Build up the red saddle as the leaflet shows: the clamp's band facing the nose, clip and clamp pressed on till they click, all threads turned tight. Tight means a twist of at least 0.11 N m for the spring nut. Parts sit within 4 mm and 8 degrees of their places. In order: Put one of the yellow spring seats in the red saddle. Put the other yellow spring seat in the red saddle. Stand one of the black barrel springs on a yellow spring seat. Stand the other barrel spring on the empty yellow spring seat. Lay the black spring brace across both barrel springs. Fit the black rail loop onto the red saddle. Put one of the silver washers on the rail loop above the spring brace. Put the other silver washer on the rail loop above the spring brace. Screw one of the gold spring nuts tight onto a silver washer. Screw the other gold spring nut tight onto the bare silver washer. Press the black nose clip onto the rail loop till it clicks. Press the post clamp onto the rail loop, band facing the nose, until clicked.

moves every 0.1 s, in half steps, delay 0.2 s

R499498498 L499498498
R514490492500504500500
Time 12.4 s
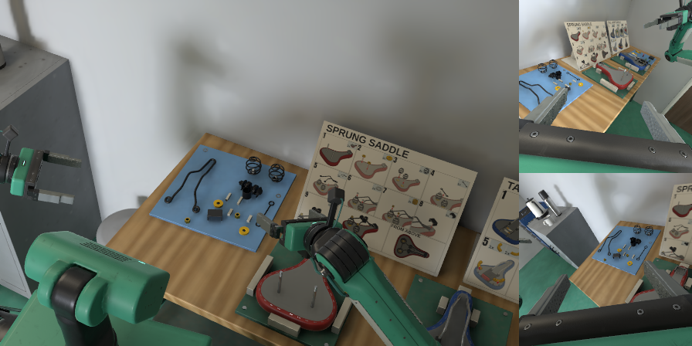C544 R525731461459545579591524534110e603771381 L410744494595529508510494401110e333804444

R536480482500510500500
R558470472500518500500
R576460464500524500500
R585454460500526500500
R589452458500528500500
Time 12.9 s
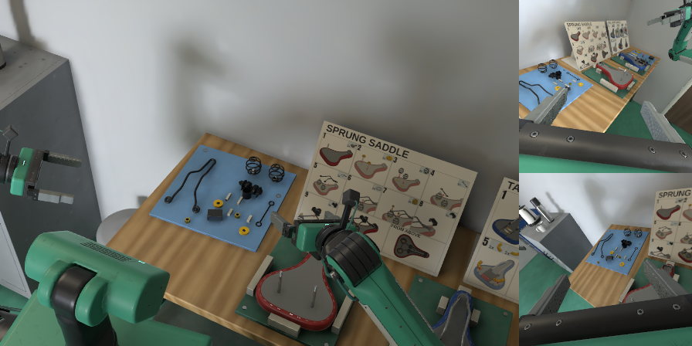C544 R537725456469545584595524522110e607765370 L410744494595529508510494401110e333804444

R589454458500528500500
R589454458500528500500e504478446
R587454459500526500500
R585454460500526500500
R574462465501524497500
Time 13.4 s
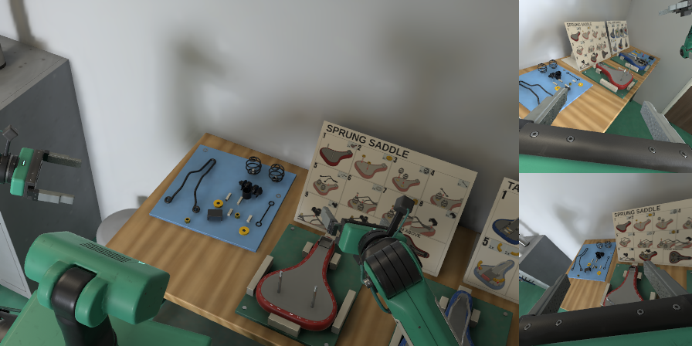C544 R562712445491545589597525497110e609758353 L410744494595529508510494401110e333804444

R556470473501518497500
R534482483500512500500
R512492492
hold
hold
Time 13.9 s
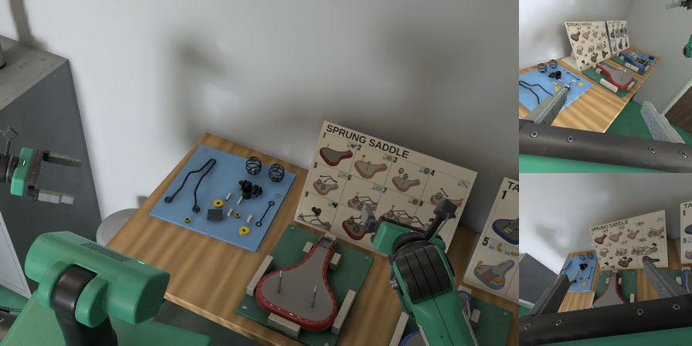C544 R575706440504544590596524484110e609756350 L411744494595529508510494401110e333804444

hold
hold
R498498496
hold
R498498496
R498498496
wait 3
L502500499
L509502500497500503500
L519504503492500506500
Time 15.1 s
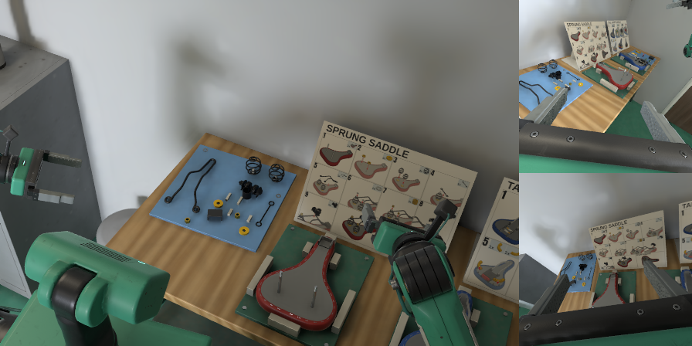C544 R575706439504544590596524484110e609756350 L411744494595529508510494401110e333804444

L528506505489498509500e506484524
L537510505486496513500e509480531
L544514506483496516500e508474533
L548518509480494520500
L551522510479490522500
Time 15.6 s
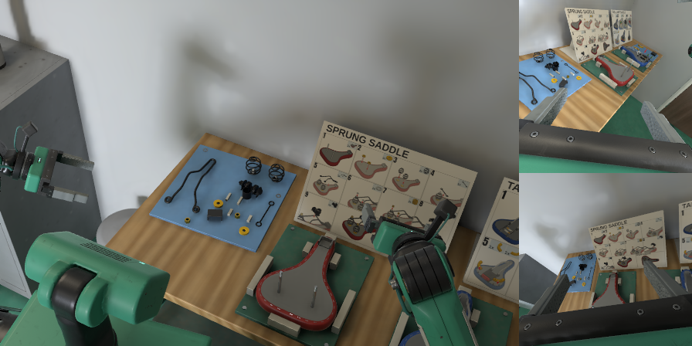C544 R575706440504544590596524484110e609756350 L420747496591540505513484402110e334799451

L552526509479486527500e506456543
L551528510480484529500e504448544
L546532515481480530500e506444543
L540538517483476531500e506442539
L532540518485470531500e505440535
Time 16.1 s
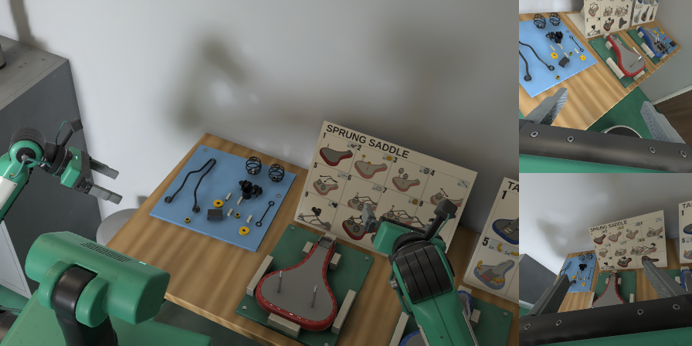C544 R575706439504544590596524484110e609756350 L434755500577563506532470410110e336786463

L522540521488466532500e499434533
L511540524490464531500e500432530
L501540526493464529500e502438525
L493538527497462528500e500440520
L485532531500462524500e498442516
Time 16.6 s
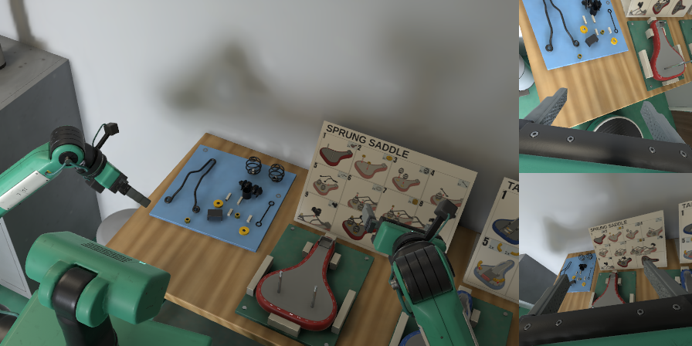C544 R575706439504544590596524484110e609756350 L440767507551584518566475429110e336769471

L479528531503464521500e499446512
L475524528506466519500e495448509
L472518526507468516500e496454506
L471514524506472513500e497464503
L474510520504478509500e496470502
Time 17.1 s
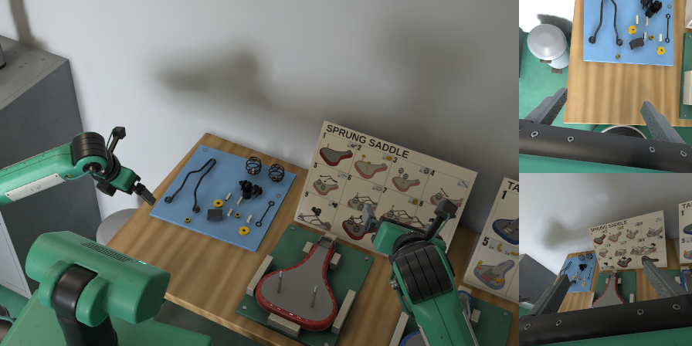C544 R575706440504544590596524484110e609756350 L434775515525591534589493455110e335754474

L478508514503482507500e496476502
Re500498500 L484504509505488506500e501484502
L491500504503492503500e505492502
L496500500e503498501
L497502499500500500500
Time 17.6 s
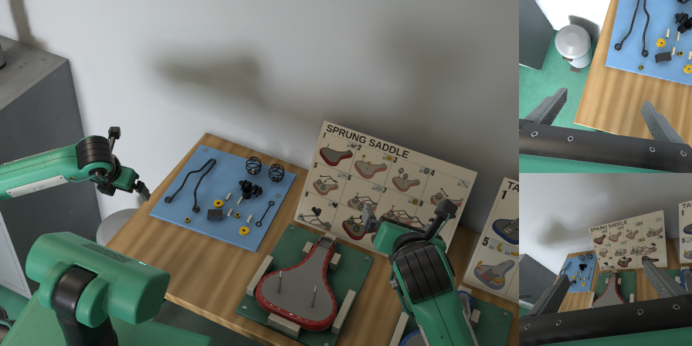C544 R575706439504544590596524484110e609756350 L430777519513591540595500469110e335749474

hold
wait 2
L499498498
hold
L498496496
hold
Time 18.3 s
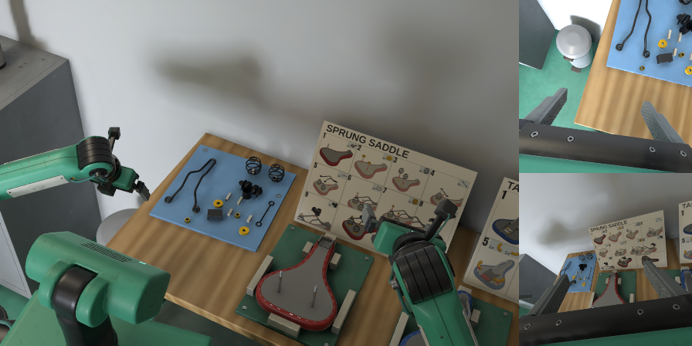C544 R575706439504544590596524484110e609756350 L430777519513591540595500469110e335749474

hold
hold
B503502496
B511506484
B522512467
B532517452
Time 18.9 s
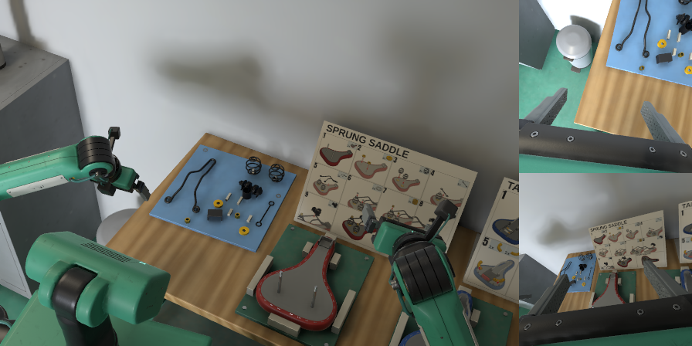C544 R575706439505544590596524483110e608756349 L431776520514590540595500468110e337749479

B540521441
B544523436
B544523435
B540521440
B533517451
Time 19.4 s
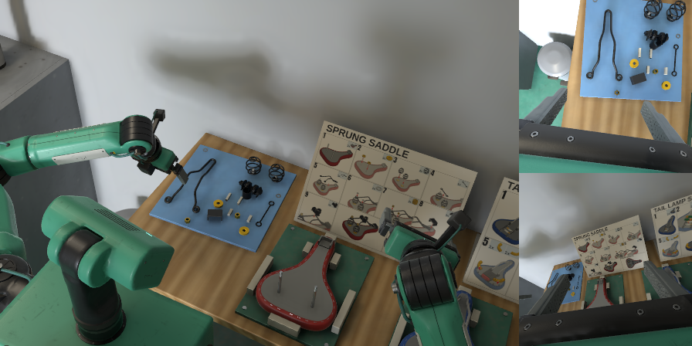C544 R585706434523544587590524464110e599756337 L460777542521591536586500449110e362749523

B523512465
B511506482
hold
hold
hold
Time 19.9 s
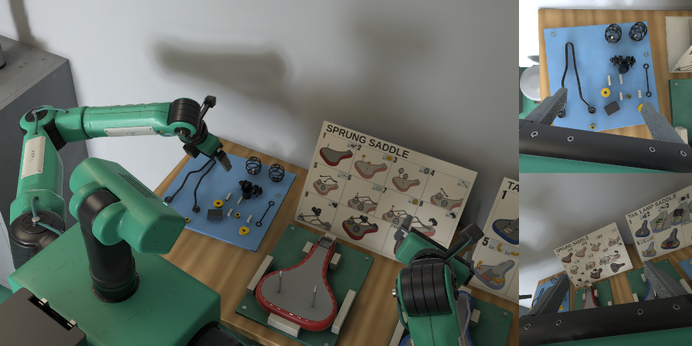C544 R592706428534545583584524452110e593756332 L482777553526591533579500438110e378748542

hold
hold
hold
hold
hold
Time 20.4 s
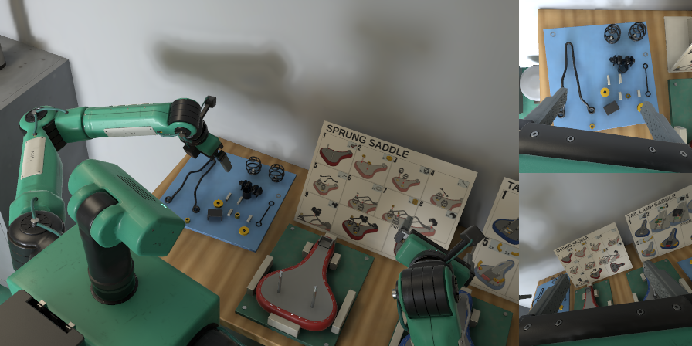C544 R592706428534544583584524452110e593756332 L482777552526591533579500438110e378749542

L497498500
L497500500500500500490
L500516500
L503538500500500500484
L506560503
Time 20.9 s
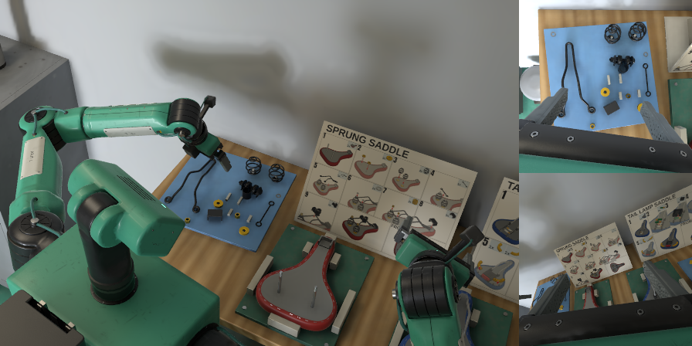C544 R591706428534544583584524452110e593756332 L482777552526591533579500438100e377749542

L508580503500500500482
L510590504
L510592504501500499485
L508590503
L508586503499500499492e509534494
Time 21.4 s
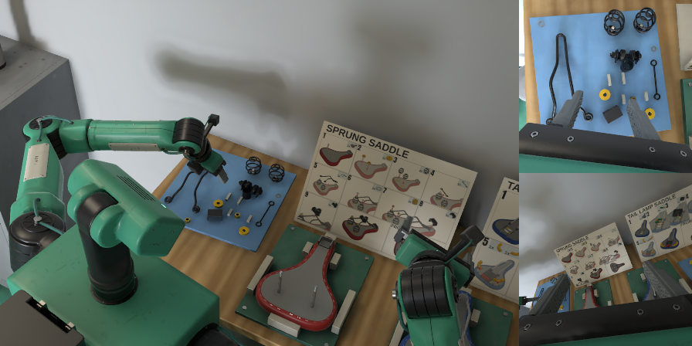C544 R591706428534544583584524452110e593756332 L485797553526591533579500438055e378759541

L507572504e507526496
L504552504e506518497
L501530499e503516497
Le504506499
L499500499
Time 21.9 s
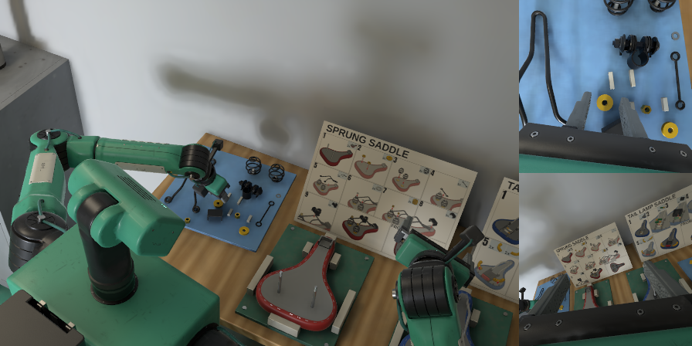C544 R591706428534544583584524452110e593756332 L487817554526591533579500438042e379766540

hold
hold
hold
L499510499501500499500
L499520499
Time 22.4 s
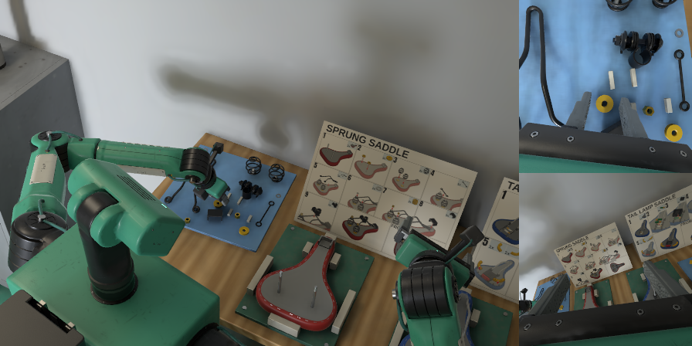C544 R591706428534544583584524452110e593756332 L487818554526591533579500438042e379766540

L499516499
L499506499
hold
hold
L499498499500498500460
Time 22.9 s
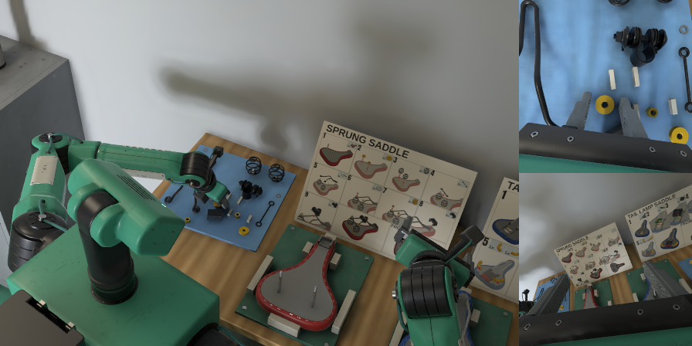C544 R591706428534544583584524452110e593756332 L487821554527590533579500438042e379767539

L497498500500498500460
L497498500500500500461
hold
hold
hold
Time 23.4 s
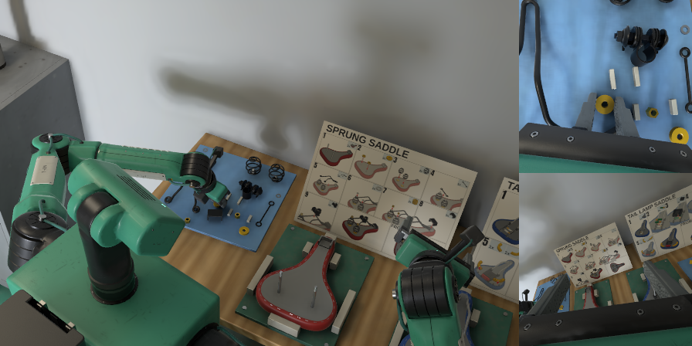C544 R591706428534544583584524452110e593756332 L487821554526590533579500439026e379767539

L500474497500504500500
L503450489500508500500
L518444461500514500500
L534452431500518500500
L543460414501520499500
L544466410500522500500e552490511
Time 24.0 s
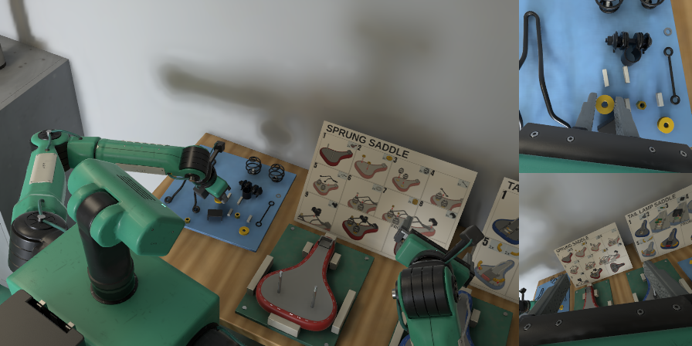C544 R591706428534544583584524452110e593756332 L490812548529590531574500433026e383764541

L544468410500522500500
L543468409500522500500
L543468409500520500500
L544468410500520500500
L544470410500522500500
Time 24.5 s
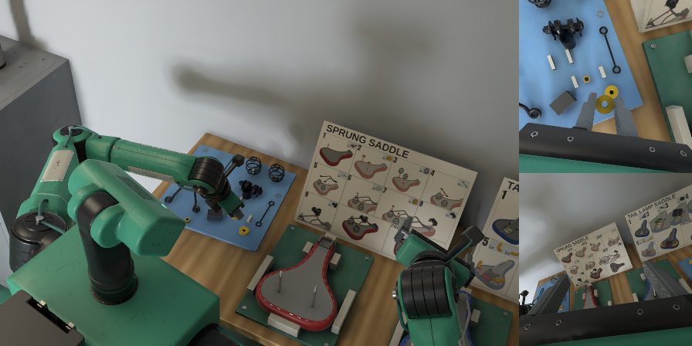C544 R591706428534544583584524452110e593756332 L503803524535590526559500419026e399763543

L543468409500522500500
L543468409499522499500e581488492
L543468409499520499500e585482487
L541468410500520500500
L541468410500522500500
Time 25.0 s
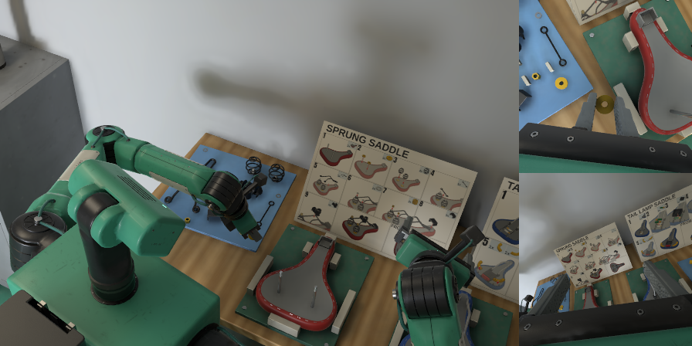C544 R591706428534544583584524452110e593756332 L516795499539590518541500409026e422760541

L541468413499522499500
L538472419499520499500
L531476434500514500500
L521482452500510500500
L509490475
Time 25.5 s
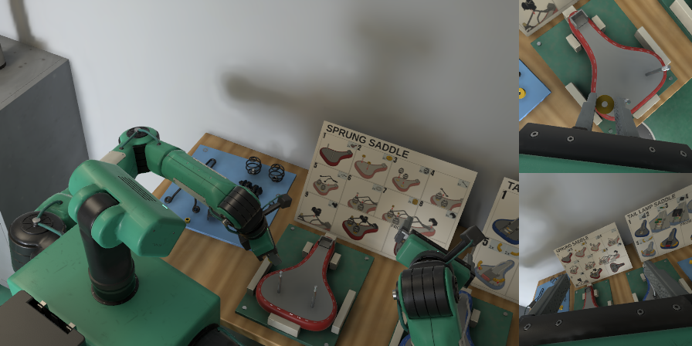C544 R592706428534544583584524452110e593756332 L527787475542590510523500403026e443756535

hold
hold
hold
hold
L500510497501502499500
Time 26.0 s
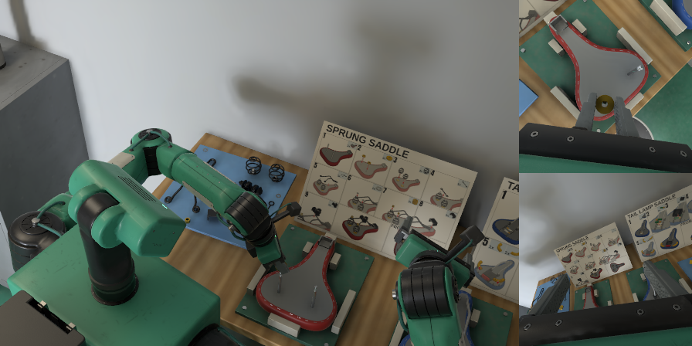C544 R591706428534544583584524452110e593756332 L530785471542590509520500402026e446755534

L500520497
L497518497
L497512500
L497516500
L497524500
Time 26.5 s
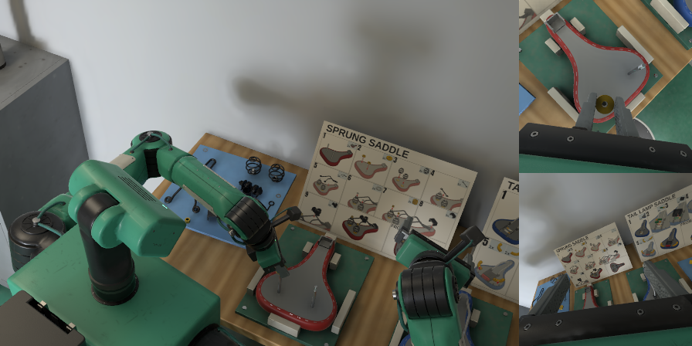C544 R591706428534544583584524452110e593756332 L530789471543590509520500402026e446758533

L497538500
L499554499
L497566500
L497568500
L497552500
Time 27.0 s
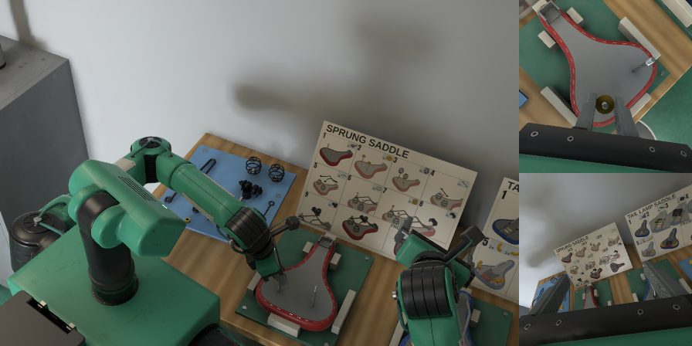C544 R591706428534544583584524452110e593756332 L530800471542590509520500402026e444765533

L497534500
L497514500
L497504500
hold
hold
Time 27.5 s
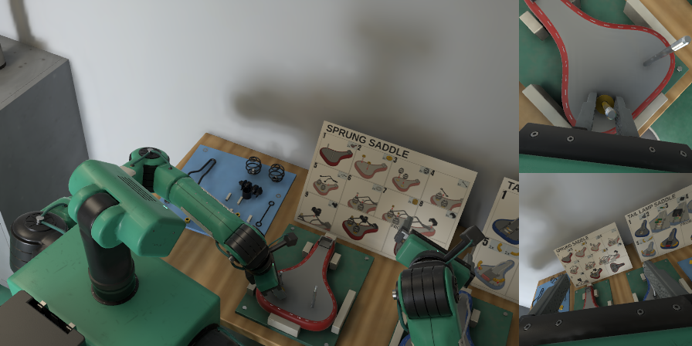C544 R591706428534544583584524452110e593756332 L530810471543590509520500402026e442770532

L497498500500500500514
hold
hold
L499498499
hold
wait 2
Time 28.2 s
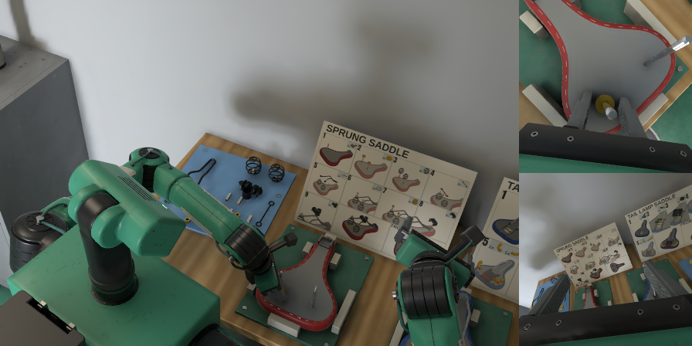C544 R591706428534544583584524452110e593756332 L530810471542590509520500402040e442770532

hold
hold
L496498501
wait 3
L496472499
L492440497500498500500
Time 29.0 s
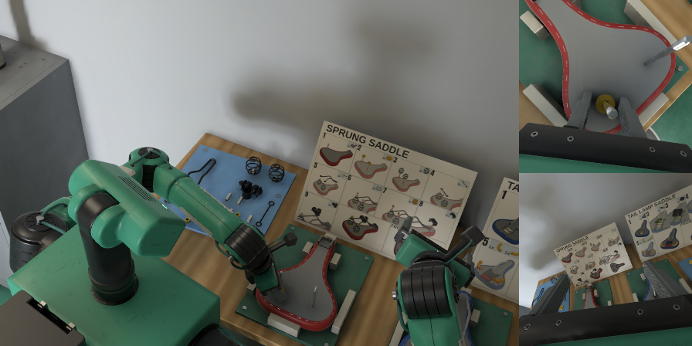C544 R591706428534544583584524452110e593756332 L530810471542590509520500402040e442770532

L487414498500496500500e511450509
L484402501500496500500e510440510
L478404518500492500500
L472420541500486500500
L466472566499482501500
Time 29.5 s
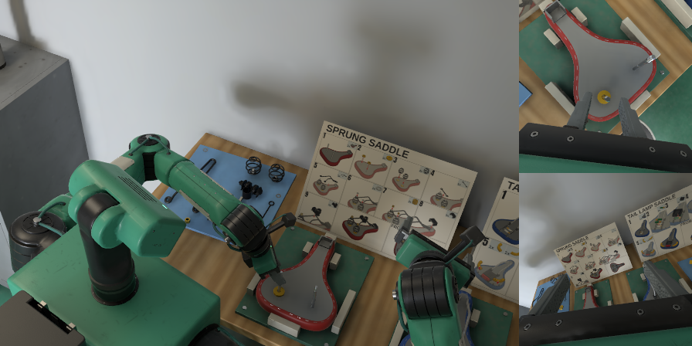C544 R592706428534544583584524452110e593756332 L527788472542590511524500403040e443757535

L466524583499482501500
L467552590500480500500
L469558591500480500500
L469560589500482500500
L469558586500482500500
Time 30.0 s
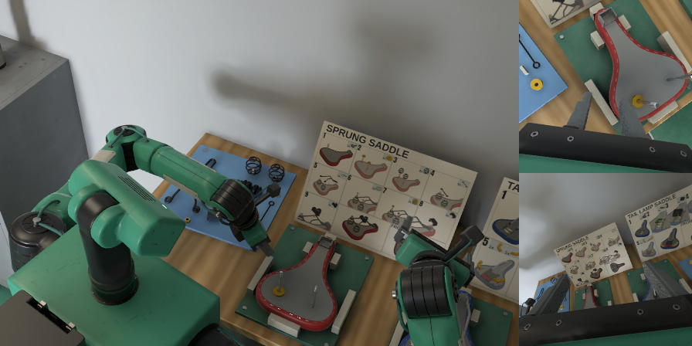C544 R591706428534544583584524452110e593756332 L518793494539590517540500409040e424760541

L469560586500482500500
L469560589500482500500
L470558587500480500500e442516500
L470554581500482500500
L476542565501486499500
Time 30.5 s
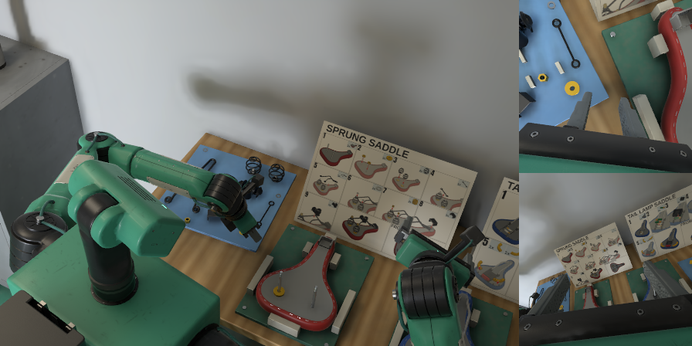C544 R591706428534544583584524452110e593756332 L510810518535591523556499417040e406767542

L481530546501490499500
L490516524500494500500
hold
hold
hold
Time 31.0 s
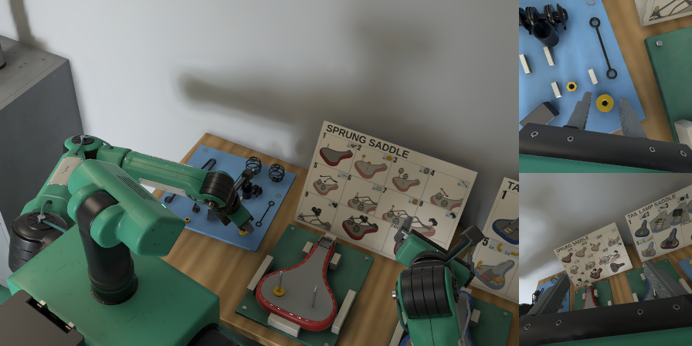C544 R591706428534544583584524452110e593756332 L506818529533591526562499422040e399770541

hold
L497510500501500501500
L499522499
L499518499
L497508500
hold
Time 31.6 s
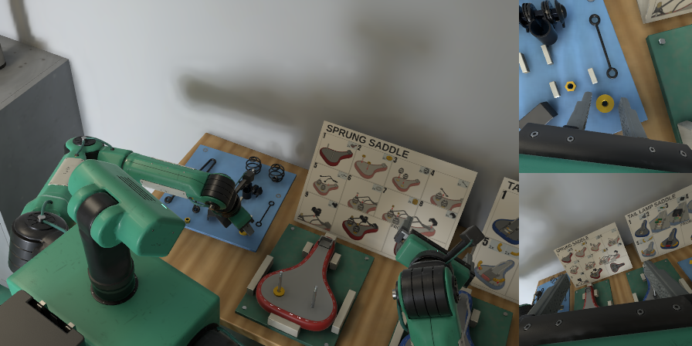C544 R591706428534544583584524452110e593756332 L507821529532591526562500422040e400771541

hold
L497498500500500500460
hold
hold
hold
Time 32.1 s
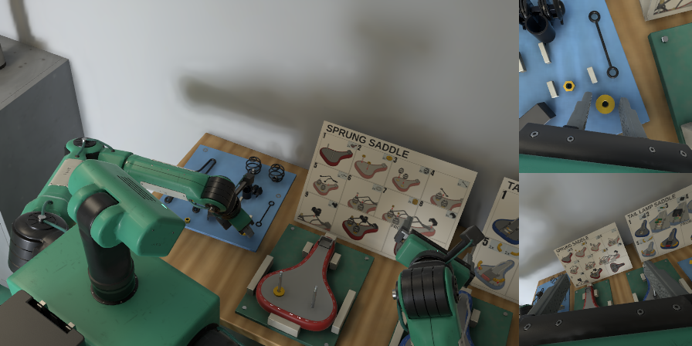C544 R591706428534544583584524452110e593756332 L507821529532591526562500422027e399771541

hold
hold
L506480486500502500500
L516462471500506500500
L531456448500512500500
L542456429500518500500
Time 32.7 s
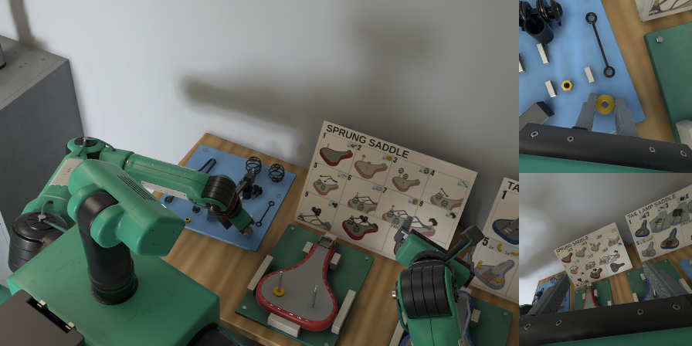C544 R591706428534544583584524452110e593756332 L508817526533591526561500421026e402770541

L548458420500520500500e571484498
L550458419501520499500e574482496
L550456416500520500500e579484490
L550456416500520500500e581484486
L548456417500520500500
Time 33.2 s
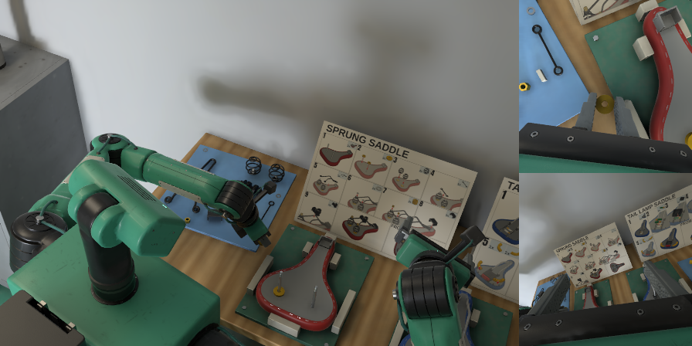C544 R591706428534544583584524452110e593756332 L522806505537591520546501411026e421766540

L550456419499518499500
L550456419499518499500
L550456416501520499500
L548456417500520500500
L548456417500520500500
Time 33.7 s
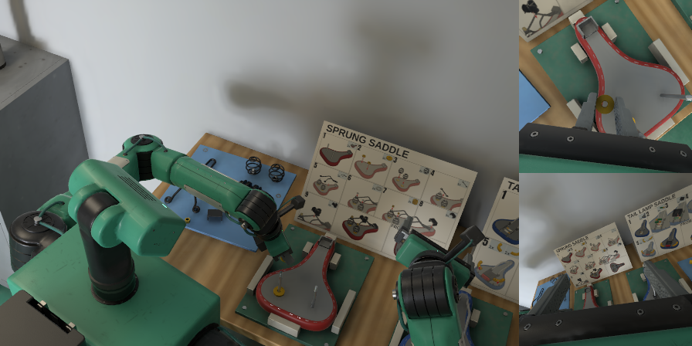C544 R591706428534544583584524452110e593756332 L536794482540591513529501404026e444760534

L547458422500520500500
L542464426500518497500
L531482445500512497500
L518500466499508499500
L506504486
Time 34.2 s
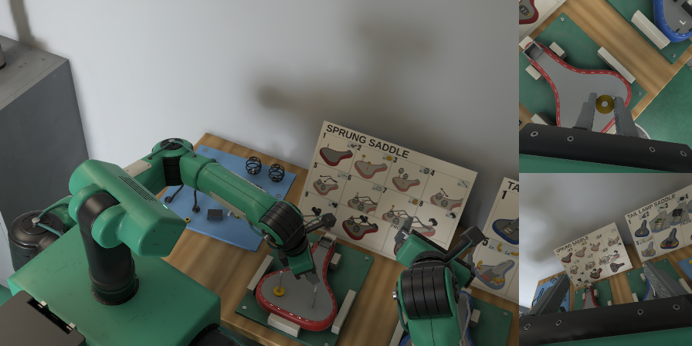C544 R592706428534544583584524452110e593756332 L549785462542591506513501401026e462755523

hold
hold
hold
hold
L499508501503500500500
L500514500
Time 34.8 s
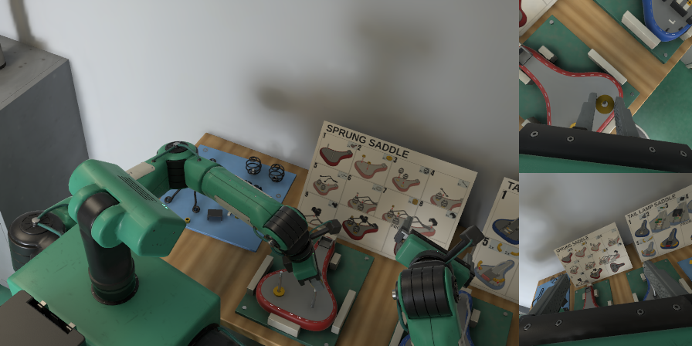C544 R591706428534544583584524452110e593756332 L550786461542591505511500401026e463755522

L499512499
L497510500
L497514500
L497522500
L497538500
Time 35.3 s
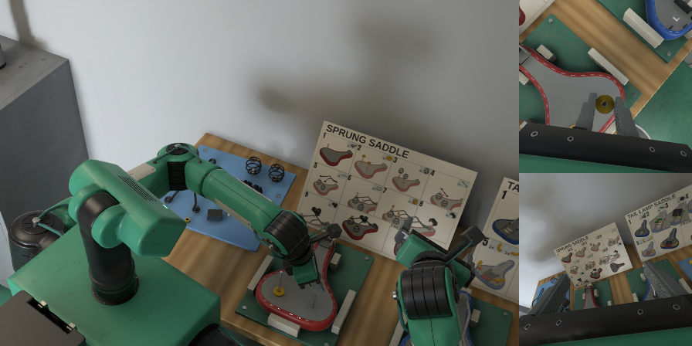C544 R591706428534544583584524452110e593756332 L550790461542591506511502401026e463757522

L497554500
L497566500
L497568500
L497552500
L497532500
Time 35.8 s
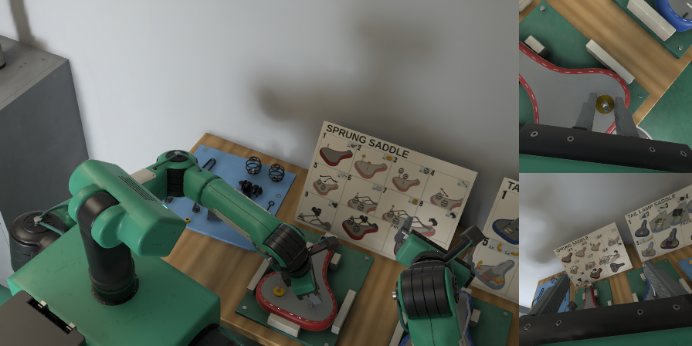C544 R591706428534544583584524452110e593756332 L550804461542591506511502401026e461766522

L496516499
hold
hold
L499498499500500500514
hold
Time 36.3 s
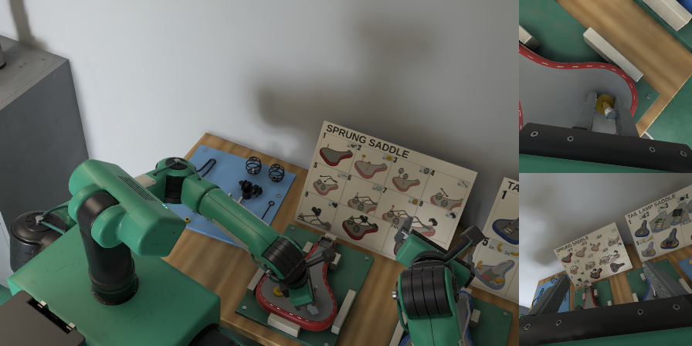C544 R591706428534544583584524452110e593756332 L550810461542591506511502401026e460768521

hold
hold
L497498500
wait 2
L494472500
L492442500500498500500
L489418500500496500500
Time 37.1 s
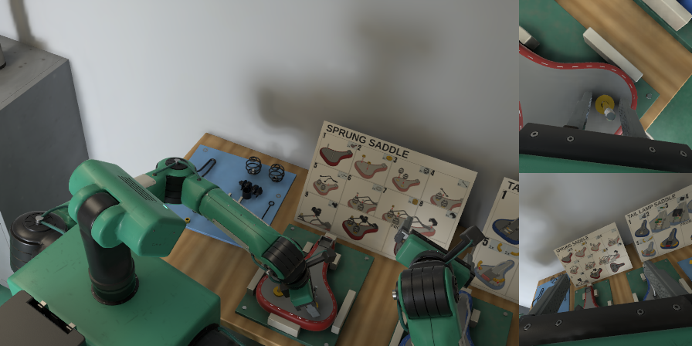C544 R591706428534544583584524452110e593756332 L550810461542591506511502401040e460767522

L486404500
L484398512500496500500
L482406534501492499503
L480438563500490497500
L480476592500488497500
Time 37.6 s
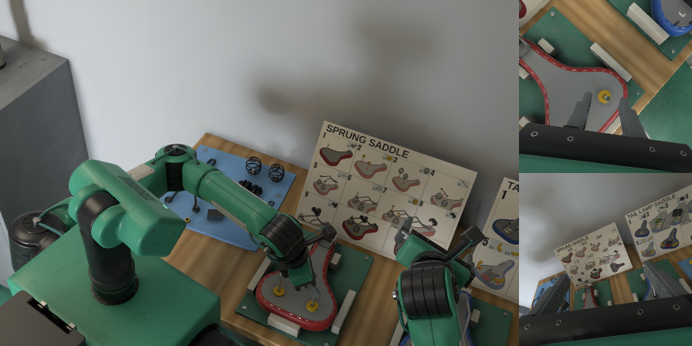C544 R592706428534544583584524452110e593756332 L547786463542591508514502401040e460754525

L482504606501488499500
L485518606501488499505
L485522603500486497500
L484522604500486497503
L484522604501488499500
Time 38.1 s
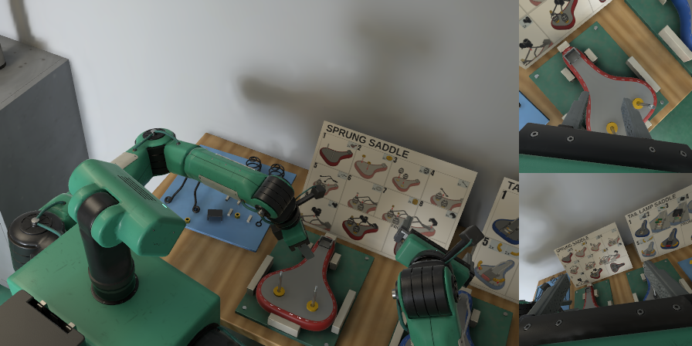C544 R591706428534544583584524452110e593756332 L543784489542590513525502403048e444755535

L484522604501488499500
L485520603500488497500
L485520603500486497505
L484522604501486499500
L484522604503488497500
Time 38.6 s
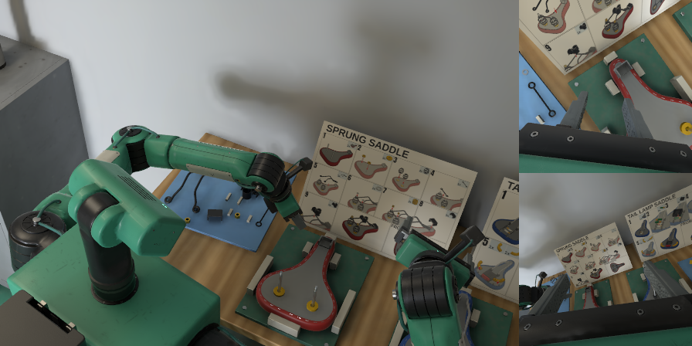C544 R591706428534544583584524452110e593756332 L539790517542589518537501407057e429759540

L484522604501488496500
L484522604500488497505
L484522604501488499500
L484520604501486499500
L484520604500486497500
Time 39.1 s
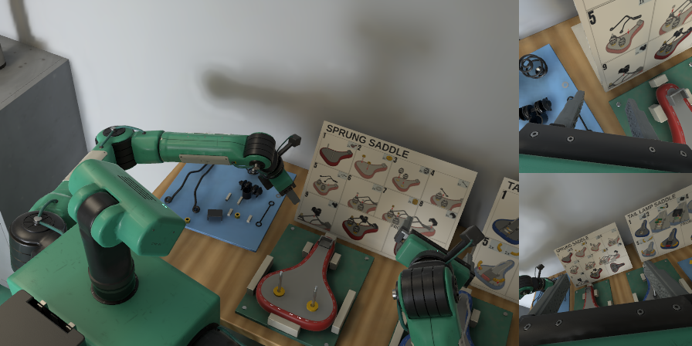C544 R591706428534544583584524452110e593756332 L535797546541588523547501412061e420761541

L484520604501488496505
L485520600503488497500
L486520592501488499500
L490524565500492497500
L492528538501496499500
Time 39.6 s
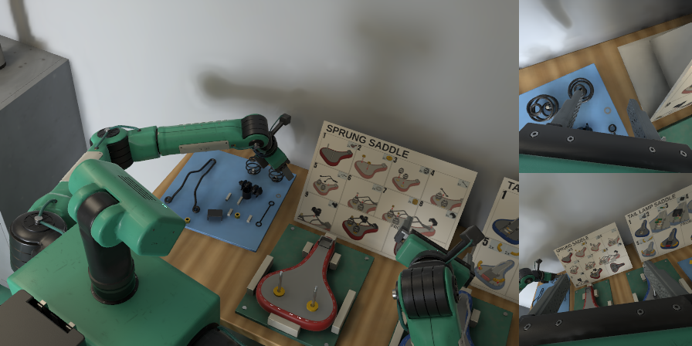C544 R591706428534544583584524452110e593756332 L532803575539587529558501418066e419763541

L495518515
L499504504501498499500
hold
hold
hold
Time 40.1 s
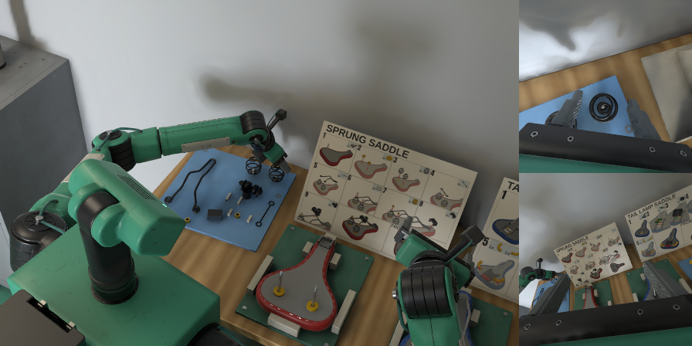C544 R591706428534544583584524452110e593756332 L531808583539587530560501420066e419764541

L497520497
L496542496499500499500
L494550497
L497542500
L499524499
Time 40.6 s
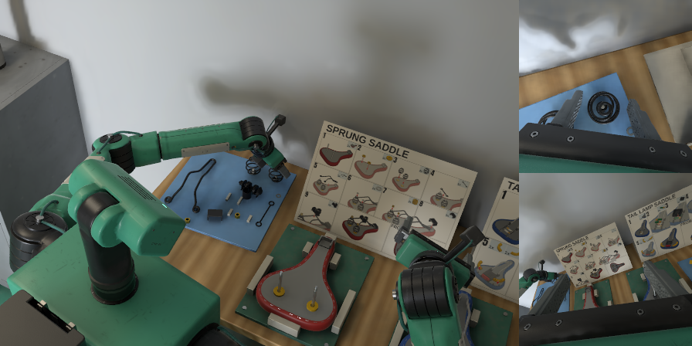C544 R591706428534544583584524452110e593756332 L530815582539587530561500420066e419768540

L497510497
L497500500500500500500
L497498500
hold
L499498499500500500460
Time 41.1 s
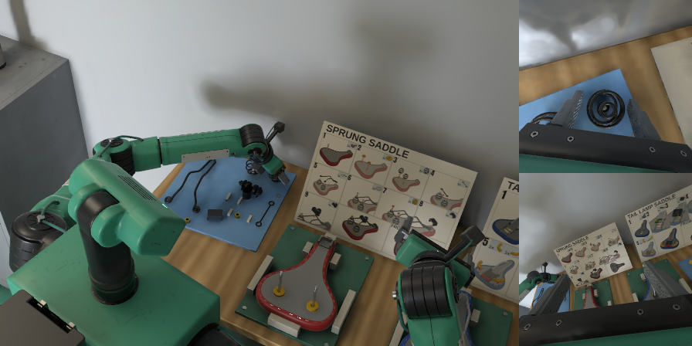C544 R591706428534544583584524452110e593756332 L530819582539587530560500420066e419769540

L497498500500500500460
L497496500500500500460
L497498500500500500460
L499498499500500500490
L499498499500500500490
L499498499500500500490
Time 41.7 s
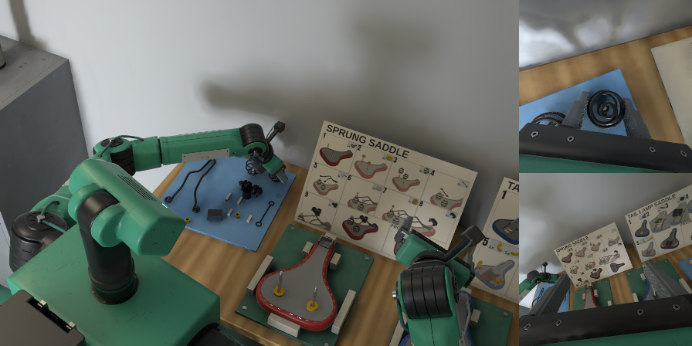C544 R591706428534544583584524452110e593756332 L530819582539587530560500420049e419769540

hold
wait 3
L497472497
L496450490499502499500e497474508
L497446459499506499500
L497458425500508500500
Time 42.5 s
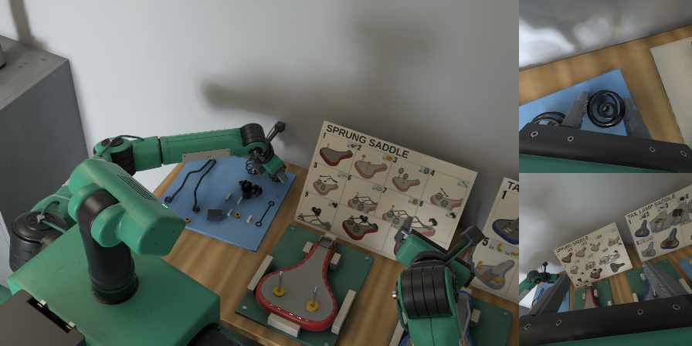C544 R592706428534544583584524452110e593756332 L531815582539587529560500420049e419767540

L497466405500510500500
L496472401500512500500
L498474400500512500500
L499474398499512501500
L499472398499514501500
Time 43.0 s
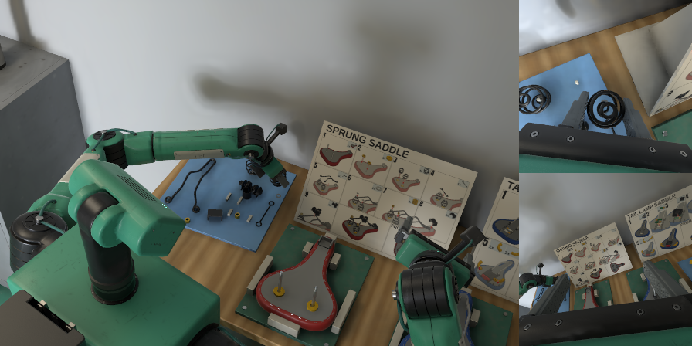C544 R591706428534544583584524452110e593756332 L530805560542587526553500415049e414764542

L499472398497514500500
L498472400499512499500
L498472400500512500500
L498472400499512501500
L499472398499512501500
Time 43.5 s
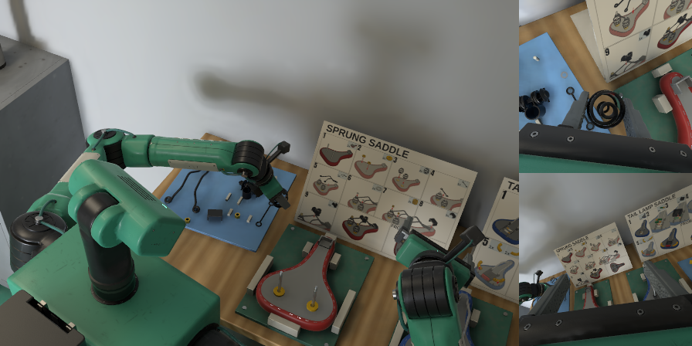C544 R591706428534544583584524452110e593756332 L531798533545587521543499410049e417763542

L498472397500512500500e533488496
L498472400499512499500
L498472400497512500500
L498472402499512501500
L498472400500514500500
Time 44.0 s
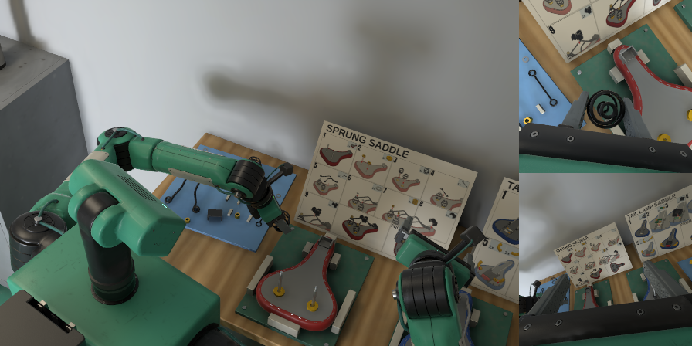C544 R591706428534544583584524452110e593756332 L531791505547587515533499405049e426761540

L496472401500512500500
L496472404500512500500
L497476411500510500500
L497494436499508499500
L496508462
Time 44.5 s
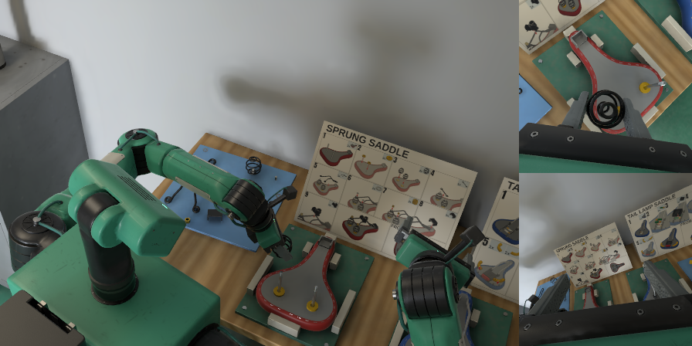C544 R591706428534544583584524452110e593756332 L531783478548587510521499402049e442758535

L497508483
L499502496500502500500
hold
L497498500500500500500
hold
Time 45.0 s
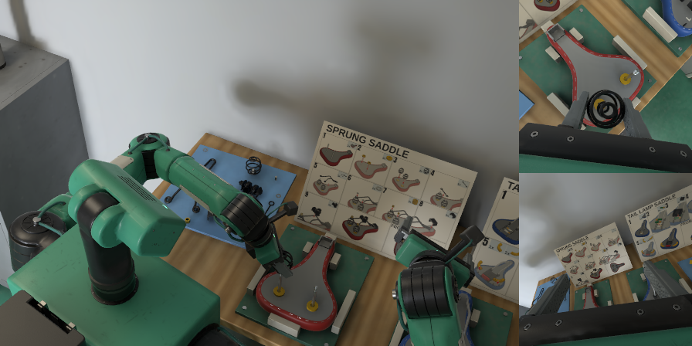C544 R591706428534544583584524452110e593756332 L531785471549587507518498402049e444759534

hold
L497502500
L497508500
L496508501
L496508501
L497512500
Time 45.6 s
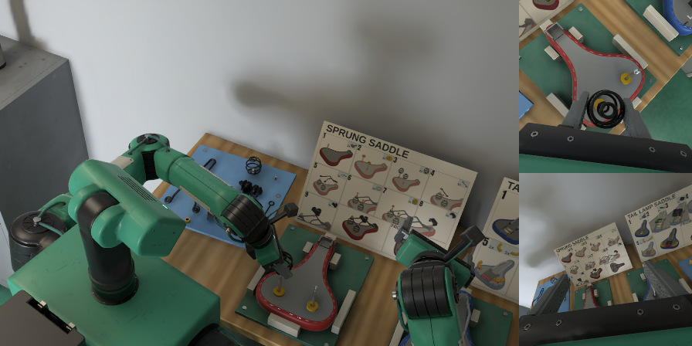C544 R591706428534544583584524452110e593756332 L531786471549587507518498402049e444760534

L499518499
L497528500
L497538500
L497544500
L497544500
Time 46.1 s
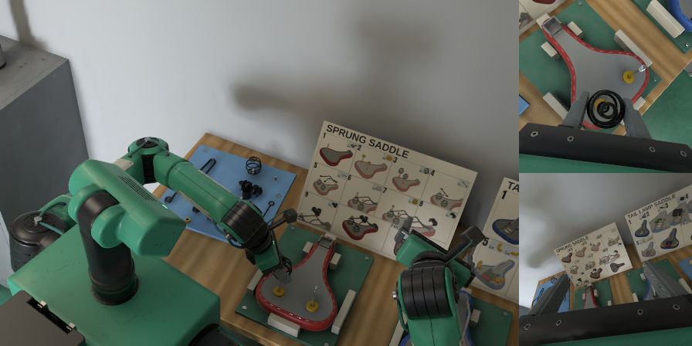C544 R591706428534544583584524452110e593756332 L531793471549587507518498402049e442764533

L496538499e493516498
L499532499
L497530500
L497528500
L497516500
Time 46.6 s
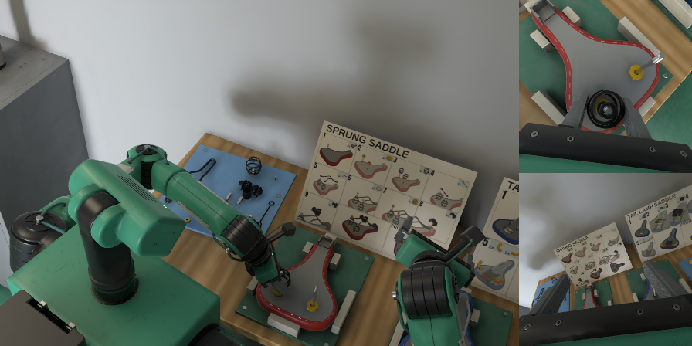C544 R591706428534544583584524452110e593756332 L531804471549587508518498402049e440769533

L497504500500498500500
hold
hold
L496498499500500500515
hold
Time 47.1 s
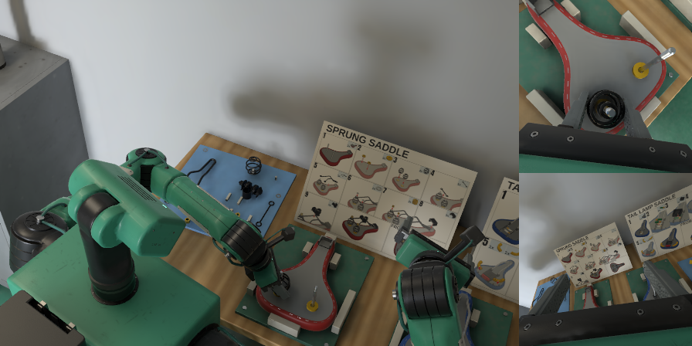C544 R591706428534544583584524452110e593756332 L531806471548587508519498402049e440771533

hold
hold
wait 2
L496472499
L493442498500498500500
L492414500501496499500
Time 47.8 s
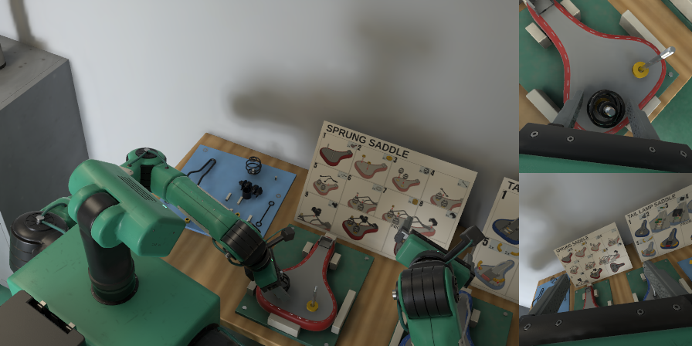C544 R591706428534544583584524452110e593756332 L531804471548587508519498402064e440770533

L487402507500494500500
L484414535500490500500
L482438568500486500500
L481476593500482500500
L484506604500482500500
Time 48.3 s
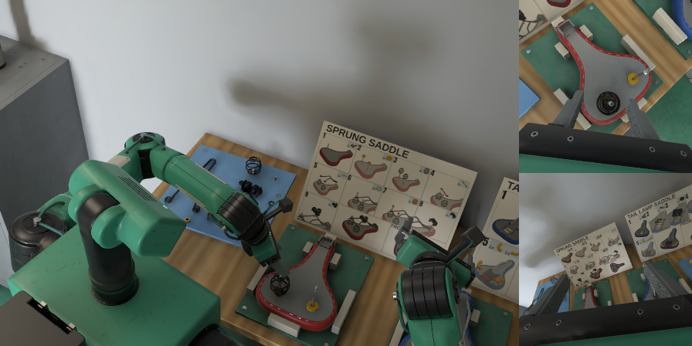C544 R592706428534544583584524452110e593756332 L528783478548587512527498404064e439758536

L485520609500482500500
L484522607501482501500
L484522607501482501500e437500516
L484520607501482499500e442502512
L484520607501482499500
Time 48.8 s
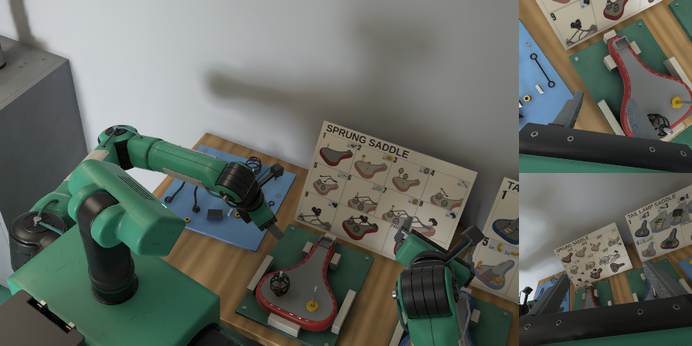C544 R591706428534544583584524452110e593756332 L524787508544588520543499410064e421759542

L484522607500482500503
L484522607500482500500
L484520607501480499500
L482520609503480500500
L482520609501482501500
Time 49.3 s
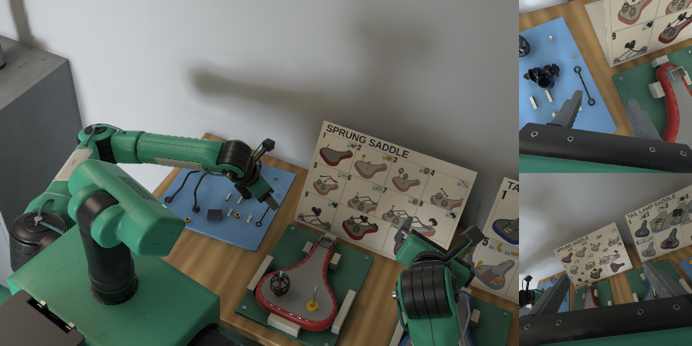C544 R591706428534544583584524452110e593756332 L520794538540587527558499419067e408761543

L484520607500482500500
L484522607501482499500
L484522607501482499500
L483520606500482500500
L484518602500482500500
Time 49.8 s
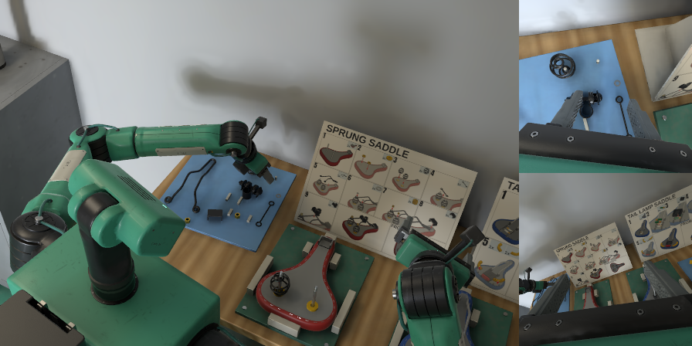C544 R591706428534544583584524452110e593756332 L516800568534588534571499430067e404763543

L486518595501484499500
L489524569503488500500
L494526539503492500500
L497516517
hold
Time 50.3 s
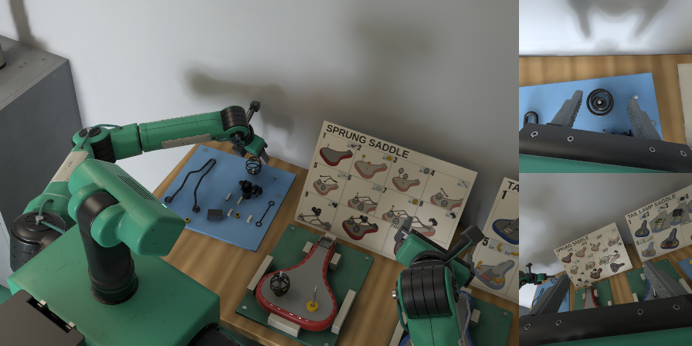C544 R591706428534544583584524452110e593756332 L513807589529588538579500439067e407764543

L499498499
hold
hold
L497522497499500499500e501506499
L497544494e503514497
L497550497
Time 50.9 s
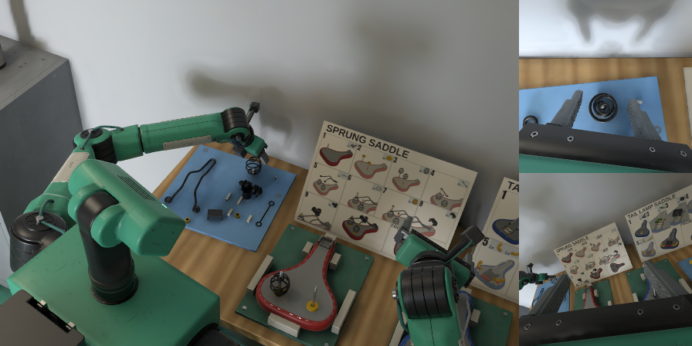C544 R591706428534544583584524452110e593756332 L513810590529587539580500440067e407765542

L497542500
L497526500
L499508499
L499500499
L499498499500500500460
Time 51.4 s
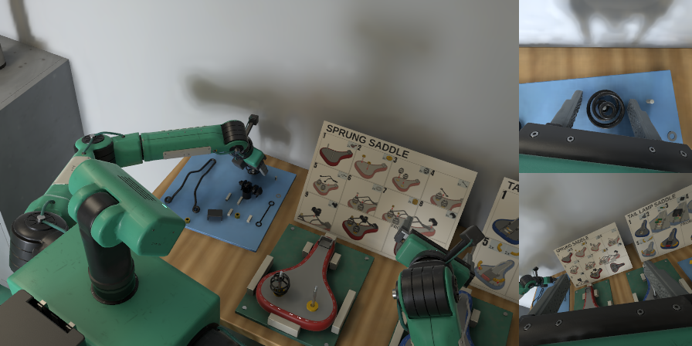C544 R591706428534544583584524452110e593756332 L513819589530587538580499440067e407769541

L497498500500500500460
L497498500500500500460
L497498500500500500490
L497498500500500500490
L497498500500500500490
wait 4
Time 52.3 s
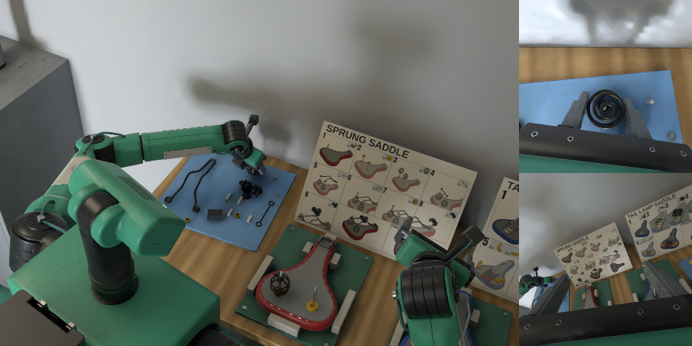C544 R591706428534544583584524452110e593756332 L513819589529588538580500440049e407769541

L499472496
L502448487500502500500
L511446454500510500500
L523462417499516499500
L529470400499518499500
L529472394500520500500
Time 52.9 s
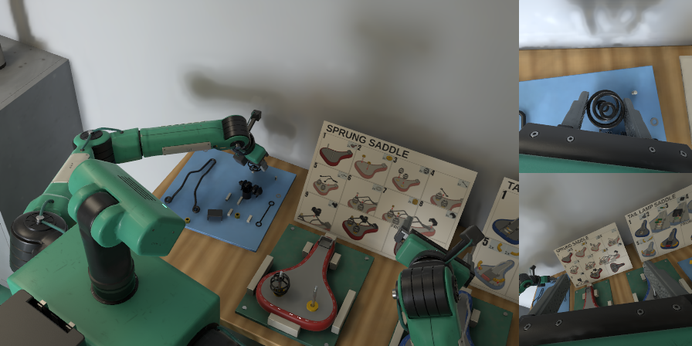C544 R591706428534544583584524452110e593756332 L516810580532587536576499435049e406765542

L529474394499520501500
L530474396497520500500
L530474396499520499500
L527474396500518500500
L529474394500520500500
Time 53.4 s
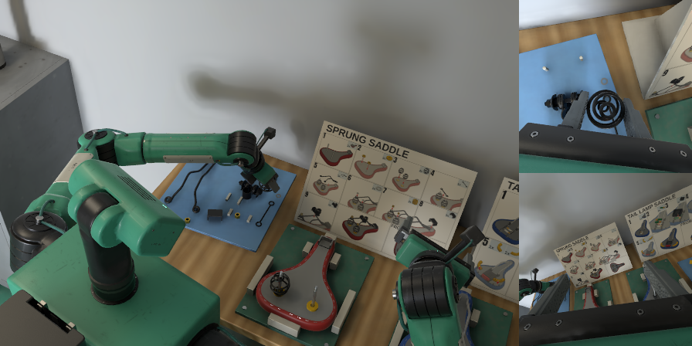C544 R592706428534544583584524452110e593756332 L524803551539588529562499422049e411765542

L530476393499520499500e543490495
L527476396497518500500
L527474396499520501500
L529474394499520499500
L527474396499520499500
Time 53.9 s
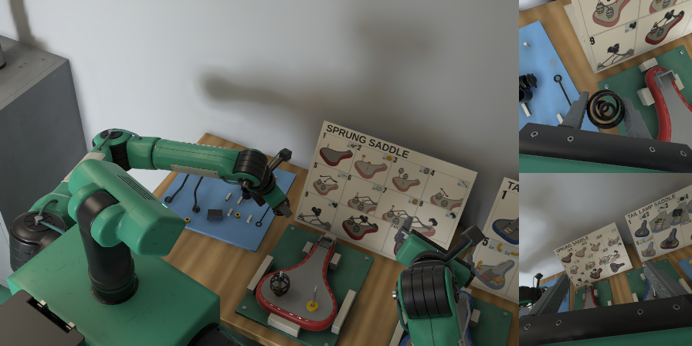C544 R591706428534544583584524452110e593756332 L533796522543588521547498412049e423763541

L527474396499520499500
L529474394500520500500
L527474396500518500500
L527474396499518499500
L527474396499520499500
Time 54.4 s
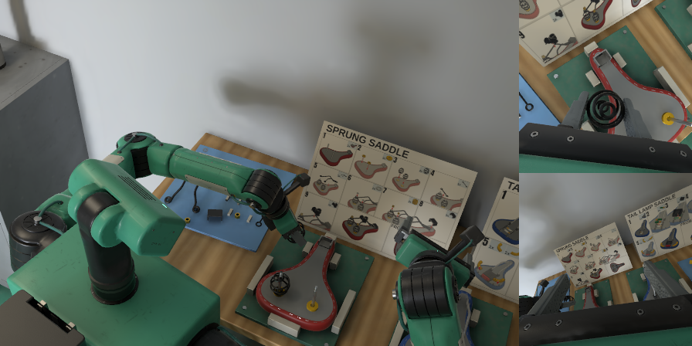C544 R591706428534544583584524452110e593756332 L542789494546588513530498405049e439761535

L526472397499520499500
L524474401500518500500
L523478408500518500500
L517494431499514499500
L509508458499508499500
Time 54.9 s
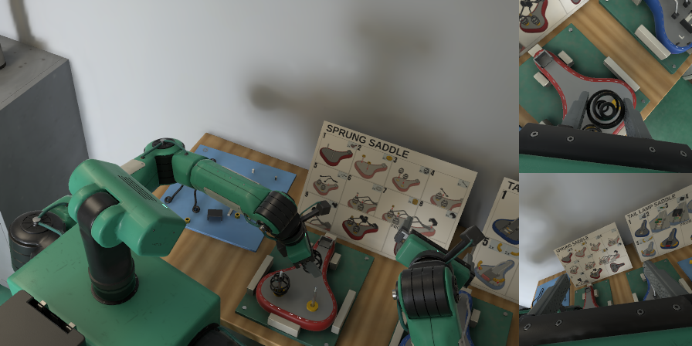C544 R592706428534544583584524452110e593756332 L550783466548588504513497401049e458757526

L502508482
L497502494
hold
hold
hold
L499502501
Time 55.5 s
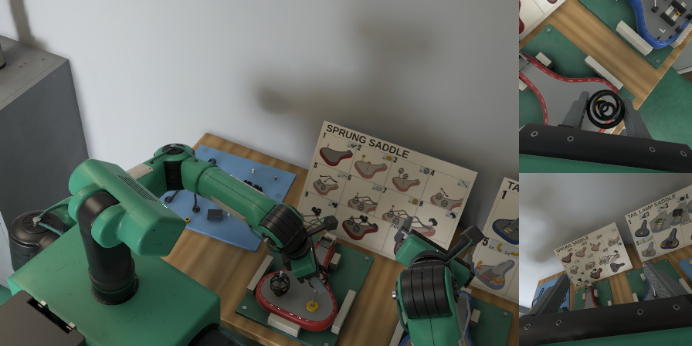C544 R591706428534544583584524452110e593756332 L551785461548587502509497400049e461758524

L499508501503500500500
L497510500
L499508499
L499510499
L497518500
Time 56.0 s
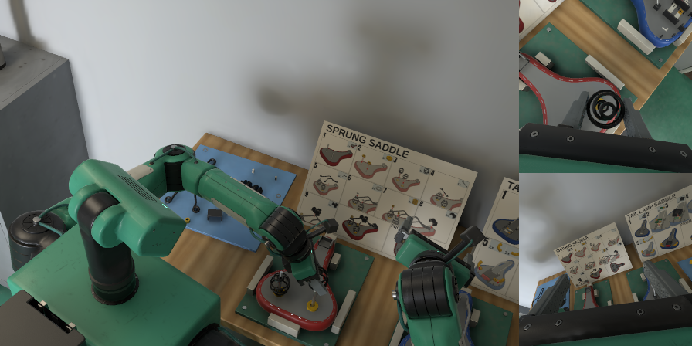C544 R591706428534544583584524452110e593756332 L552787461548588503509498400049e461759523

L496528501
L497538500
L497544500
L497544500
L497538500
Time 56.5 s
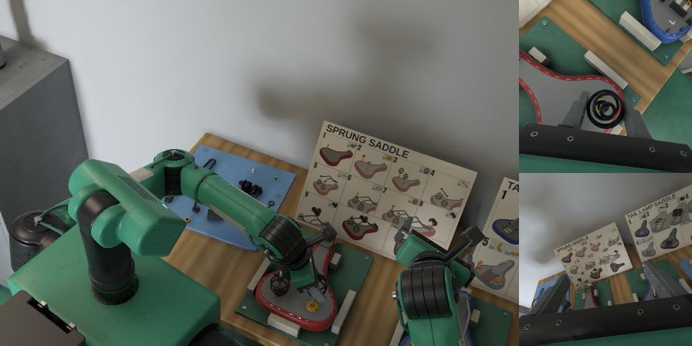C544 R591706428534544583584524452110e593756332 L552796461548588503509498400049e459764523

L496530499
L497530500
L497528500
L497518500
hold
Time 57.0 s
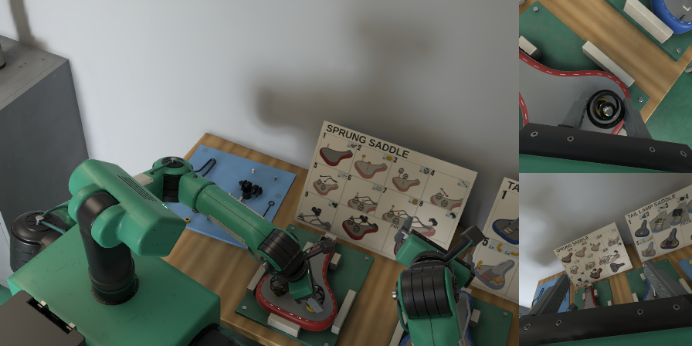C544 R591706428534544583584524452110e593756332 L551806461548588503509498400049e458769523

hold
L499498499500500500515
hold
hold
hold
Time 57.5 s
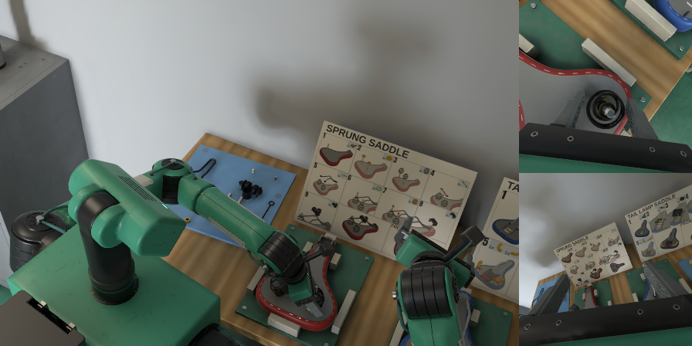C544 R591706428534544583584524452110e593756332 L552807461548587503509498400064e458770522

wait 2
L494472500500498500500
L492444500500496500500
L489420500500494500500
L486408505499490501495
L480420531499482501500
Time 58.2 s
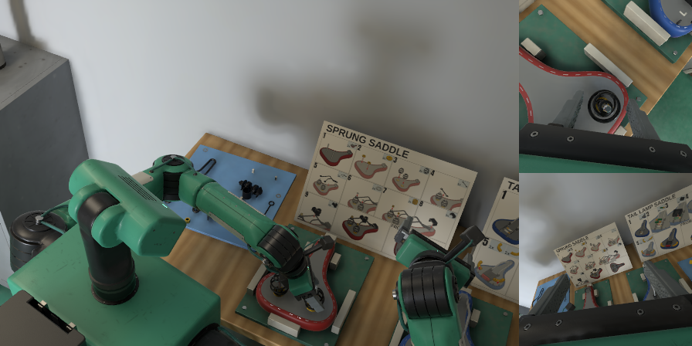C544 R591706428534544583584524452110e593756332 L550796461548588504512498401064e459765523

L472446560499474501493
L467486581500470503500
L466522591500468503494
L467540596500468503500
L467542596501468501495
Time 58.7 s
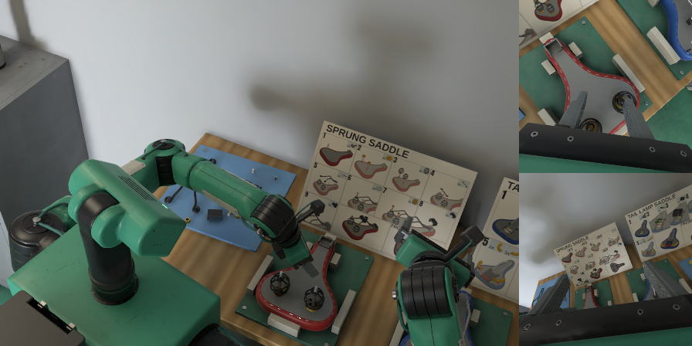C544 R591706428534544583584524452110e593756332 L543787478544589514535497406048e451760530

L469540594501468501500
L467540593499470501494
L466540594499470501500
L466540594500468503495
L467540593500468503500e457508513
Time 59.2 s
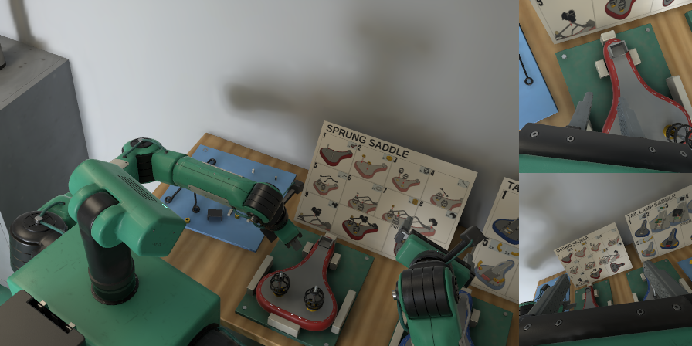C544 R591706428534544583584524452110e593756332 L535799504537589526561498421037e435766536

L469540594500468503494
L466540594501468501500
L464540593501468501495
L466538591499470501500
L470536584499472501497
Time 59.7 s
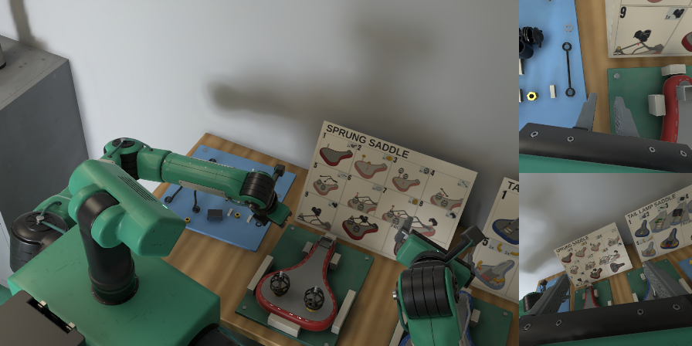C544 R591706428534544583584524452110e593756332 L526810530525590535582499443021e424769539

L475530569501476501500
L481520549501484501500
L490508524500492500500
L494502506
hold
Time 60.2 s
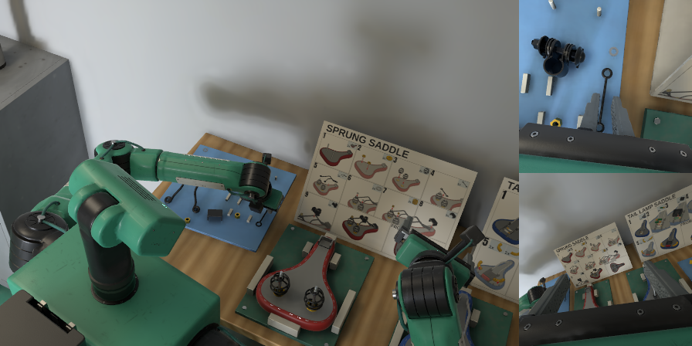C544 R591706428534544583584524452110e593756332 L521818546517591538591500459018e419771539

L497498500
hold
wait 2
L497512497
L497522497
L499518499
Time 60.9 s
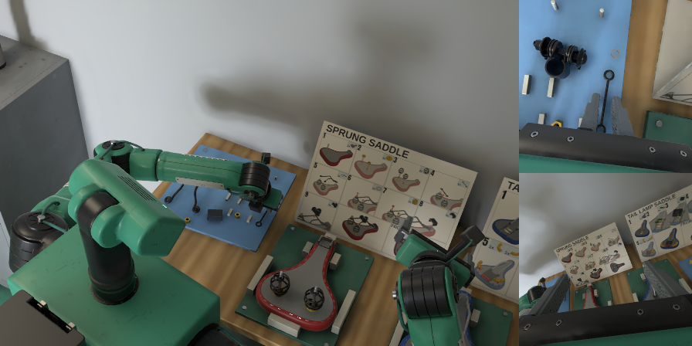C544 R591706428534544583584524452110e593756332 L520819546517591539591500459018e419772539

L499506499
L499500499
hold
L497498500500498500482
hold
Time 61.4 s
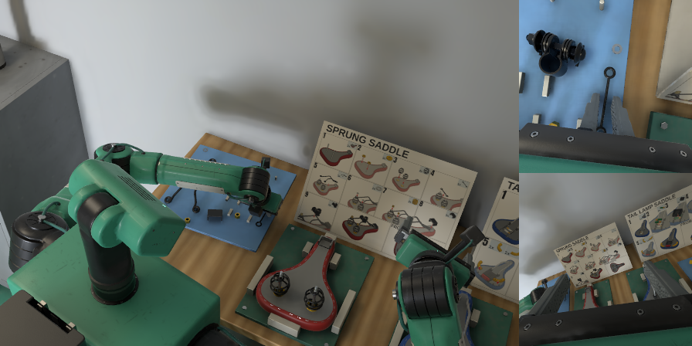C544 R591706428534544583584524452110e593756332 L521821546517591539591500459018e419773539

hold
hold
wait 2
L500476494500508500500
L502456487500516500500
L506454469500524500500
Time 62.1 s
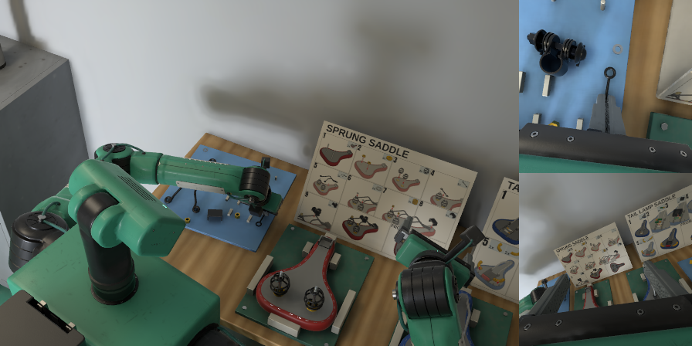C544 R591706428534544583584524452110e593756332 L521820545518591538591500458003e419772539

L511464448500532500500
L514470439499536499500
L514472437499536499500
L514474437500534500500
L514474434500536500500
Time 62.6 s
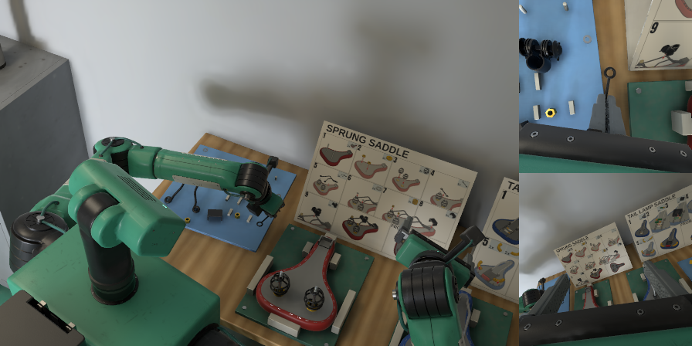C544 R591706428534544583584524452110e593756332 L524810532528591531574500433003e419768540

L514472434500536500500
L513472435499536499500
L513474435499536499500e517484500
L513474435500536500500
L513472435500534500500
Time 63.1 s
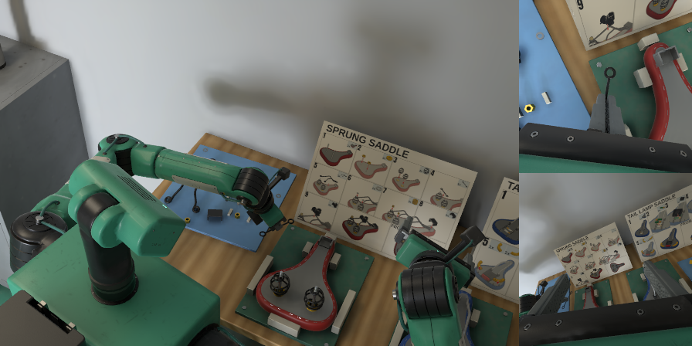C544 R591706428534544583584524452110e593756332 L529803514537591520548500412003e423765540

L513472432500536500500
L513472435500536500500
L513472435499536499500
L511474434499536499500
L511474434500536500500
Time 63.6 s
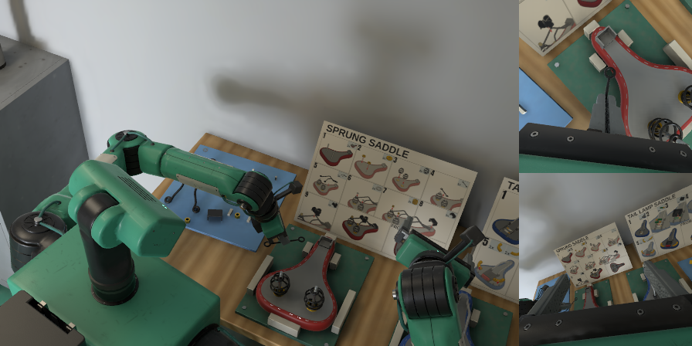C544 R592706428534544583584524452110e593756332 L533796496542591507516500401003e431762539

L511472437500534500500
L510472435499534499500
L510472435499536499500
L510474435500536500500
L510474438500534500500
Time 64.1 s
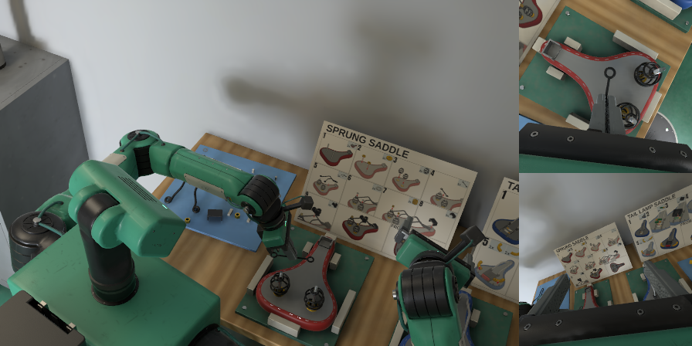C544 R591706428534544583584524452110e593756332 L537789478542590492482500402003e440759536

L508478442500530500500
L505492459499522499500
L502508473499514499500
hold
L497502497500502500500
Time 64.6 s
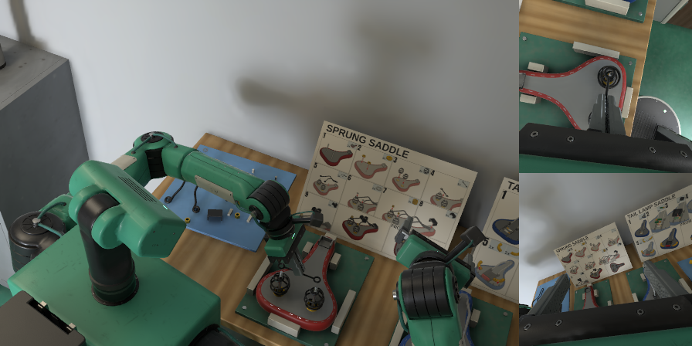C544 R592706428534544583584524452110e593755331 L539786465539590482458500409003e448758532

hold
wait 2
L497504500500500497500
L497510500
L497510500
L497510500
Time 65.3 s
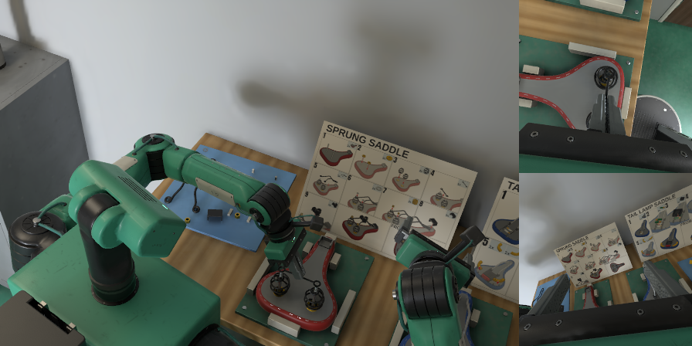C544 R591706428534544583584524452110e593756332 L539788465539590481457500409003e447759532

L497510500
L497512500
L497514500
L497516500
L497514500
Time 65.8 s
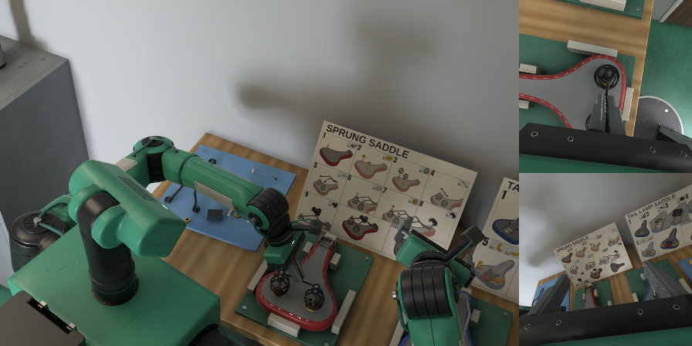C544 R591706428534544583584524452110e593756332 L539791465539590481458500409003e447761532

L497510500
L497506500
hold
hold
L497500500501502499511
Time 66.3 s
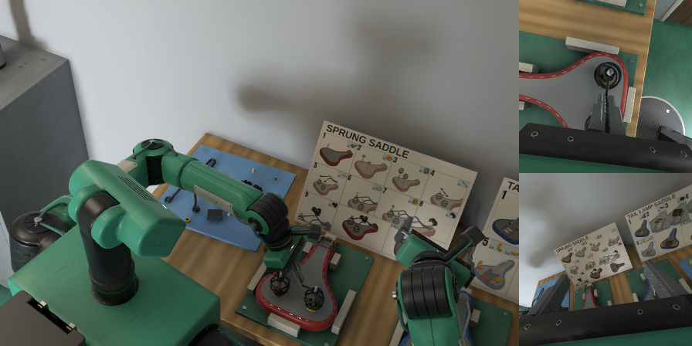C544 R591706428534544583584524452110e593756332 L539794465539590482458500409003e446762532

hold
L499498499499500499500
hold
hold
hold
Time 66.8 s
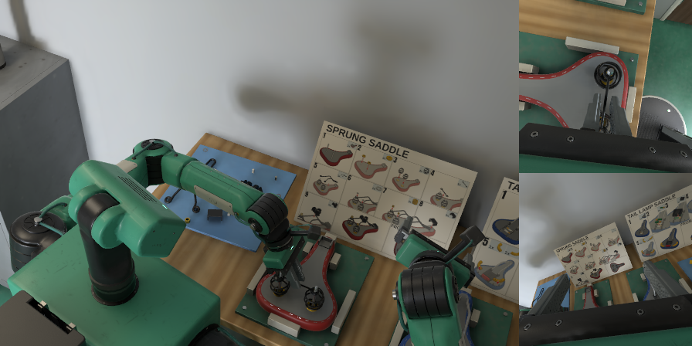C544 R591706428534544583584524452110e593756332 L539795465540590481457500410014e446763532

L497470500500496500500
L493446504500492500504
L477450528500482500500
L459468556500472500505
L449490574500466500500
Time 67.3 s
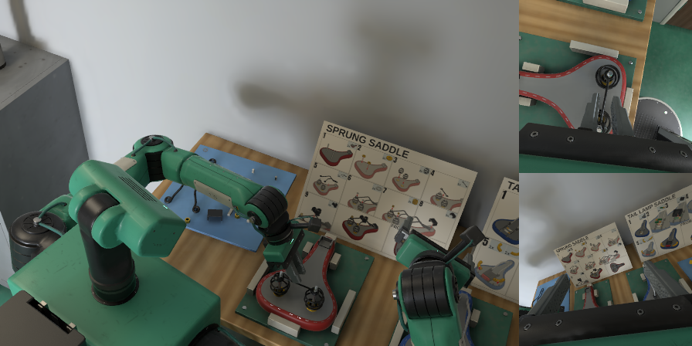C544 R592706428534544583584524452110e593756332 L538787468541590484464500407018e445758534

L443510582500462500505
L439518584500462500500
L439518584500462500505
L439518584500462500500
L439520584501462501505
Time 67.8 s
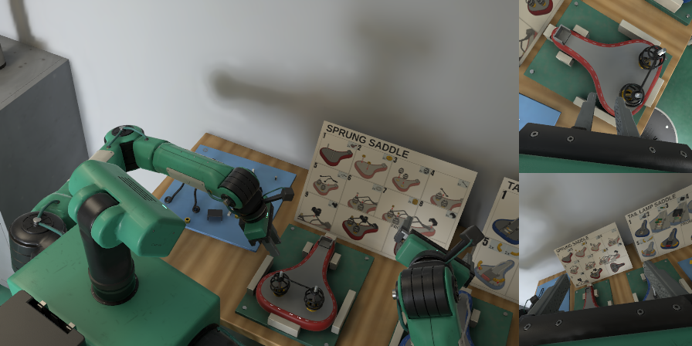C544 R591706428534544583584524452110e593756332 L523788490544590499498500400033e423759541

L441520582501462501500
L441518582500462500505e421500507
L439516584501462499500
L438518585501462499505
L439520584500464500500
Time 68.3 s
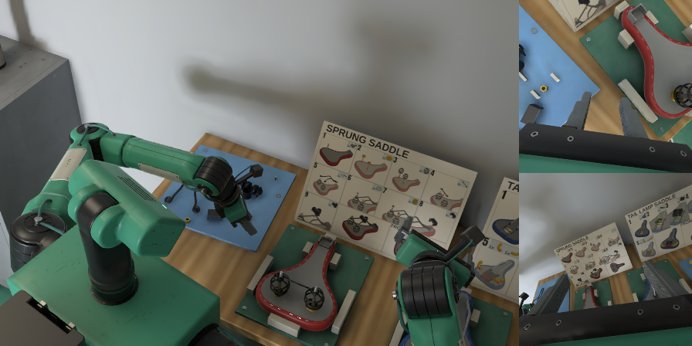C544 R591706428534544583584524452110e593756332 L507794513542590515534500406043e401761543

L438518585501462501505
L439518584501462501500
L439518581500462500505
L438518582500462500500e442494489
L436518584500462500505
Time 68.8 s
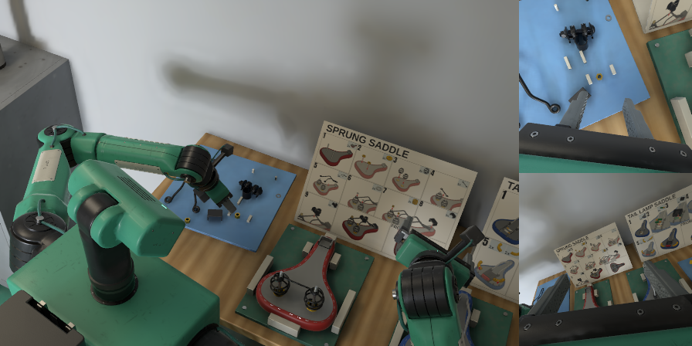C544 R591706428534544583584524452110e593756332 L490799536534590529565500424058e382762541

L436518584500462500500
L436518581500464500504
L441516577500464500500
L445518573500466500500
L458522554503476500500
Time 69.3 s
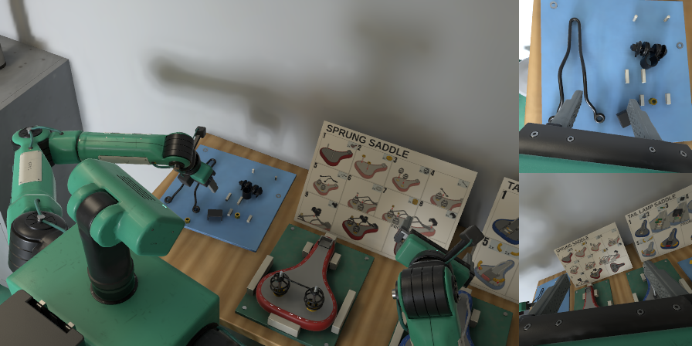C544 R591706428534544583584524452110e593756332 L473805559522590538587500451067e368761538

L473526532503484500500
L487516512
L496504501500498500500
hold
hold
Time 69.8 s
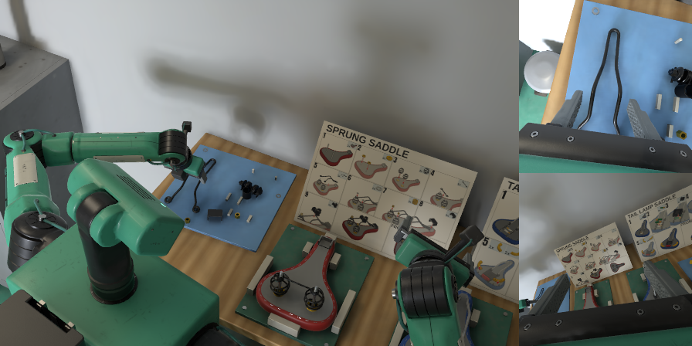C544 R591706428534544583584524452110e593756332 L467810567516590541593500463067e365763536

hold
hold
hold
L501498499
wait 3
L497510497
L497522497497500500500
L496526499
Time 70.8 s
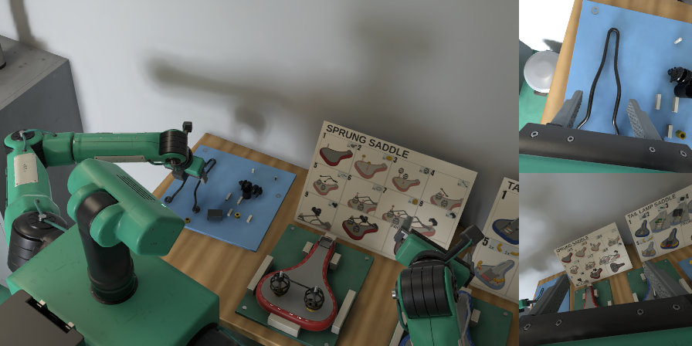C544 R591706428534544583584524452110e593756332 L467810567516590541593500463067e365763536

L497520500e503504500
L499512499e501498501
L499504499
hold
hold
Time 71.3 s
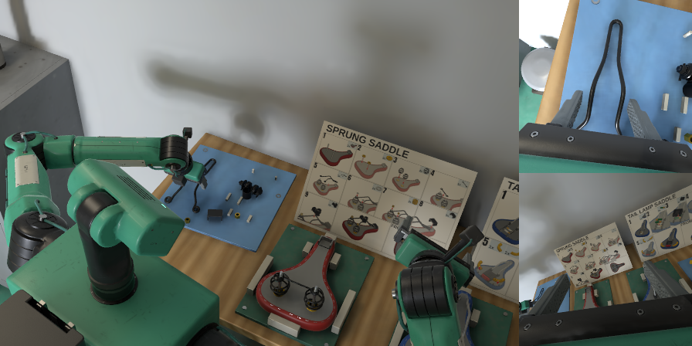C544 R591706428534544583584524452110e593756332 L467816567516590540593500463067e365764536

L499498499500500500460
L499498499500500500460
L499498499500500500460
L499498499500500500490
L499498499500500500490
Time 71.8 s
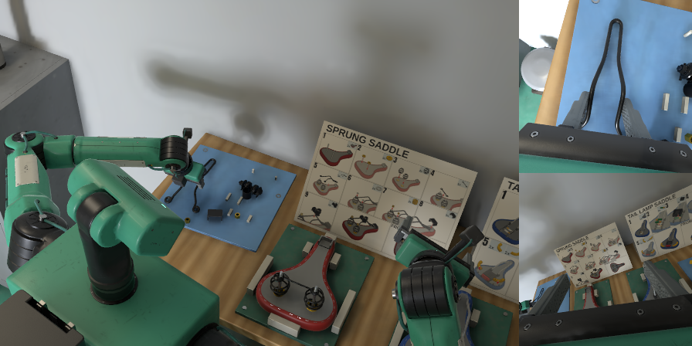C544 R591706428534544583584524452110e593756332 L467815567516590540593500463048e365764536

L499498499500500500490
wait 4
L501476496
L509454486499502501500
L533452462496502501500
L555466439494502503500
L568474426494502503500
L571476423493502504500
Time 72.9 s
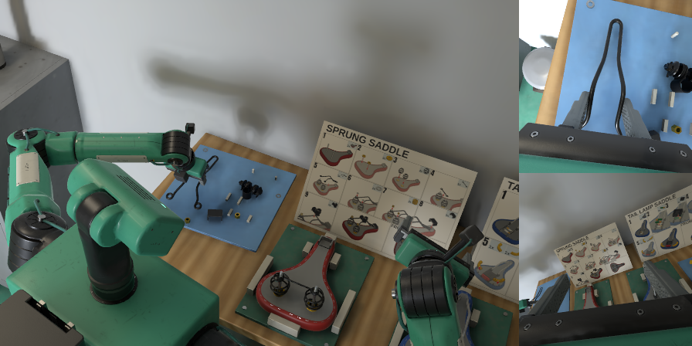C544 R591706428534544583584524452110e593756332 L472808561516591538593500462048e373763539

L569474425493502504500e589502517
L566476425493502501500e592498512
L568476423493502501500e596498507
L568476423491502503500e598500503
L569476425493502504500e599498499
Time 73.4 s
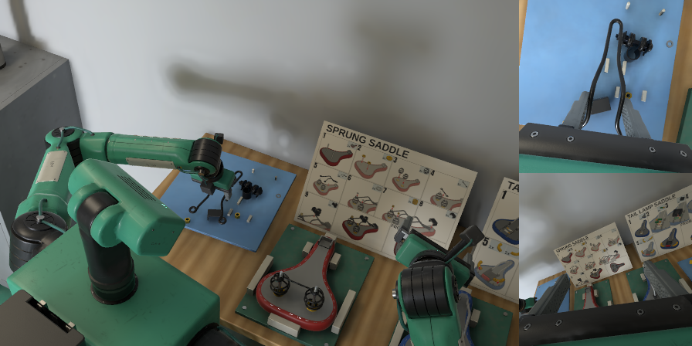C544 R591706428534544583584524452110e593756332 L491802541513594532592500461048e397764543

L566476425494502503500e595492495
L568476423493502501500e593468493
L568476423493502501500e595458489
L566476425493502501500e589452486
L568476426493502501500e592462478
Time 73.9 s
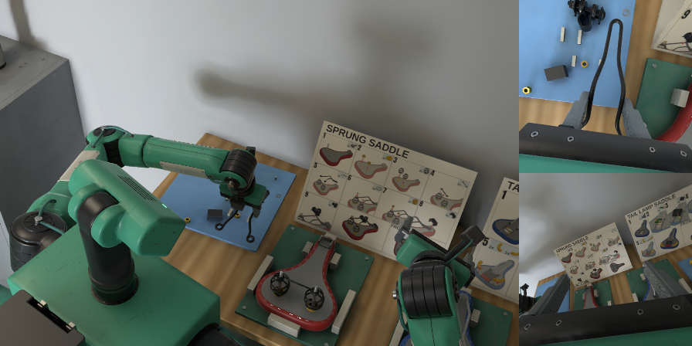C544 R592706428534544583584524452110e593756332 L511796520511596525591500459048e423758541

L568474426493502501500e588460473
L566476425491502503500e588454468
L566474425493502501500e586464462
L565474426493502501500
L564474428493502501500
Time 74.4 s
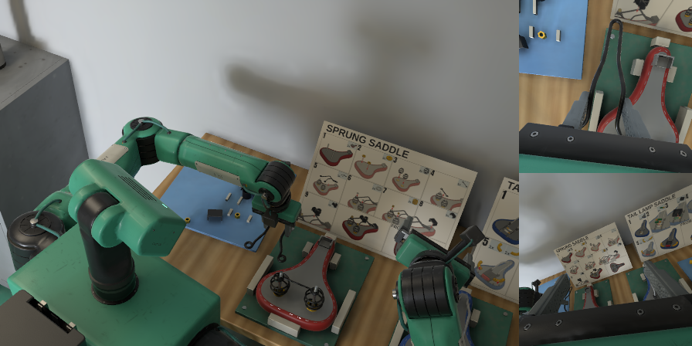C544 R592706428534544583584524452110e593756332 L531790499508598518591500458048e448746534

L559480435494500503500
L543494453496500501500
L525508471
L509510486
hold
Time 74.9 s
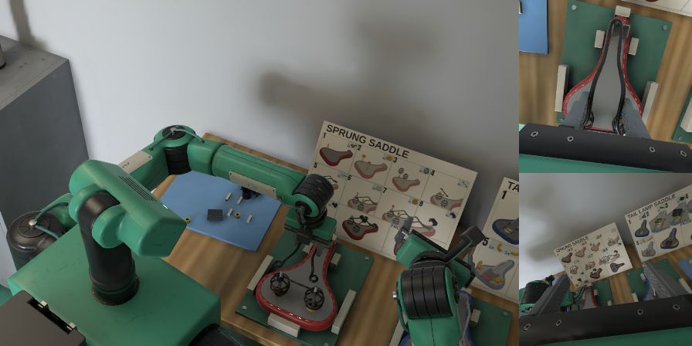C544 R592706428534544583584524452110e593755332 L546786483506599513590500457048e464745523

hold
hold
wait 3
L496498501
hold
hold
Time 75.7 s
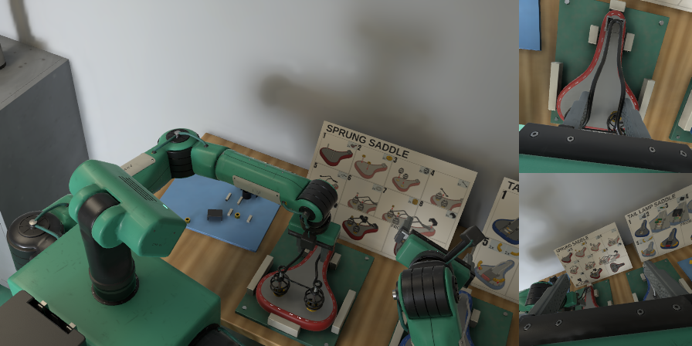C544 R591706428534544583584524452110e593756332 L547787482506599512590500457048e464745523

L496496499
hold
hold
L496502501
L497508503
L497510503
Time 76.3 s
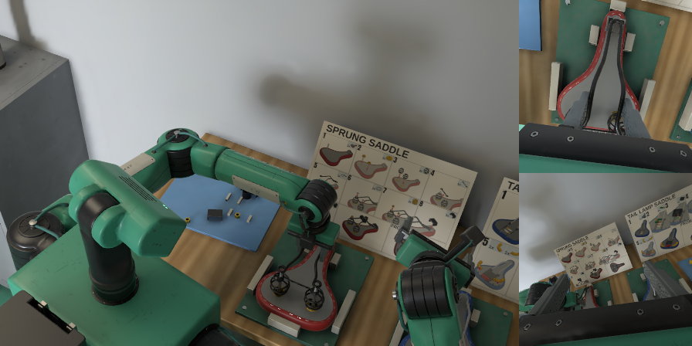C544 R591706428534544583584524452110e593756332 L547788482506599512590500457048e464746523

L497508500
L496508499
L497510500
L497510500
L497510500
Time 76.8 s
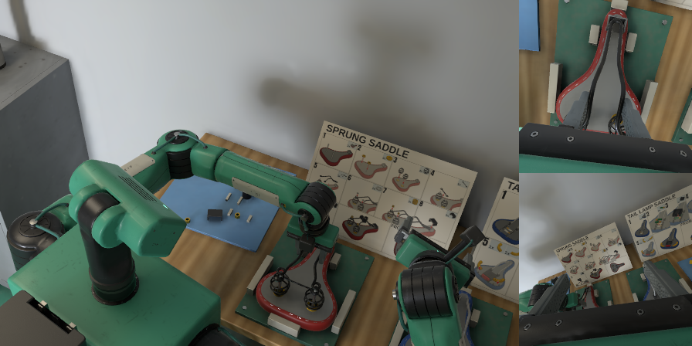C544 R591706428534544583584524452110e593756332 L547791482506599512590500457048e464747523

L497508500
L497506500
hold
hold
hold
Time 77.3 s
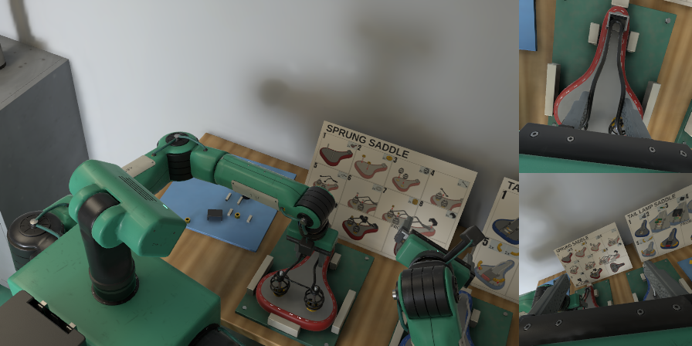C544 R591706428534544583584524452110e593756332 L547794483506599513590500457048e463749523

L497498500500500500514
hold
hold
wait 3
L497474497499498499500
L496452504499494499496
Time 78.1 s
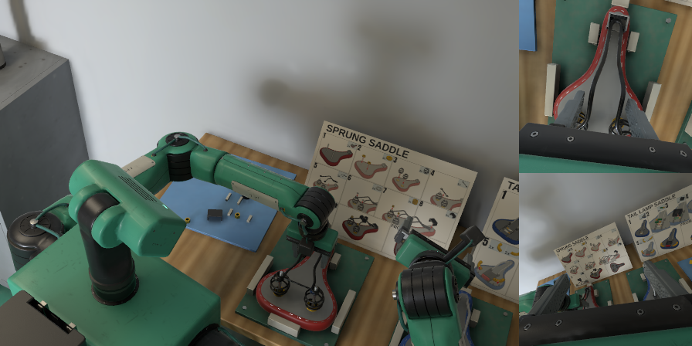C544 R591706428534544583584524452110e593756332 L547794483506599513590500457062e463749523

L490450532497486500500
L483462563497476500496
L480478586497470500500
L478492596494468500494
L478498599494468500500
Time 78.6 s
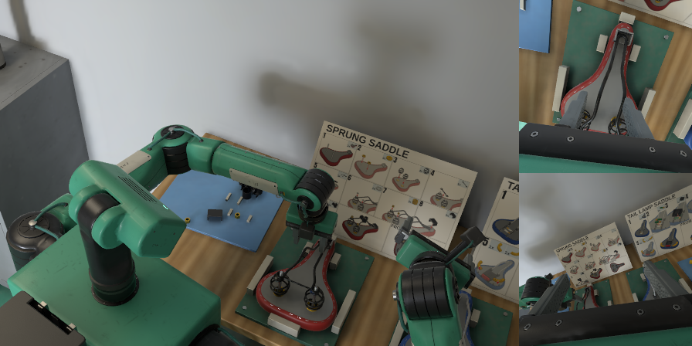C544 R591706428534544583584524452110e593756332 L545784492505599511595498470053e458744527

L477500597497466500495
L477498597497466500500
L477498597497468500495
L477498597497468500500
L478498599497466500495
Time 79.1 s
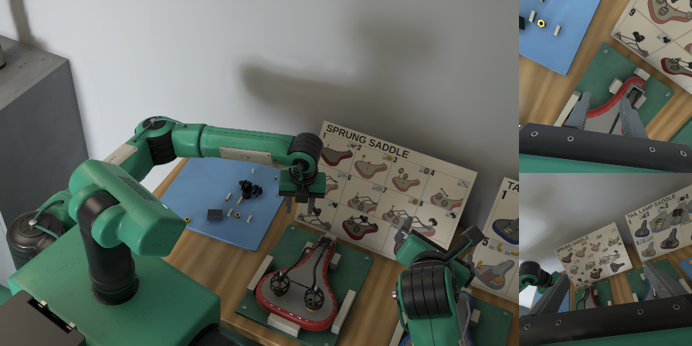C544 R591706428534544583584524452110e593756332 L539784519502600508600498501037e447745534

L478498599496466499500
L477498597496468499495
L478502596497468500500
L480510594497466500497
L482532582497466500500
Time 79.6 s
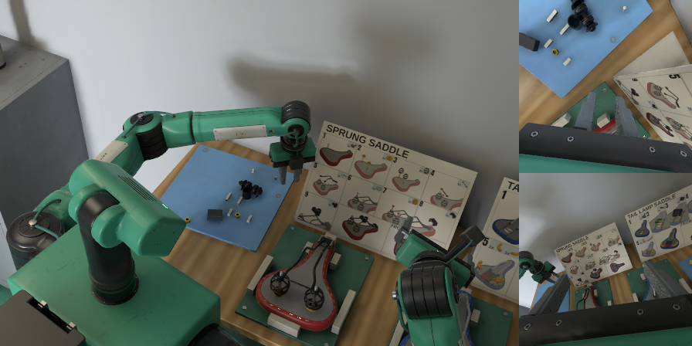C544 R591706428534544583584524452110e593756332 L533784546500600504595499532027e441744537

L483558566497468500500
L489580538499472499500
L495592515499478499500
L496594504499482499500
L497590500499484499500
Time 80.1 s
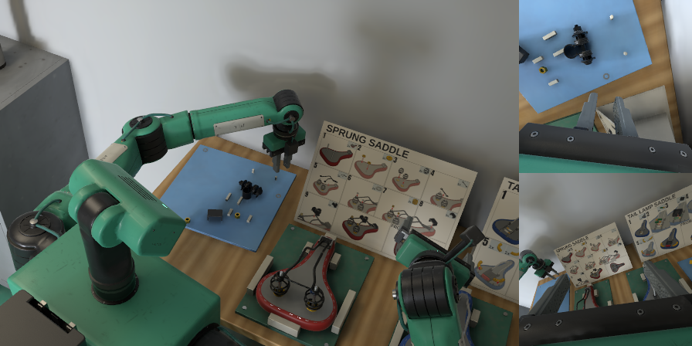C544 R591706428534544583584524452110e593756332 L530799563499600501581500558024e441752536

L499572499500486500500
L497552497500490500500
L497524497
L497506500
hold
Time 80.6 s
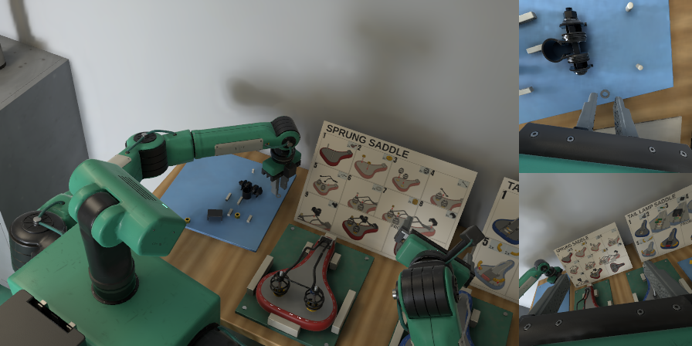C544 R592706428534544583584524452110e593756332 L530819564499600499573501568024e441761535

hold
hold
L497512497
L497524497500500497500
L497520497
L496508499
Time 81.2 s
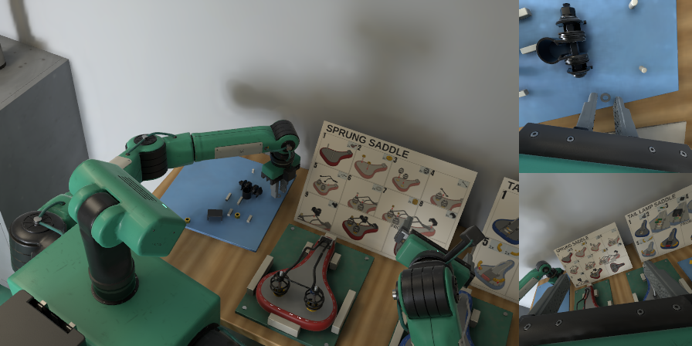C544 R591706428534544583584524452110e593756332 L530822563500600500573500568024e441762535

hold
L497502500500498500497
hold
L497502500500500500500
L497502500500500500497
hold
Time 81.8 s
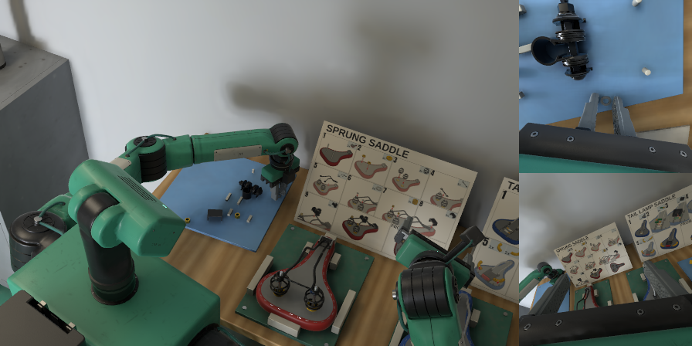C544 R591706428534544583584524452110e593756332 L530823563500600500573500568021e441762534

L497502500500500500497
hold
L497502500500500500497
hold
hold
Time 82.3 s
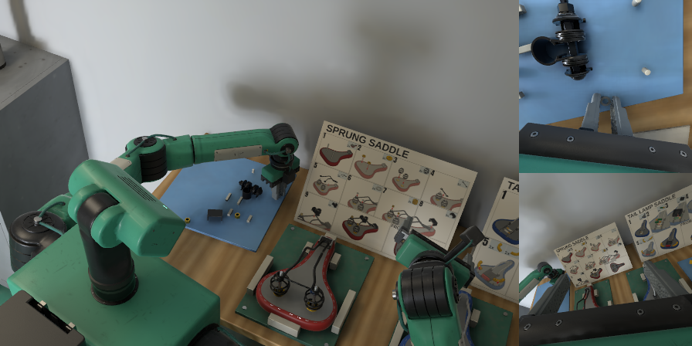C544 R591706428534544583584524452110e593756332 L530823563500600500573500568014e441762534

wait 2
L497476497500504500500
L494448491500506500500
L492434466500510497500
L488436433499512499500
L485452409500512500500
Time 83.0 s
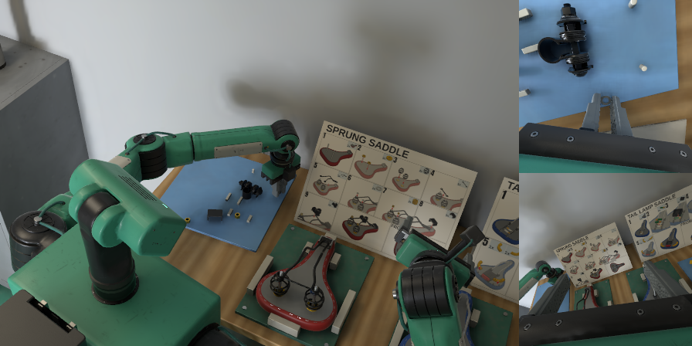C544 R592706428534544583584524452110e593756332 L530816562500600500575500566015e439759536

L485468398501512501500
L484476394499512501500
L485476392499512501500
L485476392499512501500
L485476392499514501500
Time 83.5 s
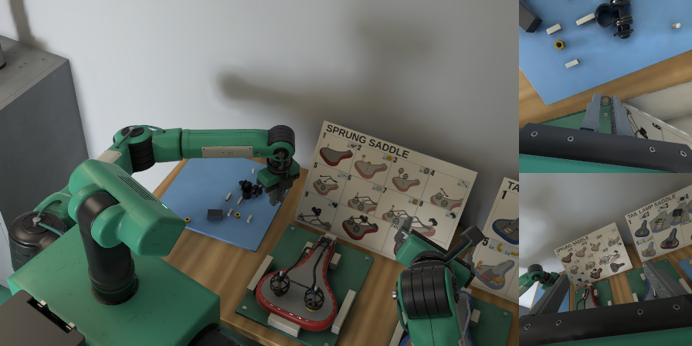C544 R592706428534544583584524452110e593756332 L526805537500600500582499557015e433758539

L488474392499514501500
L491472392499514501500e526506489
L496470395500516500500
L499468395500516500500e538476488
L505466395499518501500e546454487
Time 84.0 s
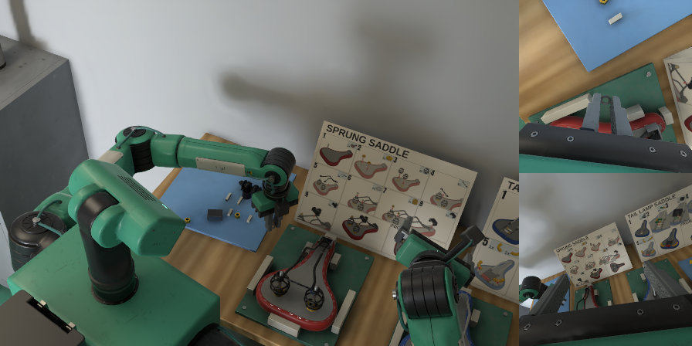C544 R591706428534544583584524452110e593756332 L524798507500600501589500546015e438758537

L509462397499518501500
L512462400500520500500
L512462405499520499500e554448473
L508470425497516500500e546448475
L505476448500510500500
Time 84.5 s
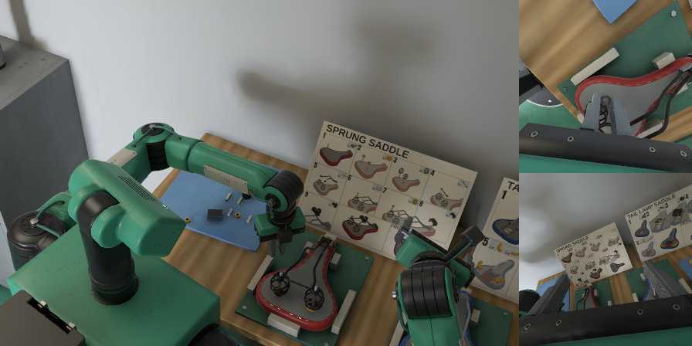C544 R592706428534544583584524452110e593756332 L527789480500600501596500529015e452746531

L502488473
L500494492499502499500
hold
hold
hold
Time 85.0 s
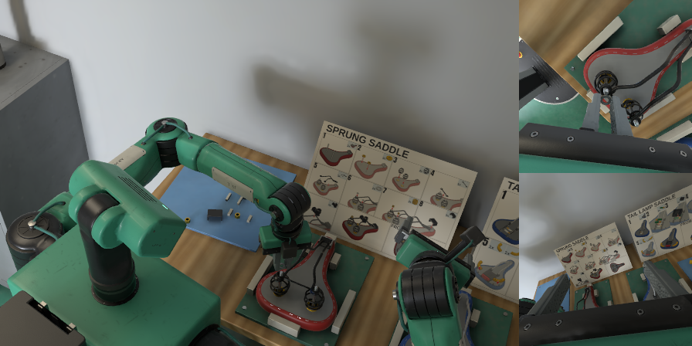C544 R591706428534544583584524452110e593755332 L529785470500600500597500522015e457742528

L497516500
L497532500500500503500
L496526501
L497512500500500500500
L496506499
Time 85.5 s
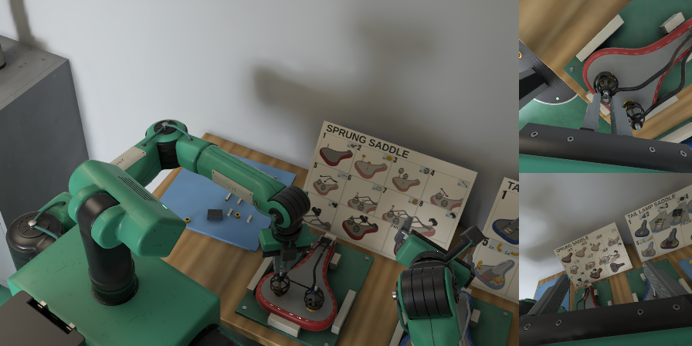C544 R591706428534544583584524452110e593756332 L529790470499600500597501522015e457745528

L496506499
L497508500
L497510500
L497508500
hold
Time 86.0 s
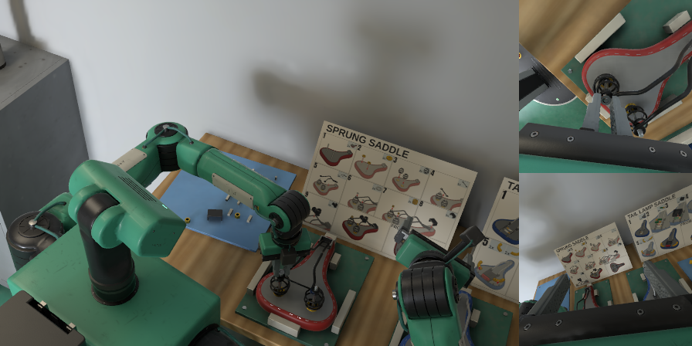C544 R591706428534544583584524452110e593756332 L529792470500600500597500522014e457746528

L497498500500500500497
hold
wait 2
L496498499500500500510
hold
L497500500
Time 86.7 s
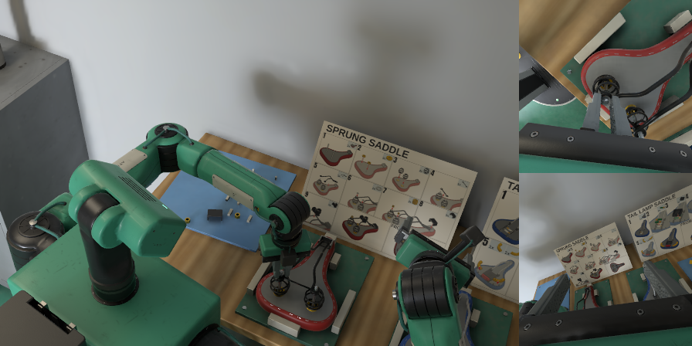C544 R591706428534544583584524452110e593756332 L528793470499600500597501522019e457746528

hold
hold
hold
L494482508500498500500
L488468522500494500500
L478482549501488499500
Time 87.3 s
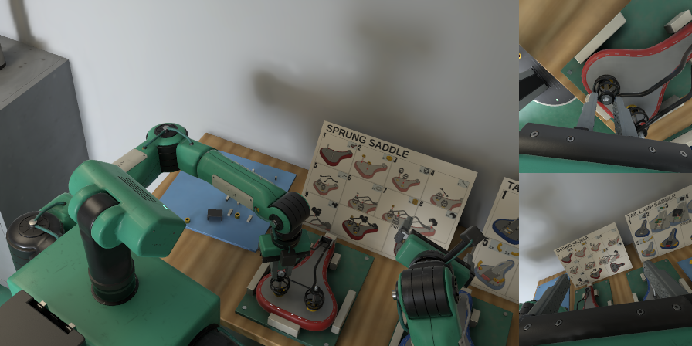C544 R592706428534544583584524452110e593756332 L528791471499600500597501523024e456746528

L467506576500482500500
L462518590500478500500
L462520593500476500500
L462518593500476500500
L462518593500478500500
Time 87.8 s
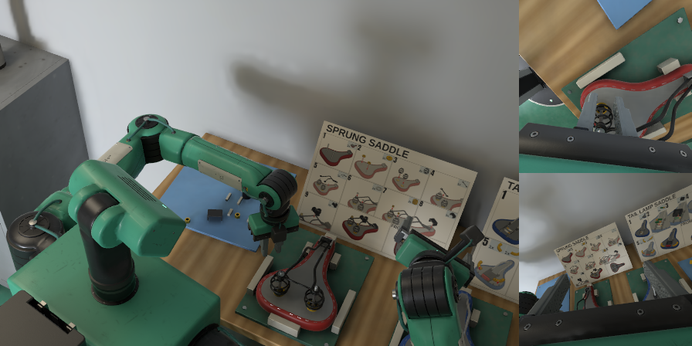C544 R591706428534544583584524452110e593756332 L520792491499600500592500539024e440746537

L460520594500478500500
L460520594500476500500
L461518595501476499500
L462518593501478499500
L460520594500476500500
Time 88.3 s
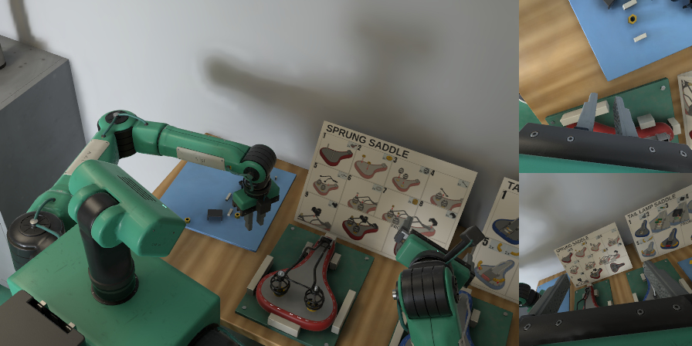C544 R591706428534544583584524452110e593756332 L510798517500600500581500559024e421750543

L460520594500476500500
L461518595501478501500
L462518593501478501500
L462520593500476500500
L460520594501476499500
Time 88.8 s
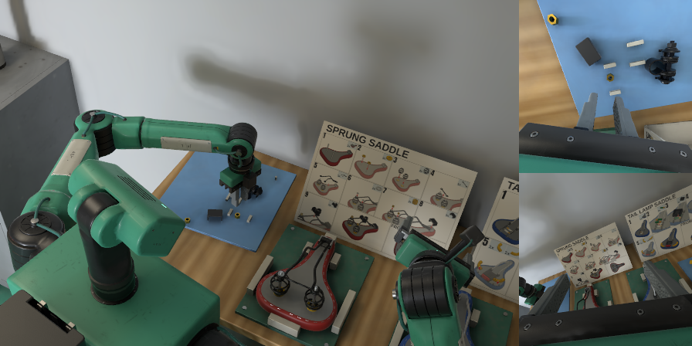C544 R591706428534544583584524452110e593756332 L500804543499600500566501575024e407752545

L461518595501476499500
L461518595500478500500
L460520594500478500500
L462520593501476499500
L461520595503476500500
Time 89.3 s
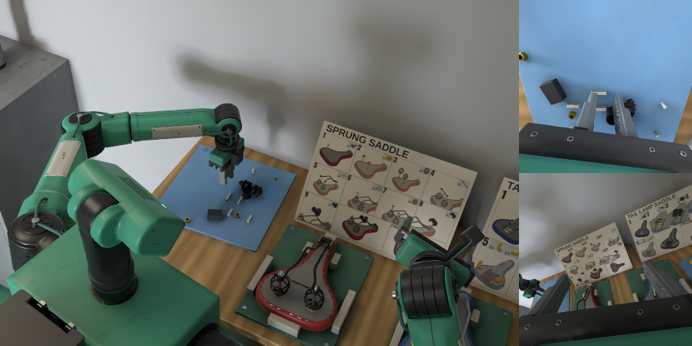C544 R591706428534544583584524452110e593756332 L489810569499600499548501588024e400754545

L461520595501476501500
L462520593500476500500
L463518591501478499500
L464516587501480499500
L467514579503480500500
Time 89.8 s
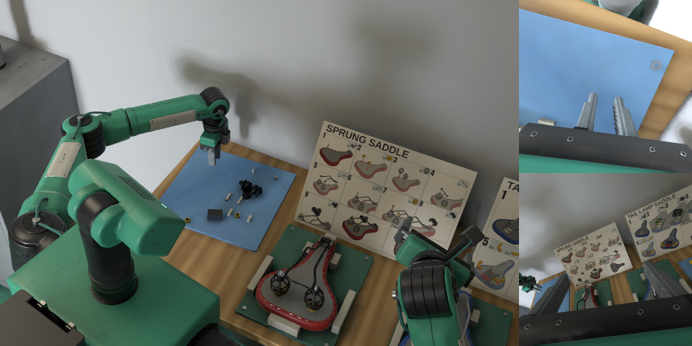C544 R591706428534544583584524452110e593756332 L479816595499600499527501596024e401755544

L473512567503482500500
L479510553501486499500
L488504531
hold
hold
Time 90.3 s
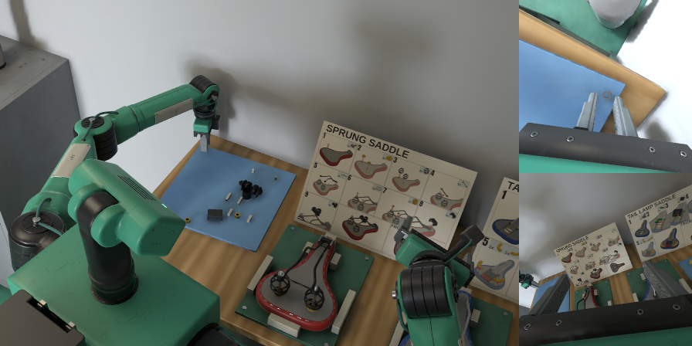C544 R591706428534544583584524452110e593756332 L472819612500600499514501599024e409756544

hold
hold
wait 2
L500498497
hold
hold
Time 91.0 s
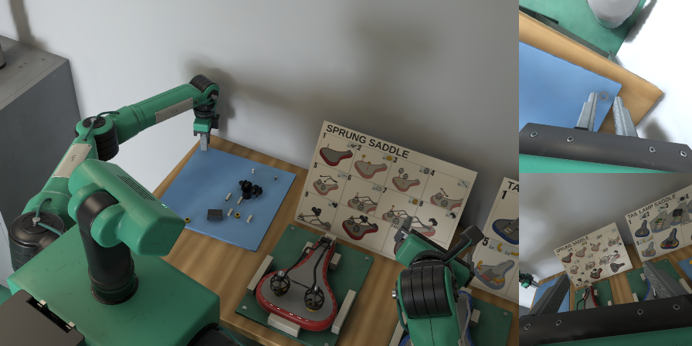C544 R591706428534544583584524452110e593756332 L473819612500600499514501599024e409756544

hold
L497512497
L494524494
L496520496
L497508497
hold
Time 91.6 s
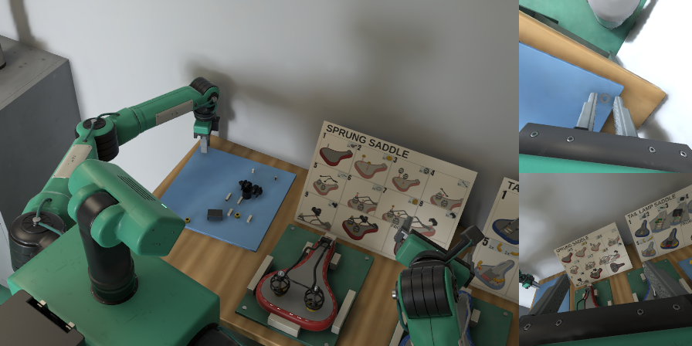C544 R591706428534544583584524452110e593756332 L472823611500600499514501599024e408758544

hold
L499502499500500500497
L499502499500500500496
L497502497500500500497
hold
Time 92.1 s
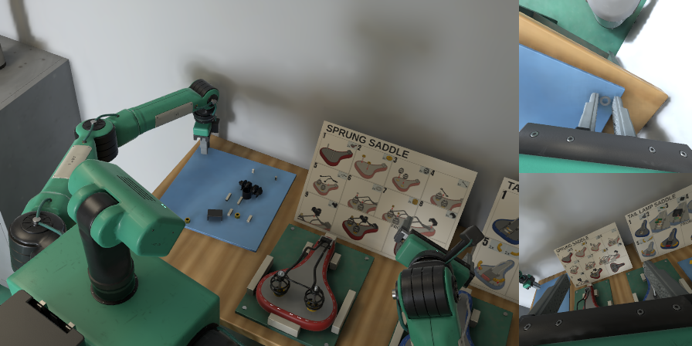C544 R591706428534544583584524452110e593756332 L472823611500600500514500599020e408758544

L497502497500500500497
hold
L499502499500500500497
hold
hold
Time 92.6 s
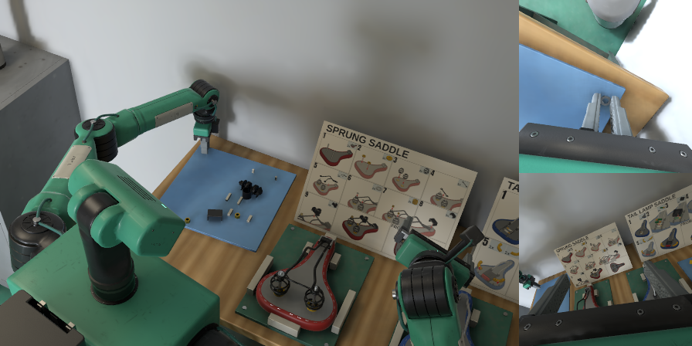C544 R591706428534544583584524452110e593756332 L472823611499600500514500599015e408758544

L497502500499500499496
L497502500499500499508
hold
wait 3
Le506488500
hold
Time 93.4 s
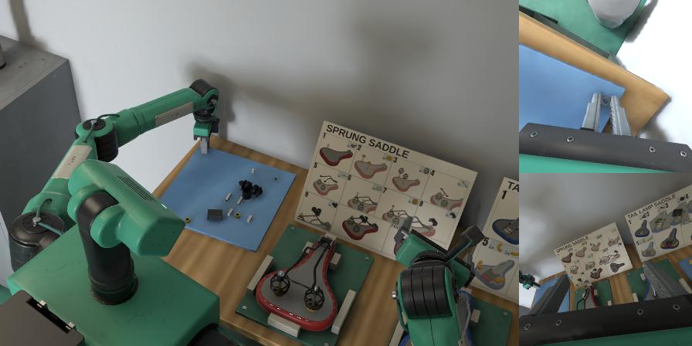C544 R591706428534544583584524452110e593756332 L472823611500600500514500599014e409758544

Le506480500
Le507474502
Le508474500
L500492492500500500500
L506474480500502500500
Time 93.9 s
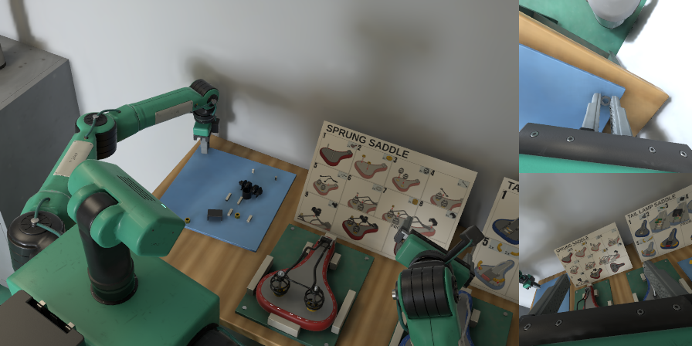C544 R591706428534544583584524452110e593756332 L472823611500600500514500599014e409751544

L516462459500504500500e483474503
L530466433500506500500e480474502
L540472414500508500500e486478503
L546476406500510500500
L548476403500510500500
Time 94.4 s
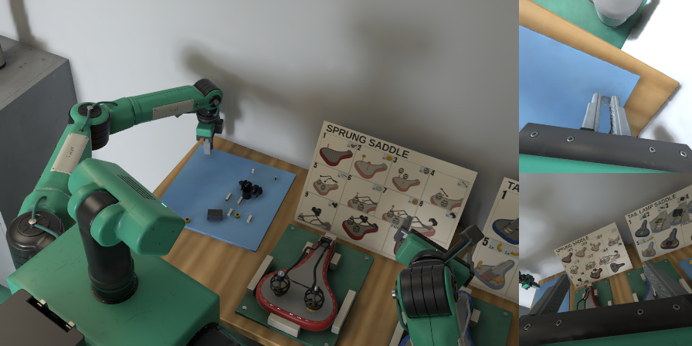C544 R591706428534544583584524452110e593756332 L478816600500600500517500598014e403745545

L547476402497510500500
L546474403497510500500
L546474403500510500500
L547474405500508500500
L547474405499508499500
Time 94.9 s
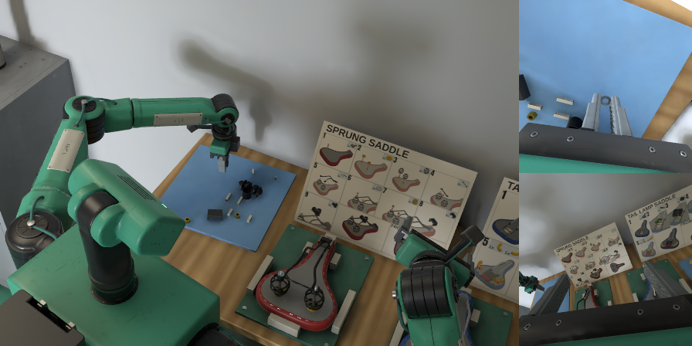C544 R591706428534544583584524452110e593756332 L491810574500600500527500596014e404740545

L546476403497510500500
L544476405499510501500
L546476403500510500500
L546474403499510499500e551484492
L546474403499510499500
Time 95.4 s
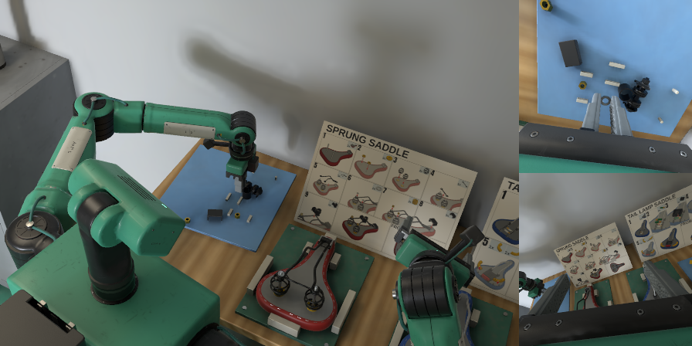C544 R591706428534544583584524452110e593756332 L504804548499600501535500594014e413737544

L546476403500510500500
L546476406500510500500
L546476406500508500500
L546476403500510500500e570444472
L546476400499510499500e580374448
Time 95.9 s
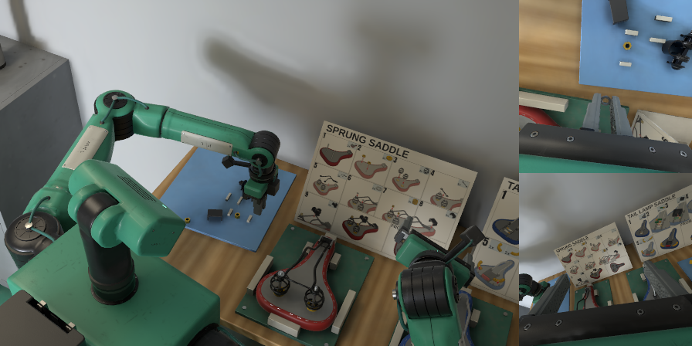C544 R592706428534544583584524452110e593756332 L518797522500600501543500590014e429733541

L544474405499508499500e580360431
L544474407500508500500e578392425
L544474407500510500500e575426428
L544474407499510499500e571446429
L544476407499508499500e566462430
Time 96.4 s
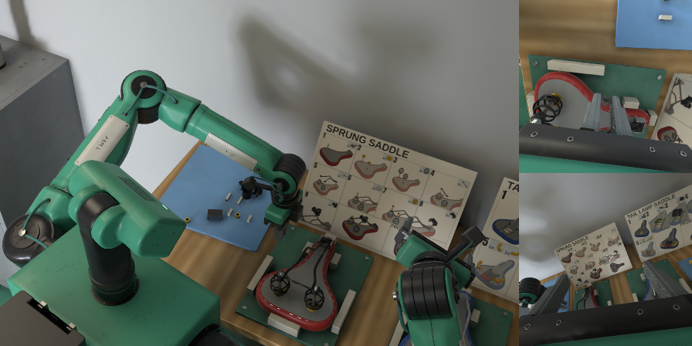C544 R592706428534544583584524452110e593756332 L531791495499600501551499586014e451704523

L544476405500508500500e564474430
L543476406500510500500e561484433
L541476413499510499500e553492440
L532486430499506499500e543500453
L521504452500504500500e535508467
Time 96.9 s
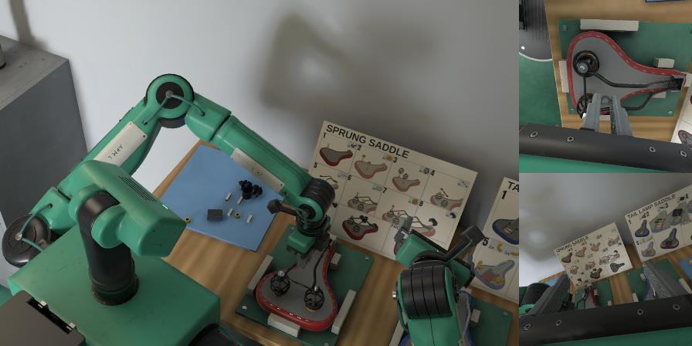C544 R592706428534544583584524452110e593755332 L544785470499600501559500581014e467696505

L510512473e522510479
Le510506490
hold
hold
hold
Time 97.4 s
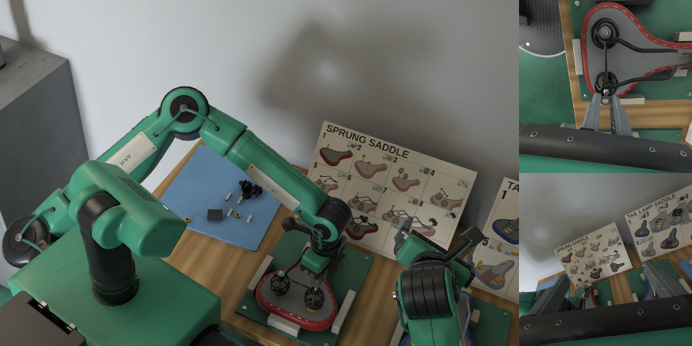C544 R592706428534544583584524452110e593755332 L549785460499600501561500579014e471696500

hold
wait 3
L494498500
hold
L497498500
hold
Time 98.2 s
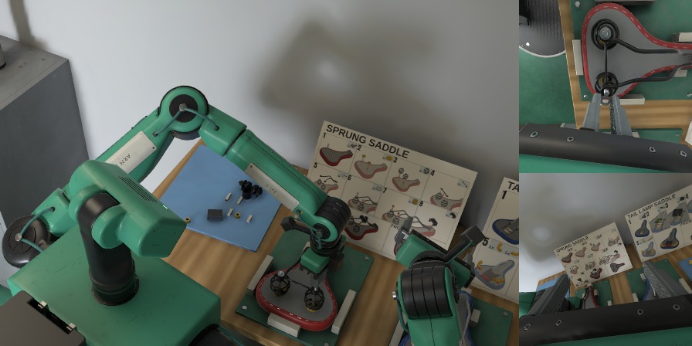C544 R591706428534544583584524452110e593755332 L549785461499600501561500579014e471696500

L497502500
L497516500499502499500
L497528500
L497524500
L497510500
L497504500e504498493
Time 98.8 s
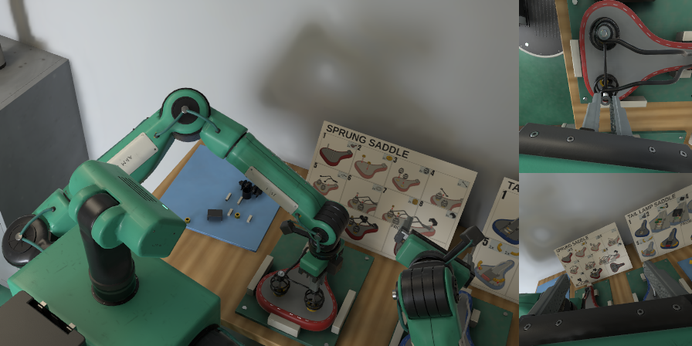C544 R592706428534544583584524452110e593755332 L549790461500600500561500579014e472699500

L497506500
L497508500
L497508500
L497504500
hold
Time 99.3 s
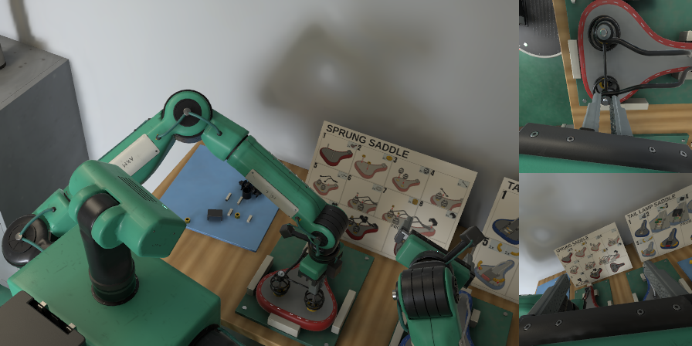C544 R591706428534544583584524452110e593755332 L549792461500600500561500579014e473699500

hold
L497500500501500499510
hold
hold
L499498499
hold
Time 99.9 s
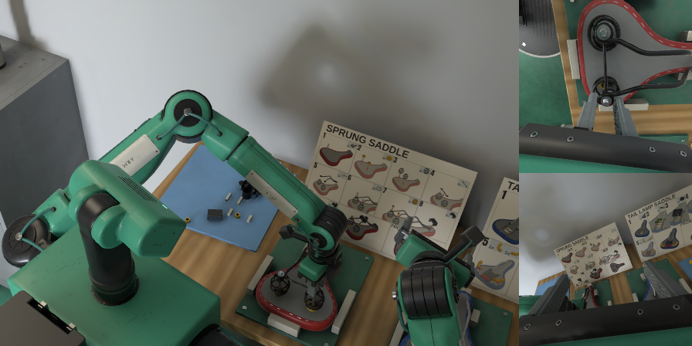C544 R591706428534544583584524452110e593755332 L549793461500600501561499579024e473699499

hold
hold
L497472500
L494444503
L486428517
L475432535
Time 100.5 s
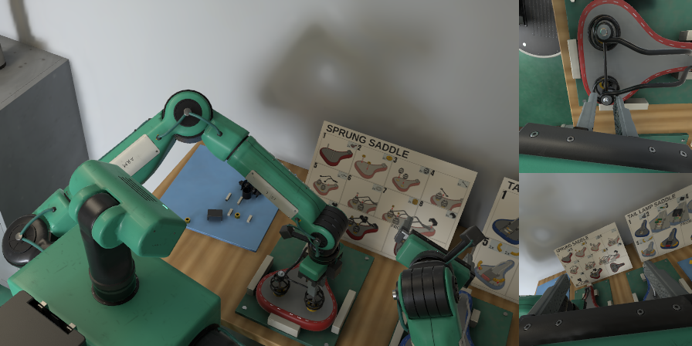C544 R592706428534544583584524452110e593755332 L549789461500600501561499579024e471696499

L462468559
L452514577
L448538584
L449542583
L449542580
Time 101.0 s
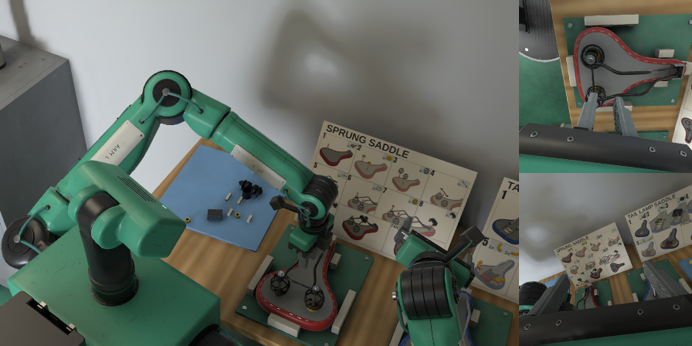C544 R591706428534544583584524452110e593755332 L540782475501600500561499579024e458692510

L448542581500500500500
L448542581
L449544583500500500503
L450542581
L448542581
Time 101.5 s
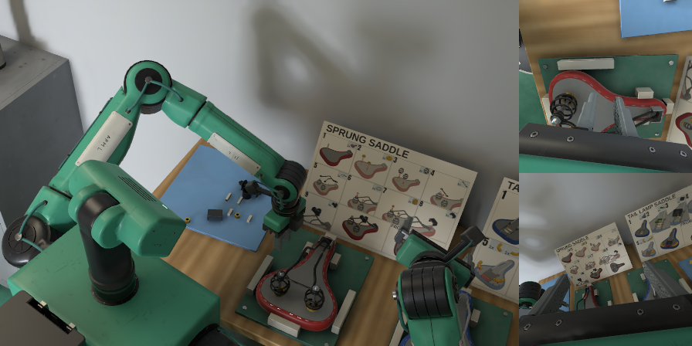C544 R591706428534544583584524452110e593756332 L527794498501600500562500579026e445698524

L448544581500500500500
L449542583
L449542583
L450542581
L452542577
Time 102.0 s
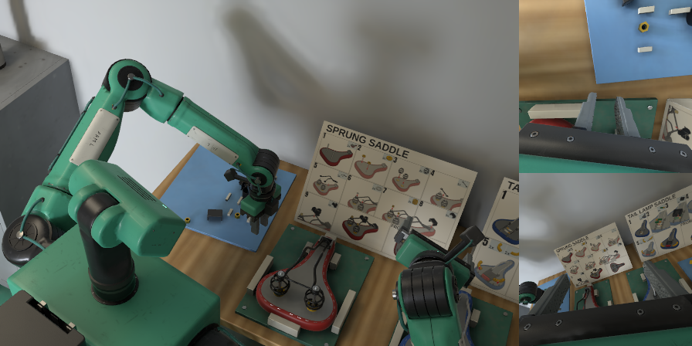C544 R591706428534544583584524452110e593756332 L513806520500600500562500579027e431706534

L455538574
L461530560e464536521
L472522543e469540519
L485510522e481530512
L493502507e496512504
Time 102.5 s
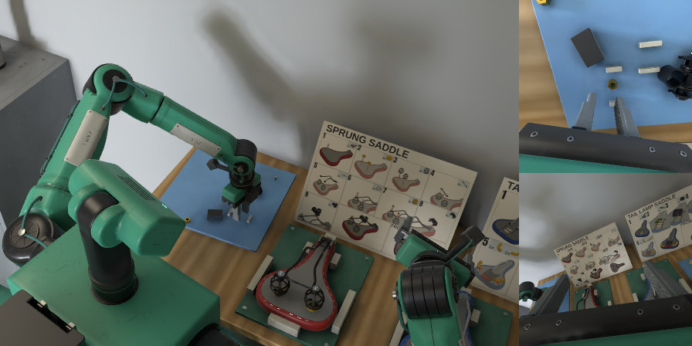C544 R591706428534544583584524452110e593756332 L501817540500600500562500579027e420716540

hold
hold
hold
hold
L497512500
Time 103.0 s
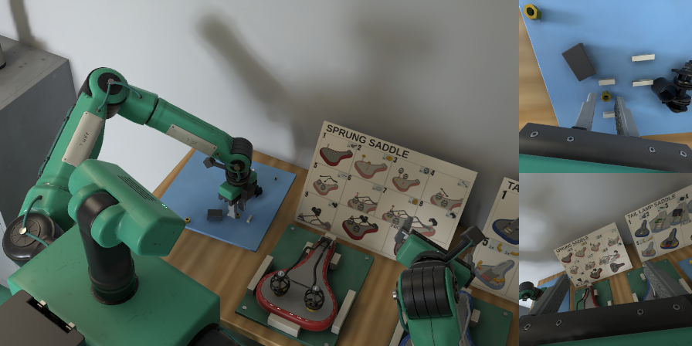C544 R592706428534544583584524452110e593756332 L500818541500600500562500579027e419717540

L499526499
L499522499500498500500
hold
L497500500
L497498500500500497472
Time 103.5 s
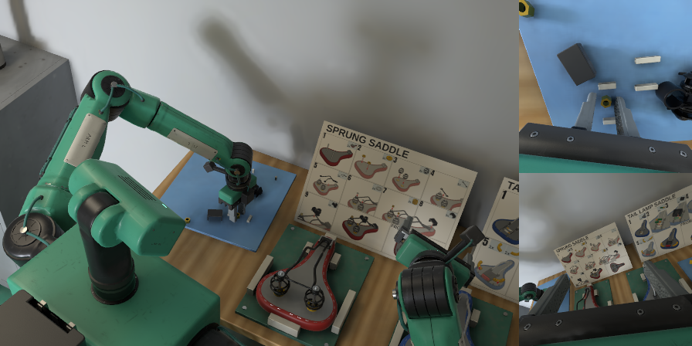C544 R592706428534544583584524452110e593756332 L500822541500600500561500579027e420719541

hold
L497498500500500500500
hold
hold
hold
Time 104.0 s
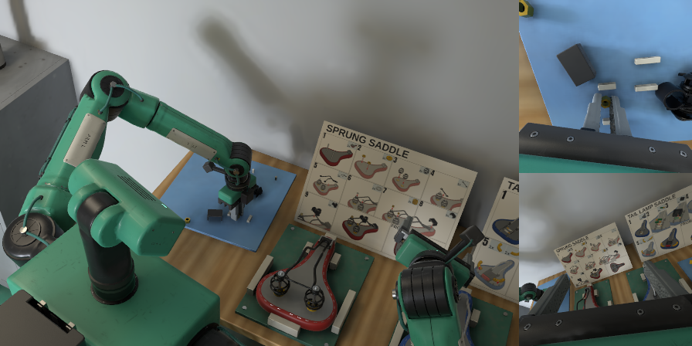C544 R591706428534544583584524452110e593756332 L500822542501600500561500579013e419719541

L503482489500502500500
L509464472500506500500
L517456448500512500500
L525458428500516500500
L530460419500516500500
L530458416500516500500
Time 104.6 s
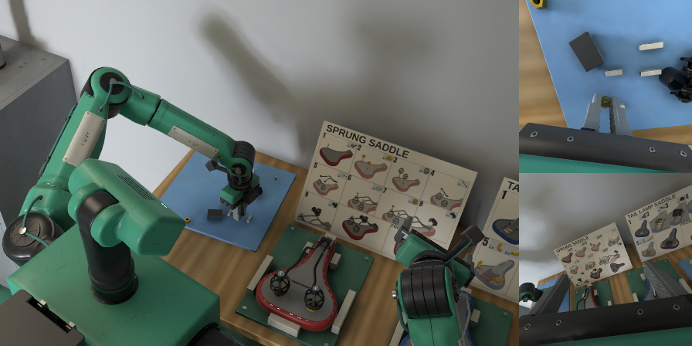C544 R591706428534544583584524452110e593756332 L503815533501600500566500575013e422714539

L530458416500518500500
L530458416500518500500e543470475
L530458416500518500500
L530458416500518500500
L531456414500518500500
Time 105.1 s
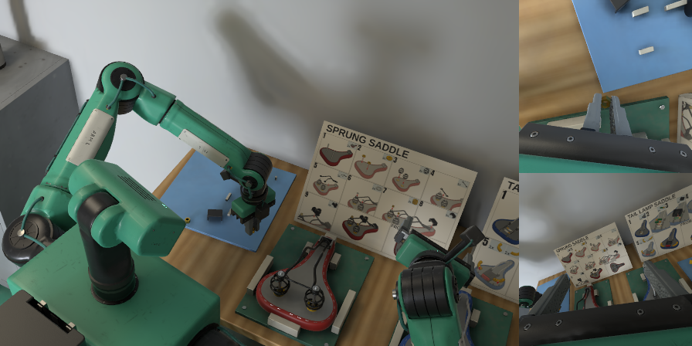C544 R591706428534544583584524452110e593756332 L513804511500600501577499564013e434705532

L531458417500518500500
L530458416499518499500
L530458416499518499500
L528458420500516500500
L527460424500516500500
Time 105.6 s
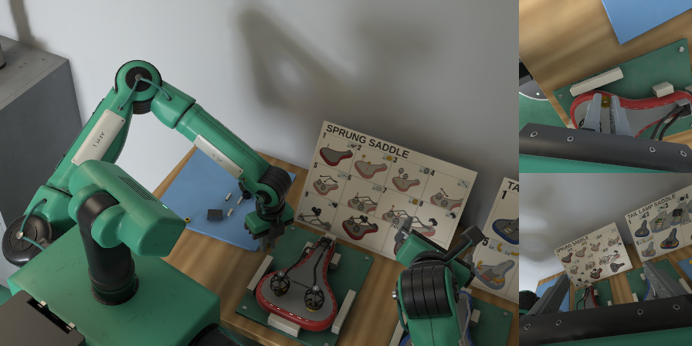C544 R592706428534544583584524452110e593756332 L522792487501600500587499549013e446699524

L521468438500514500500
L514478456500508500500
L506488480499504499500
L500496494
hold
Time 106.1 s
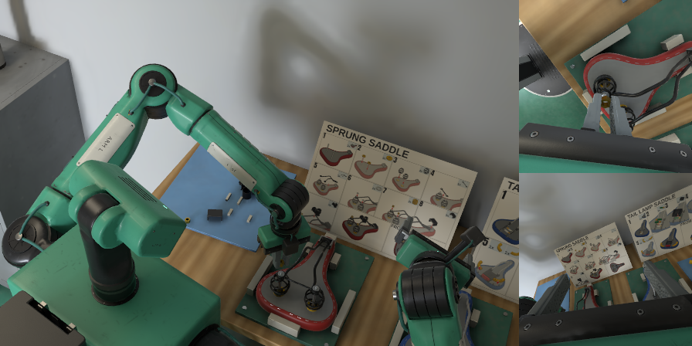C544 R592706428534544583584524452110e593756332 L529784471500600501592499539013e454696517

hold
hold
L496516499
L494532500501500501500
L497526500
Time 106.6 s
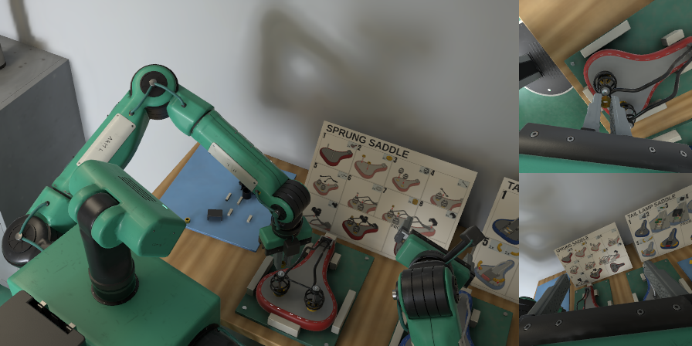C544 R591706428534544583584524452110e593756332 L529786471501600500592499539013e454697517

L499512501500500500500
L497506500
L496504499
L496502499
L499502499500508500500
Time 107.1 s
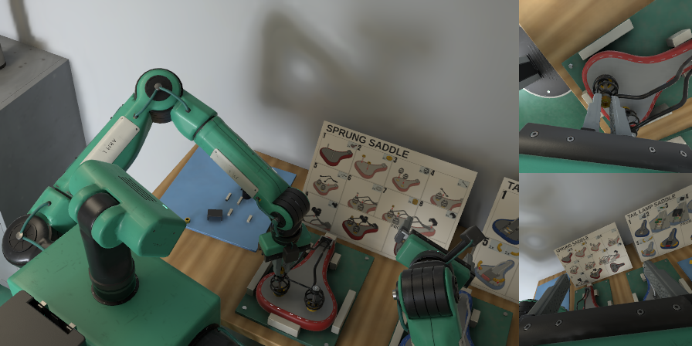C544 R591706428534544583584524452110e593756332 L528790471500600500592500538013e456699517

L499502499500546500500
L497500500500588500500
L497498500500606500500
L497498500500608500500e500528514
L497498500500608500500
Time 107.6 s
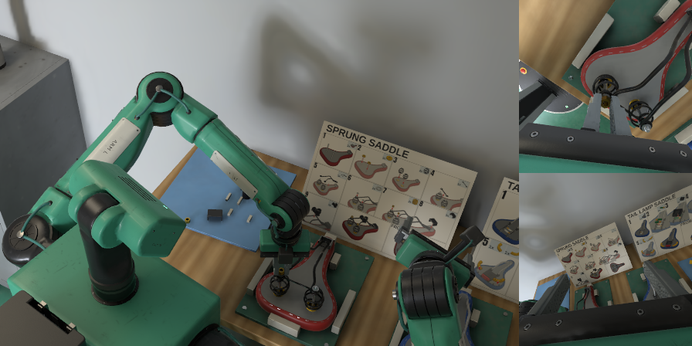C544 R592706428534544583584524452110e593756332 L528791471500600501599500484013e456705520

L499498499500608500500
L499498499499608499500
L497498500499610499500
L497498500500610500500
L497498500500608500500e501522507
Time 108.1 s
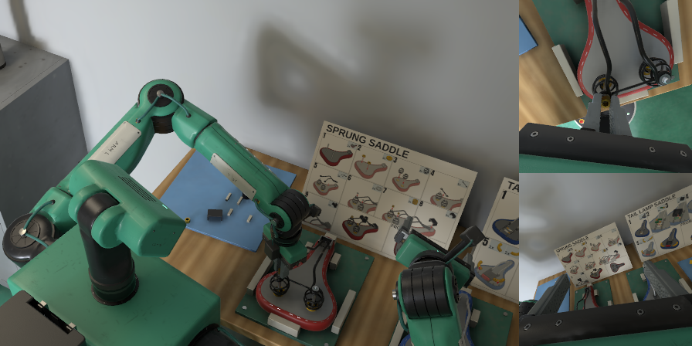C544 R591706428534544583584524452110e593756332 L528791471500600500537500407013e455713524

L499498499499608499500
L499498499499610499500
L497498500499608499500
L497498500499608499500e501518504
L497498500501608499500
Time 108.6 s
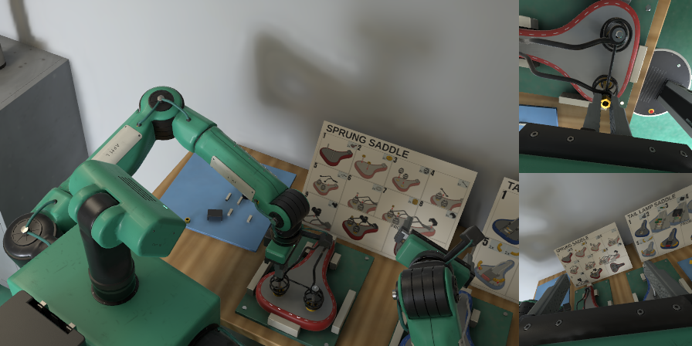C544 R591706428534544583584524452110e593756332 L528791471500600500439500421013e455719526

L499498499501608499500
L499498499500610500500
L497498500499610499500
L497498500499610499500
L497498500500608500500e503512500
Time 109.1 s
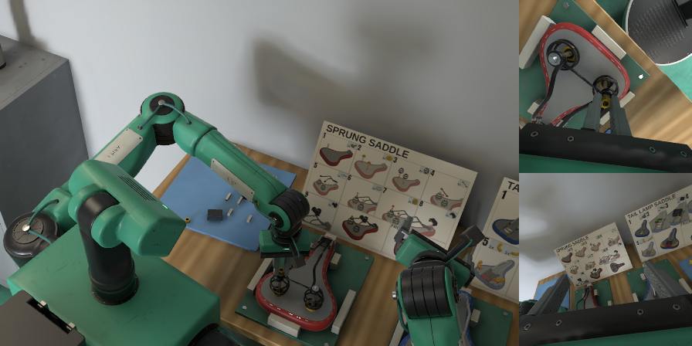C544 R591706428534544583584524452110e593756332 L528791471500600500401500511013e455724527

L497498500500608500500
L499498499501608499500
L499498499501608499500
L499498499500610500500
L497498500500610500500e503510500
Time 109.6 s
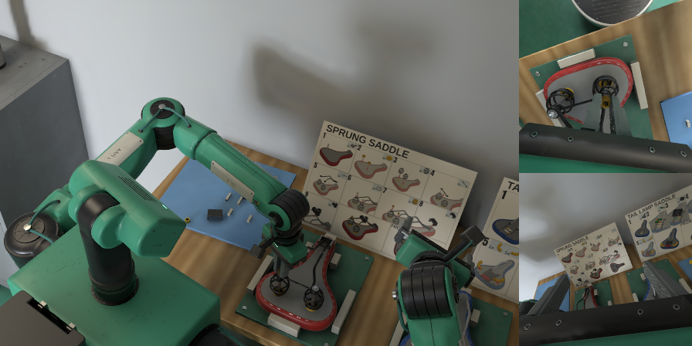C544 R591706428534544583584524452110e593756332 L528791471500600500459500591013e455728528

L497498500499602499500
L497498500500562500500
L497498500500522500500
hold
hold
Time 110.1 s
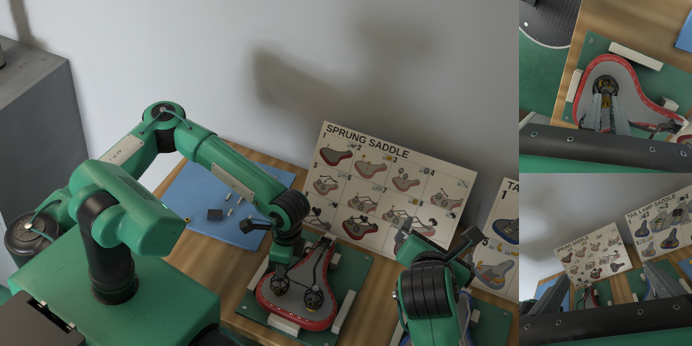C544 R591706428534544583584524452110e593756332 L528791471499600500527500596013e455730528

L497498500501500499510
L497498500501500499508
hold
hold
L499498499500492500500
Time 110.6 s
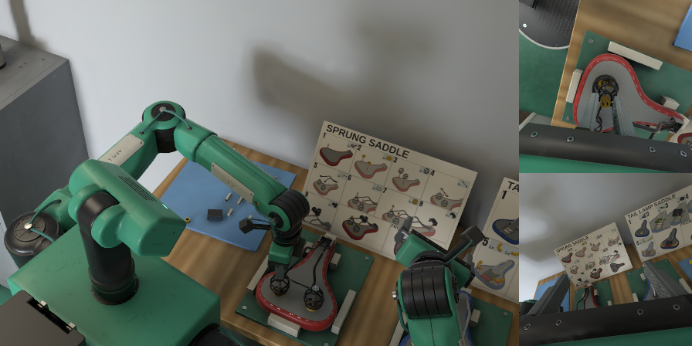C544 R591706428534544583584524452110e593756332 L528791471500600500527500596021e455730528

L499498499500456500500
L497498500500418500500
L497498500499400499500
L497498500499398499500e499486499
L496498499500398500500
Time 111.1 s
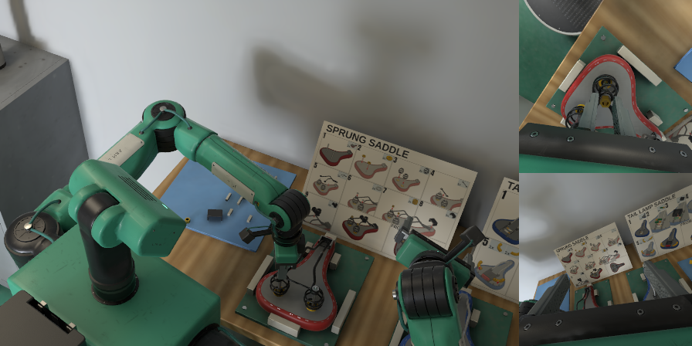C544 R591706428534544583584524452110e593756332 L529791471500600500476500597021e455729528

L496498499499398501500
L499498499500396500500
L499498501500396500500
L497498500499396499500
L497498500499396499500e497480497
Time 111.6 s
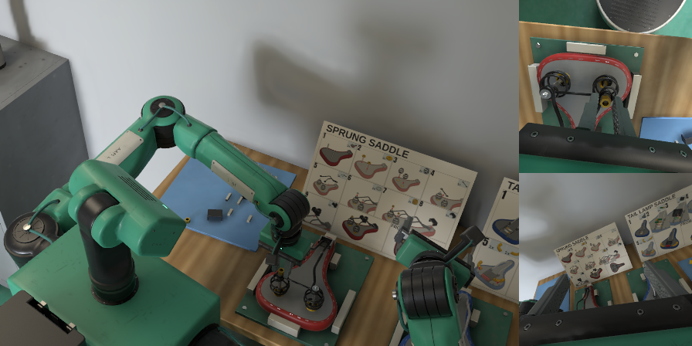C544 R591706428534544583584524452110e593756332 L529791471500600500406500534021e455725527

L496498499500398500500
L497496497500398500500
L497498500500396500500
L497498500500400500500
L497498500500412500500
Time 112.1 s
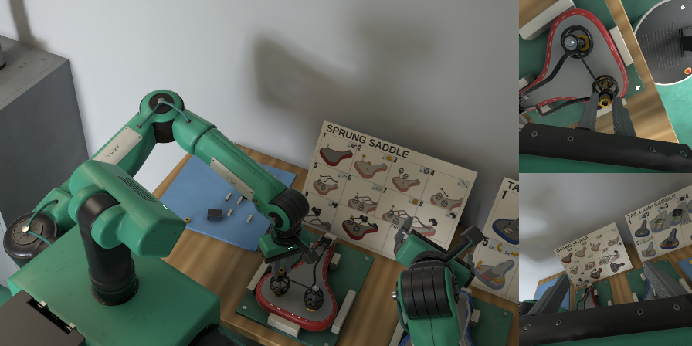C544 R592706428534544583584524452110e593756332 L528791471501600500420500441021e455720526

L497498500500428500500
L499498499500444500500
L499498499500460500500
L497498500500480500500
hold
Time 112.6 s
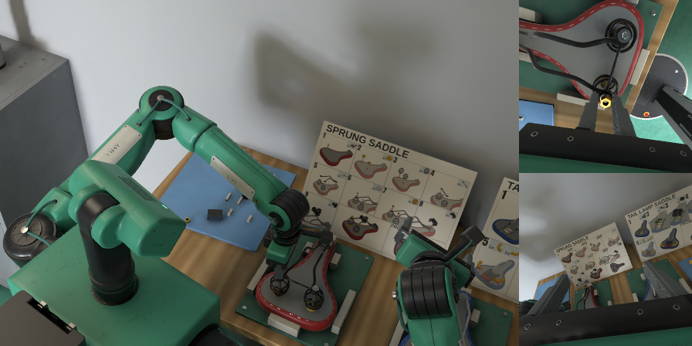C544 R591706428534544583584524452110e593756332 L529791471500600500470500405021e455717525

hold
L496498499500500500479
hold
L499498499
hold
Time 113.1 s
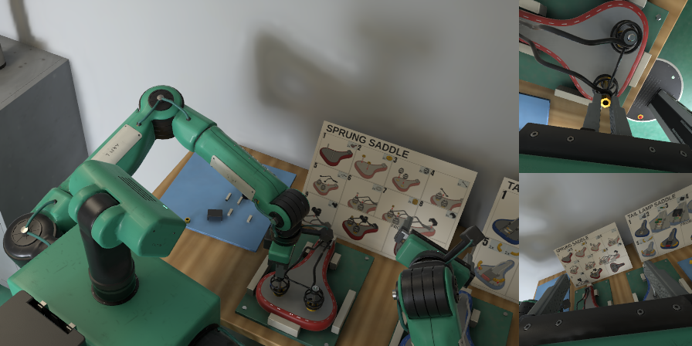C544 R591706428534544583584524452110e593756332 L528791471500600500473500404013e455717525

L499498499500508497500
L499498499500544497500
L499498499500582500500
L497498500500600500500e501516504
L497498500500604500500
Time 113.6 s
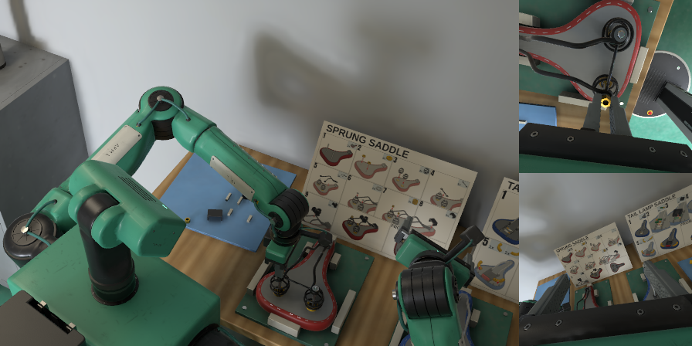C544 R591706428534544583584524452110e593756332 L528791471500600500444500417013e455719526

L497498500500602500500
L497498500500602500500
L497498500500604500500
L497498500499602499500e500514503
L497498500500604500500
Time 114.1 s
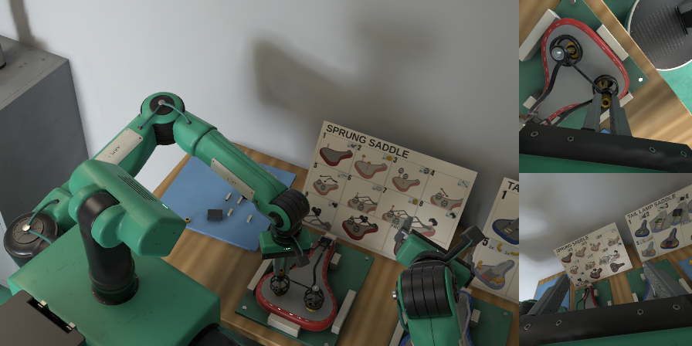C544 R592706428534544583584524452110e593756332 L529791471500600500400500501013e455724527

L497498500500604500500
L497498500500602500500
L497498500501604499500
L497498500500602500500
L497498500500602500500e504510499
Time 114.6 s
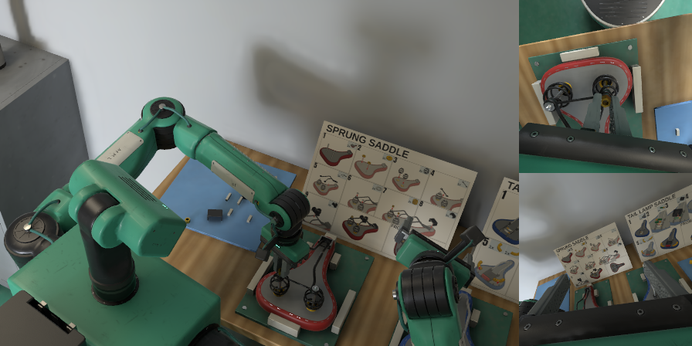C544 R591706428534544583584524452110e593756332 L529791471500600500445500584013e455728528

L497498500500604500500
L497498500500596500500
L497498500500560500500
hold
hold
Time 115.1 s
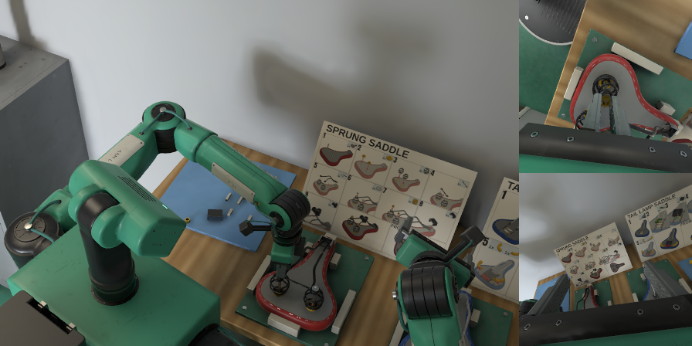C544 R591706428534544583584524452110e593756332 L529791471499600500526500597013e456731528

hold
L497498500499500499510
L497498500499500499508
L497498500500500500500
hold
L497498497501476499500
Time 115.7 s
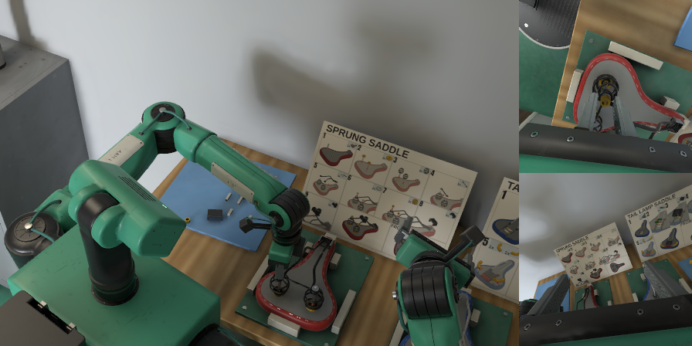C544 R591706428534544583584524452110e593756332 L528791471500600499527501596021e455731528

L496498499500436500500
L497498500500408500500e499484499
L499498501500396500500
L499498499500396500500
L496498499500396500500
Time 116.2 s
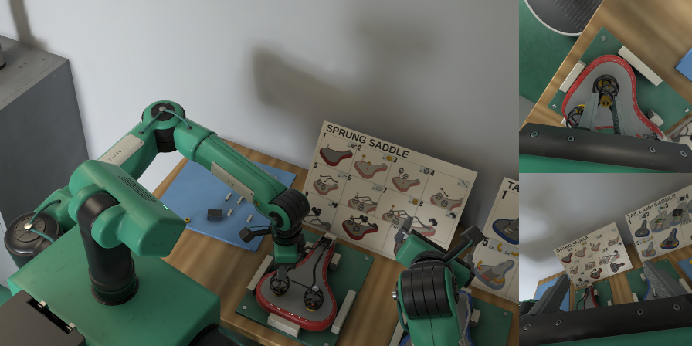C544 R591706428534544583584524452110e593756332 L529791471500600500476500597021e455728528

L496498499500396500500
L497498500499396499500
L497498500499396499500
L497500500500396500500e501484496
L497500500500398500500
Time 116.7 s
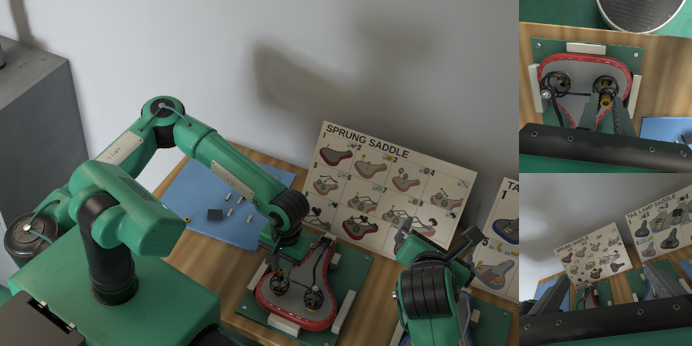C544 R591706428534544583584524452110e593756332 L528791471500600500406501534021e455725528

L499498499500398500500
L497498500500396500500
L497498500500396500500
L497498500499406499500e499480496
L499498499499418499500
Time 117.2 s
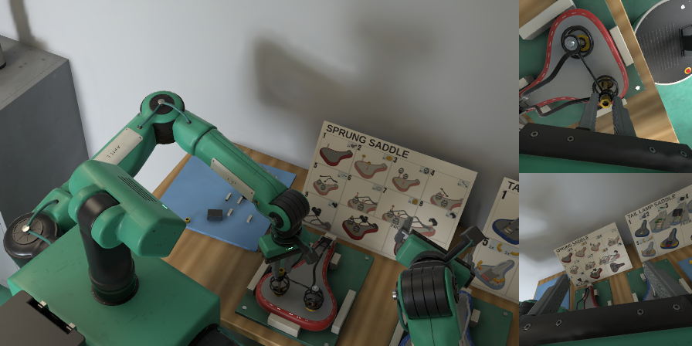C544 R591706428534544583584524452110e593756332 L528791471500600500419500441021e455721526

L497498500500436500500
L497498500500454500500
L497498500500470500500
hold
L497498497
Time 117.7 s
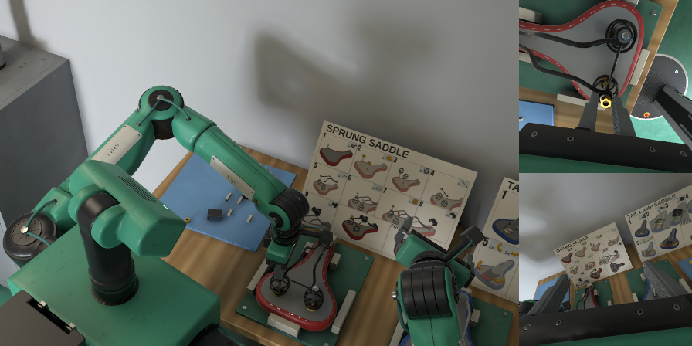C544 R591706428534544583584524452110e593756332 L529791471501600500470500405021e455717525

L497498497500500500500
L497498500500500500479
hold
hold
hold
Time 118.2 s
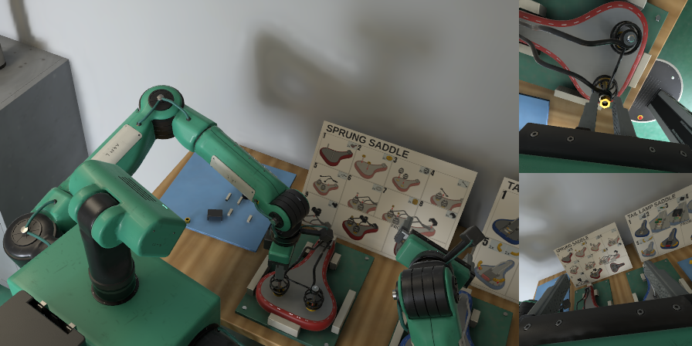C544 R591706428534544583584524452110e593756332 L529791471500600500473500404014e455717525

L497498500500524500500
L497498500500566500500
L497498500501592499500
L497498500501600499500
L497498500500602500500
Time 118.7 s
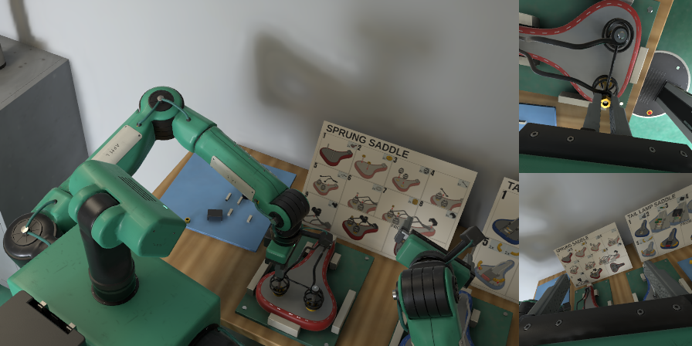C544 R591706428534544583584524452110e593756332 L529791471500600500443500418013e455720526

L497498500500604500500e504516501
L497498500500604500500
L499498499500604500500
L499498499500604500500
L497498500500604500500
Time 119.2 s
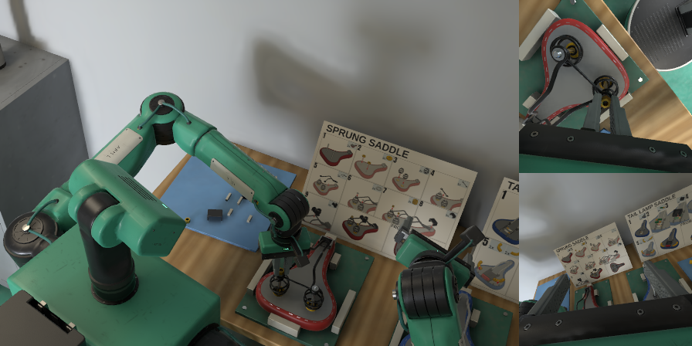C544 R591706428534544583584524452110e593756332 L528791471500600500400500501013e455724527

L497498500500602500500e503512500
L499498499500602500500
L499498499499604499500
L497498500499604499500
L497498500500602500500e504510499
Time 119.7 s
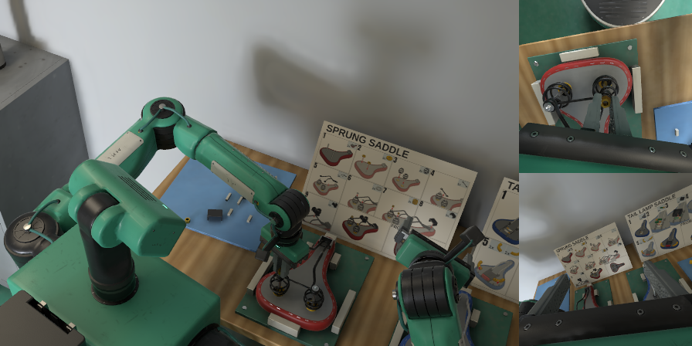C544 R591706428534544583584524452110e593756332 L528791471500600500445500584013e455728528

L497498500501602499500
L499498499501580499500
L499498499500540500500
hold
hold
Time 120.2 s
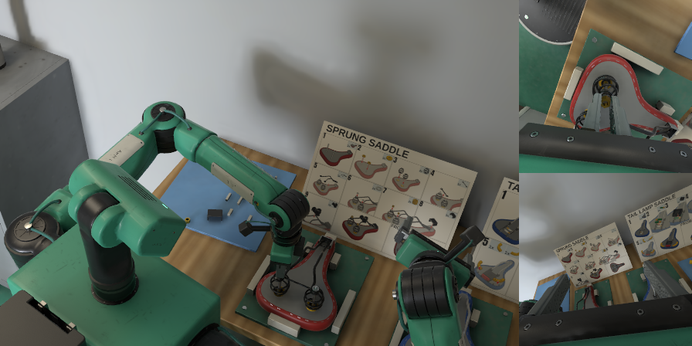C544 R591706428534544583584524452110e593756332 L528791471500600500526500596013e456731528

L497498500500500500510
L497498500500500500508
hold
hold
L497498500500492500500
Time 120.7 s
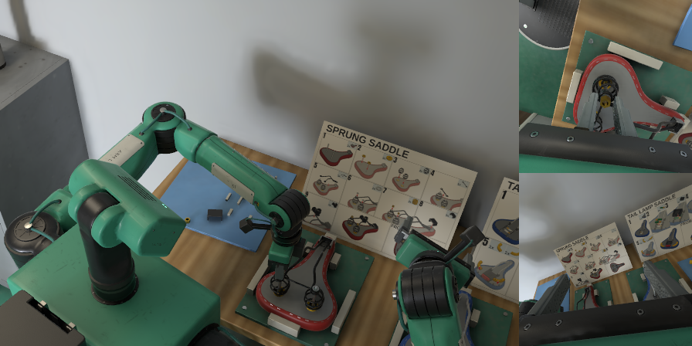C544 R592706428534544583584524452110e593756332 L528791471500600500528500596021e456731528

L497498500500452500500
L497500500500412500500e499486499
L499498499500394500500
L497498497500390500500
L496498499500390500500
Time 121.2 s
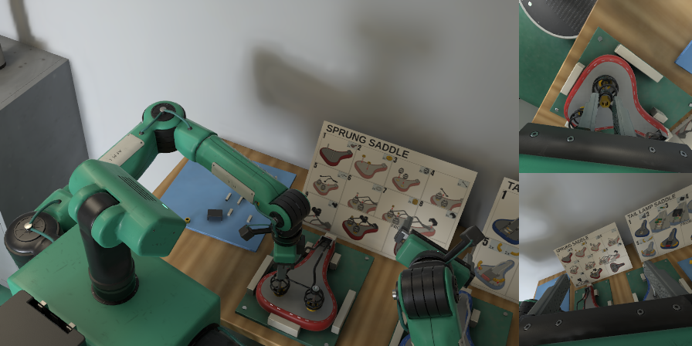C544 R591706428534544583584524452110e593756332 L529791471500600500483500599021e456728528

L497498500500390500500
L497498500500390500500
L497498500500388500500
L497498500500388500500
L497498500501390499500
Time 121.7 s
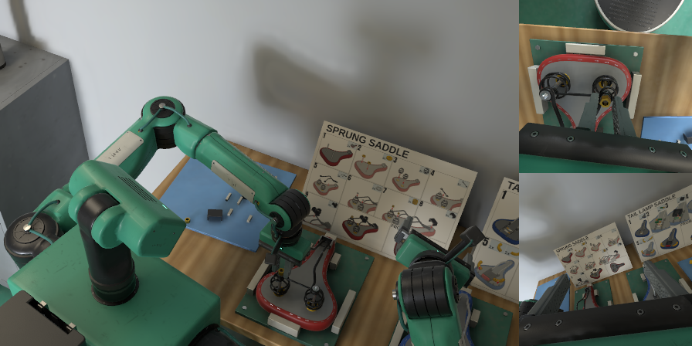C544 R591706428534544583584524452110e593756332 L528791471500600500406500535021e455725527

L497498500501392499500e501482496
L499498499499390499500
L499500499499390499500
L497498500500390500500e502478493
L497498500500390500500
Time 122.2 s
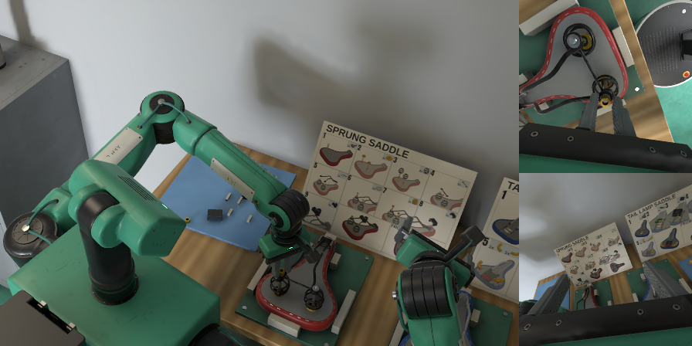C544 R591706428534544583584524452110e593756332 L529791471500600500423500436021e455721527

L496498499500390500500
L496498499500390500500
L497498500500392500500
L497498500500406500500e502476490
L499498499500422500500
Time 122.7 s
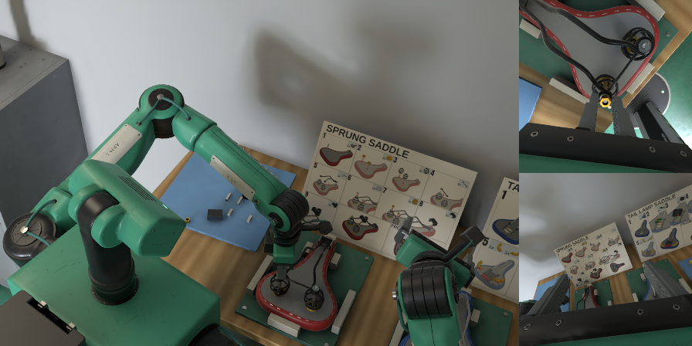C544 R591706428534544583584524452110e593756332 L528791471500600500516500401021e455715525

L497498500500442500500
L497498500500458500500
L497498500500476500500
L497498500
hold
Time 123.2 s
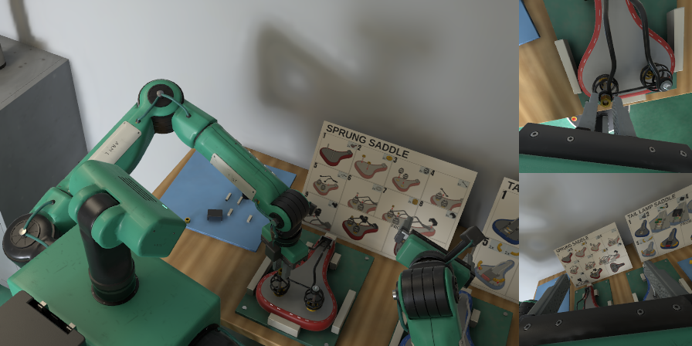C544 R591706428534544583584524452110e593756332 L528791471500600500569500427021e456711523

L497498500500502500479
hold
hold
hold
L497500500500508500500
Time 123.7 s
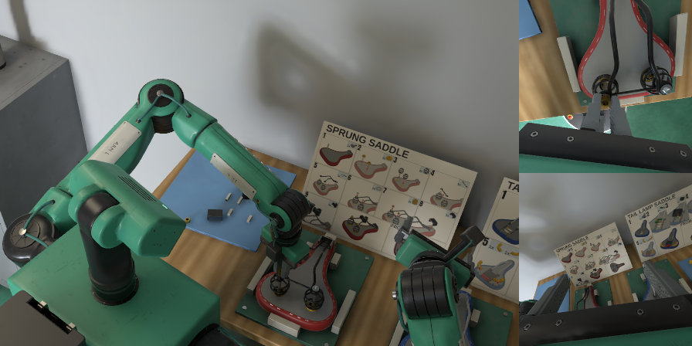C544 R591706428534544583584524452110e593756332 L529791471500600500569500428013e455711523

L497500500500546500500
L497500500500586500500
L497500500500606500500
L497500500501610499500
L497500500499612499500e503524506
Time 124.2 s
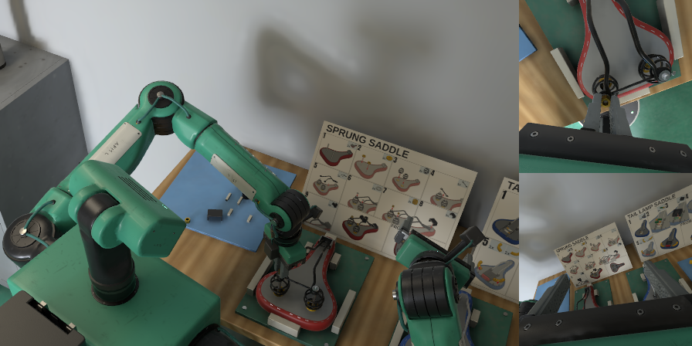C544 R591706428534544583584524452110e593756332 L529791471500600500532500405013e455715524

L497500500499612499500
L497498500500610500500
L499498499500610500500
L499498499500610500500
L499498499499612499500e503518503
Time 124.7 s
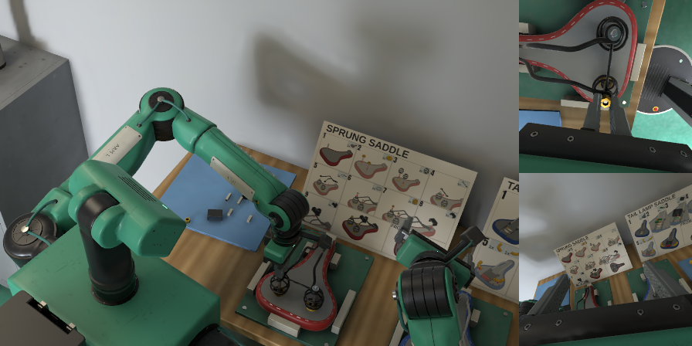C544 R591706428534544583584524452110e593756332 L529791471500600500434500425013e455721526

L499498499499612499500
L497498500500610500500
L497498500501610499500
L496498499499612499500
L496498499500610500500e501514501
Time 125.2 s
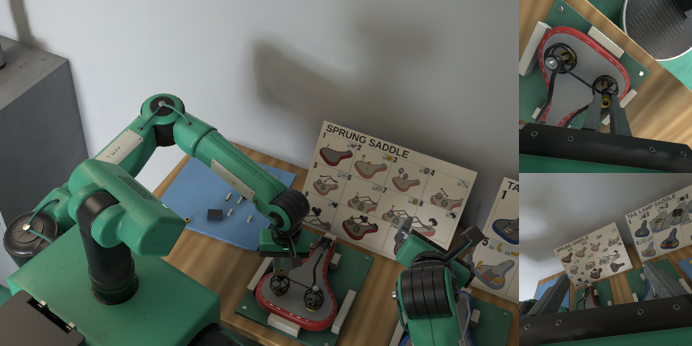C544 R591706428534544583584524452110e593756332 L529791471500600500402500520013e455726528

L496498499500610500500
L499498499500612500500
L497498500500610500500
L497500500500610500500e504510499
L497498500500602500500
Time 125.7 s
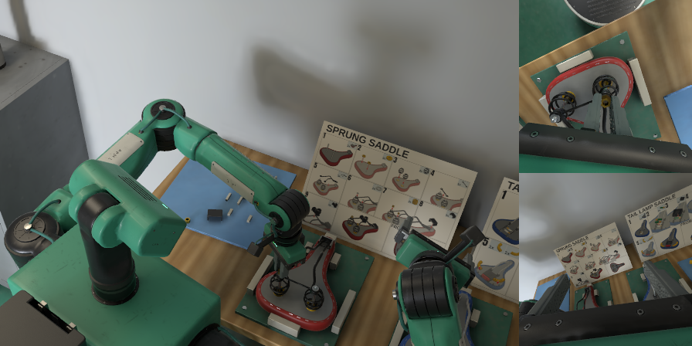C544 R591706428534544583584524452110e593756332 L528791471500600500469500595013e455730528

L497498500500564500500
hold
hold
hold
L497498500500500500510
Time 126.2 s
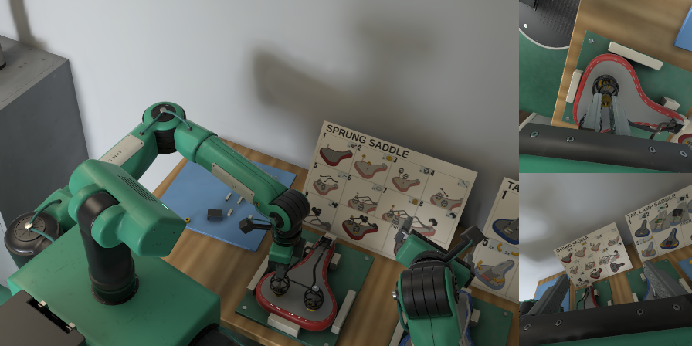C544 R591706428534544583584524452110e593756332 L528791471499600500527500596013e456731528

L497498500500500500508
hold
hold
L497498497501476499500
L497500497500432500500
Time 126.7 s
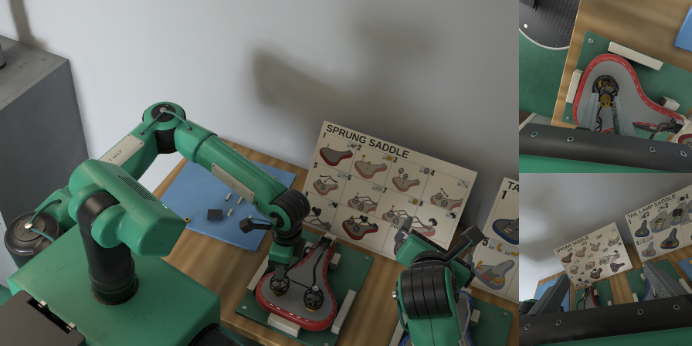C544 R591706428534544583584524452110e593756332 L528791471499600500527500596021e456731528

L497500500499400499500
L499498501500390500500e499486499
L497498500500390500500
L497498497500390500500
L496498499500390500500
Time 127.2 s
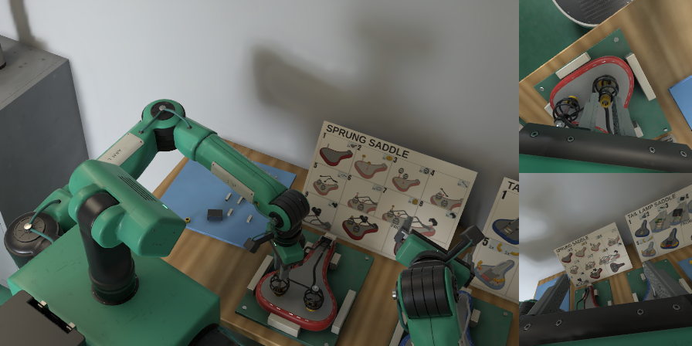C544 R591706428534544583584524452110e593756332 L529792471500600500445500583021e455728528

L497498500500390500500
L497498500499390499500
L497498500499390499500e501484496
L497498500500390500500
L499498499500390500500
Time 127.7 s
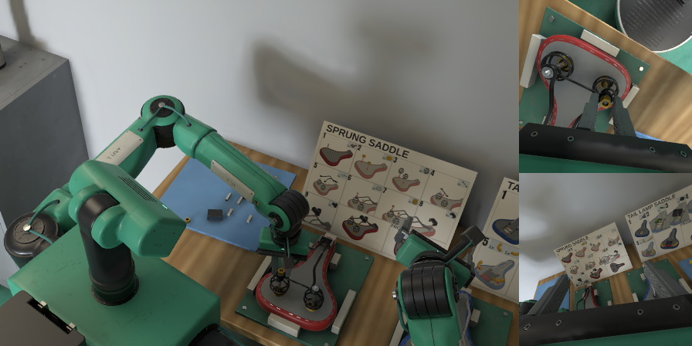C544 R591706428534544583584524452110e593756332 L528792471500600500400500493021e455724527

L497498500500390500500
L497498500500390500500
L497498500500390500500e502478493
L497498500500390500500
L497498500500388500500
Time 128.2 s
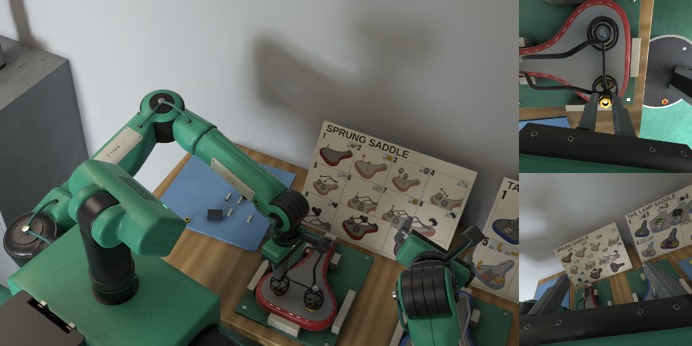C544 R591706428534544583584524452110e593756332 L529792471500600500455500411021e455719526

L499498499500390500500
L496498499500398500500
L497498500500414500500
L497498500500434500500
L497498500500448500500e503484492
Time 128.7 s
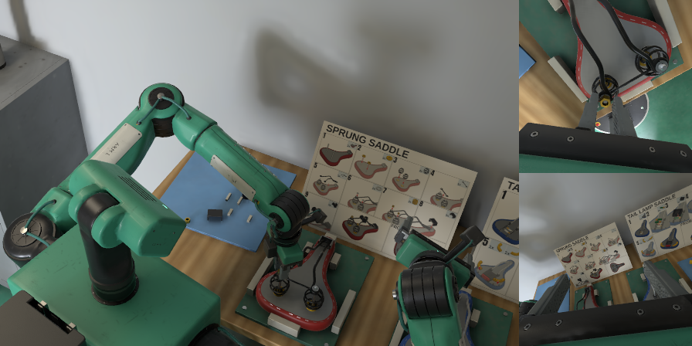C544 R591706428534544583584524452110e593756332 L529791471500600500548500412021e455714524

L497498500500466500500
L499498499
hold
hold
L497498500501500499479
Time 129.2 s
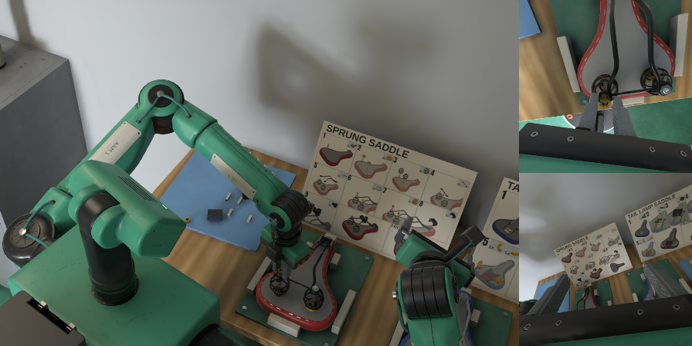C544 R591706428534544583584524452110e593756332 L529791471500600500570500428021e456711523

hold
hold
hold
L496498499500526500500
L496498499500570500500
L496498499500600500500
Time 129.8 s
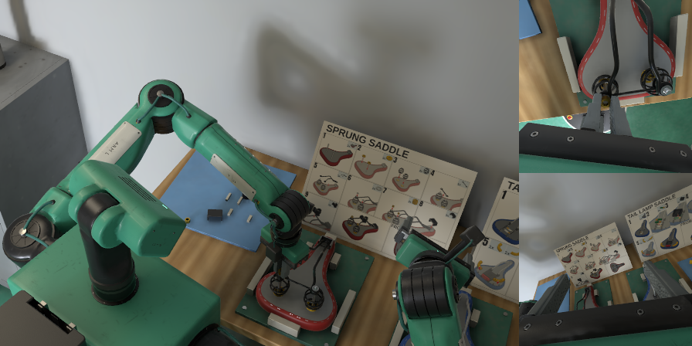C544 R591706428534544583584524452110e593756332 L529792471500600501568500427013e455712523

L497498500500608500500
L497498500500610500500
L497498500500610500500e504522504
L499498499500610500500
L499498499500610500500
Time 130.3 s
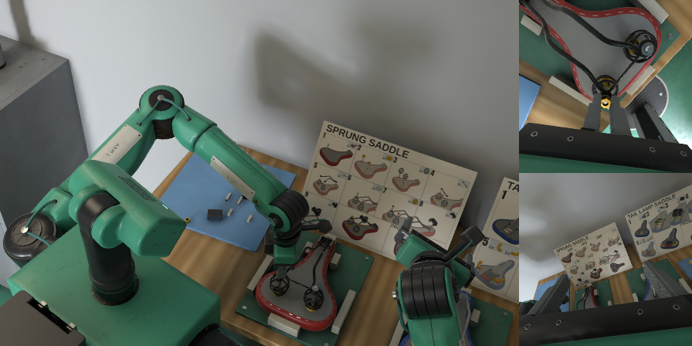C544 R591706428534544583584524452110e593756332 L528792471501600500480500402013e455718526

L497498500500610500500
L497498500500610500500e499514504
L497498500500610500500
L497498500500610500500
L497498500500610500500
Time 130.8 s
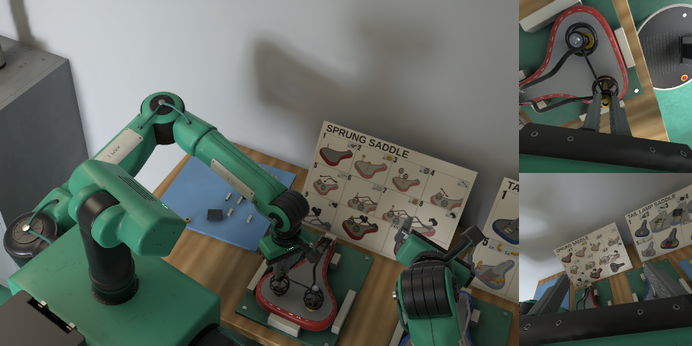C544 R591706428534544583584524452110e593756332 L528792471500600500405500468013e455723527

L497498500499610499500
L499498499499610499500e501512501
L499498499500610500500
L499498499501610499500
L497498500501610499500
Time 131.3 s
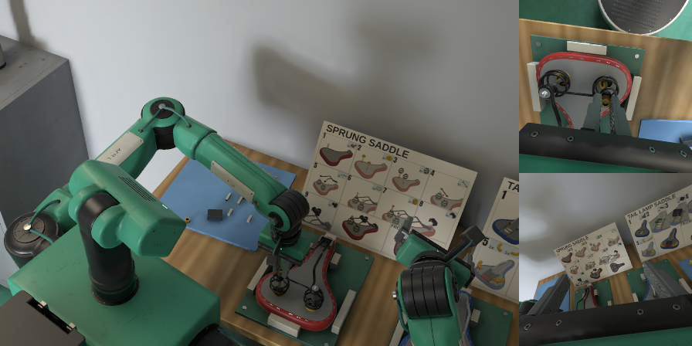C544 R591706428534544583584524452110e593756332 L528792471500600500425500566013e455727528

L497498500500610500500
L497498500500612500500
L499498499500586500500
L499498499499540499500
hold
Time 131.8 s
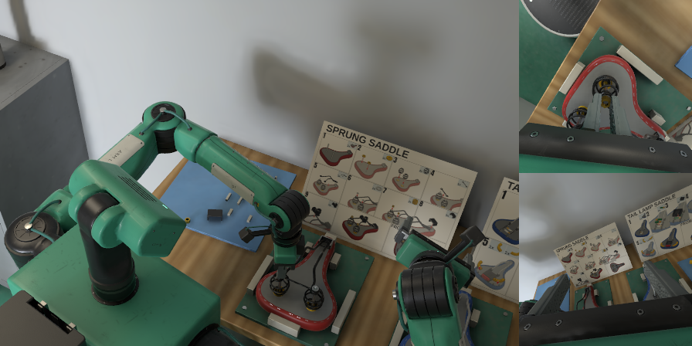C544 R591706428534544583584524452110e593756332 L528792471500600500518500598013e456731528

hold
L497498500500500500510
L497498500500500500508
L497498500500492500500
L497498500500454500500e503492497
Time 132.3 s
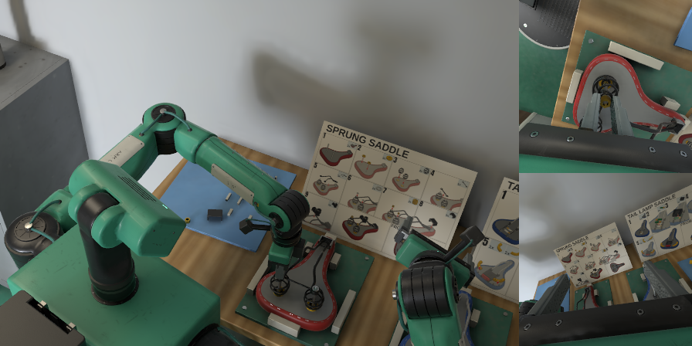C544 R591706428534544583584524452110e593756332 L529792471500600500527500596023e456731528

L497498500500412500500
L496498499500392500500
L496498499500390500500
L497498500500390500500
L499500499499390499500e500486497
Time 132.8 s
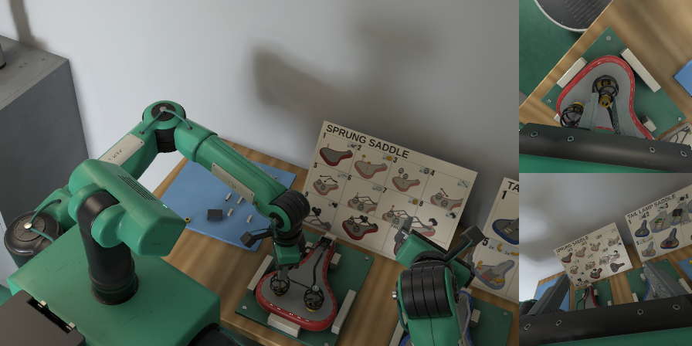C544 R591706428534544583584524452110e593756332 L528792471499600500463500593021e455729528

L499500499499390499500
L497496500500390500500
L497496500500390500500
L497498500500390500500
L497500500500388500500
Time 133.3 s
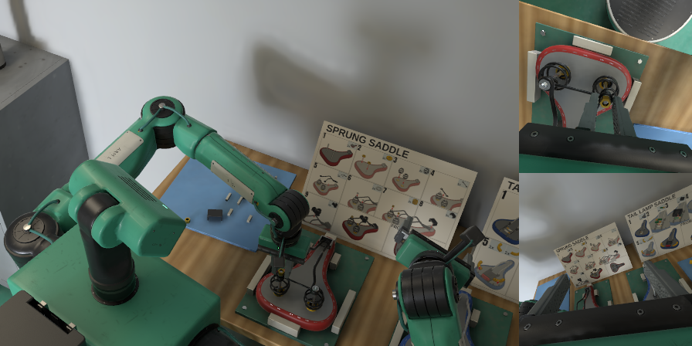C544 R591706428534544583584524452110e593756332 L529792471500600500401500515021e455725527

L497498500500390500500e500478494
L497498500500390500500
L497498500500390500500
L499498499500390500500
L497498500500388500500
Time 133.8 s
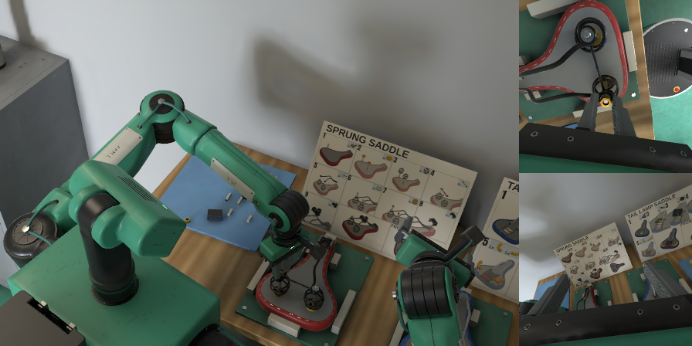C544 R591706428534544583584524452110e593755332 L529792471500600500438500422021e455720526

L497498500500388500500
L497498497500392500500
L496498499500408500500
L497498500500424500500e503480492
L497498500500440500500
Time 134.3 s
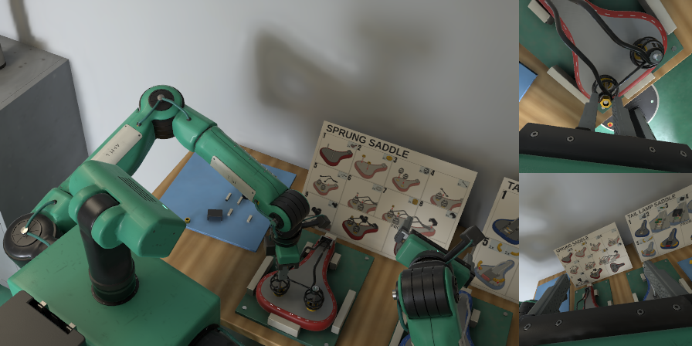C544 R591706428534544583584524452110e593755332 L528792471500600500535500406021e455715524

L497498500500458500500
L497498500501478499500
hold
L497498500500500500500
L497498500500500500479
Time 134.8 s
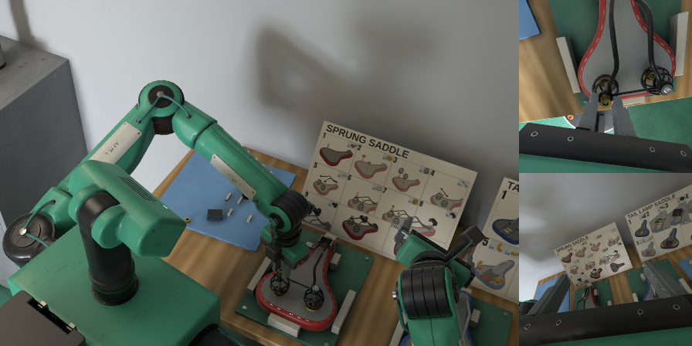C544 R591706428534544583584524452110e593756332 L528792471500600501570500428021e455712523

hold
hold
hold
L499498499500508500500
L499498499500546500500
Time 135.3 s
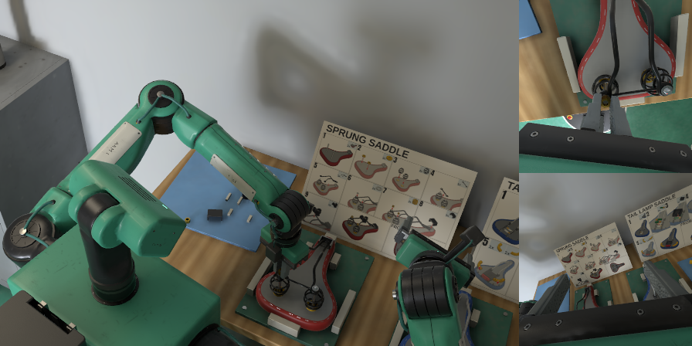C544 R591706428534544583584524452110e593756332 L528792471500600501570500428013e455712523

L499498499500588500500
L497498500500606500500
L497498500500610500500
L497498500500610500500
L499498499499608499500e501518504
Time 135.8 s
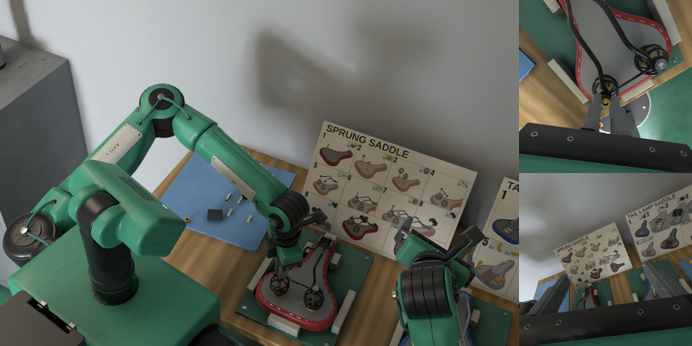C544 R592706428534544583584524452110e593756332 L528792471500600501512501401013e455717525

L499498499499608499500
L499498499500608500500
L497498500500608500500
L497498500500610500500
L497498500500610500500
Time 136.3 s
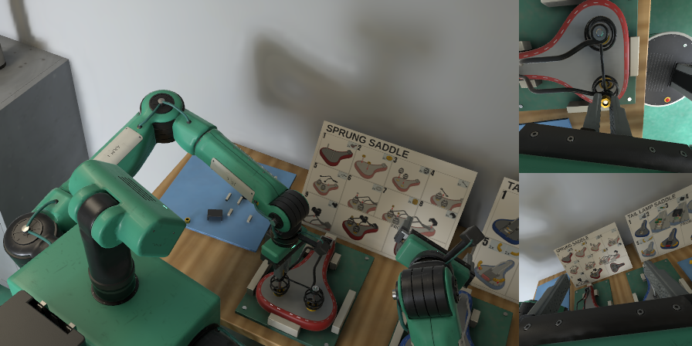C544 R591706428534544583584524452110e593756332 L529792471500600500421500439013e455723527

L497498500500610500500e500512503
L497498500500610500500
L497498500500608500500
L497498500500610500500
L499498499499610499500
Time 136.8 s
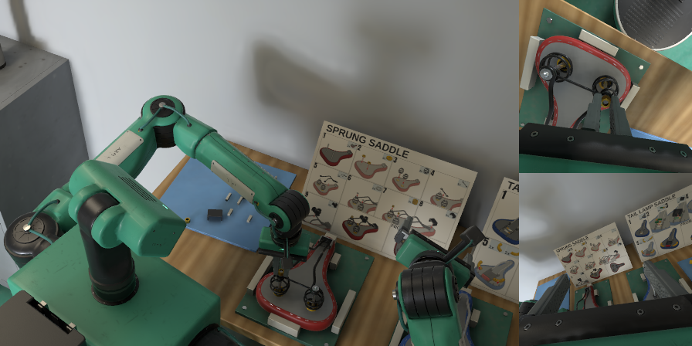C544 R591706428534544583584524452110e593756332 L529792471500600500407500537013e455727528

L497498497500610500500e501510501
L497498500500610500500
L497498500500610500500
L496498499500602500500
L497498497500566500500
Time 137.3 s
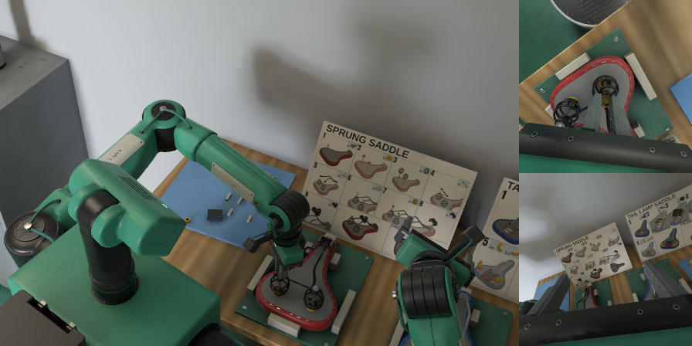C544 R592706428534544583584524452110e593756332 L528792471500600500485500599013e455730528

hold
hold
hold
L497498497499502499510
L497498497499502499509
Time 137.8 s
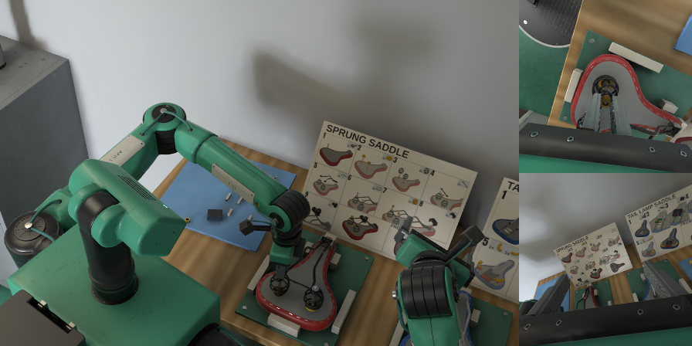C544 R591706428534544583584524452110e593756332 L528792471499600500523500597015e456731528

hold
L497500500
hold
hold
hold
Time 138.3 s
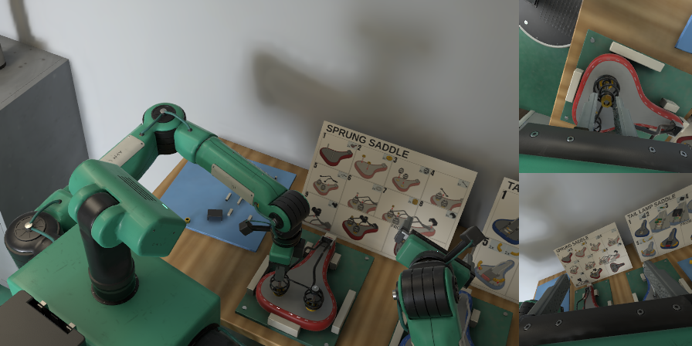C544 R591706428534544583584524452110e593756332 L528792471500600500524500597024e456732528

L496474501500494500500
L490454507500488500500
L471470525501478499500
L455500543500468500500e451494527
L444520554500464500500e440504533
L442526556500464500500e431508536
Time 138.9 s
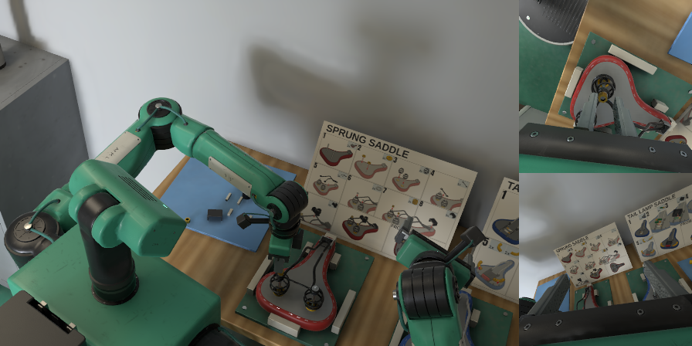C544 R592706428534544583584524452110e593756332 L525787474500600500512500599024e449728532

L442528556500464500500e432516533
L442528556500464500500e429516530
L442528556499464501500
L445526556500464500500
L444528557500464500500
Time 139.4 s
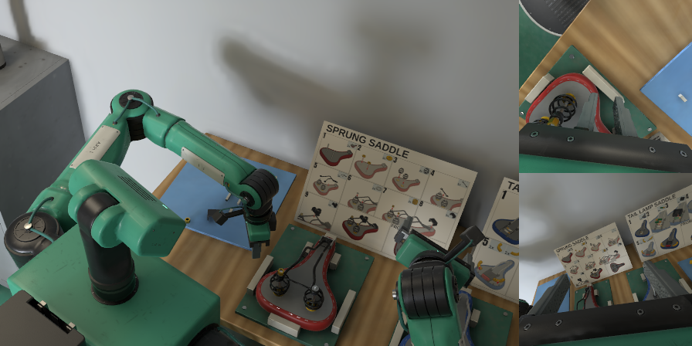C544 R591706428534544583584524452110e593756332 L509794490500600500477500597024e429732541

L442528556500464500503
L442528556500464500500
L442528556500464500500
L442528556501464501500
L444528557501464501500e431510503
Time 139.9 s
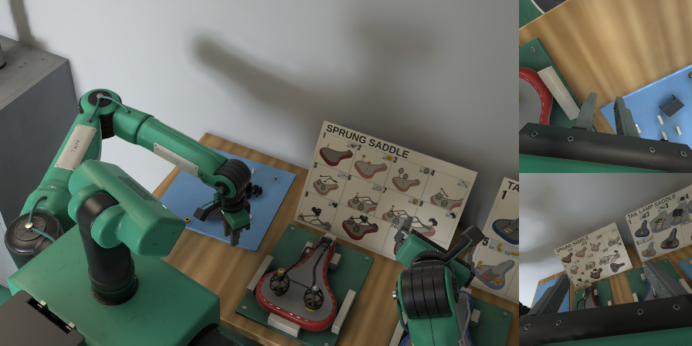C544 R591706428534544583584524452110e593756332 L494802505501600499445501584027e408737545

L445528556500464500500e431508500
L444526554500464500500
L442526556500464500500
L442528556500466500500
L447526551500468500500
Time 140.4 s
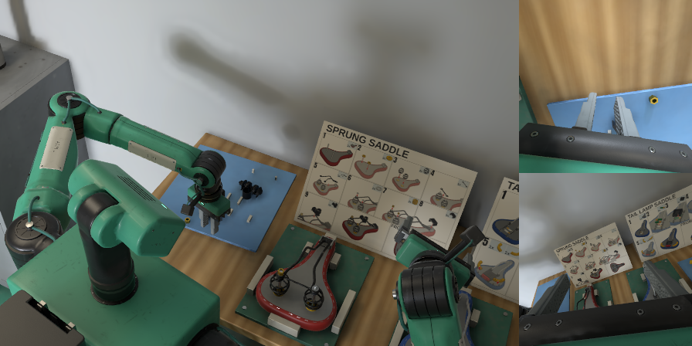C544 R591706428534544583584524452110e593756332 L479810521500600500420500560027e388740544

L452524549500468500500
L461520540500474500500
L468514531500480500500
L481508515
L493502504
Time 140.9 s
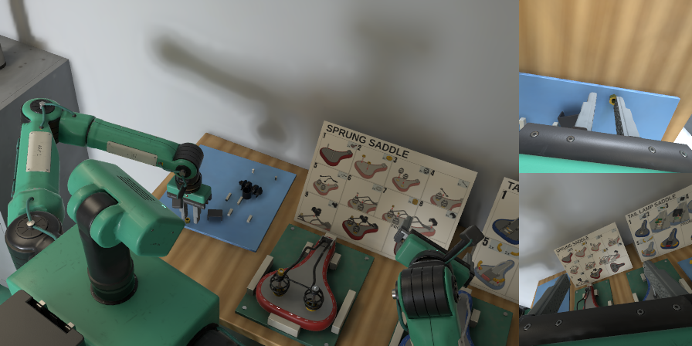C544 R591706428534544583584524452110e593756332 L466817534500600499406501535027e375743542

hold
hold
hold
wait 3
L501498499
hold
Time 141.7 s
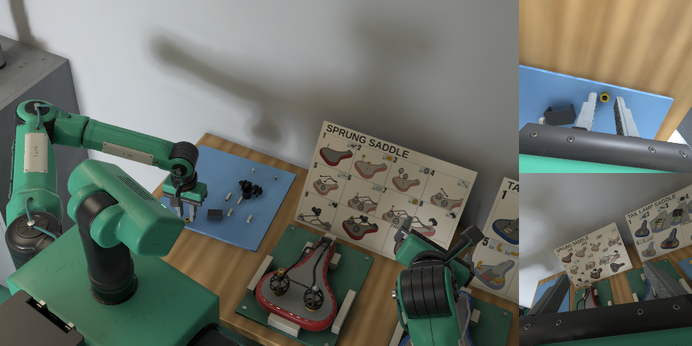C544 R591706428534544583584524452110e593756332 L465818535500600499405500533027e374743542

L499498499500498500500
hold
hold
L497512500
L496524499503502500500e507504502
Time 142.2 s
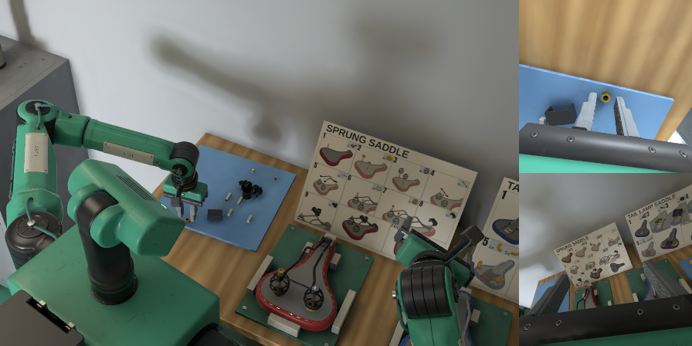C544 R591706428534544583584524452110e593756332 L465818535500600499405500532027e374743542

L496520499
L499508499
hold
hold
L497498500500500500473
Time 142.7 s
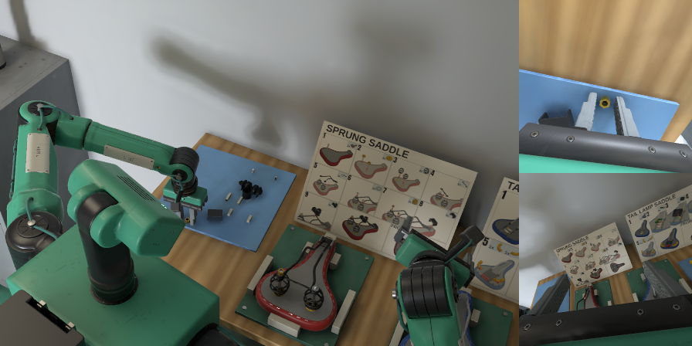C544 R591706428534544583584524452110e593756332 L465822535500600501406500533027e375744542

hold
hold
hold
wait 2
L509482489500494500500
L522466479500486500500
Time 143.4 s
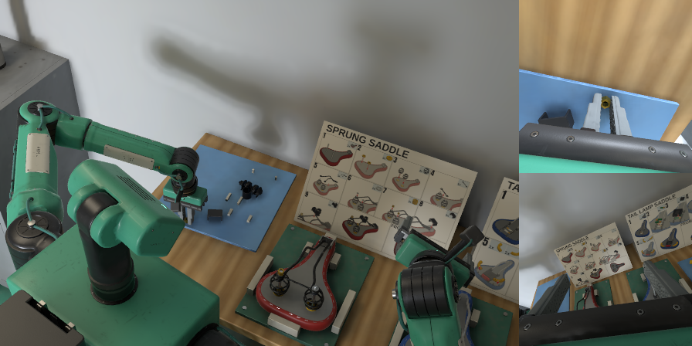C544 R591706428534544583584524452110e593756332 L465822535500600500406500533013e375744542

L536464465500478500500
L549470453499470499500
L556472446499466499500
L559470446500464500500e573486510
L559468446500464500500
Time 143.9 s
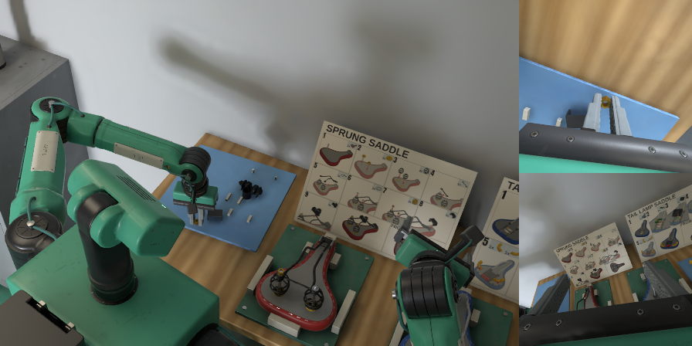C544 R591706428534544583584524452110e593756332 L476814525500600500401500510013e386742544

L559468446500464500500
L558470444500462500500
L559470443499462499500
L558468444499464499500
L559468446501464499500
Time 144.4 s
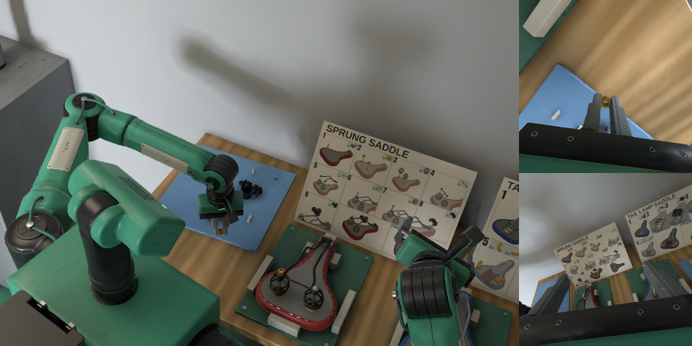C544 R591706428534544583584524452110e593756332 L493806510500600500403500475013e408739545

L559470446501464499500e581482486
L558470444499464499500e581478480
L558468444499464499500e577484479
L558468444500462500500e578486475
L559468446500462500500e575482472
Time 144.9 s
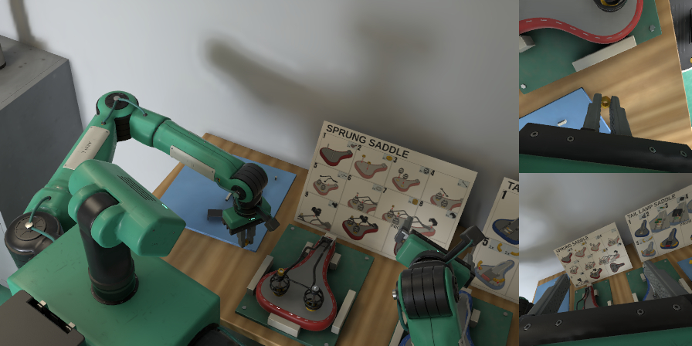C544 R592706428534544583584524452110e593756332 L510797495500600500418500443013e429734541

L559470446500464497500
L558470444500464497500
L558468444500464500500
L559468446500464500500
L558470444500464497500
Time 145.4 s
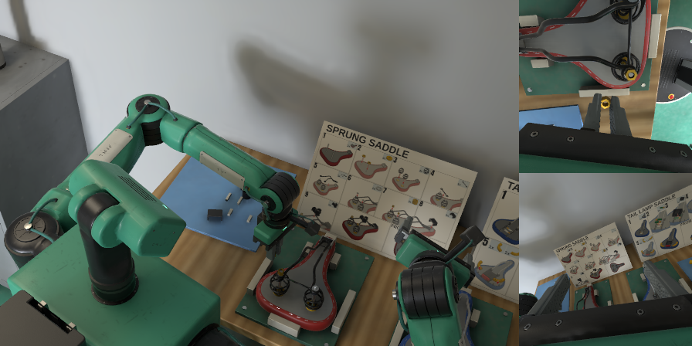C544 R591706428534544583584524452110e593756332 L527789480500600501443500418013e450729531

L558470444500464497500
L558468447500464500500
L556472446500464500500
L552480450500468497500
L533506468500478497500
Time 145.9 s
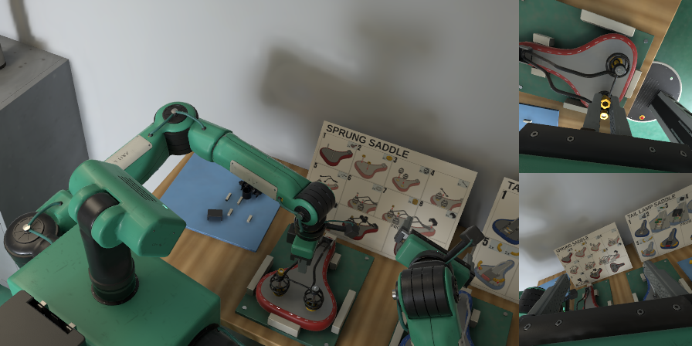C544 R591706428534544583584524452110e593756332 L544781465500600501474501403013e467724518

L512528486
L500524497500498500500
hold
hold
hold
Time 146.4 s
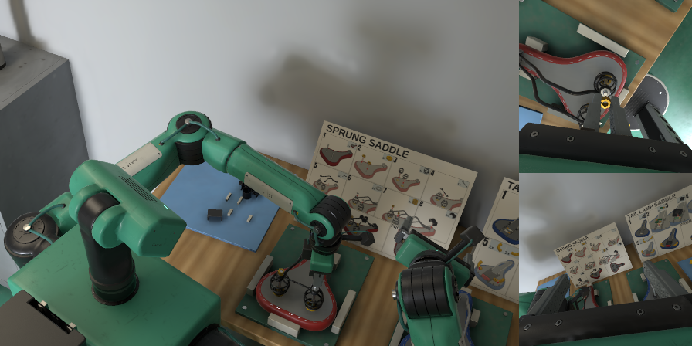C544 R591706428534544583584524452110e593755332 L549785461500600501484501401013e472725513

hold
hold
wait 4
L494516500
L494532500499498499500
L497526500
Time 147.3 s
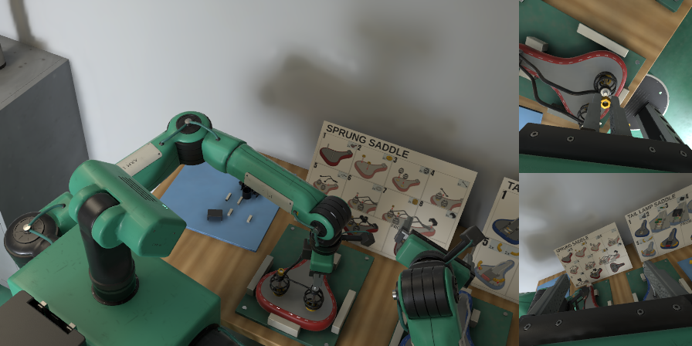C544 R591706428534544583584524452110e593756332 L549786461500600501484501401013e472726514

L497512500
L499506499500500500500
L496504499
L497504500
L497502500500506500500
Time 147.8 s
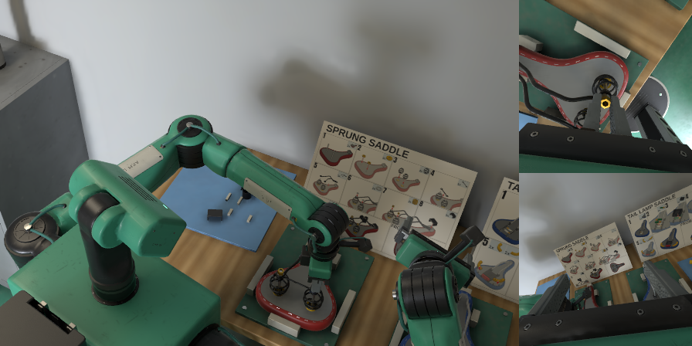C544 R591706428534544583584524452110e593756332 L549791461500600500485500401013e472729514

L497502500500542500500
L497502500500580500500
L497502500500596500500
L496502501500598500500
L496502501500600500500
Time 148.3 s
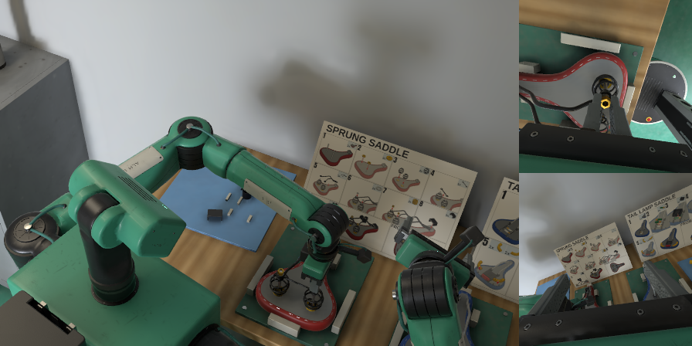C544 R591706428534544583584524452110e593756332 L549791461500600500440500420013e472730514

L496502501500600500500
L497502500500598500500
L497502500500598500500
L499502501500600500500
L499502501500600500500
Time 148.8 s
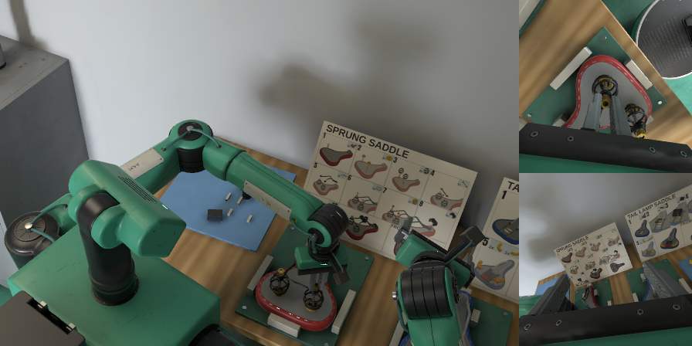C544 R591706428534544583584524452110e593756332 L548791461500600500400500500013e472733514

L499502501500600500500
L499502501500600500500
L499502501500598500500
L499502501500592500500
L499502501500558500500
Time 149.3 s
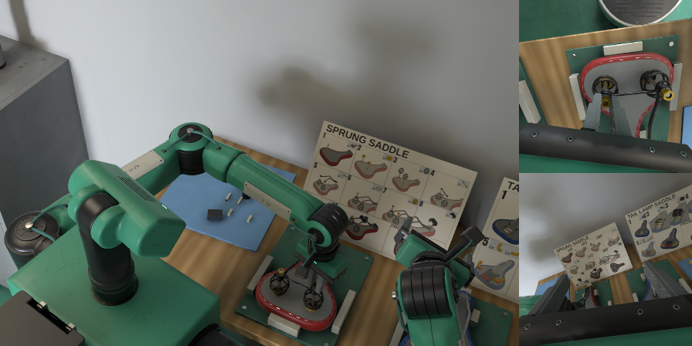C544 R591706428534544583584524452110e593756332 L548791461499600500441500581013e472735515

L499502501500522500500
hold
hold
L500502500500500500510
L500502500500500500508
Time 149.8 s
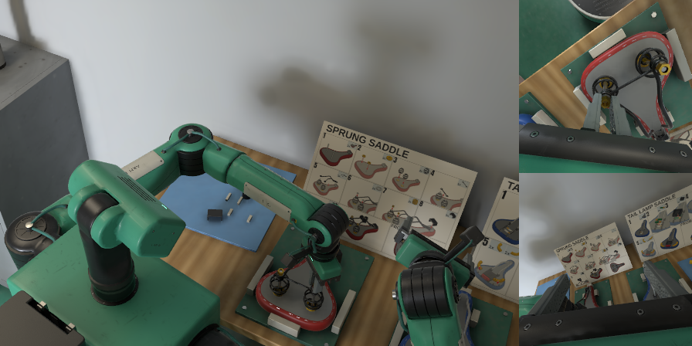C544 R591706428534544583584524452110e593756332 L548791461499600500464500593013e473735515

hold
hold
L494498500500492500500
L494498500500454500500
L497498500500412500500
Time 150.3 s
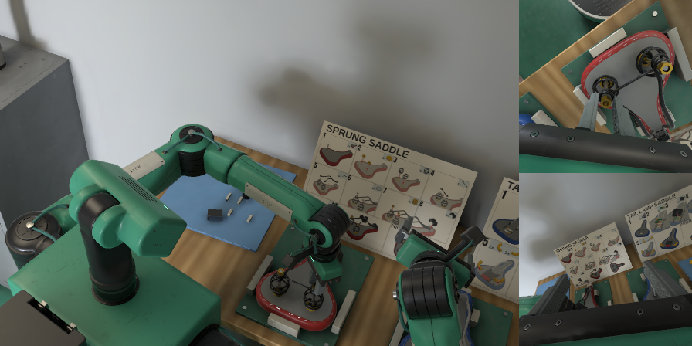C544 R591706428534544583584524452110e593755332 L548791461499600500462500592021e473735514

L499498499500392500500
L499498499501390499500
L497496500501390499500
L497496500500390500500
L497498500500390500500
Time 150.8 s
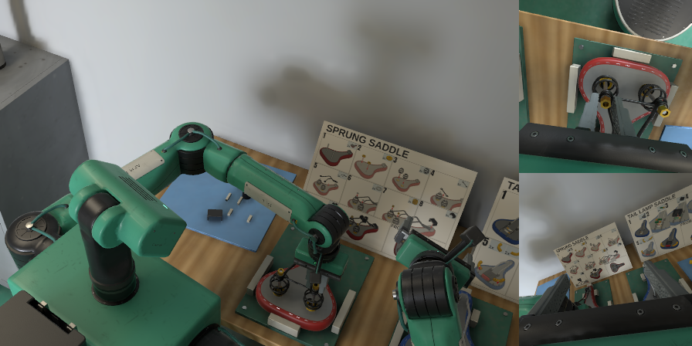C544 R592706428534544583584524452110e593756332 L548791461500600500403500523021e472734514

L497498500500390500500
L497498500500390500500
L497498500501388499500
L497498500501390499500e501484496
L497496500500390500500
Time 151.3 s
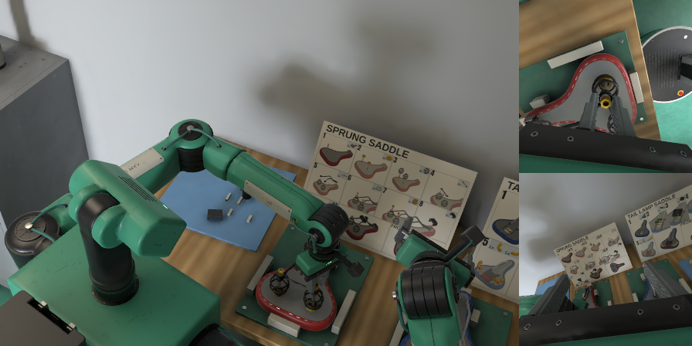C544 R591706428534544583584524452110e593756332 L549791461500600500432500427021e472731514

L497496500500390500500
L497498500500390500500
L497498500501390499500
L497498497501390499500
L497498497500390500500
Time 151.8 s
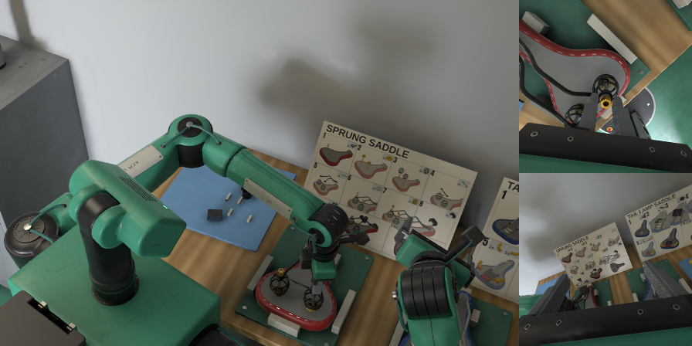C544 R591706428534544583584524452110e593755332 L549791461500600501529501404021e472727514

L497498500500392500500
L497498500500406500500
L497496500500422500500
L497498500500442500500
L497498500500458500500
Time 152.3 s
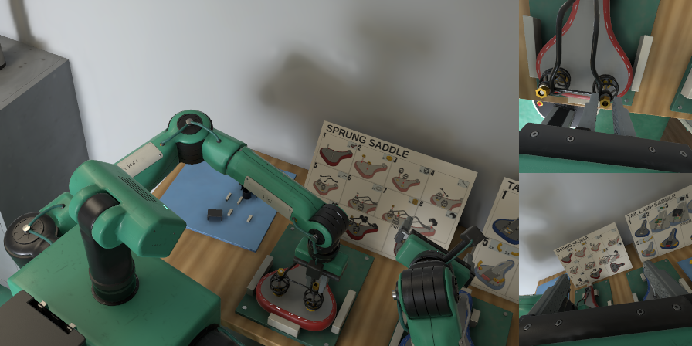C544 R591706428534544583584524452110e593755332 L549791461500600501594500466021e472723513

L497498500500478500500
hold
hold
L496498499500500500479
hold
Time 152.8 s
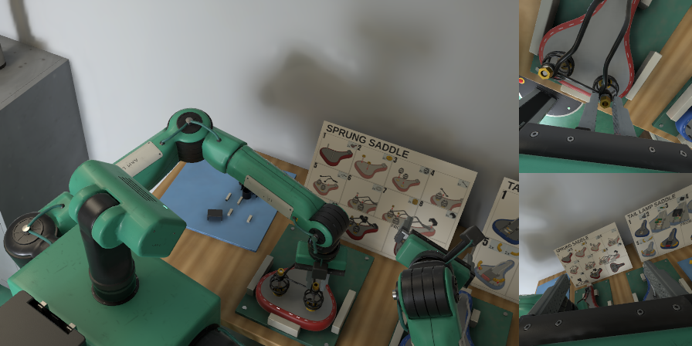C544 R591706428534544583584524452110e593755332 L549791461500600501599501484021e472722512

hold
hold
L497498500500506500500
L497498500501542499500
L497498500501582499500
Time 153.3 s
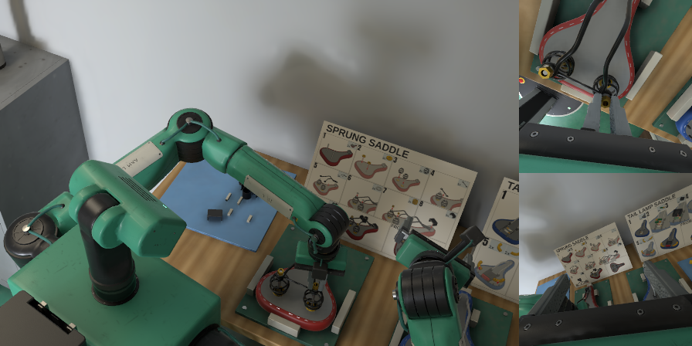C544 R591706428534544583584524452110e593755332 L548791461499600500599501483013e472723512

L497498500500600500500
L497498500500600500500
L497498500499600499500
L497498500499602499500
L497498500500602500500
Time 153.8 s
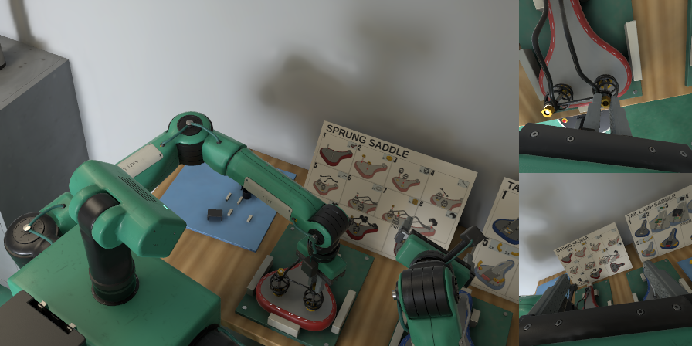C544 R592706428534544583584524452110e593755332 L548791461500600501550501414013e472726514

L497498500500602500500
L497498500500602500500
L497498500500602500500
L497498500500600500500
L497498500500600500500
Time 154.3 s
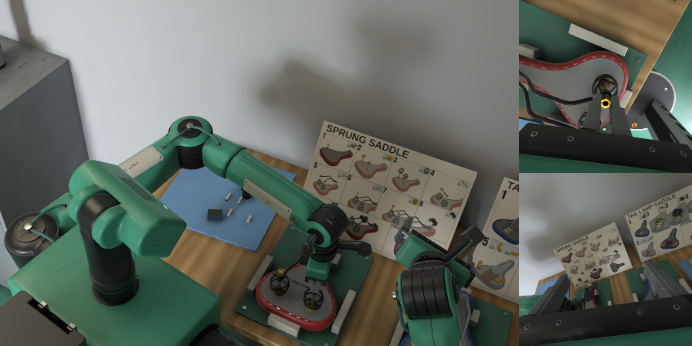C544 R591706428534544583584524452110e593755332 L548791461500600500457500410013e472730514

L497498500500602500500
L497498500500602500500
L497498500500602500500
L497498500500602500500
L497498500500600500500
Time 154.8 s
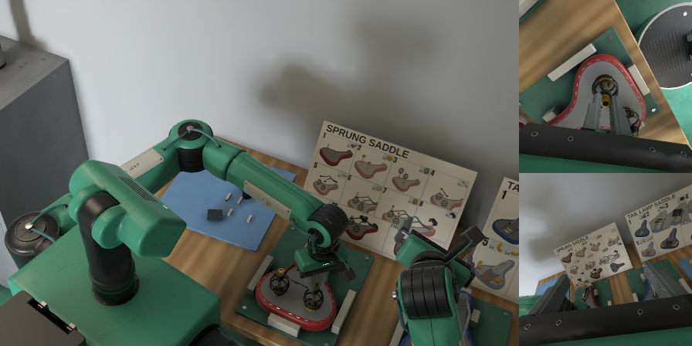C544 R591706428534544583584524452110e593755332 L548791461500600500401500484013e472733515

L497498500500594500500
L497498500500560500500
hold
hold
hold
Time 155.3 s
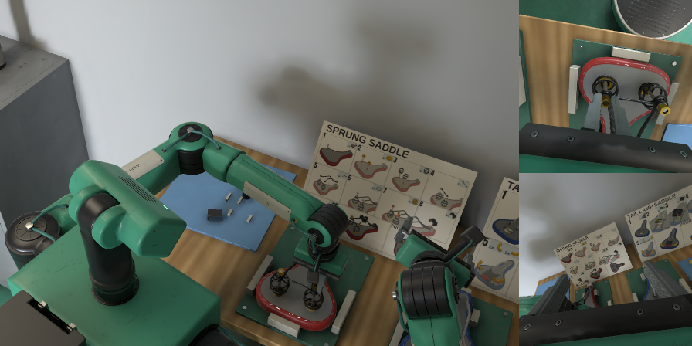C544 R591706428534544583584524452110e593755332 L548791461500600500412500547013e472734515

L497498500500500500510
L497498500500500500508
hold
hold
L499498499500474500500
L499498499500430500500
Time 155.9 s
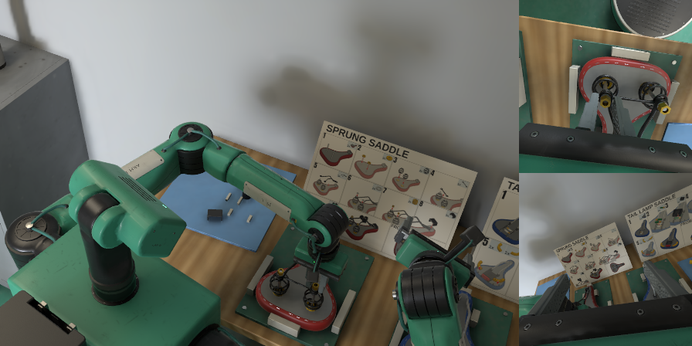C544 R591706428534544583584524452110e593755332 L548791461500600500412500547021e472734515

L497498500500400500500
L497498500500392500500
L497498500500390500500
L497498500500388500500
L497498500500388500500
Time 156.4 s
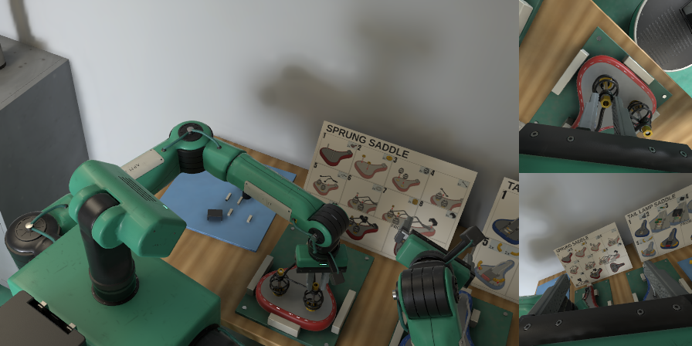C544 R591706428534544583584524452110e593755332 L549791461500600500404500473021e472732514

L497498500501390499500
L497498500501390499500
L496498499500390500500
L496498499500390500500e501484496
L497498500500390500500
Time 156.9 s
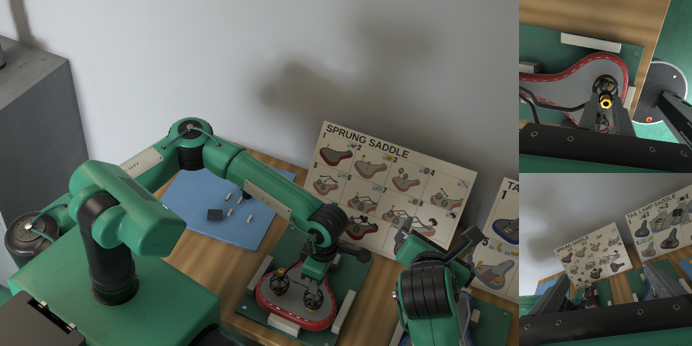C544 R591706428534544583584524452110e593755332 L549791461500600500476500403021e472730514

L497498500500390500500
L497498500500390500500
L497498500500390500500
L497498500500390500500
L499498499500390500500
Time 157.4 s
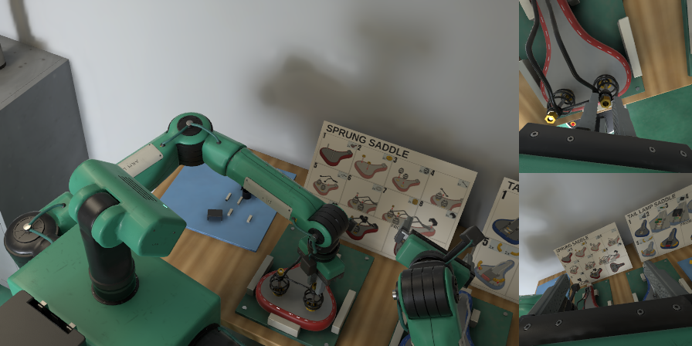C544 R591706428534544583584524452110e593756332 L548791461500600500572500430021e472725513

L497498497501388501500
L496498499501398501500
L497498500501414499500
L497498500500434500500
L497498500500450500500
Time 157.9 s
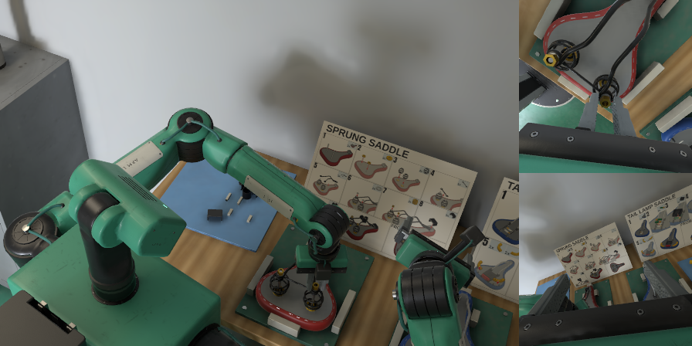C544 R592706428534544583584524452110e593756332 L548791461499600501597500523021e472721512

L497498500500468500500
L496498499500486500500
hold
hold
L497498500500500500479
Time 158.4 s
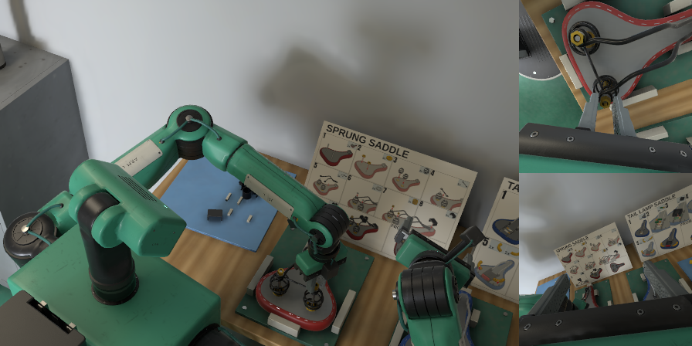C544 R591706428534544583584524452110e593756332 L548791461499600501584500554021e472719512

hold
L499498499
hold
L499498499499526499500
L499498499499570499500
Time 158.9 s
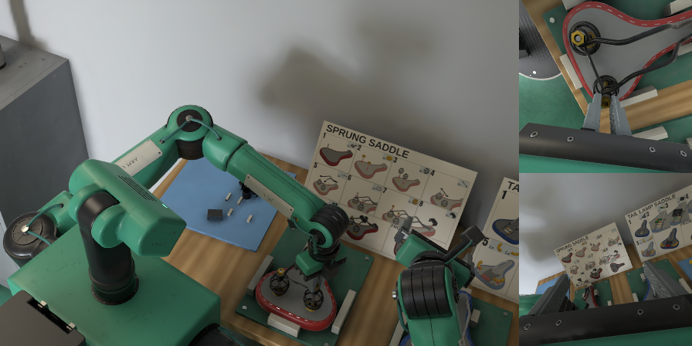C544 R591706428534544583584524452110e593756332 L548791461499600501584500554013e472719511

L497498500500600500500
L497498500500610500500
L497498500499610499500
L497498500499610499500
L497498500500612500500
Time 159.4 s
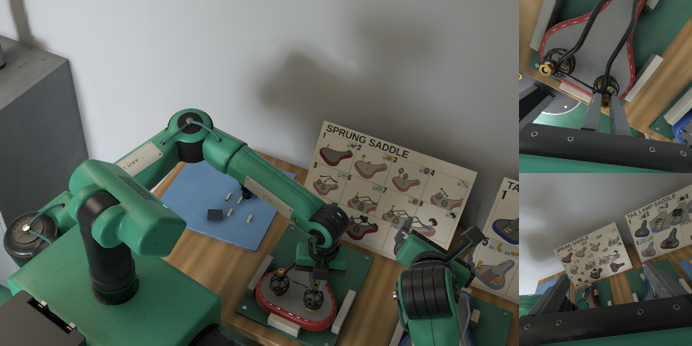C544 R592706428534544583584524452110e593756332 L548791461500600501595501470013e472724513

L497498500500610500500
L497498500500610500500
L497498500500610500500
L497498500499610499500
L497498500499610499500
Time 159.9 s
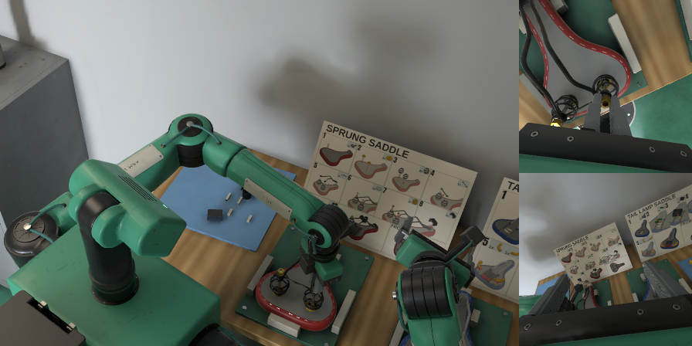C544 R591706428534544583584524452110e593756332 L549791461500600501522501402013e472728514

L497498500500610500500
L497498500500610500500
L497498500500610500500
L497498500500610500500
L497498500500610500500
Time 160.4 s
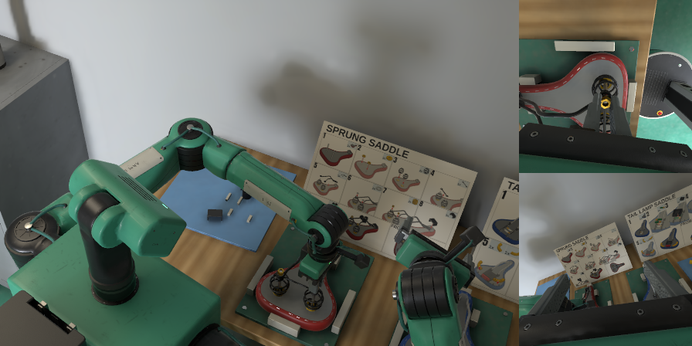C544 R591706428534544583584524452110e593756332 L549791461500600500426500432013e472731514

L497498500500610500500
L497498500500610500500
L497498500500610500500
L497498500500586500500
L497498500500542500500
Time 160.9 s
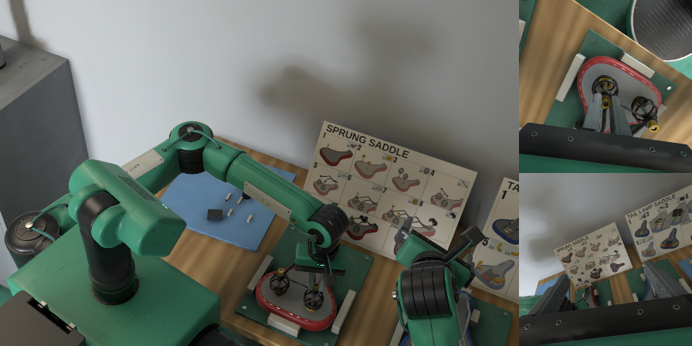C544 R591706428534544583584524452110e593756332 L548792461500600500405500530013e472734515

hold
hold
L497498500500498500510
L497498500500500500508
hold
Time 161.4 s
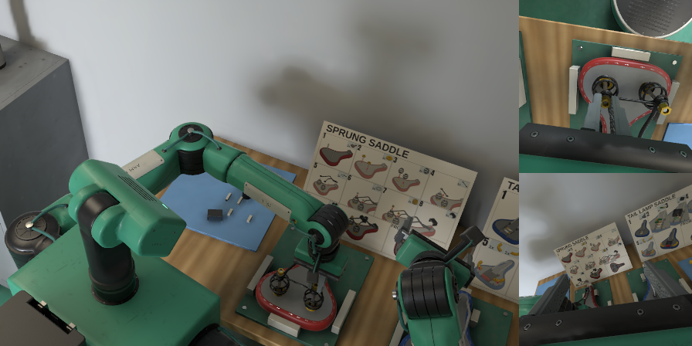C544 R591706428534544583584524452110e593756332 L548792461500600500412500547023e472734515

hold
L497498500500492500500
L497498500500452500500
L499498499500412500500
L499498499500394500500
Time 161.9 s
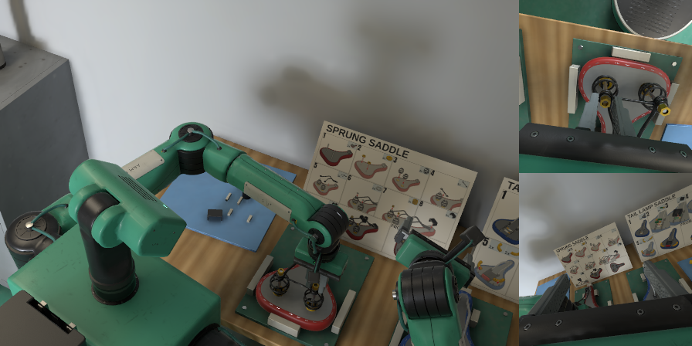C544 R591706428534544583584524452110e593756332 L548792461500600500405500533021e472734515

L497498500500390500500
L497498500500390500500
L497498500501390499500
L497498500501390499500
L496498499500390500500
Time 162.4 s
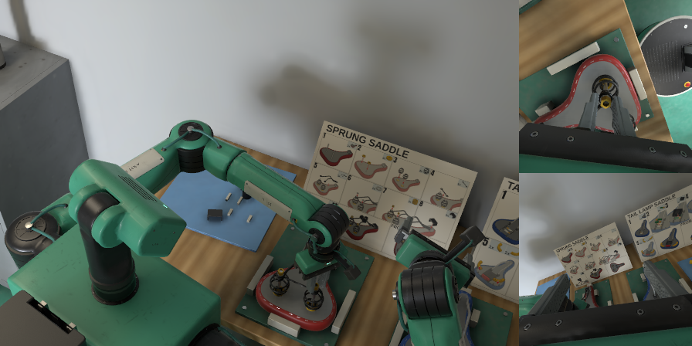C544 R591706428534544583584524452110e593756332 L549792461500600500423500436021e472732514

L496498499500390500500
L497498500500390500500
L497498500500390500500e503484494
L497498500501390499500
L497498500501388499500
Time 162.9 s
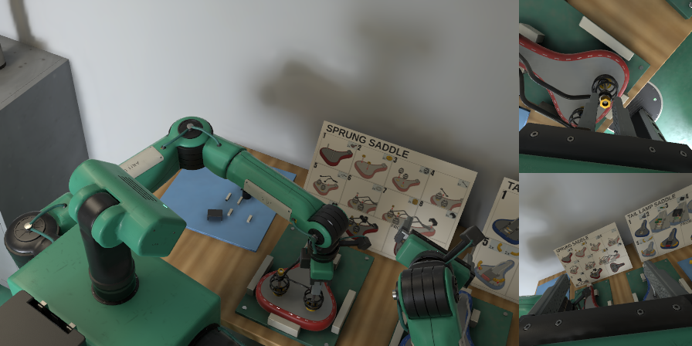C544 R591706428534544583584524452110e593756332 L548792461500600500517500401021e472728514

L497496500500390500500
L497498500500390500500
L497498500500390500500
L497498500500390500500
L496498499500392500500
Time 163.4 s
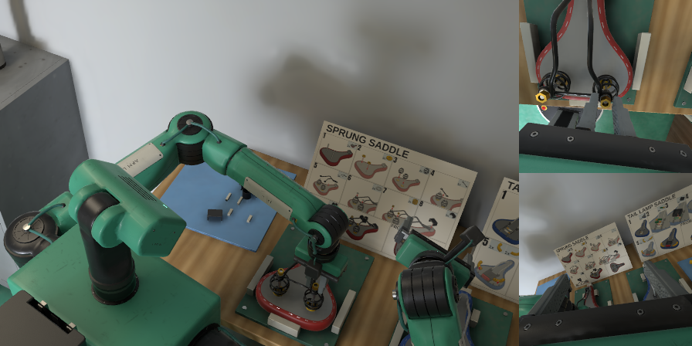C544 R591706428534544583584524452110e593756332 L549792461500600501594500466021e472724513

L496498499500406500500
L499498499500424500500
L499498499500442500500
L497498500500458500500
L497498500500478500500
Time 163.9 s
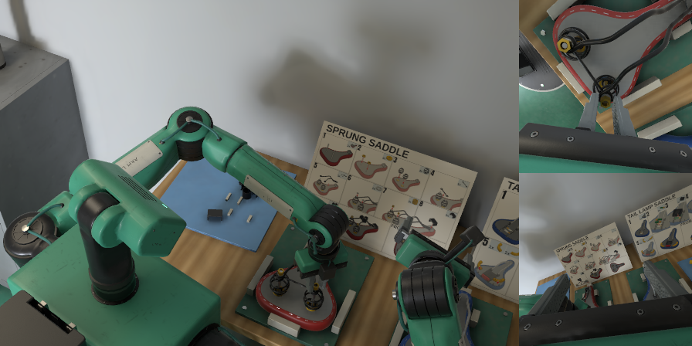C544 R591706428534544583584524452110e593756332 L549791461500600501590500545021e472720512

hold
hold
L497498500500500500479
hold
hold
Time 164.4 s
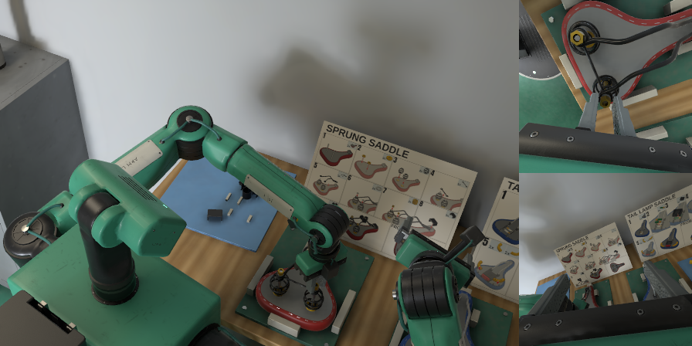C544 R591706428534544583584524452110e593756332 L549791461499600500585500553018e472720512

hold
L496498499500508500500
L497498500500546500500
L497498500500588500500
L497498500500606500500
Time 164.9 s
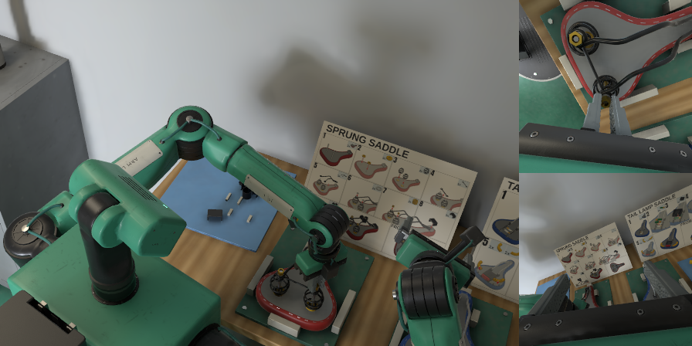C544 R592706428534544583584524452110e593756332 L549791461499600501592501540013e472721512

L497498500499610499500
L497498500499610499500
L497498500499610499500
L497498500500610500500
L497498500500612500500
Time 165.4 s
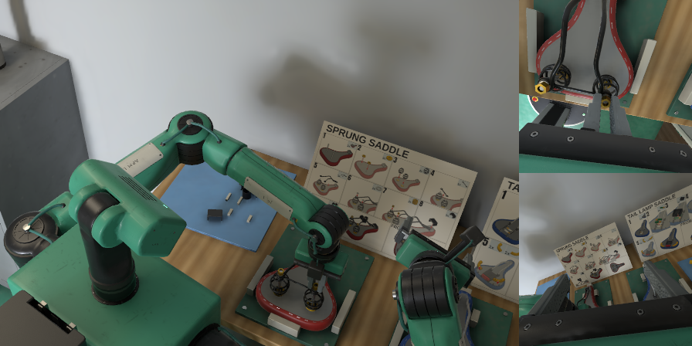C544 R591706428534544583584524452110e593756332 L549792461500600501582501442013e472726513

L497498500499610499500
L497498500499610499500
L497498500499610499500
L497498500500610500500
L497498500500610500500
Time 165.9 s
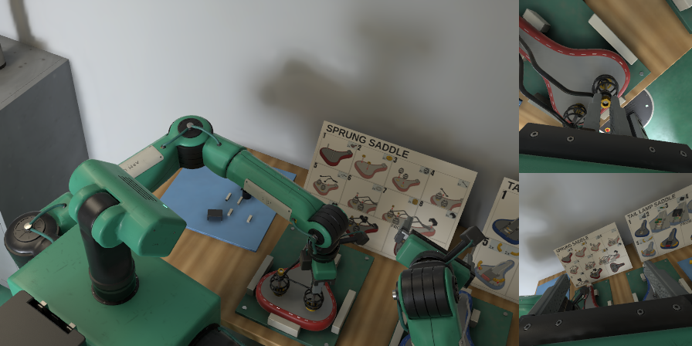C544 R591706428534544583584524452110e593756332 L549792461500600500490500400013e472729514

L497498500500610500500
L497498500500610500500
L497498500499610499500
L497498500499612499500
L497498500500610500500
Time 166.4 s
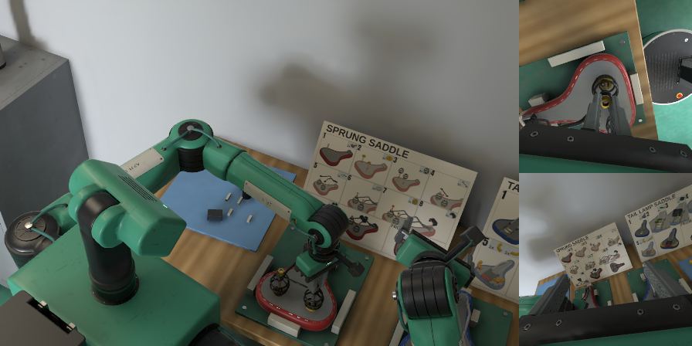C544 R591706428534544583584524452110e593756332 L549792461500600500409500458013e472733515

L497498500500610500500
L497498500500604500500
L497498500500564500500
L497498500500522500500
hold
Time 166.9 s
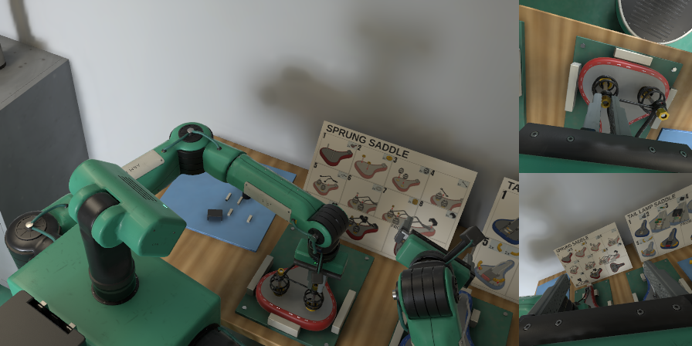C544 R591706428534544583584524452110e593756332 L548792461500600500411500545013e472735515

hold
L497498500500500500510
L497498500500500500508
hold
hold
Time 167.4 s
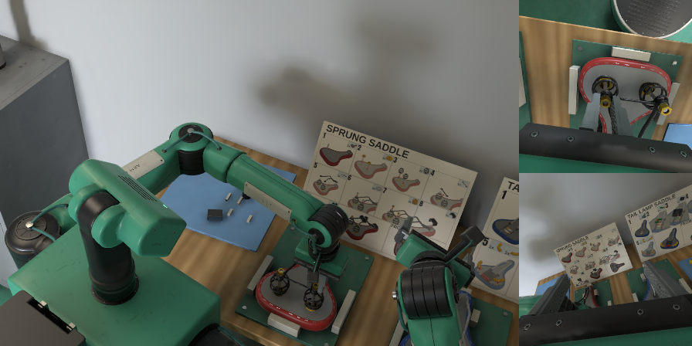C544 R591706428534544583584524452110e593756332 L549792461500600500412500547022e472735515

L496498499500492500500
L496498499500454500500
L499498499500412500500
L499498499500392500500
L497498500500390500500
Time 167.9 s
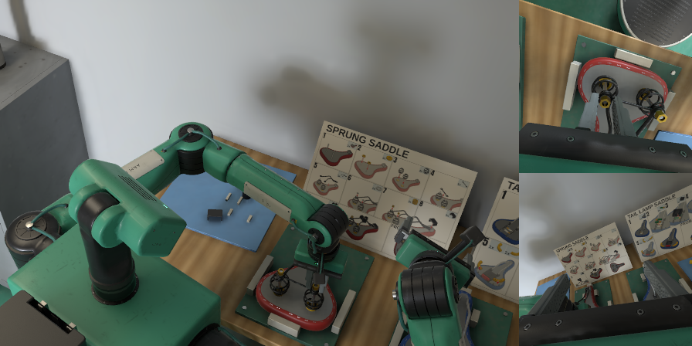C544 R591706428534544583584524452110e593756332 L548792461500600499401500514021e472734515

L497498500501390499500
L497498500501390499500
L497498500500390500500
L497498500500390500500
L497498500500390500500
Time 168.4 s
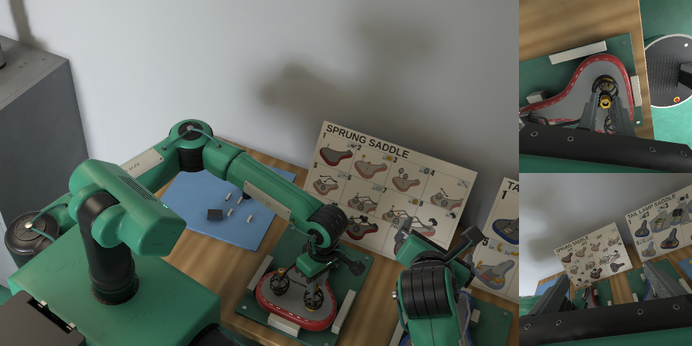C544 R591706428534544583584524452110e593756332 L549792461500600500438500421021e472732515

L496498499500390500500
L497498500500388500500e504484493
L497498500500390500500
L497498500500390500500
L497498500500390500500
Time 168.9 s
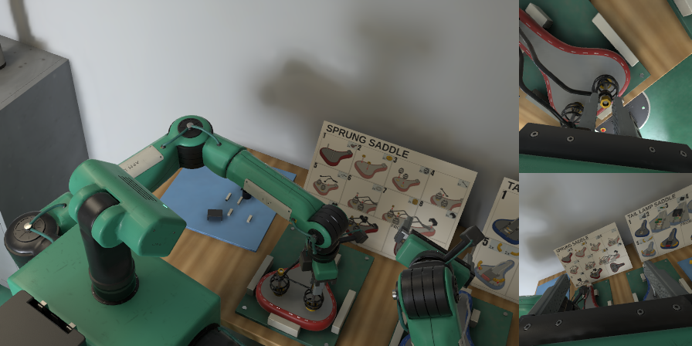C544 R591706428534544583584524452110e593756332 L549792461500600500537500407021e472728514

L497498500500390500500
L496498499500390500500
L496498499501388501500
L497498500501392501500
L499498499500406500500
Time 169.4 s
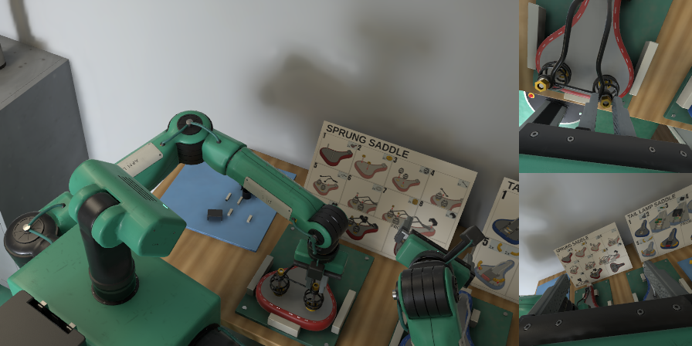C544 R591706428534544583584524452110e593756332 L548792461500600501599501486021e472724513

L499498499501422499500
L497496500500440500500
L497498500500458500500
L497498500500478500500
hold
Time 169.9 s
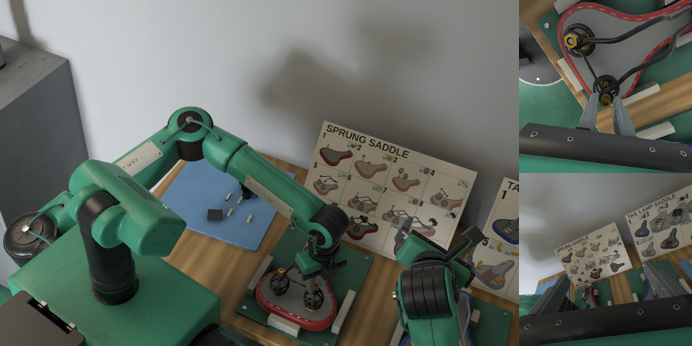C544 R591706428534544583584524452110e593756332 L549792461499600501586500551021e472720512

hold
L497498500500500500479
hold
hold
hold
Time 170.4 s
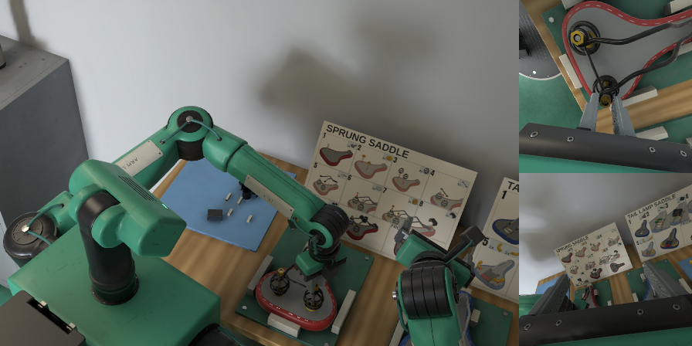C544 R591706428534544583584524452110e593756332 L549792461499600501584500553013e472720512

L496500499500508500500
L496500499500546500500
L497500500500588500500
L497500500499608499500
L497500500499610499500
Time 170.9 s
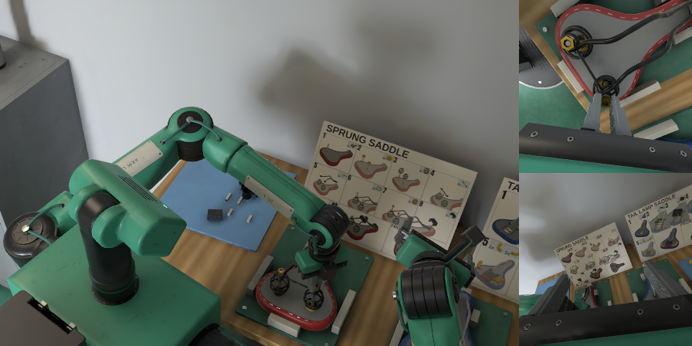C544 R591706428534544583584524452110e593756332 L549792461499600501598501522013e472722512

L497500500500610500500
L497500500500610500500
L497500500500610500500
L497500500500610500500
L497500500500612500500
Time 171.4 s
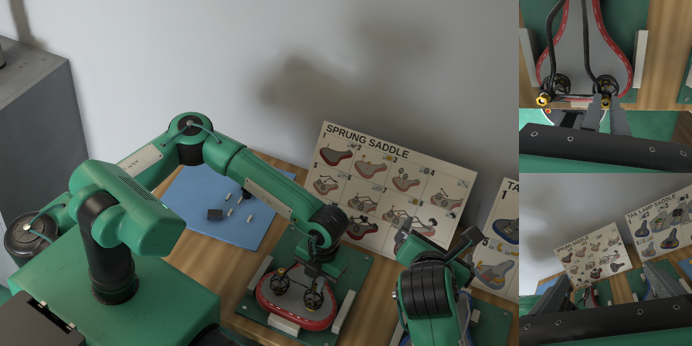C544 R591706428534544583584524452110e593756332 L549792461500600501568501427013e472727513

L497500500500610500500
L497500500500610500500
L497500500500610500500
L497500500499610499500
L497500500500612500500
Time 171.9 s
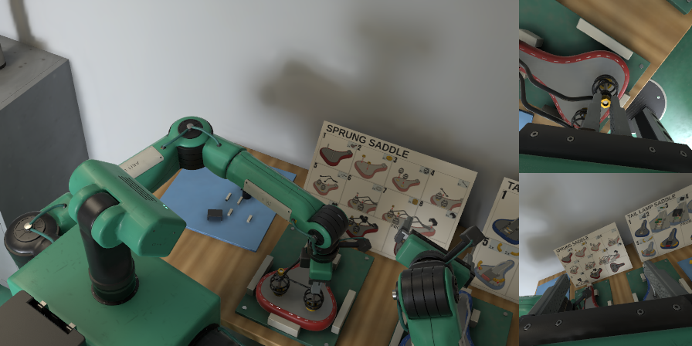C544 R591706428534544583584524452110e593756332 L549792461500600501471501404013e472730514

L497500500500610500500
L497500500500610500500
L497500500500610500500
L497500500500610500500
L497500500500610500500
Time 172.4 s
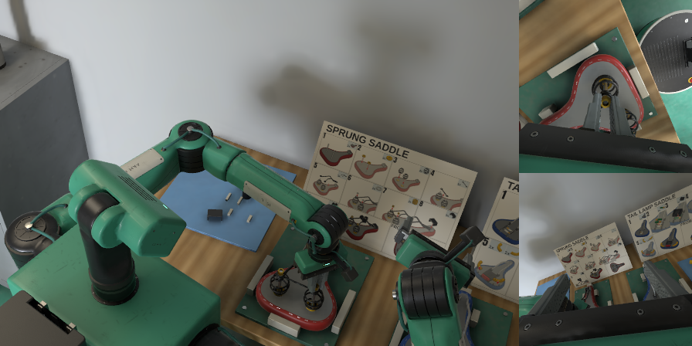C544 R591706428534544583584524452110e593756332 L549792461500600500402500478013e472733515

L497500500500604500500
L497500500500564500500
L497500500500522500500
hold
hold
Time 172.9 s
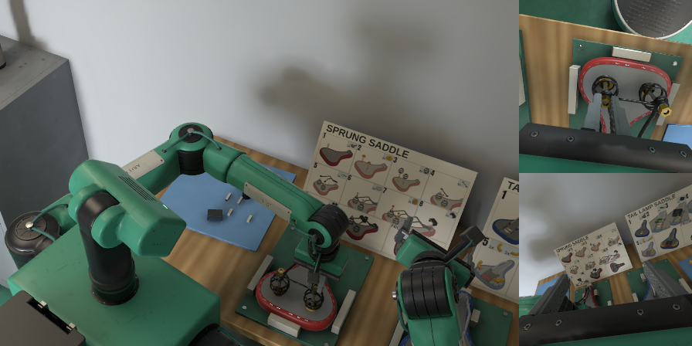C544 R591706428534544583584524452110e593756332 L549792461500600500412500547013e472735515

L497500500500498500510
L497500500500498500508
hold
hold
L496496499500492500500
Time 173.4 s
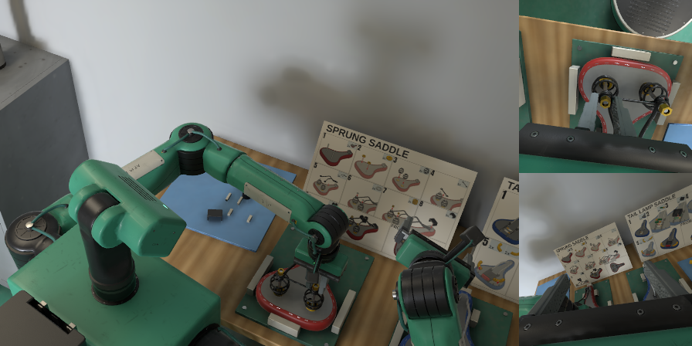C544 R592706428534544583584524452110e593756332 L549792461500600500412500547021e472735515

L496496499500454500500
L497498500500412500500
L497498500500394500500
L497498500500390500500
L497498500500390500500
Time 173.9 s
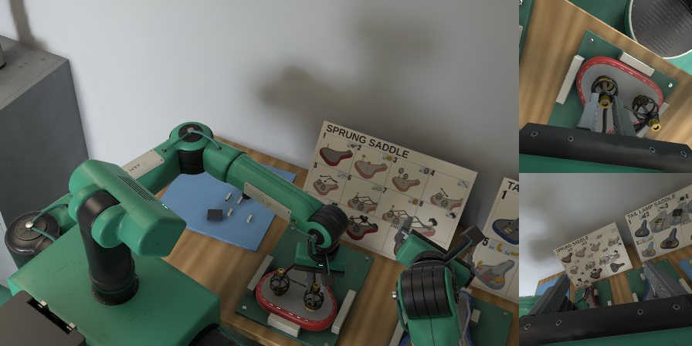C544 R591706428534544583584524452110e593756332 L548792461500600500400500493021e472734515

L499498499500390500500
L499498499501390499500
L497498500501390499500
L497498500500390500500
L497498500500388500500
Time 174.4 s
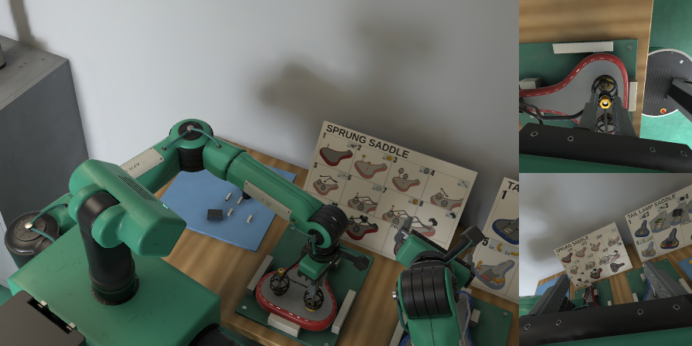C544 R591706428534544583584524452110e593756332 L549792461500600500455500410021e472731514

L497498500500390500500
L497498500500390500500
L497498500500390500500
L496498499500392500500
L497498500500390500500
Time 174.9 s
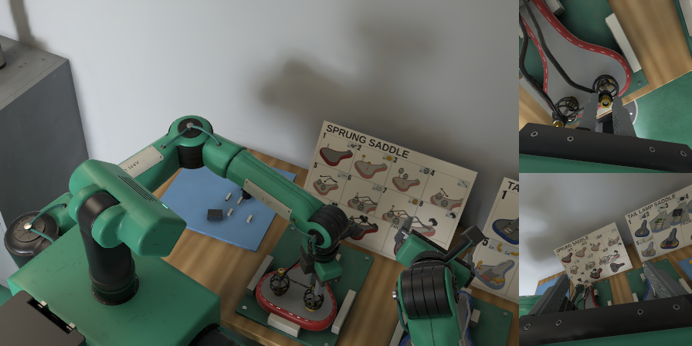C544 R591706428534544583584524452110e593756332 L549792461500600500556500417021e472728514

L497498500500390500500
L497498500500390500500
L496498499501392501500
L497498500501406501500e504482490
L497498500500422500500
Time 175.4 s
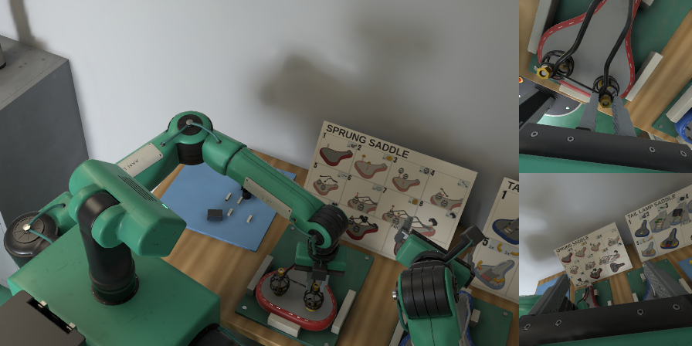C544 R591706428534544583584524452110e593756332 L548792461500600501600500506021e472724513

L499498499500442500500
L497498500500458500500
L497498500500478500500
hold
hold
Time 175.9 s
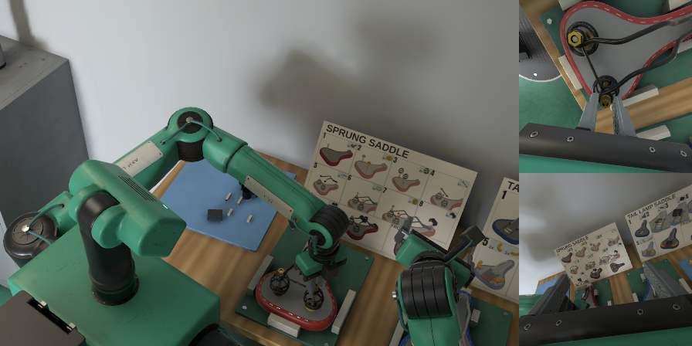C544 R591706428534544583584524452110e593756332 L548792461499600500585500553021e472721512

L496498499501500499479
hold
L497498500500500500500
hold
L497498500500508500500
L497498500500546500500
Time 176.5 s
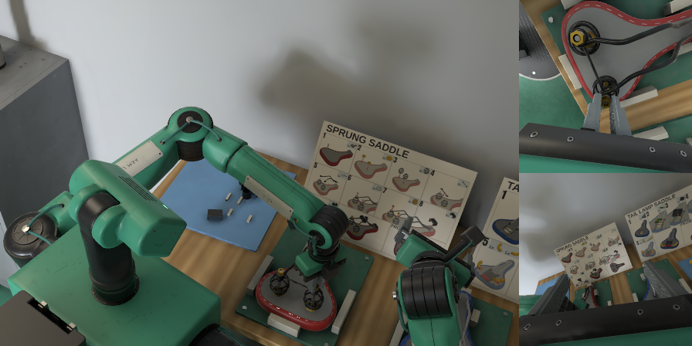C544 R591706428534544583584524452110e593756332 L548792461499600501585500553013e472721512

L497498500500588500500
L497498500500606500500
L497498500499610499500
L497498500499610499500
L497498500500610500500
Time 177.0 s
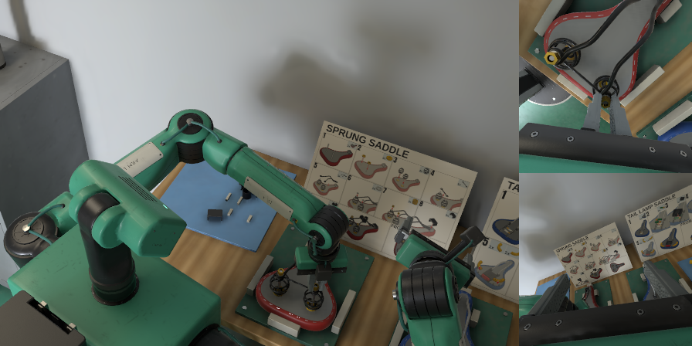C544 R592706428534544583584524452110e593756332 L548792461500600501600500491013e472725513

L497498500500610500500
L497498500500610500500
L497498500500610500500
L497498500500610500500
L497498500500610500500
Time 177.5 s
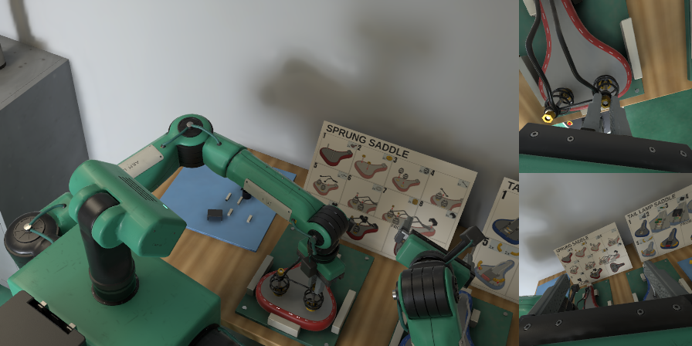C544 R591706428534544583584524452110e593756332 L549792461500600501542501409013e472729514

L497498500499610499500
L497498500499610499500
L497498500500612500500
L497498500500610500500
L497498500500610500500
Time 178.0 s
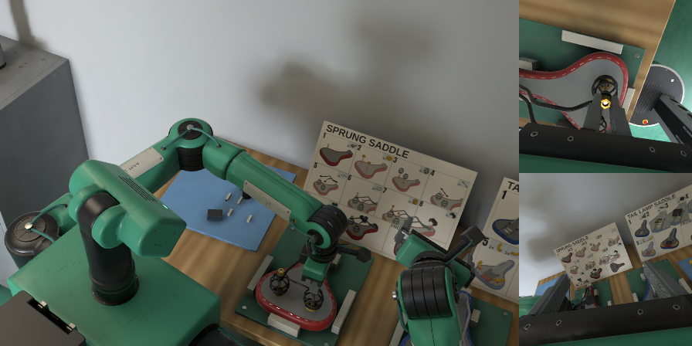C544 R591706428534544583584524452110e593756332 L549792461500600500442500419013e472732515

L497498500500610500500
L497498500500610500500
L497498500500610500500
L497498500500602500500
L497498500500564500500
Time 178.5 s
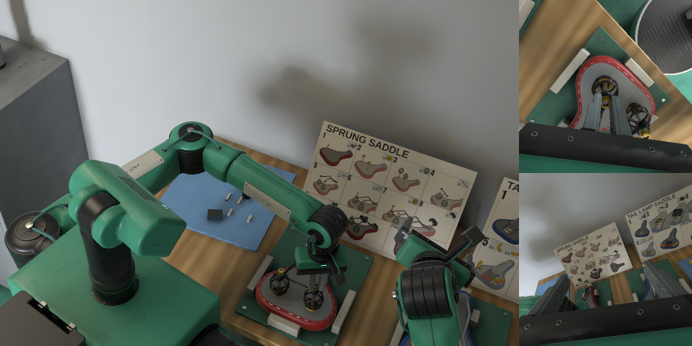C544 R591706428534544583584524452110e593756332 L548792461500600500400500509013e472734515

L497498500500522500500
hold
hold
L497498500500500500510
L497498500500500500508
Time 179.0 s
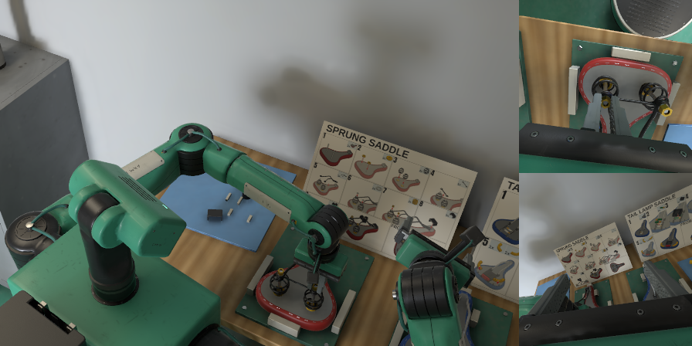C544 R591706428534544583584524452110e593756332 L548792461500600500412500547013e472735515

hold
hold
L499498499500476500500
L499498499500430500500
L497498500500400500500
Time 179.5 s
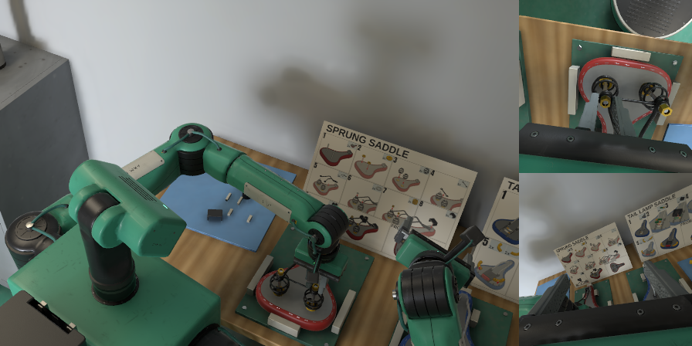C544 R591706428534544583584524452110e593756332 L549792461499600500408500540021e472735515

L497498500500390500500
L497498500500390500500
L496498499501390499500
L496498499501390499500
L497496500500390500500
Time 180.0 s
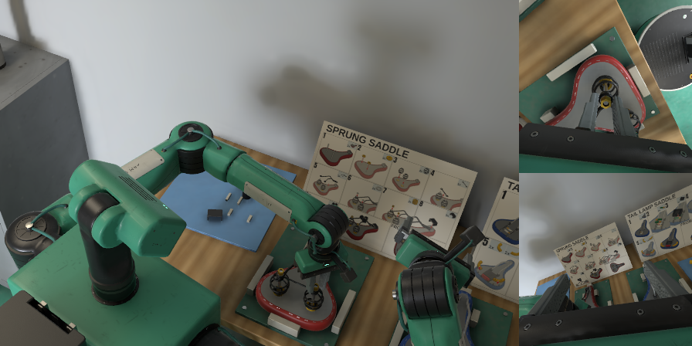C544 R591706428534544583584524452110e593756332 L549792461500600500417500444021e472733515

L497498500500390500500
L497498500500388500500
L497498500500390500500
L497498500500390500500
L497498500500390500500
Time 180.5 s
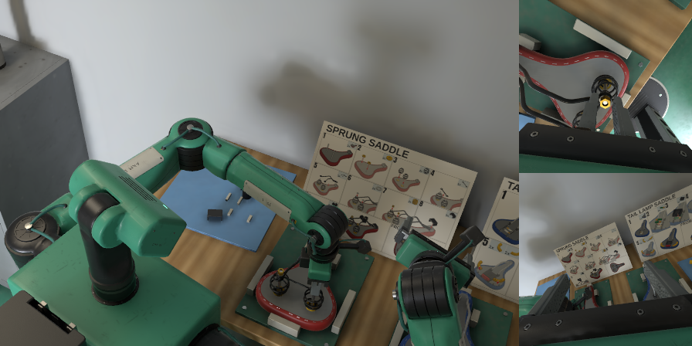C544 R591706428534544583584524452110e593756332 L549792461500600500506500400021e472730514

L497498500500390500500
L497498500500390500500e502478493
L497496500500388500500
L497496497500390500500
L496498499501390501500
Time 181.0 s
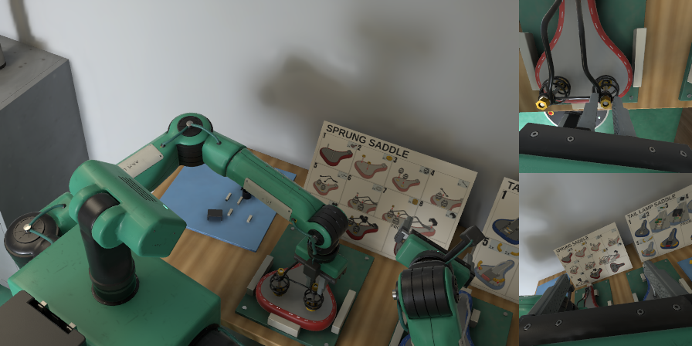C544 R591706428534544583584524452110e593755332 L549792461500600500590500456021e472725513

L497498500501398501500
L497498500500414500500
L497498500500434500500
L497498500500450500500
L499498499500468500500
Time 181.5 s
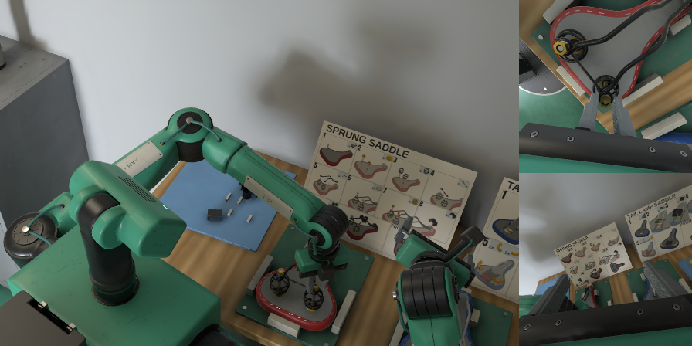C544 R591706428534544583584524452110e593755331 L548792461499600501592500540021e472721512

L499498499500486500500
hold
L496498499
L496498499501500499479
hold
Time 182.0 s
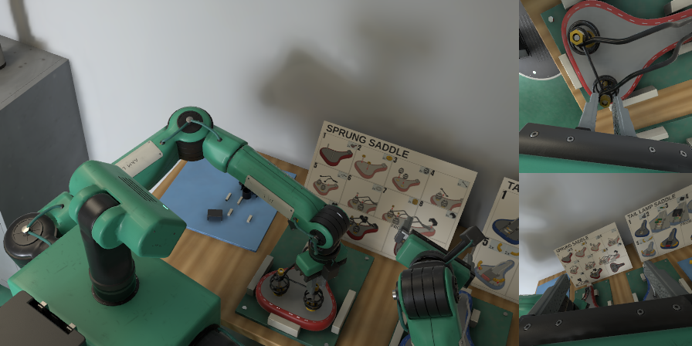C544 R591706428534544583584524452110e593755331 L549792461499600500585501553021e472720512

L497498500500500500500
hold
L497498500500520500500
L497498500500556500500
L497498500500580500500
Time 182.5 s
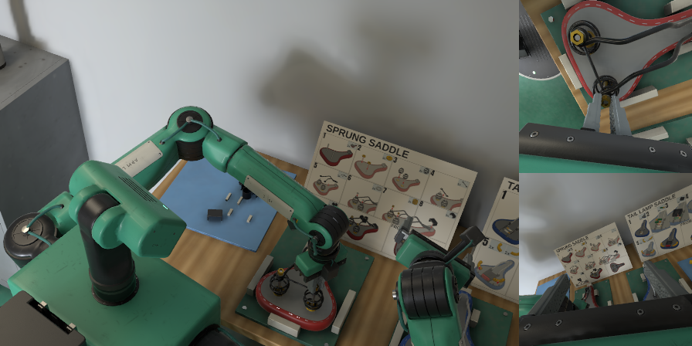C544 R591706428534544583584524452110e593755331 L548792461499600501588500548013e472721512

L497498500500586500500
L497498500500588500500
L497498500500590500500
L497498500500590500500
L497498500499588499500
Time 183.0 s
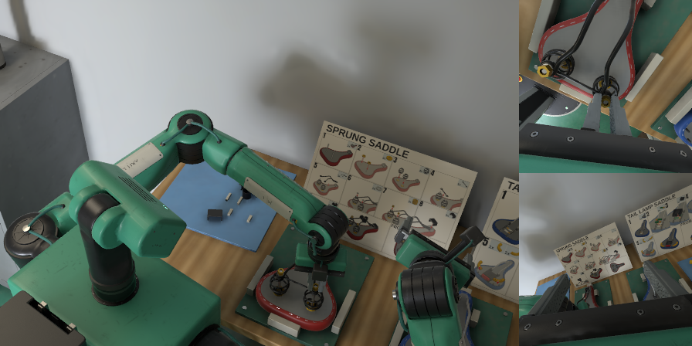C544 R591706428534544583584524452110e593755331 L548792461500600501596501471013e472724513

L497498500499570499500
L497498500500536500500
hold
hold
L499498499500500500510
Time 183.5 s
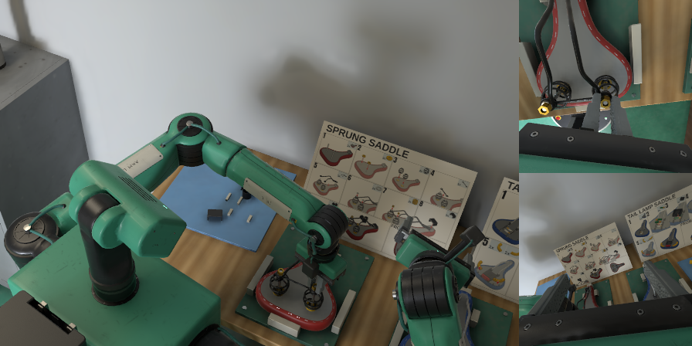C544 R591706428534544583584524452110e593755332 L548792461500600501571500430015e472726514

L499498499500500500509
hold
hold
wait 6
L496472501501498499500
L493448504503494497503
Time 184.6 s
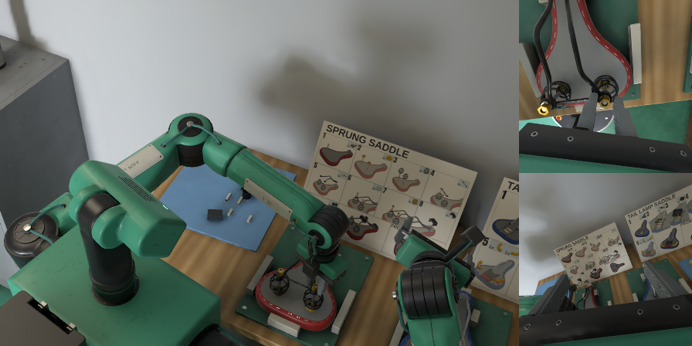C544 R591706428534544583584524452110e593755331 L549792461500600501571501430024e472727513

L475446526507486496500
L457462550511480495504
L445492570513478496500
L438520577511478497503
L435534579510480496500
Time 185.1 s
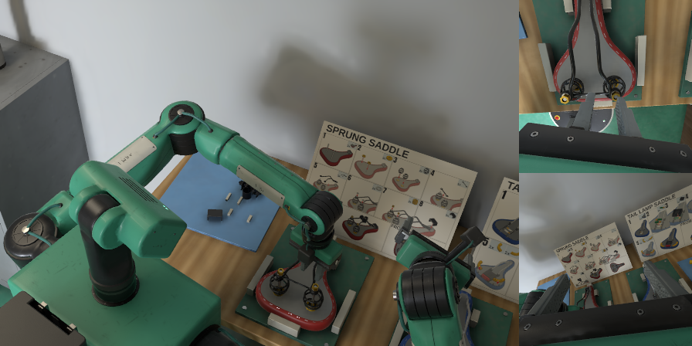C544 R591706428534544583584524452110e593755332 L543782469503600507579502439031e463718520

L435536579510480496504
L434534578510480496500
L434532578513480496504
L435532579513480496500
L435534579510480496503
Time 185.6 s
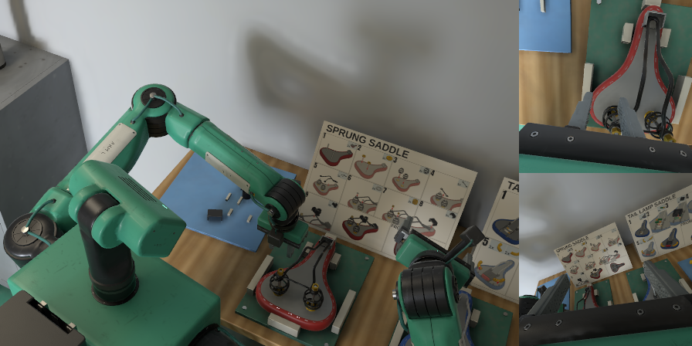C544 R591706428534544583584524452110e593756332 L525792491505598518590504456042e445719532

L435534579510480496500
L435534579513480496504
L434534578513480496500
L434534578510480496504
L434534578510478496500e433512517
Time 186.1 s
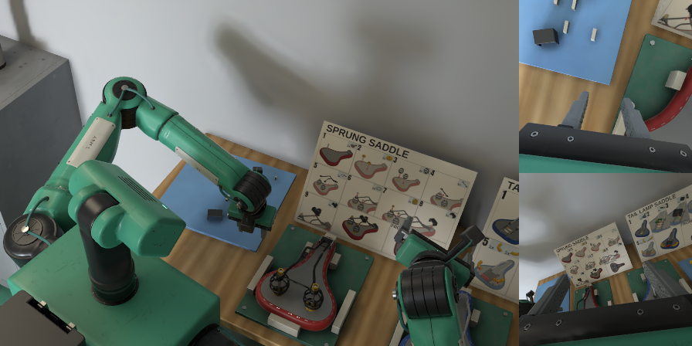C544 R591706428534544583584524452110e593756332 L508801513504595529597504474049e425723540

L435534579511478495503e439508512
L438530577511480495500e438514510
L439528570510482496500e442522509
L449524557509486497500e457516505
L464518543507490499500
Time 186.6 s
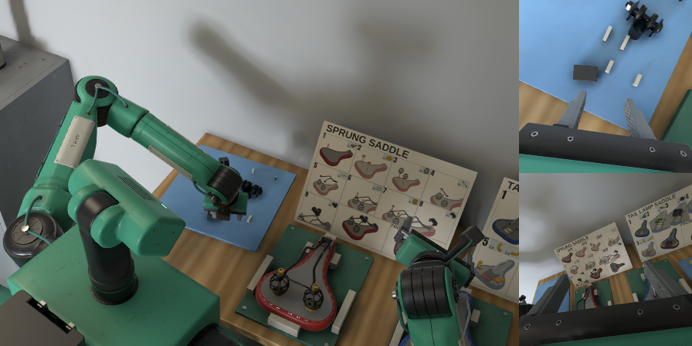C544 R591706428534544583584524452110e593756332 L490811534502592539600501494056e407727544

L481508521504494499500
L491500506501498499503
L497498500500500500500
hold
hold
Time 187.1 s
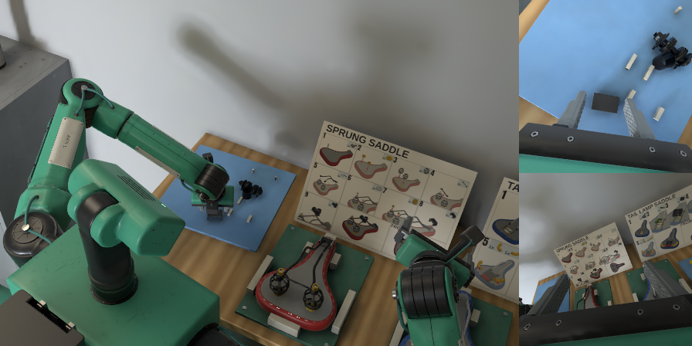C544 R591706428534544583584524452110e593756332 L484814542500590543600500500059e402728544

hold
hold
L499500499
hold
L499498499
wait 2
L500512500
L500524500499502499500
L500526500
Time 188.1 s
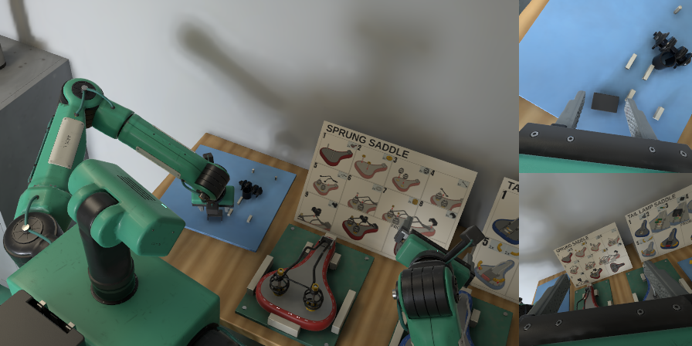C544 R591706428534544583584524452110e593756332 L484814541500590543600500500059e403729544

L499520501
L499514499
hold
hold
L497498500500500500460
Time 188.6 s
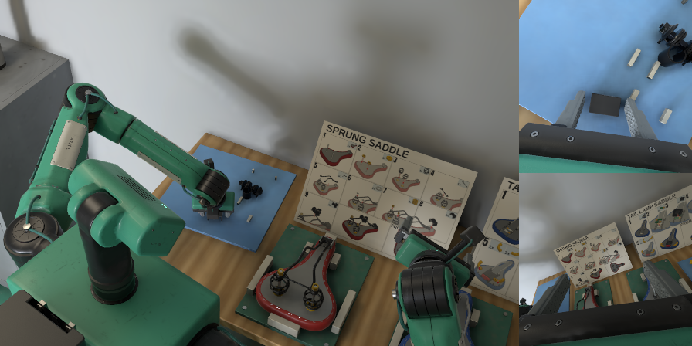C544 R591706428534544583584524452110e593756332 L485820542501591542600500499059e403732545

L497498500500500500460
L497498500500500500460
L499500499500500500490
L499500499500500500490
L497498500500500500490
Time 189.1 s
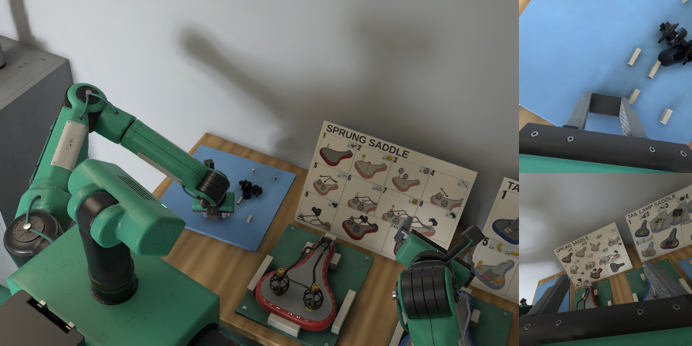C544 R591706428534544583584524452110e593756332 L485820542500591542600500499041e404732545

hold
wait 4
L511484492500502500500
L529468484500506500500
L554466473500510500500e552480494
L576470463500514500500e574484490
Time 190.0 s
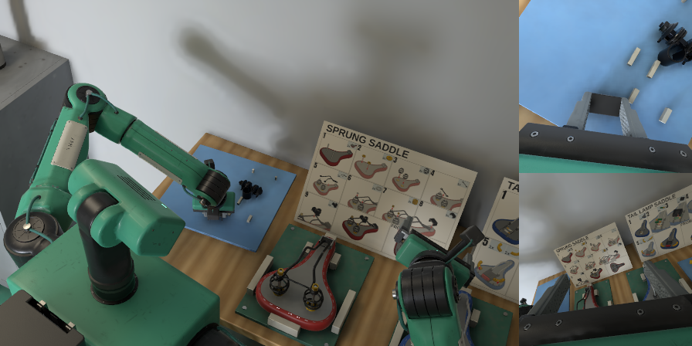C544 R591706428534544583584524452110e593756332 L487818540501591542600500498041e406730544

L587472458501516499500e579488487
L590472455501516499500e584494483
L588472456501516499500e582492479
L588472456499516499500e581492475
L590470458499516499500
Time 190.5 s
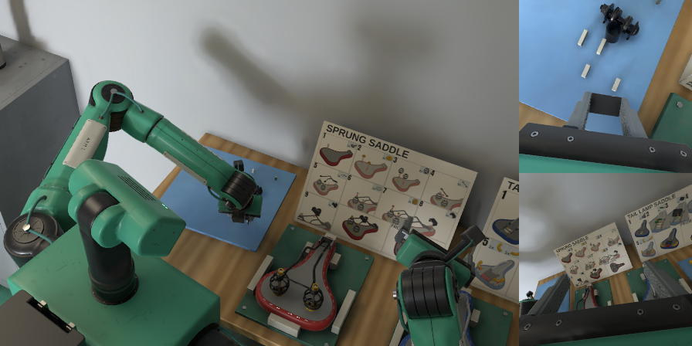C544 R592706428534544583584524452110e593756332 L509810530506591542599500485041e428727540

L588472456501518499500
L590472455501518499500
L590472455499516499500
L588470456499516499500e570496460
L586472456501516499500e569494456
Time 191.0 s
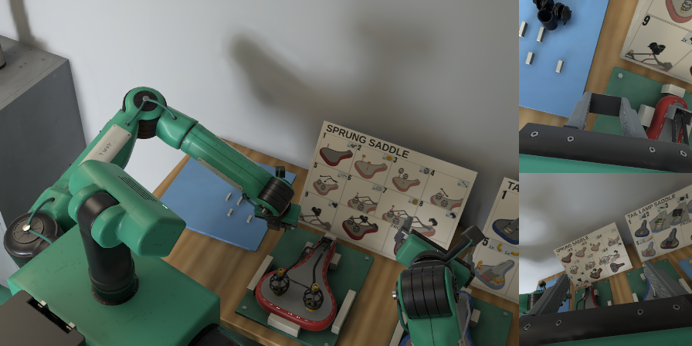C544 R591706428534544583584524452110e593756332 L535803518513591540595500469041e448726532

L588474456501516499500e569502453
L580484459500514497500e564510455
L549510475500510497500
L517530492
L500524500
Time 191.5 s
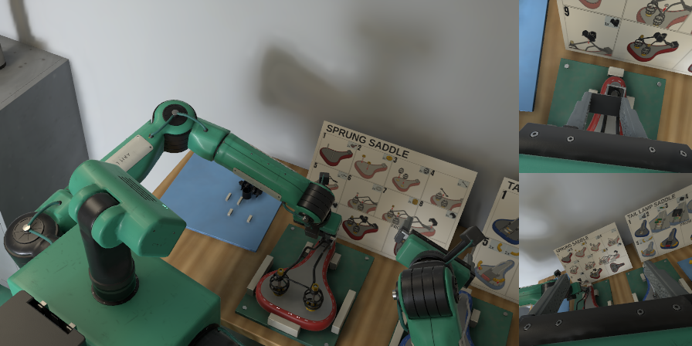C544 R592706428534544583584524452110e593756332 L558798507518591538590500456041e464726521

hold
hold
hold
hold
hold
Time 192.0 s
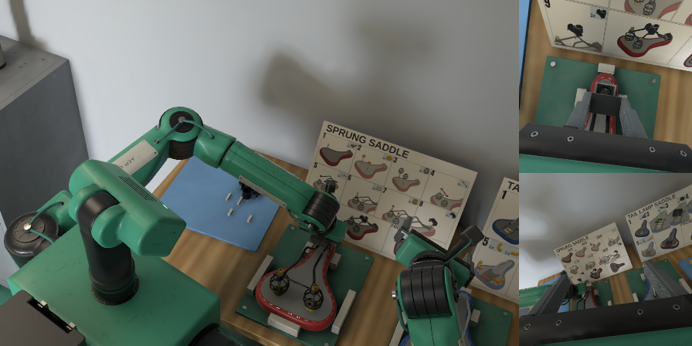C544 R591706428534544583584524452110e593756332 L559802506519590538590499455041e465728521

L497498500
hold
L500500506497500497500
L503504517493500490500
L505508526493500484500
L505508526493502484500
L503508517495502489500
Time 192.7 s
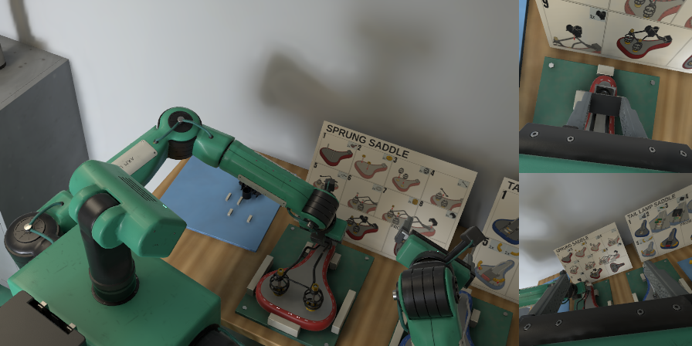C544 R592706428534544583584524452110e593756332 L560803509524591535589494456041e462730524

L501510507
L501508499
L501504496503500503500
L500502497504500507500
L500502497505500514500
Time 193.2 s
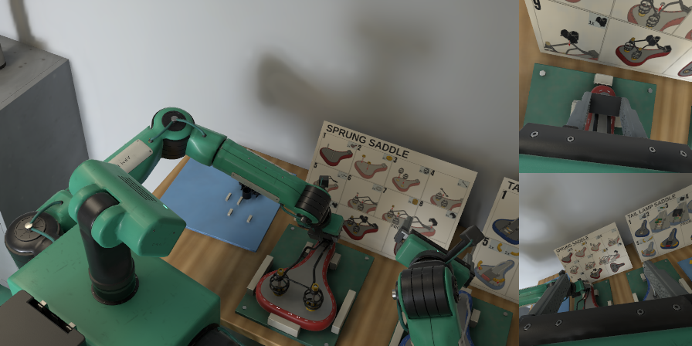C544 R592706428534544583584524452110e593756332 L561806512529590533588487455041e460733525

L499502499507500516500
L497504497507500510500
L497508497504500504500
L496510499
L497514500
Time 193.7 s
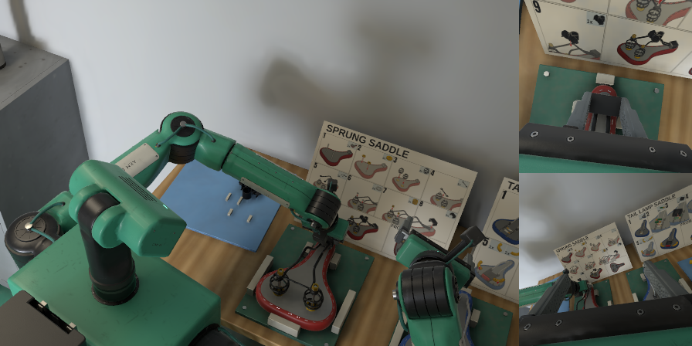C544 R592706428534544583584524452110e593756332 L561807512520591538589500455041e466733521

L499518501500500500500
L497518503
L499524504
L499524504
hold
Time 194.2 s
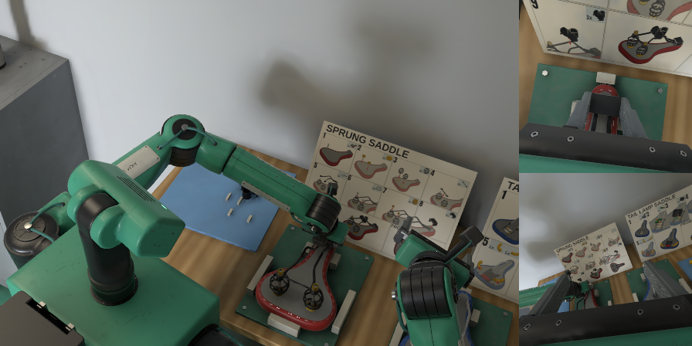C544 R591706427534544583584524452110e593756332 L561809512520590538589500455041e466734521

L500524503
hold
hold
L499514501
L497504500499500501500
L496498499
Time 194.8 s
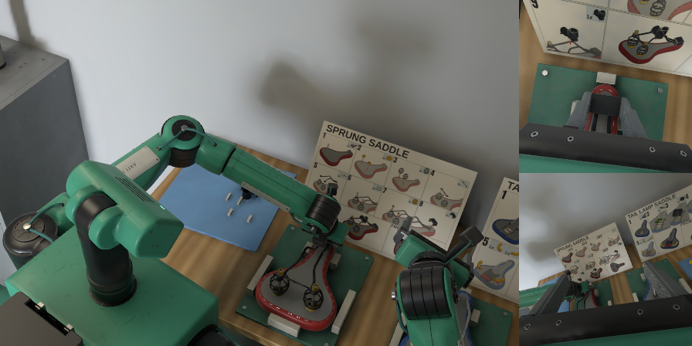C544 R591706428534544583584524452110e593756332 L561809512519590538589500455041e466734520

L496492499
L496490499
hold
hold
hold
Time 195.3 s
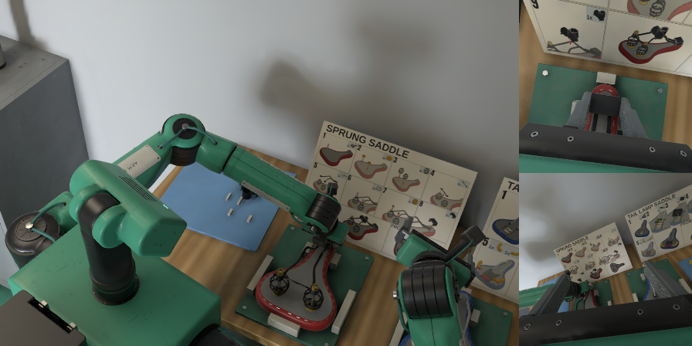C544 R592706428534544583584524452110e593755332 L561809512519590538589500455041e466733521

hold
L497500500
L497504500499500501515
hold
hold
hold
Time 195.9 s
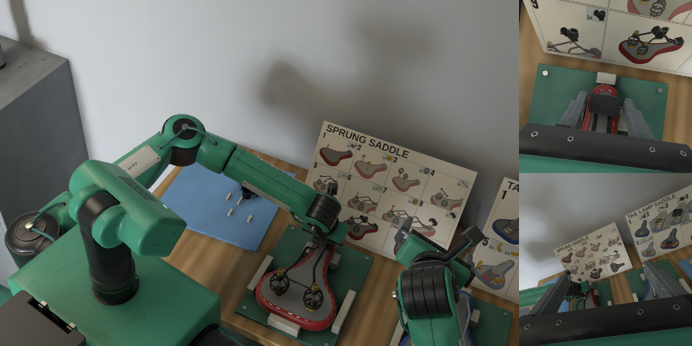C544 R591706428534544583584524452110e593756332 L561809512519591538589500455056e466734521

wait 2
L497476500
L493456504500500500505
L474460525494500503500
L451480550490502504505e454490536
L437500567487502507500e441496543
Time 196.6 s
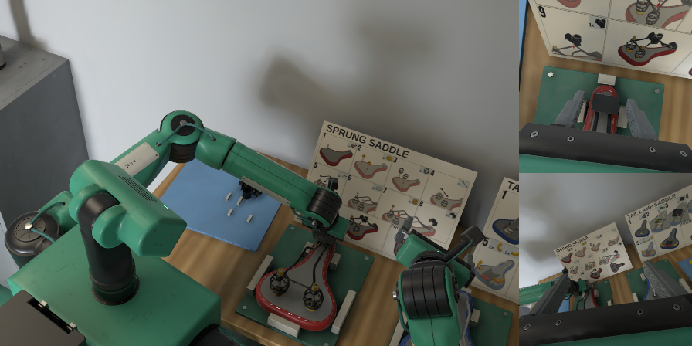C544 R592706428534544583584524452110e593756332 L559803514518591537589501455061e463730523

L432510571486502508505
L434514570486502508500
L434514570487504507506
L432514571487504507500
L432514571486502508505
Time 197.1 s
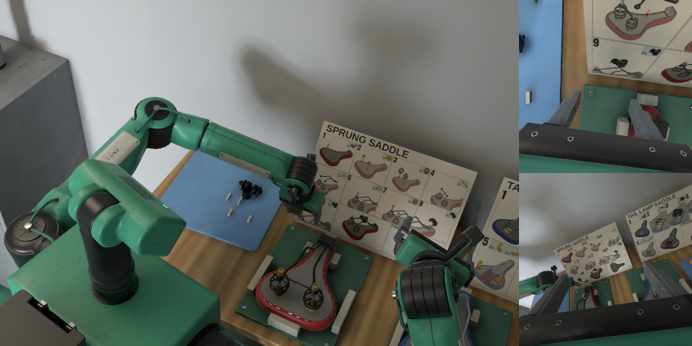C544 R592706428534544583584524452110e593756332 L542806533512596524588501452077e445732534

L434514570486502508500
L432514571486502508505
L431514569487502507500
L434514570487502507505
L435512568487502507500
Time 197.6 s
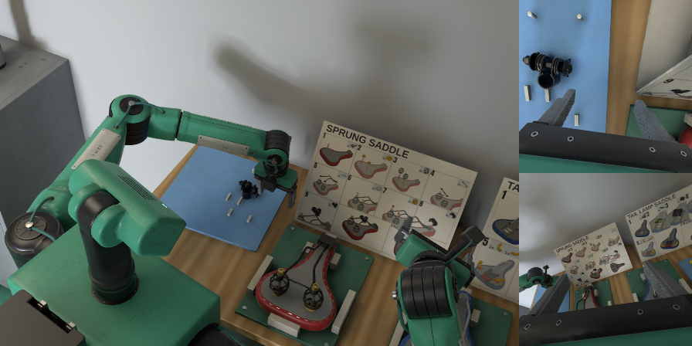C544 R591706428534544583584524452110e593756332 L524810552506599511587501450087e429736541

L439510564487502507503
L451508550490502504500
L464508535493502504500
L481504518
hold
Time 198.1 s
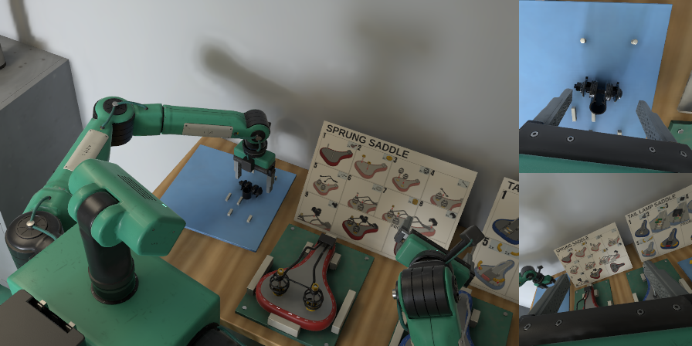C544 R591706428534544583584524452110e593756332 L510813567500600500586500448095e421740543

hold
hold
hold
L497512500
L497528500
L497534500
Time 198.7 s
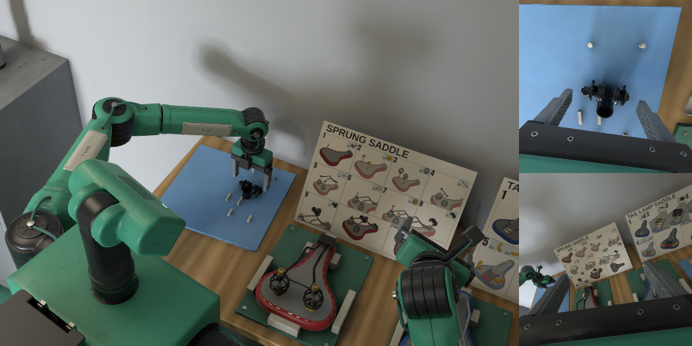C544 R591706428534544583584524452110e593756332 L509815568500600500586500448095e421741543

L497528500
L496516499
L499506499
L499500499
hold
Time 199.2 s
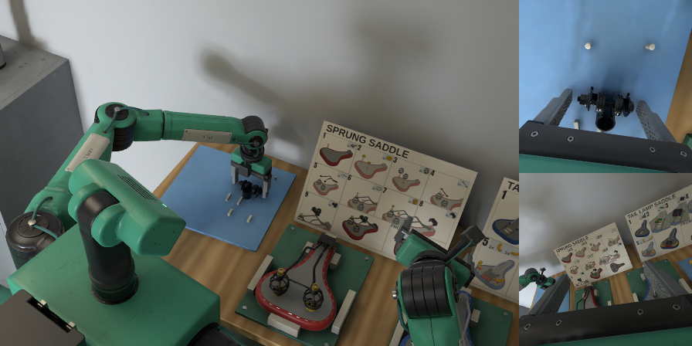C544 R591706428534544583584524452110e593756332 L509821568500600500586500448095e421744543

L497498500500500500460
L497498500500500500460
L497498500500500500460
L497498500500500500490
L497498500500500500490
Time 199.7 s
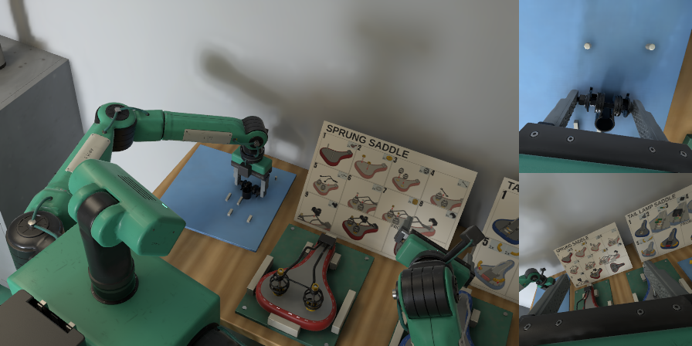C544 R591706428534544583584524452110e593756332 L509821568499600500586500448078e422744543

L497498500500500500490
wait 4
L500484492500506500500e501488499
L503472483501514499500e503480500
L508470473499524499500
L509478469499530499500
L512482466500534500500
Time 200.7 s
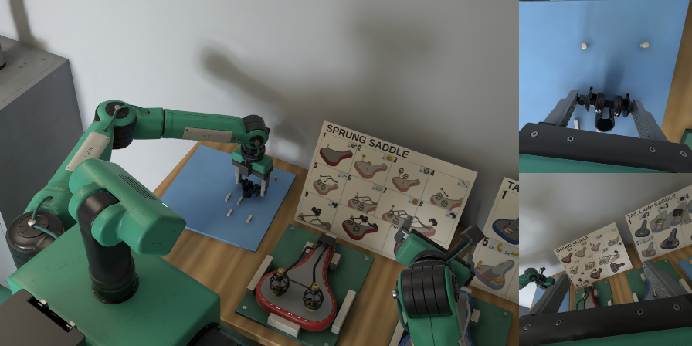C544 R592706428534544583584524452110e593756332 L510818566500600501582500442078e421741543

L513482465500536500500
L513482462500536500500
L513482462499536499500
L513484462499536499500
L513484462500538500500
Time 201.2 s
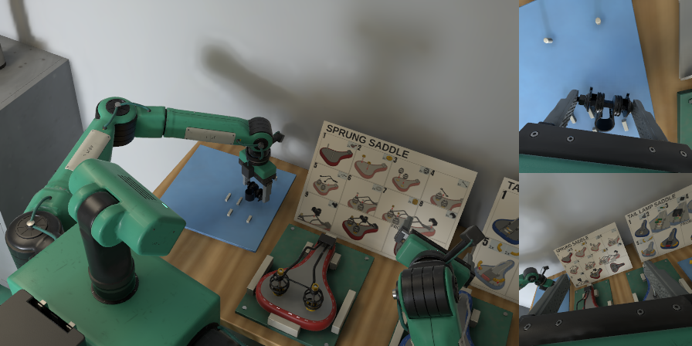C544 R592706428534544583584524452110e593756332 L514813556500600500558500419078e423739543

L513484462500538500500
L513482462500536500500
L513482462499536499500
L513482462499536499500
L513484462500538500500
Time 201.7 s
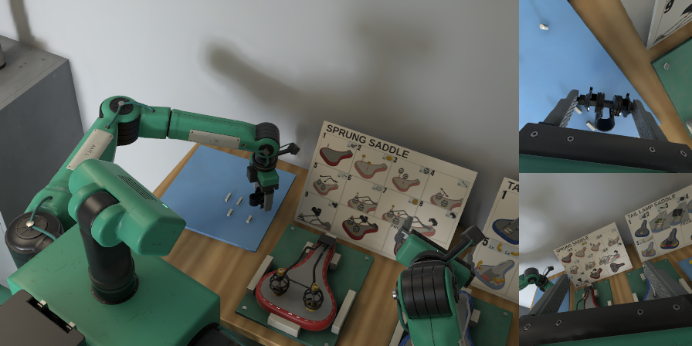C544 R591706428534544583584524452110e593756332 L518809546500600500526500404078e427738542

L513484462501538499500
L512482463499536499500
L512482463499536499500
L512484463500536500500
L513484462500536500500
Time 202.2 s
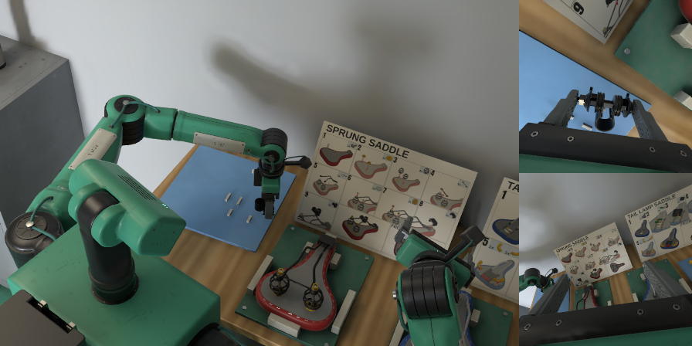C544 R591706428534544583584524452110e593756332 L523805536500600499491499400078e430736541

L515482461500538500500e524488491
L513482462500538500500
L512482463500536497500
L512482463500536497500
L512484463500536500500
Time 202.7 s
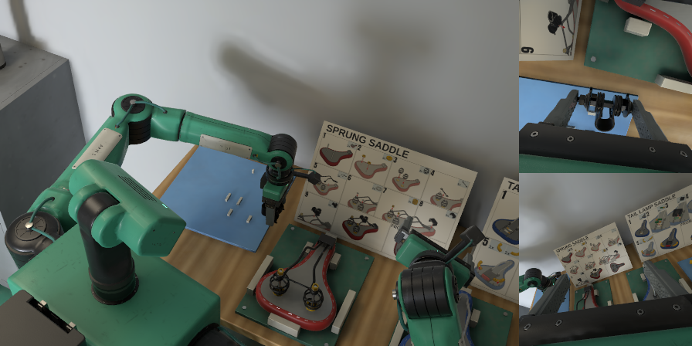C544 R592706428534544583584524452110e593756332 L527801526500600499457499410078e436734539

L513484462500536500500
L513484462500538500500
L513482462500538500500
L513482462499536499500
L512484463499536499500
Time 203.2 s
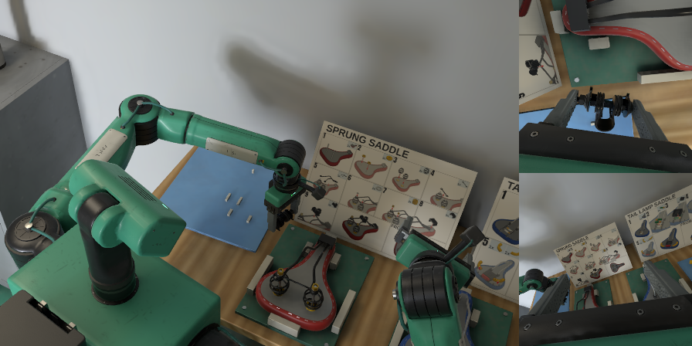C544 R592706428534544583584524452110e593756332 L532797516500600499428499431078e441732536

L512484463500536500500
L513482462500536500500
L513482462500538500500
L513482462499538499500
L513482465500536497500
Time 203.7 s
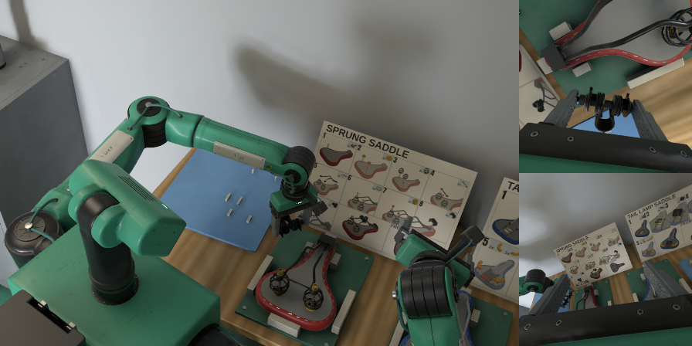C544 R591706428534544583584524452110e593756332 L536793506500600498408499460078e448731533

L512482463501536499500
L513484462500536500500
L513484462500536500500
L513484462500538500500
L512482463500538500500
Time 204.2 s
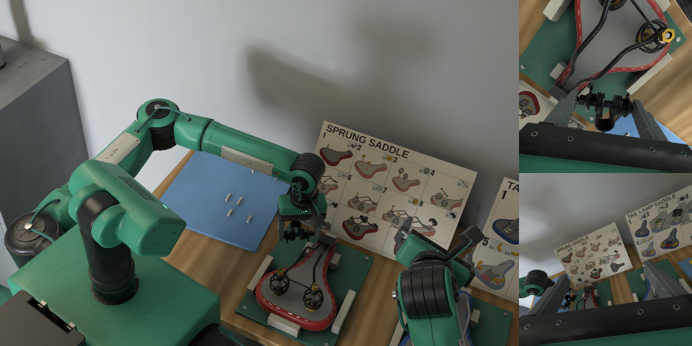C544 R591706428534544583584524452110e593756332 L541789495500600498400500494078e454730529

L512482463499536499500
L512484463499534499500e526492481
L512486466501534499500
L510486468501532499500
L508498476500524500500
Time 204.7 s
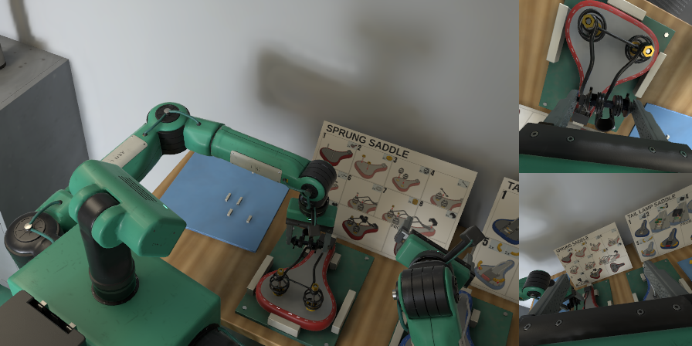C544 R591706428534544583584524452110e593756332 L545785486500600498404500529078e460728524

L505512485500516500500
hold
L497502497
hold
hold
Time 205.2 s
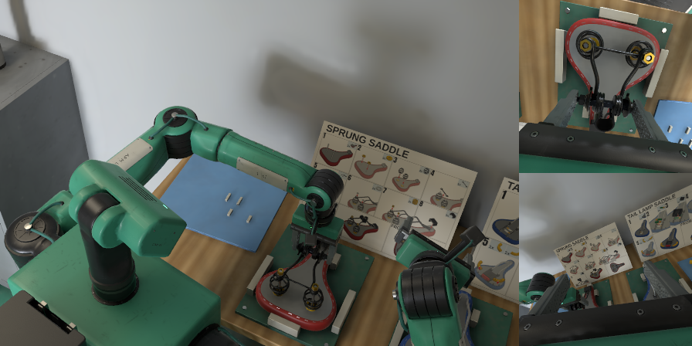C544 R592706428534544583584524452110e593756332 L547786481499600499410500544078e463729522

hold
L496502501501502499500
L494508500503504497500
L494508500503502497500
L496508499
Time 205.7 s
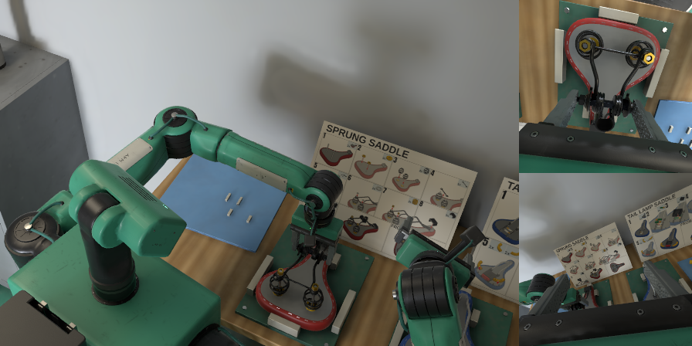C544 R592706428534544583584524452110e593756332 L547787481500600500411500545078e463729523

L499508499
L499510499
L497514500
L497518500
L497522500
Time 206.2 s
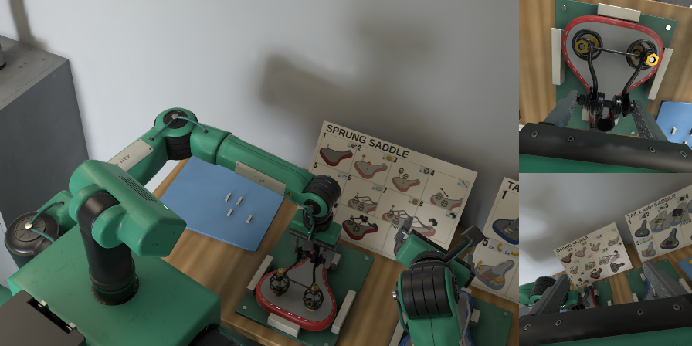C544 R591706428534544583584524452110e593756332 L547790481501600501411500545078e463731523

L497526500
hold
hold
hold
L497512500
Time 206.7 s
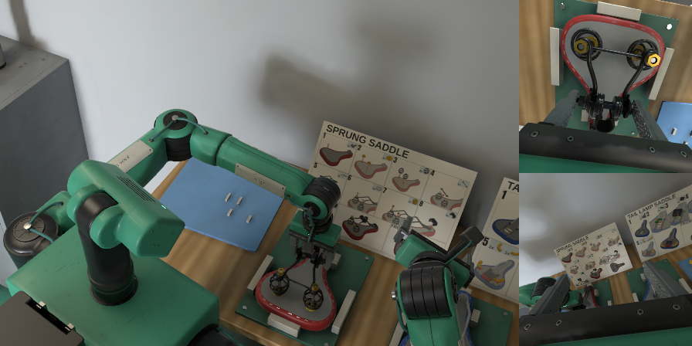C544 R591706428534544583584524452110e593756332 L547791481501600501411500545078e463731523

L497504500
L497498500
L497494500
L497492500
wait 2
L496496499
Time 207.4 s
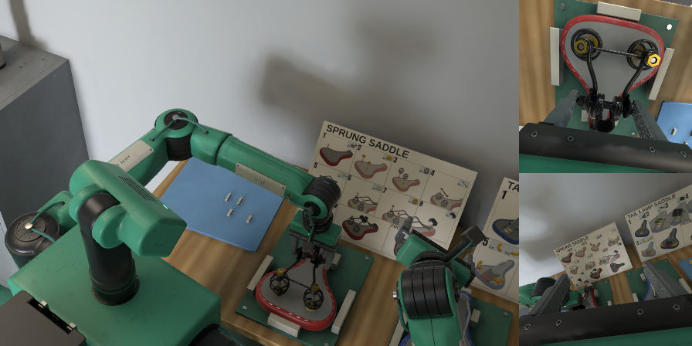C544 R592706428534544583584524452110e593756332 L547791481501600501411500545078e463731523

L496500499499500499516
hold
hold
hold
hold
hold
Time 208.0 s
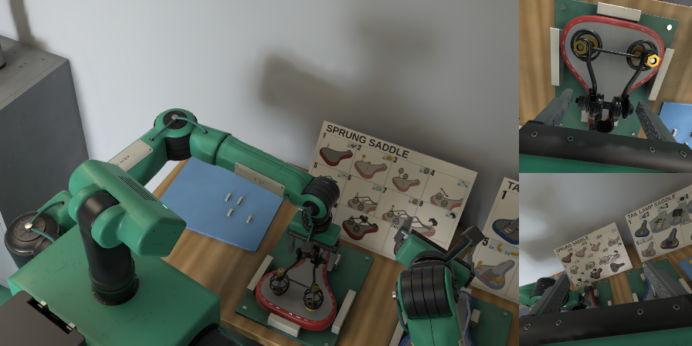C544 R591706428534544583584524452110e593756332 L547791481501600500411501545094e463731523

L499476499
L494448497
L479428495
L461420491
L445424486
L435436485
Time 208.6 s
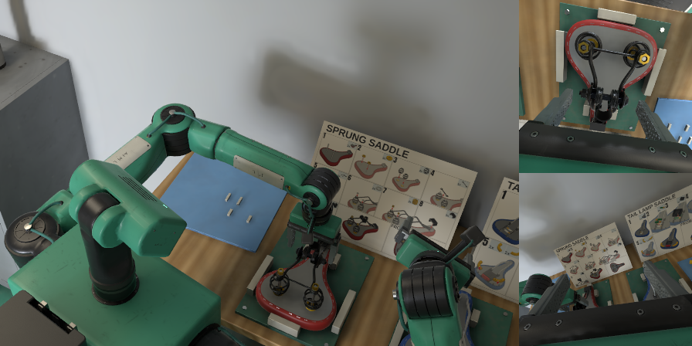C544 R592706428534544583584524452110e593756332 L544780480501600500411501545094e460724524

L444452488
L458466491
L477482494
hold
hold
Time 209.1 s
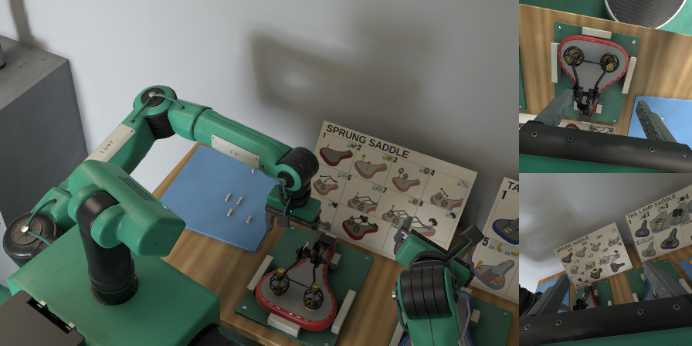C544 R591706428534544583584524452110e593756332 L531766477502600500411501545094e452718528

hold
hold
hold
hold
hold
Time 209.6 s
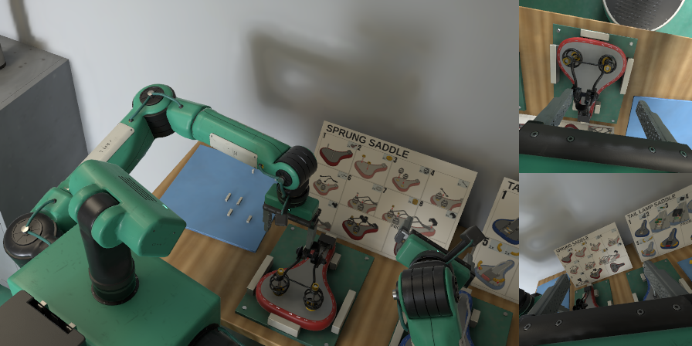C544 R591706428534544583584524452110e593756332 L531766477501600500411501545094e452718528

hold
hold
hold
hold
hold
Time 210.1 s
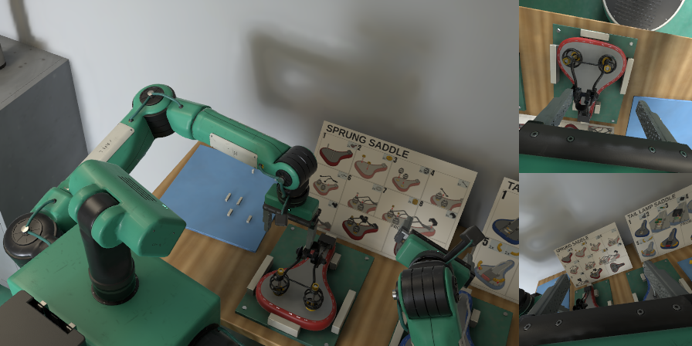C544 R591706428534544583584524452110e593756332 L531766477501600500411501545094e452718528

done
